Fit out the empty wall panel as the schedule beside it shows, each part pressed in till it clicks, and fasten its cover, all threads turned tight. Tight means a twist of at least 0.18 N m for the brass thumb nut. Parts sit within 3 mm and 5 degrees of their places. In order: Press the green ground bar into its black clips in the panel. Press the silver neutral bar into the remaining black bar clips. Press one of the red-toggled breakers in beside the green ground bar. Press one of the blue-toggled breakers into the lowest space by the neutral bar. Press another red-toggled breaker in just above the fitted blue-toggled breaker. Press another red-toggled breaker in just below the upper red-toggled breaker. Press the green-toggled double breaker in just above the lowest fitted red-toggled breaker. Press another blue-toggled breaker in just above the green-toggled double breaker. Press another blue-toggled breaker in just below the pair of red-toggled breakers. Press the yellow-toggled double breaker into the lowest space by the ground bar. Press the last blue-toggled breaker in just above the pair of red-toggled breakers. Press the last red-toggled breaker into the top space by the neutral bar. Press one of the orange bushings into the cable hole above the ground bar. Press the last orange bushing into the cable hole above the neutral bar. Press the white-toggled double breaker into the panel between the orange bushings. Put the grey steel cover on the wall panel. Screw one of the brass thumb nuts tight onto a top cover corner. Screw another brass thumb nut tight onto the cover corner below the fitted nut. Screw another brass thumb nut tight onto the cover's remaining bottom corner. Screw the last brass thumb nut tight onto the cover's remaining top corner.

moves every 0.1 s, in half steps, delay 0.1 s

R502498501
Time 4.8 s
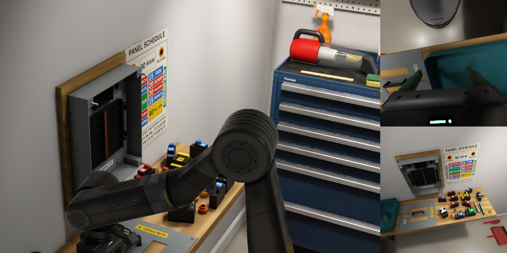C526 R457729516500600500450500413110e527621480

B500498500
B501493500
B502486500
R502500501 B503478500
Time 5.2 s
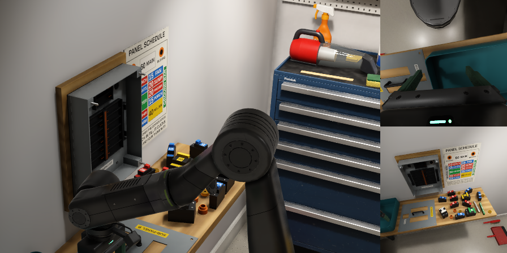C526 R458729518500600500450500413110e528621483

B504470500
B505464500
B506458500
B506452500
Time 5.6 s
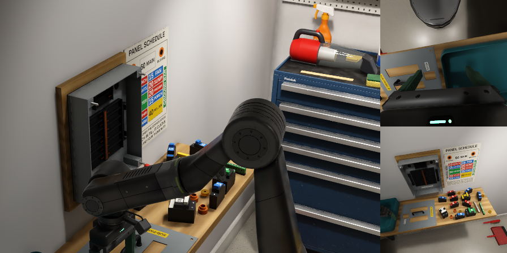C526 R464729532500600500450500413110e534621497

B507447500
B508443500
B509439500
B509435500
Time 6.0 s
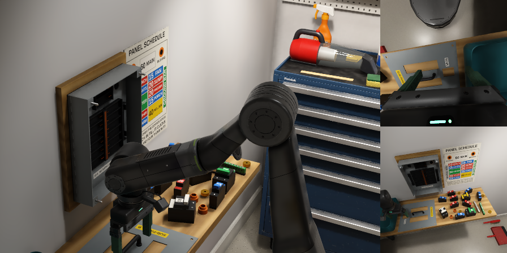C526 R473729555500600500450500413110e543621520

B509432500
B509429500
B510428500
B510428501
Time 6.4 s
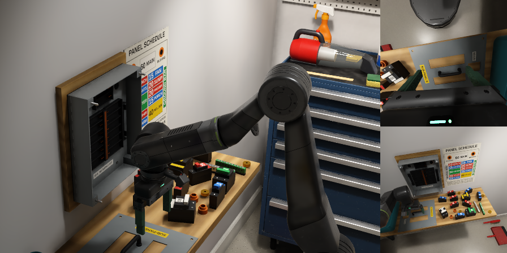C526 R485729584500600500450500413110e554621548

B510429501
B509429500
B509431500
B509433500
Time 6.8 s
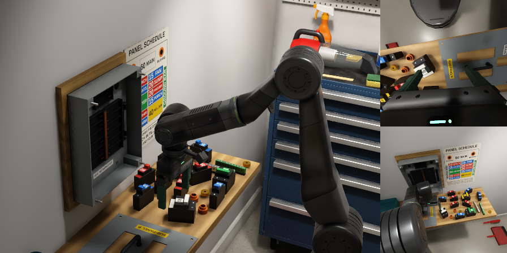C526 R496729612500600500451500413110e566621577

B509436500
B508440500
B507445500
B507450500
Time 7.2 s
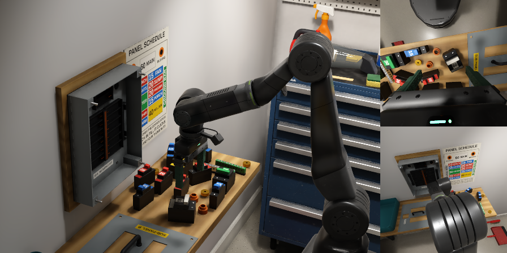C526 R506729637500600500451500413110e576621601

B506455500
B505461500
B504468500
B504475500
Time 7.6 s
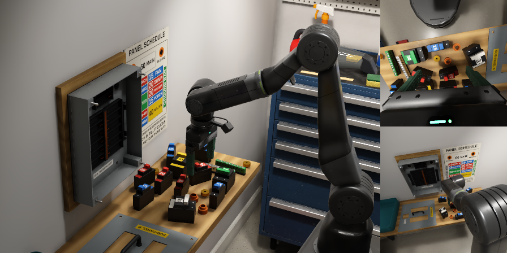C526 R513729653500600500451500413110e582621618

B503482500
B502489500
hold
hold
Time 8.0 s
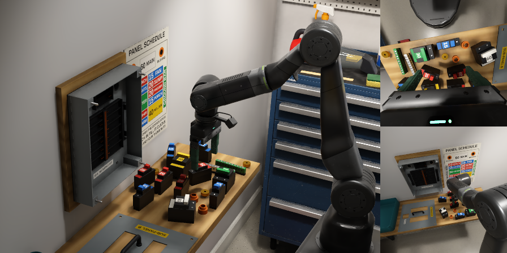C526 R514729658500600500451500413110e584621623

R503496499
R508482514501498503500
R515462529502496507500
R525436548504494512500
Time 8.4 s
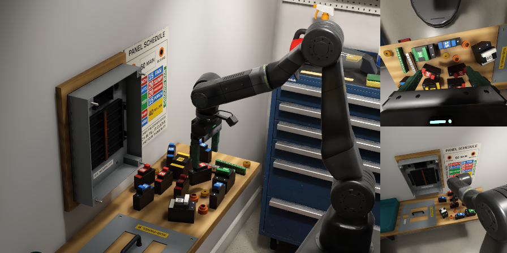C526 R515725661498600500452499412110e587620623

R535418560507494515500
R542416560507494515500
R541424551508494514500
R533444538507496509500
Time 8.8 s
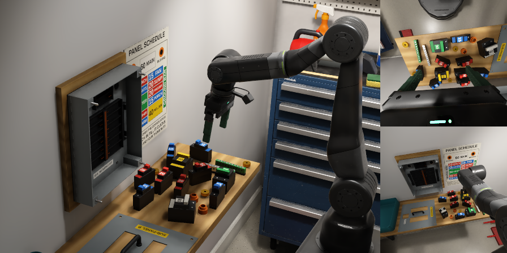C526 R523708673487599505456499410110e602616621

R523462525507496505500
R510482512
hold
hold
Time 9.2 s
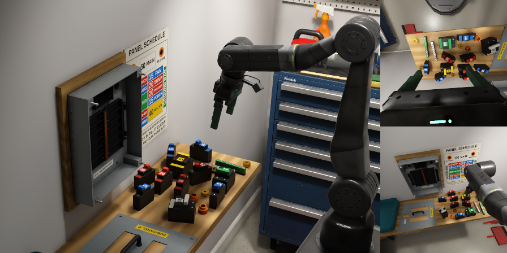C526 R527703676484598508458500409110e606616620

R506520513499502497460
R515544529498504495460
R522574549495508492460
R530594562494510487500
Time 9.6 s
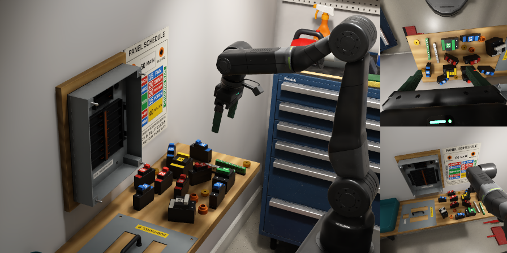C526 R529712682488599506455500411099e600617624

R534608570494510487460
R531610565496508488460
R526606544495504490464
R520600522495502492500
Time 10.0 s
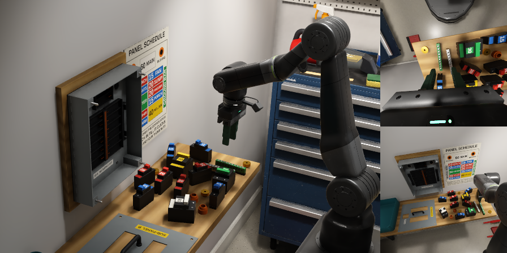C526 R536735695498600501450500413023e586622638

R512578507498502495500
R504552500
R501524496
hold
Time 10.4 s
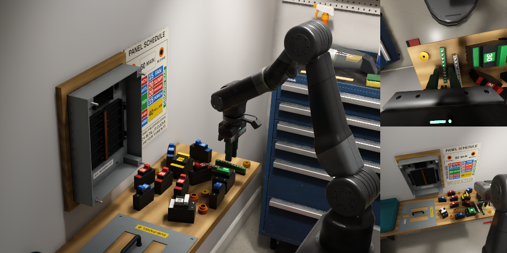C526 R537748696500600500449500414023e579626643

hold
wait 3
R503496499
hold
hold
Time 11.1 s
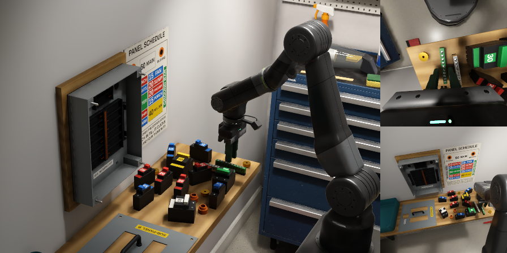C526 R537748696500600500449500414023e579626643

hold
R501516496500498500500
R501530496
R501532496
R501524498
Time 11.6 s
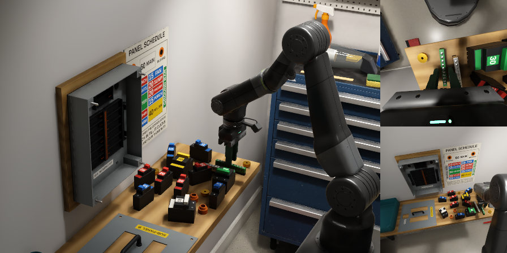C526 R537752696500600500450500413023e577628645

R501514498
hold
hold
R503498499500500500476
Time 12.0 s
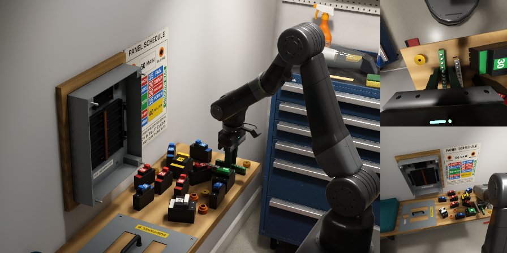C526 R537755696500600500450500413023e576628646

hold
hold
hold
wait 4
R501478498501498503500
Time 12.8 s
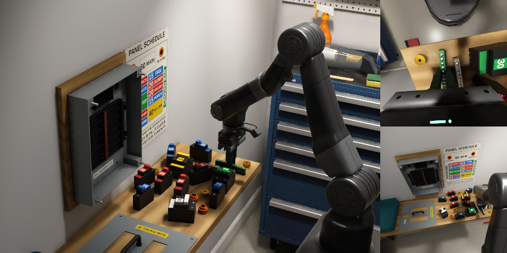C526 R537755696500600500450500413011e576628646

R495454496504494506500
R475428487511482521500
R450412473520470537500
R427410462530468552500
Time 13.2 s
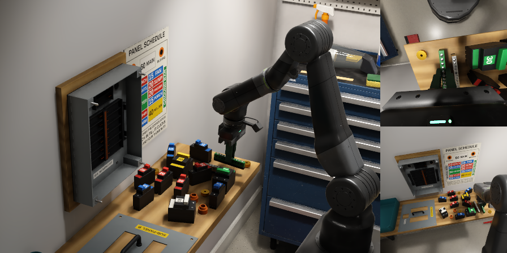C526 R533744694489599505459500409011e586622636

R412416455535472560500
R406420448538478563500
R407422440536482564500
R414428428533482566500
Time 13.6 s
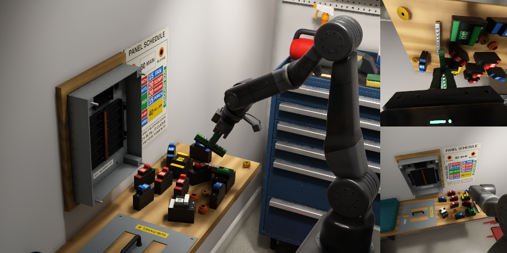C526 R514726684446581524474512404011e599617623

R419432419530482564500
R427432409524486562500
R430432400516488559500
R440434397509496557500
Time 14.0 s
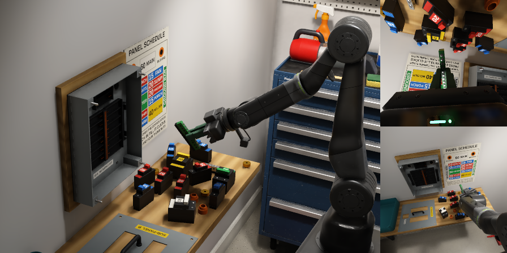C526 R497711667415542530477521405011e600616618

R446438399501504554500
R449440402495512549500
R449444407492514544500
R445452424492514538500
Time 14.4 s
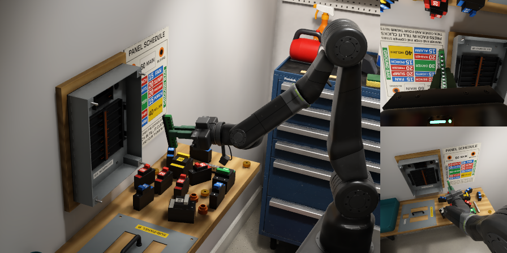C526 R485698646407508535466511407011e593618612

R440462448493512530500
R443478481496508516500
R453490506
R463496518499500502500
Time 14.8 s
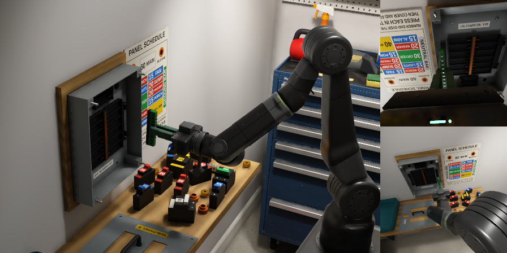C526 R473691637410493542457501409011e582621609

R471498515
R484498509
hold
hold
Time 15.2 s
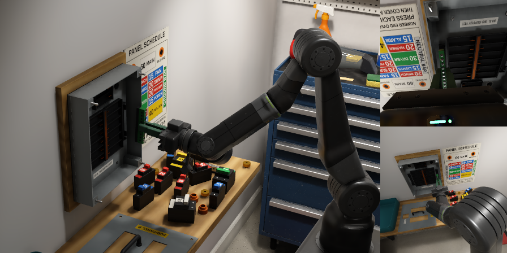C526 R467691640410493542458500409011e579622610

hold
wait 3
R504500501
hold
hold
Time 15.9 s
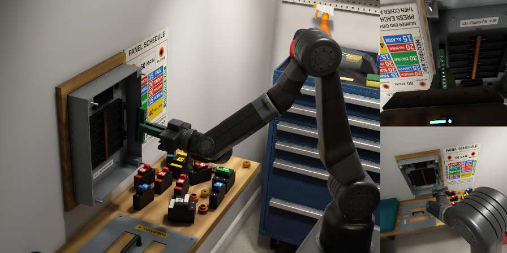C526 R468691640410493542458500409011e579622610

hold
R492498505
R482498508
R479500511
R481500512
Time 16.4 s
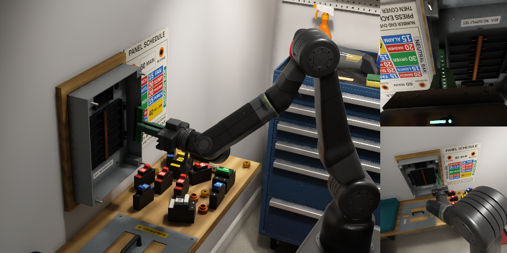C526 R465691641410493542458500409011e577623610

R481498512499500502500
R481498510
R485498507
R487498506
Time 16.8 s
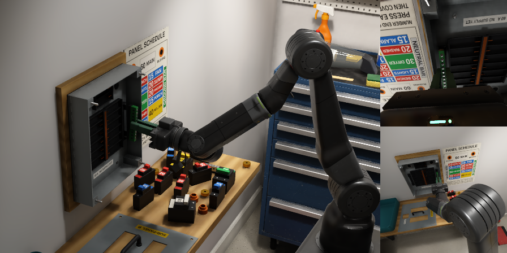C526 R460691643410492542458500409011e574624611

R492498505
R496498505
R499502502
R502506501
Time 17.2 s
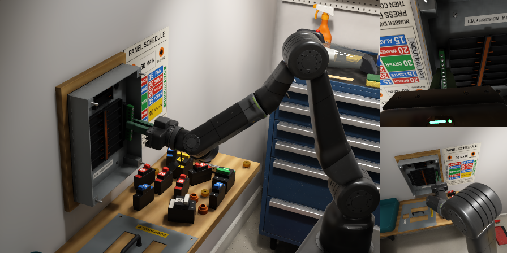C526 R458692644410492542458500409011e572625611

R499504502500500496500
R497502503497500490500
R494502504495500490500
R492502505495500492500
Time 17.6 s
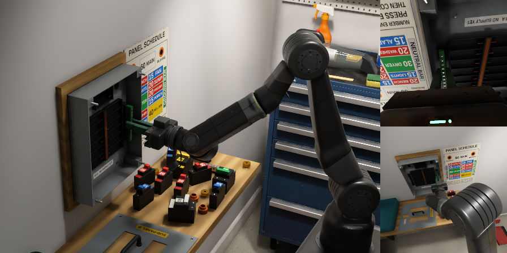C526 R458692644409496542458500409011e573624611

R492500505
R486500508
R481500510501500498500
R479500511
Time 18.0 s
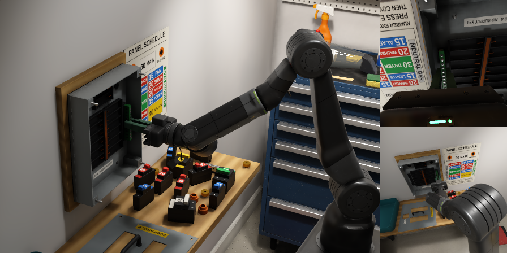C526 R457692645409499542458500409011e574624612

R477500511
hold
hold
R489500507
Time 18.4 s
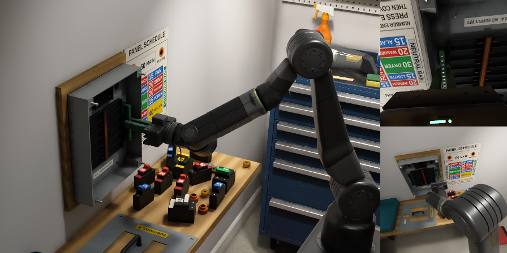C526 R457692645409500542458500409011e574624612

R499498502
R504498501
R506498500
hold
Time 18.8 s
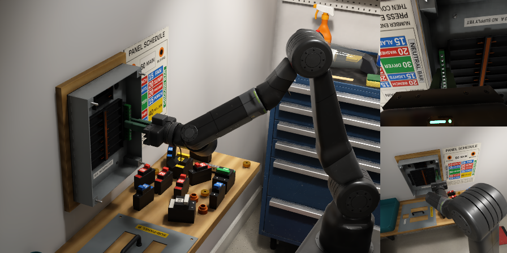C526 R457692645409500542458500409011e575624612

hold
R506498500500500500510
R506498500500500500505
hold
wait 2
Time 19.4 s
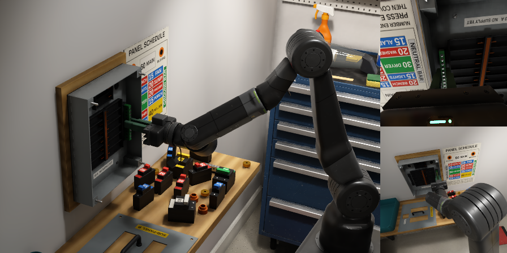C526 R457691645409500542458500409015e575624612

hold
R511500498
R527500491
R542498485
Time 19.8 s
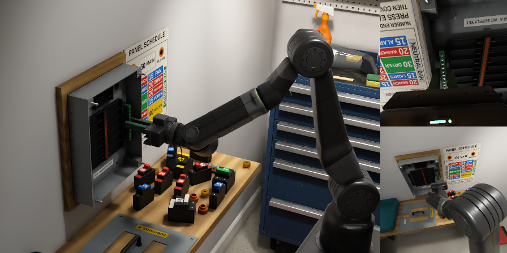C526 R459692644409500542458500409016e577623611

R547496481
R548498479
R551498478
R560508494496494492500
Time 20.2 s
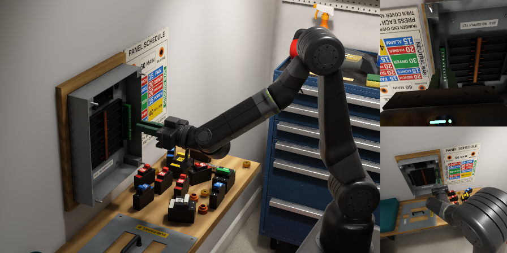C526 R469692640409500542458500409016e584620610

R574528519492484480500
R583546548487480465500
R579560570481482454500
R574568583473488447508
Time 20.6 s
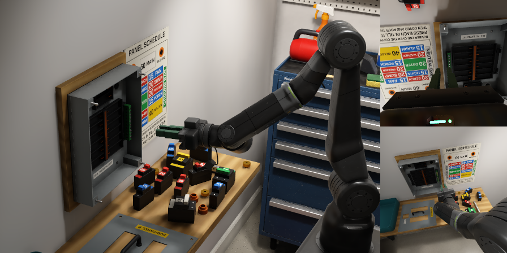C526 R484699645407519531468500405016e601616615

R572572588468494443500
R574572587466498443500
R576572588463500444500
R577574590466500441500
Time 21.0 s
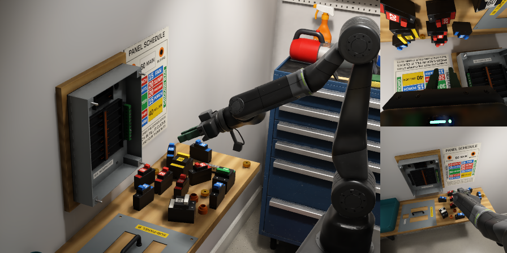C526 R500714663422561517471489405024e605616619

R578572589472498436500
R579570587481500429500
R580570585489500421500
R571576569494500423500
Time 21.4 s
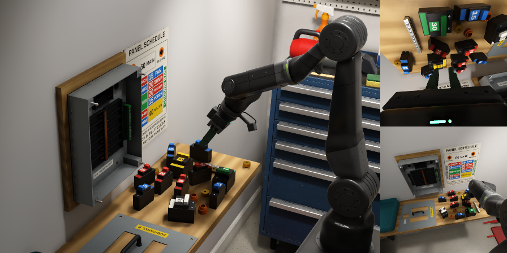C526 R517728682460592502465487407024e591619631

R554582543498500435500
R533576521501500456500
R513558505501500479500
R503536497
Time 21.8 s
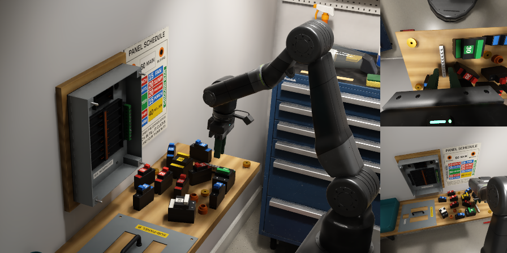C526 R527744691499600500462500408024e576627640

R501514496
hold
hold
hold
hold
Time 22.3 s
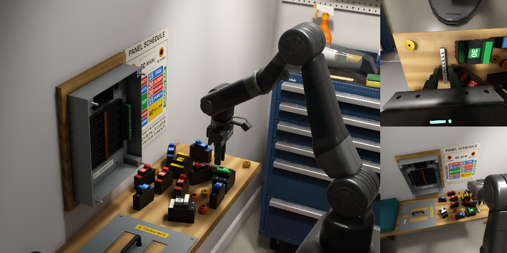C526 R527748690500600500462500408024e575627641

R499500497
hold
hold
hold
R503514499500498500500
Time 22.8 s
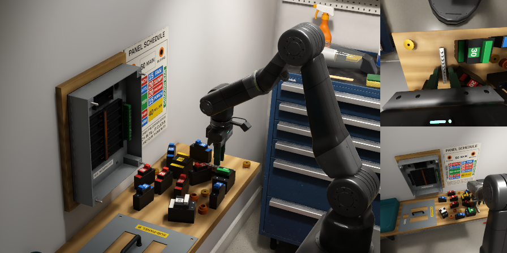C526 R527748690500600500462500408024e575627641

R503528497
R503532499
R503524499
R503514499
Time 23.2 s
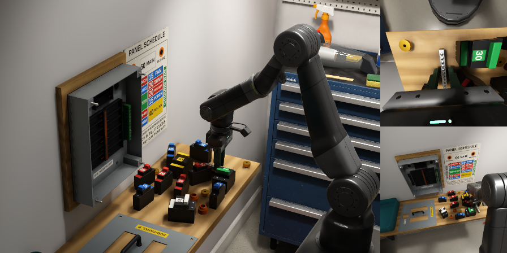C526 R527754690500600500463500407024e572629643

hold
hold
R501498498500500500476
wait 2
R502500501
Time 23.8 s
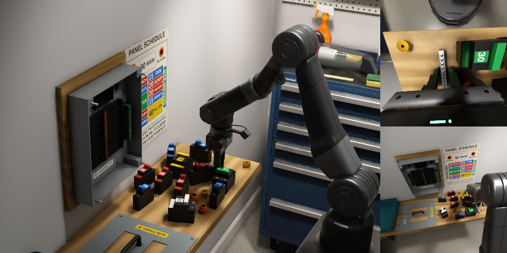C526 R527754690500600500463500407024e571630643

hold
hold
hold
hold
R500476500502500501500
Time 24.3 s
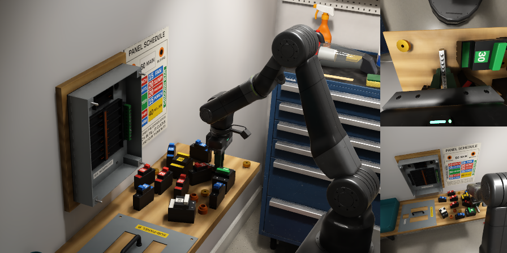C526 R527755690500600500463500407011e571630643

R496450500508502501500
R478422507528506504500
R460406511548510507500
R442410502558512511500
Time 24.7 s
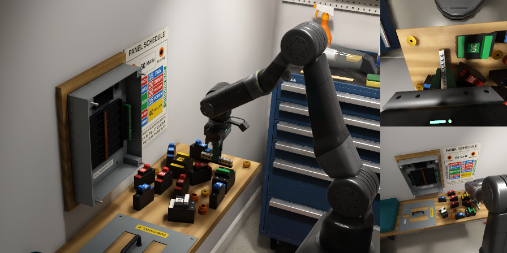C526 R523740692498598519459517411011e578624634

R431424490560510516500
R430436476557510523500
R432440464552510528500
R434442452548508533500
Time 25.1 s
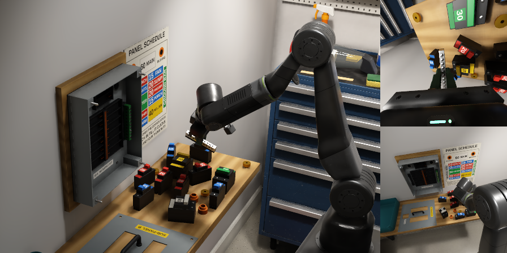C526 R508725688489580558447545428011e580622624

R437442440546508538500
R439442422541506545500
R443444406538504548500
R449448396531502550500
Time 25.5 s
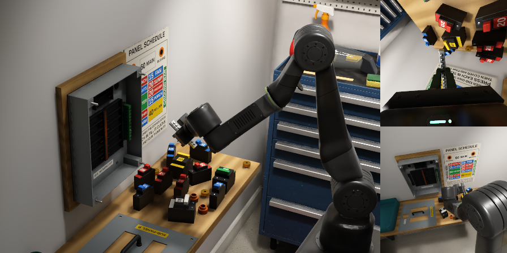C526 R494713671472552581430546446011e578622617

R455454390526498552500
R461460386520494550500
R464464384514488548500
R464468384509482544500
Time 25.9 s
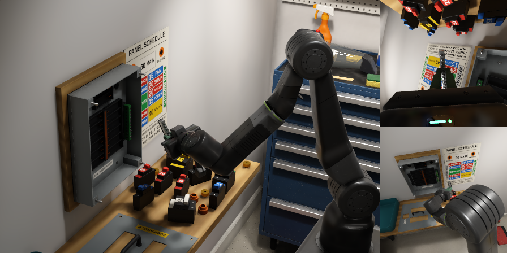C526 R485704646454525585419526448011e574624607

R464470384507478539500
R458472382504474536500
R452472382503470531500
R447472383503466527500
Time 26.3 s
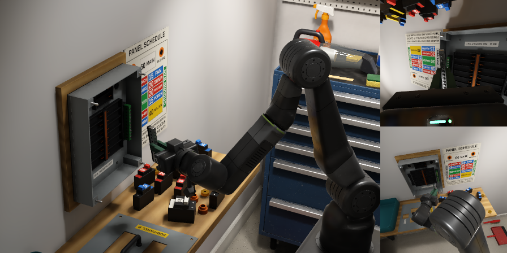C526 R475698620434507575426507434011e570627599

R442474385502462522500
R435474388502460518500
R431476398504460512500
R431480421504464508500
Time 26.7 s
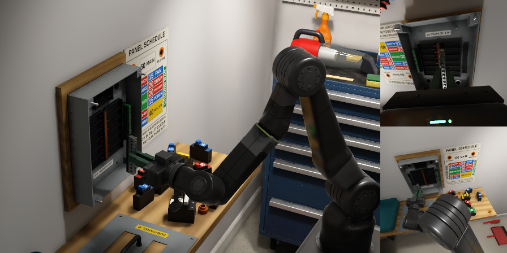C526 R461693596416495553447500415011e566630594

R433486452502472505500
R440490489
R448496515502496501500
R454496526
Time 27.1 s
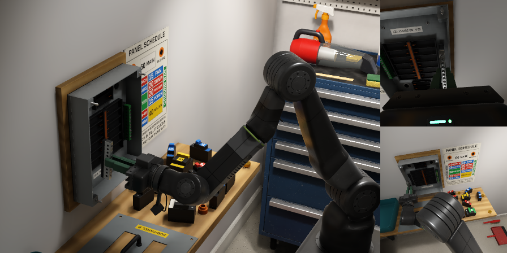C526 R448691590410492542458500409011e560633595

R456498526
R462498522
R470498519
R483498511
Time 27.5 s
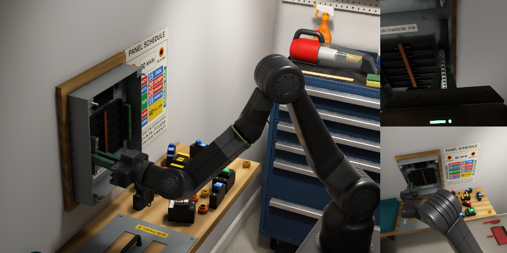C526 R439691595410492542458500409011e555636598

hold
hold
R504496501
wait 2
R505496504
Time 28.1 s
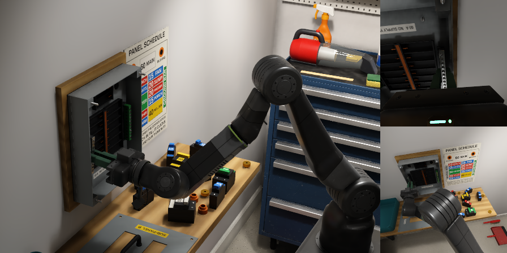C526 R438691595410492542458500409011e555636598

hold
hold
hold
R499498504
R493498508
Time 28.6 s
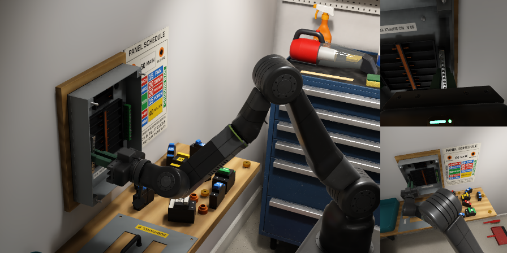C526 R439691596410492542458500409011e555636598

R493498508
R494498504
R499500502
R501504503498498499500
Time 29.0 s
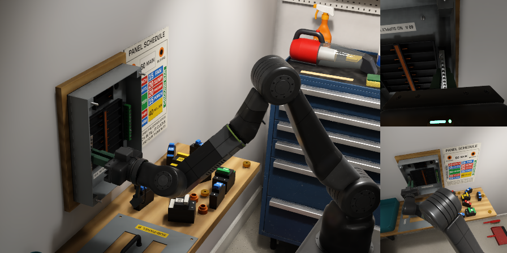C526 R437691597410492542458500409011e554637599

R501502503497498497500
R499500504496500492500
R494500504495502490500
R494500504495500490500
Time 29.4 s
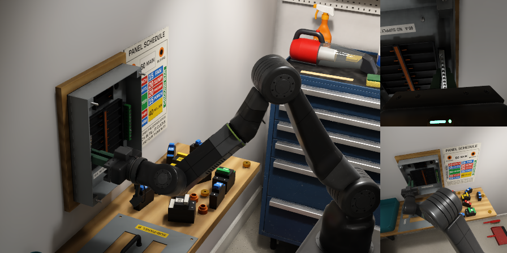C526 R436692597409496542458500409011e555636599

R492498505
R491498507
R483498511
R479498511
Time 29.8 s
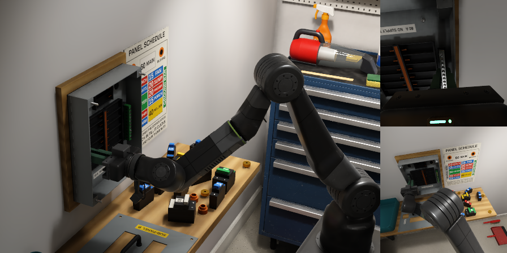C526 R435691597409500542458500409011e555636599

R479498511
hold
hold
R491498507
R501498503
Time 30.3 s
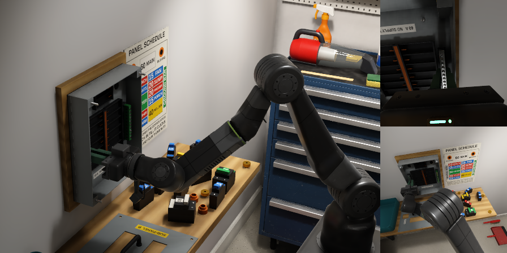C526 R435691597409500542458500409011e555636599

R506498500
R508498501
R508498501
hold
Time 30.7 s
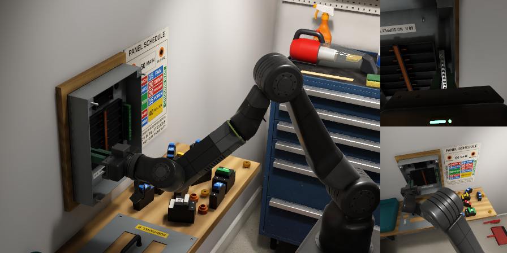C526 R435691597409500542458500409011e556635599

hold
R504496501
hold
hold
hold
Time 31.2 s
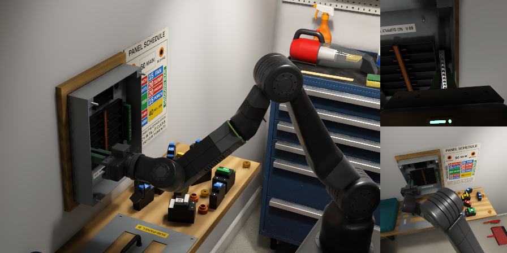C526 R435691597409500542458500409011e556635599

R504498501
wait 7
R504498501500500500510
R504498501500500500505
hold
hold
hold
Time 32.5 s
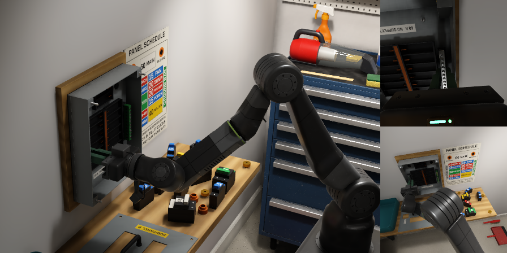C526 R435691598409500542458500409016e556636599

hold
R504498500
R520498492
R540496485
R550496480
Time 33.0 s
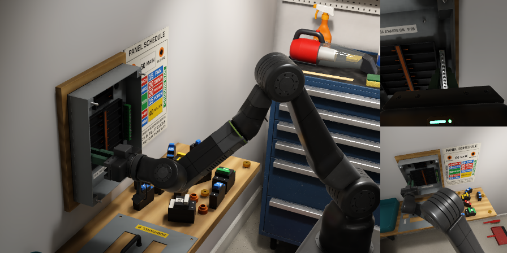C526 R439691596409500542458500409016e558634599

R550496480
R553500479
R558500481499502497500
R571514509494510475500
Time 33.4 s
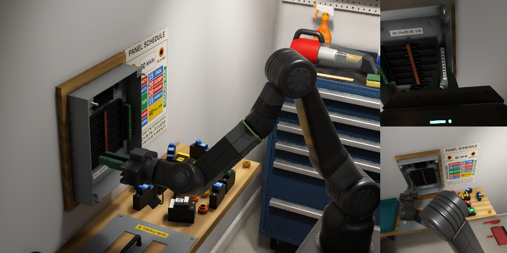C526 R450692591409501542458500409016e564630596

R586530544489518449540
R587542575486520435500
R576550594483518430500
R563554602479512430500
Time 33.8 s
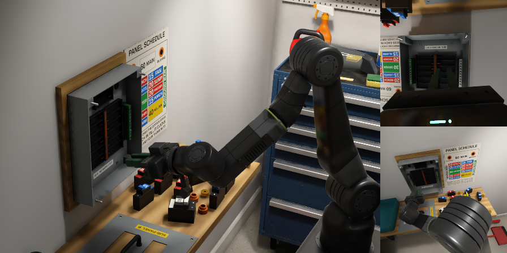C526 R468700605425542551449512415022e580622600

R557552600477508436500
R558550598475504440500
R558550598474502443500
R558552598471500445500
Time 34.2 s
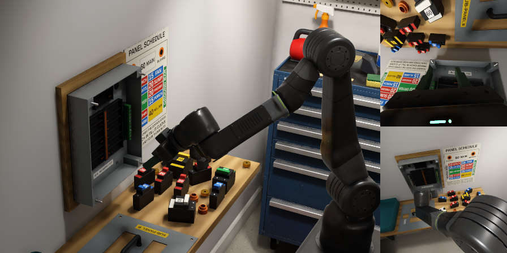C526 R480711626453578542454518413056e586620607

R560554599467496445500
R560560597462492448500
R559564594459490451500
R548570577462490458500
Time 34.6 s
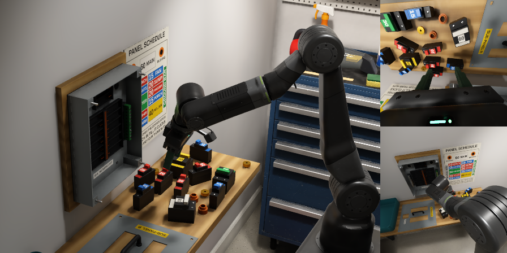C526 R493724646486598515464509407056e579622616

R538574559469492469500
R524566534483496483500
R510548514
R504524501
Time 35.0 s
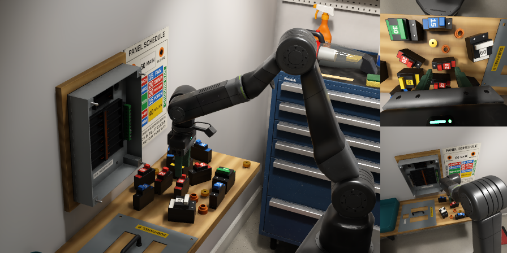C526 R498738654500600500469500405056e568627624

R503508499500500500500
hold
R502498501
hold
hold
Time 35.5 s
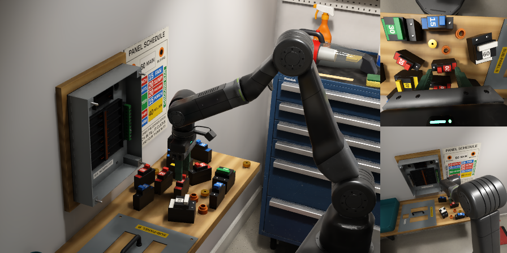C526 R498739654500600500469500405056e568628624

hold
R501500498
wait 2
R503498499
hold
R503506499
R503520499500502500500
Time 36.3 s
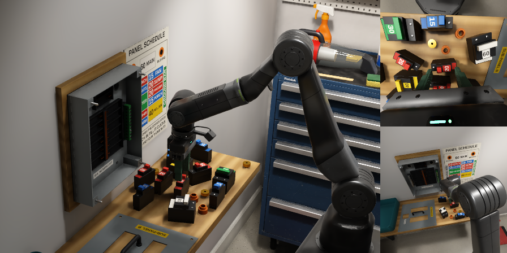C526 R498739654500600500469500405056e567628624

R503530499
R503530499
R503520499
hold
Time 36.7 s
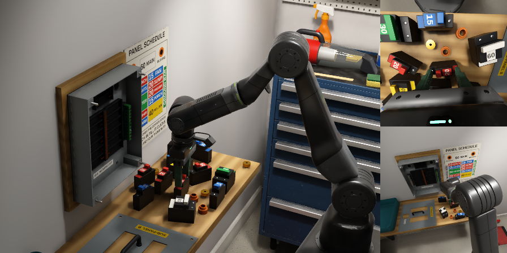C526 R498745653500600500468500405056e564630624

hold
R502498501502500501460
R500500500500500500460
R501500498500500500460
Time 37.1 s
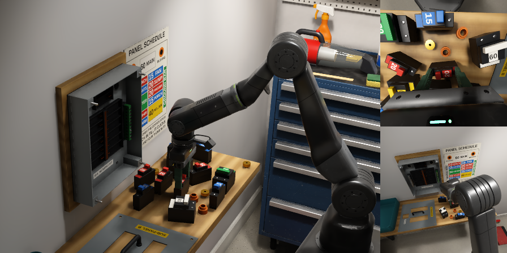C526 R498746653500600500468500405056e564630624

R502500501500500500460
R502498501500500500490
R502498501500500500490
R503498499500500500490
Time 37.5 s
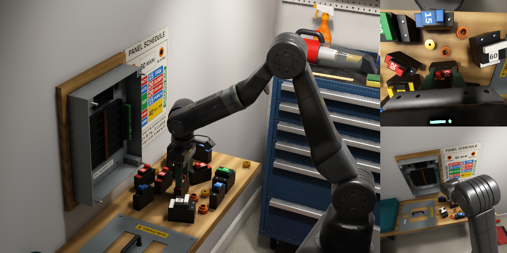C526 R497746653500600500468500405041e564630624

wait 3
R502498501
hold
hold
R501474498503500503500
R498446495506502507500
R492414480522506521500
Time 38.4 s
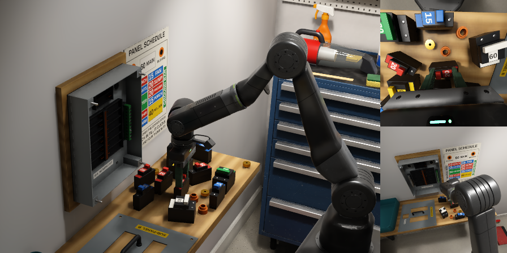C526 R497743653499600501468501405041e567628623

R485396467538510535500
R481394453544512548500
R478406449544512555500
R479416447537508556500
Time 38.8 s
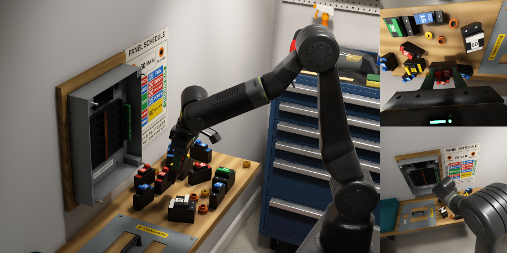C526 R494722646474592529458516411041e588619613

R481422448531504554500
R483426449525500554500
R483428449523498553500
R482428451520496554500
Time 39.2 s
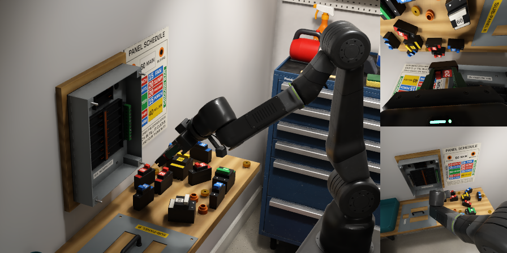C526 R489706634443566549449518416041e599617611

R480428450519492558500
R479426452518486562500
R474428456516484561500
R458434470513482558500
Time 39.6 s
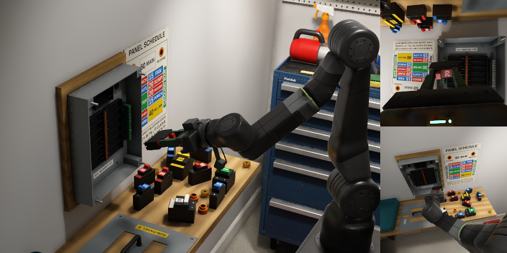C526 R485690623419528551449508414041e600616611

R444446484511480551500
R443468505506486530500
R446486519502496511500
R451494524
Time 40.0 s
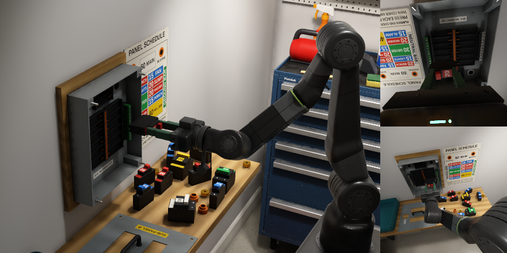C526 R474682621409501542458499409041e590618613

R453498523
R460498522
R468498518
R481498510
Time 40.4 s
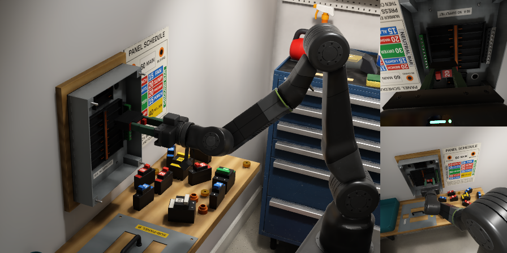C526 R464681625409500542458500409041e583620614

hold
hold
hold
hold
R498498506
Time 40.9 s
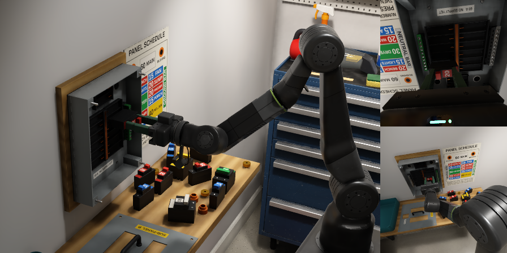C526 R462681626409500542458500409041e583621614

R493496508
R488498508499498502500
R486498508
R482498508
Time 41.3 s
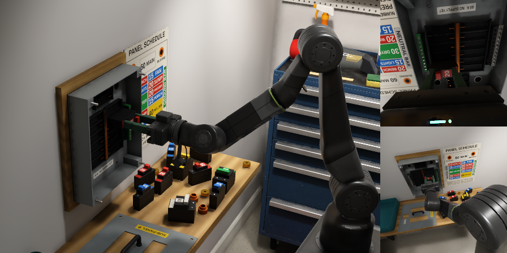C526 R460681627409500542458499409041e581621615

R481498510
R481498510
R476496513
R476496513
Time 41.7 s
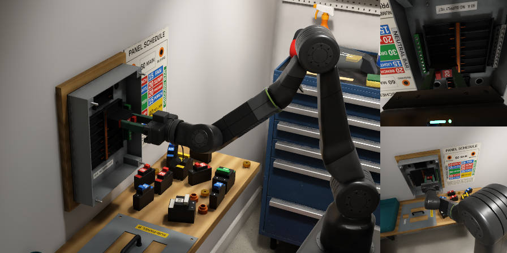C526 R459681628409500542458499409041e579622615

hold
hold
R489498507
R499498502
R504498501
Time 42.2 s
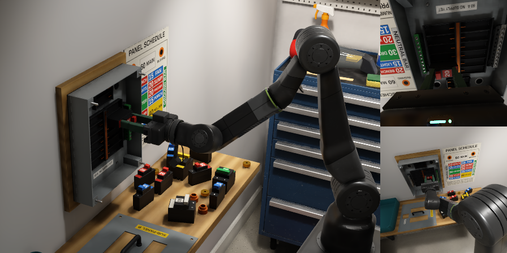C526 R459681628409500542458499409041e580622615

R506498500
R506498500
hold
hold
R504498501
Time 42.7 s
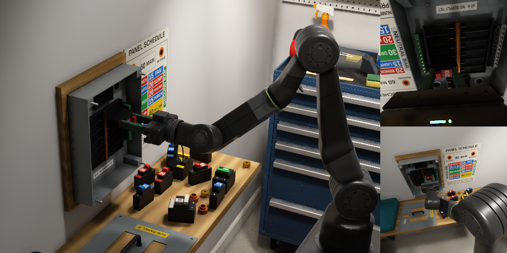C526 R459681628409500542458499409041e580622615

hold
hold
R504498500
R504498501
hold
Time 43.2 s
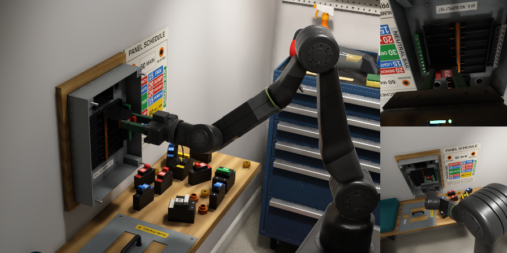C526 R459682628409500542458499409041e580622615

hold
hold
R504498501500500500510
R504498501500500500506
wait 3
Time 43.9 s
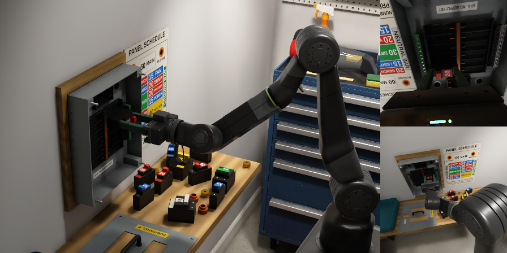C526 R459681628409500542458499409051e580622615

hold
R505498498
R522498491
R544500484501500498500
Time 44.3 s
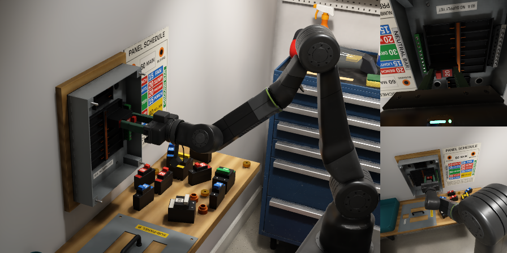C526 R460681627409500542458499409047e582621615

R565506479498504493500
R578516484495508483500
R585534501490514464500
R587548519486518450509
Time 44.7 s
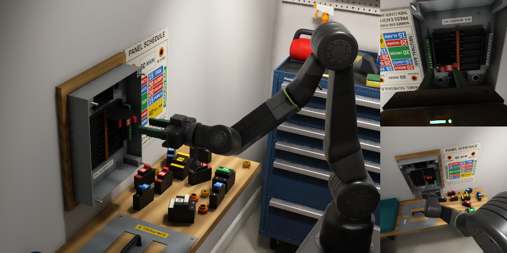C526 R476685625413514547453502412047e594618612

R579556527484518445500
R571558533481514446500
R564560534479510447500
R563560536479508447500
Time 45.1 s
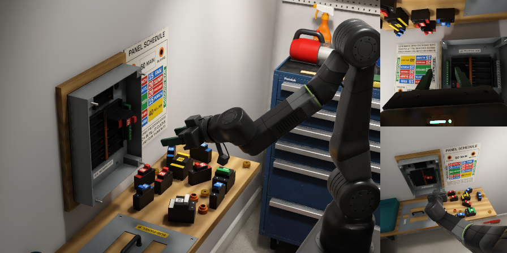C526 R492698631431552550447511416056e606616612

R565560537477506447500
R570562536474502448500
R572564537471500447500
R573568538467498445500
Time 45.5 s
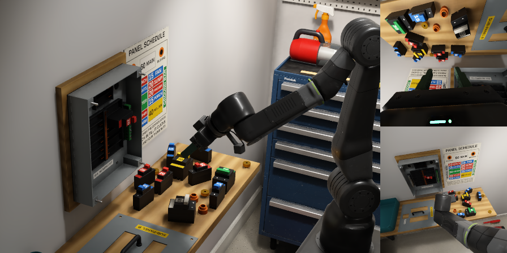C526 R507711639458582538451514414056e609615613

R578576537459494442500
R577582533455492443500
R563586525458492452500
R546584521468492467500
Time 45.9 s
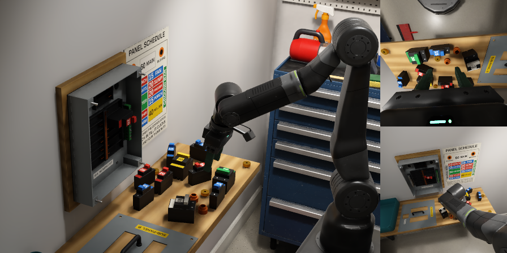C526 R522729645492599508460504408056e598617616

R525566513484496481500
R509544505
R503520499
hold
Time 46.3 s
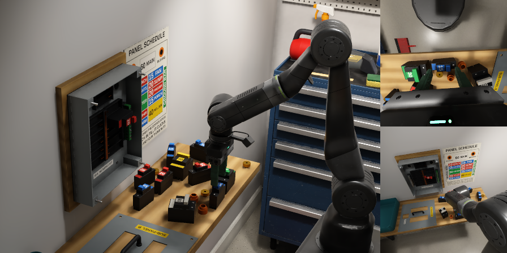C526 R525739646500600500462500408056e589619619

R502500501
hold
R502502501
R502516501
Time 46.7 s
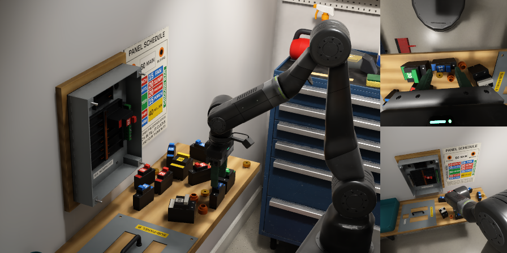C526 R525739646500600500462500408056e589619619

R502530501498498499500
R500534500
R500526500500500500500
R503512499
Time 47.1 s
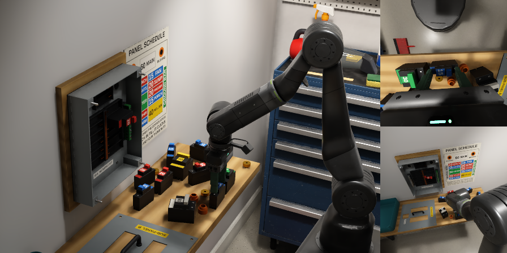C526 R525746646500600499462500407056e583621620

hold
hold
R500500500500500500460
R500500500500500500460
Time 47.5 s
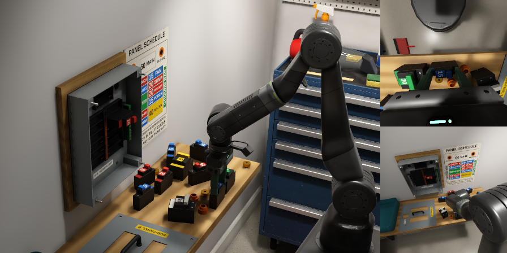C526 R525746646500600500462500407056e583621620

R500500500500500500460
R502498501500500500460
R502498501500500500490
R502498501500500500490
R501500498500500500490
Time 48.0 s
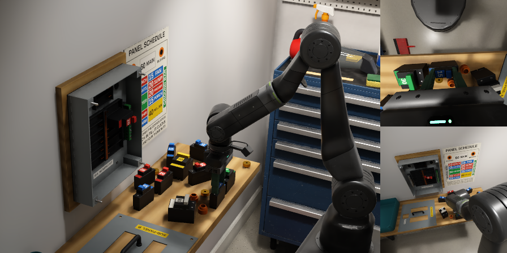C526 R525746646500600500462500407041e583621620

hold
hold
R502498501
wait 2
R500496500
R501478498501500503500
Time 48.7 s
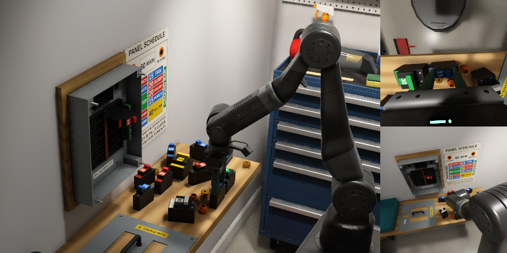C526 R525746646501600500462500407041e583621620

R497454497504502506500
R486426486515504512500
R469408476527508520500
R453414466539508532500
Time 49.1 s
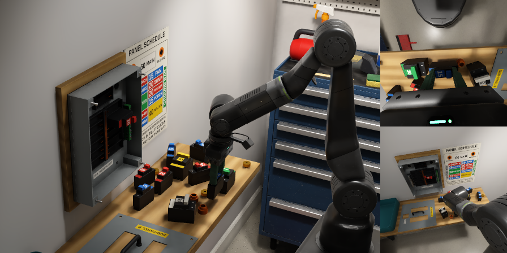C526 R521732644492599511459507409041e596617616

R444432460546508538500
R440448450542506541500
R439460446536504541500
R438468443531502543500
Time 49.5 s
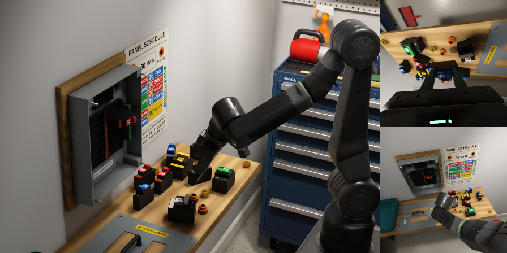C526 R509720634467585542451522416041e602616611

R437474439528500545500
R438476432527496548500
R435476429524492551500
R430474425521488559500
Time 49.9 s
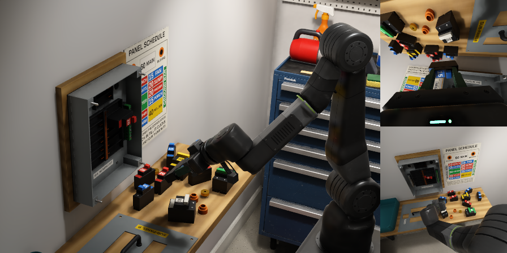C526 R495714619440558555445520419041e593618605

R425472421519484565500
R416474420516478568500
R408474426514474567500
R411480452508476552500
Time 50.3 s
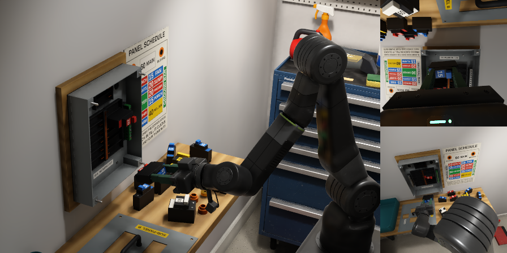C526 R477708602414515549451505413041e573626598

R416488484506482536500
R434492512
R447496523502498507500
R456496526
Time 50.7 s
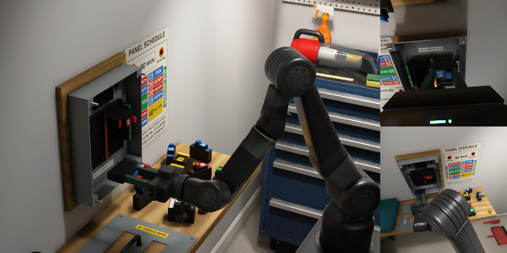C526 R462707600409500542458500409041e561632600

R459498525
R464498523
R470498519
R483498511
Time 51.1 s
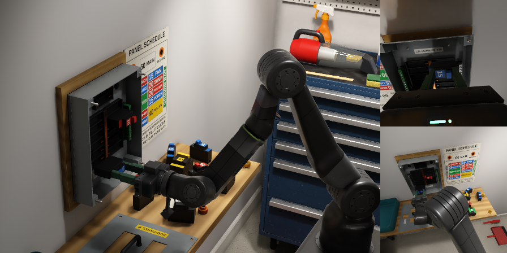C526 R453707605409500542458500409041e557634602

hold
hold
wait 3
R499496504
R495496507
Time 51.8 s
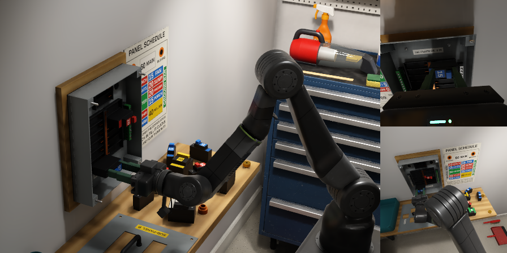C526 R452707605409500542458500409041e556635603

R491496507
R488496508
R486498510
R483498511
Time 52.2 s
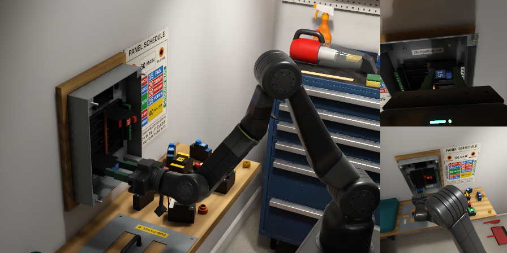C526 R450707607409500542458500409041e555635604

R483498511
R479496511
R476496513
hold
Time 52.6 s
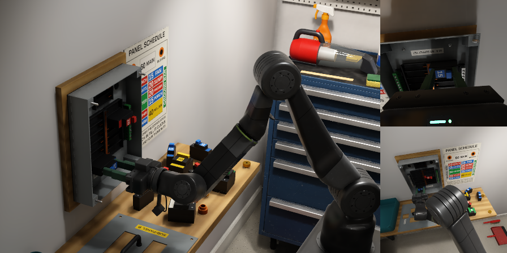C526 R449707607409500542458500409041e554636604

hold
R489496507
R499498502
R504498500
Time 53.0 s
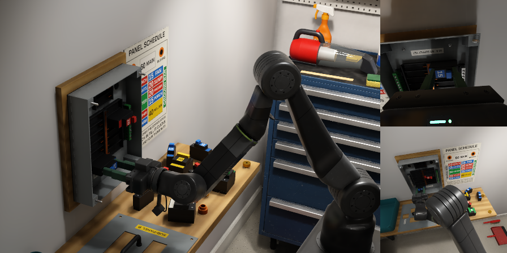C526 R449707607409500542458500409041e555635604

R508498501
R508498501
hold
hold
R504496501
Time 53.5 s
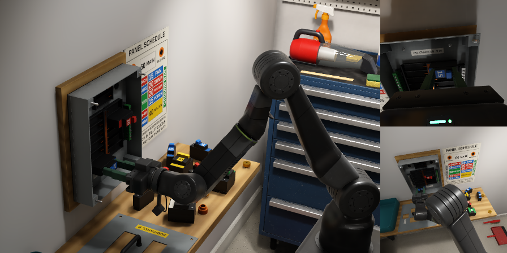C526 R449707607409500542458500409041e555635604

hold
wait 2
R504498501
hold
hold
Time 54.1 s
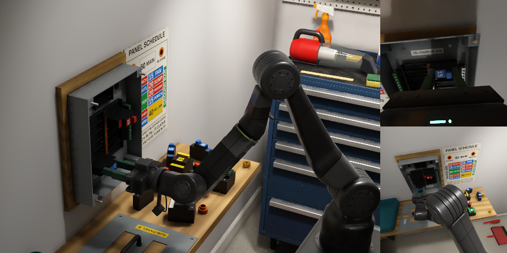C526 R449707607409500542458500409041e555635604

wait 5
R502498501500500500510
R502498501500500500506
hold
hold
R504498500
R520498492
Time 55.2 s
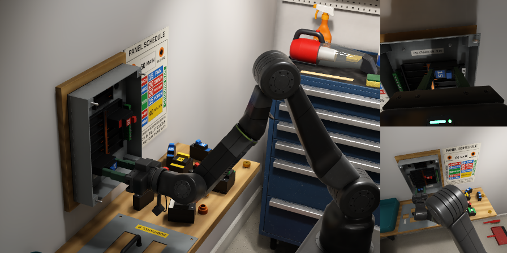C526 R449707607409500542458500409047e555635604

R541498487500502500500
R564498489496506494500
R579502499490512486500
R588510539479524469500
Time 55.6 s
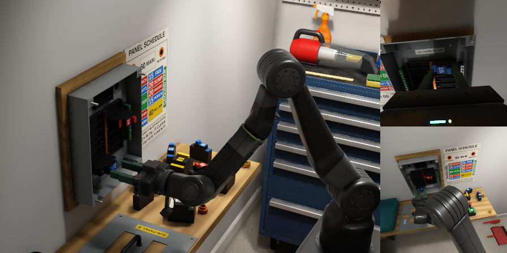C526 R458707605411504544456500410047e563631601

R590518580471536451509
R583522603465538444500
R575524609462534448500
R567526608460530451500
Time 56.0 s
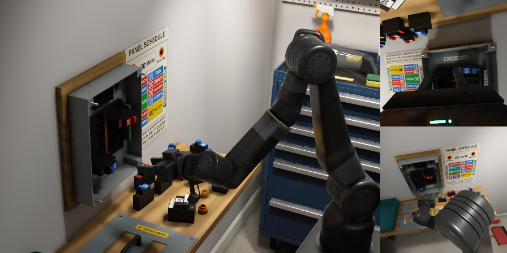C526 R477711622431542559435500424047e580622605

R565526607459526455500
R565526607458524457500
R565526607458522459500
R566528605457518461500
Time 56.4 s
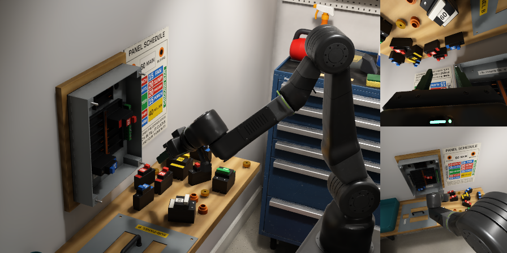C526 R491717644461577550423502437056e588619612

R566532605454516462500
R564536603451512465500
R562542598450508467500
R553554581457504473500
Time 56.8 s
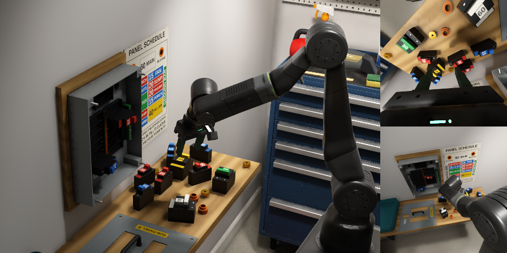C526 R505724666488597522418502443056e583621623

R541564562465502481500
R525558535481502489500
R510544512493502495500
R503524499
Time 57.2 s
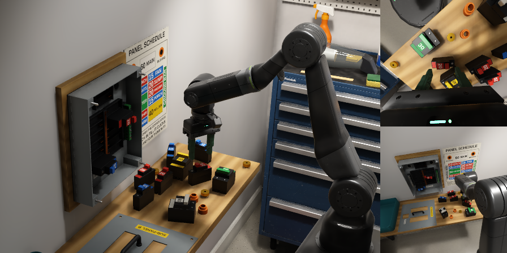C526 R512737677500600500417500444056e574626633

R503508499
hold
hold
R498516499
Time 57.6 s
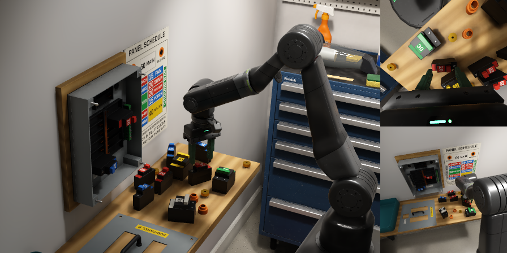C526 R512739677500600500417500445056e573626633

R498530499
R501534498500498500500
R501524498
R503514499
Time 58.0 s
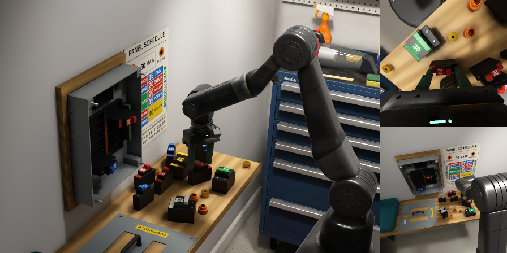C526 R511745677500600500417500444056e569628634

hold
hold
R503498499499500502460
R501498498500500500460
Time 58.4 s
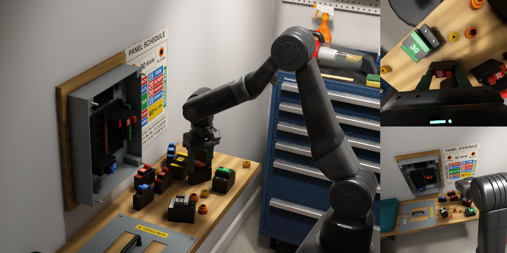C526 R511746677500600500417500444056e569628634

R500498500500500500460
R500500500500500500460
R503500499500500500490
R503500499500500500490
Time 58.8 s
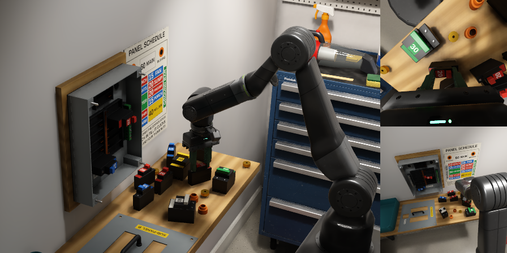C526 R511746677500600500417500444041e569629634

R503500499500500500490
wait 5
R503476497502500501500
R503450492508500501500
R501420475530500500500
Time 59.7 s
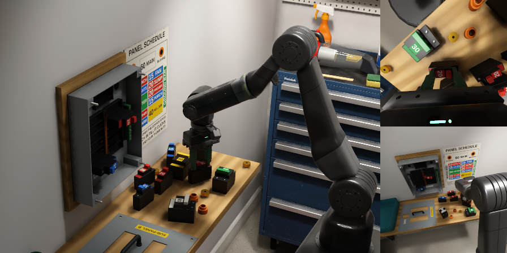C526 R511741676500600502417501444041e572627632

R496408458551500500500
R479416447567500508500
R457440448572498518500
R430466453571494528500
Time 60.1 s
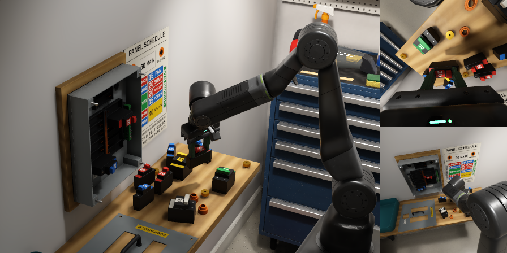C526 R507725666495588546416522450041e582621618

R409486458567490533500
R400502454566484535500
R410508443563478536500
R464500423553472535500
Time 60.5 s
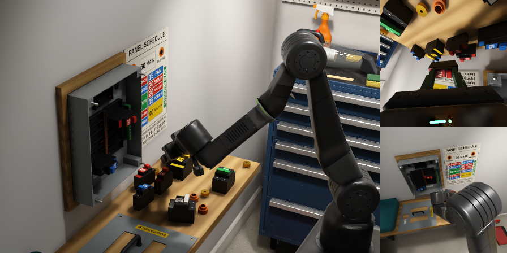C526 R487724656470552580416526452041e567628610

R521484410541468532500
R531466398525464531500
R506456391513460528500
R477450389505460527500
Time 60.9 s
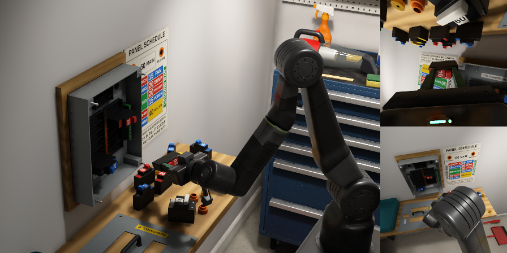C526 R489718633440525576426519436041e570627603

R458446389502460529500
R442444391500460530500
R434442397500460528500
R430446412501464526500
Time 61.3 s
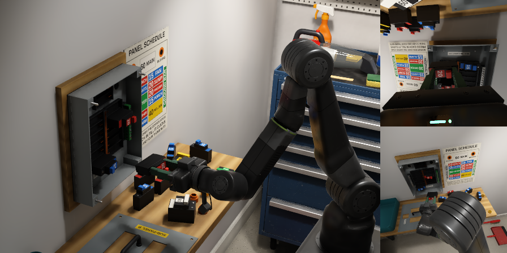C526 R478707609417510555446506416041e572626600

R432454430501472522500
R443470464499482515500
R457484495
R478492509501498503500
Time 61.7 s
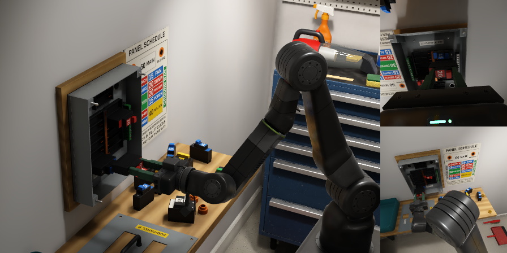C526 R465700599409500542458500409041e568628600

R493496508
hold
hold
hold
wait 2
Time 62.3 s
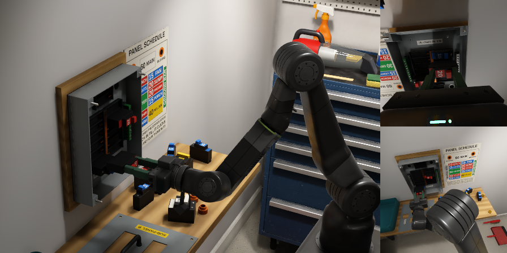C526 R464700600409500542458501409041e567628600

R503498503
R503498503499500502500
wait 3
R494496504
R486496510
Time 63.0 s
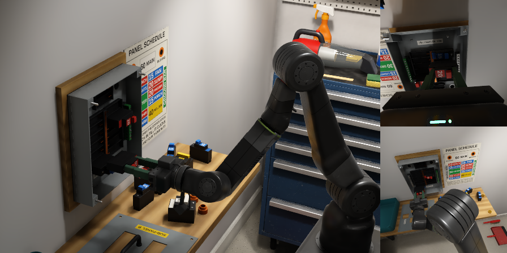C526 R464700600409500542458500409041e567628601

R481498512500502500500
R478498513
R475496514
R475498514
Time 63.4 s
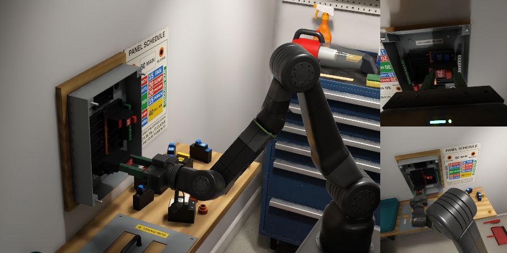C526 R459700602410500543457500410041e564630602

R475498514
R474500514
R475498514
R478500513
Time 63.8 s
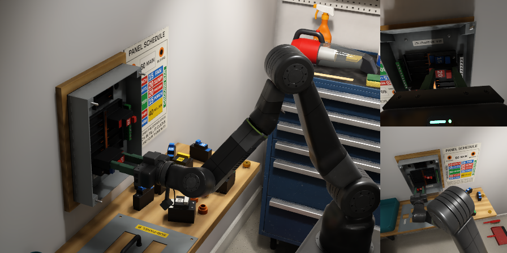C526 R453700605410500543457500410041e561632603

R478498513
R479498511
R481496510
R478496513
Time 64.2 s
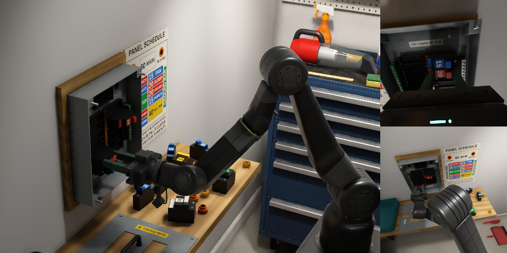C526 R449700607409500542458500409041e559633604

R476496513
hold
hold
R489498507
R499498502
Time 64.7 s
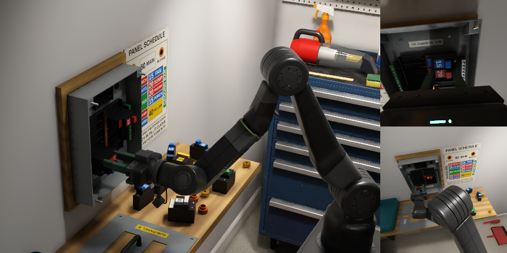C526 R449700607409500542458500409041e559633604

R504498500
R506498500
hold
hold
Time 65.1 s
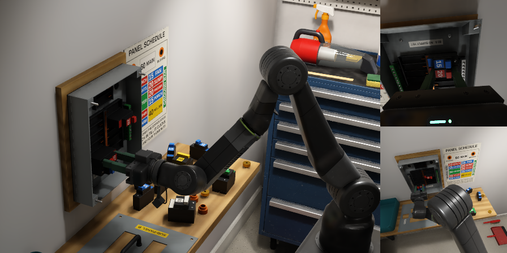C526 R449700607409500542458500409041e559632604

R506498500500500500510
R506498500500500500506
hold
hold
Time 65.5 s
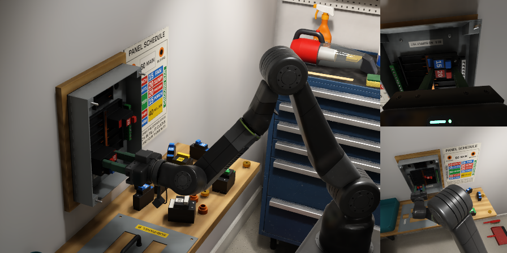C526 R449700607409500542458500409051e559632604

R512498496
R528498489
R546504491500502496500
R564516506504502484500
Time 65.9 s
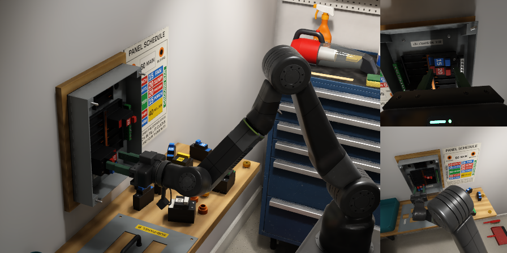C526 R455701605410501543457501410051e562631603

R569536538505504470500
R567556574504510455500
R558570596502512448509
R553572605498514448500
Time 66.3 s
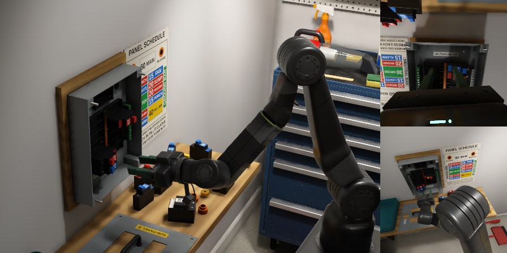C526 R468712618416526548455517412047e571626608

R552570609493516450500
R553568609487518455500
R553560611482524461500
R550548612476532466500
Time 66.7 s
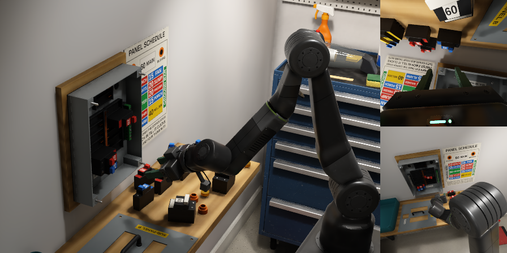C526 R479727642437556554451524416056e574624615

R542534605472536471500
R534520592472534477500
R522508574474530478500
R513498556474524478500
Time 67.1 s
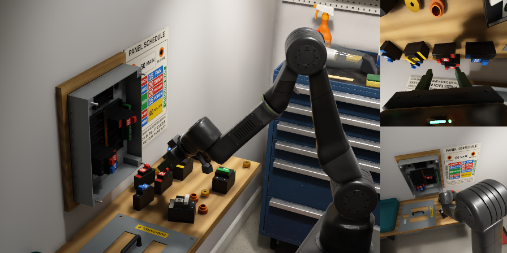C526 R487732662462576552436519425056e573624618

R503492537472514473500
R493488519467502469500
R485492499461490466500
R486496486456476469500
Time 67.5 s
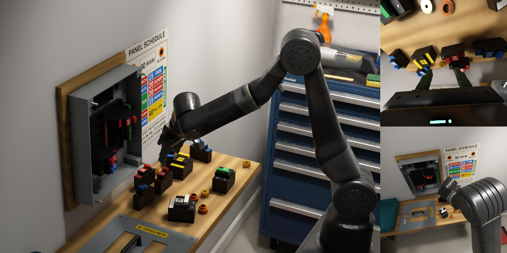C526 R486730667481593532438514423056e569627621

R488508481460472477500
R493524485468474484500
R498536489480482491500
R500538496491492497500
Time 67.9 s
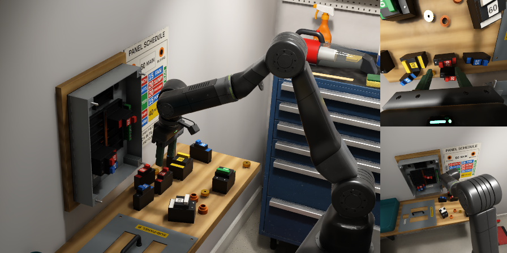C526 R483735664491599506454501411056e562631627

R501526498
R502512501
hold
hold
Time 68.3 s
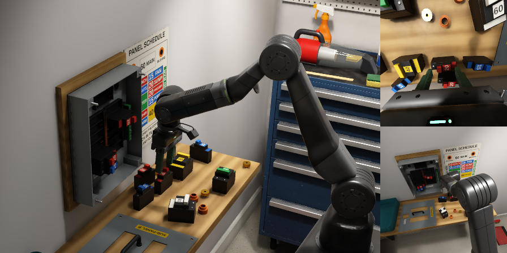C526 R483739664491599505455500411056e560632627

R503514499
R501530498
R500534500
R502526501
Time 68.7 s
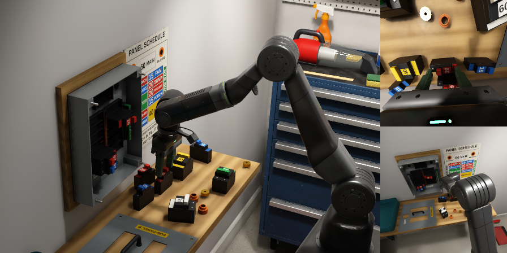C526 R483744664491599505455500411056e558634628

R502514501
hold
hold
R503498499500502500460
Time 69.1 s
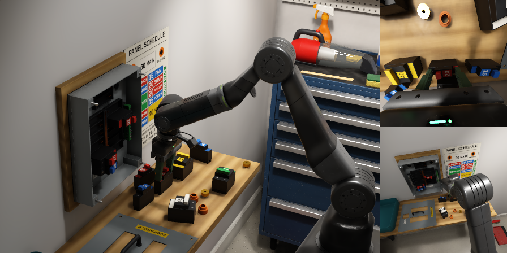C526 R483746664491599505455500411056e557635628

R503498499500502500460
R502498501500500500460
R502498501500500500460
R502498501500500500490
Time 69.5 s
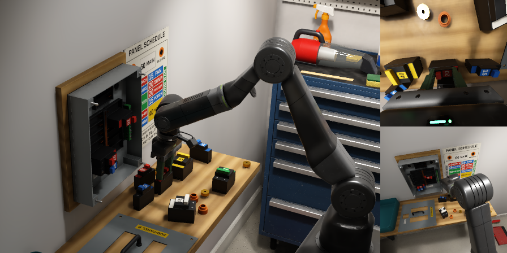C526 R483746664491599505454500411041e557635628

R503498499500500500490
R503498499500500500490
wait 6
R503498499
hold
hold
hold
R503482499499498502500
R508462496499498504500
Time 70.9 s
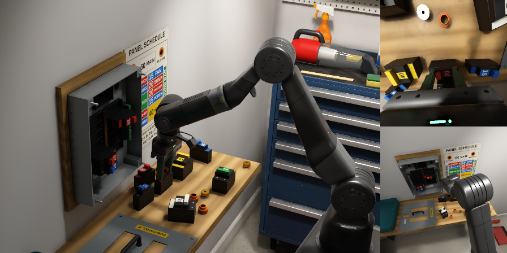C526 R483745663491599505454500411041e558634628

R522446487495492513500
R533438474491484524500
R540428455487476546500
R541422436489474564500
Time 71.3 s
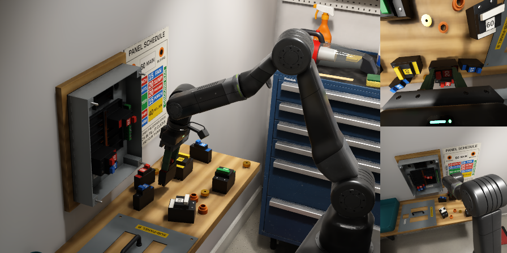C526 R488732657471596497466486407041e575624625

R528420423500480575500
R511420417512488577500
R498422418522496574500
R490424424528504570500
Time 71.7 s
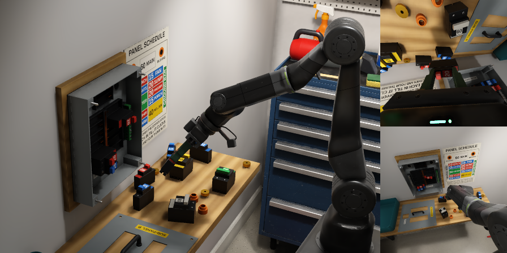C526 R492715641425566498486481403041e602616616

R481426429530508569500
R476426433528510568500
R470422436527518565500
R466422441526528563500
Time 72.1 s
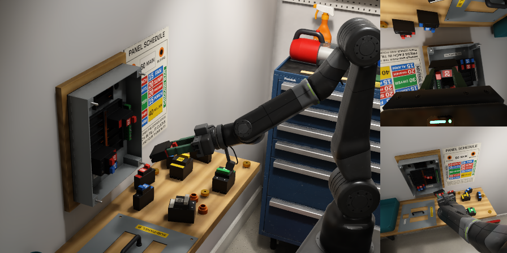C526 R487700626404522516482496402041e604616612

R457430454521536553500
R447442470517538540500
R450466490511528523500
R462486505505512510500
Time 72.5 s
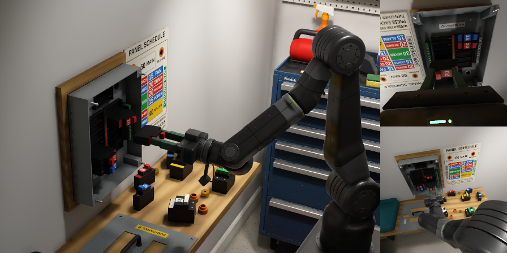C526 R477689619409491541459500409041e588620604

R481494510
R495496507
hold
hold
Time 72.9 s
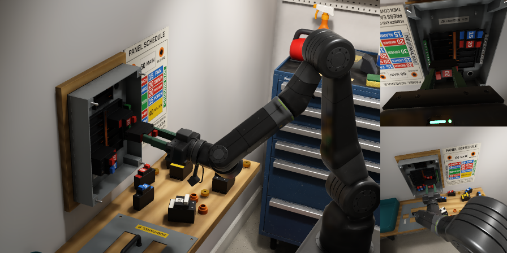C526 R474688621410489542458500409041e585620604

R494498504
R486500508497500501500
R479500511
R476498513
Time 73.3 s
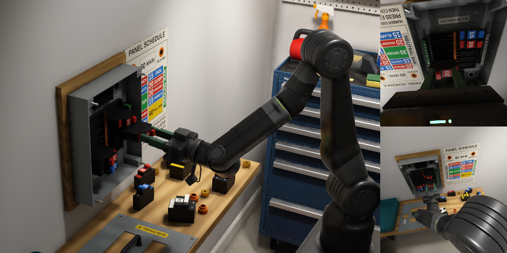C526 R471688622410489542458499409041e583621604

R475498514
R475498514
R474498514
R474496514
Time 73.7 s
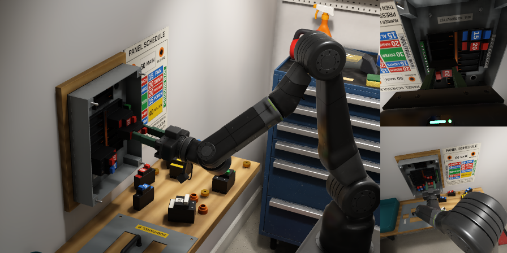C526 R465688625410489542458499409041e579622604

R476496513
R478496513
R478496513
R477498511
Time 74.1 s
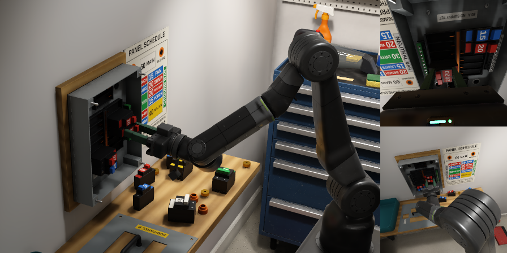C526 R459688628410489542458499409041e575624605

R479498509
R477498511500500500500
R476498513
hold
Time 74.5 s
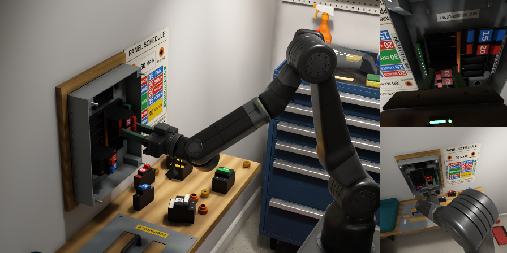C526 R459688628410489542458499409041e574625605

R477498511
hold
R479498511
R487498506
R497498501
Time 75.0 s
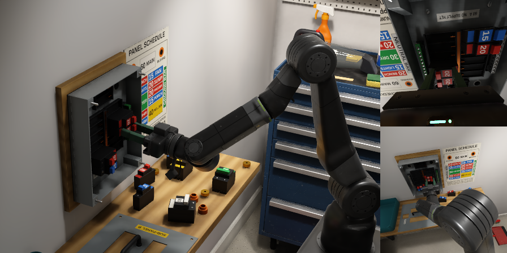C526 R459688628410489542458499409041e574624605

R503498499
R507498498
hold
hold
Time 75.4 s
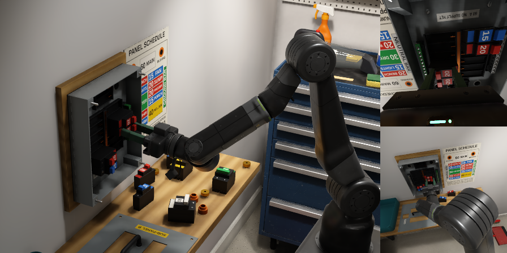C526 R459688628410489542458499409041e575624605

R506498500500500500510
R507498498500500500506
hold
hold
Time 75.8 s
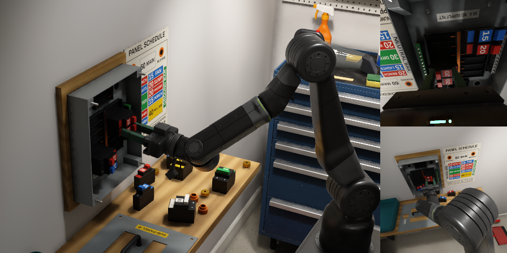C526 R459688628410489542458499409042e575624605

R507498498
hold
R504500500
R519500494
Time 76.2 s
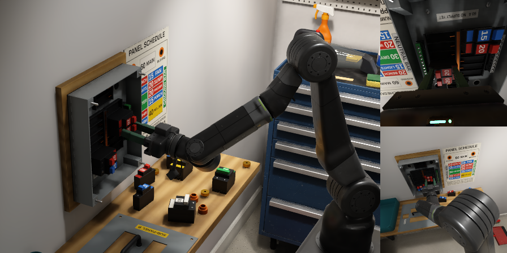C526 R460688627410489542458499409047e576624605

R539500487498498499500
R561508491496492492500
R578520503493482485500
R587540530484470468500
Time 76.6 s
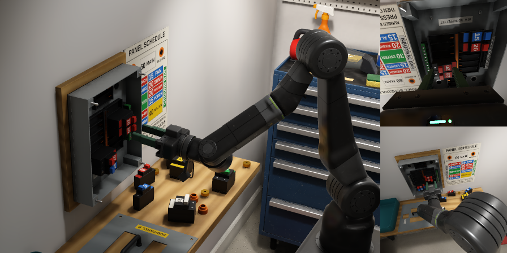C526 R471690625407496536464499407047e586620607

R590558557477466453509
R591570572471474440500
R588572573469484435500
R586566568469490435500
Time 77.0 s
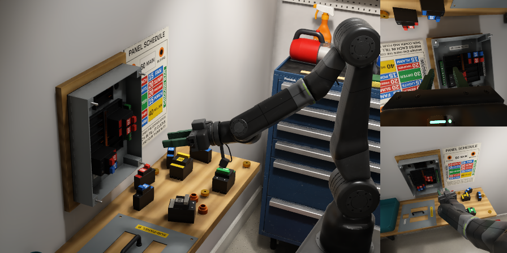C526 R490704639409539514481489402056e608615614

R584564567468496437500
R589566571470500431500
R596568576475500425500
R598566576483504419500
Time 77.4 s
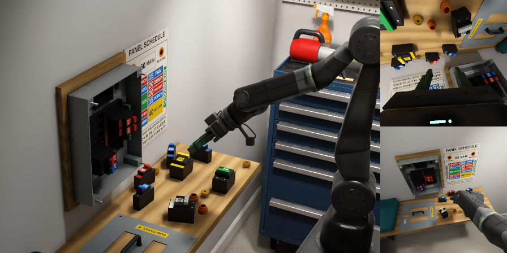C526 R510717654439579499474479406056e610615616

R594562573491508416500
R583566563499510421500
R569572551507508430500
R543566533507504453500
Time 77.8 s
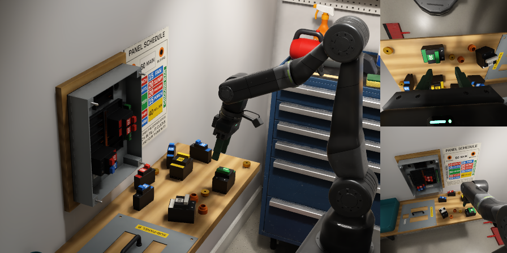C526 R529731667491600499460495408056e594618624

R517554513503502480500
R504532501
R499512497
hold
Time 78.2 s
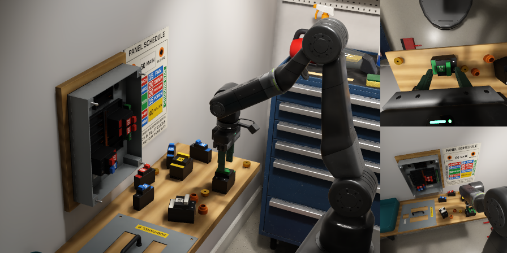C526 R531739669500600500459500409056e587620627

hold
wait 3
R498502499
hold
hold
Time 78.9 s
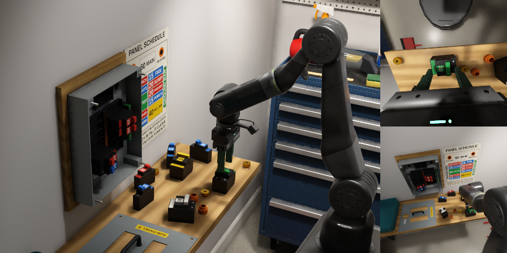C526 R530739669500600500459500409056e587620627

hold
R503514499501500498500
R505528498
R503532499
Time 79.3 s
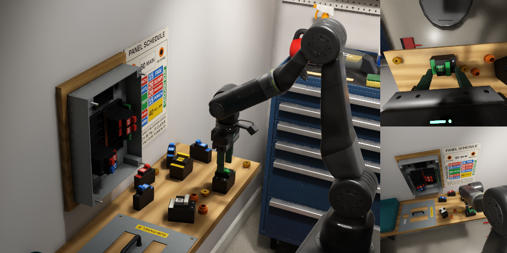C526 R530742669501600500459500409056e585621628

R503524499
R503512499
hold
hold
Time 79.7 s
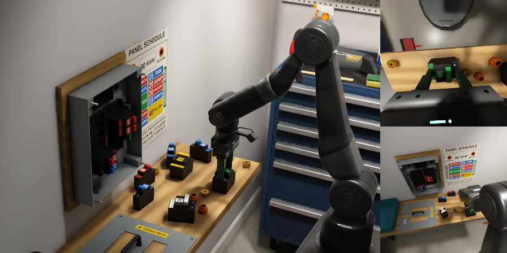C526 R531746669501600500459500409056e582622629

R500500500500500500460
R500500500500500500460
R502500501500500500460
R503498499500500500460
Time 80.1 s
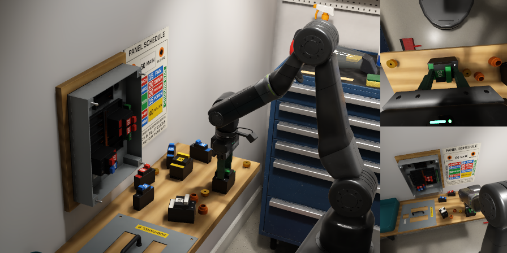C526 R531746669501600500459500409041e582622629

R503500499500500500490
R501500498500500500490
R500500500500500500490
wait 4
R503500499
hold
hold
R499476497
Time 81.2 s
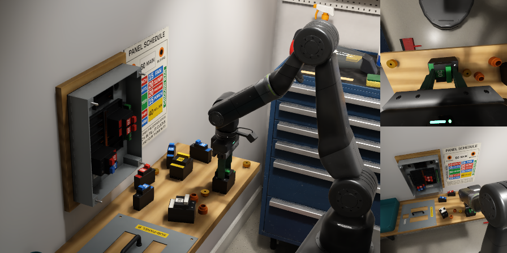C526 R531746669501600500459500409041e582622629

R495452492505502504500
R479430471517502513500
R462418448527504520500
R447418429532504529500
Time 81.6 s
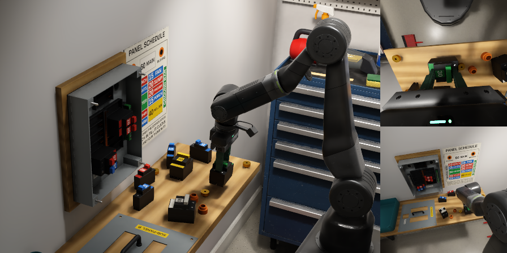C526 R526733663493599511457507410041e594618621

R437428421534504534500
R433438416533504538500
R431442410532502541500
R431444409528500545500
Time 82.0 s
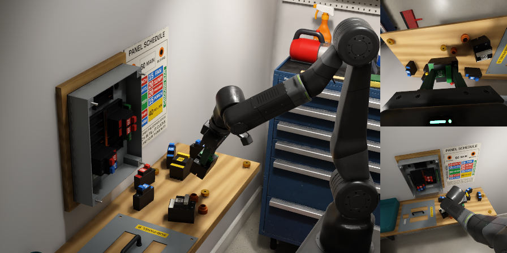C526 R512719645468587537451518415041e605616613

R431444409526498546500
R432446407523494547500
R431446404522492551500
R429446403522492555500
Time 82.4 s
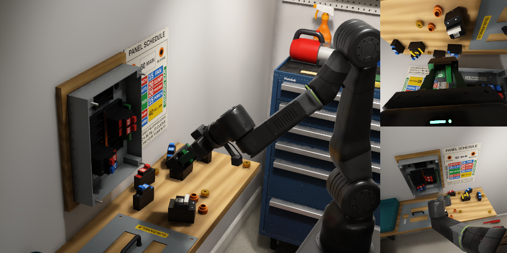C526 R497707625440563550447516416041e603616610

R426446405521490559500
R420446404519484565500
R416446409518480566500
R412456431515482557500
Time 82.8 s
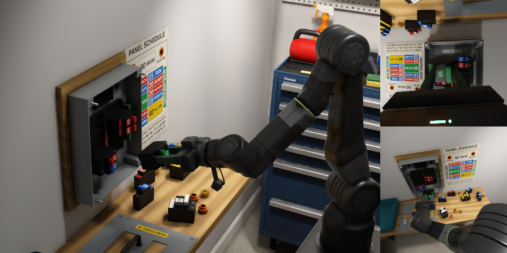C526 R480695604415522548451505413041e589619604

R413466457511484545500
R431480490507490528500
R456490509
R479496516500500504500
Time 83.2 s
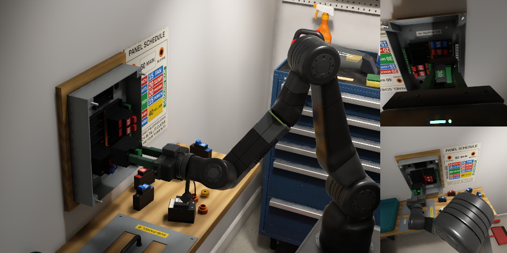C526 R465691599409501542458500409041e575624602

hold
R500498504
hold
hold
hold
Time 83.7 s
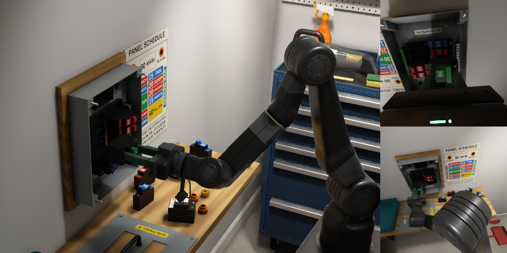C526 R464691600409500542458499409041e574625602

R503496503
R505496504
hold
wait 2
R493496506
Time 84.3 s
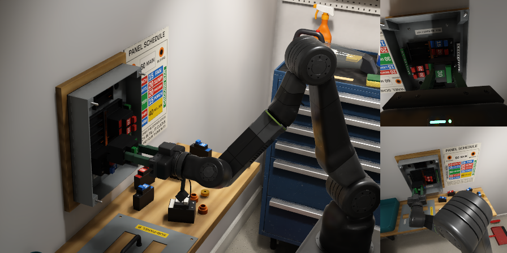C526 R464691600409500542458500409041e574625602

R486496510
R479498511
R476498513
R475498514
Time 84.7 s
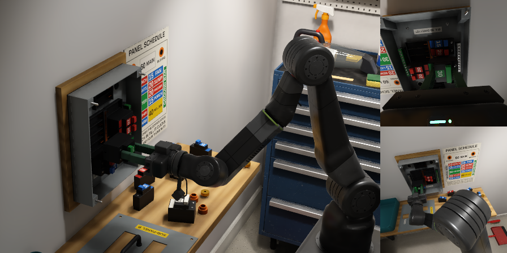C526 R461691602409500542458500409041e572626603

R475496514
R475498514
R474498514
R475498514
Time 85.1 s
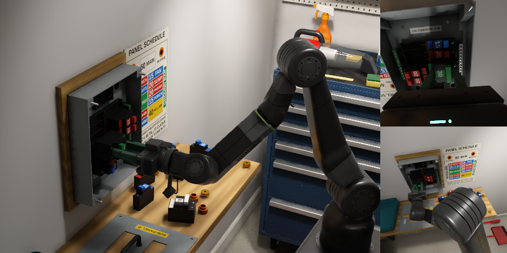C526 R454691605409500542458500409041e568627604

R478498513
R480498514
R479496511
R481496510
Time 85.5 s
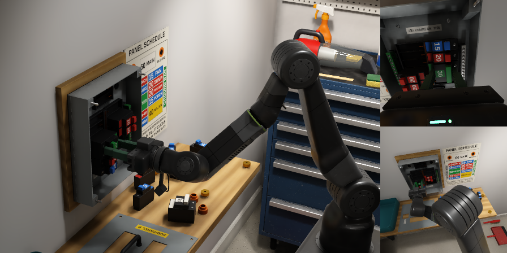C526 R449691607409500542458500409041e565629605

R478496513
R476496513
hold
hold
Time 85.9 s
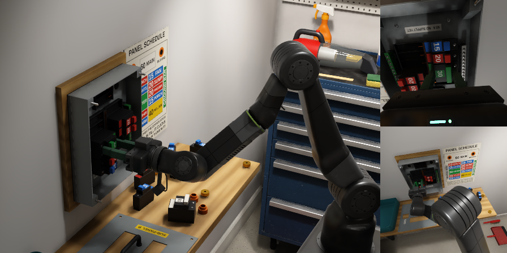C526 R449691607409500542458500409041e565629605

R489496507
R499496502
R504496501
R506496500
hold
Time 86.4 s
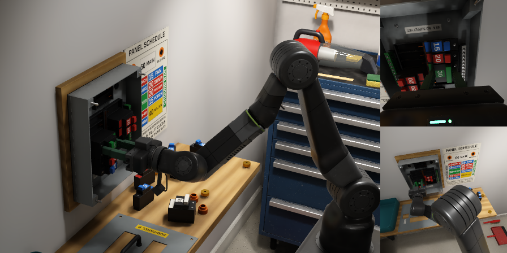C526 R449691607409500542458500409041e565629605

hold
R506498500500500500510
R506498500500500500506
hold
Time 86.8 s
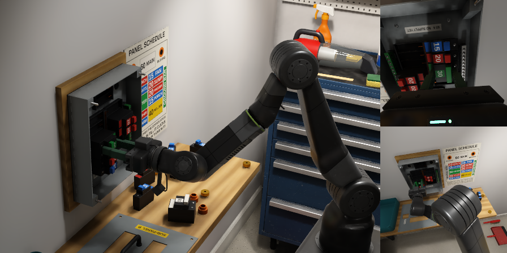C526 R449691607409500542458500409041e565629605

hold
hold
hold
R511498498
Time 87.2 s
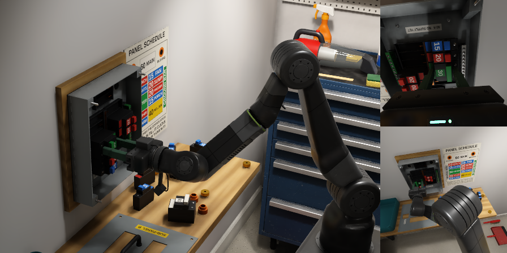C526 R450691607409500542458500409047e566629605

R527498491
R542504490500500496500
R555518495500500483500
R558542517499502463500
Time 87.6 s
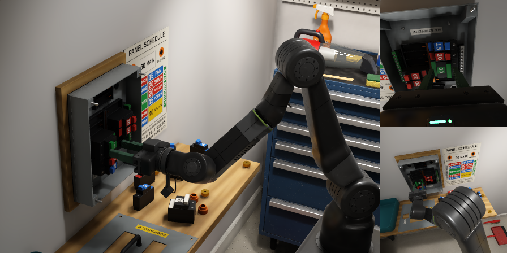C526 R457693605409505542458502409047e571626604

R554572545496502441500
R544590565492500429509
R539592568487496431500
R536588564482498440500
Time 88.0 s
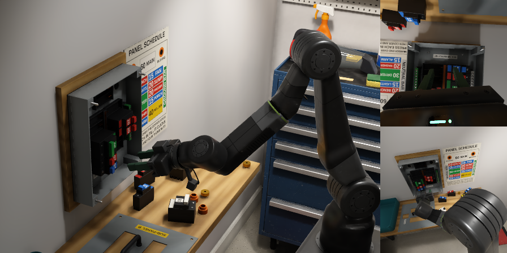C526 R467710617422548540463516408051e579622608

R534586564478502449500
R528584562477508459500
R523578564474518467500
R513562562474526473500
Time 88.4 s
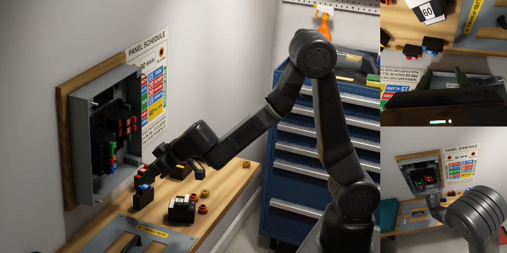C526 R473728630443576532462510408056e575624610

R495540560472530483500
R485528548477524492500
R488528527489512496500
R494526511
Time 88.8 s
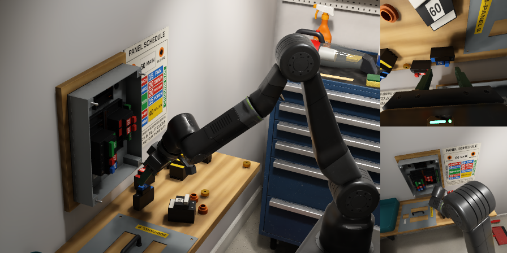C526 R471736640454585527449500414056e567628613

hold
R502502501
hold
hold
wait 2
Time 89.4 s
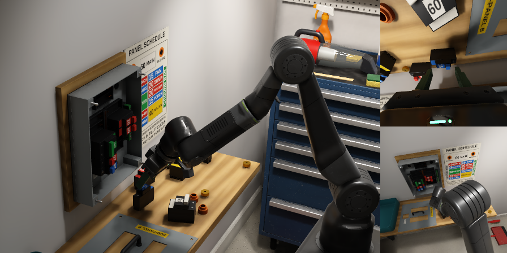C526 R470738640455585527448500414056e565629613

R503498499
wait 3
R499514502
R496528505
R493532506
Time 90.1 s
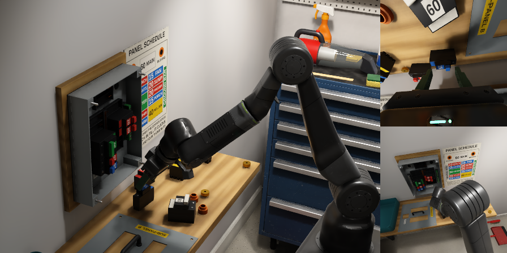C526 R470741640455585527448500414056e563630613

R496524505
R499512502
hold
hold
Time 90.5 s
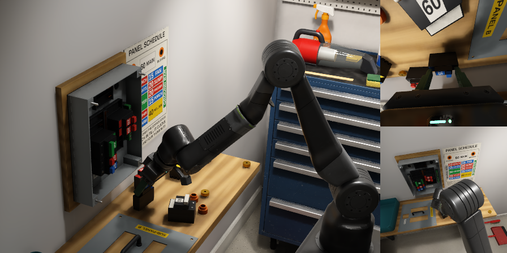C526 R469745641455585527448500414056e560632613

R502498501500502500460
R502498501500502500460
R502500501500500500460
hold
hold
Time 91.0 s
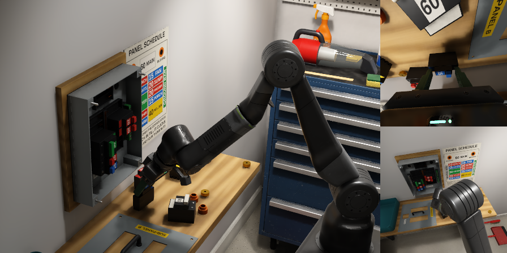C526 R469745641455585528448500415048e560632613

R503498499499500502460
hold
R502498501
hold
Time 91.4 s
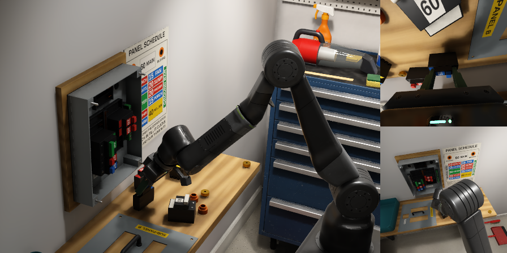C526 R469745641454585528448500415041e560632613

hold
R502498501500500500500
hold
hold
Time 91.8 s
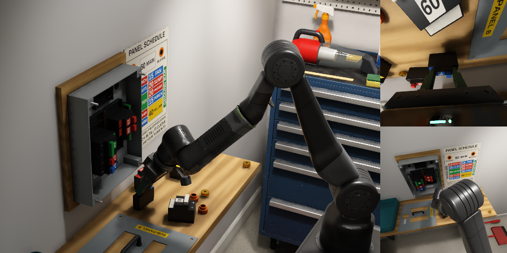C526 R469745641455585528448500415041e560632613

R508482496
R515464488503498499500
R525448473513496499500
R531438456528492500500
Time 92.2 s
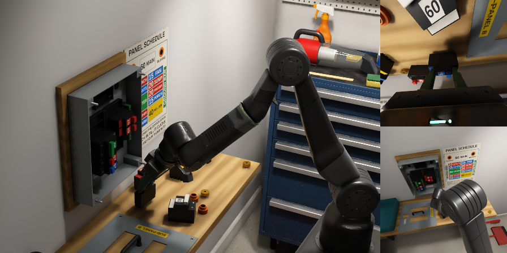C526 R471739638455584530449504414041e565629611

R529422438542490507500
R521406427553488518500
R511396423557488530500
R504392425556486540500
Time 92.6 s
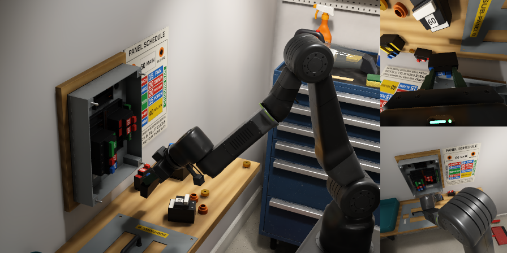C526 R475720623443562554454530417041e576624604

R500390425549486552500
R500390425542486565500
R497400433530484575500
R496412441520480580500
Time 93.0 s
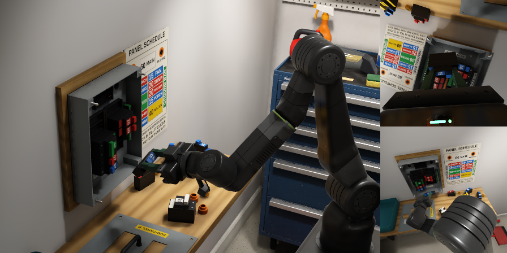C526 R475697607421512560447533422041e578624599

R491428454513476580500
R485438465508472577500
R476450478502470571500
R469462491501472560500
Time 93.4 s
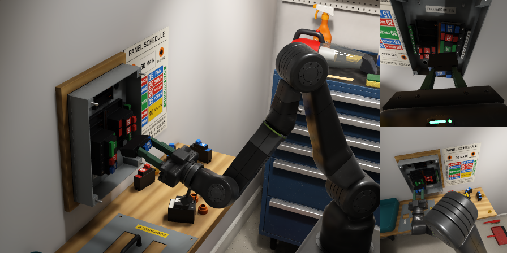C526 R472683598418462542451508413041e565630599

R464478506501482539500
R465490515500492517500
R481494512
hold
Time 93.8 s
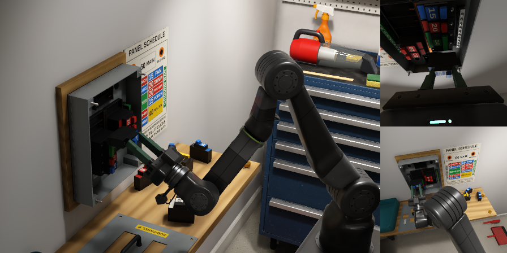C526 R465680599422448535459500409041e556635602

R503498503
hold
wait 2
R496498505499502502500
R488500510
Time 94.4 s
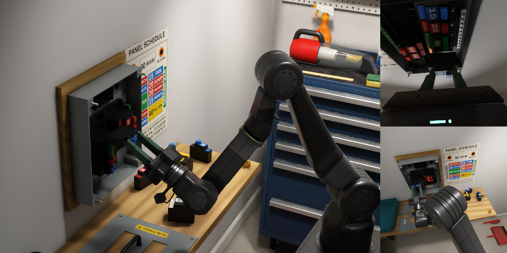C526 R465680599422448536458500409041e556635602

R481500512
R477498515
R475496514
R476496513
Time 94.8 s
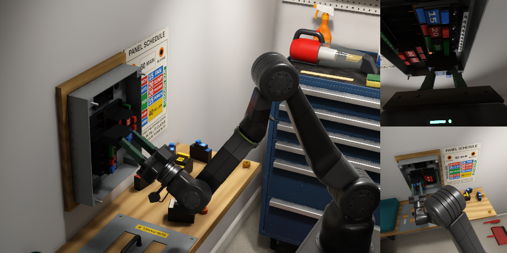C526 R460680602423448536458500409041e553637604

R476498513
R475500514
R475500514
R476498513
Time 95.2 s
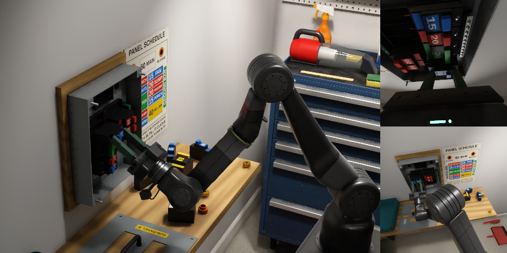C526 R454681605423448536457500409041e550639605

R478498513
R481498512
R483498511
R478498513500500500500
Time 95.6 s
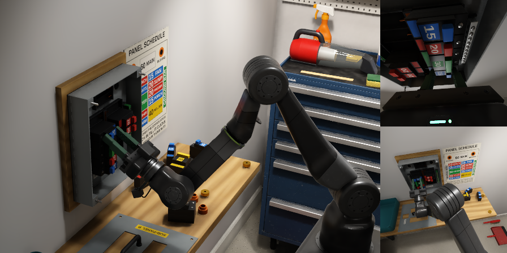C526 R450681607423447536458500409041e548640606

R476498513
hold
hold
R489498507
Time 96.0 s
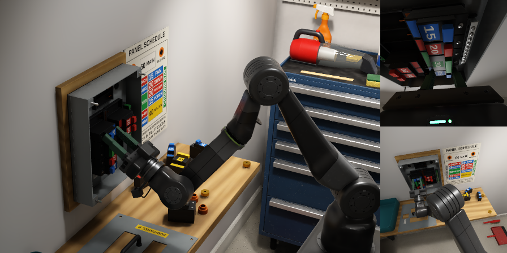C526 R450681607423447536458500409041e548641606

R499498502
R504498500
R506498500
R506498500
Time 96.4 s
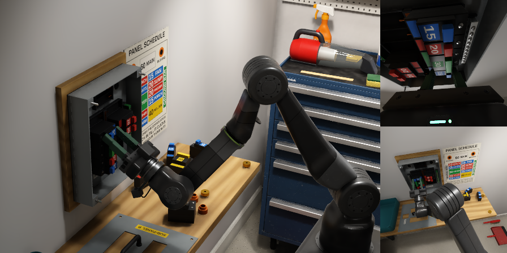C526 R450681607423447536458500409041e548640606

hold
hold
R506500500500500500510
R506500500500500500506
hold
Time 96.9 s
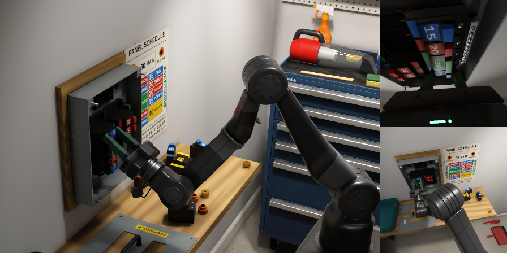C526 R450681607423447536458500409041e549640606

hold
hold
hold
hold
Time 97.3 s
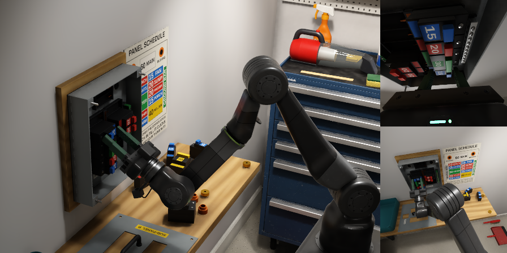C526 R451681606423447536458500409047e549640606

hold
R512496496
R527496491
R548500492496502499500
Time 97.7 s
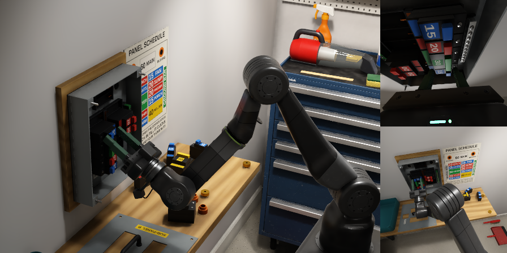C526 R453681605423447536458500409047e550639605

R566504501489506496500
R579510529475512493500
R581520568457522489500
R575530602446530484509
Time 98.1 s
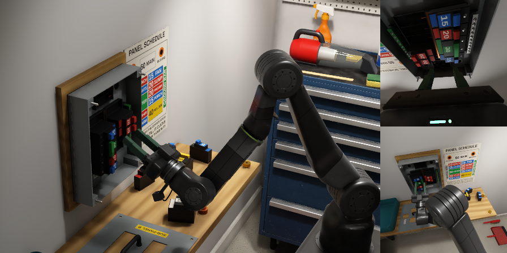C526 R468683611424459551449486415047e560632603

R565534618440534482500
R559538624440536484500
R554538624440540484500
R551540623439542482500
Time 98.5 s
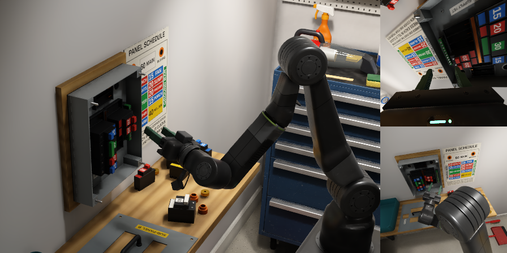C526 R481691637439496579427462442056e573625607

R549542621436542483500
R547544620438540483500
R544544617437540485500
R543542614437538485500
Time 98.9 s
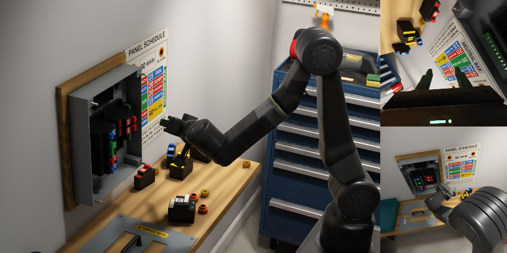C526 R491701662467541585412455487056e582621613

R542544611437536485500
R543544610436534487500
R540546604438532490500
R541548603437528492500
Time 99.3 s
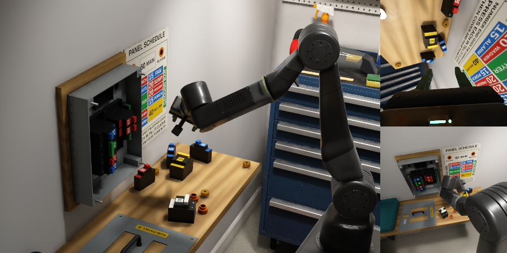C526 R500711685491578562410467528056e581622621

R541550598436522494500
R540556594438518494500
R538562587439516497500
R532570574447510500500
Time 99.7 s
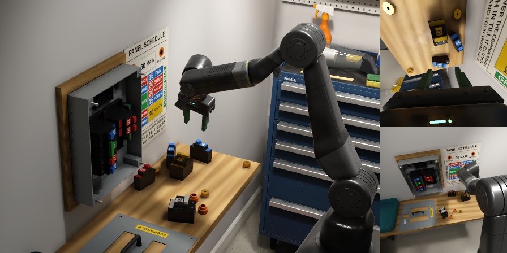C526 R509723705501598521415490551056e572628639

R527574555460506500500
R519568530474504501500
R508552512
R502530501
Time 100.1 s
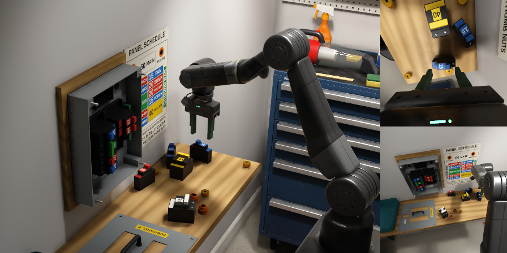C526 R512738714500600500416501555056e567636652

hold
hold
R501498498
hold
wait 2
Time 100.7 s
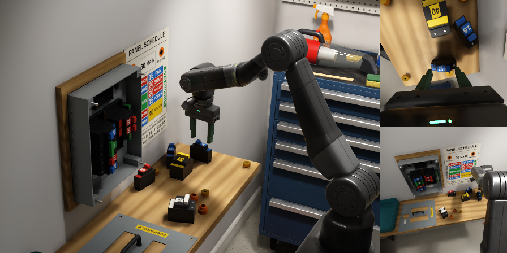C526 R512739713501600500416500555056e566636652

R501498498
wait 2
R499516497500498500500
R500530496
R500532496499498502500
R501524498
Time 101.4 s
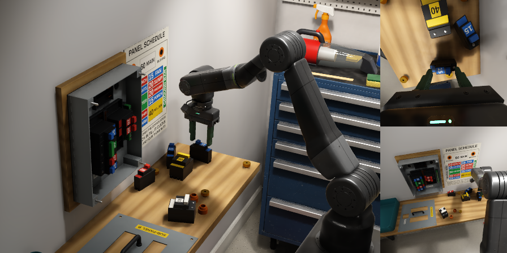C526 R512744713501600500416500554056e564638653

R503514499500500500500
hold
hold
R501498498500500500460
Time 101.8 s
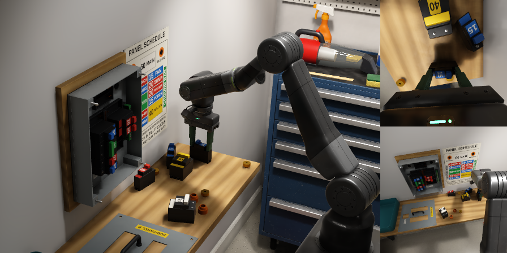C526 R512746713500600500416500554056e564638654

R501498498500500500460
R501498498500500500460
hold
R500498500500500500460
R502498501500500500490
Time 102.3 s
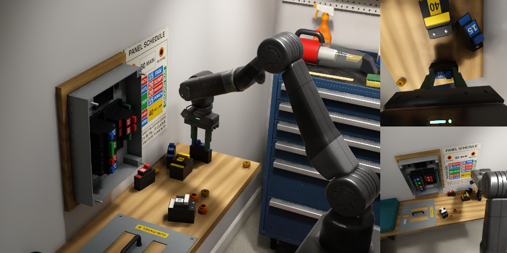C526 R512746713500600500416501554041e563638654

R503498499500500500490
R501498498500500500490
R501498498
hold
hold
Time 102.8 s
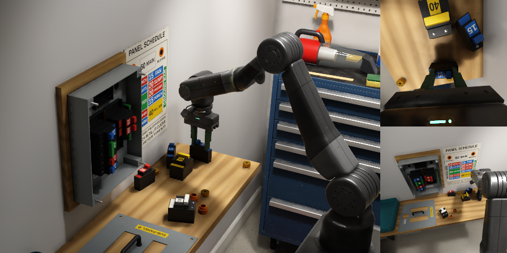C526 R512746713500600500416501554041e564638654

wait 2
R499474497501500503500
R492448493502502507500
R473418480501508522500
R454404464500512534500
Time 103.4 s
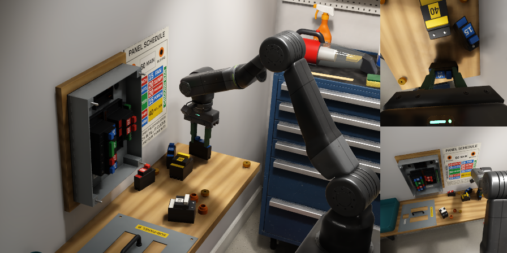C526 R510739712496600500416497555041e568634650

R437410439497512544500
R428430418492512546500
R429458399483514545500
R433482386477514540500
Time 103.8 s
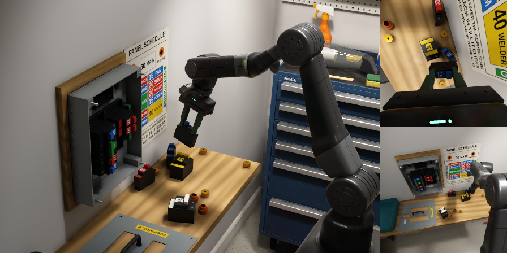C526 R496722698465594499427474563041e577626639

R441502376472514535500
R451516373472516530500
R464526372471522528500
R477532372470528523500
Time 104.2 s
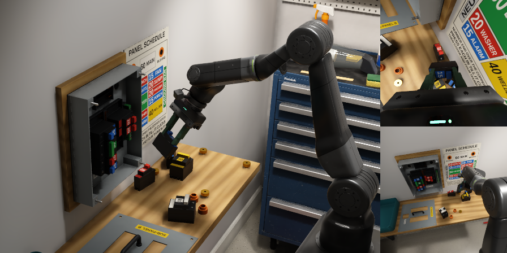C526 R484723672442581488443471577041e580623632

R491534375473538522500
R505528382479546522500
R525506405493546525500
R542482428510542529500
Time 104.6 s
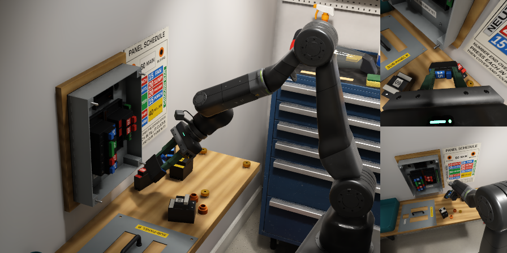C526 R482730647426567495473478594041e585620622

R539448440516540538500
R523412438514536550500
R500390432502534563500
R479386428486536567500
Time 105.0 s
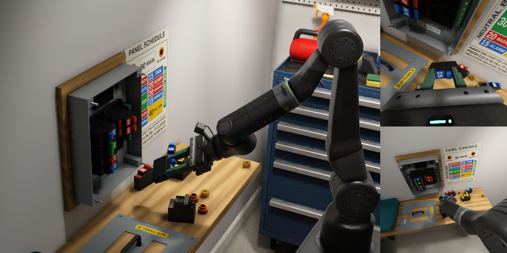C526 R488716633412541524510466594041e597617612

R460398436476532566500
R447414448472526560500
R445442471477516545500
R453470495489508524500
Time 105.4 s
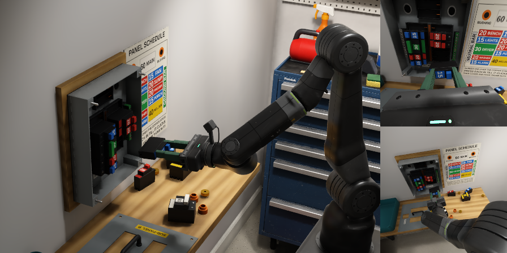C526 R479696620409505541540495591041e589619605

R469488508497502509500
R488496508
hold
hold
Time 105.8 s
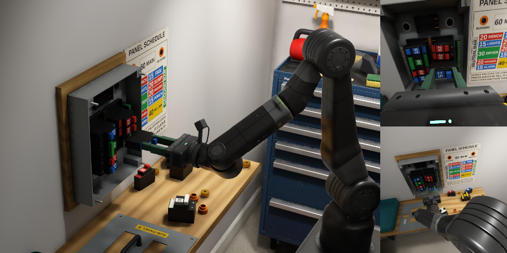C526 R473694621409500542542500591041e585620604

R502498501
hold
hold
R503498503
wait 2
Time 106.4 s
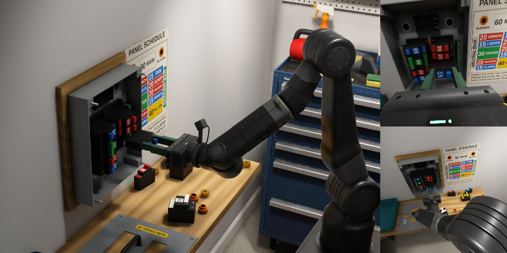C526 R474694621409500542542500591041e585620604

R499498502
R494500504
R486500508
R481498512
R475498514
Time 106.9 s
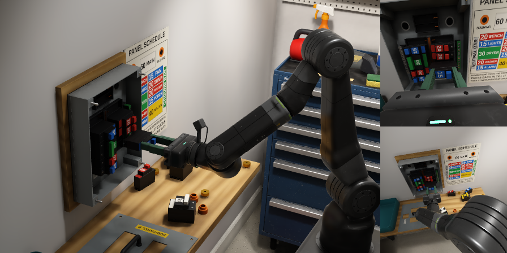C526 R471694622409500542542500591041e583621605

R475498514
R474498512
R474496514
R474496514
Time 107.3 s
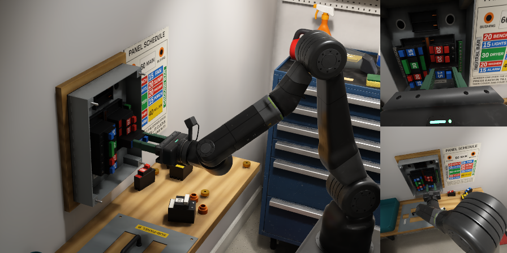C526 R465694625409500542542500591041e579622605

R476498513
R478498513
R478496513
R479498511
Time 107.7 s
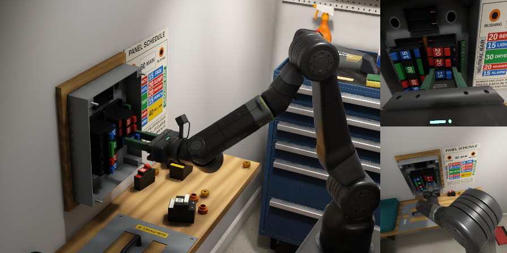C526 R460694627409500542542500591041e576624606

R479498509
R476498513
hold
hold
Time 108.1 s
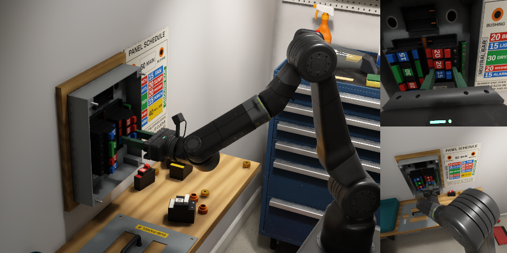C526 R459694628409500542542500591041e574624606

R489498507
R499498502
R504498500
R507498498
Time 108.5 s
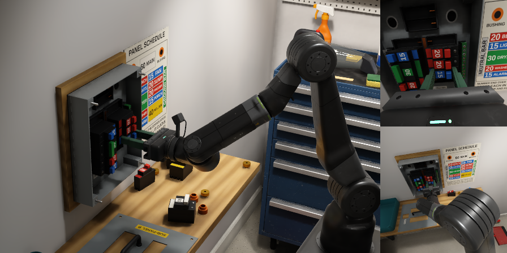C526 R459694628409500542542500591041e575624606

hold
hold
R504498501
hold
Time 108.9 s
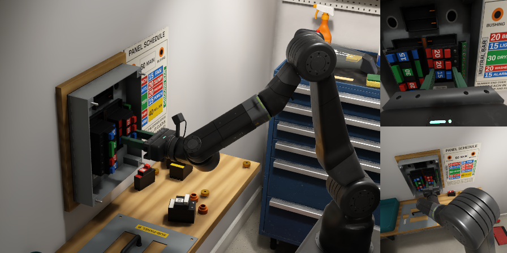C526 R459694628409500542542500591041e575624606

hold
hold
R504498501
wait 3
R504498501500500500510
R504498501500500500506
hold
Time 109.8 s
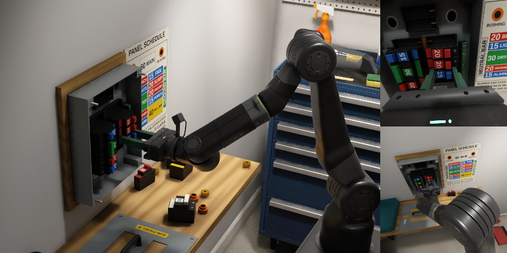C526 R459694628409500542542500591041e575624606

hold
R507498498
R521498491
R538498484502500501500
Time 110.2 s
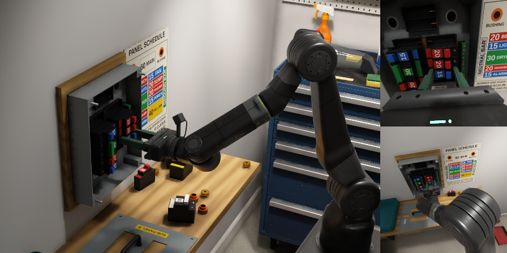C526 R460694627409500542542500591047e577623606

R552500481508496495500
R556502487520490486500
R551504500537482475500
R540506513551476466509
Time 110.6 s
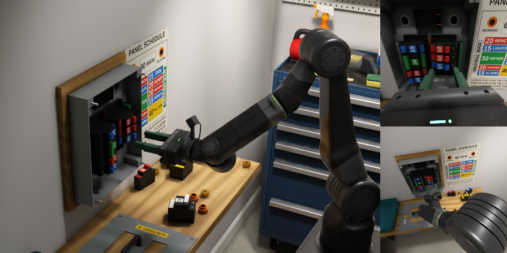C526 R471694624407504535534482592047e586620607

R530508522555472461500
R524512526553470460500
R524518534548466456500
R524524539540466455500
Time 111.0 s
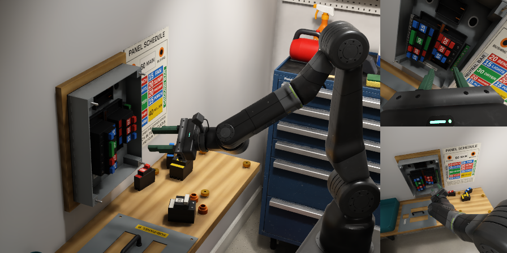C526 R477697630404523518501441581056e598617612

R523522536522474463500
R518522532507482470500
R514522531501488473500
R513520528501486475500
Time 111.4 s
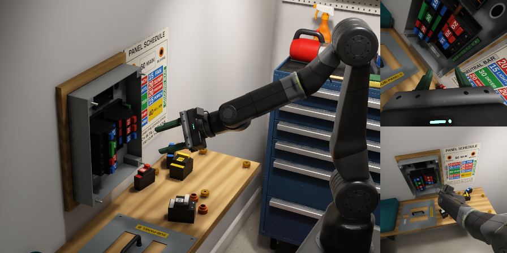C526 R481702637411544507474436572056e602616615

R516526538505476468500
R520534554513464458500
R522538561523454455500
R523536560530448458500
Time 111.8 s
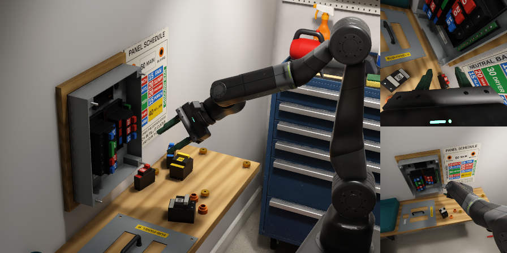C526 R484709647427567492441442556056e598617619

R522532557534444466500
R520530556536442471500
R518528556536440473500
R519526554533438474500
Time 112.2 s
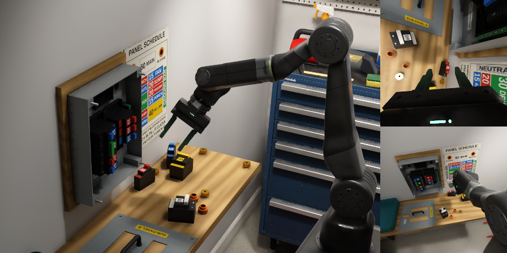C526 R489715660450585485413451509056e588620625

R519526554531436475500
R518526556530436477500
R518528556527436478500
R518528556527436478500
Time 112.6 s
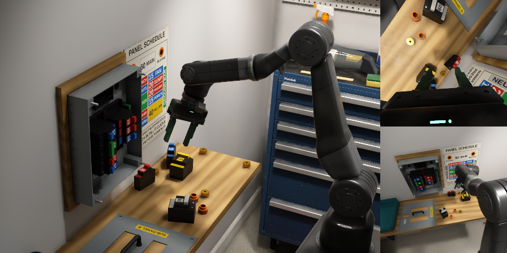C526 R492721672473595486415470457056e577625632

R516532555525434477500
R515536552523434479500
R515546550520436480500
R514554543518442481500
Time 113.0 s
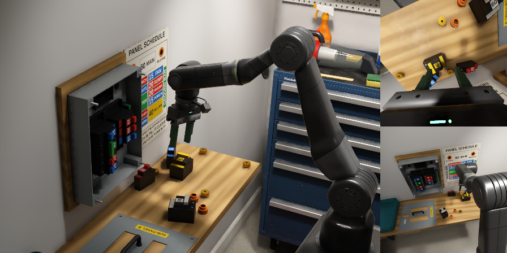C526 R495730684494600495443492418056e567631637

R509552529511462487500
R502544511506484496500
R504526501
hold
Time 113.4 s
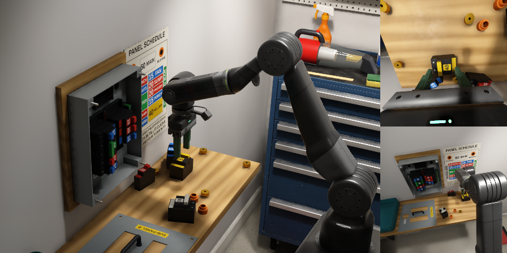C526 R496739688500600500458500409056e561634640

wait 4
R501498498
hold
hold
R501514498
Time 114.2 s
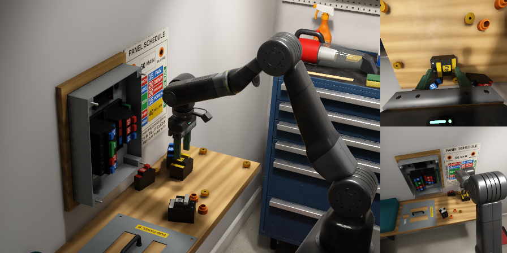C526 R496739687500600500458500409056e561634640

R501530498
R501534498
R501526498
R503512499
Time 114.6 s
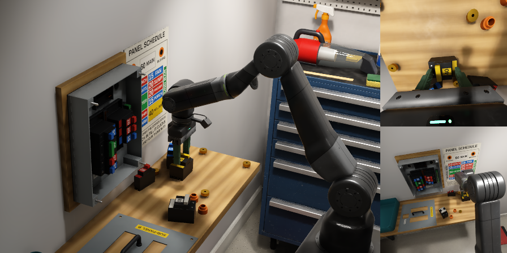C526 R496746687500600500458500409056e559636641

R503502499
hold
R500498500500500500460
R502500501500500500460
R503500499500500500460
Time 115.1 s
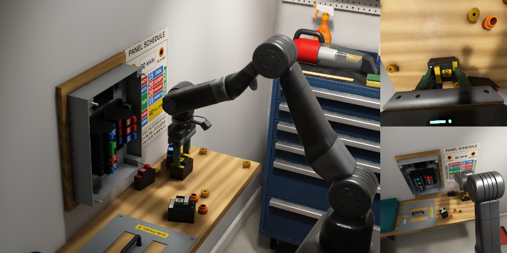C526 R496746687500600500458500409055e558637641

R503498499500500500460
R501498498500500500490
R501498498500500500490
R503498499500500500490
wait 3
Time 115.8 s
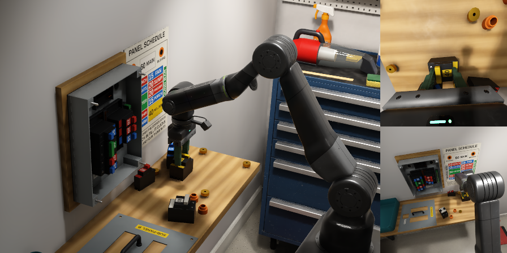C526 R496746687500600500458500409041e558637641

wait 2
R504478495499498502500
R506460485496494505500
R503456452492476521500
R496464418488458538500
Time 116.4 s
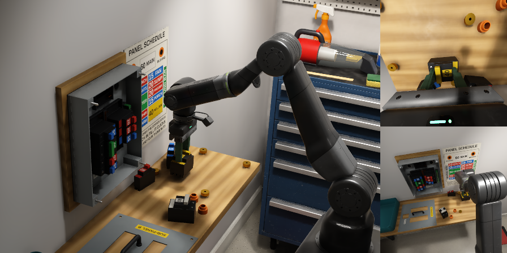C526 R496741683494600497466495406041e564632638

R484476394490456552500
R468490384492464557500
R454500383498480557500
R443502387503498556500
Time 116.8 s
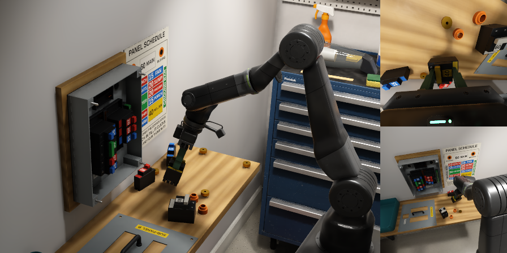C526 R490738659457589487496483402041e575625629

R439500394508514554500
R444494398513522552500
R468482403522520551500
R496468407526518550500
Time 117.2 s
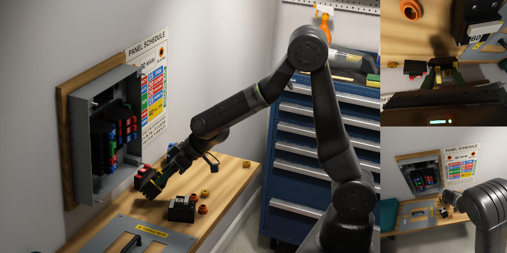C526 R478737637426567503489491401041e576623618

R524448413524520551500
R535428421519522554500
R523404444517524557500
R498384465518526560500
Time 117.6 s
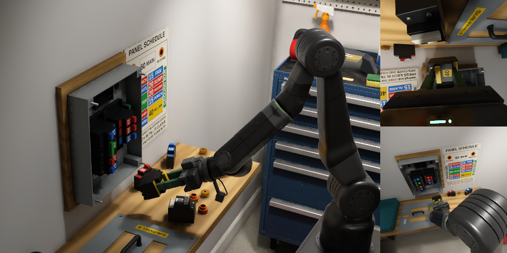C526 R483723621409532525474500404041e582621606

R473390486517526551500
R460410498515522540500
R459446508508514524500
R467476514502506511500
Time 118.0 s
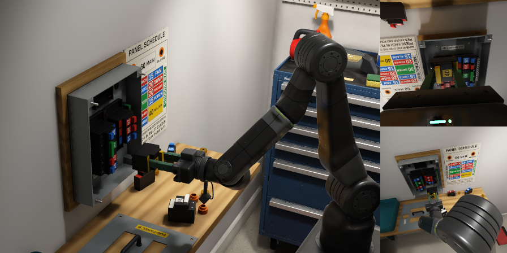C526 R476704620409502541459500409041e579623601

R481492510
hold
R502498501
hold
hold
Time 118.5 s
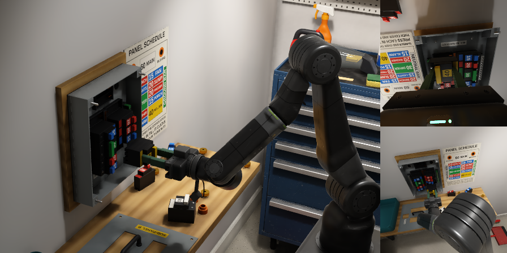C526 R473704621409501542458500409041e577624601

hold
R504498501
hold
R503498503501500503500
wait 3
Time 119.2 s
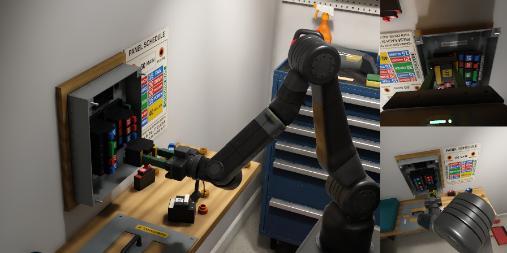C526 R474704621409500542458500409041e576624601

R495498502
R487496506
R481496512502500501500
R478496513
R475498514
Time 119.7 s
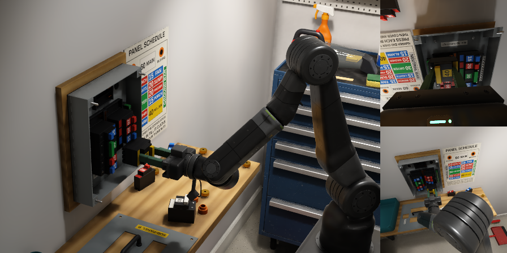C526 R470704623409500542458500409041e574625602

R474498512500500500500
R474496514
R475496514
R475496514
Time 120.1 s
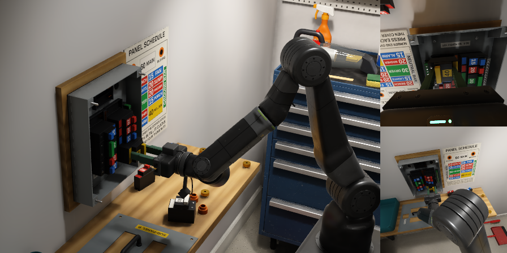C526 R464704625409500542458500409041e571626603

R476496513
R479496511
R481496512
R481496510
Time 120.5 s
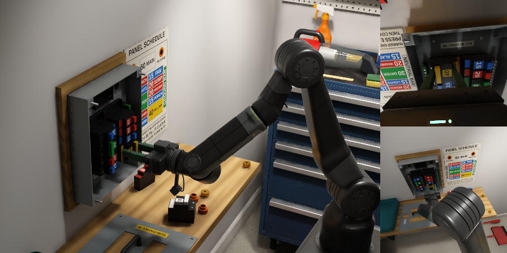C526 R459704628409500542458500409041e568628604

R476496513
R474496512
hold
hold
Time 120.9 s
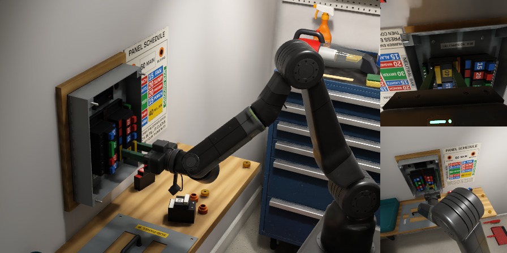C526 R459704628409500542458500409041e567628604

R489496507
R499498502
R504498500
R507498498
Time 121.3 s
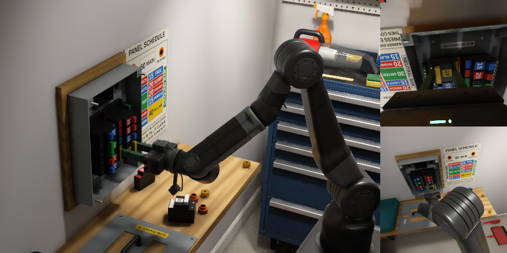C526 R459704628409500542458500409041e568627604

hold
R506498500
hold
hold
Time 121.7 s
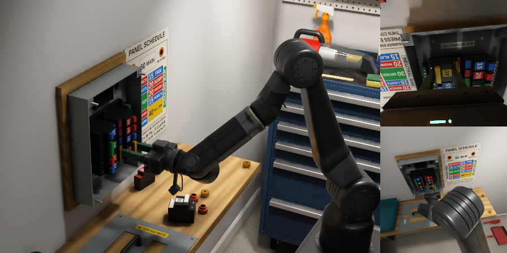C526 R459704628409500542458500409041e568627604

R504496501
hold
hold
hold
R504498500500500500510
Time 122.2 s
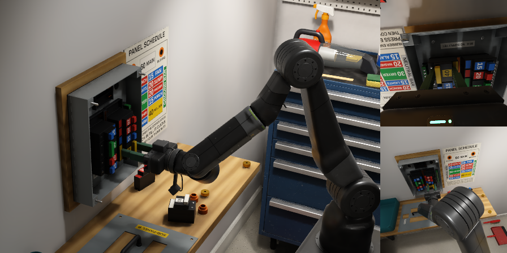C526 R459704628409500542458500409041e568627604

R504498500500500500506
hold
hold
hold
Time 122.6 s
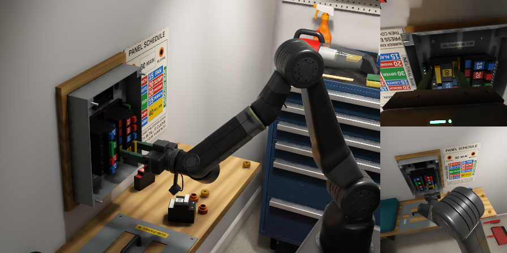C526 R459703628409500542458501409047e568627604

hold
R510498497
R525498490
R545500487500498500500
R564504494499492497500
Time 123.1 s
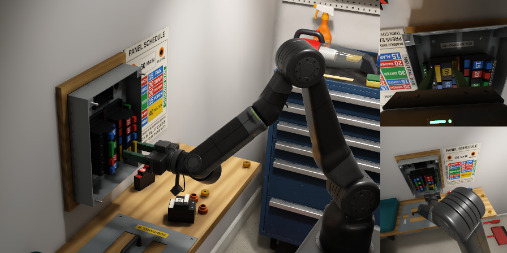C526 R462703626409500542458501409047e571626603

R569510515494484493500
R559516554490472486500
R545524585491466479509
R533528595490468475500
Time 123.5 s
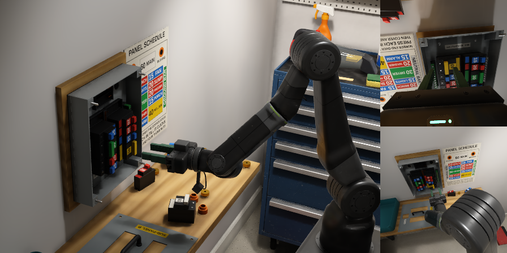C526 R475706633404509527473499404047e581621611

R524526590491474473500
R519522586493480474500
R517518581494484475500
R516518578495488473500
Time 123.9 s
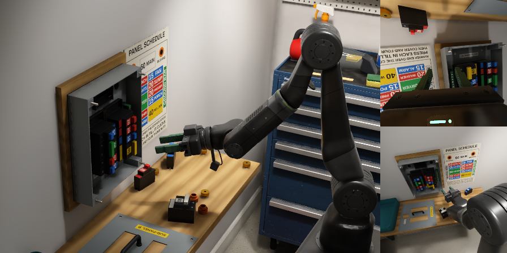C526 R480712652405529508490496401056e584621622

R516518578497490473500
R517518576497492473500
R515518574500494472500
R515518574500496472500
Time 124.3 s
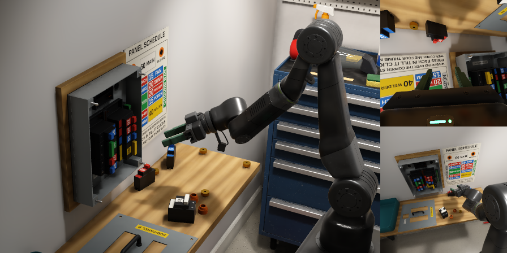C526 R484716669412548501495494400056e585622633

R517520575500496470500
R517522575503496469500
R518526577504498467500
R520534580502500465500
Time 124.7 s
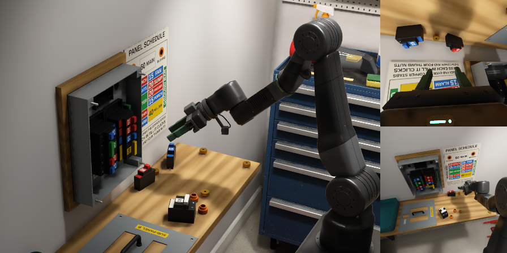C526 R487721686425566500497496400056e585624644

R517544581503500463500
R512560573504500465500
R504564553504502472500
R495554524
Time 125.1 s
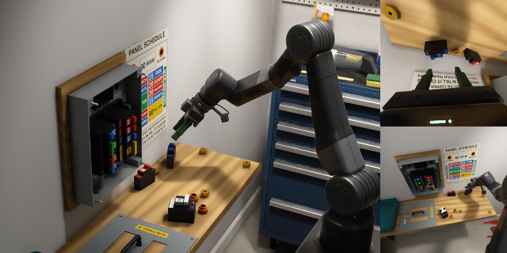C526 R490732703444583502496499400056e580631656

R494534504501500496500
R497514497
R500502496
hold
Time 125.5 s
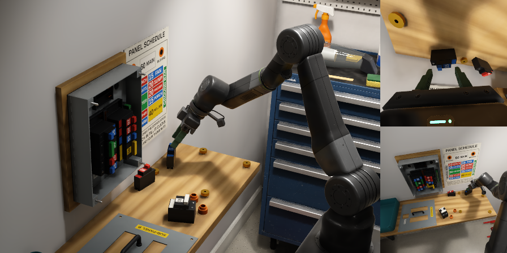C526 R489738705447585503495500400056e577633658

hold
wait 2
R499498497
hold
R500498496
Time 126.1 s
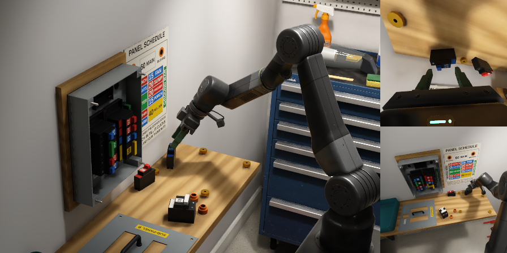C526 R488738704447585503495500400056e577633658

hold
hold
R497514501500504500500
R493530502500506500500
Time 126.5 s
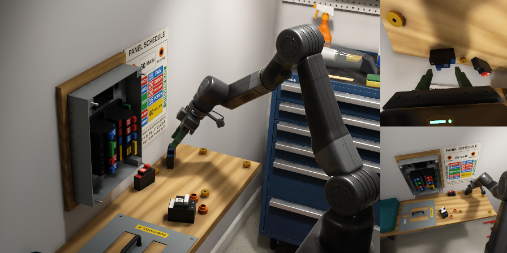C526 R488739704447585503494500400056e576634659

R492532499
R494522498500502500500
R501512498
hold
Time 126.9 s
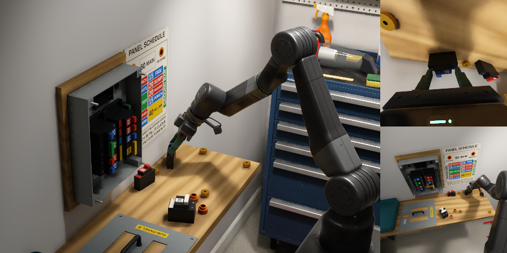C526 R487745705448585504492500400056e573636661

hold
R500498500500500500460
R500498500500500500460
R501498498500500500460
R501498498
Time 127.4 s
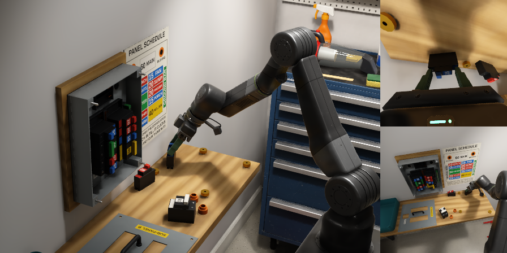C526 R486745705448585504492500400056e573636661

hold
R501498498500500500460
R501498498500500500490
R501498498502500501490
R501498498502500501490
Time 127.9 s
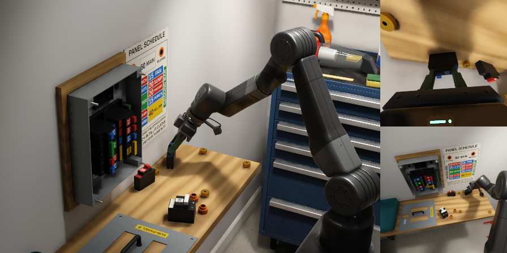C526 R486745705448585504492500400041e573636661

R501500498500500500500
hold
hold
hold
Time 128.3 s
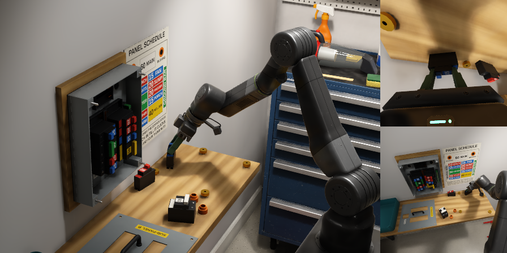C526 R486745705448585504492500400041e573636661

hold
R508478496499500502500
R512452490497500503500
R517422470486498510500
R516402451473496516500
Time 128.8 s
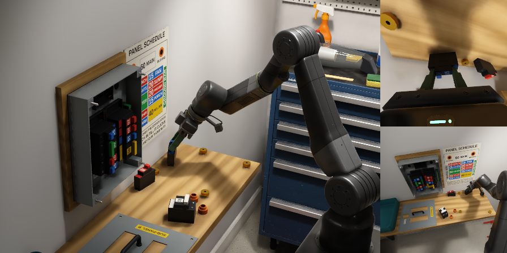C526 R488738703446584502492497400041e578632657

R514392433464494523500
R512392421460494528500
R509394412456492533500
R509394407454488538500
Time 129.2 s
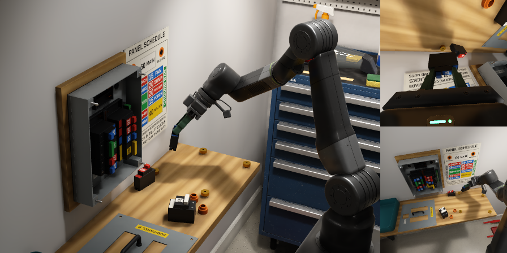C526 R491716688432571479499470405041e588625648

R507396405454486543500
R507398400457486546500
R506404396462486550500
R507408394468488557500
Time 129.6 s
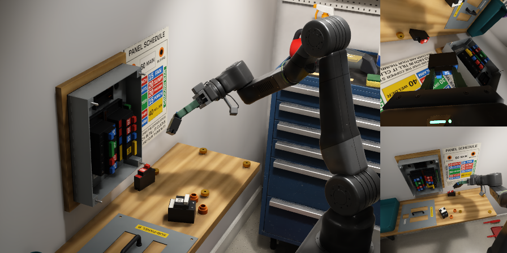C526 R492694668419536454522445419041e592622641

R506416391480496567500
R503428393493506572500
R496446401506520570500
R489462413516534566500
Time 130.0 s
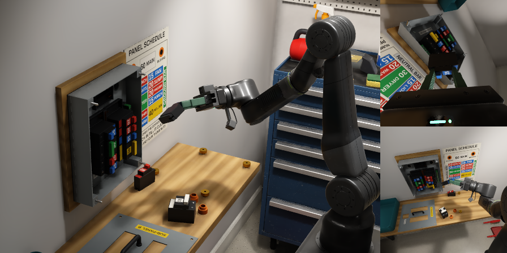C526 R493677645413489452547455425041e591620631

R485476426522544557500
R483484436523552547500
R482492444523560536500
R482496451522566527500
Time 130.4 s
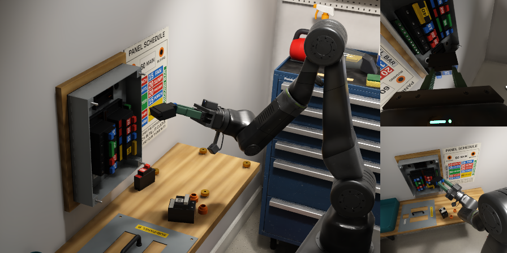C526 R489673630411459478530485406041e585620618

R479500454518570520500
R475502459514572514500
R466504470508568507500
R459504485503560503500
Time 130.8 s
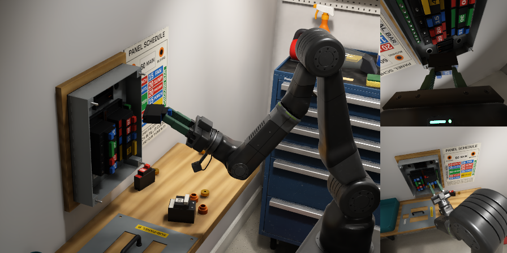C526 R484673620416448517480499402041e577623604

R460504500499538502500
R466502511500516500500
R483498513
R496496505
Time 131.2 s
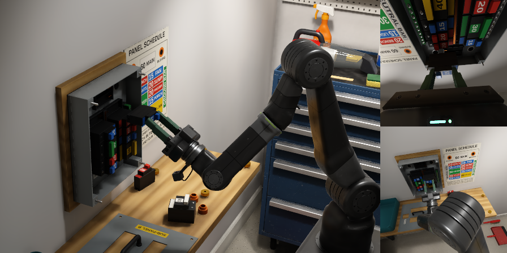C526 R475674620423448536458500409041e571626600

hold
hold
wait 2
R503498503
R504498506
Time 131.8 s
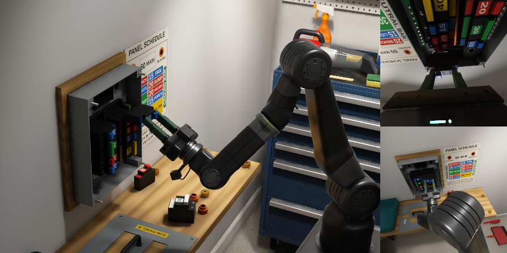C526 R475674620423448536458500409041e571626600

hold
hold
hold
R494498504499500502500
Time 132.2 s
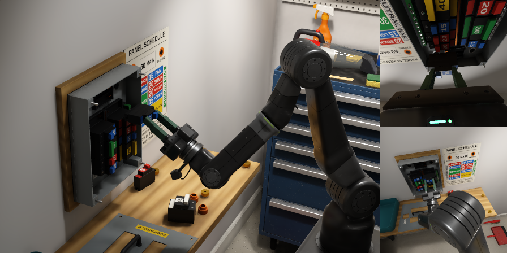C526 R475674621423448536458500409041e572626600

R485498507
R479500511
R476500513
R476498513
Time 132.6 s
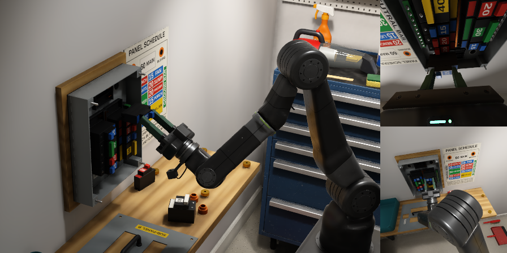C526 R471674622423447536458499409041e568628601

R476498513
R475498514
R474498514
R475498514
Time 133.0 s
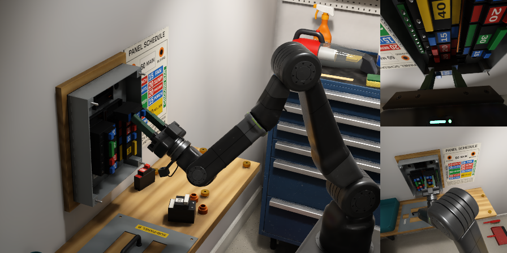C526 R465674625423447536458499409041e565629602

R478500513
R478500513500498500500
R479498511
R481496510
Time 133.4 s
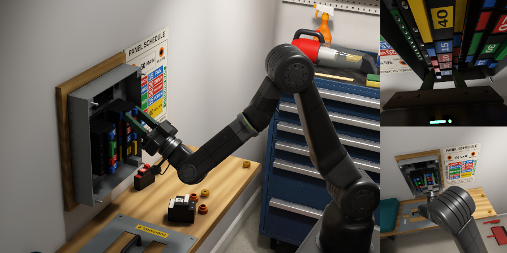C526 R460675627423447536459499409041e562631603

R476498513
R474498512
hold
R476498513
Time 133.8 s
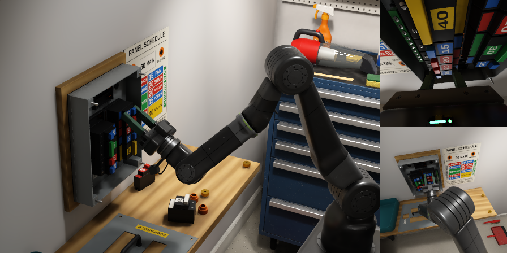C526 R460675627423447536458499409041e561632603

hold
hold
R486498508
R499498504
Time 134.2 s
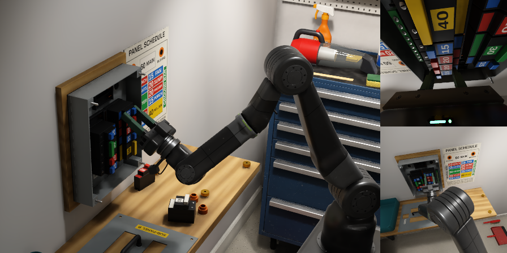C526 R460675627423447536458499409041e561632603

R504498501
R506498500
hold
hold
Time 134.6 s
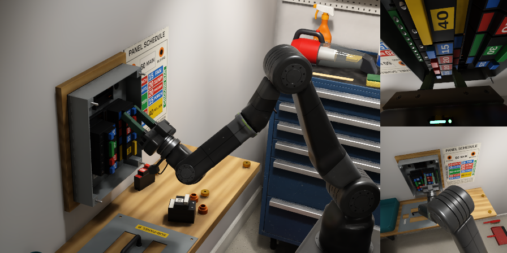C526 R460675627423447536458499409041e561631603

R506500500498500499510
R506500500498500499506
hold
hold
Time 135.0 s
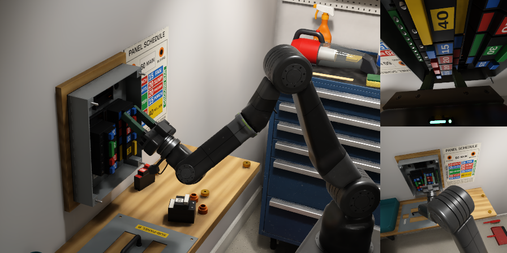C526 R460675627423447536458499409045e561631603

hold
hold
R511498498
R527498491
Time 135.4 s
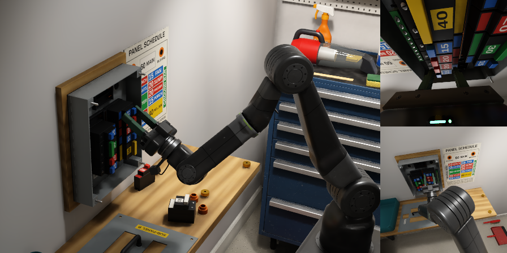C526 R461675627423447536458499409047e562631603

R543508488500498494500
R553530494500494483500
R553560513499488468500
R545592534498480452500
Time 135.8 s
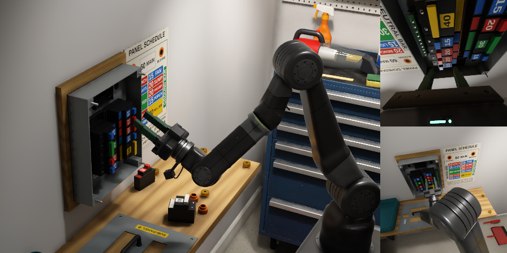C526 R471682626415458532463504407047e569627603

R533614549496478441509
R525624554491478437500
R519628554484478434500
R512628554476482432500
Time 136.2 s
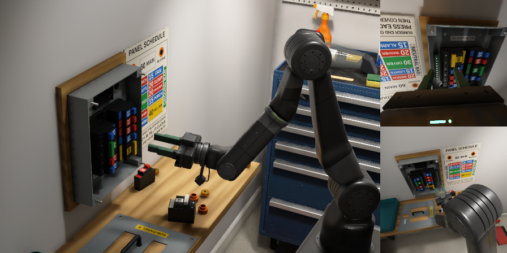C526 R476708637402502517483509402056e574624612

R513622556468492431500
R515612559462504430500
R514584554467514439500
R508544548479516454500
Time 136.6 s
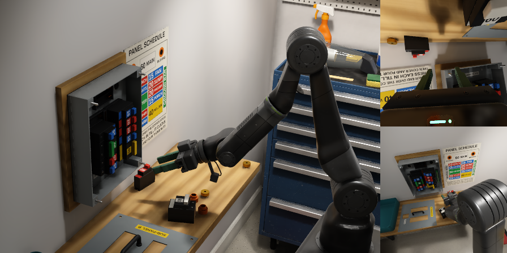C526 R479731649415551511483492402056e574624620

R504518542485516465500
R501510537488514468500
R495504543485520467500
R482490560476534461500
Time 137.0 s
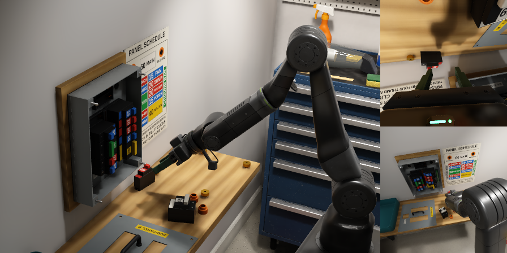C526 R478734657432572513468487406056e575624622

R472480564468548460500
R467482548464556465500
R470494529468558471500
R472510513478550479500
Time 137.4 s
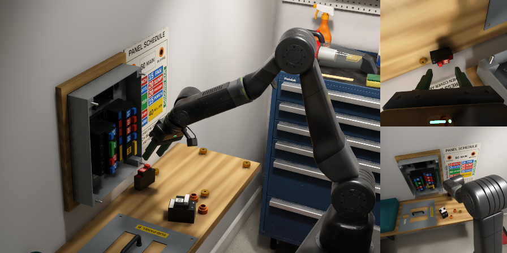C526 R471731668458590514431479431056e566629626

R480522503488536485500
R489530500
R496526500498504499500
hold
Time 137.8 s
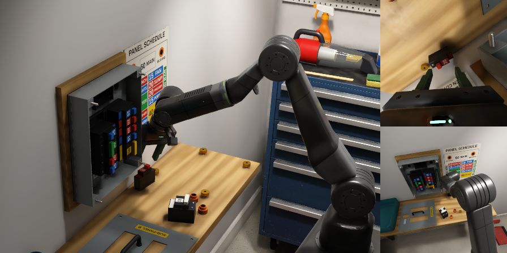C526 R468737669467593515419481444056e559633627

R502502501
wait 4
R503498499
hold
hold
R507498505507490498500
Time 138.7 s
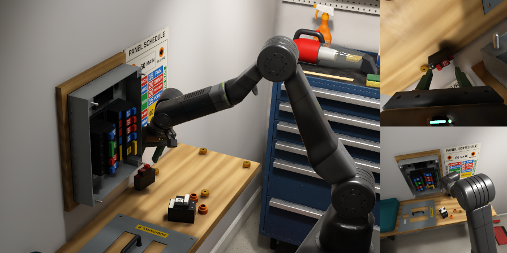C526 R468737669467593515420480444056e559633627

R514496507516478497500
R516496502523468496500
R510500495526462493500
R498516489522466493500
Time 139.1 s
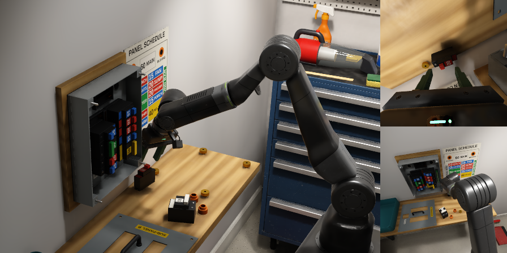C526 R470737669466592521431491429056e560632626

R485532488515476495500
R485536494509488499500
R491532501504498501460
R497518501500500500460
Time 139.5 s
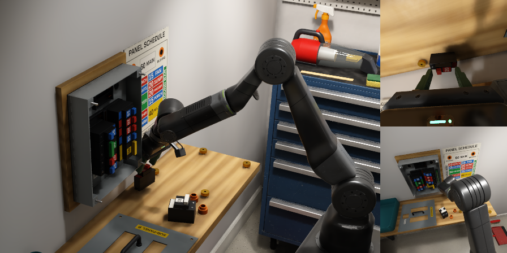C526 R467744668466591525442500419056e555635625

R502506501500500500460
hold
R503498499500500500490
R502498501500500500490
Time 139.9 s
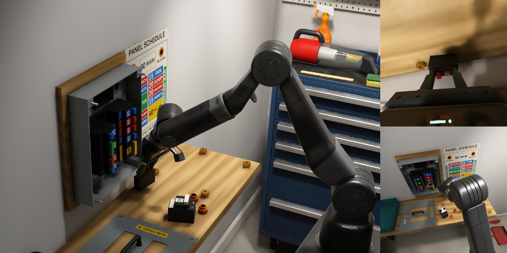C526 R467745668466591525442500419041e555636625

R502498501500500500490
hold
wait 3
R509478499499498502500
R520456499502494505500
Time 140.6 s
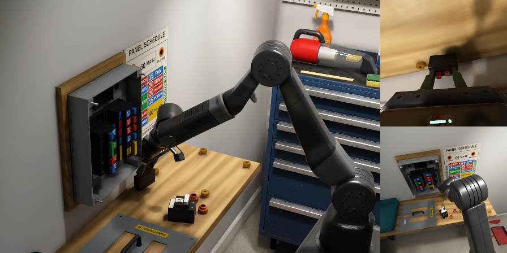C526 R467745668466591525442500419041e556635625

R544436497512474509500
R561428491521452512500
R560428475531438509500
R544436461541432504500
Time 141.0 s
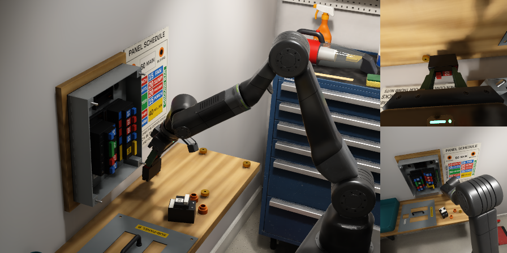C526 R477732666453585524464507407041e574625622

R523444449545430500500
R509448441549432495500
R501448439552434492500
R501448441553436490500
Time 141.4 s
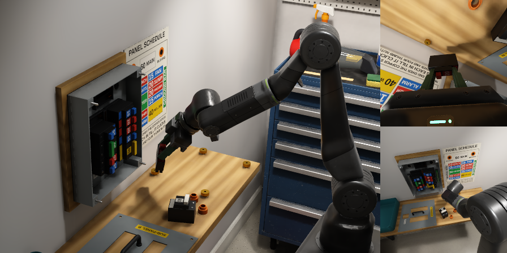C526 R481720655442578526514540409041e586620617

R510448448556440487500
R523446455559444484500
R536442460561448480500
R544440461564454477500
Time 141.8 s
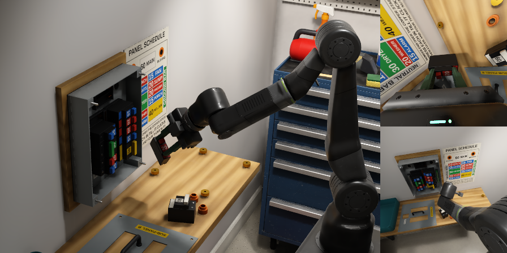C526 R484708644439573532553567449041e598617614

R538440454565456475500
R525440443567454476500
R506440432566452477500
R489442421563450480500
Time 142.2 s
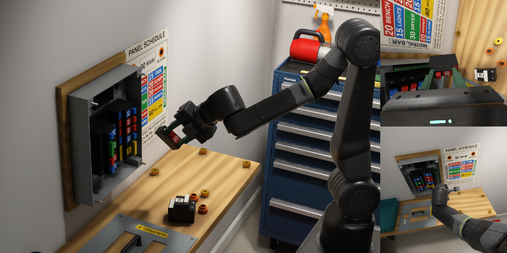C526 R491695633439565545575566506041e607616612

R472446413562448482500
R460448411562446482500
R450450409561446484500
R441452410561446486500
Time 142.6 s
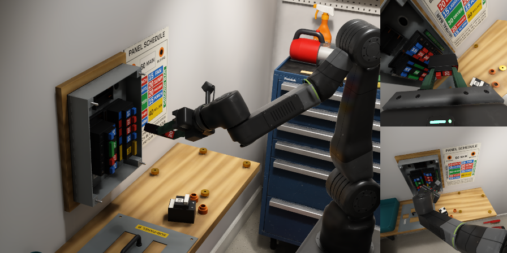C526 R484684614429553547569539561041e604616609

R433458422558450487500
R429466440550458491500
R438478471532472495500
R456490499513488499500
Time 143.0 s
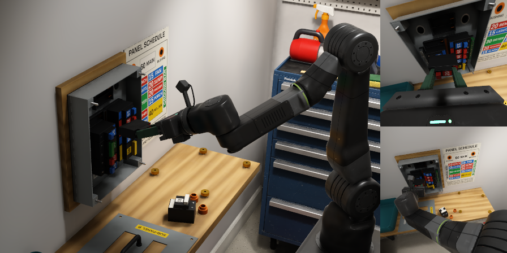C526 R469676599419543540545503589041e595618605

R479496509502496501500
hold
R503498503
hold
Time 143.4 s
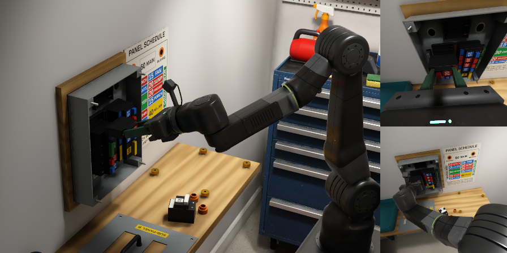C526 R465675599418542538542500591041e593618604

hold
hold
hold
R501498503
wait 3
R496498505
R490498511
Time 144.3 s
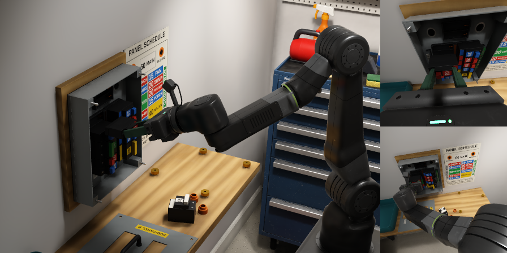C526 R464675600418542538542501591041e593618604

R483498513
R476498513
R474498514
R475498514
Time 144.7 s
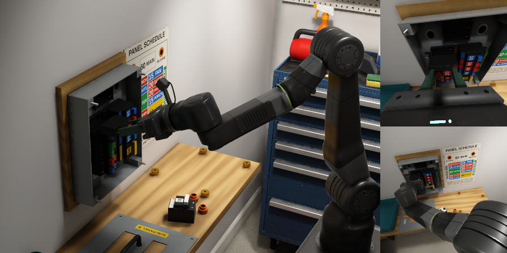C526 R459675602418542538542500591041e589619604

R475498514
R474498514
R475500514502500501500
R476500513
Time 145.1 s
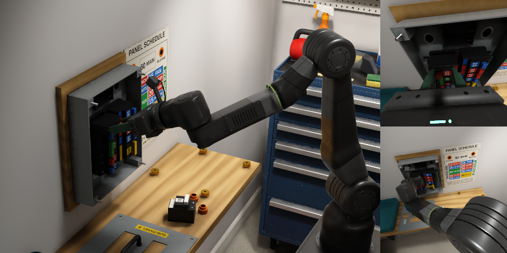C526 R453676605418542538542500591041e584621604

R479498511
R481496512
R481498512
R479498511
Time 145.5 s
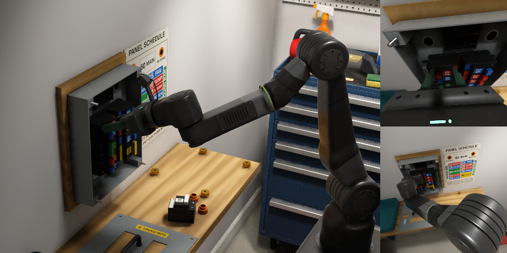C526 R450676607418542538542500591041e581622604

R479498511
R479498511
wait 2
R489498507
R499498502
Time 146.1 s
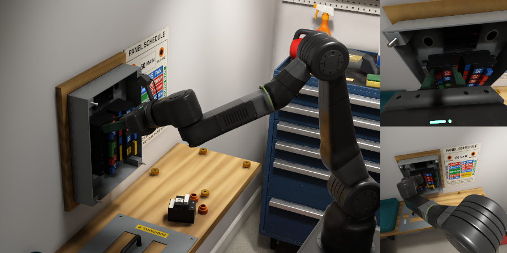C526 R450676607418542538542500591041e581622604

R504498500
R506498500
hold
hold
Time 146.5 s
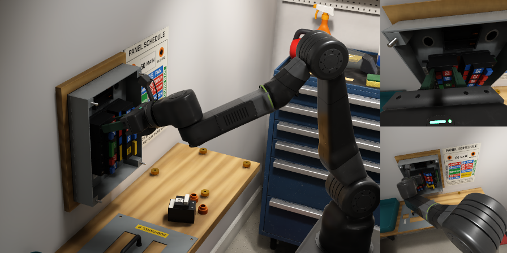C526 R450676607418542538542500591041e581622604

R504498501 B500500500
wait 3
R504498501500500500510
R504498501500500500506
hold
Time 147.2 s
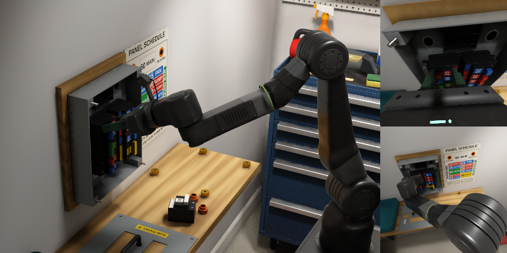C526 R450676607418542538542500591041e581622604

hold
hold
hold
R509498499
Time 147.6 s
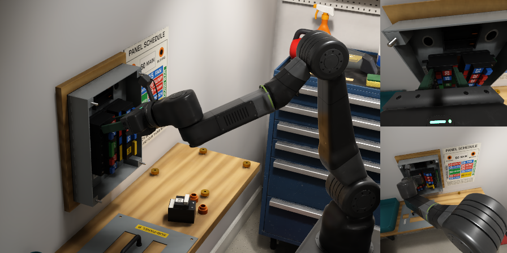C526 R450676607418542538542500591047e582622604

R525498490499500502500
R546500485495504502500
R564506487486514503500
R574514495473530503500
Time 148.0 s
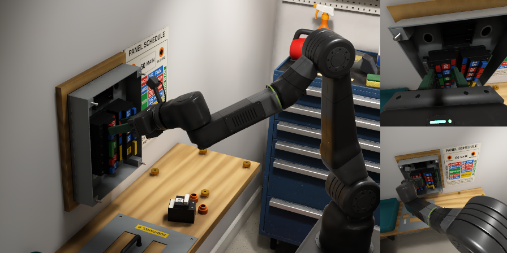C526 R458676604419543540546505588047e588620604

R572524512458546504500
R565532526449558507493
R556536533446564508500
R550538538447568506500
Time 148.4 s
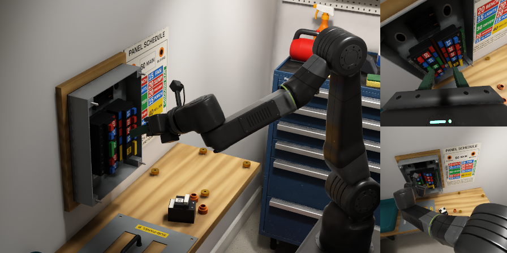C526 R472683608435555552575534557040e591619603

R546540538449568505500
R544540537451568505500
R543540539452570504500
R541538539452570502500
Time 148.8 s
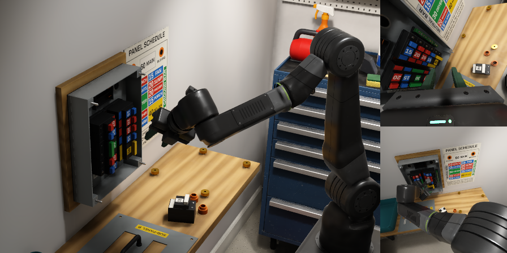C526 R482691616460573555587548499040e589619603

R539538538454570502500
R540538536456570503500
R538538535459572502500
R536538535460572500500
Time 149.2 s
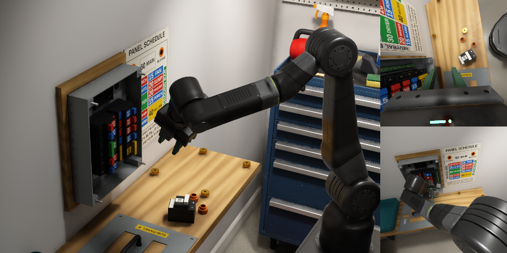C526 R490700624485589542570540440040e586620606

R535538532458572499500
R535536532458572497500
R533534531461572496500
R529534530461572496500
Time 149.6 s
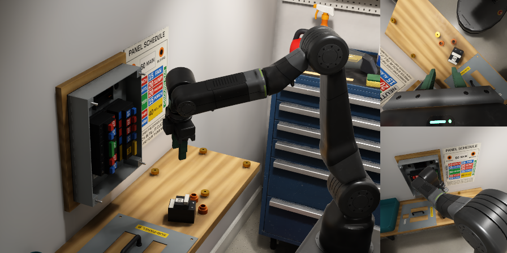C526 R497708630502599516526515405040e583621611

R529534530462574494500
R528532529462574492500
R526532527462572492500
R524532526463572491500
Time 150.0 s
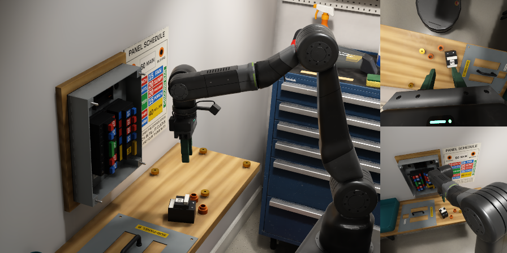C526 R502716636507599484472487405040e580622619

R524530528464572489500
R521530529464572489500
R519530528464572487500
R517530528462572486500
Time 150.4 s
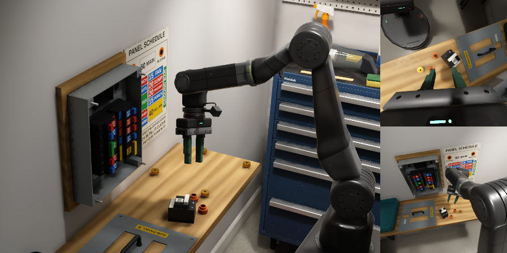C526 R507723642499590456426470440040e578623628

R516530527461572484500
R514532526462572482500
R512532526462570482500
R511536523460570481500
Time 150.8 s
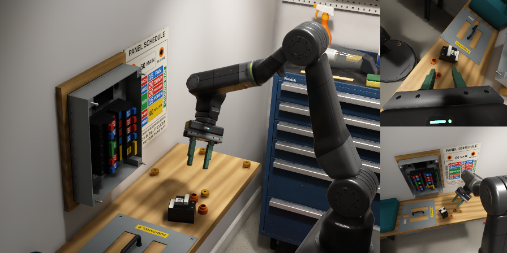C526 R509730648480575437404472497040e577626638

R508542520459568478500
R503550516461564479500
R497558508465558481500
R494560500471544485500
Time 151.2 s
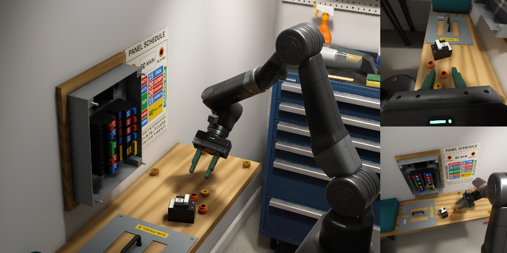C526 R510741652458560432413493548040e573631649

R493552491484524492500
R494534487
R497514490
R500502496
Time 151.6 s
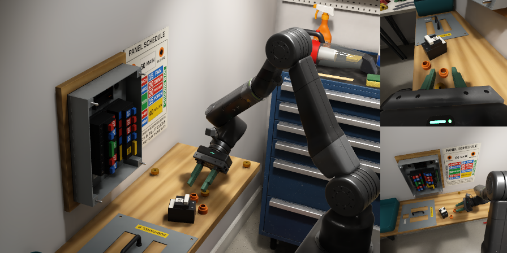C526 R508749650453557433418500557040e569635653

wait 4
R501498496
hold
hold
hold
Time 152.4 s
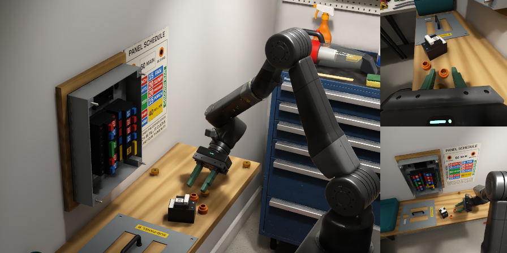C526 R508749650453557433418500557040e569635653

R497516490
R494532483
R492534482501500498500
R494526487
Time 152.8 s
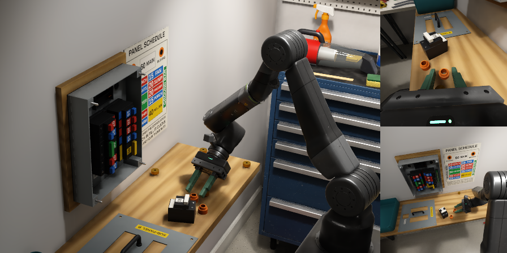C526 R507754647453557433418500557040e565637654

R498514493
hold
hold
R501498498500500500460
hold
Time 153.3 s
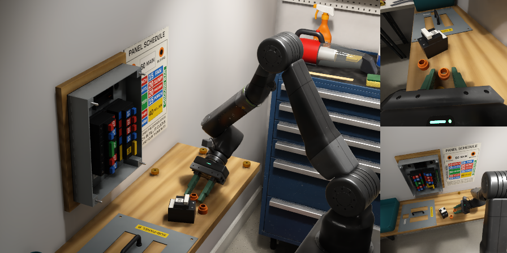C526 R506756646454557433418501557040e563638654

hold
hold
hold
hold
R500478500505500498500
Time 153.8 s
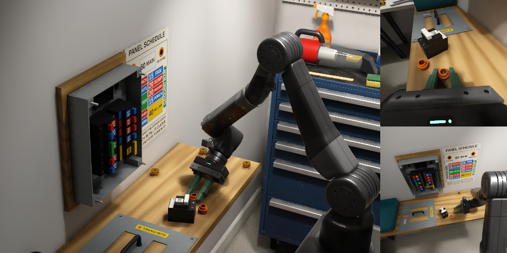C526 R506756646454557433418501557027e563638654

R500458504514498490500
R501460509536494473500
R498476516554492458500
R496488522564494453500
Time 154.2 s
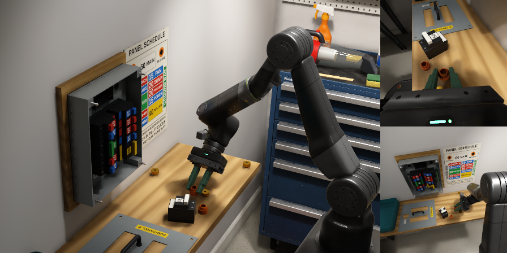C526 R506749648469579447416503554027e570630641

R497494526570496454500
R497496526574496455500
R497498526575496457500
R497500526575498459500
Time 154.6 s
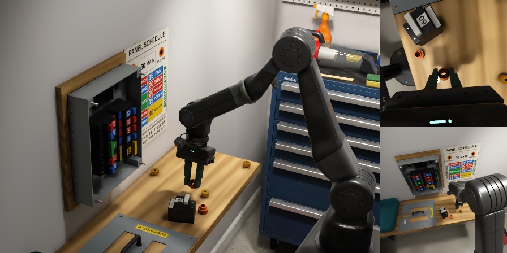C526 R505748654501600494416504553027e567628626

R497504526576500462500
R495516526571502464500
R494530521559504466500
R494540515536504477500
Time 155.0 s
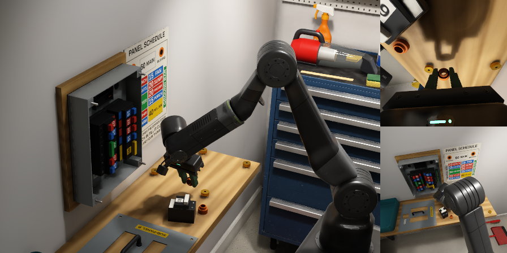C526 R504751659528587542417500556027e552637617

R500538506515502488500
R503522503
R504506501500500500510
R502500501499500502509
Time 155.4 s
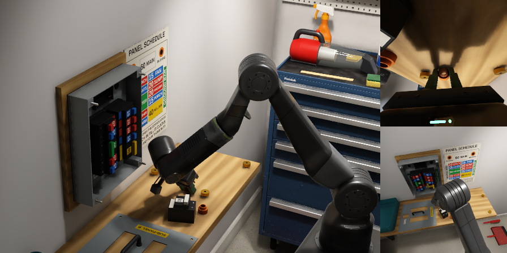C526 R503756660533582547417500556027e545642617

hold
R503500499500500500500
R504498500497500501500
R502496501488500508500
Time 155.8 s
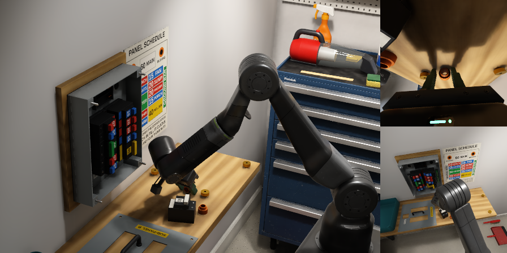C526 R503757660532582547417500556036e546642617

R501496503474500518500
R506496502455500530500
R506494502441500540500
R505492504435500544500
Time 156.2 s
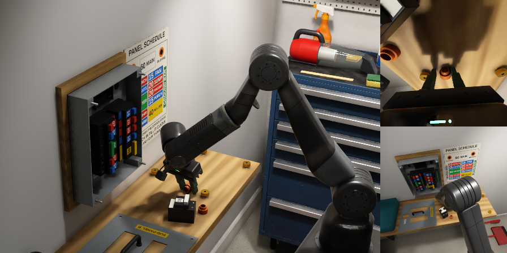C526 R504756660513597519417500556036e556634624

R505496504432500545500
R503498503431502547500
R502498501430502546500
R501500498430500546500
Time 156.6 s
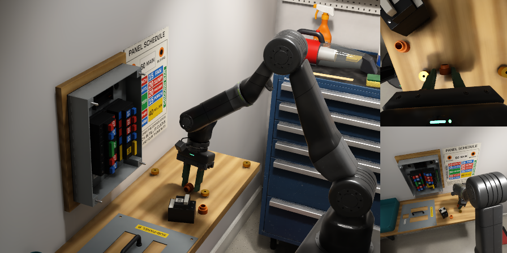C526 R504756661479593470418500557036e565632639

R499500497431498547500
R500500496437498545500
R500498496442500541500
R501498496455500530500
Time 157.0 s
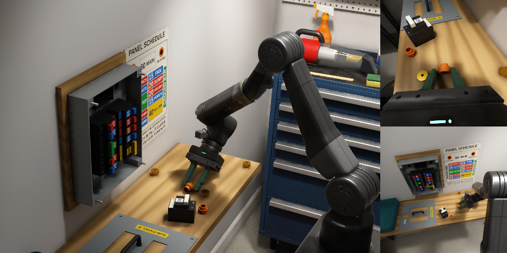C526 R504756661453559434418499557036e564641660

R503498499472500519500
R501498496486498510500
hold
R501500496
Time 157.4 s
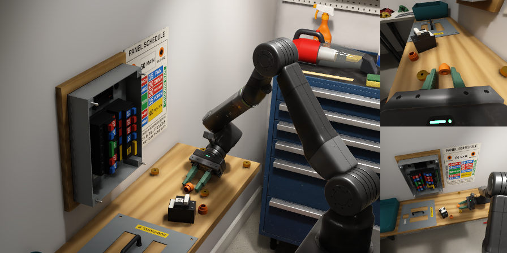C526 R504756661449545427418499557036e562647667

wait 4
R501500496
hold
hold
hold
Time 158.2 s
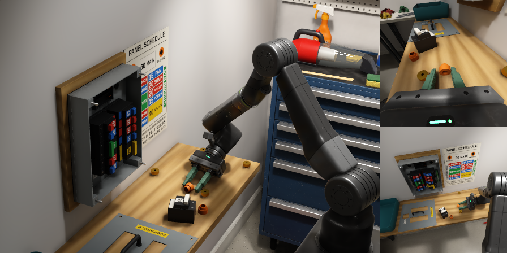C526 R504756661449545427418499557036e562647667

R501498498498500499464
R501498498499498497500
hold
hold
hold
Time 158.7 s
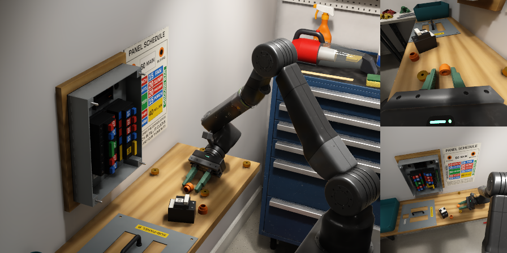C526 R504756661450545426417501556026e562647667

hold
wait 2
R506478507501502503500
R508450512505506504500
R497418503519522511500
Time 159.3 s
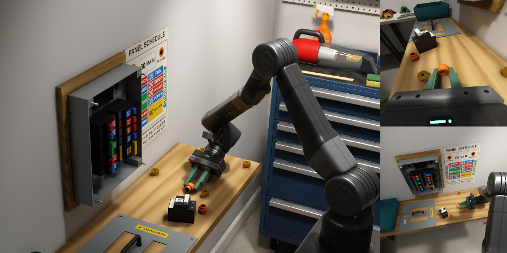C526 R504753662449545427418499557026e565643665

R480394486535538521500
R465384468545548527500
R458386459551552529500
R455390454554550528500
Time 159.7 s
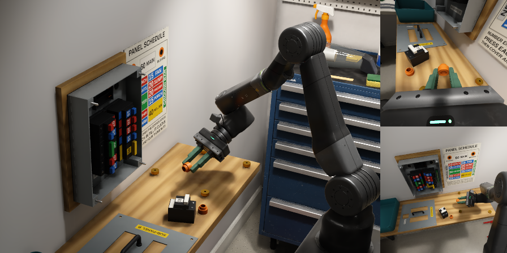C526 R499731658424551459440470574026e586623639

R460388453555548525500
R463390455554546520500
R470396455550542514500
R479416465539534510500
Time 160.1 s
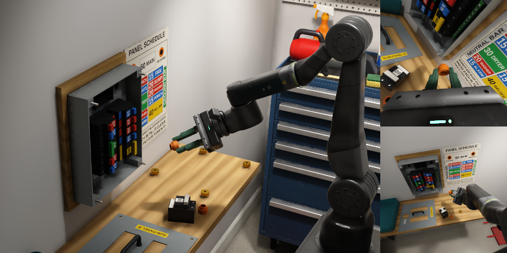C526 R490707648410544508473433569026e608615617

R484432475528526510500
R485444482523520508500
R485446482523520508500
R481428472531528509500
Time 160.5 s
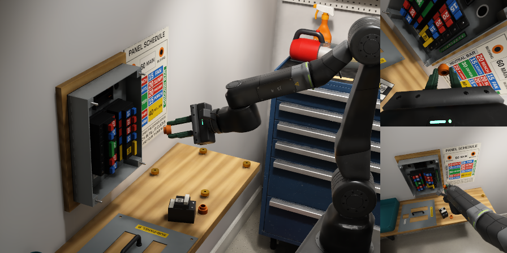C526 R486693642412534533490418556026e612615614

R477404459540538508500
R470390453543546505500
R463388455543548499500
R451410471536540496500
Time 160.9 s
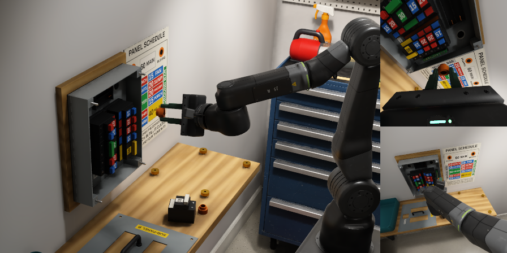C526 R481673633425516564506405531026e603616611

R441440493523528496500
R441468515511514498500
R449488524
R454496526502500501500
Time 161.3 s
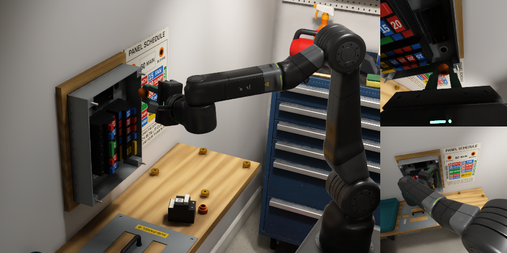C526 R469662632438508578507402516026e589619607

R455498524
R458500523
R463500520
R476498513
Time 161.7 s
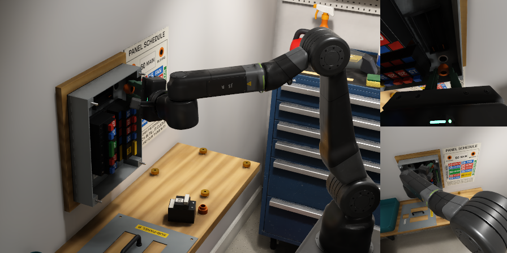C526 R459662637438508578507401516026e581621608

hold
hold
hold
R504498501
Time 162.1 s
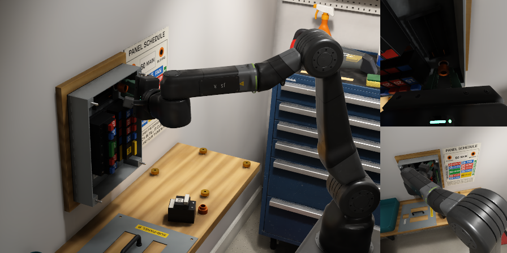C526 R456662638438508578507401516026e580622608

R503498503
R504498506
hold
hold
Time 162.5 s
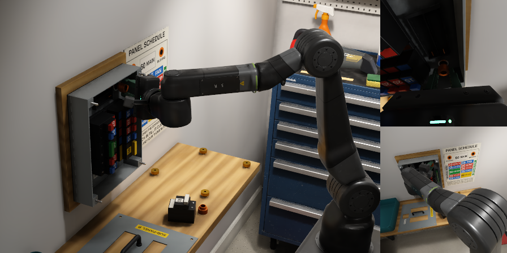C526 R457662639438508578507401516026e580622608

hold
R499498502
R494496504499500502500
R489498507
R486498510
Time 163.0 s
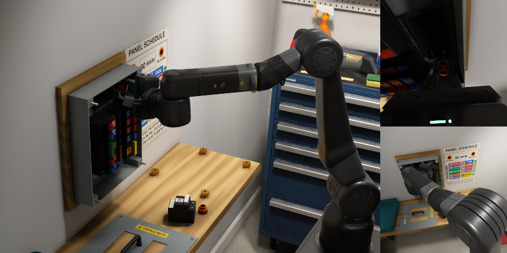C526 R455661639438508578507402516026e579622608

R484498509
R484498509
R484498509
R479498511
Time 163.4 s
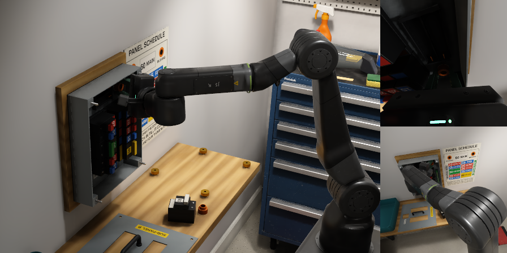C526 R453662640438508578507402516026e576623608

hold
hold
R492498505
R499496502
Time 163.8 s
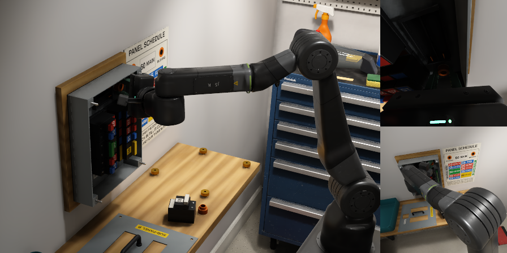C526 R453662640438508578507402516026e576623608

R504496500
R507496498
hold
R507496498
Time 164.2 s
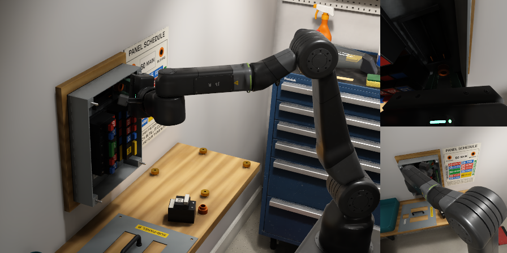C526 R453662640438508578507402516026e577623608

hold
hold
R504498500500500500500
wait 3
R504498501
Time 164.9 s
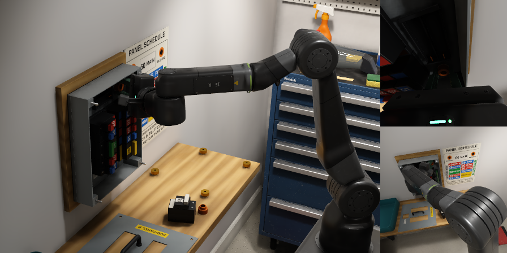C526 R453662640438508578507402516026e577623608

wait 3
R504498501500500500510
R504498501500500500506
hold
hold
R507498498
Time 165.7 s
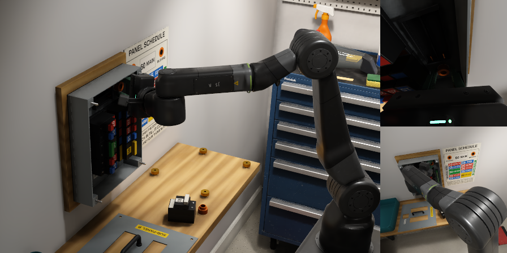C526 R453662640438508578507402516036e577623608

R522498491
R540498483
R548496479
R549496482
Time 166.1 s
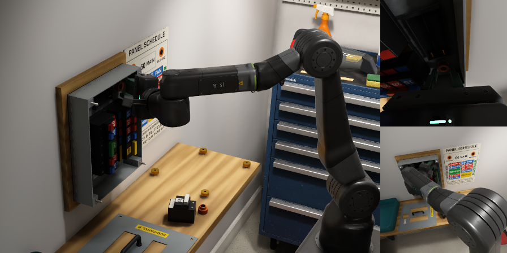C526 R458662638437508578507402516032e583621608

R547498481
R549500482499500502500
R556510480497496503500
R564524483490490505500
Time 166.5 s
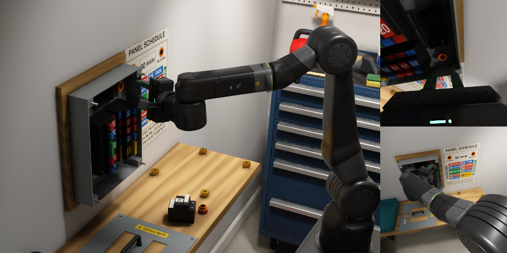C526 R468662633437508577508402516032e591618608

R569556493476480506500
R569586504463470508508
R564604513455464507500
R558608517452462504500
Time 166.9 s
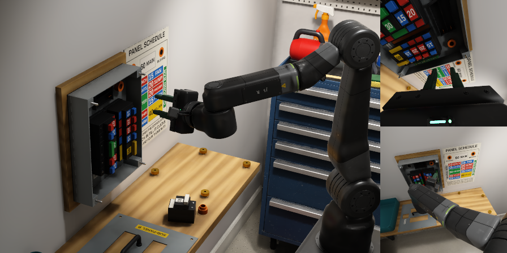C526 R482676632424518562508407537032e608615612

R558612517451462495500
R557612513451462488500
R554604509454464485500
R550594508457468484500
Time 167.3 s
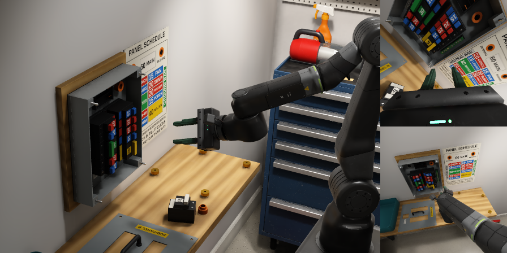C526 R495700635412538529491427567040e618615614

R553598507453470483500
R560608505447468481500
R563612504443468477500
R563612502440466472500
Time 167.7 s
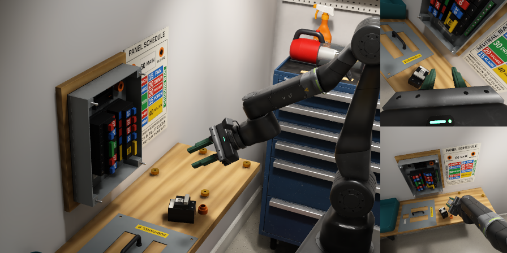C526 R507721637415553492466457584040e607616619

R555608497445470471500
R537598492456474475500
R516578487474482484500
R499554487489492494500
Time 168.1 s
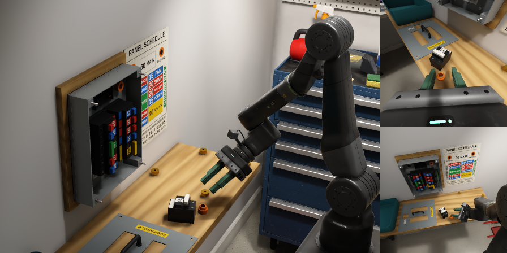C526 R517743636431557455444497583040e583623639

R493528489
hold
hold
hold
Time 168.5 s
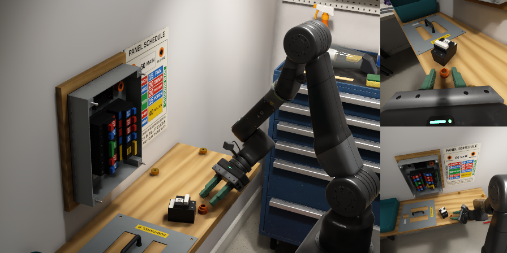C526 R516749634433557453443500582040e579626642

hold
R500500500
R499500497
hold
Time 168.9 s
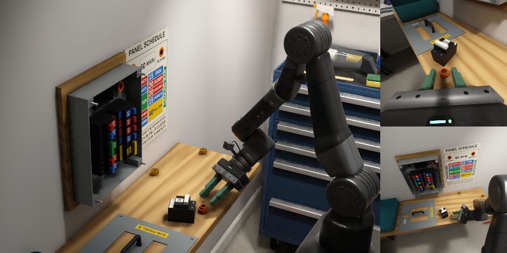C526 R516749634433557453443500582040e579626642

R499498497
hold
hold
R495516496
R488532491
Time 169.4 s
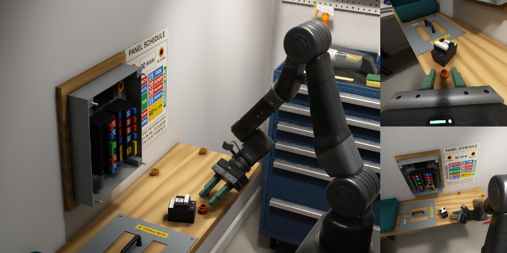C526 R515749634433557453443500582040e577627642

R487536489
R491528490
R496514494
hold
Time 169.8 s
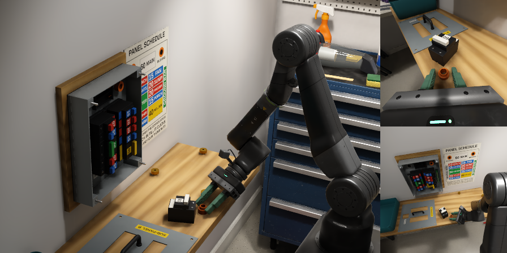C526 R513756632433557453443500582040e571631645

hold
R502498501500500500460
hold
R501500498
R501500498
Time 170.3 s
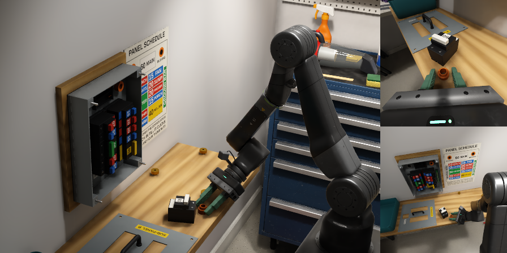C526 R512756632433557453443500582040e571631645

hold
hold
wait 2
R503478503501498496500
R507460509507494492500
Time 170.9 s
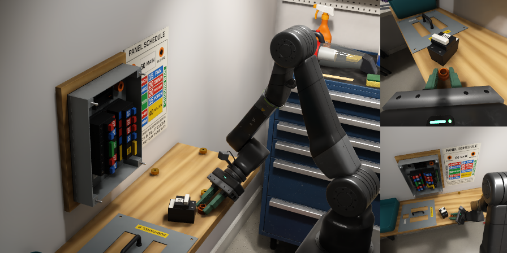C526 R513756632433557453443500582026e572629644

R506460517520486480500
R502472530533480468500
R492482540542478460500
R486490544546480457500
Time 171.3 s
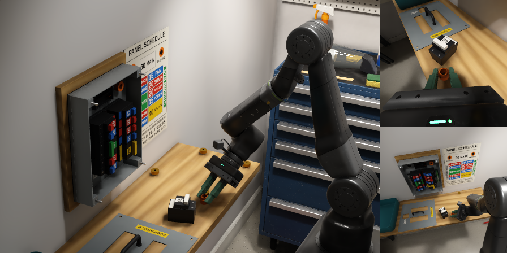C526 R513748637450576457433498574026e581623631

R481496546550480457500
R481500546553482454500
R478500547558486451500
R478498547563488451500
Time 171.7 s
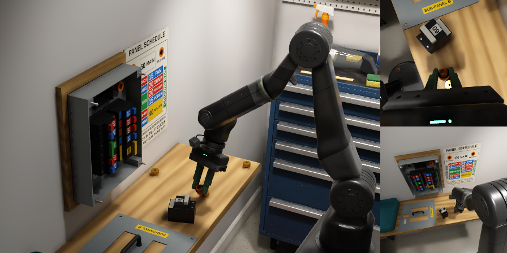C526 R510747647485598485422498563026e574624624

R479500546565490451500
R480506544565494451500
R482522538561496456500
R486536531550498463500
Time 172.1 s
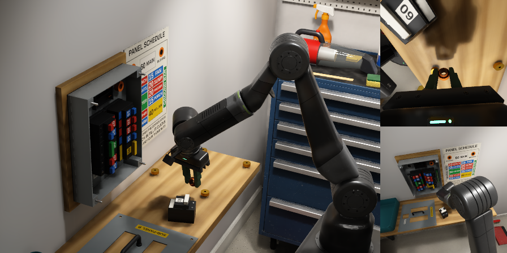C526 R505748657520593530418499558026e556634618

R493540519530500477500
R499536508512502490500
R503522503
R504508501500500500510
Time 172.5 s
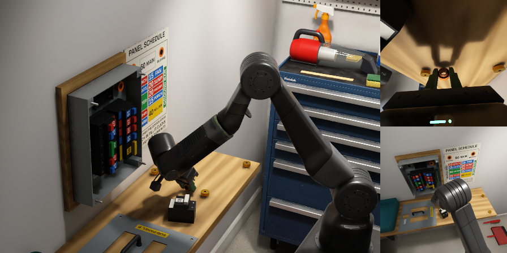C526 R503756660534582547418501558026e545642617

hold
hold
hold
hold
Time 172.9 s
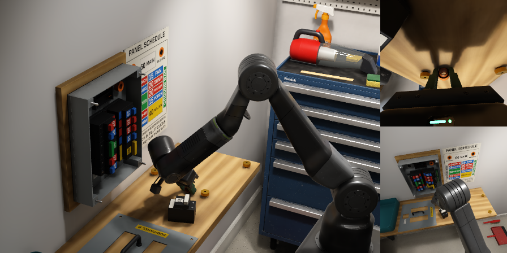C526 R503757660533582547418501558036e545642617

hold
R503498499497500501500
R502496501488500508500
R502496501474500518500
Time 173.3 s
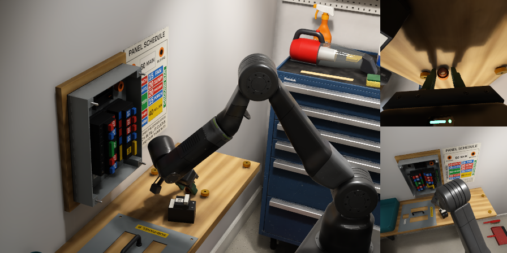C526 R503757660533583545418501558036e547641617

R504496501457500531500
R506494502441500540500
R507494505434500546500
R506496507431500547500
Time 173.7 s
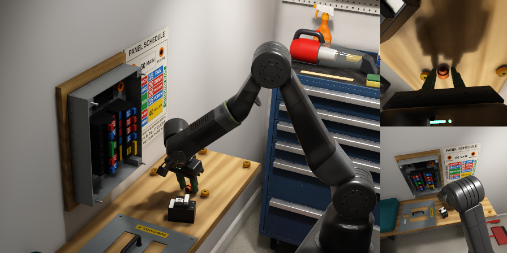C526 R504756660510599513418501557036e560633627

R503498503431500547500
R500498500431500547500
R501500496430500546500
R499500497430500546500
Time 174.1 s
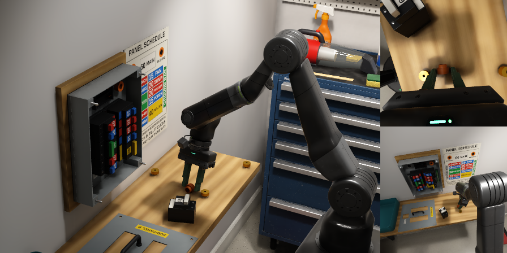C526 R504756661475590464418501557036e565633644

R499500497435498544500
R500498496443498539500
R501498496457500529500
R501498496472500519500
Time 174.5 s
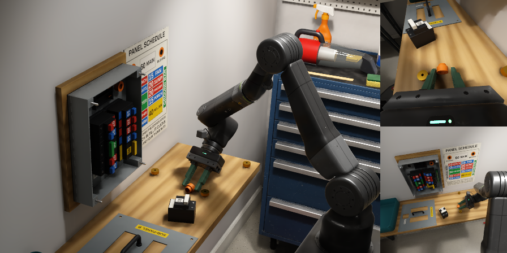C526 R504756661453555431418501557036e563644664

R501498496486500510500
hold
hold
hold
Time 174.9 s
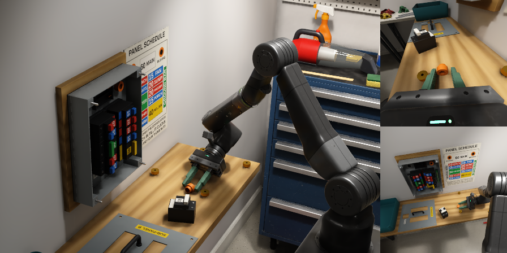C526 R504756661449546427418500557036e562646667

hold
hold
R503500497
R503502497
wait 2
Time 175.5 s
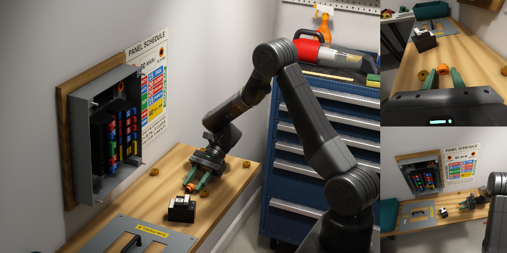C526 R504756661449546427418500557036e562647667

R501498498
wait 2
R500496496499500502500
R500496496499498502463
hold
R501500498500500500500
hold
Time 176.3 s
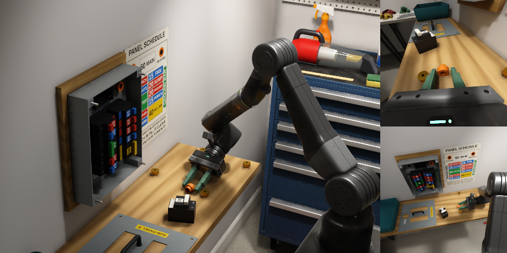C526 R504756660450545426417500556036e562647667

hold
hold
hold
hold
R506478507500502500500
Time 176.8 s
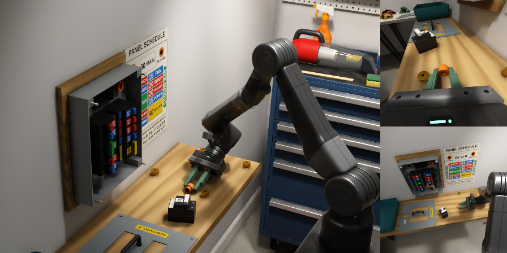C526 R504756660449545426418500557026e562647667

R507452509497508501500
R493424489490526503500
R473404462484544503500
R460398441478556502500
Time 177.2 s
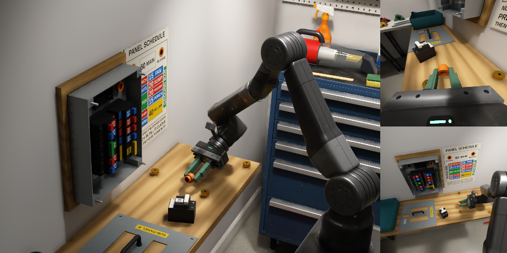C526 R502741658436540434429503571026e571636659

R454404430475560504500
R449412424473560503500
R449414424471560502500
R452414423470556502500
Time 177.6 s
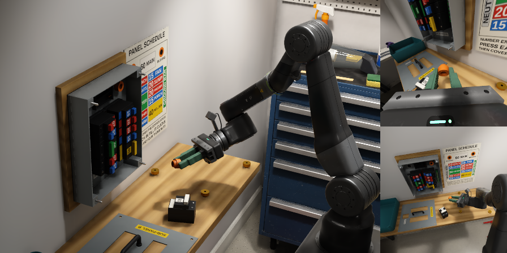C526 R491722643412528462466519592026e583623638

R454414421470552502500
R456414422470548500500
R458414423474542497500
R460414423479532494500
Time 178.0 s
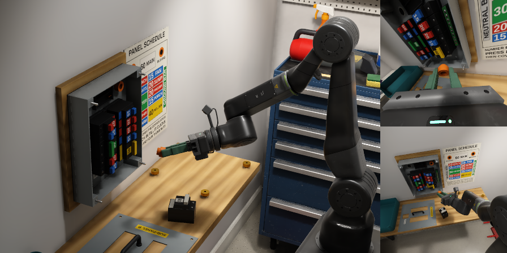C526 R481703626403524491501539592026e597617621

R462412424486524493500
R464408425495518492500
R464410425502516490500
R461410428503516491500
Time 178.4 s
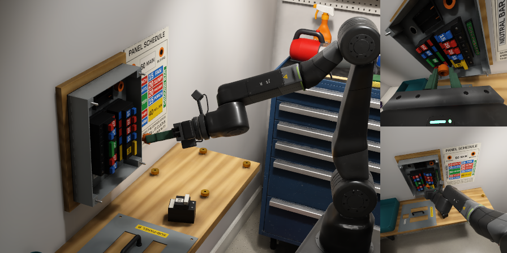C526 R472684610405530504518543588026e607615615

R457410431501516492500
R451414437492518493500
R443422447484520492500
R438446473485514494500
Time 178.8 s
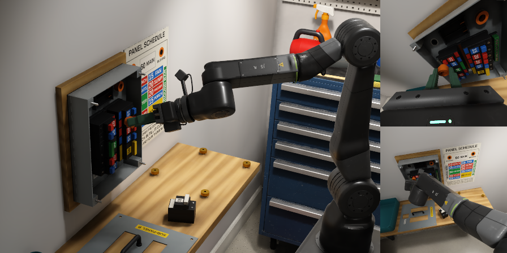C526 R461666596408537515532546583026e602616612

R437470498489508496500
R443486515
R452494521
R457498525499500502500
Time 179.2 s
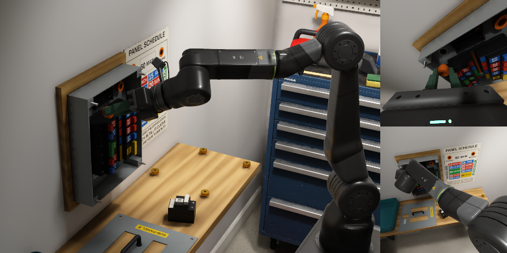C526 R449662597410540517536550579026e590618611

R458500523
R463498520
R470498517
R483498511
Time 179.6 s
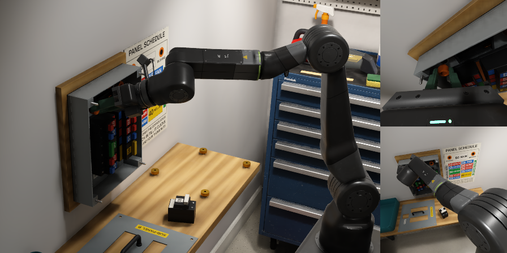C526 R440662601410539516536550579026e583621612

hold
hold
hold
hold
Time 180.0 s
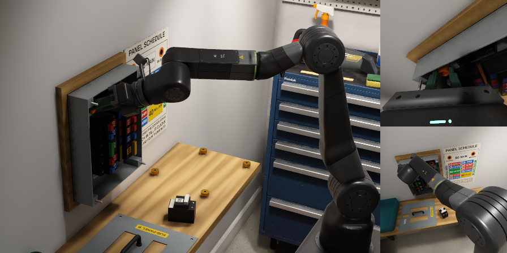C526 R439662602409539516536550579026e582621612

R504498501
R505496504
hold
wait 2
R499498502501502503500
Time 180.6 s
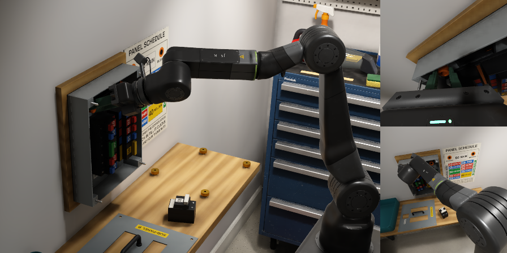C526 R439662602409539516536550579026e583621612

R495498502500504504500
R490500505
R486500508
R483498511
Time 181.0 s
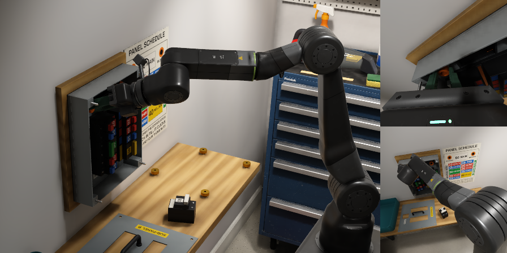C526 R437662603409538518536550578026e580622612

R483498511502500501500
R483498511
R479498511
R479498511
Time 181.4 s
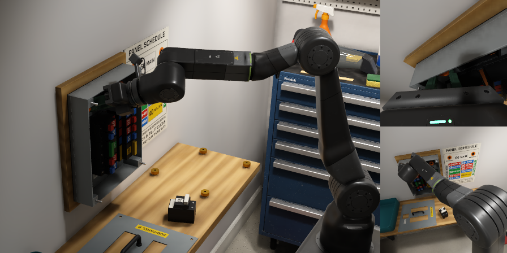C526 R436662604409538518536550578026e578622612

hold
hold
R490498505
R500498500
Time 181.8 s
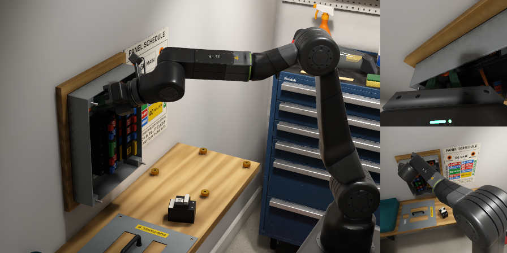C526 R436662604409538517536550578026e579622612

R504498500
R509498499
hold
hold
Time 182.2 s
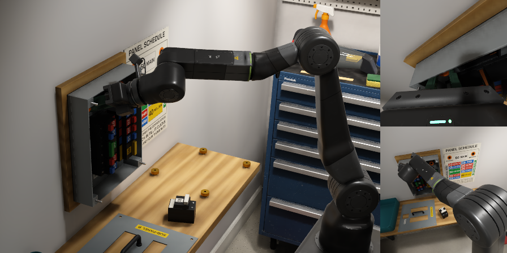C526 R436662604409538518536550578026e579622612

R504496500500500500500
hold
hold
hold
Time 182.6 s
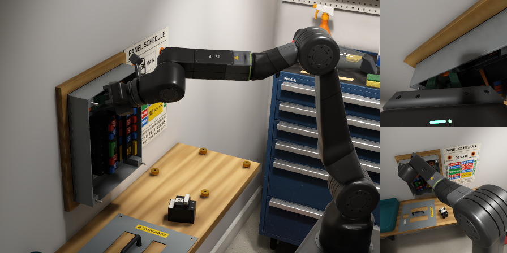C526 R436662604409538518536550578026e579622612

R504498500
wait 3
R504498500500500500510
R504498500500500500506
hold
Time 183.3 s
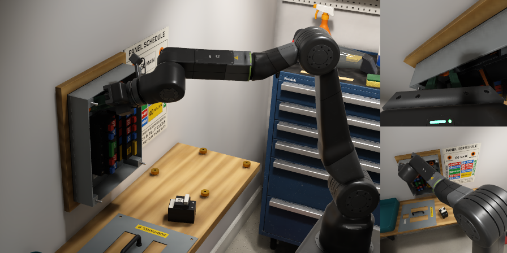C526 R436662604409538517536551578026e579622612

hold
hold
hold
hold
R514496497
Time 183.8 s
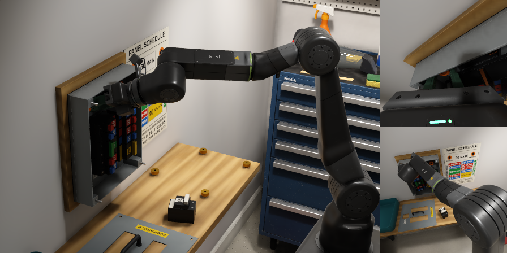C526 R436662604409538518536550578032e579622612

R532498488501500503500
R547498481
R553498479
R551496478
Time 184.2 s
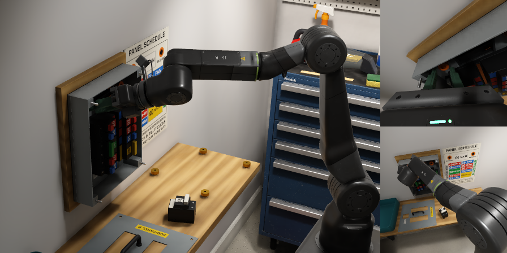C526 R443662601409537518536550579032e587619611

R550498480
R554504481508498501500
R562512482522494504500
R564530489540482506500
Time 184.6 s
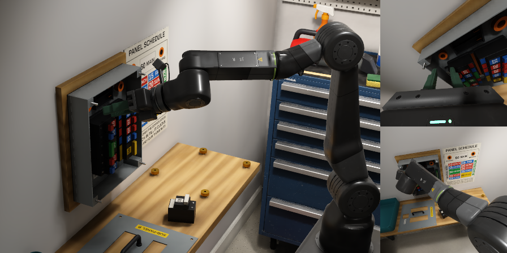C526 R454663596408535518534547581032e596617611

R559550501559470509524
R556576514560460505500
R556596523550452497500
R555610529531452490500
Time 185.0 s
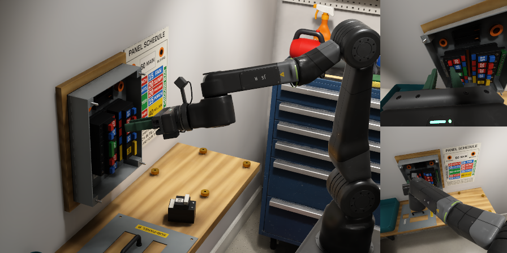C526 R466676597404526507510512599040e605616612

R555616531514454486500
R554616533512452485500
R553616535521448484500
R549602535534444483500
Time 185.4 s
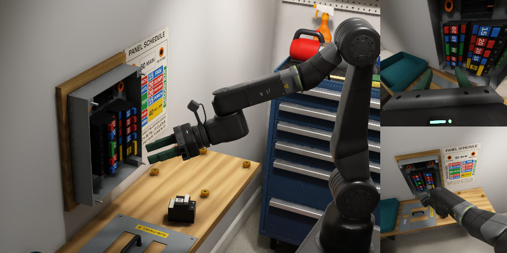C526 R478700603410536477475498597056e601616615

R544582536547440481500
R539562534553440477500
R534552534555444471500
R530544534557448466500
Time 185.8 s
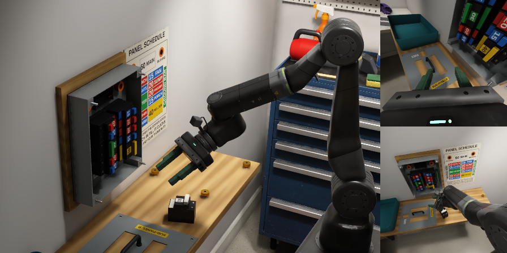C526 R488717611432560458434476571056e594618618

R530540534557452461500
R528538534556456457500
R528538534558460453500
R524540532555464454500
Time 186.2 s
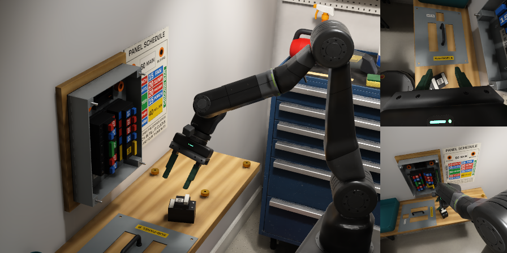C526 R495727619470591472408479533056e585620615

R521544529550470457500
R515546518537480469500
R506544507518490485500
R504530501506498496500
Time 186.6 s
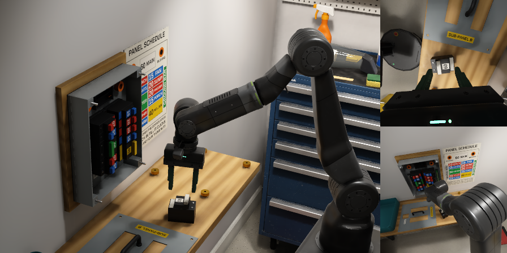C526 R499736624500600499401500511056e573625612

hold
R503500499
hold
hold
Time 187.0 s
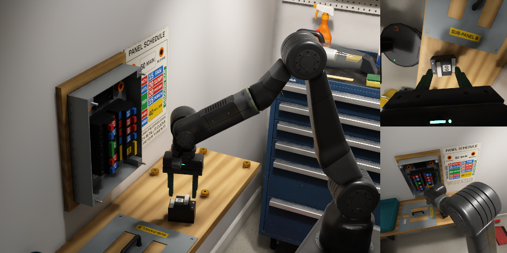C526 R499739624500600500401500510056e572625612

R500510500
R500526500499500502500
R501532498
R503528499
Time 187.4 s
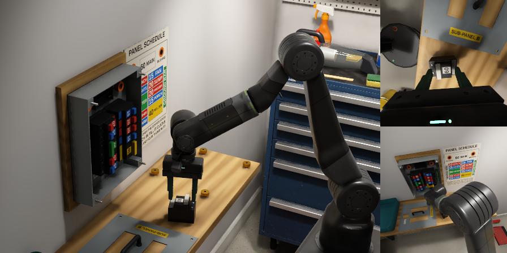C526 R499744624500600500401500510056e569626612

R502518501
hold
hold
R502498501500500500460
R502498501500500500460
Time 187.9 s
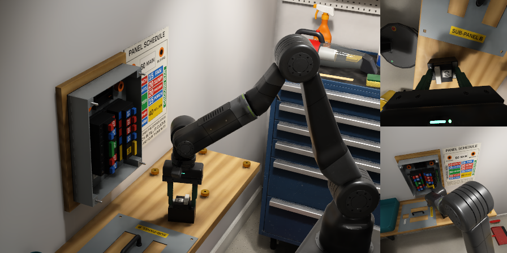C526 R499746624500600500401500510056e568627612

R502498501500500500460
R503498499500500500460
R503498499500500500490
R502498501499500502490
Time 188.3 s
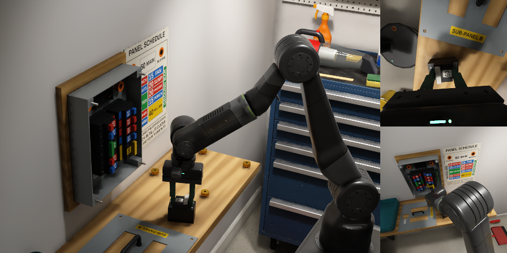C526 R499746624500600500401500510041e568627611

R502498501499500502490
hold
hold
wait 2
R503476499497502503500
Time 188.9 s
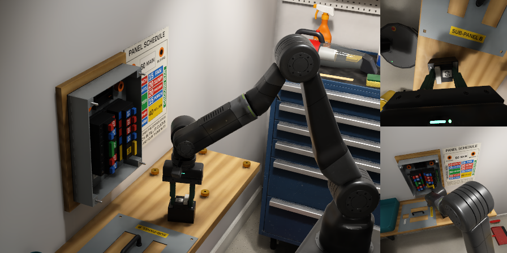C526 R498746624499600500401499510041e568627611

R500450496493506508500
R490426486479516522500
R483416477466530539500
R479418475459538547500
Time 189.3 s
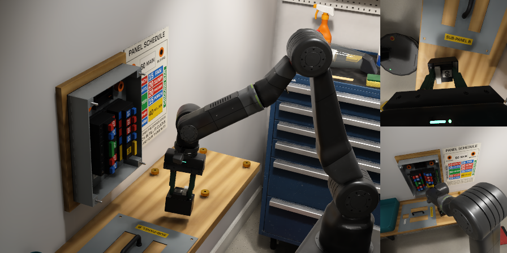C526 R496733621482598487404486524041e580621614

R478426473457540546500
R476430474457542546500
R476428474458544544500
R477422475460546545500
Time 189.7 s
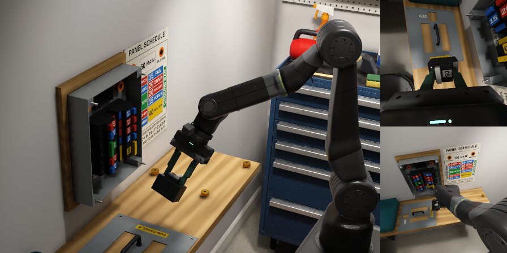C526 R491718615445578471425469558041e597617615

R475414476466546547500
R472402477474546552500
R471394481484542554500
R480410486492532544500
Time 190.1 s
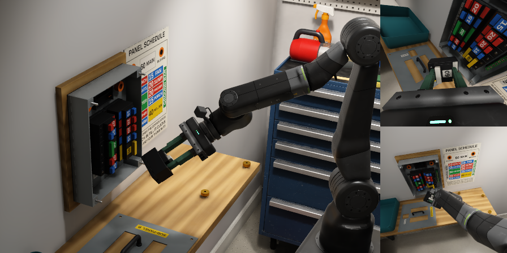C526 R484698610412545483463461584041e611615614

R489438496500524530500
R489446496501518526500
R488444491499516527500
R488440491495518530500
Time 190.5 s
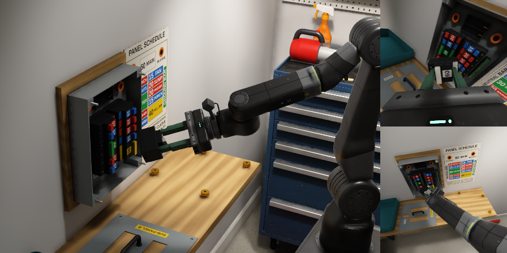C526 R481685609403526497486456589041e614615614

R484426492482530536500
R481414493468540539500
R479418494459546536500
R477430500455546528500
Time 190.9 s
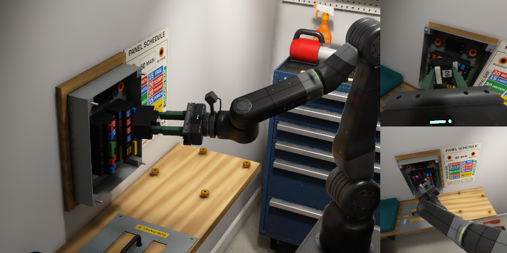C526 R477669608402502522521476595041e611615612

R465450508461538518500
R455466518471526510500
R454482521485514507500
R458492521
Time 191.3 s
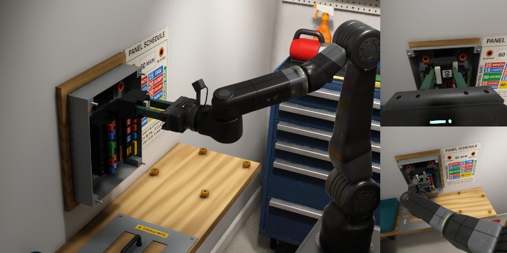C526 R468662610409500542542500591041e602616609

R460496522
R462498522500498500500
R466498517
R471496515
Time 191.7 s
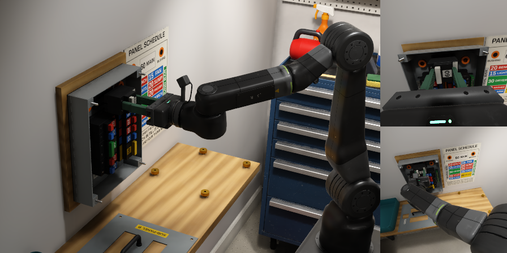C526 R460661615409500542542500591041e595617608

hold
R497498503
hold
hold
R499496504
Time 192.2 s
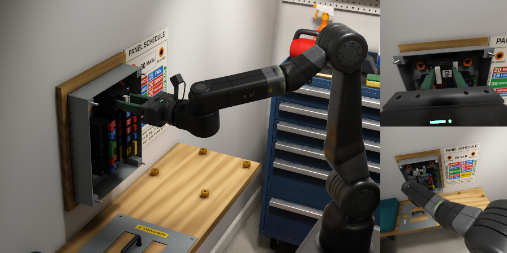C526 R457661616409500542542500591041e593618608

R493496506501502503500
R490498509
R486500508
R484498509
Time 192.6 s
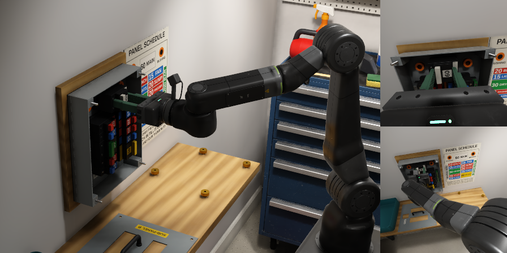C526 R455661617409499542542500591041e591618608

R481496510
R483496511
R478498513
R476498513
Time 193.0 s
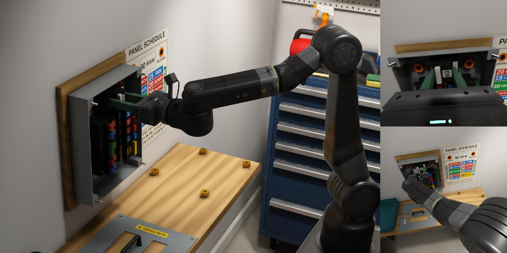C526 R454661617409500542542500591041e589619608

hold
hold
R489496507
R501496503
R506496500
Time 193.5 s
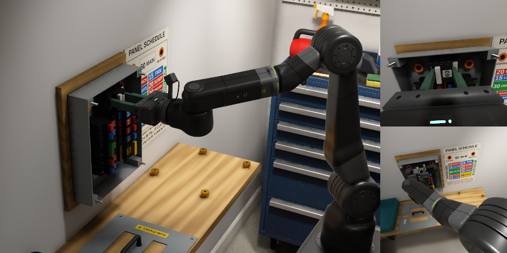C526 R454661617409500542542500591041e590619608

R508496501
R508496501
hold
hold
R504496501 B500500500
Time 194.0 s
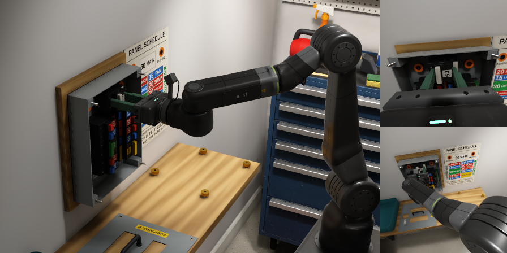C526 R454661617409500542542500591041e590619608

hold
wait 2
R504498501500500500510
R504498501500500500506
hold
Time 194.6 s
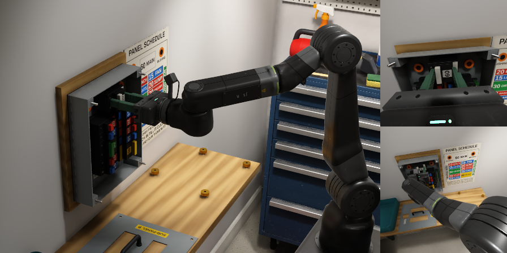C526 R454661617409500542542500591041e590619608

hold
hold
R504498501
R510498497
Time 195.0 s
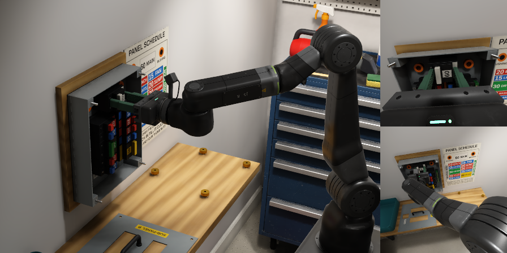C526 R454661618409500542542500591047e590619608

R528498489
R546504479502496501500
R556518465510484497500
R551536455521466491500
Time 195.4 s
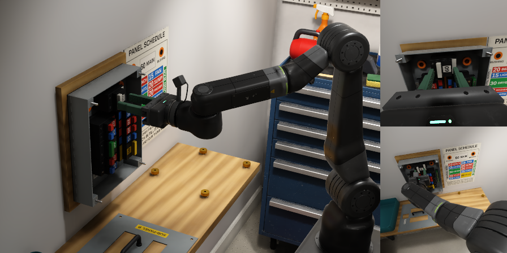C526 R462663613407499538538496593047e597617608

R530562447528448481500
R510586444529438468485
R498602442518438456500
R497604445508444450500
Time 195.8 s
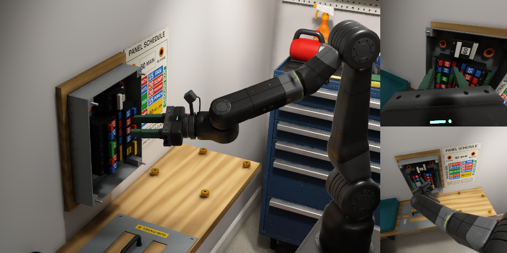C526 R465680600402517498494476597039e600616610

R496584458503458458500
R498560470500468470500
R499548474499474474500
R499546474498474476500
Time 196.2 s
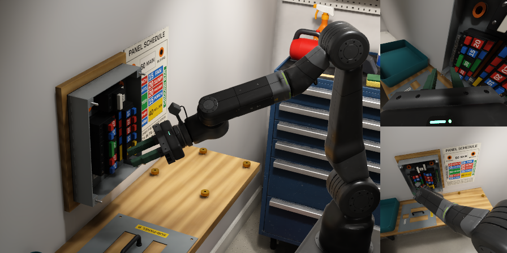C526 R464695593413542473463481591032e593618610

R500556472504470472500
R500574466516460461500
R502592460529450451500
R503596463540452444500
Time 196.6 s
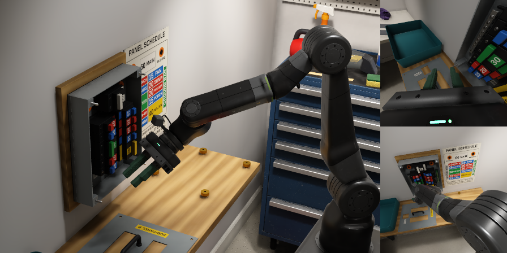C526 R464711585439567458434487574032e580622609

R504590472550458444500
R506584477556466446500
R507584481557472449500
R507588486555478456500
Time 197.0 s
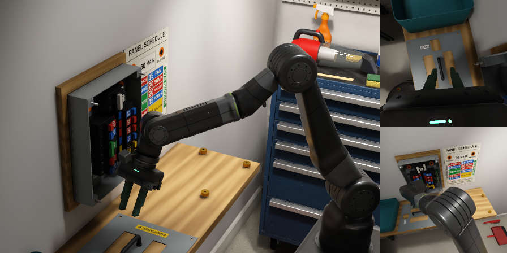C526 R465730580483596480413495549032e559633598

R506586489544486467500
R506568496524492481500
R504542500
R504518501
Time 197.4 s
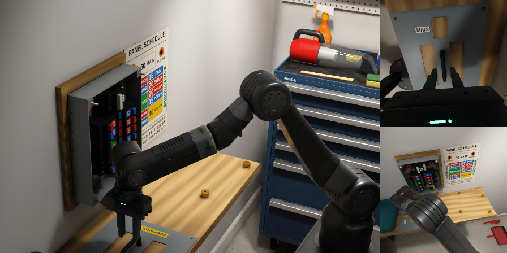C526 R465745578500600500409500542032e547644590

hold
hold
R502514501
R502532501502502501500
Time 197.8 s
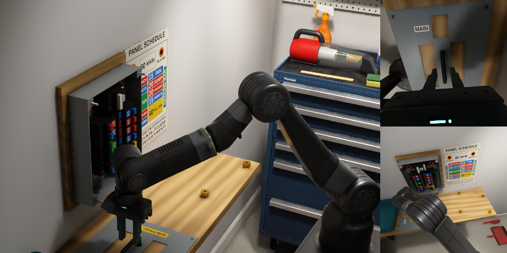C526 R465747578500600499409500542032e547645590

R502544501
R503542499500500500500
R504534501
R504522501
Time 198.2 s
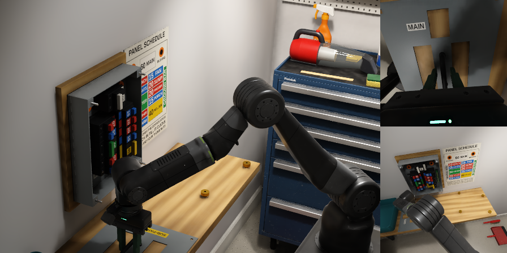C526 R465756578500600500409500543032e543648588

R502510501
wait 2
R502498501500500500468
hold
R502500501
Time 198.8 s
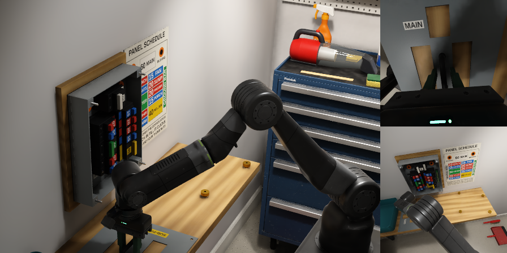C526 R465758578500600500410500543032e543649588

hold
hold
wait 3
R501478498497502501500
R496454492492504505500
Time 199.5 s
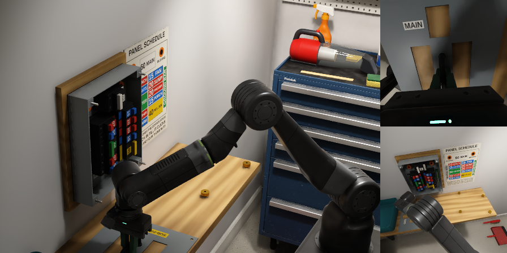C526 R465758578500600500410500543011e543649588

R486422474475514516500
R477402453456524526500
R472400438445530533500
R471410434443534539500
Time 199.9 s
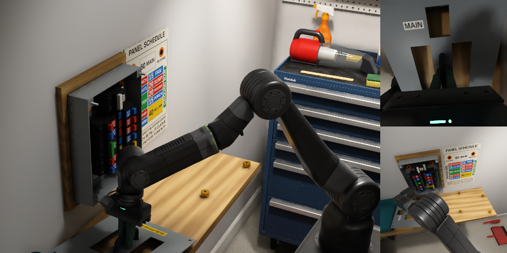C526 R461742571485596478416499554011e553639594

R478418432444538541500
R486420433447540545500
R499426438459540549500
R512434451472540554500
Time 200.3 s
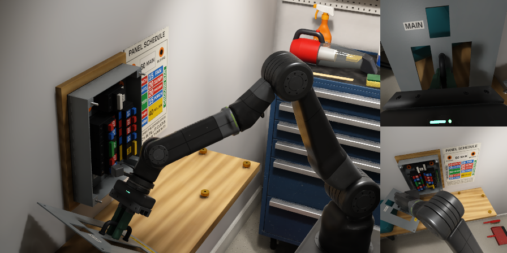C526 R456726556447571453435501576011e566630595

R523440472484538556500
R531444497494538557500
R534442534496542556500
R533438572496550552500
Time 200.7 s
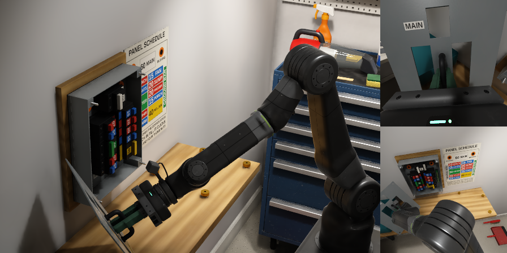C526 R461714552412536469463488592011e576626591

R527436601493554542500
R520442618493556531500
R518446626490552522500
R515446627489546517500
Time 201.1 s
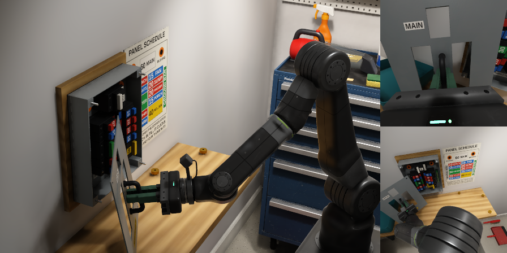C526 R466702574401509507506487599011e581623593

R512448628491542514500
R509452625491536512500
R501458613491528512500
R493466595492522510500
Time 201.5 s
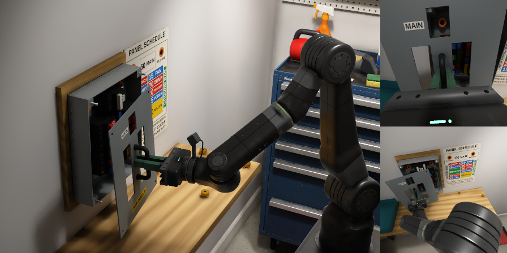C526 R469692601406501535535496594011e585621600

R481480563496514505500
R474488535
R482494515499500502500
hold
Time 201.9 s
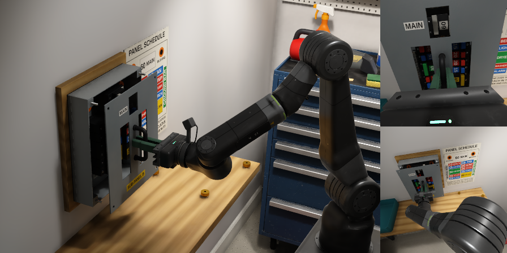C526 R464689612409500542542500591011e582621602

hold
hold
R492494505503500503500
R481492510502500505500
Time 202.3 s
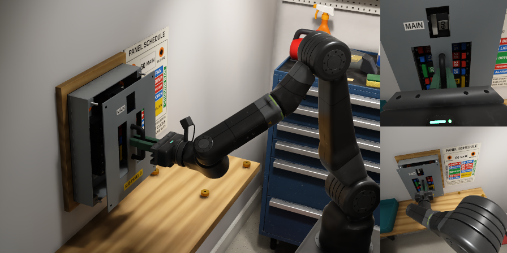C526 R463688613409499542542500591011e582622602

R481494510
R491494507501500503500
hold
hold
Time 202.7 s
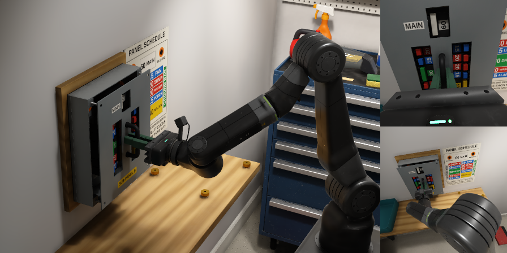C526 R460688614409498542542500591011e579623602

hold
R501496503
R500496504498500499500
R498496506
R498494506
R494496504
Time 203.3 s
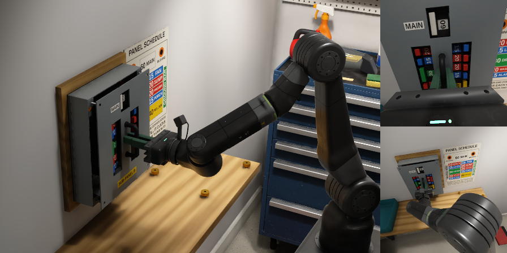C526 R460688615409499542542500591011e579623602

R493496506
R493496506
R493494506
R493496506
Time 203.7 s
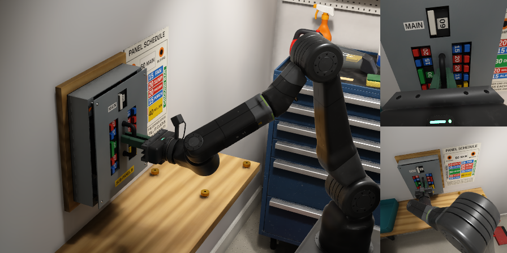C526 R458688616409499542542500591011e578623603

R493496506
R494496504
R496496505
R496496505
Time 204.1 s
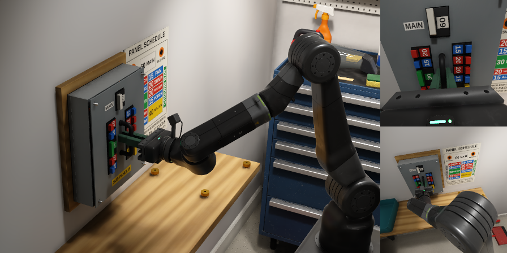C526 R456688617409499542542500591011e576624603

R494494504
R496494505
R504496501
hold
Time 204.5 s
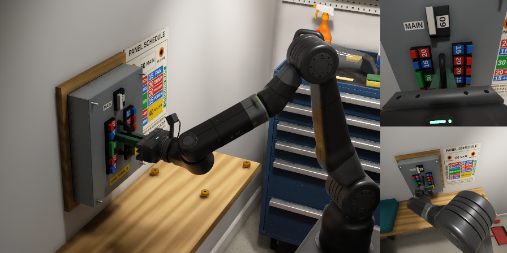C526 R455688617409498542542500591011e576624603

hold
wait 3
R502498501500500500510
R502496501499500502509
hold
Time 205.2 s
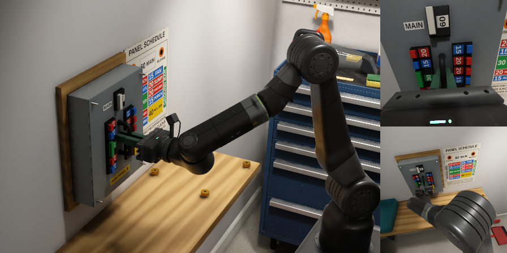C526 R455688617409498542542500591017e576624603

R502498501500500500500
R504502501
R517500495
R535498487
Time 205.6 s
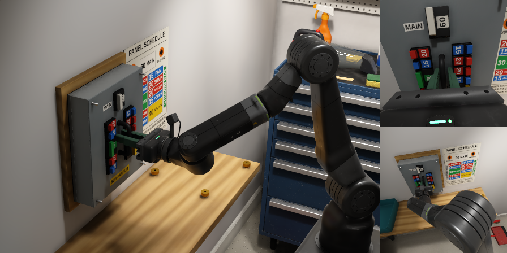C526 R456688617409498542542500591020e576624603

R557500478503498497500
R574502474511494493500
R571506481530484481500
R555514495552472468518
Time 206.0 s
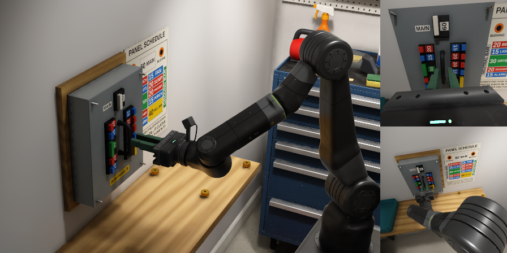C526 R469689611407500537537487592020e587620603

R542520507561466461500
R536526513562462459500
R535532519558458458500
R538542525553456454500
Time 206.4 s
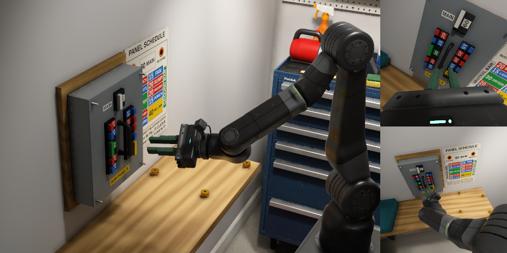C526 R477695614403518513500441581038e600616610

R545556529536454447500
R553570535520454441500
R559574541518452440500
R560572546523448443500
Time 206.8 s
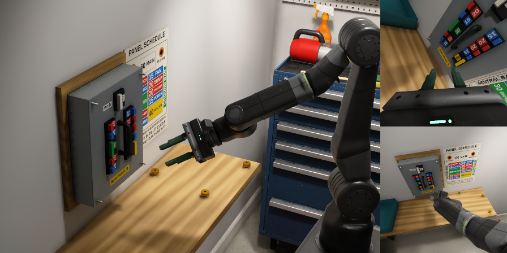C526 R488708621417555489449436558038e607615614

R555566546533442452500
R549556546541436464500
R543548546543432471500
R540544547543432475500
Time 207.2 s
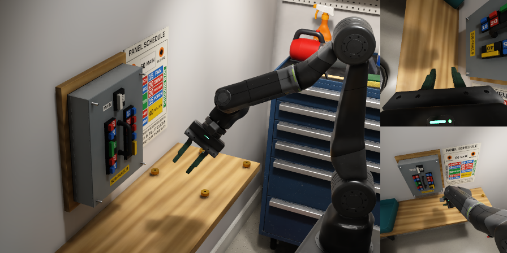C526 R499720631446581476416446509038e600616617

R538544546541430477500
R538542548540428478500
R537542550537426480500
R537542550535426481500
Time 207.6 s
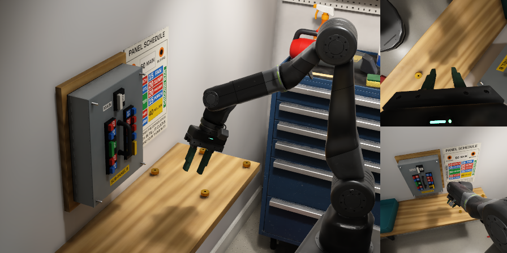C526 R507730641472594480420466450038e591618621

R534544551533426480500
R533546550533426480500
R528554546528430481500
R524562539523438483500
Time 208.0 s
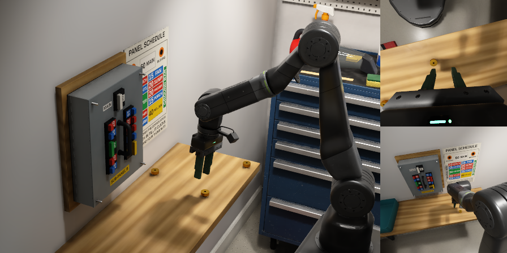C526 R514740652494600494457492410038e580622623

R516558525515458488500
R509546510506482496500
R504526501
R502510501
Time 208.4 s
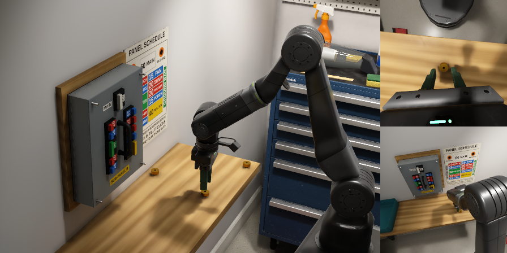C526 R516750656500600499475500403038e573625625

hold
hold
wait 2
R501498498
R499498497
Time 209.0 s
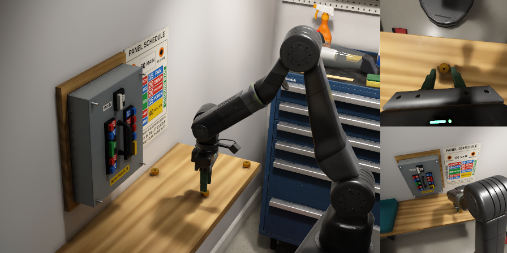C526 R516751656500600500474500403038e572625625

hold
hold
R503516499
R503532499502498501500
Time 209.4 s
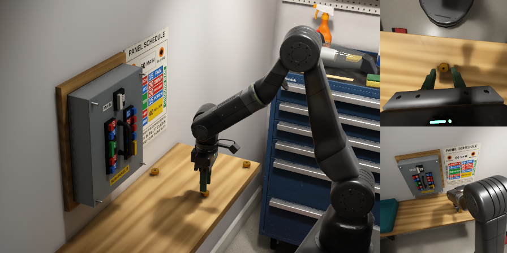C526 R516752655500600500474500403038e571626625

R503534499
R503524499
R502512501
R502504501
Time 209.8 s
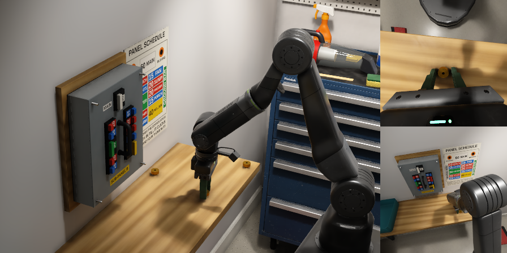C526 R516757655500600500475500403038e568628626

hold
R503498499500500500462
hold
hold
R502500501
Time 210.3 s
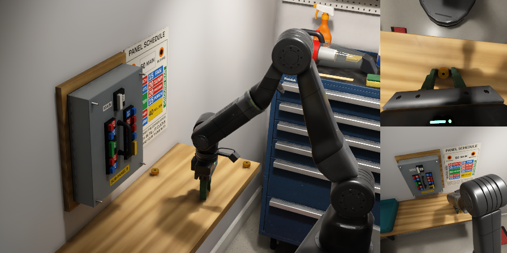C526 R516758655500600500475500403030e567628626

hold
hold
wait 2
R500478500499498502500
R498456499499492508500
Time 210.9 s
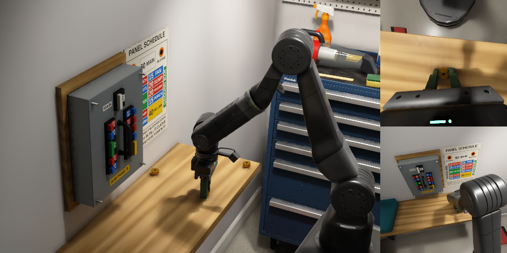C526 R516757655500600500475500403025e569627626

R491436497499476527500
R482430496499460544500
R477430494501452554500
R475436493509452557500
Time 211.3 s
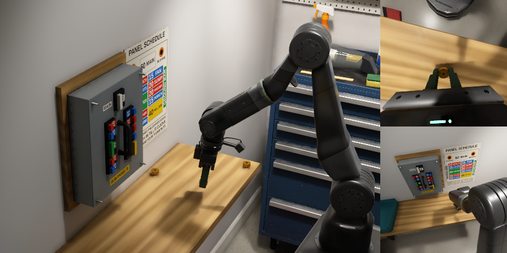C526 R513744655477597497497496400025e585620623

R477440494516456555500
R479442494521460553500
R481446493526464546500
R486450493532470541500
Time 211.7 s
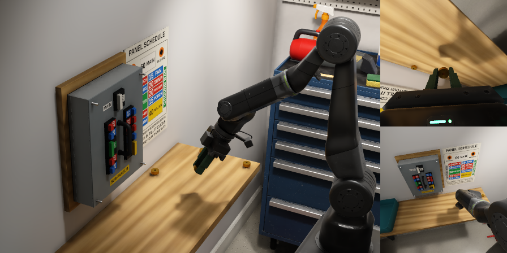C526 R507731653442581496527514405025e599617621

R488450491535474538500
R489444490540476536500
R481428487550478533500
R475410482558480534500
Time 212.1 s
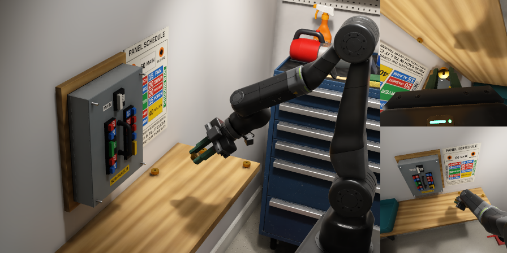C526 R504720652422563503535548420025e609615617

R469394474557488532500
R464382472550496531500
R461376466542502530500
R462376469538508531500
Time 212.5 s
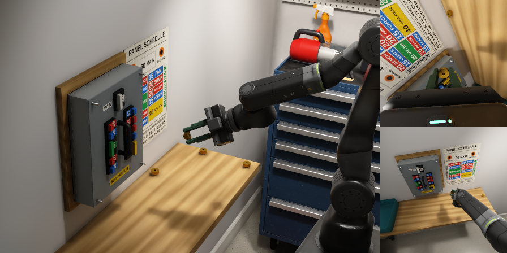C526 R497697646410539518525582449025e621615613

R462376469534510530500
R462376469536510528500
R457378471543512522500
R453386478548514514500
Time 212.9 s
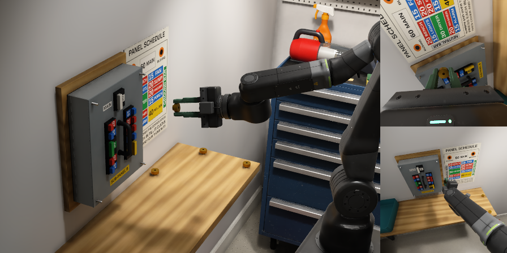C526 R489671640406512532503596473025e624615614

R443410494542512503500
R436438506531510497500
R446468514518506498500
R463490514
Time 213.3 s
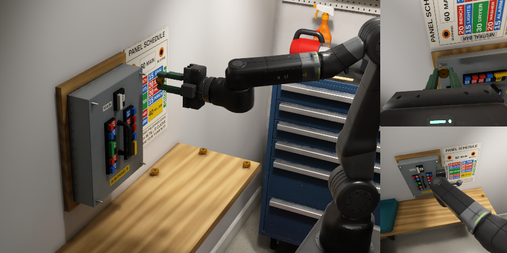C526 R476654639409501542501600499025e615615614

R481498510
hold
hold
hold
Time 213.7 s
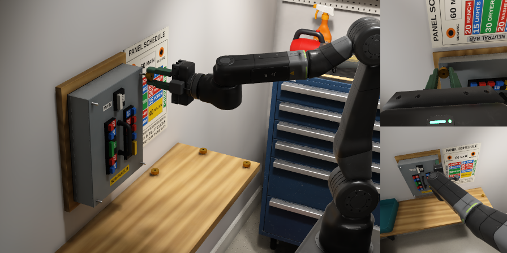C526 R472653641409500542500600501025e612615614

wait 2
R500498500
R499496502500498500500
R497498503
R494498504
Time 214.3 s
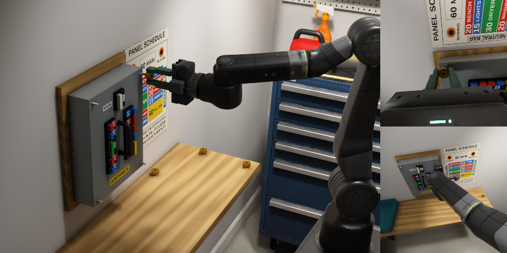C526 R472653641409500542500600501025e612615614

R492500505
R492500505
R492500505
R492498505
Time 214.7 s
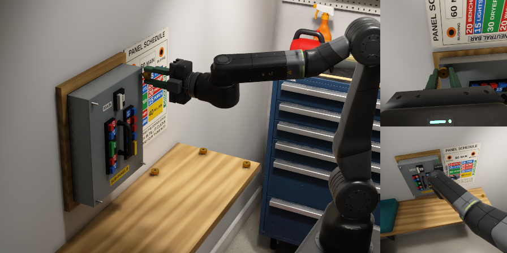C526 R470653642409500542500600501025e610615614

R492498505
R492498504
R494498504
R502498501
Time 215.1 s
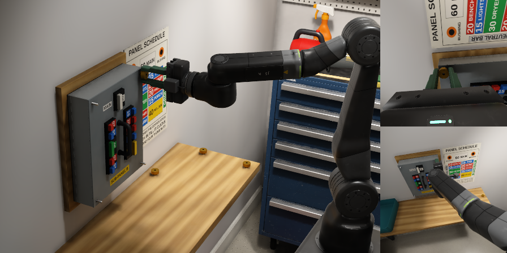C526 R469653643409500541500600501025e609615614

hold
hold
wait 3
R502498501456500520500
R502498501411500540500
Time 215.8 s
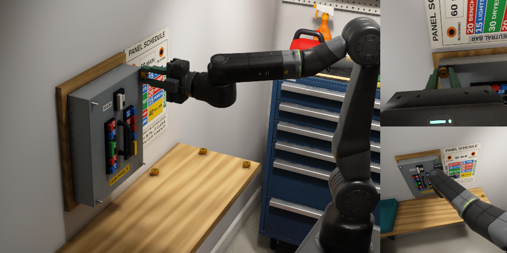C526 R469653643409500542499600497025e609615614

R500498500393500548500
R500498500390500549500
R500498500390500549500
R500496500390500549500
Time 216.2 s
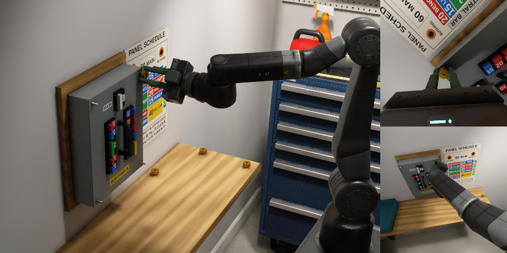C526 R469653643409500542467562429024e608615614

R502496501390500549500
R502496501390500549500
R501496503390498549500
R501496503390498549500
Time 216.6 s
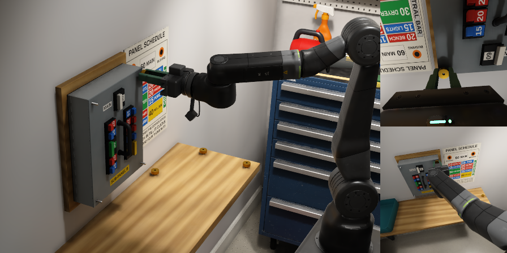C526 R468654642409500542459478411024e609615614

R501496503390500549500
R501496503390500549500
R501496503390500551500
R501496503390500549500
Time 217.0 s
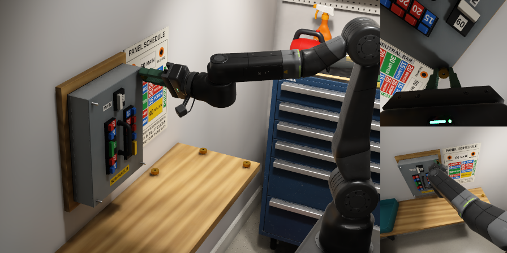C526 R468653642409501541481410460024e609615614

R500498504390500549500
R500498504390500549500
R500498504390500549500
R500498504390500549500
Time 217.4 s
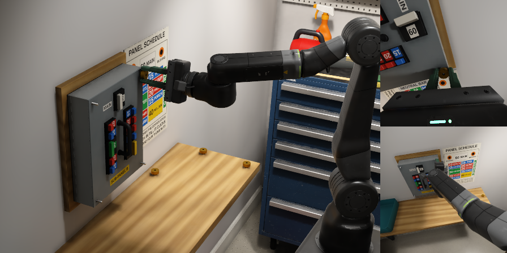C526 R468653642409500541517409538024e608615614

R500500504391500547500
R500500504391500547500
R500500504390500549500
R501500503390500549500
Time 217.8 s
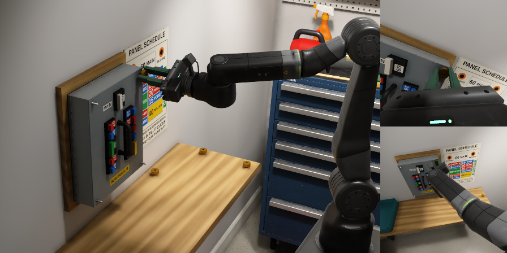C526 R468653643409499541540476588024e608615614

R501500503390500549500
R499500502390500549515
R499500502390498549500
R499500502398498545500
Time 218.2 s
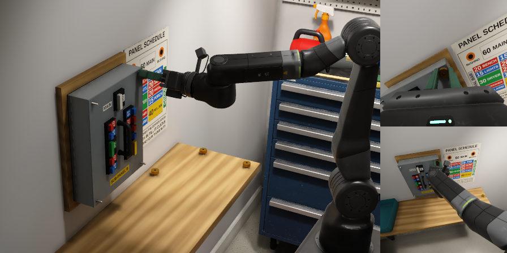C526 R468653643409499542533560573024e608615614

R499500502435498527500
R500502500475500510500
R502500501
hold
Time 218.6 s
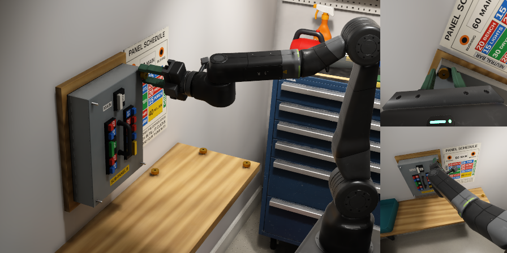C526 R468653643409500542519588543039e608615614

hold
hold
R502500501546500479500
R502500501592500459500
R502498501607500452500
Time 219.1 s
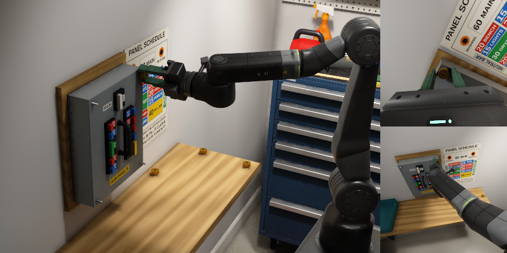C526 R468653643409500542528573562039e608615614

R501498498610500451500
R502498501610500451500
R502500501610500451500
R502500501610500451500
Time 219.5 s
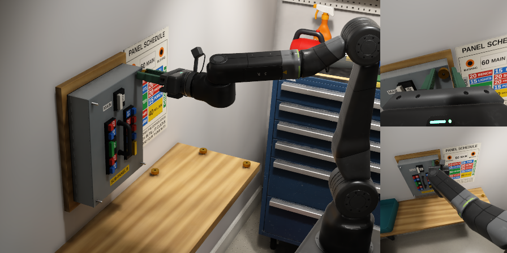C526 R468653643409500542541494591039e608615614

R501500498610500451500
R502498501610500451500
R502498501610500451500
R502498501610500451500
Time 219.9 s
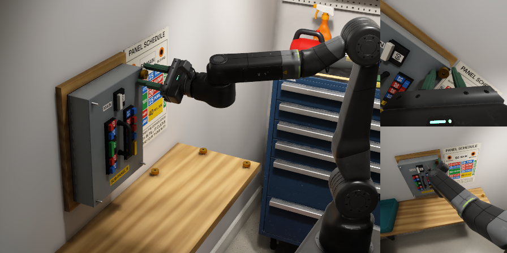C526 R468653643409500541524418552039e608615614

R500500500610500451500
R502500501610500451500
R502500501610500451500
R502498501610500451500
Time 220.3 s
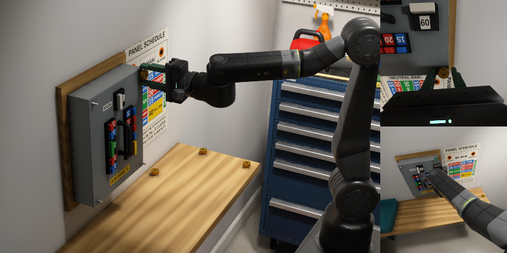C526 R468653643409500541488404474039e608615614

R502498501610500451500
R502498501610500451500
R502500501608500450500
R502500501608500450500
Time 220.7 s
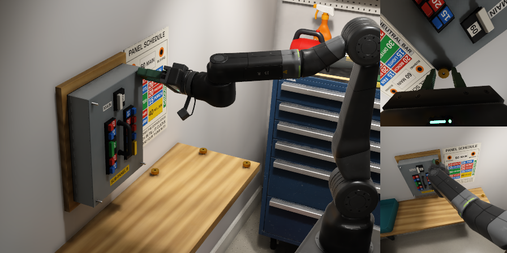C526 R468653643409500541462462416039e608615614

R502498501609500453500
R501498498609500453500
R501500498610500451500
R502500501610500451500
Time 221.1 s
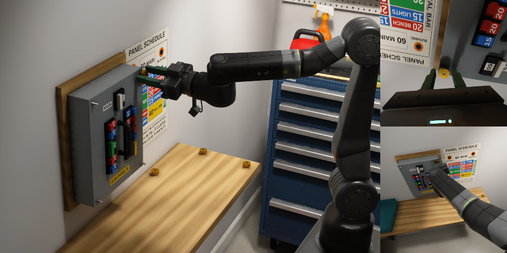C526 R468653643409500541464548420039e608615614

R502498501610500451479
R502498501610500451500
R502498501602500455500
R502500501565500473500
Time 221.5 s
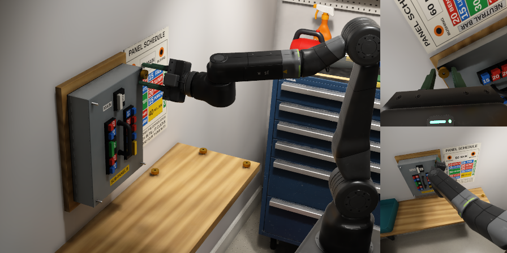C526 R468653643409500541493598483039e608615614

R502500501525500490500
hold
hold
hold
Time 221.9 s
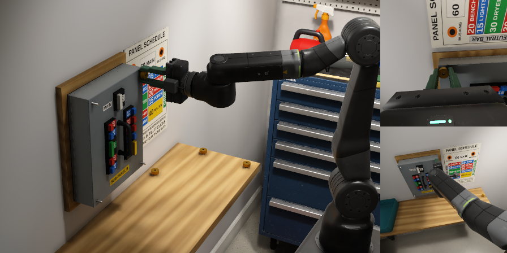C526 R468653643409500541501600503024e608615614

R502498501500500500490
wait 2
R502498501454500521500
R502498501408500541500
R502498501391500547500
R502498501390500549500
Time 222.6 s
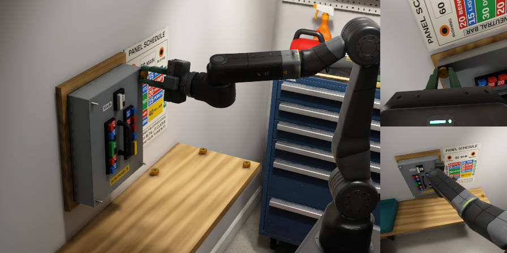C526 R468653643409500542482591461024e608615614

R502498501390500549500
R502498501390500549500
R502498501390500549500
R502498501388500548500
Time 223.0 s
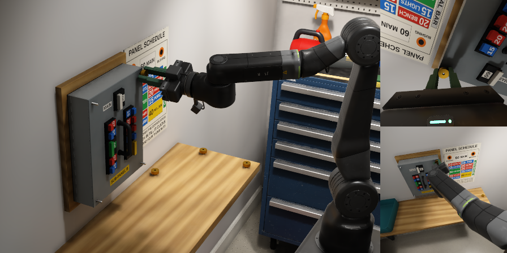C526 R468653643409500542459524412024e608615614

R502498501388498548500
R502498501390498549500
R502498501390500549500
R502498501390500549500
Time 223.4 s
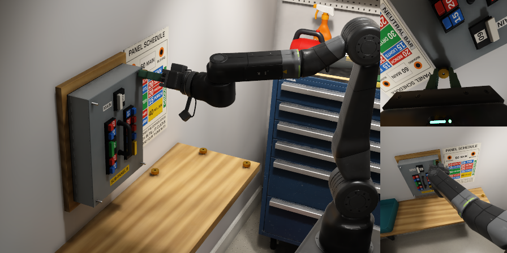C526 R468653643409500542467439428024e608615614

R502498501390500549500
R502498501390500549500
R502498501390500549500
R502498501390500549500
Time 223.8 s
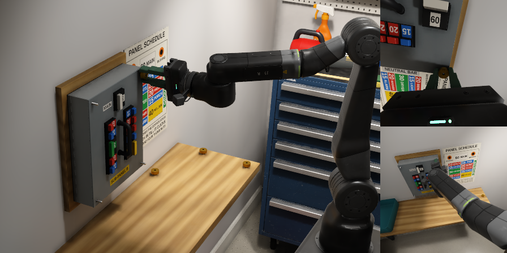C526 R468653643409500542499400498024e608615614

R502498501390500549500
R502498501390500549500
R502498501390500549500
R502498501390498551500
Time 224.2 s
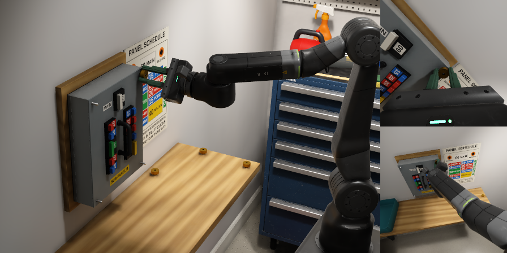C526 R468653643409500542532436570024e608615614

R502498501390498551500
R502498501390498549500
R502498501390498549500
R502498501390498549515
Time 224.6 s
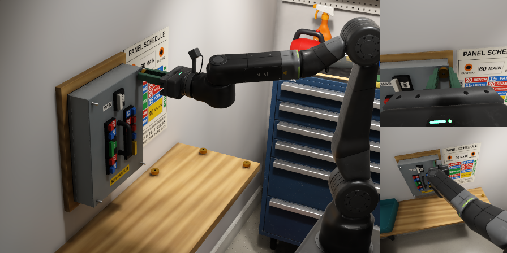C526 R468653643409499542541520589024e608615614

R502498501390498549500
R502498501398498545500
R502498501434500529500
hold
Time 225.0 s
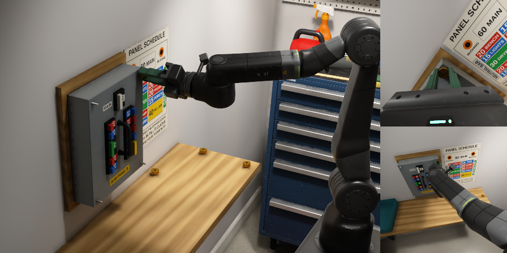C526 R468653643409500542521586547039e608615614

hold
R500500500500498500500
hold
R502500501
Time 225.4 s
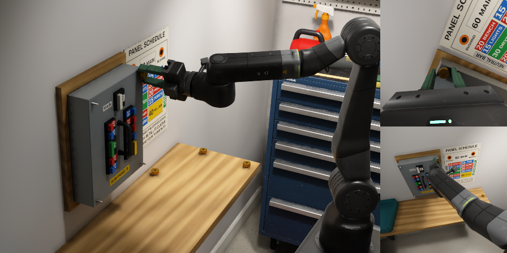C526 R468653643409500541519588543039e608615614

hold
hold
R502498501546500481500
R502498501592500459500
R502500501607500452500
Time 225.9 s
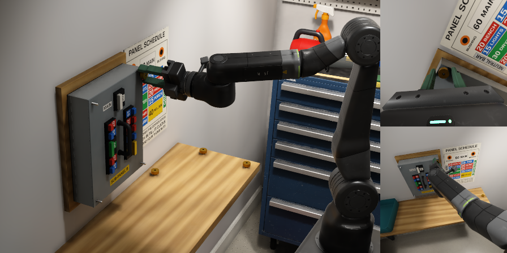C526 R468653643409500541528574561039e608615614

R502500501609500453500
R500500500610500451500
R500498500610500451500
R502498501610500451500
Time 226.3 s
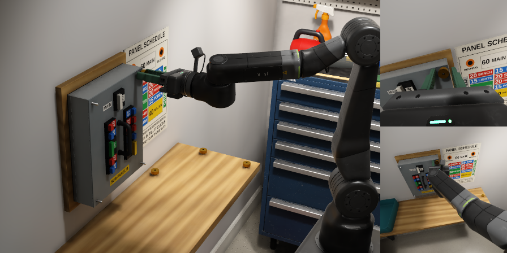C526 R468653643409500541541494591039e608615614

R502498501610500451500
R502500501610500451500
R502500501610500451500
R502500501610500451500
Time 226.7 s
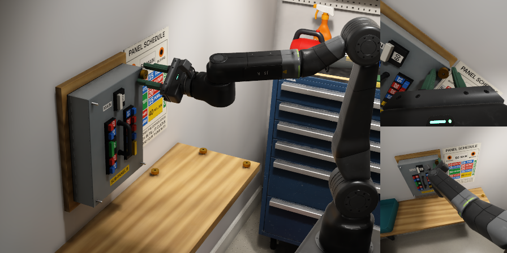C526 R468653643409500541524418553039e608615614

R503498499610500451500
R502498501610500451500
R502498501610500451500
R500500500610500451500
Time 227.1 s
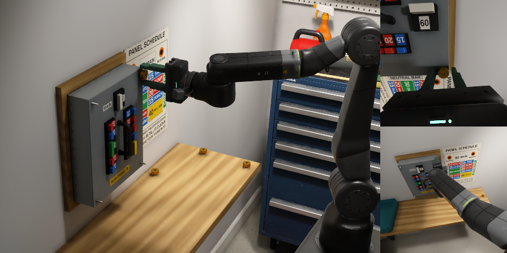C526 R468653643409500542488404475039e608615614

R500500500608500450500
R502500501608500450500
R502498501610500451500
R502498501610500451500
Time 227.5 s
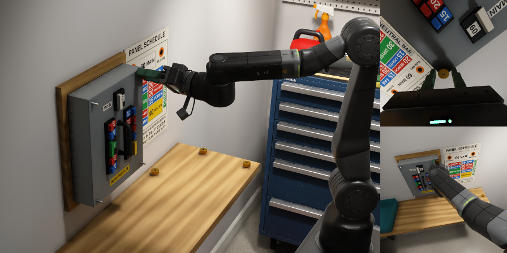C526 R468653643409501542461461416039e608615614

R502500501610500451500
R502498501610500451500
R502498501610500451500
R502498501610500451500
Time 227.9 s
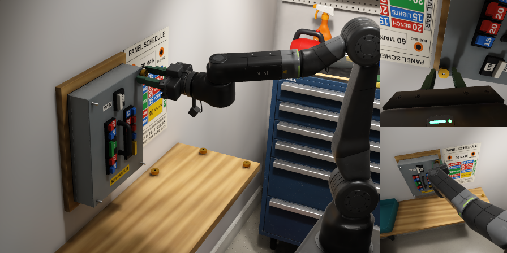C526 R468653643409500542463547420039e608615614

R502500501610500451479
R502500501607500452500
R500500500602500455500
R500498500564500470500
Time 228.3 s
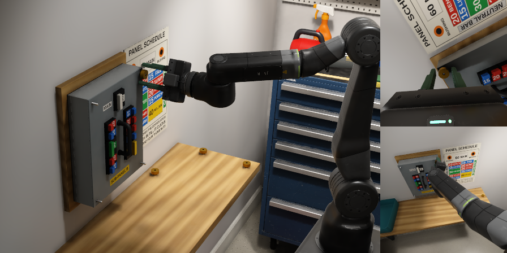C526 R468653643409500542492598482039e608615614

R502498501523500489500
hold
hold
hold
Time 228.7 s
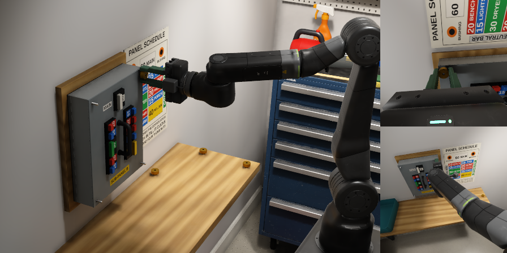C526 R468653643409500542501600502024e608615614

R502498501500500500490
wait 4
R504498501
hold
hold
R504498501454500521500
R504498501410500541500
R504498501392500550500
R504498501390500549500
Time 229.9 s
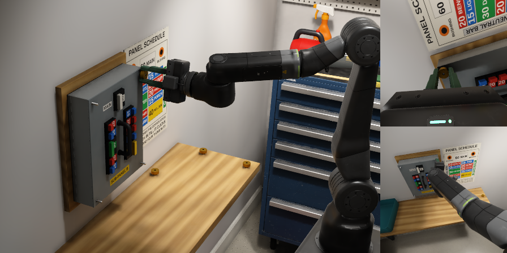C526 R468653643409500542482590461024e608615614

R504498501390500549500
R504498501390500549500
R504498501388500548500
R504498501388500548500
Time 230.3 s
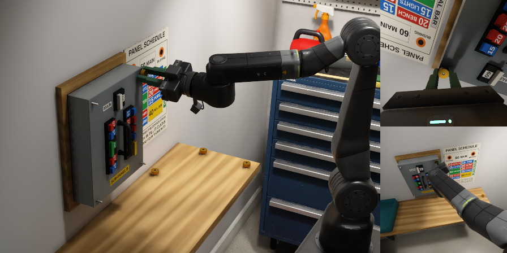C526 R468653643409500542459523412024e608615614

R504498501390500549500
R504498501390500549500
R504498501390500549500
R504498501390500549500
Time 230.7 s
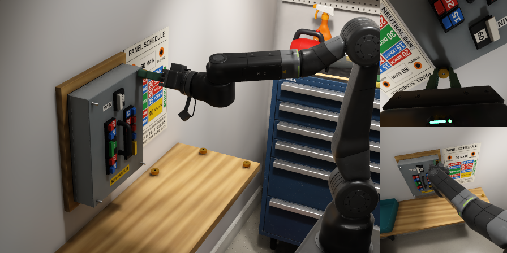C526 R468653643409500542467438429024e608615614

R504498501390500549500
R504498501390500549500
R502498501388500548500
R502498501388500550500
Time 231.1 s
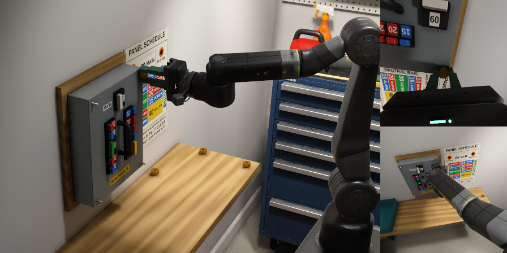C526 R468653643409500542500400499024e608615614

R502498501390500551500
R504498501390500549500
R504498501390500549500
R504498501390500549500
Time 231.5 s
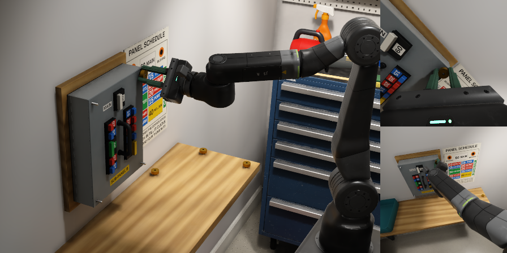C526 R468653643409500542532437571024e608615614

R504498501390500549500
R504498501390500549500
R504498501390500549500
R504498501390500549515
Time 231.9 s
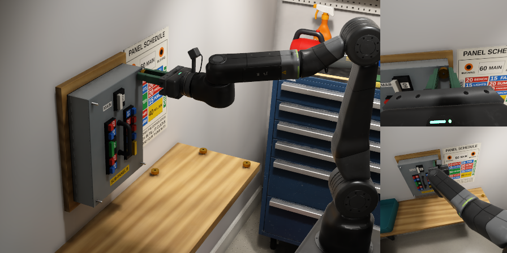C526 R468653643409500542541521589024e608615614

R504498501390500549500
R504498501397498547500
R504498501434500529500
R502500501475500510500
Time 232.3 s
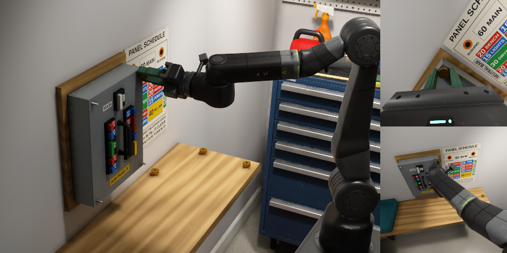C526 R468653643409499542520586546039e608615614

hold
hold
hold
hold
R502500501546500479500
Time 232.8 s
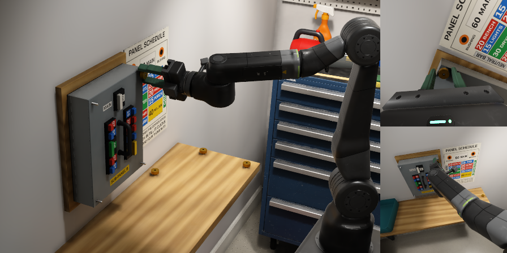C526 R468653643409500542519589542039e608615614

R502500501592500459500
R502500501607500452500
R502500501610500451500
R502498501610500451500
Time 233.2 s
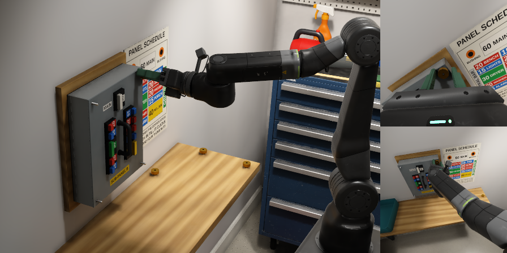C526 R468653643409500542540528587039e608615614

R502498501610500451500
R500498500610500451500
R500500500610500451500
R502500501610500451500
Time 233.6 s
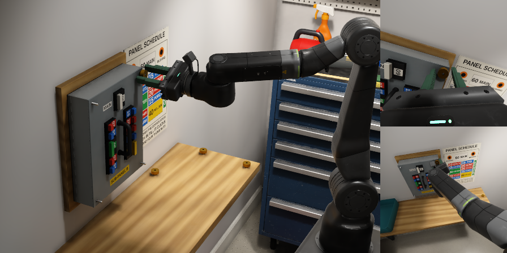C526 R468653643409500541534443575039e608615614

R502498501610500451500
R502498501610500451500
R502500501610500451500
R503500499610500451500
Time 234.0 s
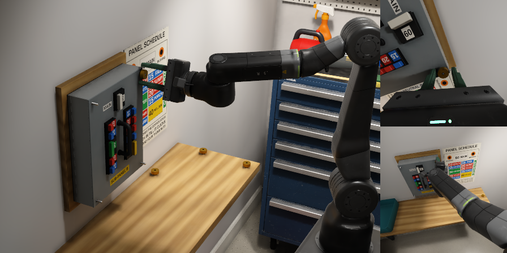C526 R468653643409500541503400506039e608615614

R503498499610500451500
R502498501610500451500
R501500503610500451500
R500500500610500451500
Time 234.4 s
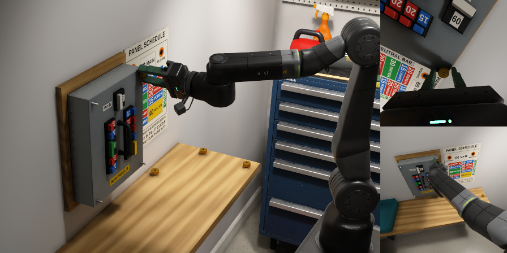C526 R468653643409500541470432433039e608615614

R500500500610500451500
R502498501610500451500
R502498501610500451500
R502498501610500451500
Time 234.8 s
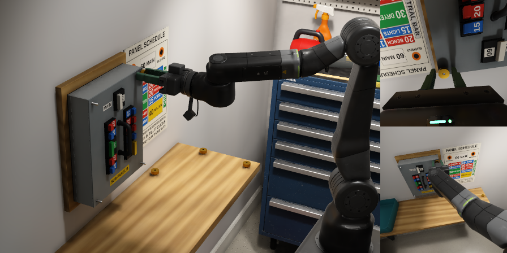C526 R468653643409500541459515410039e608615614

R502500501610502451500
R502500501610502451500
R502500501610500451479
R502498501610500451500
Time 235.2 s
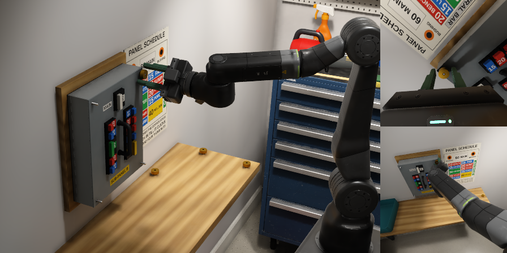C526 R468653643409500542479587455039e608615614

R502498501602500455500
R500498500564500470500
R502498501523500489500
hold
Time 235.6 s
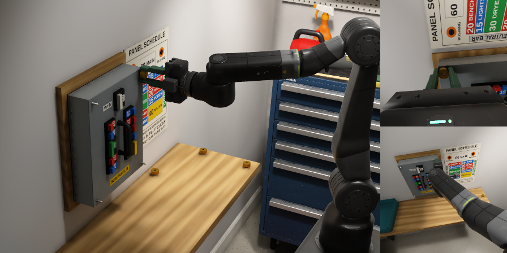C526 R468653643409500542501600502024e608615614

hold
hold
R502498501500500500490
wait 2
R502498501454500521500
R502498501410500541500
R502498501393500548500
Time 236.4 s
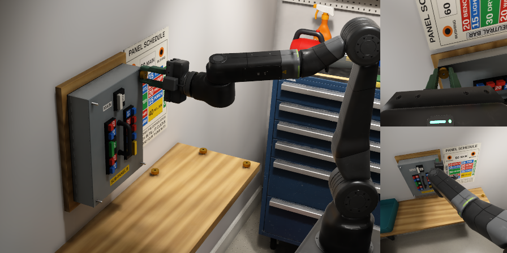C526 R468653643409500542486594470024e608615614

R502498501390500549500
R502498501390500549500
R502498501390500549500
R502496501390500549500
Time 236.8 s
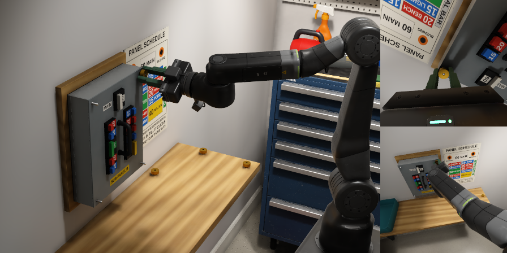C526 R468653643409500542461534414024e608615614

R502496501390500549500
R502496501390500551500
R501496503390500551500
R501496503390500549500
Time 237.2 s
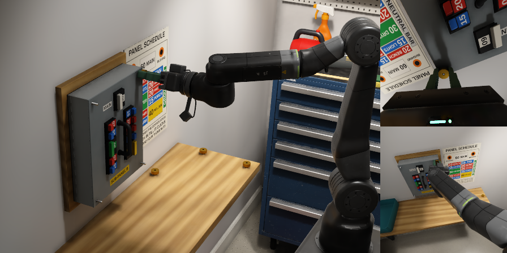C526 R468653643409500542464447423024e608615614

R503496503390500549500
R503496503390500549500
R503498503390500549500
R503498503390500549500
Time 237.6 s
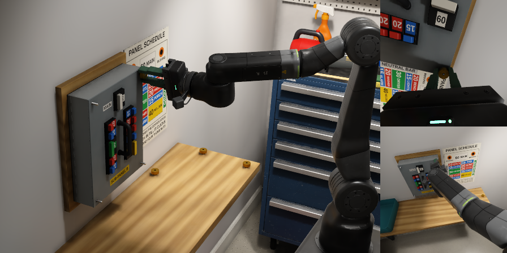C526 R467653643409500541495401489024e608615614

R503498503390500549500
R503498503390500549500
R503498503390500549500
R503500503390500549500
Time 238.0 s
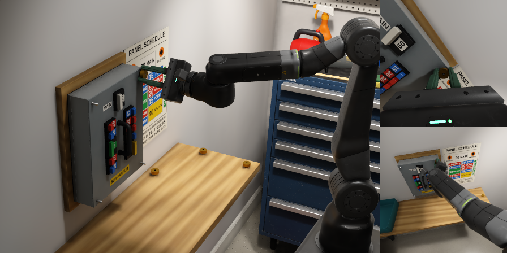C526 R467653643409500541529428563024e608615614

R503500503390500549500
R503500503390500549500
R501500503390498549500
R501500503390498549500
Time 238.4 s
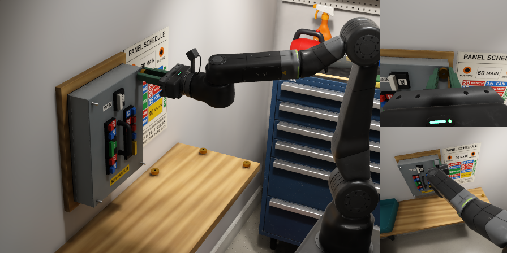C526 R468653643409499542542510590024e608615614

R501500503390498549515
R502500501390498549500
R502500501398498545500
R502500501434498529500
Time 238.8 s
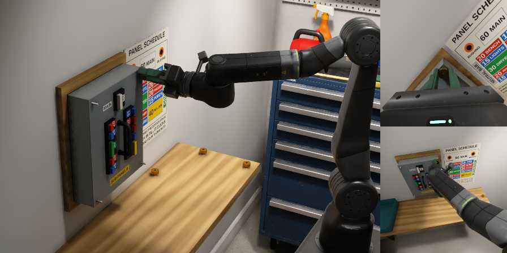C526 R468653643409499542523582552039e608615614

hold
hold
hold
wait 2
R502498501546500481500
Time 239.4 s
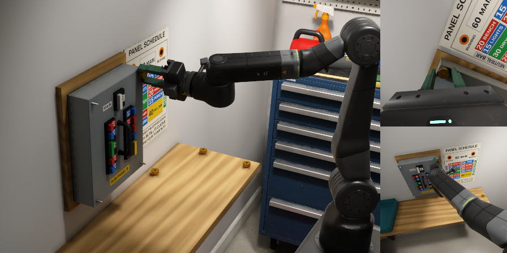C526 R468653643409500541519588543039e608615614

R502498501590500459500
R502500501607500452500
R502498501610500451500
R500500500612500452500
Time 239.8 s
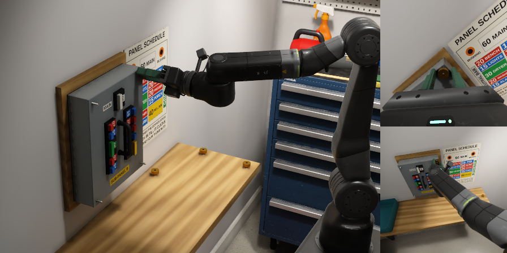C526 R468653643409500541538539584039e608615614

R500498500610500451500
R500500500610500451500
R502498501610500451500
R502500501610500451500
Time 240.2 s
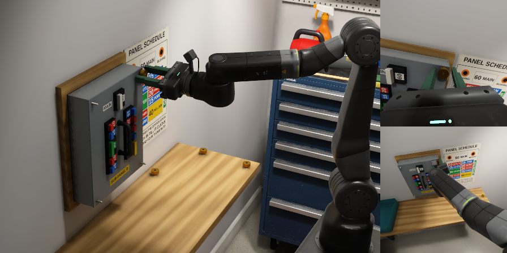C526 R467653643409500541536452580039e608615614

R502498501610500451500
R502498501610500451500
R502498501610500451500
R502500501610500451500
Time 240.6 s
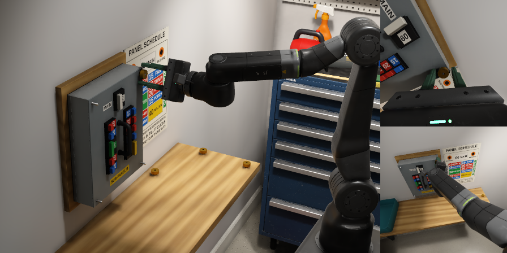C526 R468653643409500542507401516039e608615614

R503500499610500451500
R503500499610500451500
R502498501610500451500
R501498503610500451500
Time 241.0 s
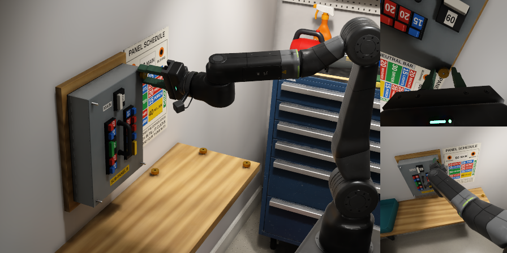C526 R468653643409500542472425440039e608615614

R502498501610500451500
R502500501610500451500
R500500500610500451500
R500500500610500451500
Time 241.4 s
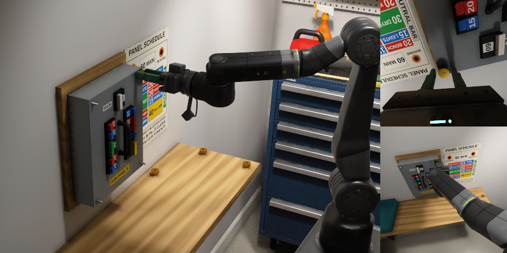C526 R468653643409500541459505409039e608615614

R502498501610500451500
R502498501610502451500
R502498501610502451461
R500500500610500451500
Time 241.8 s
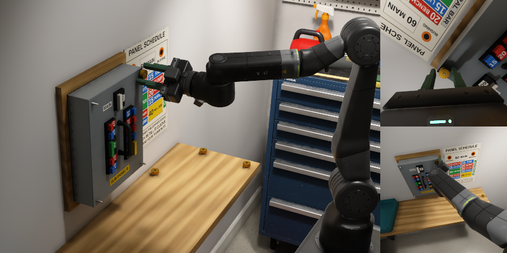C526 R468653643409500542476581447039e608615614

R502500501602500455500
R502500501564500472500
R502498501523500489500
hold
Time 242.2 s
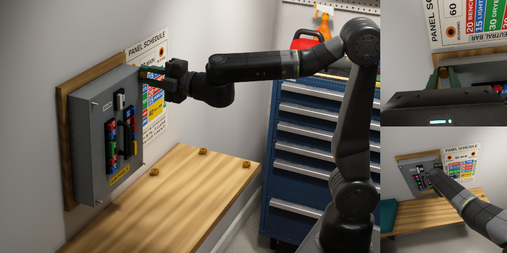C526 R468653643409500542501600502024e608615614

hold
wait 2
R502498501454500521500
R502498501408500541500
R502498501393500548500
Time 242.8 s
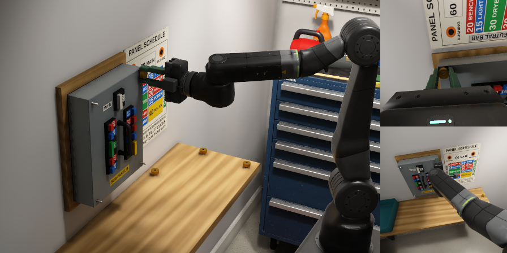C526 R468653643409500542491597480024e608615614

R502498501390500549500
R502498501390500549500
R502496501390500549500
R502496501390498549500
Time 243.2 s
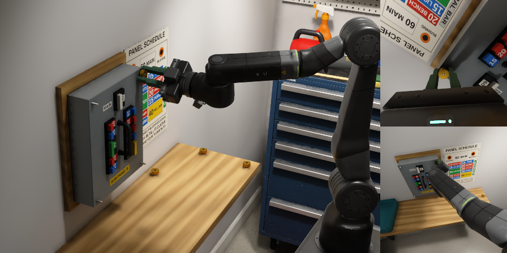C526 R467653643409500542462544419024e607615614

R502496501390498549500
R502496501390498549500
R504496501390500549500
R504496501390500549500
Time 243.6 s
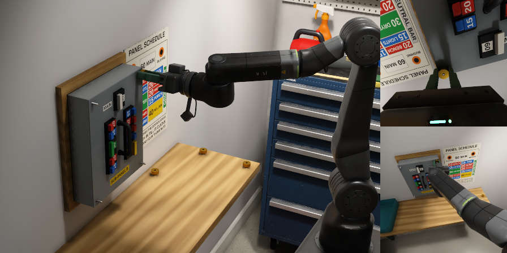C526 R467653643409500542462458418024e608615614

R503496503390500551500
R503496503390500551500
R503498503390500549500
R503498503390500549500
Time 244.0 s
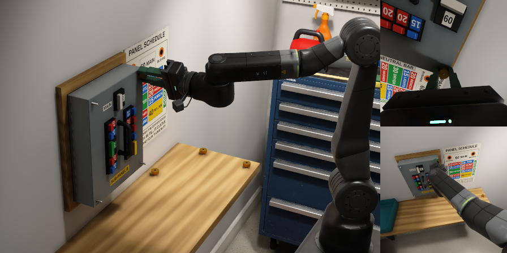C526 R467653643409500541490403479024e608615614

R503498503390500549500
R503498503390500549500
R503498503395500549500
R502498501513500494500
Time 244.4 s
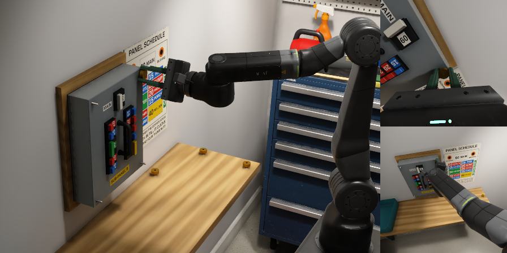C526 R467653643409500541524419554024e608615614

R502498501
hold
hold
hold
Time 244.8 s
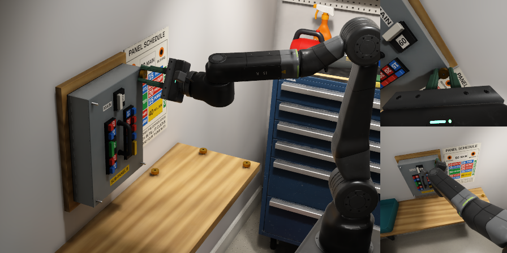C526 R467653643409500541519411542024e608615614

R503498503472500513500
R503498503439500527500
R502498501421500535500
R502498501418500536500
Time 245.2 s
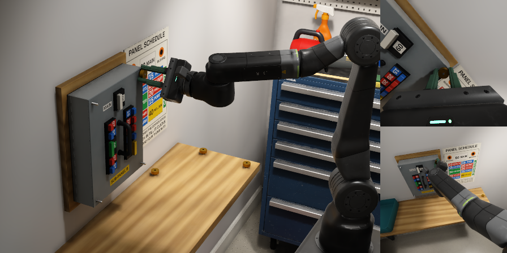C526 R467653643409500541528429564026e608615614

R502498501420500537500
R502498501426502532500
R502500501452502521500
hold
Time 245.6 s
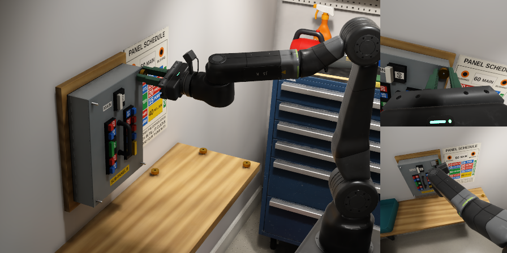C526 R467653643409500542541480589024e607615614

hold
R502500501
R502500501493498502500
R502500501467498515500
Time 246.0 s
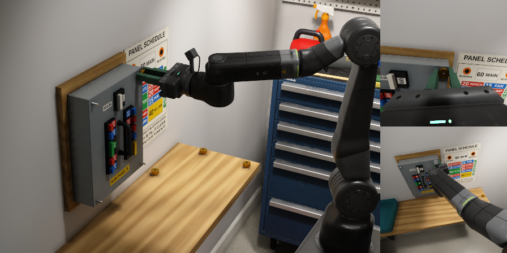C526 R467653643409500541541484590024e608615614

R502500501442500525500
R502500501454500521500
R502498501479500509500
hold
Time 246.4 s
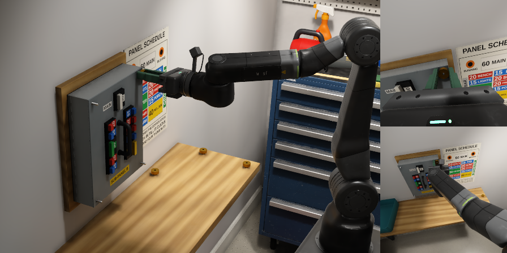C526 R467653643409500541541514590026e607615614

hold
R502498501498500499510
R502498501498500499507
hold
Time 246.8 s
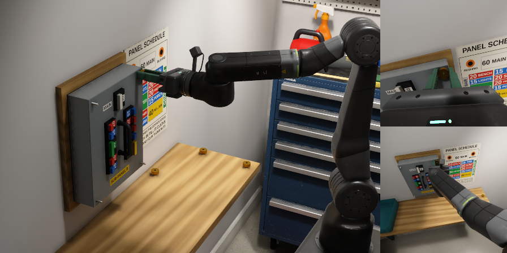C526 R467653643409501541541515590026e608615614

R502498501499500502500
hold
hold
R504500500
R518500492
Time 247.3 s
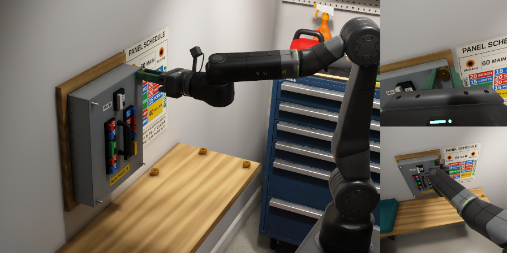C526 R467653643409500541541515590033e608615614

R537500486503498499500
R561510486512486490500
R572524495522472480500
R565542515522460474500
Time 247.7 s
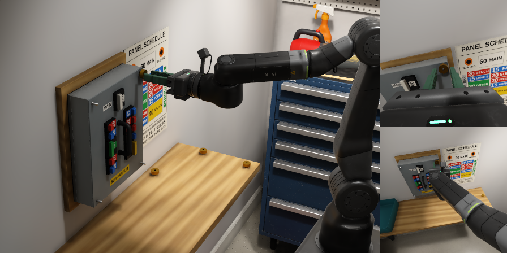C526 R476655640406502535535508593033e620615614

R545558534520452469506
R531568548526446465500
R527570555536442466500
R525568554547442470500
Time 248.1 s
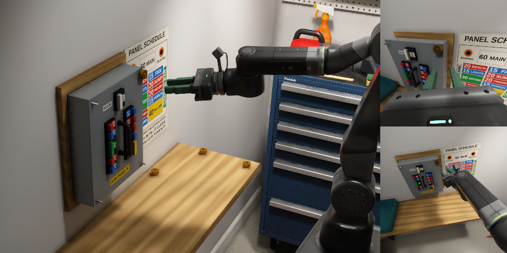C526 R486667648402522502499485599039e620615613

R523562553556442476500
R524560551560442482500
R524560551561440486500
R523560553559440490500
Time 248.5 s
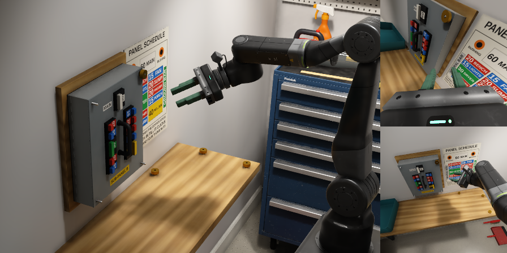C526 R491680660413543475455451575039e607616621

R524560556556438493500
R526560557556436493500
R527558559555436495500
R527558561555436497500
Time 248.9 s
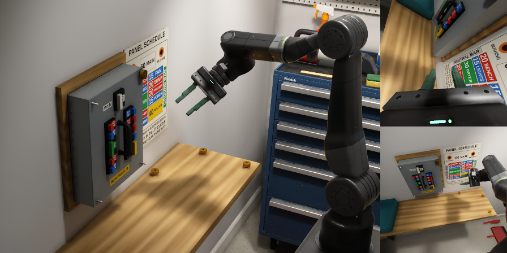C526 R497694672432561460428434521039e594619634

R526560563554434499500
R528558564552432498500
R527558565550432497500
R527558565548430496500
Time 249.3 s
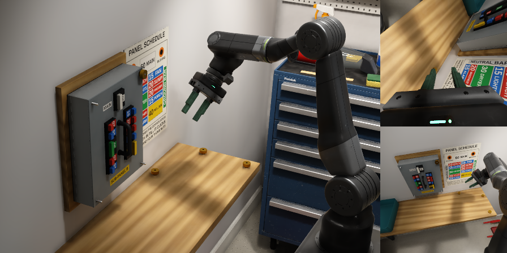C526 R503706687454579459432439459039e584625644

R526558567546428496500
R524556567544428497500
R524558568544428497500
R522558568542426496500
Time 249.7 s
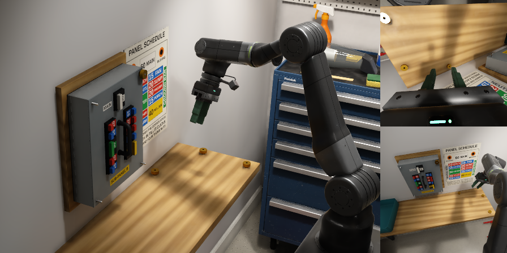C526 R508719702476592469466462414039e575631652

R520560567540424496500
R518566566537424492500
R519570565535424492500
R515578557529430491500
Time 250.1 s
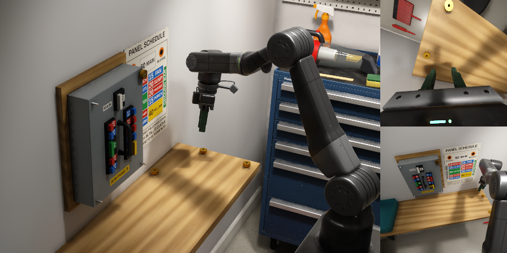C526 R513733717494599487519488403039e568637658

R511580545524442494500
R506568524514466497500
R502548505
R501524498502498501500
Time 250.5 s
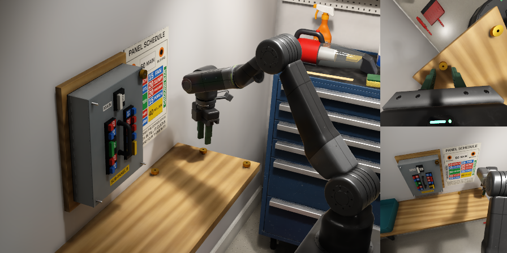C526 R515749725500600499552499414039e562643662

R501506498502500501500
hold
hold
hold
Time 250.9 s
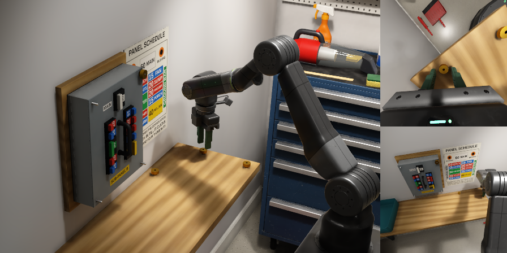C526 R515751725500600500552500414039e562643662

hold
R500498496
hold
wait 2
R499514497500502500500
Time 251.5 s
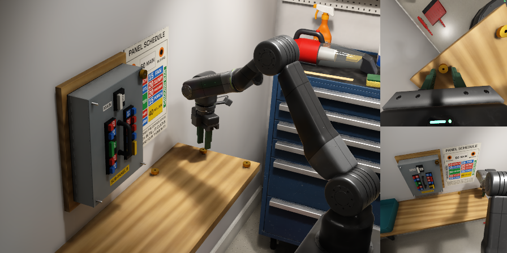C526 R515751725500600500552500414039e562643662

R499530497
R499534497
R501524498
R501512498
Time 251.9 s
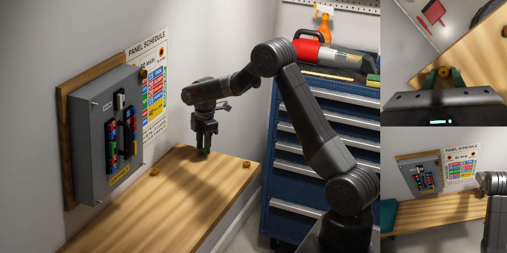C526 R514757724500600500551500414039e560646663

hold
hold
R501498498500500500461
hold
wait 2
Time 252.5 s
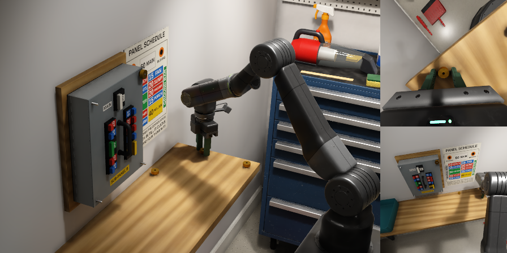C526 R514758724500600500551500414037e560646664

hold
hold
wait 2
R500476496501498503500
R496452488504490508500
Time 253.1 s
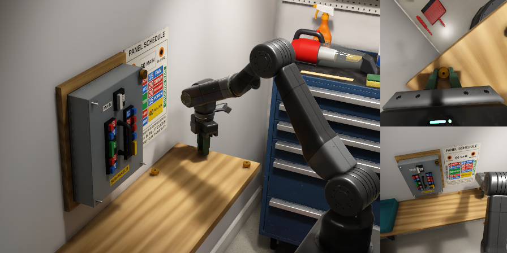C526 R514757724500600500551500414025e560645663

R488438464513470524500
R477442436520452539500
R470452414530444547500
R465466404535444549500
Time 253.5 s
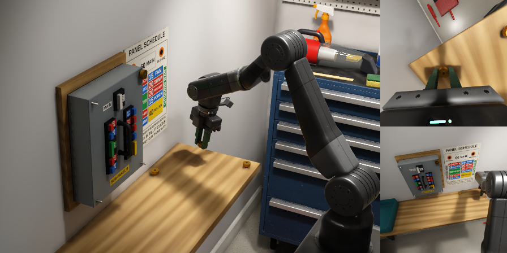C526 R510745715478597508569521431025e572632649

R461474392542450548500
R462478388544458544500
R473482407539472534500
R484486432531484526500
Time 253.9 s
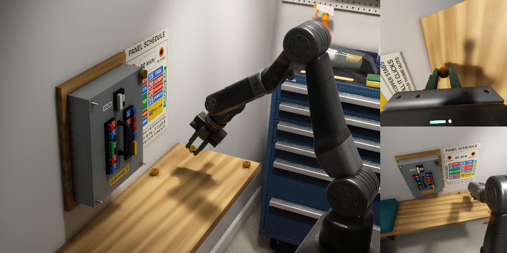C526 R502740692444579523573561470025e580624635

R488488445528490521500
R486486439530490522500
R471474417538482529500
R458462393550472538500
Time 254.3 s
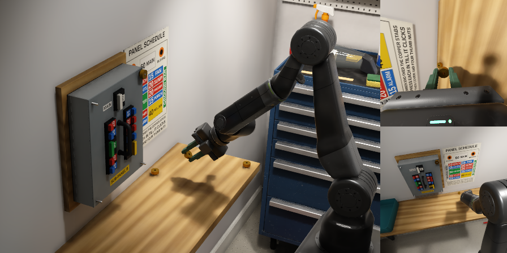C526 R499738679429562534564577492025e579623627

R454458381561470537500
R458458378570472530500
R458462382577480522500
R454466394579488516500
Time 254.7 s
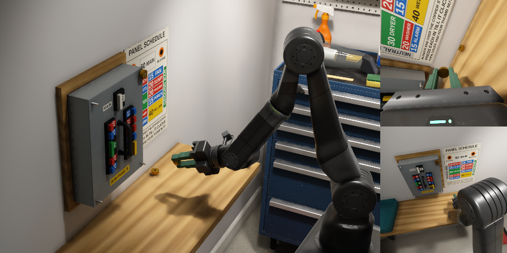C526 R490729654411526538542581542025e568627614

R442472419571496511500
R434478448557500508500
R440488482533500504500
R457496506512500502500
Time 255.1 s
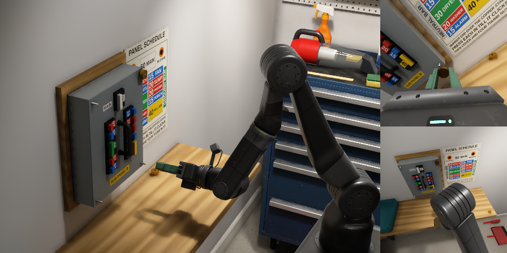C526 R477724639409501542535555576025e556634605

R479496511
hold
R502498501
hold
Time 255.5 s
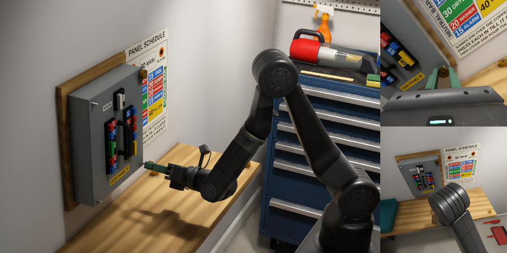C526 R472724640409500542535553577025e554635606

hold
hold
R504498501
R505498504
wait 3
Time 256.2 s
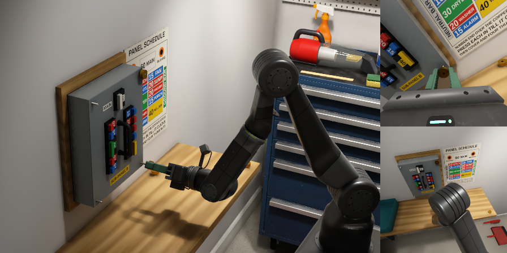C526 R473724641409500542535553577025e554635606

R500498500
R497498501
R495498502
R494498504
R494498504
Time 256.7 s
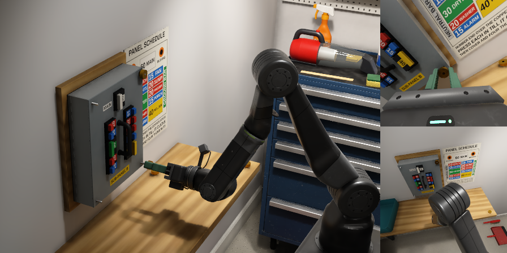C526 R471724641409500542535553577025e554636607

R492498504
R492498505
R492498505
R494498504
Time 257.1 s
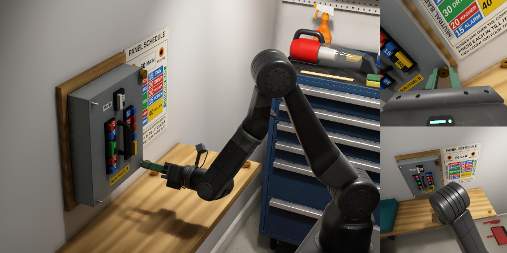C526 R469724642409500542535553577025e553636607

R494498504
R494498504
R502498501
R502498501500500500500
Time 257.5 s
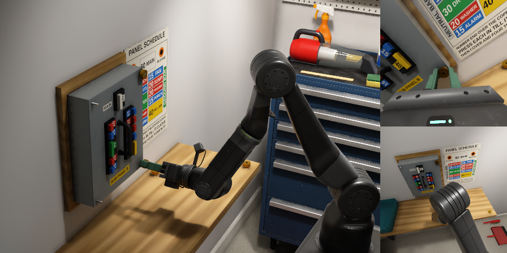C526 R469724642409500542535553577025e553636608

hold
hold
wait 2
R502498501454500519500
R502498501411500540500
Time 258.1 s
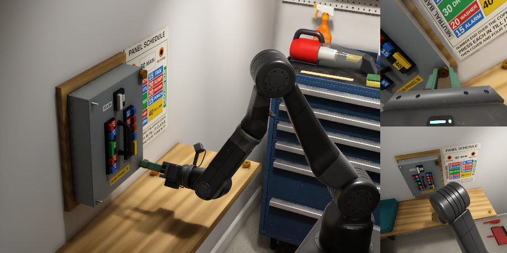C526 R469724642409500542534556575025e553636608

R502498501393500548500
R502500501390500549500
R502500501390500549500
R502500501391500547500
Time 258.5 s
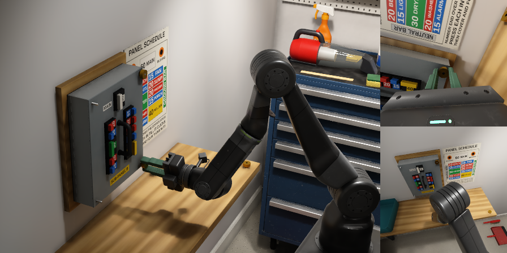C526 R468724642409500542504599509025e553636608

R500500500390498549500
R500500500390498549500
R500500500391498547500
R500502500391498547500
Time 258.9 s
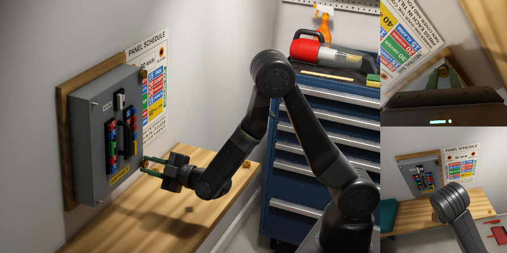C526 R468724642409499542470571436025e553636608

R500502500388498548500
R500502500388498548500
R500502500390498549500
R500502500391498547500
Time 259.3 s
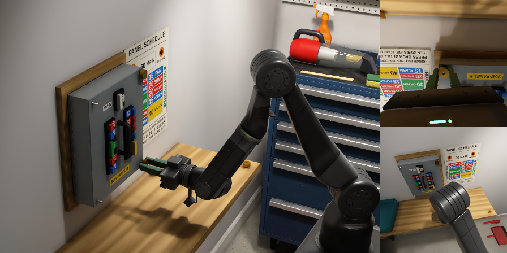C526 R469724643409499542458489410025e553636608

R500500500391498547500
R500498500390498549500
R500498500390498549500
R500500500390500549500
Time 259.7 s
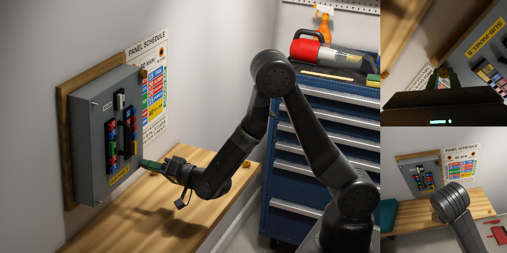C526 R468724643409500542478416451024e553636608

R500500500390500549500
R499500502390498549500
R499500502390498549500
R499500502390500549500
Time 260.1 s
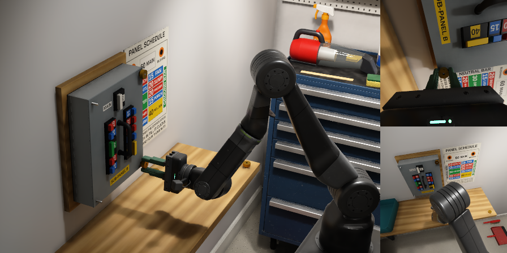C526 R468724643409500542513405528024e553636608

R499500502390500549500
R499500502390500549515
R497500501390500549500
R497502501398498545500
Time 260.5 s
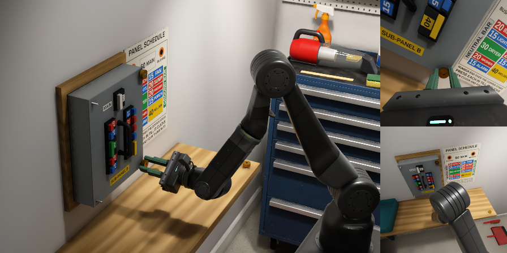C526 R468724643409500542540465585024e553636608

R498502499436498528500
R499500502477500511500
hold
R504498501500500500500
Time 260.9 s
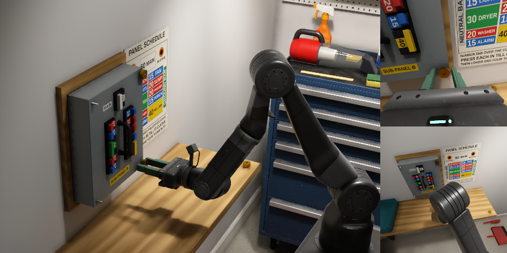C526 R468724643409500542542507591039e553636608

hold
hold
R502498501546500481500
R502498501590500459500
R502498501607500452500
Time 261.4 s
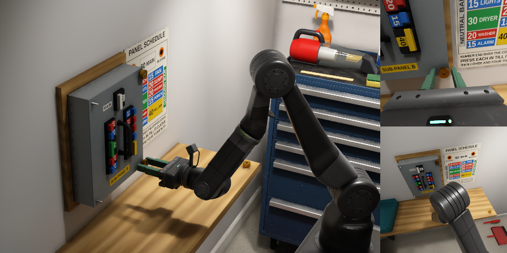C526 R468724643409500542541482589039e553636608

R503498499609500453500
R502498501610500451500
R504498501610502451500
R504498501610500451500
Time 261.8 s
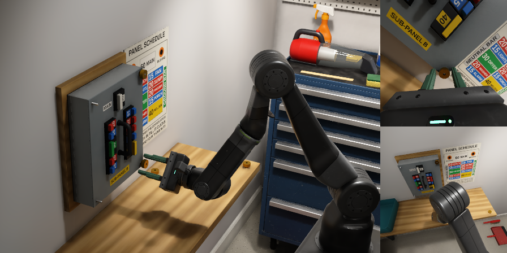C526 R468724643409500542520412544039e553636608

R503498499610500451500
R502498501610500451500
R502498501610500451500
R502498501610500451500
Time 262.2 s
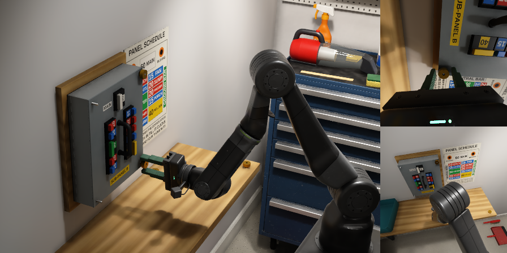C526 R468724643409500541484408465039e553636608

R504498501610502451500
R504498501607502452500
R503498499607500452500
R503498499610500451500
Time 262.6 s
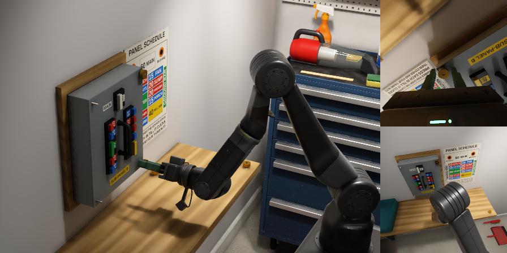C526 R468724643409500542460471413039e553636608

R502498501610500451500
R502498501610500451500
R504498501610502451500
R504498501610502451500
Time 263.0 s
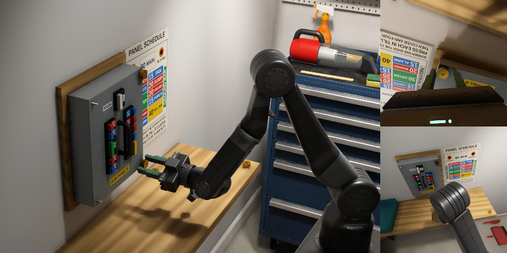C526 R468724643409500541466557425039e553636608

R502498501610500451500
R502498501610500451500
R504500501610500451500
R502498501607500452500
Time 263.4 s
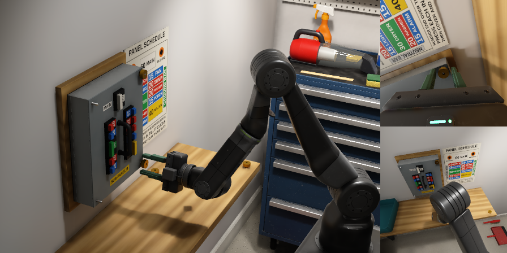C526 R468724643409500542497600494039e553636608

R502498501607500452479
R503498499610500451500
R504498500604500455500
R504498501565500473500
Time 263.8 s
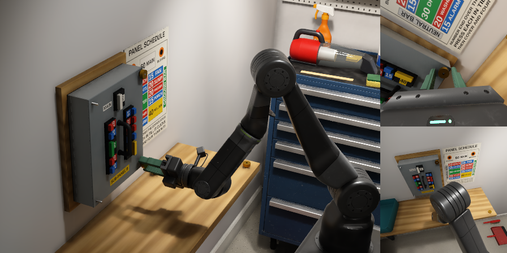C526 R468724642409500542530569566033e553636608

hold
R502498501503500499500
hold
R502498501500500500490
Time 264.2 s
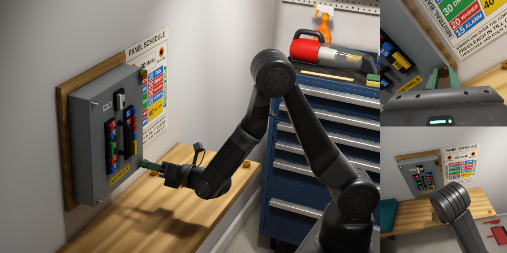C526 R468724643409500542536552577024e553636608

hold
hold
R502498501456500522500
R502498501410500541500
R502498501393500548500
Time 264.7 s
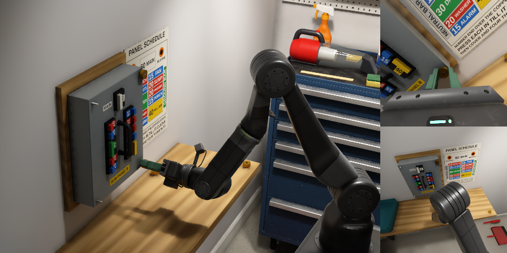C526 R468724643409500542526579556024e553636608

R502498501390500549500
R502498501390500549500
R502498501390500549500
R502498501390500549500
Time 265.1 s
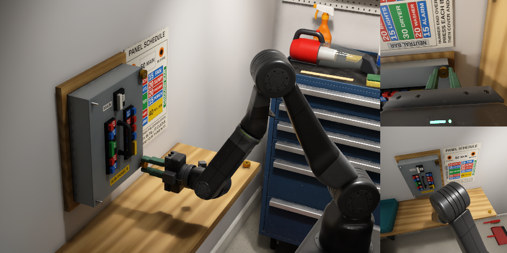C526 R468724643409500542491598480024e553636608

R502500501390498549500
R502500501390498549500
R502500501390498549500
R502500501390498549500
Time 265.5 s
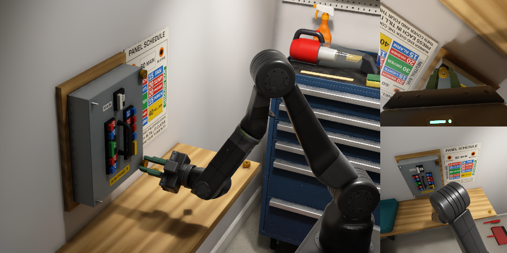C526 R468724643409499542462544419024e553636608

R502500501390498549500
R502500501390498549500
R500500500390498549500
R501500498390498549500
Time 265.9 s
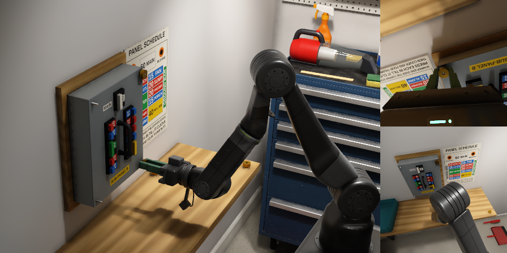C526 R468724643409500543462458418024e553636608

R501500498390498549500
R501500498390498551500
R501500498390498551500
R501500498391498552500
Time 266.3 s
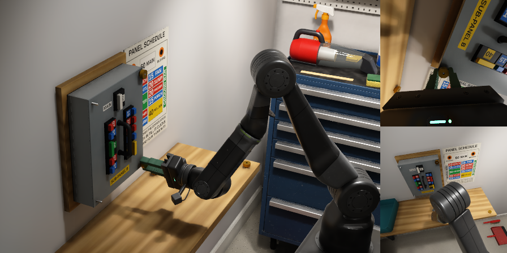C526 R468724643410500543490403479024e553636608

R501498498392498550500
R501498498391498552500
R501498498391498552500
R501498498391498552500
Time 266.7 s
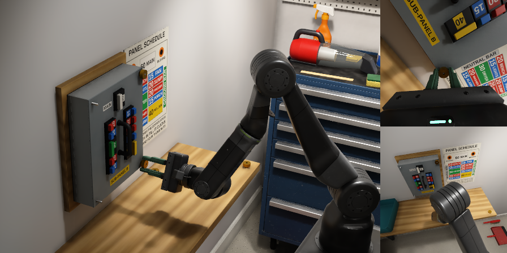C526 R468724643409500542526421555024e553636608

R501498498391498552515
R501498498392498550500
R501498498398498545500
R501498498436500530500
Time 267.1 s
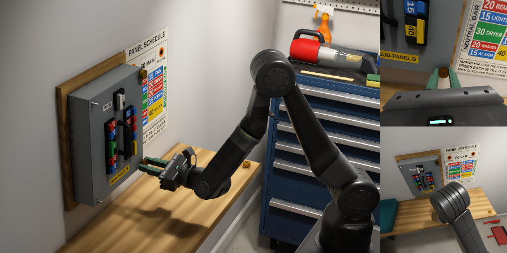C526 R468724643409500542542495591028e553636608

R502498501476500513500
R502498501
hold
hold
hold
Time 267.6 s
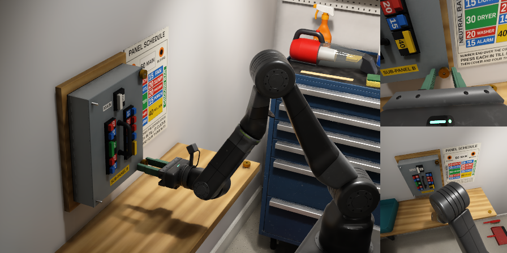C526 R468724643409500542542507590039e553636608

R504498501546500481500
R504498501590500459500
R502498501608500450500
R502498501610500451500
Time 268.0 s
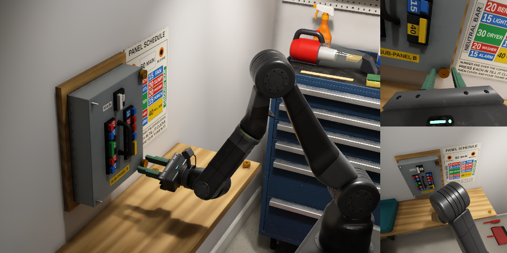C526 R468724643409500542537451579039e553636608

R502498501610500451500
R502498501610500451500
R504498501609500453500
R504498501609500453500
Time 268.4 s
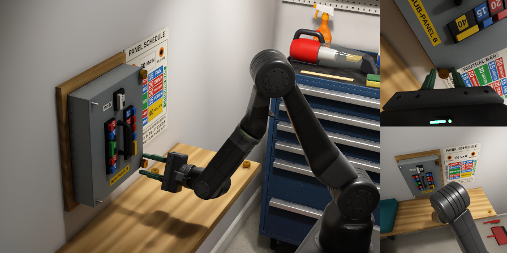C526 R468724643409499542508401515039e553636608

R502498501608502450500
R502498501608502450500
R503498499610500451500
R502500501610500451500
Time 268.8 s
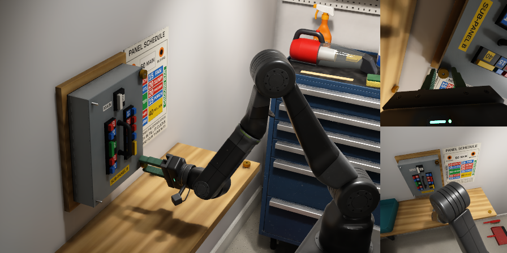C526 R468724643409500542473425440039e553636608

R502500501610500451500
R502498501610500451500
R504498501610500451500
R504498501610502451500
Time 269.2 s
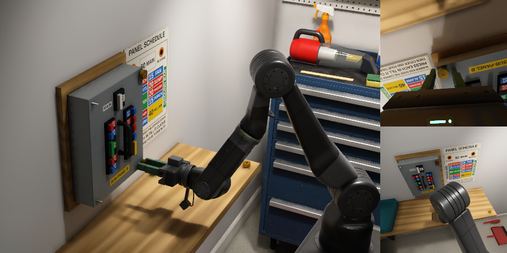C526 R468724643409500541459505409039e553636608

R502498501610502451500
R503498499608500450500
R502498501608500450500
R504498501609500453500
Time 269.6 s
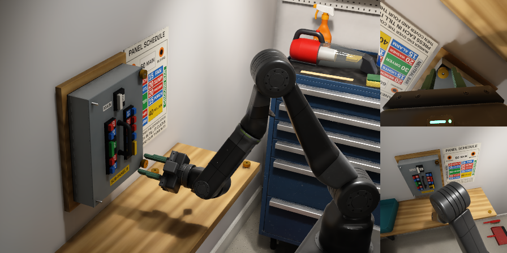C526 R468724643409501542476581446039e553636608

R502498501609500453500
R502498501610500451500
R502498501610500451500
R504498501610500451479
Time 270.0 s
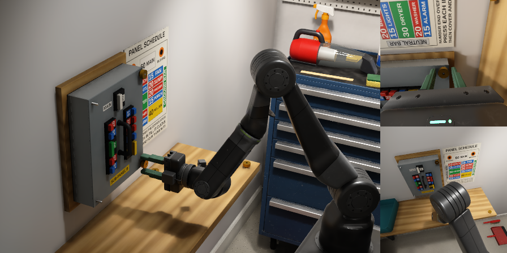C526 R468724643409500541511597523039e553636608

R504500501610502451500
R502498501602502455500
R501498498564500472500
R503498499523498489500
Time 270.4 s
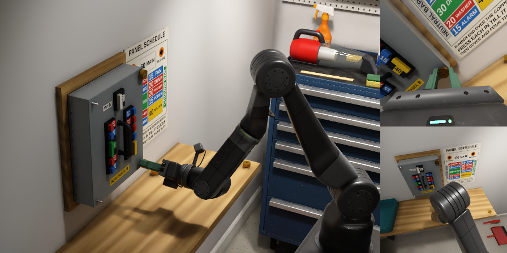C526 R468724643409500542536554576024e553636608

hold
hold
R502498501499500502490
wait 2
R502498501456500522500
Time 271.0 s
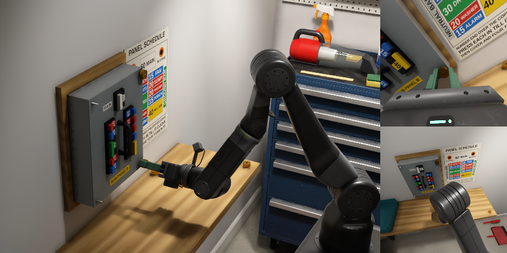C526 R468724643409500542536552577024e553636608

R502498501410500541500
R502498501392500550500
R502498501390498549500
R502498501390498549500
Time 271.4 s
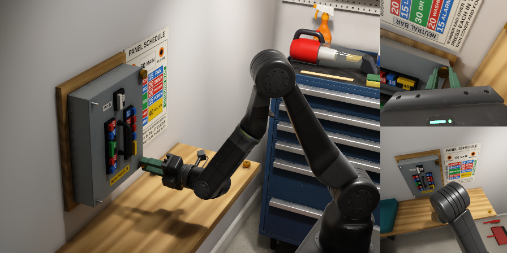C526 R468724643409500542509598520024e553636608

R502498501390500549500
R502498501390500549500
R502500501390500549500
R502500501390500549500
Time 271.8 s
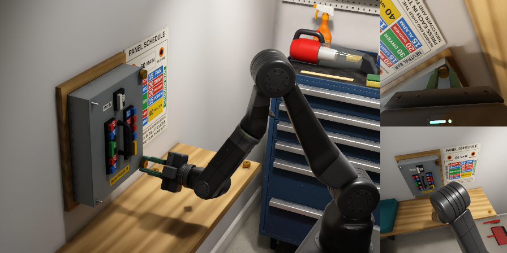C526 R468724643409500542474578443024e553636608

R502500501390498549500
R502500501390498549500
R503500499390498549500
R503500499390498549500
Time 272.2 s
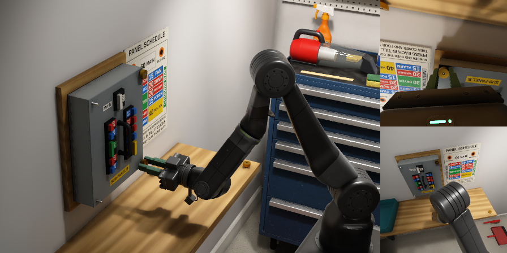C526 R468724643409499542458500409024e553636608

R503500499390498549500
R503500499390498549500
R503500499390498549500
R501500498390498549500
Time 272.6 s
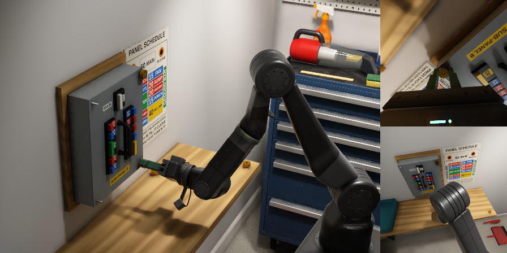C526 R468724643410499543474422443024e553636608

R501500498390498549500
R501500498390496551500
R501500498390498551500
R501498498390498549500
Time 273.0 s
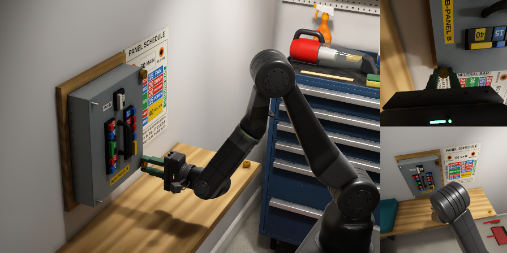C526 R468724643409500542509402520024e553636608

R501498498392498550500
R501498498392498550500
R501498498390498551515
R503498499390498551500
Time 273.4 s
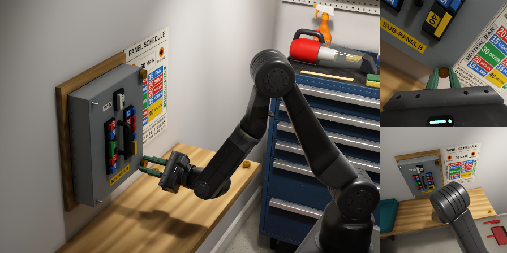C526 R468724643409500542538456581024e553636608

R503498499398498545500
R503498499436500530500
hold
hold
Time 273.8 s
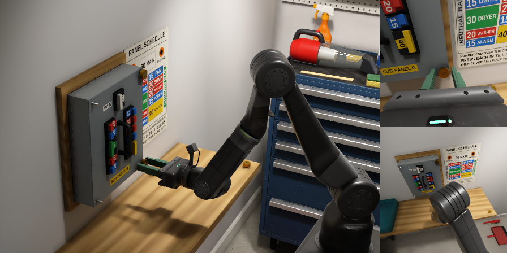C526 R468724643409500542542508590039e553636608

R502498501500500500500
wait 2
R502498501546500481500
R502498501590500459500
R502498501607500452500
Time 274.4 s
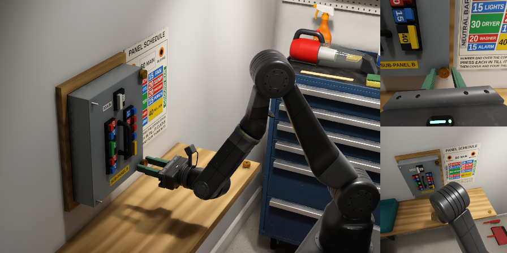C526 R468724643409500542541472587039e553636608

R504496501610500451500
R504498501610500451500
R502498501610500451500
R502500501610500451500
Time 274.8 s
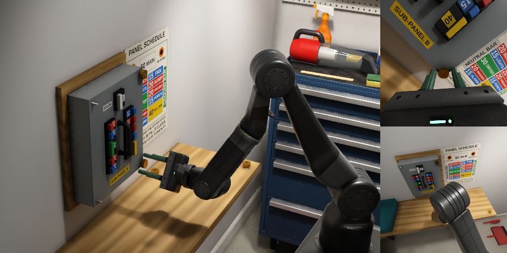C526 R468724643409499542517408535039e553636608

R502498501608500450500
R502498501608500450500
R502498501610500451500
R504500500610500451500
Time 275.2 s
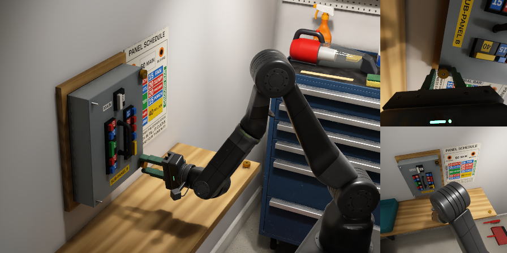C526 R468724643409500541480412457039e553636608

R504498500610500451500
R502498501609500453500
R502498501609500453500
R502498501610502451500
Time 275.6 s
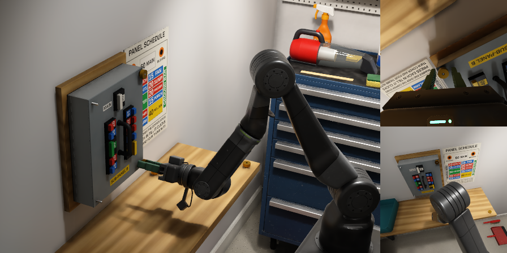C526 R468724643409500541460481410039e553636608

R502498501610502451500
R502498501610500451500
R504498501610500451500
R504498501610500451500
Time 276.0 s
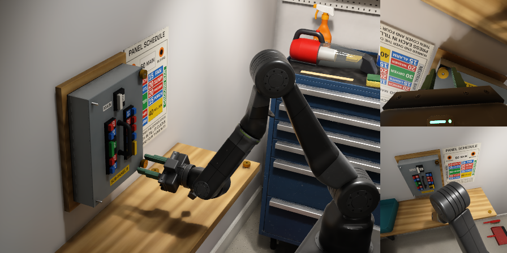C526 R468724643409500541469565431039e553636608

R502498501608502450500
R502498501609502453500
R503498499609500453500
R502500501610500451500
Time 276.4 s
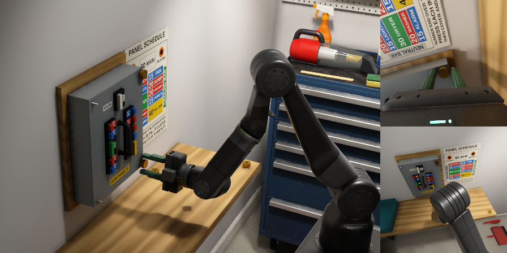C526 R468724643409500542501600503039e553636608

R502498501610500451479
R502498501610500451500
R504498501602500455500
R504498501564502472500
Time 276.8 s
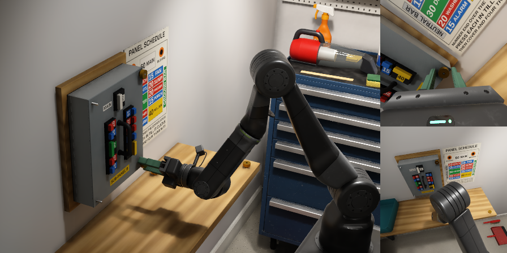C526 R468724643409500542533562571026e553636608

R502498501523500489500
R503498499
hold
R503498499499500502490
hold
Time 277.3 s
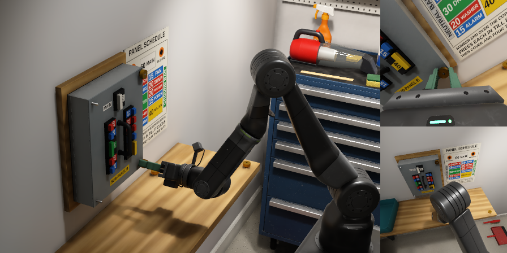C526 R468724643409500542536553577025e553636608

hold
R502498501454500521500
R502498501410500541500
R502498501393500548500
R502498501390500549500
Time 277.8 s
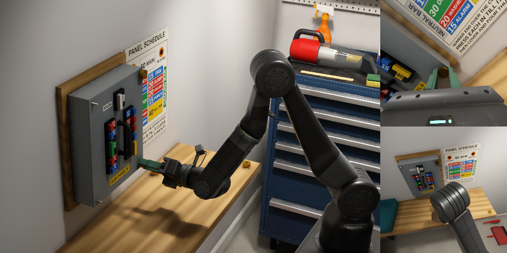C526 R468724643409500542522585547025e553636608

R502498501390500549500
R502498501390500549500
R502498501390500549500
R502500501390498549500
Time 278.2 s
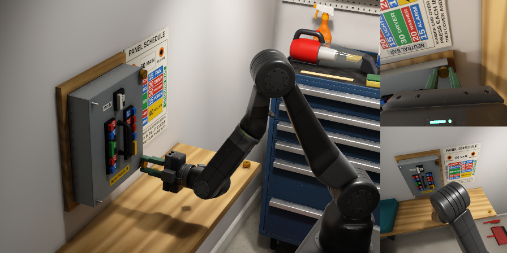C526 R468724643409500542486594469025e553636608

R503500499390498549500
R503500499390500549500
R503500499390500549500
R503500499390498549500
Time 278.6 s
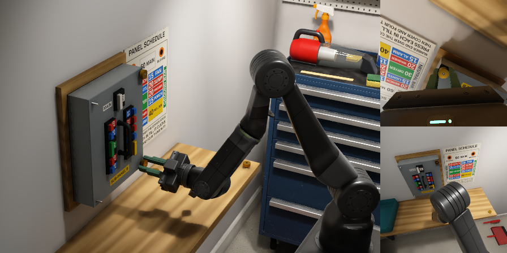C526 R468724643409499542460533414024e553636608

R503500499390498549500
R503500499390498549500
R503500499390498549500
R503500499390498549500
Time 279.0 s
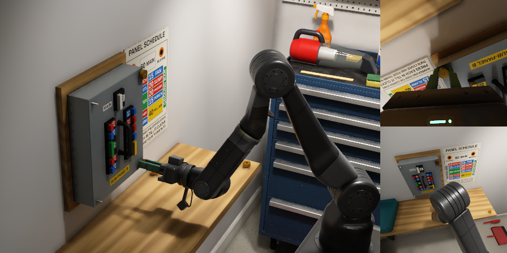C526 R468724643409499542465447423024e553636608

R503500499390498549500
R503500499390498549500
R503498499392498550500
R503498499392498550500
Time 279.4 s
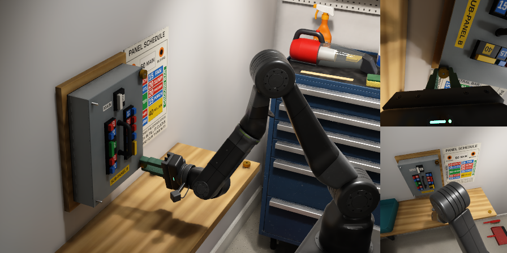C526 R468724643409500542495401489024e553636608

R503498499390498549500
R503498499390498549500
R503498499390498549500
R503498499390498549515
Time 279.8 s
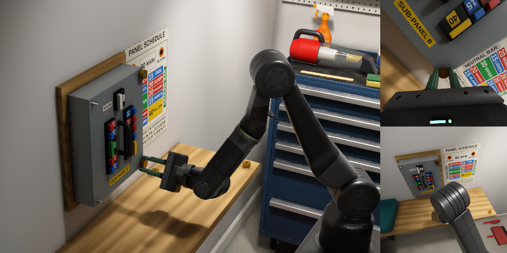C526 R468724643409500542530428563024e553636608

R503498499390498549500
R503498499397498547500
R503498499436500530500
R503498499477500511500
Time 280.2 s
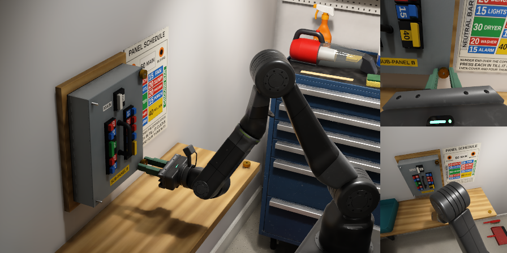C526 R468724643409500542542503591039e553636608

R502498501
hold
hold
hold
R502498501546500481500
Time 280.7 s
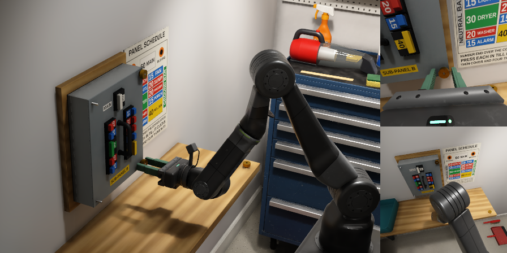C526 R467724643409500542542507590039e553636608

R502498501590500459500
R502498501608500450500
R504498501610500451500
R504498501610500451500
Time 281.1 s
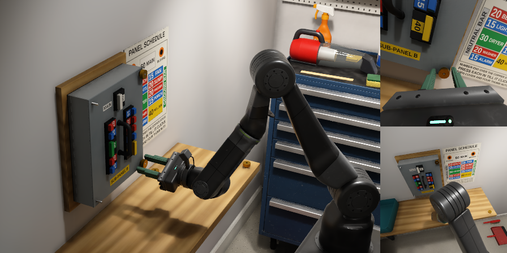C526 R467724643409500542534442574039e553636608

R502498501609500453500
R502498501609500453500
R502500501610500451500
R503498499608502450500
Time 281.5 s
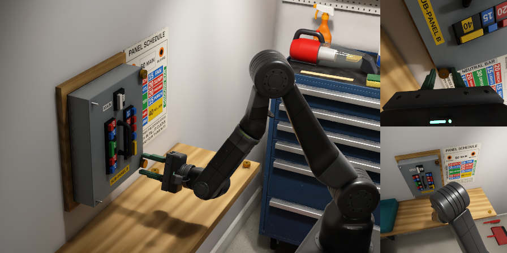C526 R467724643409499542503400505039e552637608

R504498500608502450500
R502498501610500451500
R502498501610500451500
R502498501610500451500
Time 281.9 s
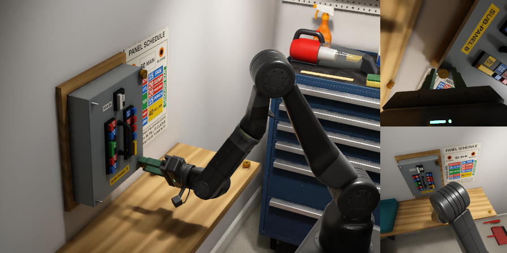C526 R467724643409500541470433433039e553636608

R504498501610500451500
R504498501610500451500
R502498501610500451500
R502498501610502451500
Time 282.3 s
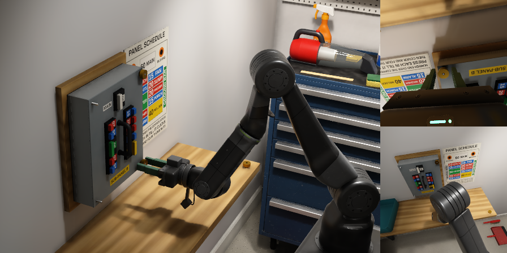C526 R468724643409500541459516410039e553636608

R502498501609502453500
R503500499607500452500
R502500501608500450500
R504498501610500451500
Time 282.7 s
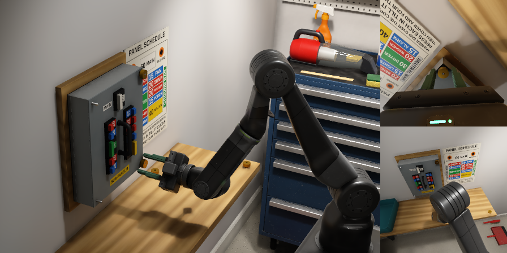C526 R467724643409500541479586454039e553636608

R504498501610500451500
R502498501610500451500
R502498501610500451461
R502498501609500453500
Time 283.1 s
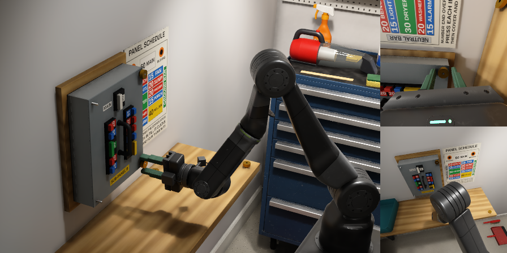C526 R467724643409500541515593533039e553636608

R502498501601500456500
R502498501564502472500
R503498499525500490500
hold
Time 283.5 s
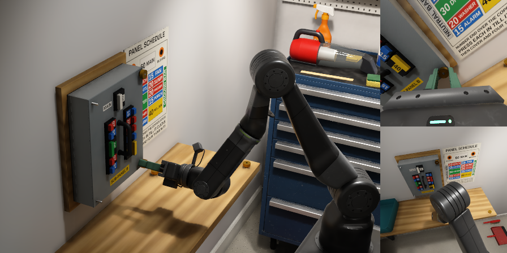C526 R467724643409500542536553577024e553636608

R503498499500500500500
hold
hold
R502498501454500521500
R502498501408500541500
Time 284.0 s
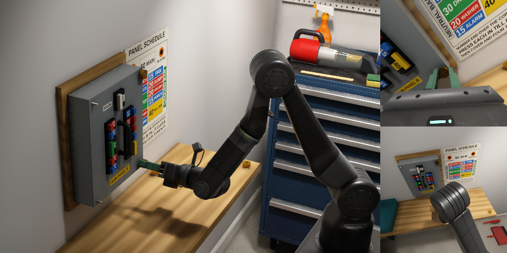C526 R467724643409500542532564570024e553636608

R502498501393500548500
R502498501390500549500
R502498501390500549500
R502498501390500549500
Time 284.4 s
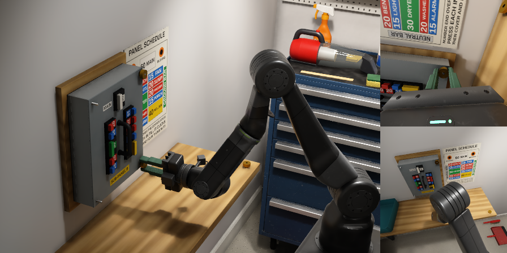C526 R467724643409500542500600500024e553636608

R502498501390498549500
R502500501390498549500
R502500501390498549500
R502500501390500549500
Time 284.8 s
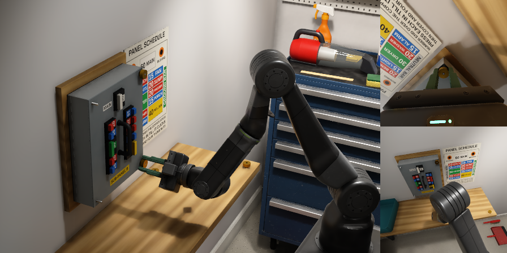C526 R467724643409499542467562429024e553636608

R503500499390498549500
R503500499390498549500
R503500499390498549500
R503500499390498549500
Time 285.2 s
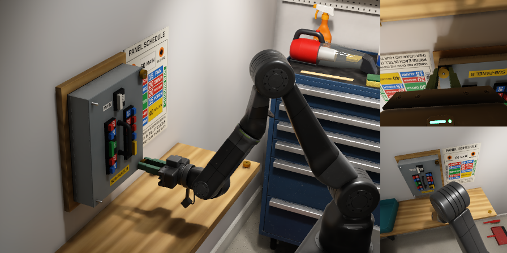C526 R467724643409499542459478411024e553636608

R503500499390498549500
R503500499390498549500
R503500499388498550500
R502498501505500498500
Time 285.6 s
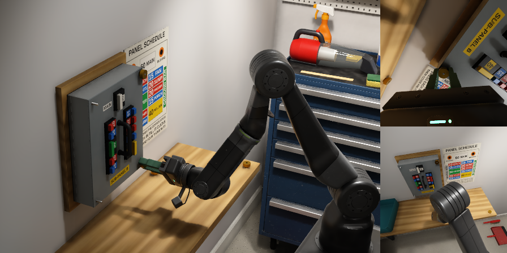C526 R467724643409500542481411458025e553636608

hold
hold
hold
hold
R502498501468500516500
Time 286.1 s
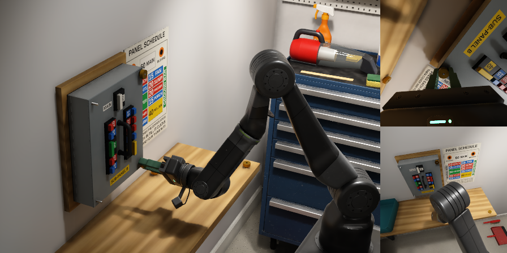C526 R467724643409500542472425440024e553636608

R502498501438500530500
R502498501421500535500
R502498501418500536500
R502498501420500539500
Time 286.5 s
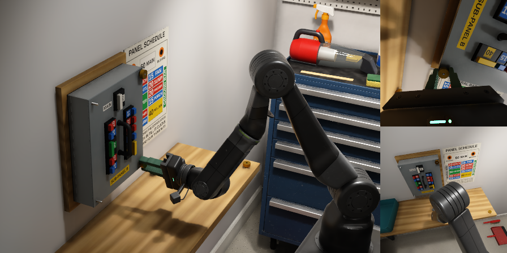C526 R467724643410500543489403478026e553636608

R502498501425500536500
R502498501453500523500
hold
R502498501495500502500
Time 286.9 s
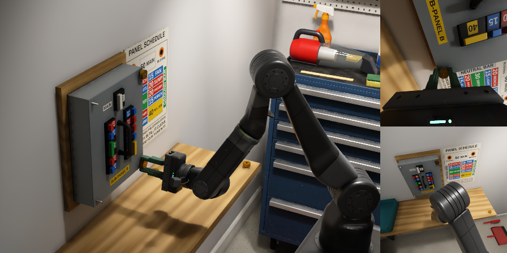C526 R467724643410500543509402519024e553636608

hold
hold
R502498501497498501510
R502498501497498501509
R502498501497500501500
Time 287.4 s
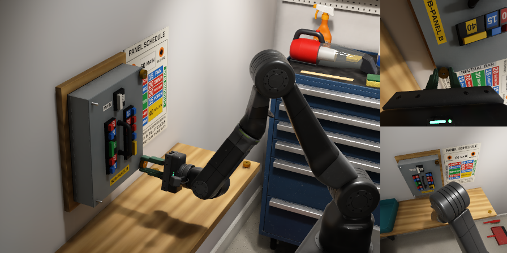C526 R467724643409500543509402519024e553636608

hold
R507498498
R520498492
R536498488503498499500
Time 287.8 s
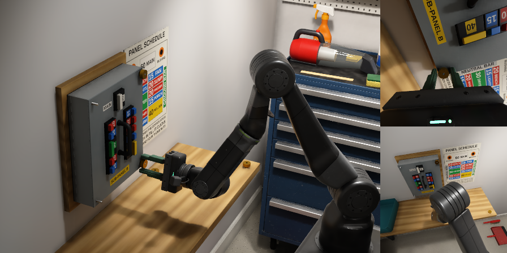C526 R468724643410500543510403520033e553636607

R558502492510494484500
R575506504520488469500
R578506527531482452500
R573510546539476440505
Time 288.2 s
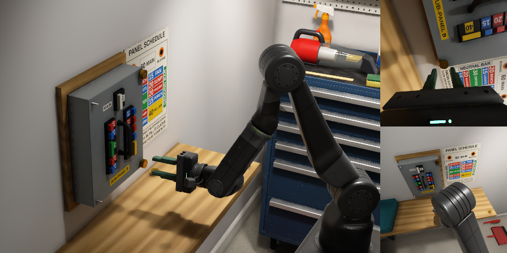C526 R481725642408510537493401510033e565628610

R571514560539472435500
R575518568533474433500
R583520575520480433500
R590522580503486433500
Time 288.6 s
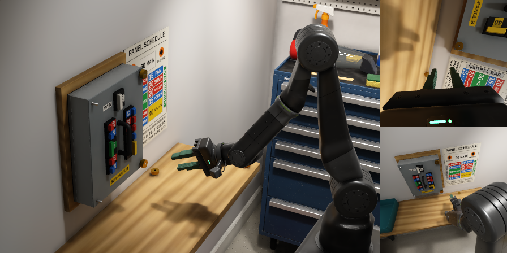C526 R496728655415546527449417479038e589619619

R597526583488492434500
R601526584483494436500
R602524587491482437500
R600522586499464438500
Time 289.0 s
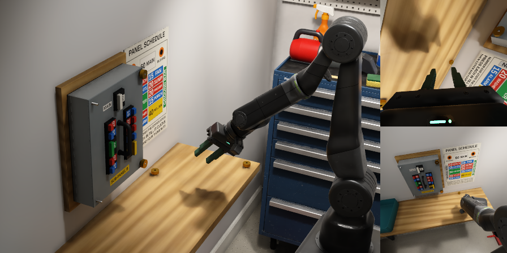C526 R517733673444581517418448478038e599617623

R593522583506450443500
R588522579509440448500
R582524577507434453500
R577530573503432458500
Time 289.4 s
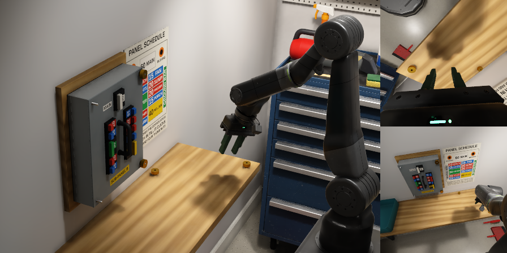C526 R538737690476597505420483443038e594619634

R566542565502436465500
R552552551501446473500
R528552529499470485500
R509544510500490494500
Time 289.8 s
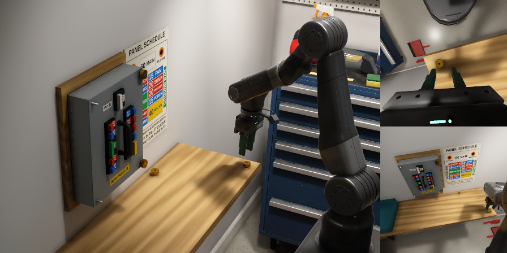C526 R551746703498600500449499414038e586625646

R501524498
R500508496
hold
hold
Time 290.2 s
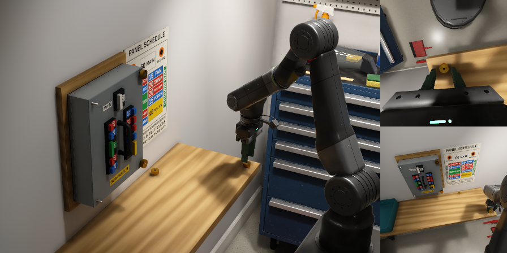C526 R551751703500600500451500413038e584626647

hold
hold
R499498497
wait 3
R501516498
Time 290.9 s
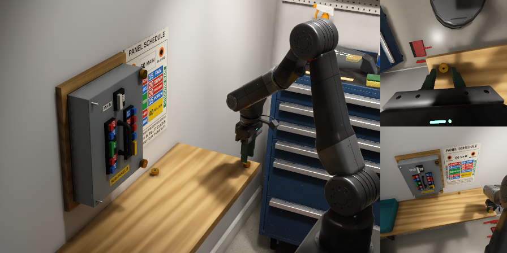C526 R551751703500600500451500413038e584626647

R501532498
R501534498
R501524498
R501512496
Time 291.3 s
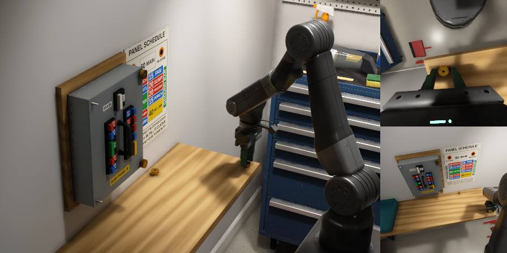C526 R551756703500600500451500413038e581628650

hold
R503500499
R503500499500498500462
hold
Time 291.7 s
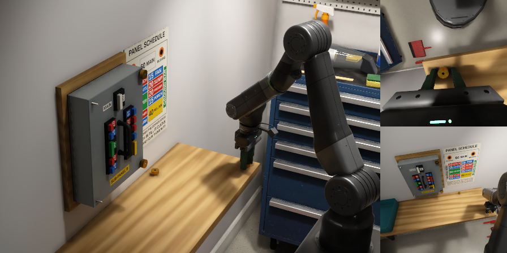C526 R551758703500600500451500413038e580628651

hold
hold
hold
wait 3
R497476497499498502500
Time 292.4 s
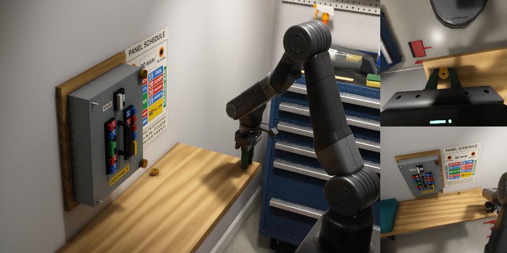C526 R551758703500600500451500413025e580628651

R492454488502492507500
R473442464505474521500
R452442440508454535500
R434454420516442544500
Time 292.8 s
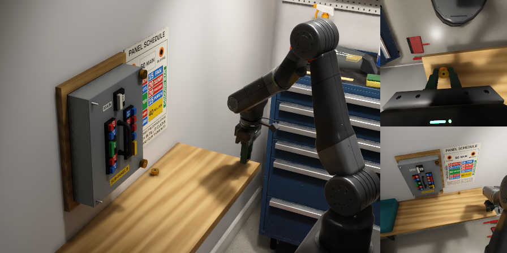C526 R547749698489599502464497407025e589622641

R427470409523438547500
R423480403529442543500
R422482401535448538500
R420484398539454534500
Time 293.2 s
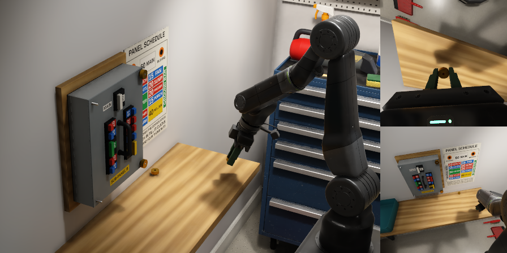C526 R531742679457590508506511401025e596618628

R423486401541460528500
R435488416534470523500
R447490429524478522500
R453492438520482520500
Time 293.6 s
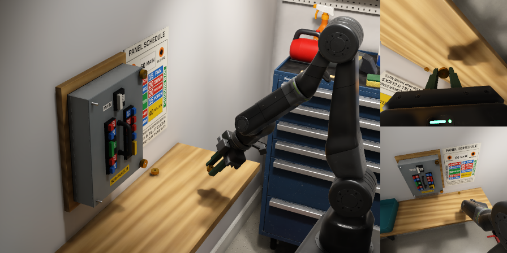C526 R516740660438576517526540412025e595618621

R447490429525480520500
R435486410531476524500
R425482396538472529500
R423480391544470531500
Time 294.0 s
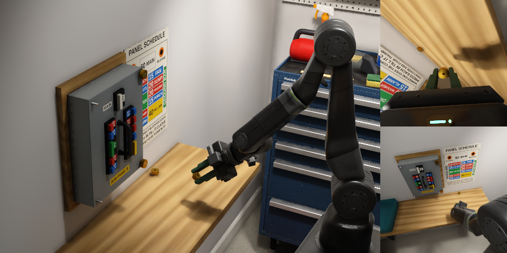C526 R503738644423561520530562427025e586619615

R425478391549472529500
R429478393555478525500
R432478396559484520500
R434476397563488515500
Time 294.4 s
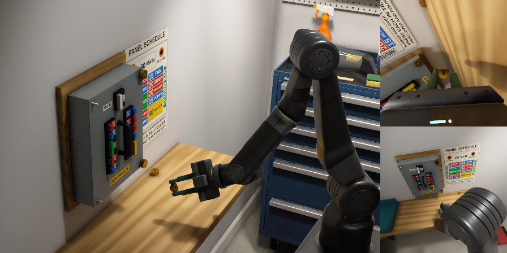C526 R487734621410537524526589463025e572625602

R433474399564494511500
R432474400567498510500
R428474405568502506500
R424472410568506502500
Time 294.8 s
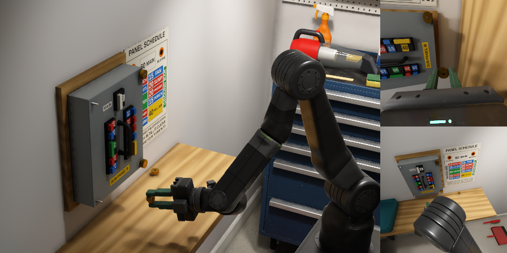C526 R472729599407516534520597510025e562634586

R419474430559508501500
R415480458547506500500
R424486487530504498500
R444492507
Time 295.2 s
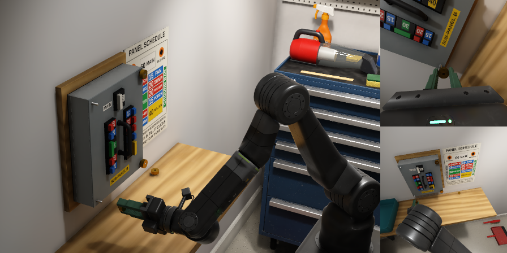C526 R454724586409501542522586546025e553644579

R470496512
R491498507
hold
hold
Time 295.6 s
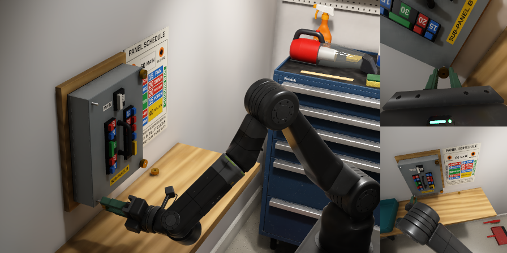C526 R448724588410500543523584548025e551645580

hold
hold
R503498503
R504498506
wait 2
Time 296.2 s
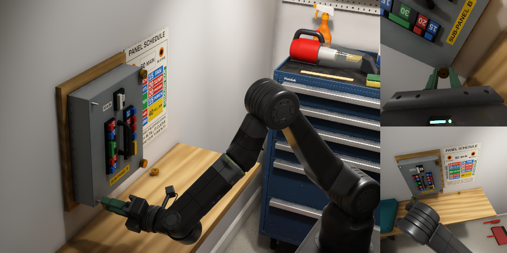C526 R448724588409500542523585548025e551645580

hold
R500498500502500501500
R498498499
R496498500
R494498504
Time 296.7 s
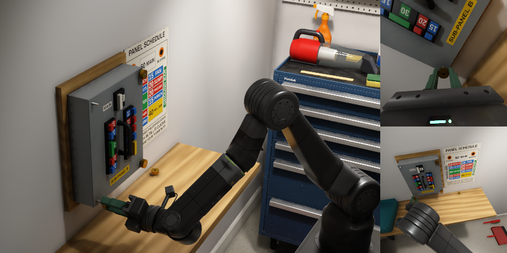C526 R447724588409500542523584549025e550645580

R493498506
R493498506
R494498504
R494498504
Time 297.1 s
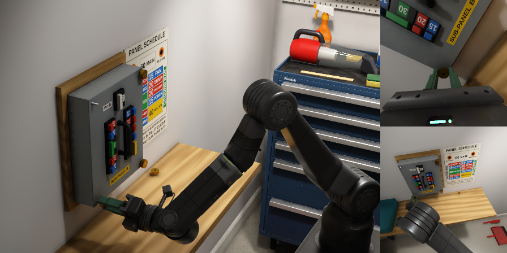C526 R446724589410500543523584549025e549646581

R492498504
R492498505
R492498504
R502498501
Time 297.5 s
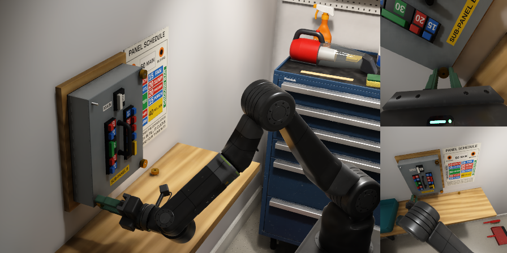C526 R444724590410500543523584549025e548646581

hold
hold
hold
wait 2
R502498501456498522500
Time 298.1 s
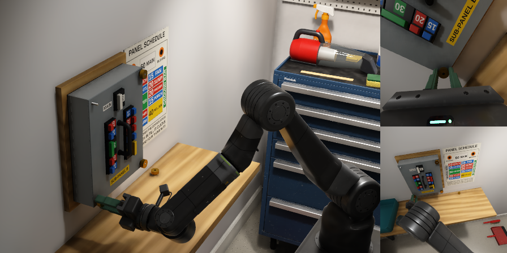C526 R444724590410500543523584549025e549646581

R502498501411498544500
R502498501393500552500
R502498501391500552500
R502498501391500552500
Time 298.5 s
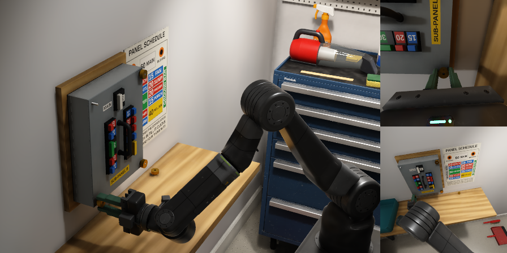C526 R444724590410500543494599489025e548646581

R502498501391500552500
R502498501391500552500
R502498501391500552500
R502498501391500552500
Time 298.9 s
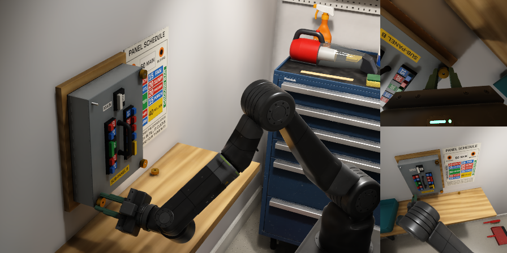C526 R444724590410500543464553423025e549646581

R502498501391502552500
R502498501391502552500
R502498501391500552500
R502498501391500552500
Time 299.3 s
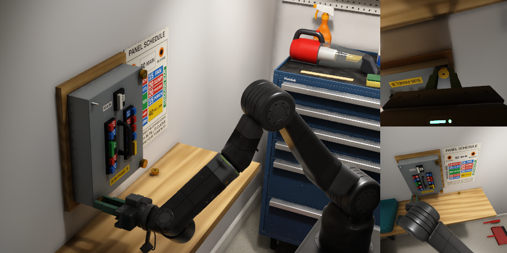C526 R444724590410500543459467415025e548646581

R502498501390500551500
R502498501390500551500
R500498500392500550500
R500498500392500550500
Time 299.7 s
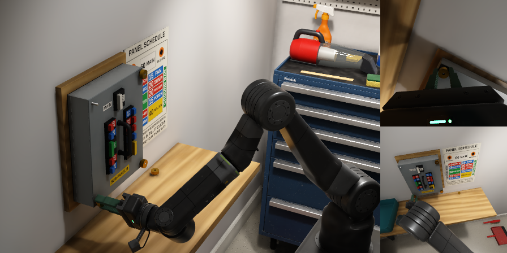C526 R444724590410501543485406470025e549646582

R500498500391500552500
R500498500391500552500
R500498500391500552500
R500498500391500552500
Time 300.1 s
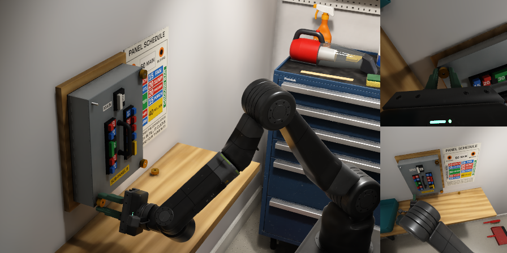C526 R444724590410501543521415548025e549646582

R500498500391500552500
R500498500391500552500
R499498502391500552513
R499498502391500552500
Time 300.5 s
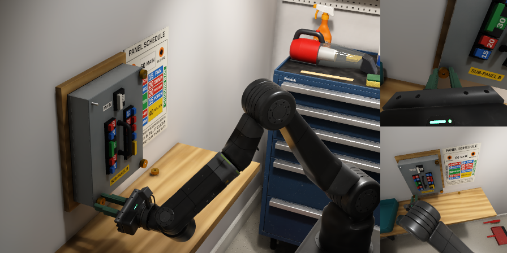C526 R444724590409501542541487590025e549646582

R499498502397500547500
R500498500435500531500
hold
hold
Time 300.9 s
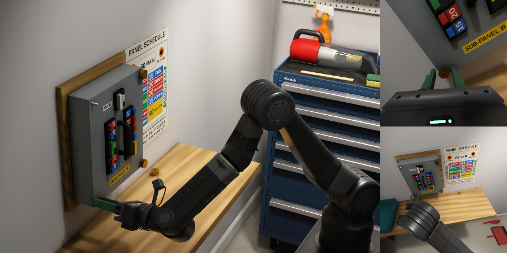C526 R443724590409500542536550579038e548646581

R503498503500500500500
hold
hold
hold
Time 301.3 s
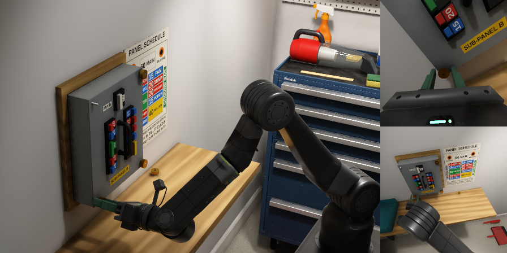C526 R443724590409500542536550579038e548646582

R502498501544500480500
R502498501590500459500
R502498501608500450500
R502498501610500451500
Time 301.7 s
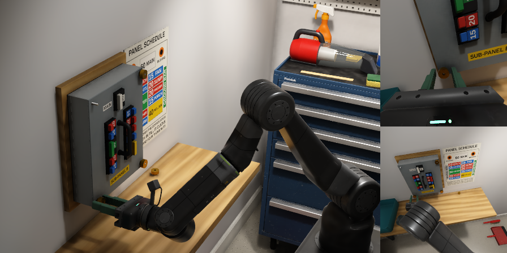C526 R443724590409500542542495591038e548646582

R502498501610500451500
R504498501609502448500
R504498501609502448500
R504498501608500450500
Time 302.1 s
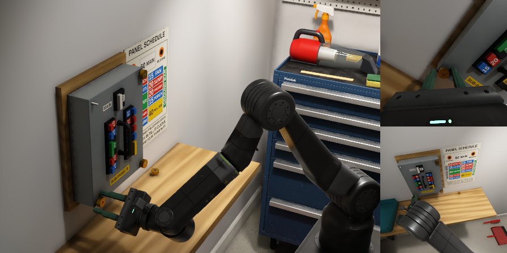C526 R444724590410501543524419553038e549646582

R502498501610498451500
R502498501610500449500
R504498501609502448500
R504498501608500450500
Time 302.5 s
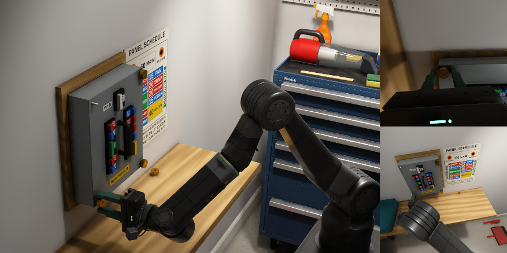C526 R444724590410501543487404476038e549646582

R502498501608500450500
R502498501610500449500
R502498501610500449500
R504496501608500450500
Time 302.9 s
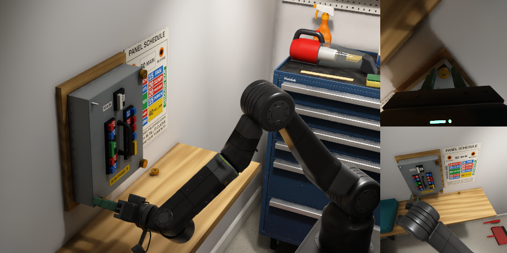C526 R444724590410500543460461417038e548646581

R504498501608500450500
R502498501608500450500
R502498501610502451500
R502498501610502451500
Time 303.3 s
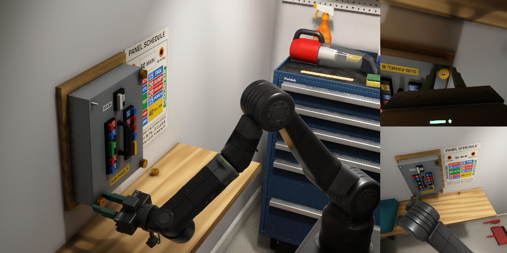C526 R444724590410499543461547421038e548646581

R503498499609500448500
R504498500609500448500
R504498501610500451500
R502498501610500451479
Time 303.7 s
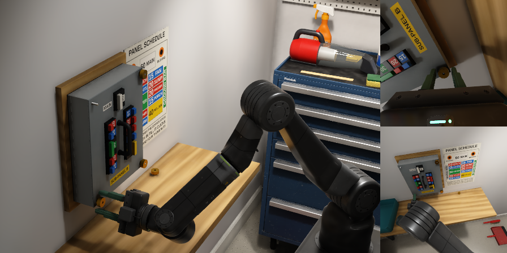C526 R444724590409499542491598484038e548646581

R502498501608500450500
R502498501601502452500
R502498501564502470500
R502498501525500490500
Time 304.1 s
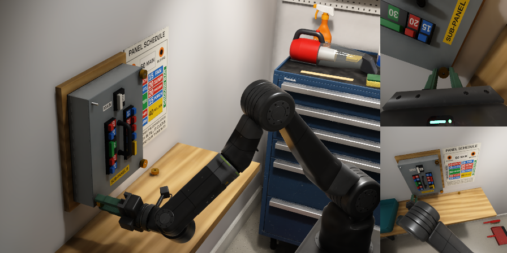C526 R444724590409500542522585548026e548646581

hold
hold
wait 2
R502498501454500521500
R502498501409500543500
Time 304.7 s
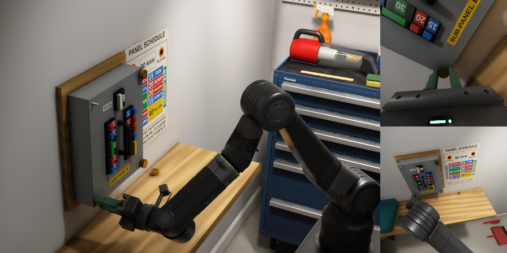C526 R444724590409499542522586547026e548646581

R502498501391500552500
R502498501391498552500
R502498501391498552500
R504498501391500552500
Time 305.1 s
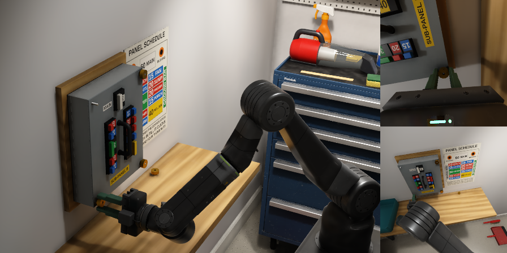C526 R444724590410499543485594471026e548646581

R504498501391500552500
R504498501391500552500
R502498501391500552500
R502498501391502552500
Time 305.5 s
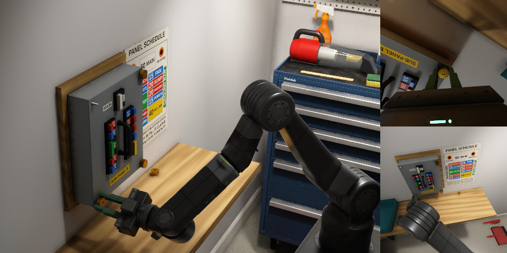C526 R444724590410500543459534415026e548646581

R502498501390502551500
R502500501390500551500
R502500501391500552500
R502500501392500550500
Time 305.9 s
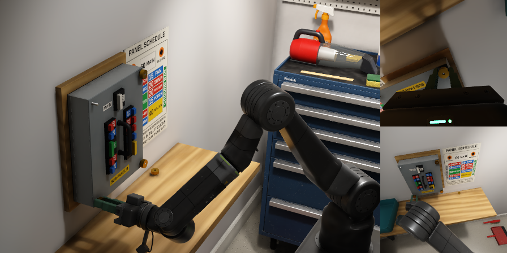C526 R444724590410500543463447423026e548646581

R502500501390500549500
R502500501390500551500
R502500501391500552500
R502498501391500552500
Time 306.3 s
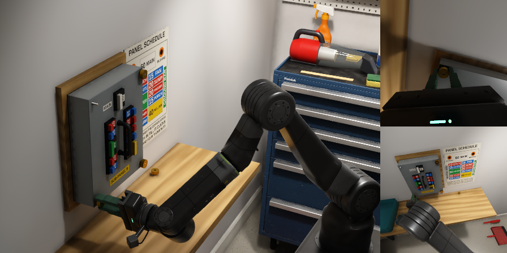C526 R444724590410501543494401489026e549646582

R502498501391498552500
R502498501391498552500
R502498501390500551500
R502498501390500551500
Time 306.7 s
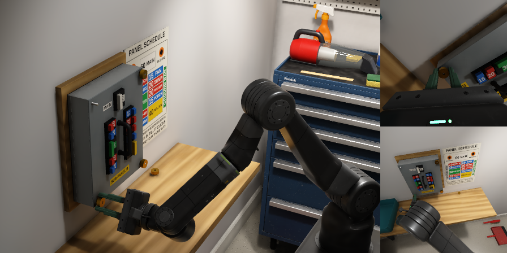C526 R444724590409501542529428563026e549646582

R502498501391500552500
R502498501391500552513
R502498501391500552500
R502498501397500547500
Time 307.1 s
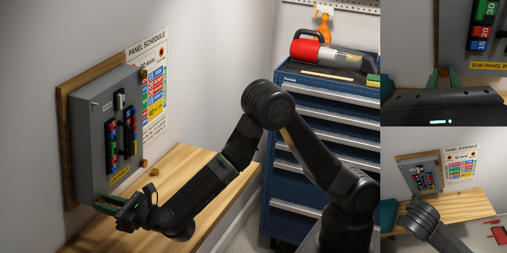C526 R444724590409500542541509591026e548646582

R502498501436500530500
R502498501477500511500
hold
hold
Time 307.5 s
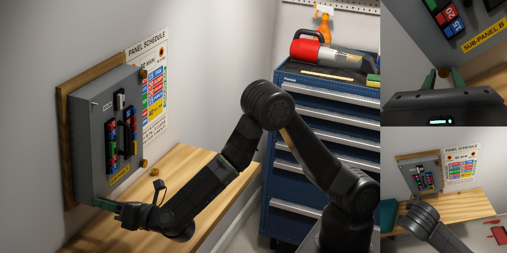C526 R443724590409500542536550579039e548646582

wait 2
R504498501544500480500
R504498501590500459500
R502498501608500450500
R502498501608500450500
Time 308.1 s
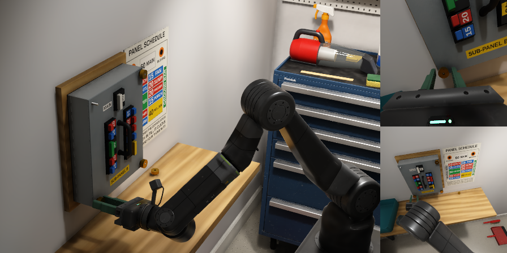C526 R444724590409500542542505591039e549646582

R502498501610500451500
R502498501610500451500
R502498501608500450500
R504498501609500448500
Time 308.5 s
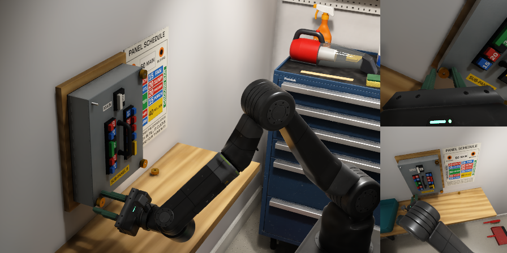C526 R443724590409501542528426561039e549646582

R504498501610500449500
R502498501610500451500
R502498501608500450500
R502498501608500450500
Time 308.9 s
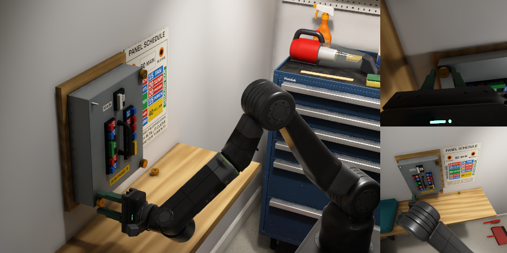C526 R444724590410501543493401485039e549646582

R504498501608500450500
R504498501610502451500
R502498501610502449500
R502498501609500448500
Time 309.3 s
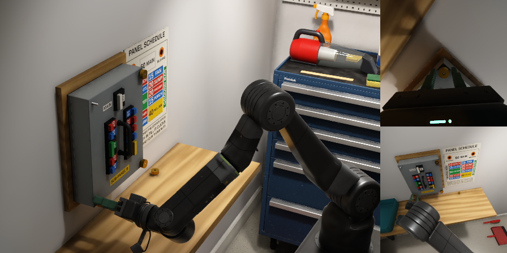C526 R444724590410500544462451422039e548646581

R502498501608500450500
R501496503608500450500
R502498501609500448500
R504498501610500451500
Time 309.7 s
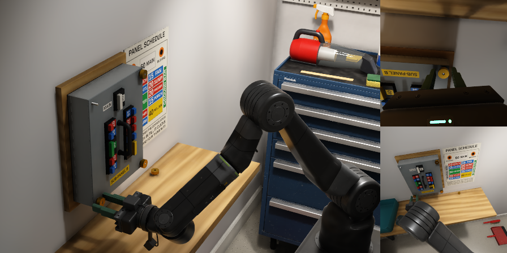C526 R443724590410500543460537416039e548646581

R504498501610500451500
R502498501608502450500
R502498501608502450500
R502498501610500449479
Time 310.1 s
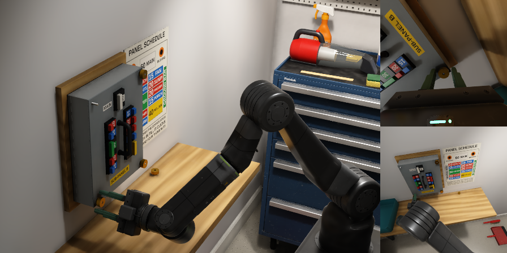C526 R444724590410499543486595474039e548646581

R502498501610500449500
R502498501600500454500
R502498501564500470500
hold
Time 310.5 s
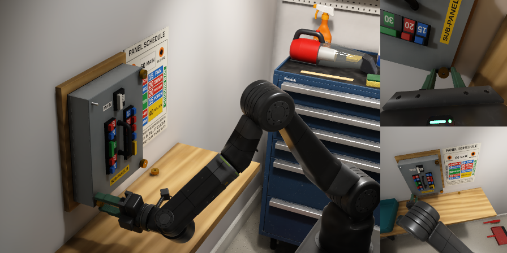C526 R444724590409499542521586546026e548646581

hold
hold
R502498501500500500490
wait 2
R502498501454500521500
R502498501409500543500
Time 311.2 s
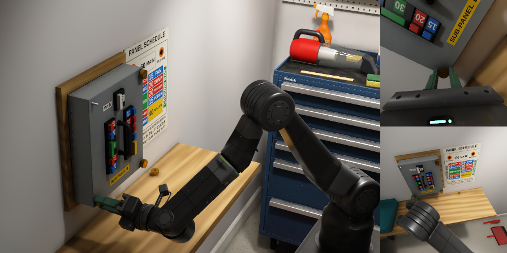C526 R444724590409499542521586547026e548646581

R502498501392500550500
R504498501392500550500
R504498501391500552500
R504498501391500552500
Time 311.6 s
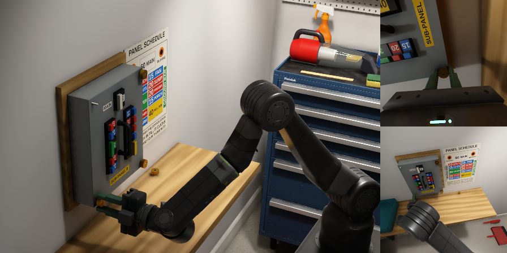C526 R443724590410500543486594471026e548646581

R504498501391500552500
R504498501391500552500
R504498501391500552500
R502500501391502552500
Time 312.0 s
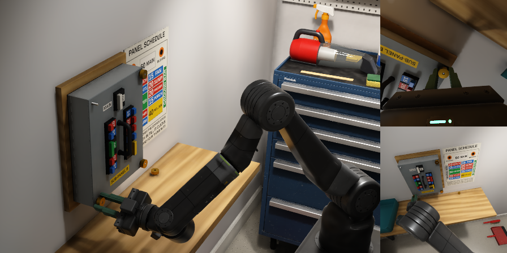C526 R443724590410500543460534415026e548646581

R502500501391502552500
R502500501390500551500
R502500501390500551500
R502500501392500550500
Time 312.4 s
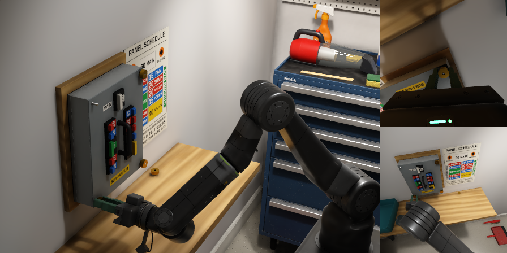C526 R443724590410500543463447423026e548646581

R502500501392500550500
R502500501390500551500
R502500501390500551500
R502498501391500552500
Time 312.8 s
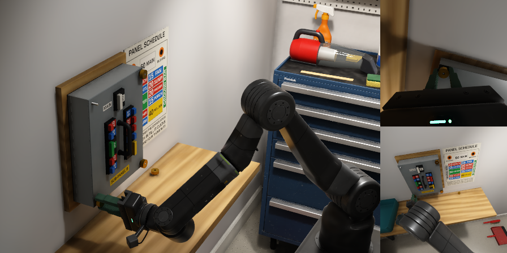C526 R443724590410501543494401490026e549646582

R502498501391500552500
R503498499391500552500
R503498499391500552500
R502498501391500552500
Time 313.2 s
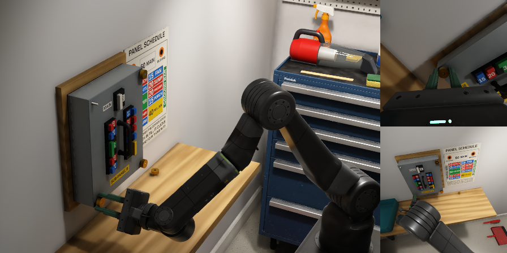C526 R443724590409501542528428563026e549646582

R502498501391500552500
R502498501391500552513
R502498501391500552500
R502498501399500548500
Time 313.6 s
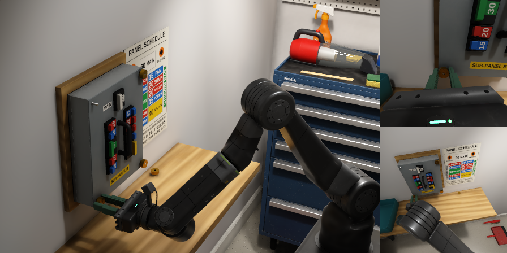C526 R443724590409500541541509591026e548646582

R502498501436500530500
hold
R502496501497502503500
hold
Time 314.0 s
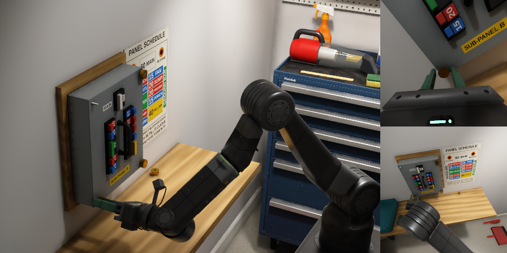C526 R443724590409500542536549579039e548646582

R502498501500500500500
R504498501
hold
hold
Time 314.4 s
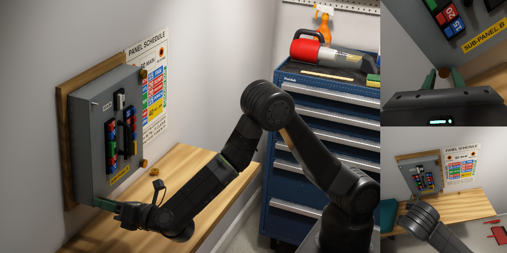C526 R443724590409500542536549579039e548646582

hold
R502498501546500481500
R502498501590500459500
R502498501608500450500
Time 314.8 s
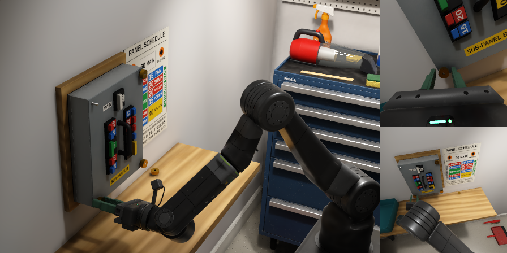C526 R443724590409500542541516590039e548646582

R503498503608500450500
R503500503608500450500
R502498501608500450500
R502498501610500449500
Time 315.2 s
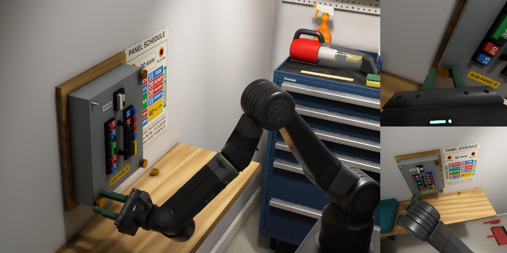C526 R443724590409501542531433568039e548646582

R502498501610500449500
R502498501608500450500
R504498501608500450500
R504498501608500450500
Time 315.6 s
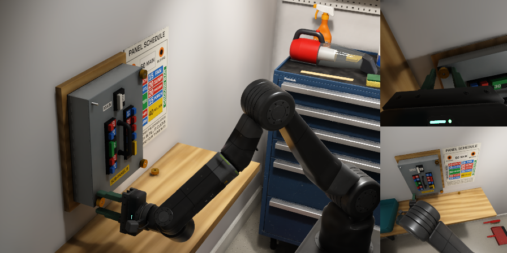C526 R443724590410501543497400496039e549646582

R502498501608500450500
R502498501610500451500
R502498501610500451500
R504498501608502450500
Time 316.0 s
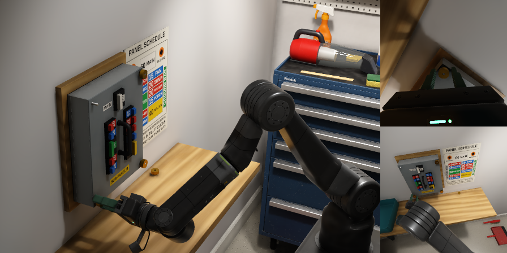C526 R443724590410500543465442427039e548646581

R504496501608502450500
R502498501610500449500
R502498501610500449500
R502498501608500450500
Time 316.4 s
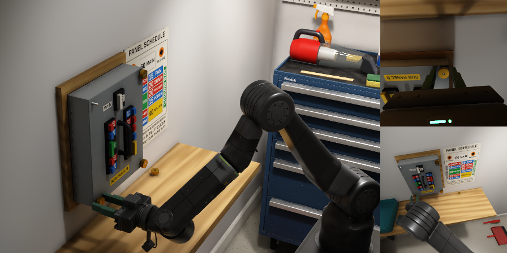C526 R443724590410499543458527413039e548646581

R502498501608500450500
R502498501608502450500
R502498501610502451500
R502498501610500451500
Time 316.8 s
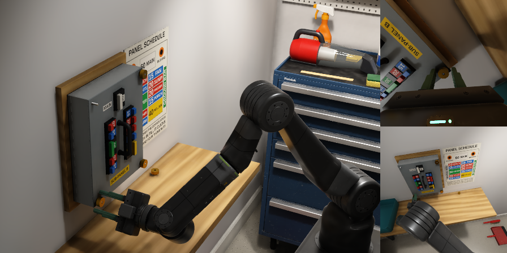C526 R443724590410499543482592465039e548647581

R504498501609500448479
R504496501609500448500
R502496501600500454500
R502498501564500472500
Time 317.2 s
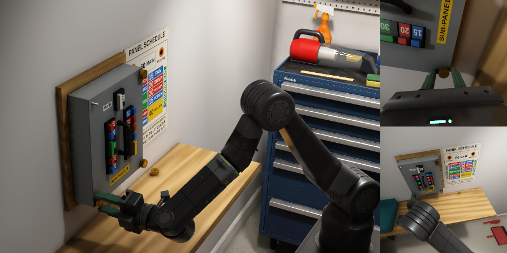C526 R443724590409500542518590540039e548646582

R502500501525500490500
hold
R502498501
hold
R502498501499500502490
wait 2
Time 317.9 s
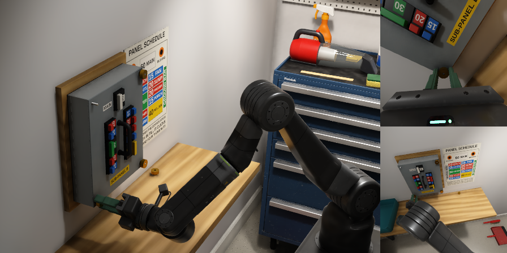C526 R443724590409499542522584550025e548646582

R502498501454500521500
R502498501410500541500
R502498501394500550500
R502498501391500552500
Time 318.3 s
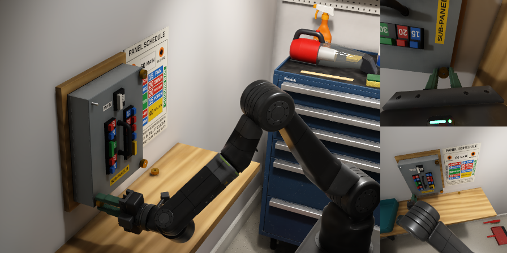C526 R443724590409499542499600500025e548646581

R502498501391500552500
R502498501391500552500
R502498501391500552500
R502498501391500552500
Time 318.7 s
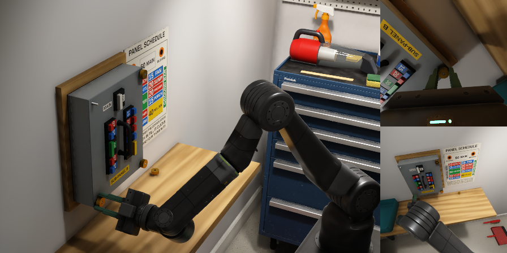C526 R443724590410500543467563430025e548646581

R502498501391502552500
R502498501391502552500
R502498501391500552500
R502498501390500551500
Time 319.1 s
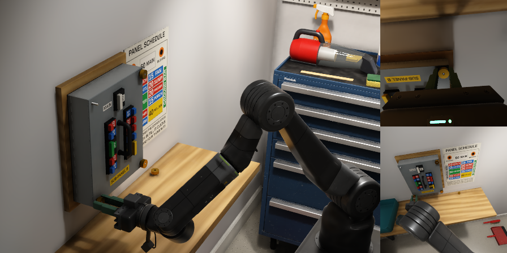C526 R443724590410500543458479412025e548646581

R502498501390500551500
R502498501391500552500
R502498501392500550500
R502498501392500550500
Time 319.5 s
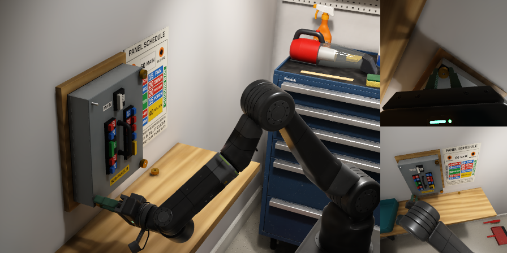C526 R443724590410501543480410460025e548646582

R502498501391500552500
R502498501390500551500
R502498501391500552500
R502498501391500552500
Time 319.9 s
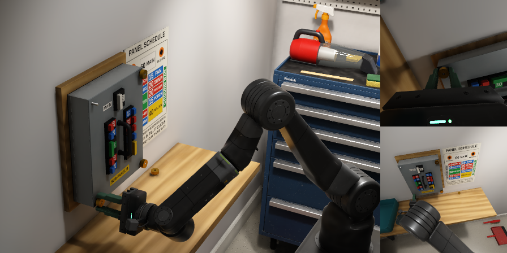C526 R443724590410501543517409538025e549646582

R502498501391500552500
R502498501391500552500
R502498501391500552500
R502498501391500552514
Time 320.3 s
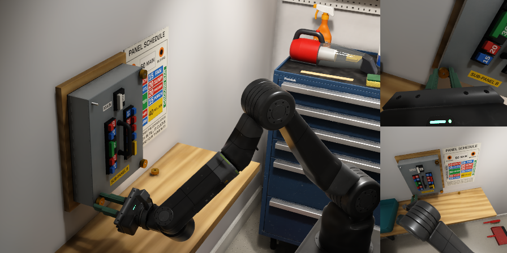C526 R443724590409501542540476588025e549646582

R502498501391500552500
R502498501397500547500
R502498501436500530500
R502498501477500511500
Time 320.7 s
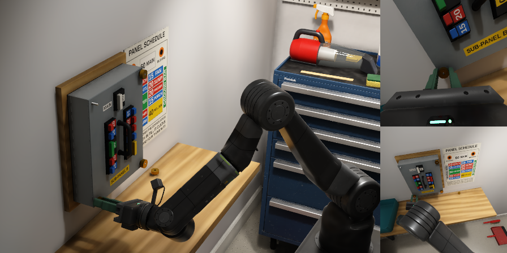C526 R443724590409500542537548580039e548646582

hold
hold
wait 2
R502498501546500481500
R502498501589500460500
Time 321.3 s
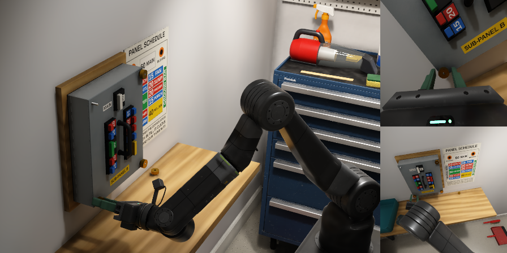C526 R443724590409500542537546581039e548646582

R504498501607500452500
R504498501608502450500
R502498501609502448500
R502498501609500448500
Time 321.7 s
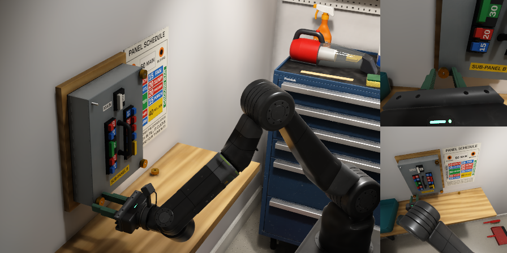C526 R443724590409500542539462584039e548646582

R504498501608500450500
R504498501610500451500
R502498501610500449500
R502498501609500448500
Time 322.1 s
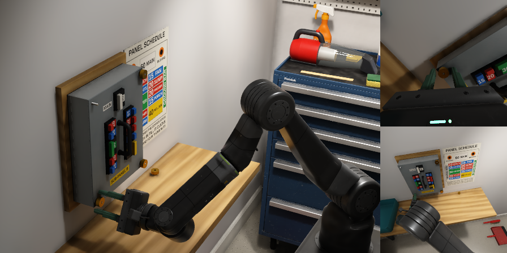C526 R443724590410500543511404525039e548646582

R502498501608500450500
R502498501608500450500
R502498501608500450500
R502498501608500450500
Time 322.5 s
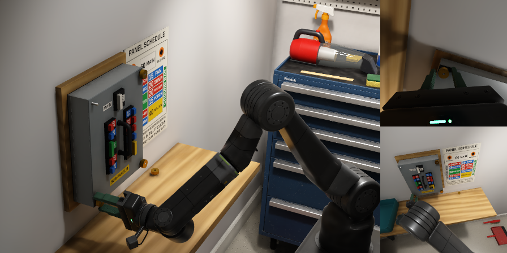C526 R443724590410500543475418449039e548646582

R504498501609500448500
R504498501610500449500
R502496501610500451500
R502498501608500450500
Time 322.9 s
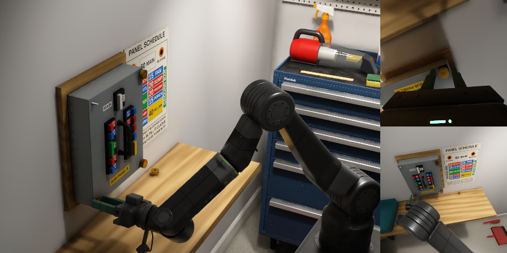C526 R443724590410500543457494410039e548646581

R502498501608502450500
R504498501608502450500
R502498501608500450500
R502498501608500450500
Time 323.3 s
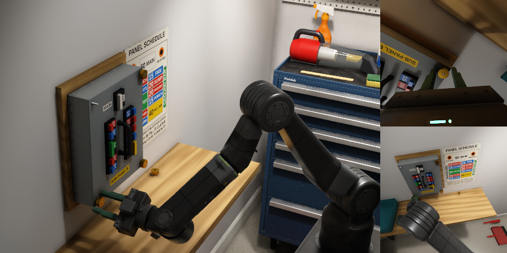C526 R443724590410499543470573439039e548647581

R502498501610500451500
R502498501610500449460
R502498501609500448500
R504498501600500454500
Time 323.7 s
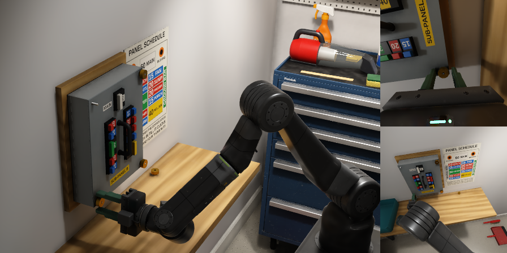C526 R443724590409499542506599514039e548646582

R504498501564500472500
R502498501525500490500
hold
hold
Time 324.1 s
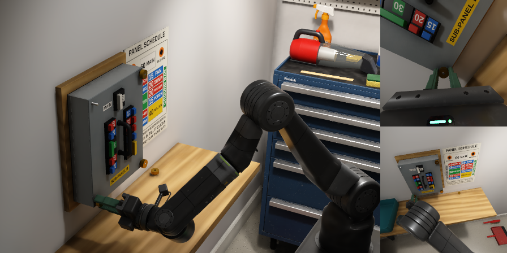C526 R443724590409499542522584550024e548646582

hold
hold
R502498501454500521500
R501498503409500543500
R501498503392500550500
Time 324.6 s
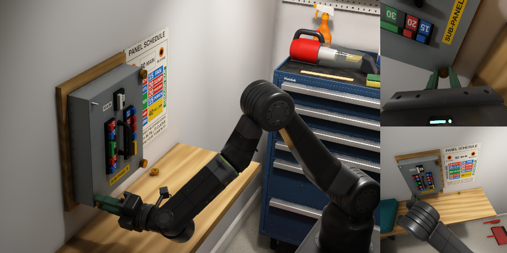C526 R443724590409499542508598520024e548646581

R501498503392500550500
R501498503391500552500
R501498503391500552500
R501498503391500552500
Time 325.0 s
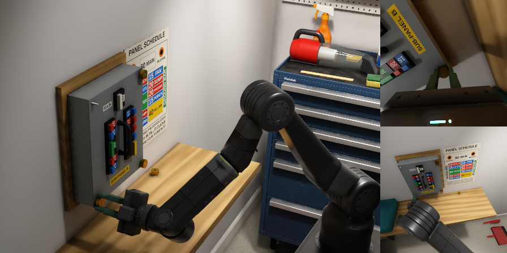C526 R443724590410500543473578444024e548646582

R501498503391500552500
R501498503391502552500
R501498503391502552500
R502498501391502552500
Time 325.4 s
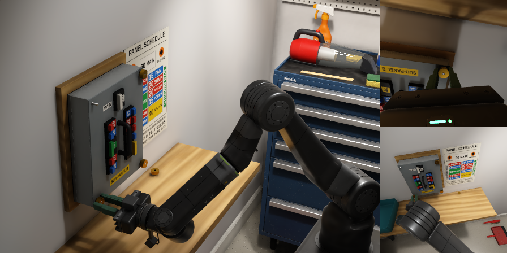C526 R443724590410500543457501410024e548646582

R502500501390500551500
R502500501390500551500
R501500503391500552500
R501500503391500552500
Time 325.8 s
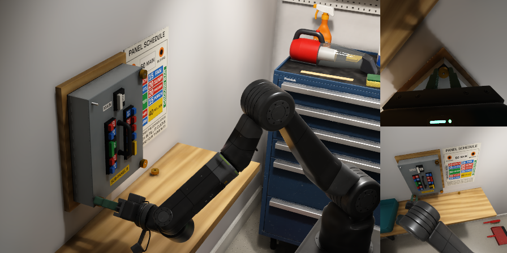C526 R443724590410500543472423443024e548646582

R502500501395500549500
R502498501505500498500
R502498501546500479500
hold
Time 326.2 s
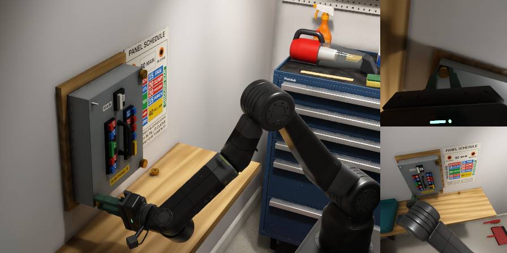C526 R443724590410500543480411459024e548646582

hold
hold
R501498503472500513500
R501498503438500528500
R501498503420500537500
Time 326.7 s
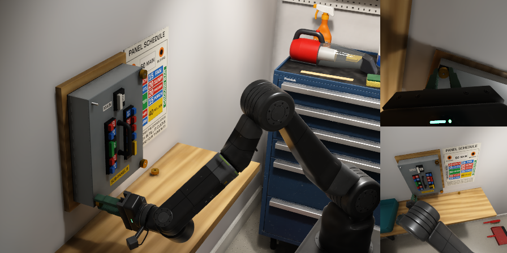C526 R443724590410500543489403477024e548646582

R501498503418500538500
R502498501420500537500
R502498501426500534500
R502498501453500523500
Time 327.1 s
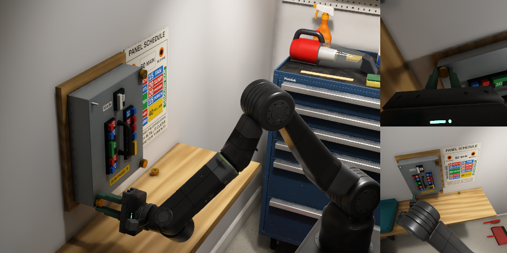C526 R443724590410501543515406532025e548646582

R502498501481500510500
hold
hold
R502498501469500514500
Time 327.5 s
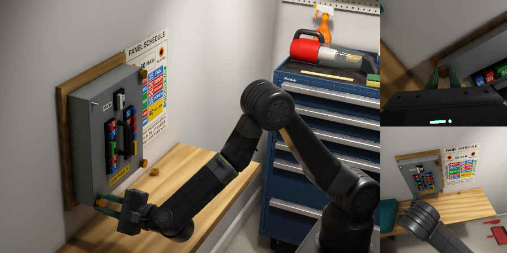C526 R443724590410500543519410540024e548646582

R502498501441500527500
R504498501454500521500
R504498501479500509500
hold
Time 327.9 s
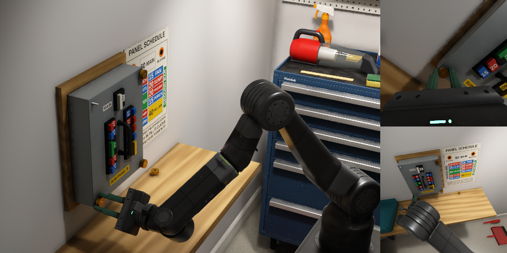C526 R443724590410500543529427562025e548646582

R502498501
R502498501497500501510
R502498501497500501507
hold
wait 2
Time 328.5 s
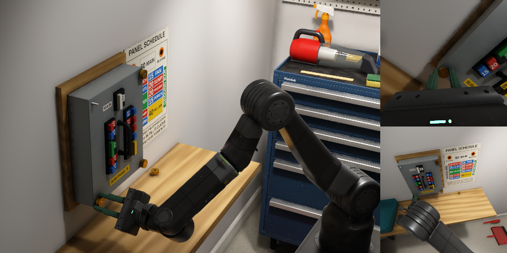C526 R443724590410500543529428563032e548646582

hold
R506498500
R519498494
R536500490503500499500
R553514500517496487500
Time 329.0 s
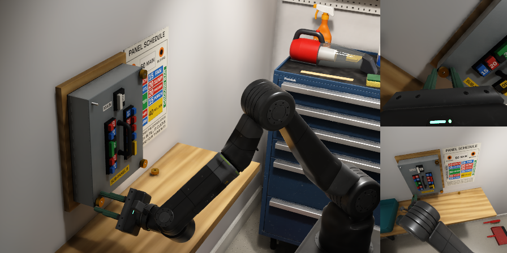C526 R445724590410501543529428563032e550645581

R563532521532492476500
R555544552549488465500
R544550576560484458506
R537548590563482455500
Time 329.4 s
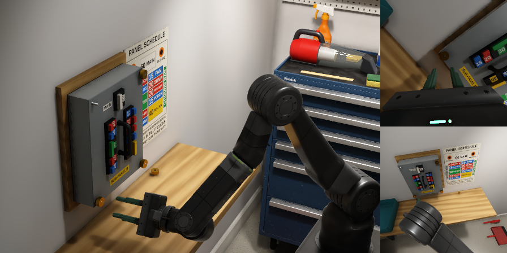C526 R457731596408508537508409541032e552642585

R532544597564480453500
R530536605563476455500
R529530613563474457500
R525528618561474456500
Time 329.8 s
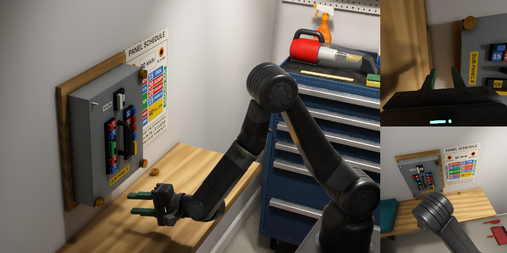C526 R464741618407524529473404493038e552638599

R521524621560472458500
R519522622558468458500
R517518621556466457500
R515512621551464453500
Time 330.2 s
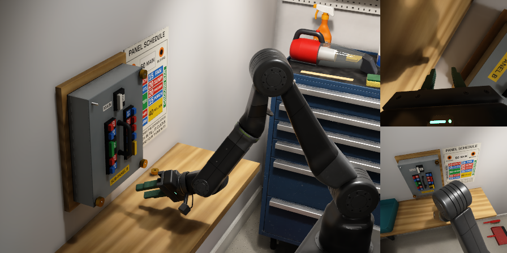C526 R468746644412542523453431446038e554635617

R517508621543466448500
R520500612525476443500
R521488599509488441500
R521480582501490439500
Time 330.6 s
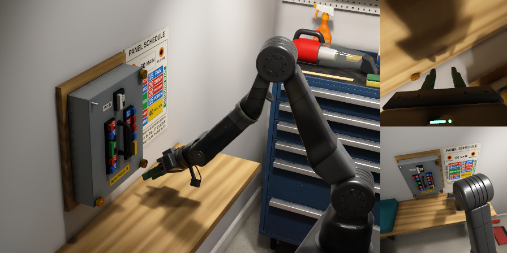C526 R471747668430569518448468421038e561632630

R522478574500488436500
R518490560503484439500
R514508548509480448500
R507526528508486467500
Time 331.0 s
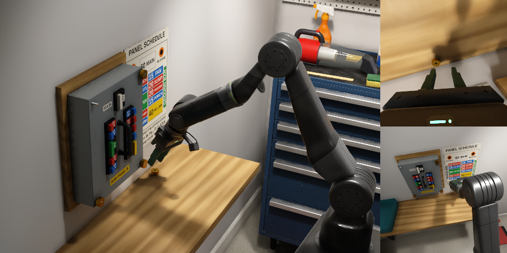C526 R475745684464592514448493415038e557636636

R501534509
R500522500501500498500
hold
hold
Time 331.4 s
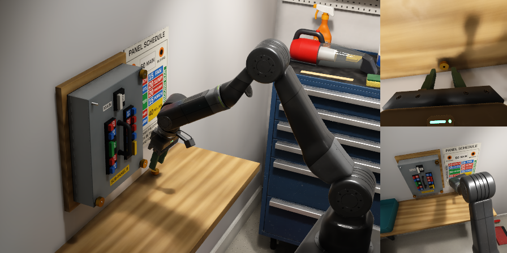C526 R475750686473595515451501413038e554639637

hold
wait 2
R501498496
hold
R501498498
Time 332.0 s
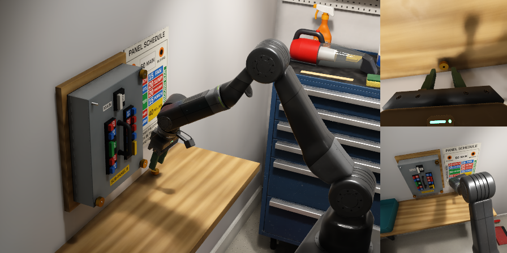C526 R475750686473595515451500413038e554639637

hold
hold
R500516500
R498532499
R497534501
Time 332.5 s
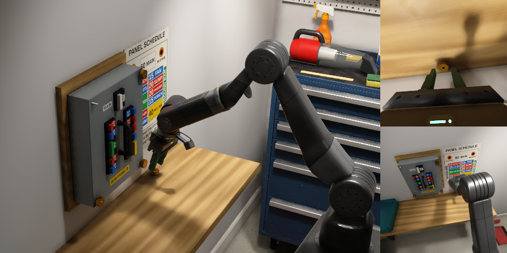C526 R475753686473595515451500413038e552640637

R499526502
R502512501
R503504499
hold
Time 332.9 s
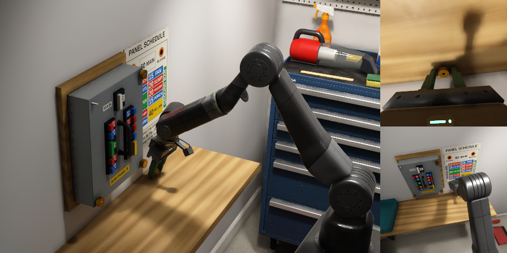C526 R474757686473595515451500413038e550642638

R500498500498500499461
R500498500
hold
hold
hold
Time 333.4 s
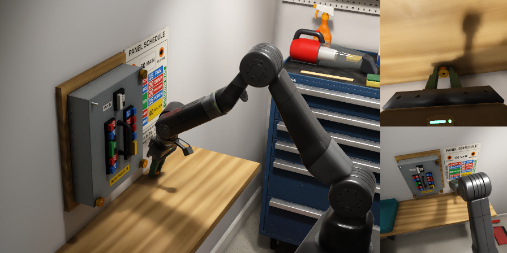C526 R474757686474595515451500413025e550642638

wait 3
R505478493499498502500
R508456484497494508500
R511444457493478519500
R516444429489460530500
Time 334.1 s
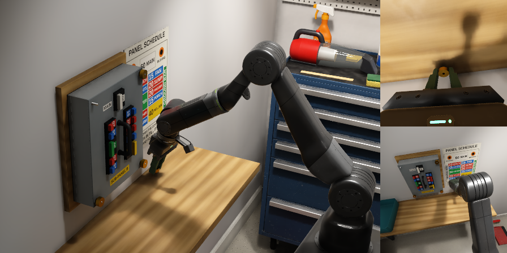C526 R475751683469594512455497411025e556637636

R514450409491454535500
R513460400497454537500
R512464392503454537500
R513462383510456536500
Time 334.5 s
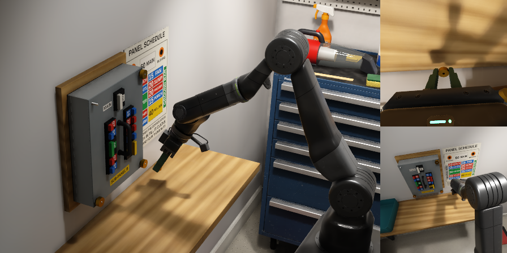C526 R478742664445583494489486402025e569627631

R510458380516462532500
R506454381521466529500
R502448384524472528500
R499442387524478526500
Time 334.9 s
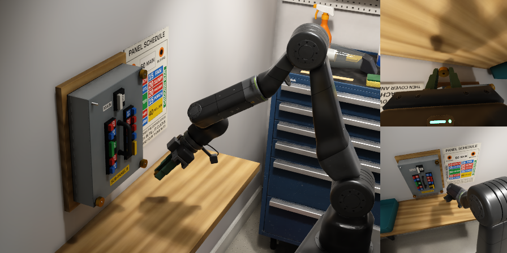C526 R479733639429570488518501402025e581621621

R493434391522482527500
R487426397521486531500
R481416406520490533500
R477408413519494535500
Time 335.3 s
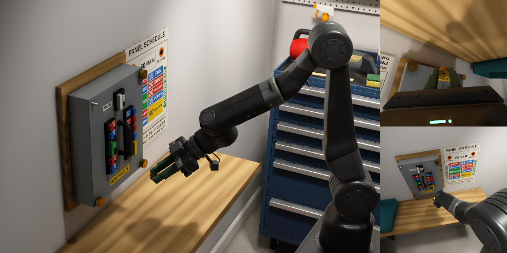C526 R476718616417555490526522406025e591618613

R475400418517498540500
R473392424516502544500
R470386431516504544500
R471382440519506546500
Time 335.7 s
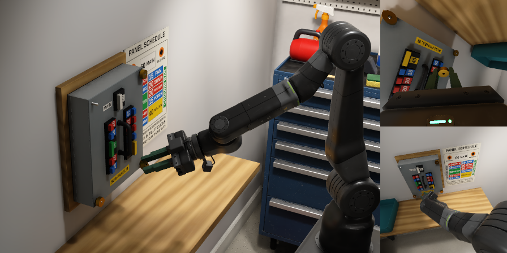C526 R470697599405530495517542411025e597617609

R471380447526510544500
R470378453531514543500
R467380462535520538500
R462384471536522535500
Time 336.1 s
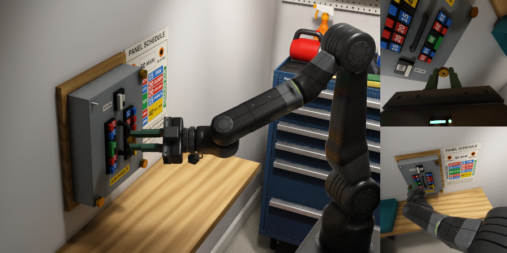C526 R464671588400499507494561421025e595618605

R450406486531522526500
R442430502524518517500
R448462513514510509500
R464486517
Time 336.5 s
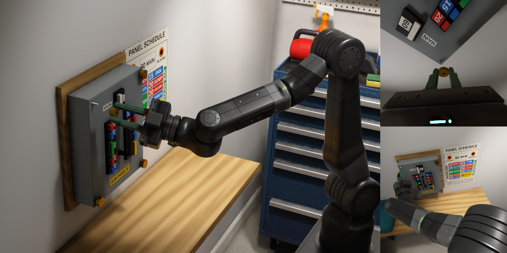C526 R452653586404480519472573438025e587620600

R483498511
hold
hold
hold
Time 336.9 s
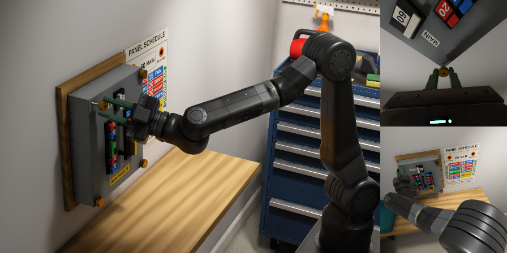C526 R449653587404479519472574439025e585621600

hold
R503500503
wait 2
R503496503
hold
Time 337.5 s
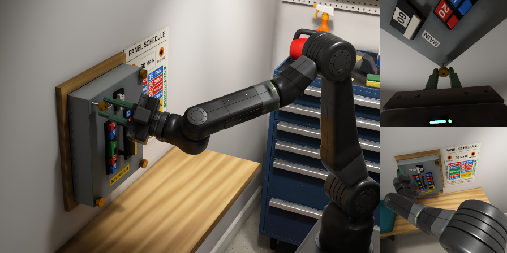C526 R449653587404479519472574439025e585621600

hold
R501498503
R499498504
R495498507
R495498507
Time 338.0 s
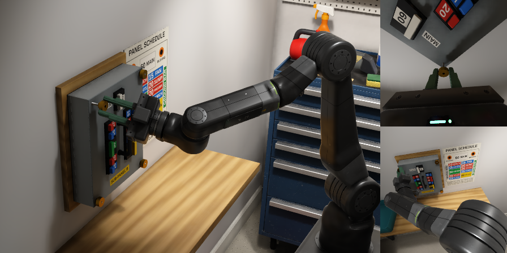C526 R448653588404479519472574439025e584621600

R493498506
R493498506
R493498508
R493498506
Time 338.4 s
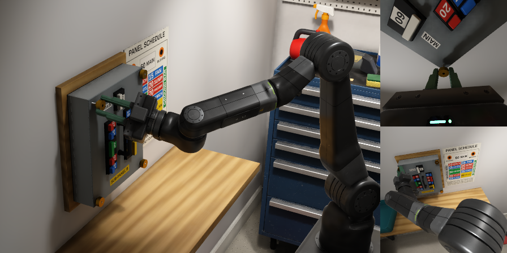C526 R446653589404479519472574439025e583621600

R493498506
R493498508
R493498506
R495498509
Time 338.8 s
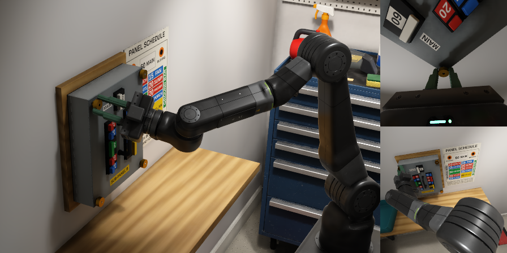C526 R444653589404479519472574439026e582622600

R501498503
hold
hold
hold
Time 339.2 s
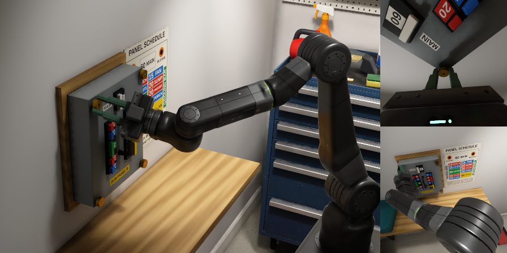C526 R444653589404479519472574439025e582622600

hold
hold
R502498505500500500510
R502498505500500500507
R502498505500502500500
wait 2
R501498503512508492500
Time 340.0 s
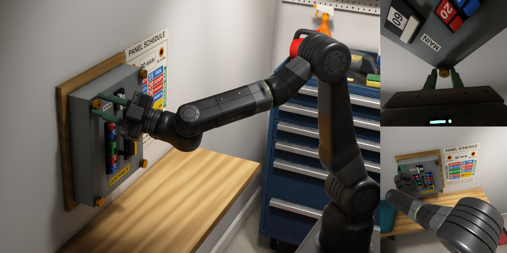C526 R444653590404479520471574439032e582622600

R499500502525518477500
R499500502532524471500
R501500503534524470500
R501500503537524469500
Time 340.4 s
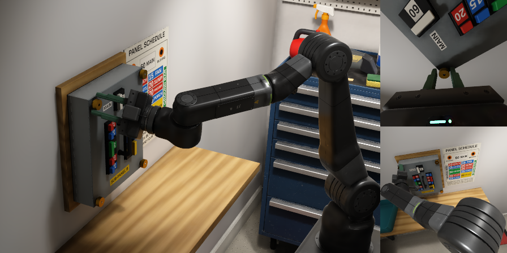C526 R444653590405492531479589461032e582622600

R503498503535526468467
R503500503525518477500
hold
R503498503503502497500
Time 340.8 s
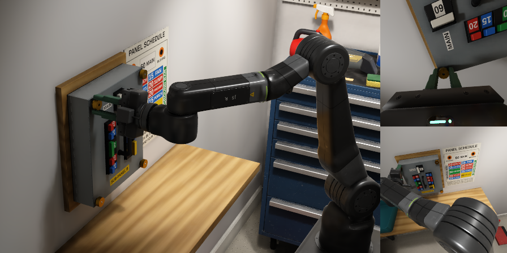C526 R444653590409500542490597480025e580622599

hold
R503498503500500500500
hold
hold
R501498503454500521500
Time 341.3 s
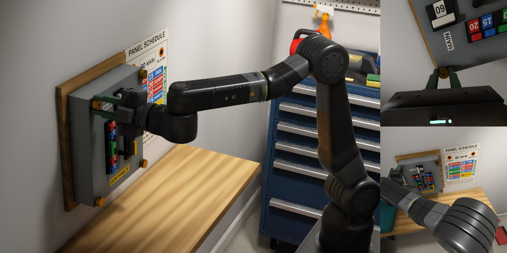C526 R444653590409500542491598480025e580622599

R501498503410500541500
R501498503392500550500
R501496503392500550500
R501496503392500550500
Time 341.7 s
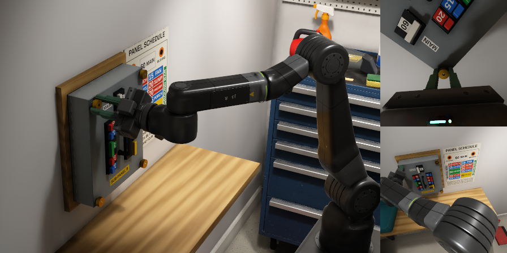C526 R444654590409500542464552422024e580622599

R501496503392500550500
R502496505390500551500
R502496505390500551500
R502496505392500550500
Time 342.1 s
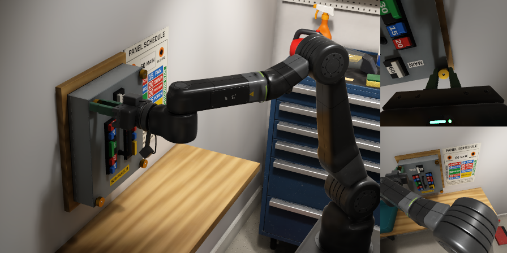C526 R444654590409501542460466415024e580622599

R502496505392500550500
R502496505390500549500
R502496507390502551500
R502496507390502551500
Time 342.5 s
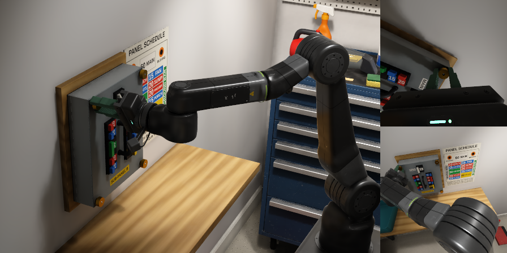C526 R444653590409501541486405470024e580622599

R502498507392502550500
R502498507392502550500
R502498507390500549500
R502498507390500549500
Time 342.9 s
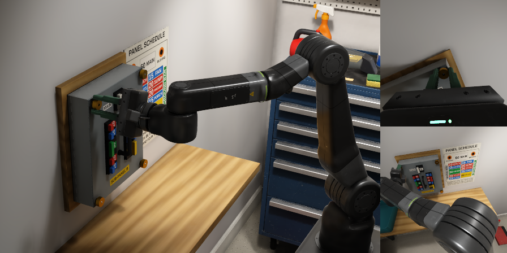C526 R444653590409500541522415548024e581622599

R502500507390502549500
R502500507390502549500
R502500507390502549500
R500500506390502549500
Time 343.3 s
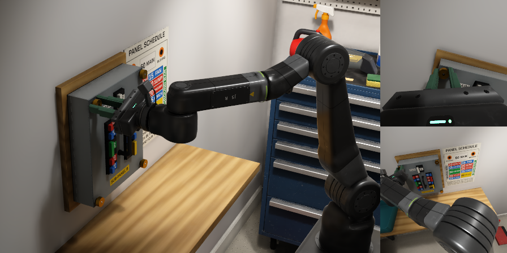C526 R444653590409499542541488590024e580622599

R500500506390500549500
R500500506390500549500
R500500504390500549515
R500500504392500550500
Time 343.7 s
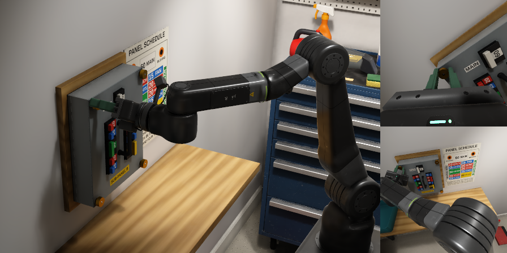C526 R444653590409499542530570565024e580623599

R500500504398500545500
R499500504436500528500
R499498504477500511500
hold
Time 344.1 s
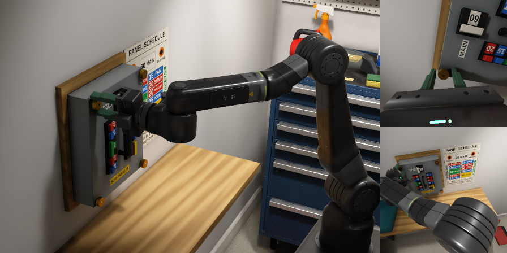C526 R443653591410500543511597524039e580623599

R504498501
hold
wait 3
R502498501544500480500
R502498501590500459500
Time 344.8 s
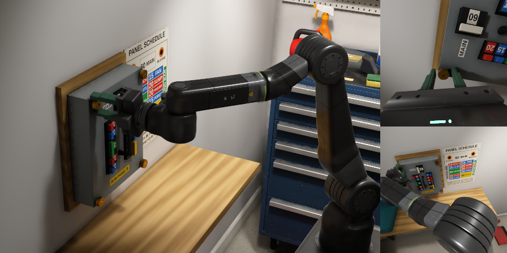C526 R443653591409500542512595527039e580623599

R504498501608500450500
R504498501610500451500
R504498501610500451500
R502500501608500450500
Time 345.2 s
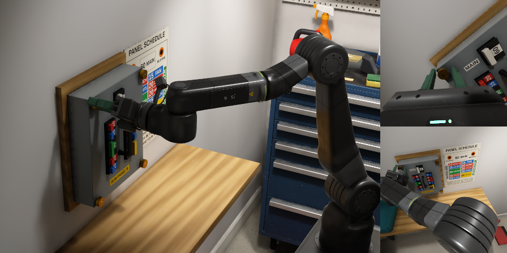C526 R443653591409499542539538584039e580623599

R502498501608500450500
R502498501610500451500
R504498501610500451500
R504498501610500451500
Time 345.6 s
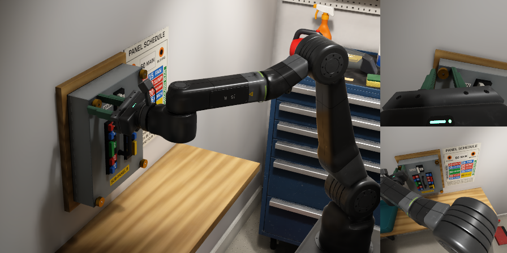C526 R443653591409500542537452580039e580623599

R504498501608500450500
R501500503609500448500
R501498503610500449500
R504498501610500451500
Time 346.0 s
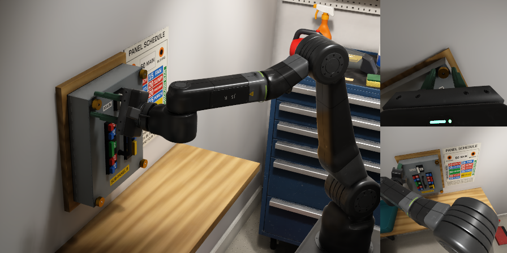C526 R443653591409500542507402516039e580623599

R504498501608500450500
R504498501608500450500
R502498501610500451500
R502498501610500451500
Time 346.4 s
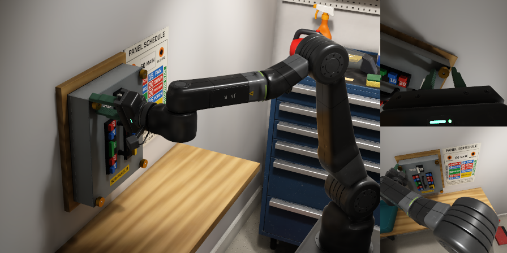C526 R444653591409500542472425441039e580623599

R502498501608500450500
R504498501608500450500
R504498501610500451500
R504498501610500451500
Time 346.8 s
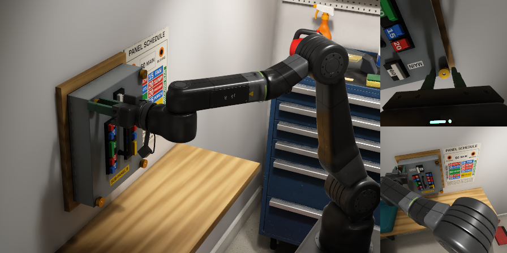C526 R444653591409500542458504409039e580623599

R502498501610500451500
R501498503610500451479
R503498503608502450500
R504498501601502452500
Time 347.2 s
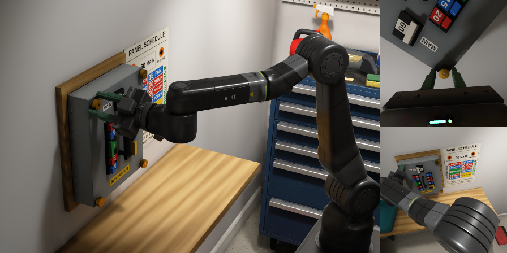C526 R443653591409500542475580446039e580623599

R503498499564500470500
R502498501525500490500
hold
hold
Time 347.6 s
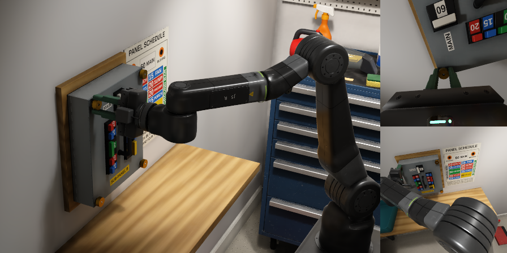C526 R444653591410500543492598482024e580623599

hold
R504498501499500502490
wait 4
R502498501456500522500
R502498501410500541500
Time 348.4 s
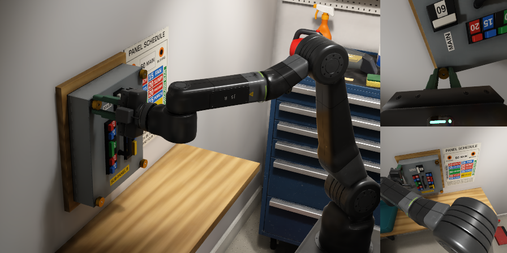C526 R444653591410500543486594469024e580623599

R502498501392500550500
R503496503391500552500
R503496503391500552500
R503496503391500552500
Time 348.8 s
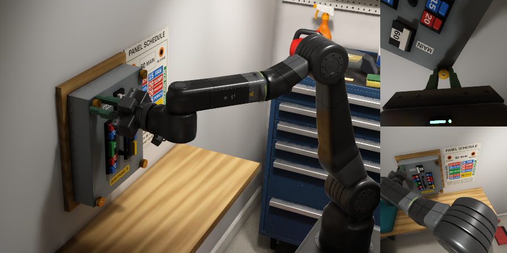C526 R443654590409501542460533414024e580623599

R503496503390500551500
R503496503390500551500
R503496503391502552500
R505496504392502550500
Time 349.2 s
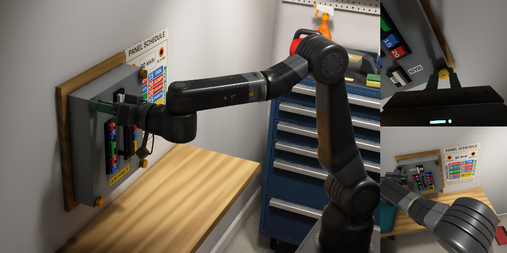C526 R443654590409500542464447423024e580623599

R504496506390500549500
R504496506390500551500
R504496506390502551500
R504498506390502549500
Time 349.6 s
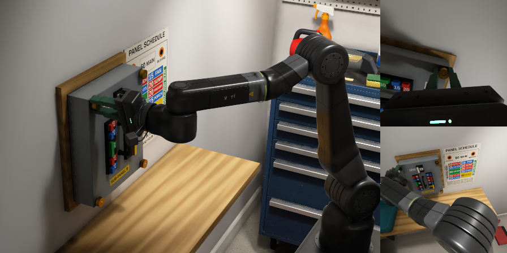C526 R443653590409500541495401489024e580622599

R504498506390502549500
R504498506390502549500
R504498506390502549500
R504500506390502549500
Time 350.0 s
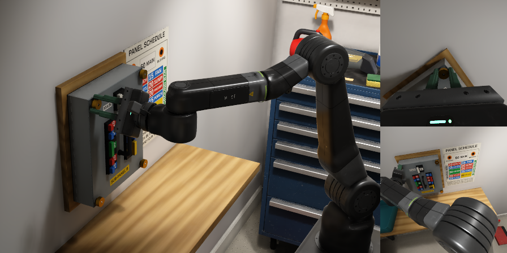C526 R443653590409500541529429564024e580622599

R504500506390500549500
R504500506390500549500
R504500506390500549500
R502500505390500549500
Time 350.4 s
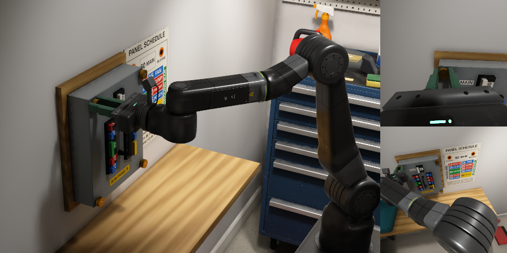C526 R443653590409499542542510590024e580623599

R503500503390500549500
R503500503390500549515
R503500503390500549500
R503500503398500545500
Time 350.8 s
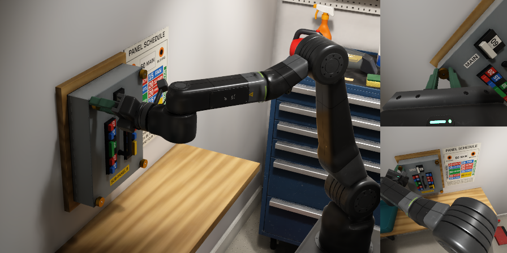C526 R443653591409499542523584550024e580623599

R503500503436500530500
R502498501477500511500
hold
R502498501500500500500
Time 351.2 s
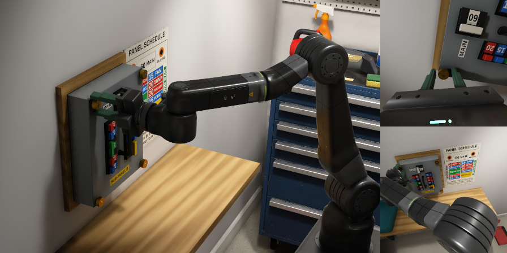C526 R443653591410500543511596524039e580623599

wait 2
R504500501544500480500
R504498501590500459500
R502498501608500450500
R502498501608500450500
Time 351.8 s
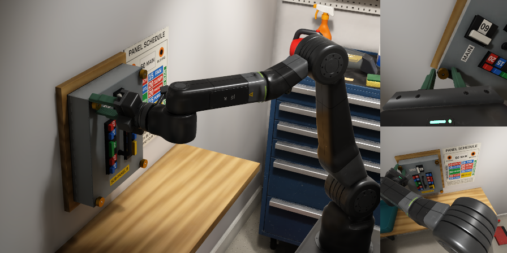C526 R443653591409500542528574561039e580623599

R502498501610500451500
R504498501610500451500
R504498501608500450500
R502498501608500450500
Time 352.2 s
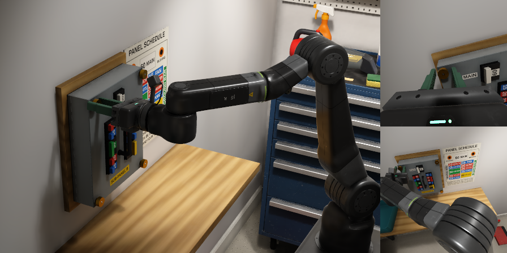C526 R443653591409500542542495590039e580623599

R501498503610500451500
R501500503610500449500
R504500501609500448500
R504498501608500450500
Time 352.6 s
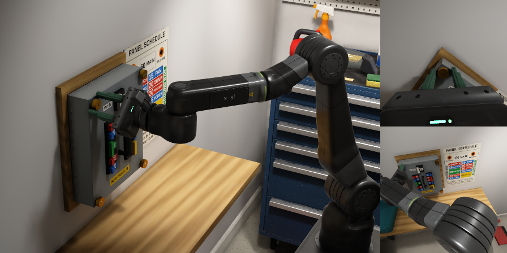C526 R443653591409500542524419553039e580623599

R504496501610500451500
R502498501610500451500
R502498501608500450500
R501498503608500450500
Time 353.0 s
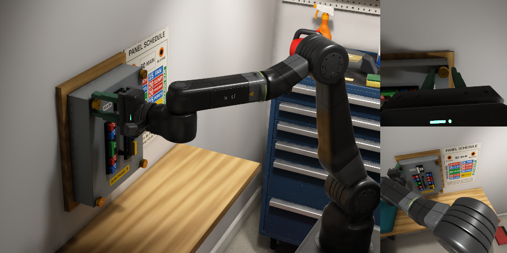C526 R443653591409500542489404476039e580623599

R503498503608500450500
R504498501610500449500
R504498501610500449500
R502498501608500450500
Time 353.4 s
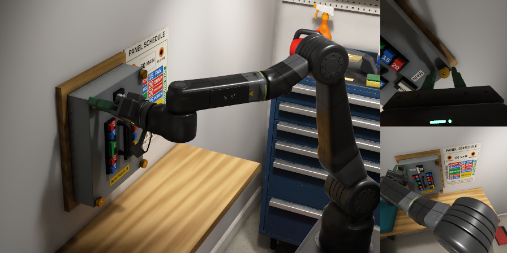C526 R443653591409500542461461417039e580622599

R501498503608500450500
R502498501610500451500
R504498501610500451500
R504500501608500450479
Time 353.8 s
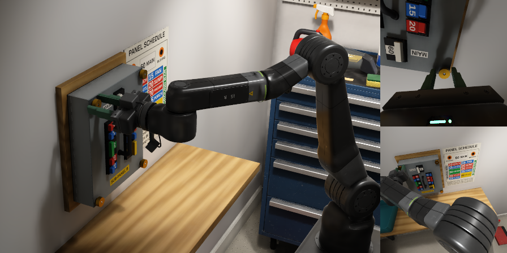C526 R443653591409500542463547420039e580623599

R502498501608500450500
R501498503602500455500
R502498501564500470500
R503498503523500489500
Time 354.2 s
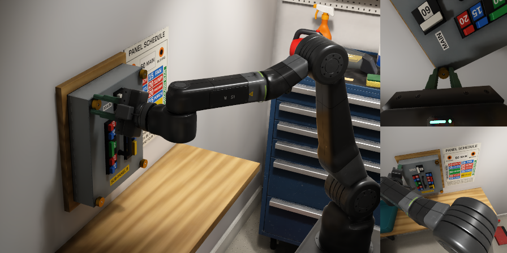C526 R443653590409500542489597477025e580623599

R503498503504500500500
hold
R503498503499500502490
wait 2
R503498503454502521500
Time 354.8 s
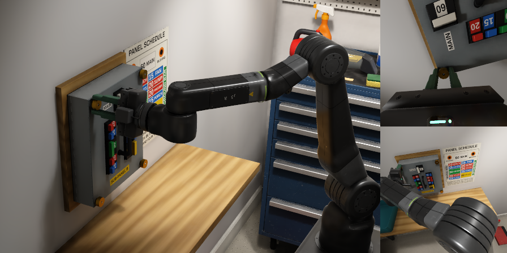C526 R443653590409500542491598481025e580623599

R503498503410502541500
R503498503392500550500
R503498503390500551500
R503498503390502551500
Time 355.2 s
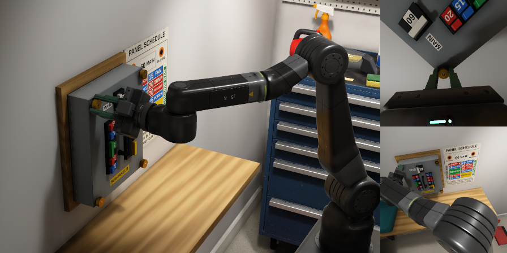C526 R443653590409500542467562429025e580623599

R503498503390500549500
R503496503390500549500
R503496503390500551500
R503496503390500551500
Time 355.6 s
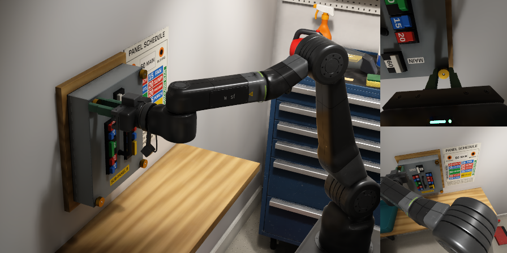C526 R443653590409500542459479411025e580623599

R502496505390500551500
R502496505390500551500
R504498506390500549500
R504498506390500549500
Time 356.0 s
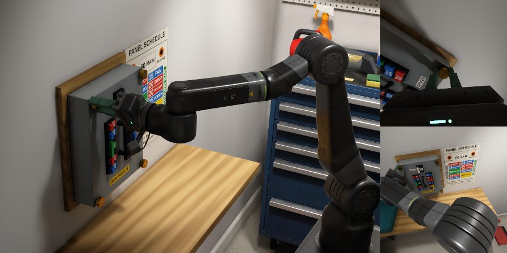C526 R443653590409500541481410460025e580622599

R504498506390502549500
R504498506390502549500
R504498506388502550500
R504498506388500550500
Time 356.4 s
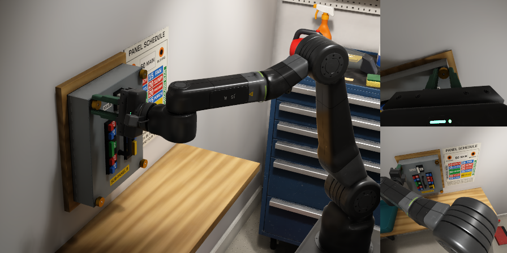C526 R443653590409500541517409538025e580622599

R504498506390500549500
R502498505390500549500
R502498505390500549500
R503500503390500549500
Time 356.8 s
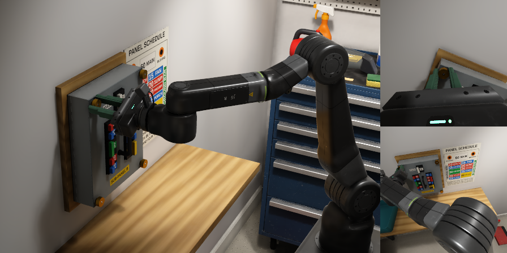C526 R443653590409499542540476588025e580623599

R503500503388500548500
R503500503388500550500
R503500503390500551514
R503498503390500549500
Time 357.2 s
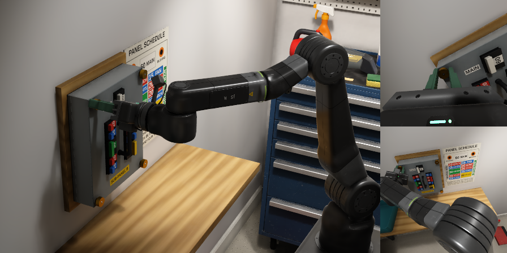C526 R443653590409500542533561572025e580623599

R503498503398500545500
R503498503436502530500
R502500501477502511500
R502500501
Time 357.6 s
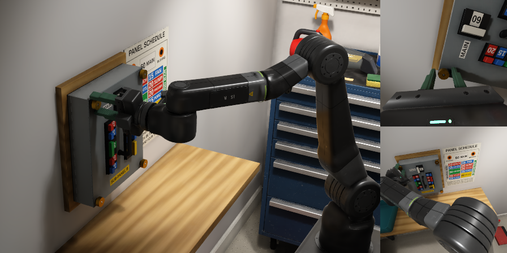C526 R443653591410500543511596525039e580623599

R504498501500500500500
hold
R502498501
hold
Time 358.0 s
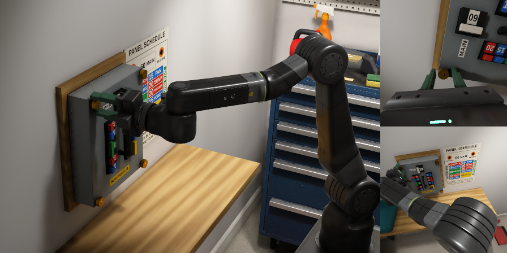C526 R443653591410500543511596524039e580623599

hold
hold
R504498501544500480500
R504498501590500459500
R502498501608500450500
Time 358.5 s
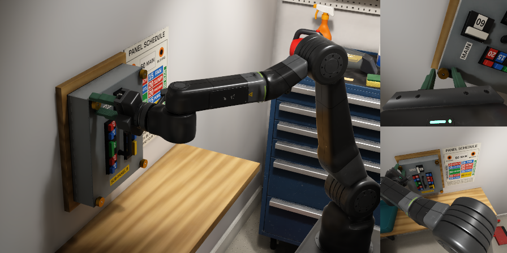C526 R443653591410500543525581553039e580623599

R502498501608500450500
R501498503608498450500
R503498503610498451500
R504498501610500451500
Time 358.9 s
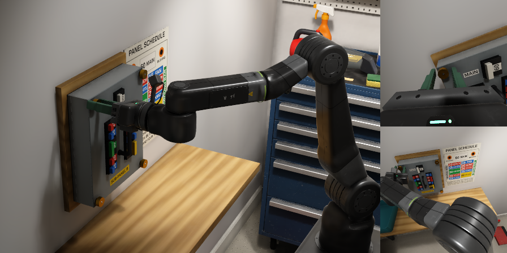C526 R443653591409500542542506591039e580623599

R502498501610500451500
R502498501608500450500
R503498503608500450500
R504498501610500451500
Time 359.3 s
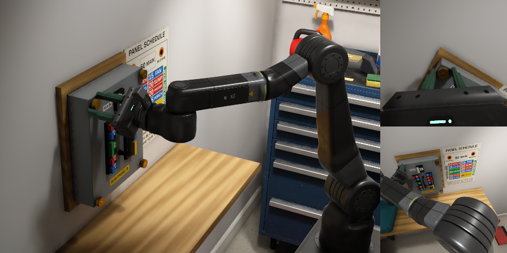C526 R443653591409500542528426561039e580623599

R502500501610500451500
R502500501610500451500
R502498501608500450500
R504498501608500450500
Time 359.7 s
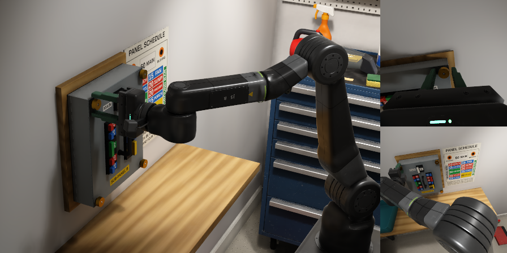C526 R443653591409500542493401486039e580623599

R503498503608500450500
R503498503610500451500
R502498501610500451500
R502498501610500451500
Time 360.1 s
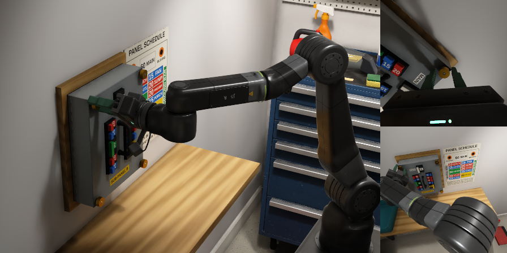C526 R443653591409500542463450421039e580623599

R502498501608500450500
R503498503608502450500
R504498501610502451500
R502498501610500451500
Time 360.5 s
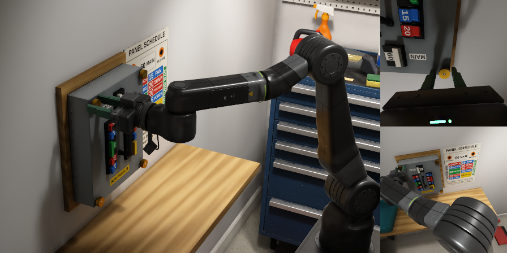C526 R443653591410500543460536416039e580623599

R502498501608500450479
R503498503608500450500
R504498501603500453500
R504498501564500470500
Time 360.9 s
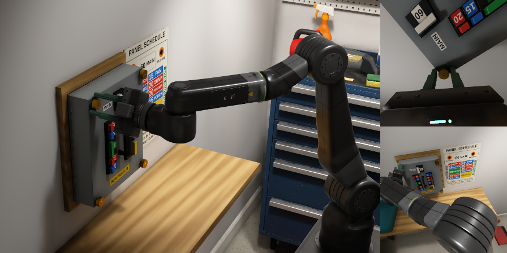C526 R443653591409500542486595471026e580623599

R504496501523500489500
hold
hold
R502498501499500502490
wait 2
R502498501500500500500
hold
R502498501476500513500
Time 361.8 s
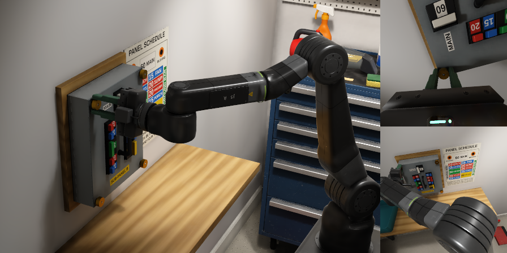C526 R443653591409500542491598481026e580623599

R502498501433500531500
R502498501402500545500
R504496501392500550500
R504496501390500551500
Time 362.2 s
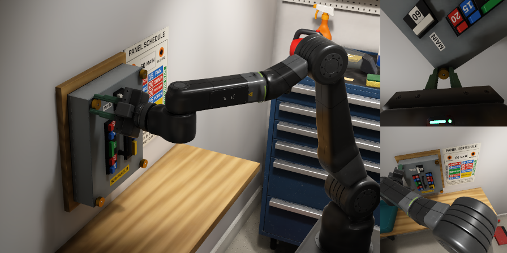C526 R443653591409500542470570436026e580623599

R503496503390500549500
R503496503390500549500
R503494503390500551500
R503494503390500551500
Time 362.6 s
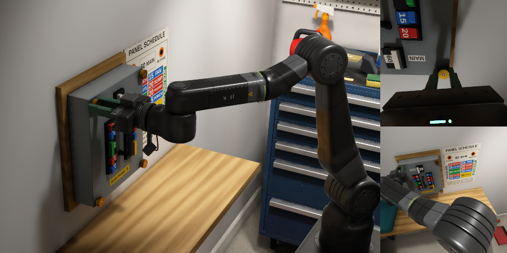C526 R443654590409501542458489410026e580623599

R505494504392500550500
R505496504392500550500
R504496506390500551500
R504496506390500551500
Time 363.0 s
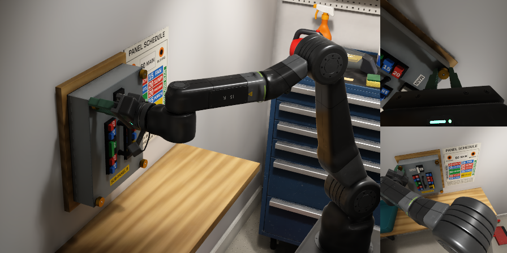C526 R443653590409501542477416451026e580623599

R504496506390502549500
R504498506390502549500
R504498506390502549500
R504498506390502549500
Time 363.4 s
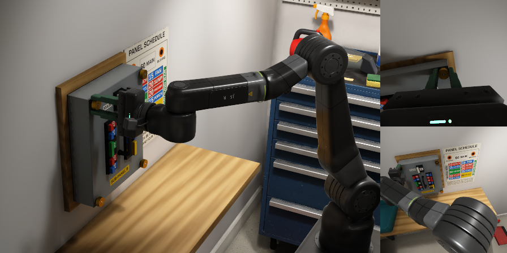C526 R443653590409500541513405530026e580623599

R504500506390500549500
R504500506390500549500
R504500506390500549500
R504500506390500549500
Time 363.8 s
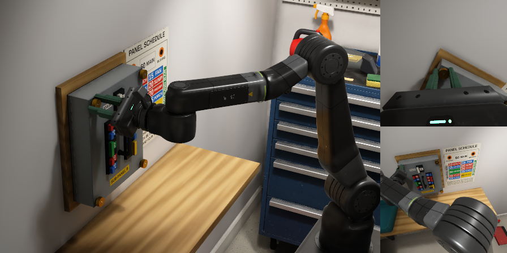C526 R443653590409499541539466585026e580623599

R505502504390500549500
R503502503390500549500
R503502503390500549500
R503500503390500549513
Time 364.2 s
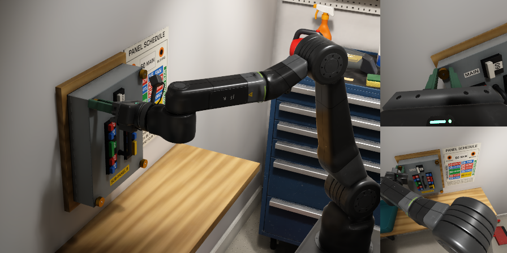C526 R443653591409499542536552578026e580623599

R503500503390500549500
R503500503416500537500
R504500501459500519500
R502498501
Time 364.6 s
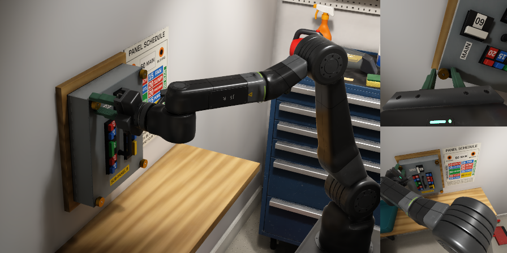C526 R443653591410500543512596526039e580623599

hold
hold
hold
hold
R504498501544500480500
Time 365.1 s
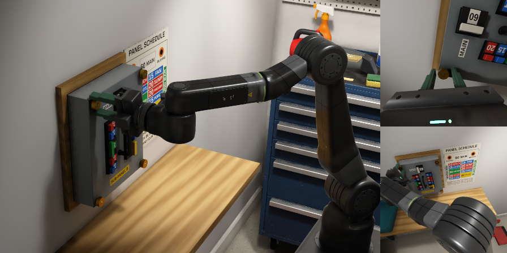C526 R443653591410499543511596524039e580623599

R504498501590500459500
R502498501608500450500
R502498501608500450500
R502498501608500450500
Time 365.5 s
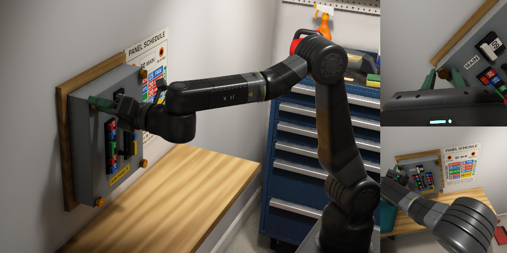C526 R443653591409500542537548579039e580623599

R504498501610500451500
R503498503610500451500
R502498501608500450500
R502498501609500448500
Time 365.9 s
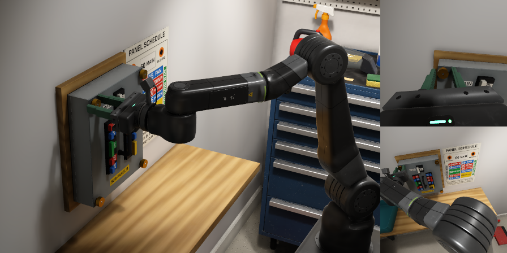C526 R443653591409500542539462584039e580623599

R502500501610500449500
R503498503610500451500
R504498501608500450500
R504498501608500450500
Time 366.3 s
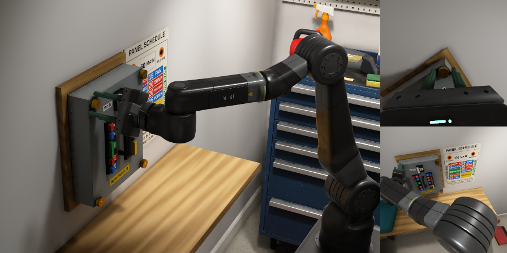C526 R443653591409500542512404526039e580623599

R502498501610500451500
R501498503610500451500
R501498503608500450500
R504498501609500448500
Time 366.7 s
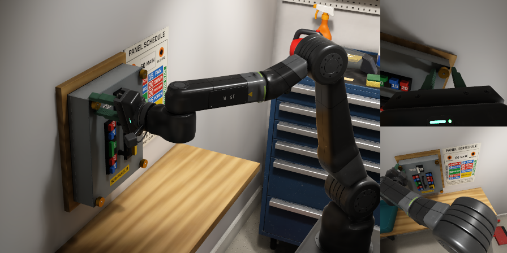C526 R443653591409500542476418448039e580623599

R504498501609500448500
R504498501610500451500
R501498503610500451500
R502500501608500450500
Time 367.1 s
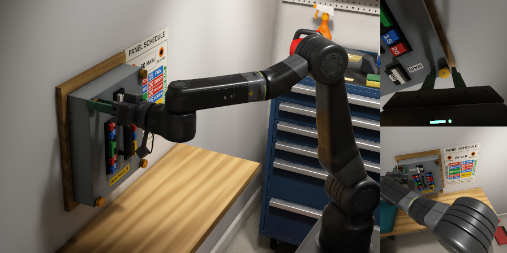C526 R443653591409500542458493410039e580623599

R502498501608500450500
R504498501610500451500
R504498501610500451461
R504498501610500451500
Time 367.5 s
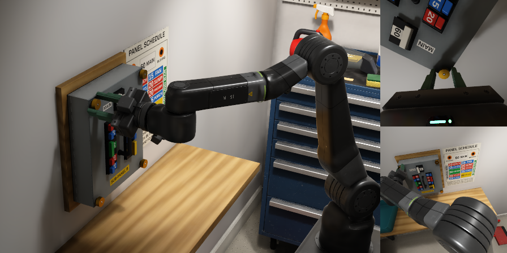C526 R443653591409500542471573439039e580623599

R502498501602500455500
R501498503564500470500
hold
hold
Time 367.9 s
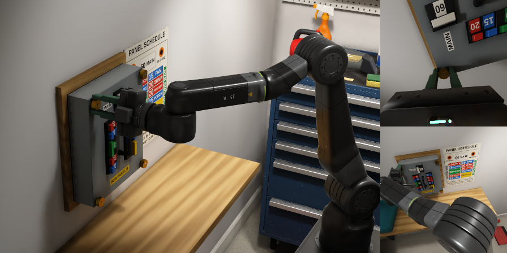C526 R443653591409500542491598481026e580623599

hold
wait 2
R504498501454500519500
R504498501410500541500
R504498501392500550500
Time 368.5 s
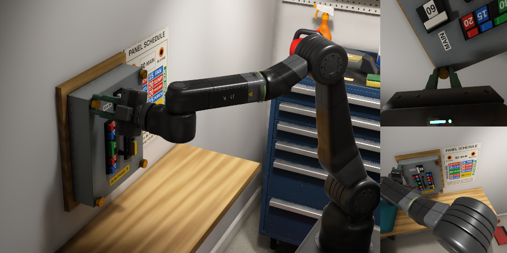C526 R443653591409500542477584452025e580623599

R503496503390500549500
R503496503390500549500
R503496503390500549500
R503496503390500549500
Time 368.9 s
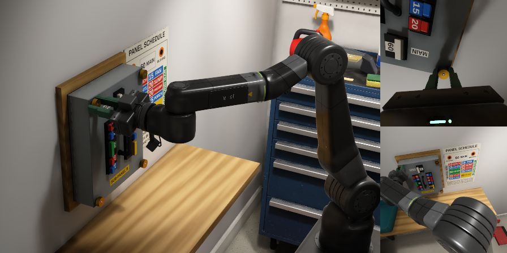C526 R443654591409500542458511410025e580623599

R503496503395500549500
R503496503420500537500
R505496504449500524500
R505496504461500518500
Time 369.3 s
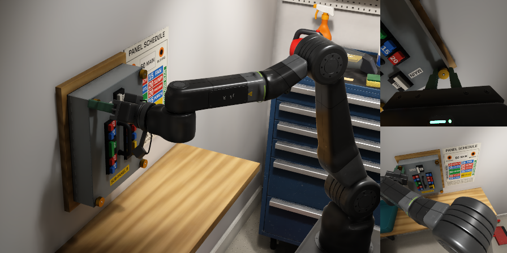C526 R443653590409501542464448422025e580623599

R504496506464502517500
R504496506464502517500
R504496506459502519500
R504496506433502531500
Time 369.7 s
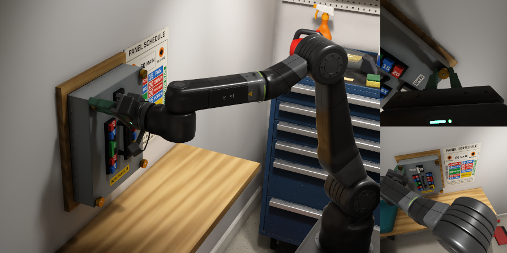C526 R443653590409501542472424441025e580623599

R504496506408502543500
R504496506395502549500
R504498506395502547500
R504498506420502537500
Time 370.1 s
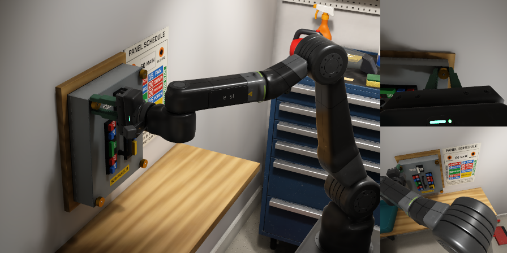C526 R443653590409500541503400508025e580623599

R504498506447502523500
R504498506460500517500
R504498506464500517500
R504498506464502517500
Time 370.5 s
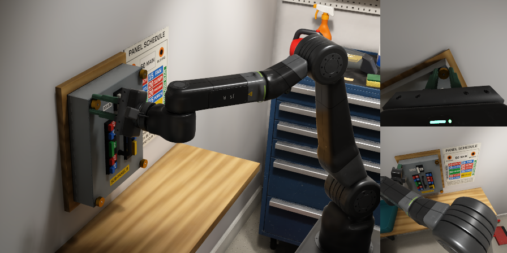C526 R443653590409500541519411541025e580623599

R504500506464502517500
R504500506464502517500
R504500506465502515500
R504500506465502515500
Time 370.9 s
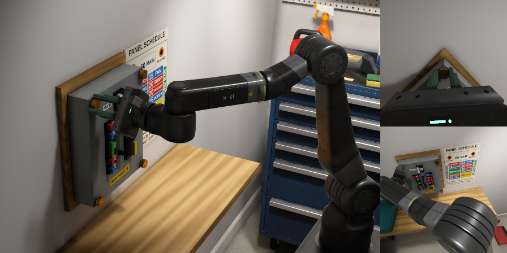C526 R443653590409500541529427563025e580623599

R504500506464500517500
R504500506462500516500
R504498501513500494500
R502498501
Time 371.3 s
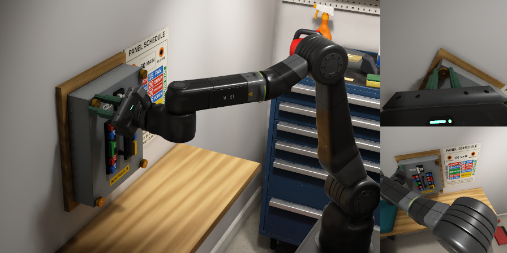C526 R443653590409500541533438572026e580623599

hold
hold
hold
R503498503469500514500
R503498503436500528500
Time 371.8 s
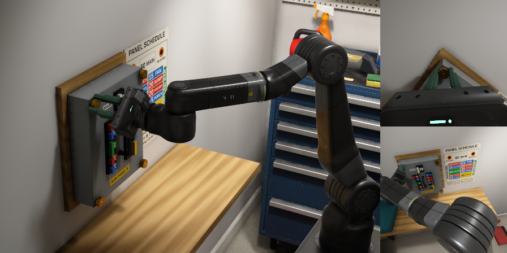C526 R443653590409500541532435569025e580623599

R503498503424500534500
R502498501421500535500
R502498501420500537500
R502498501426500532500
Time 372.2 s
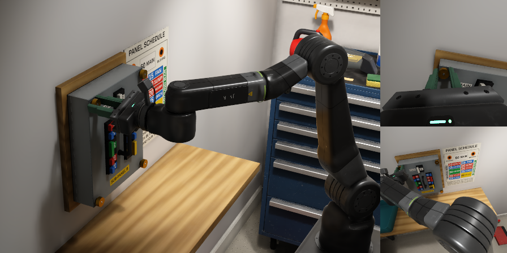C526 R443653591409500541541490591025e580623599

R502498501454500519500
R502498501482500508500
hold
hold
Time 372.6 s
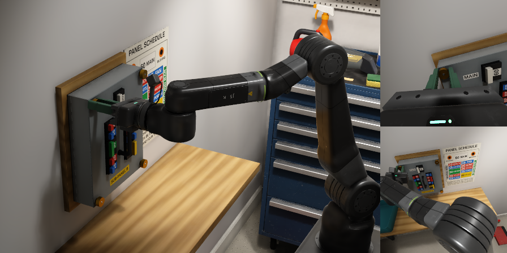C526 R443653591409500542541519589024e580623599

R502498501497498501510
R502498501497498501509
hold
R502498501497500501500
R506498500497500501537
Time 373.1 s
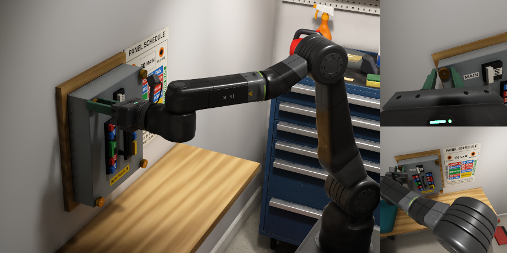C526 R443653590409500541540520589033e580623599

R524498492
R549498482
R573498469
R589498462
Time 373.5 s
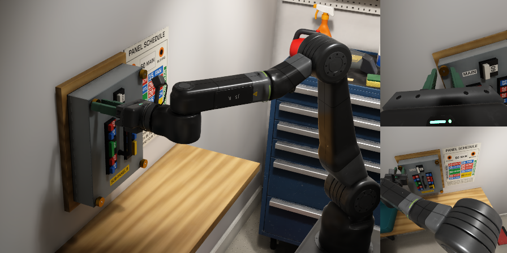C526 R449653587409500541540521589041e586621600

R594498460
R589498462
R568498472
R546500481
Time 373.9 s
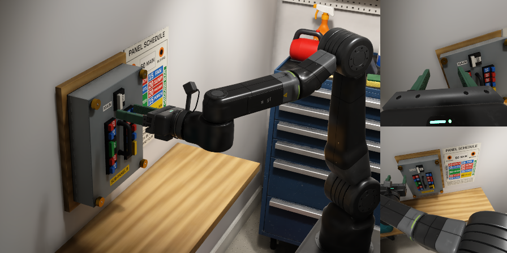C526 R468653579409500541540521589070e597618601

R524500494
R509500499
hold
hold
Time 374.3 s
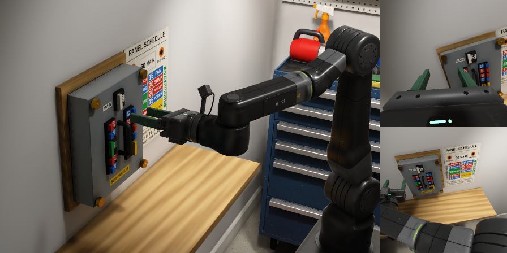C526 R472653577409500541540521589070e599617602

hold
hold
hold
hold
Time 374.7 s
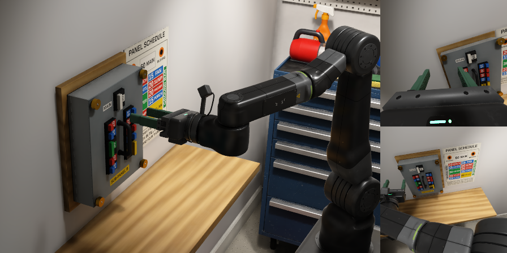C526 R472653577409500541540521589070e599617602

R501498503
hold
hold
hold
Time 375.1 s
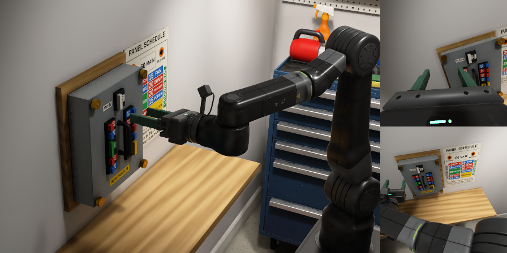C526 R472653577409500541540521589070e599617602

done
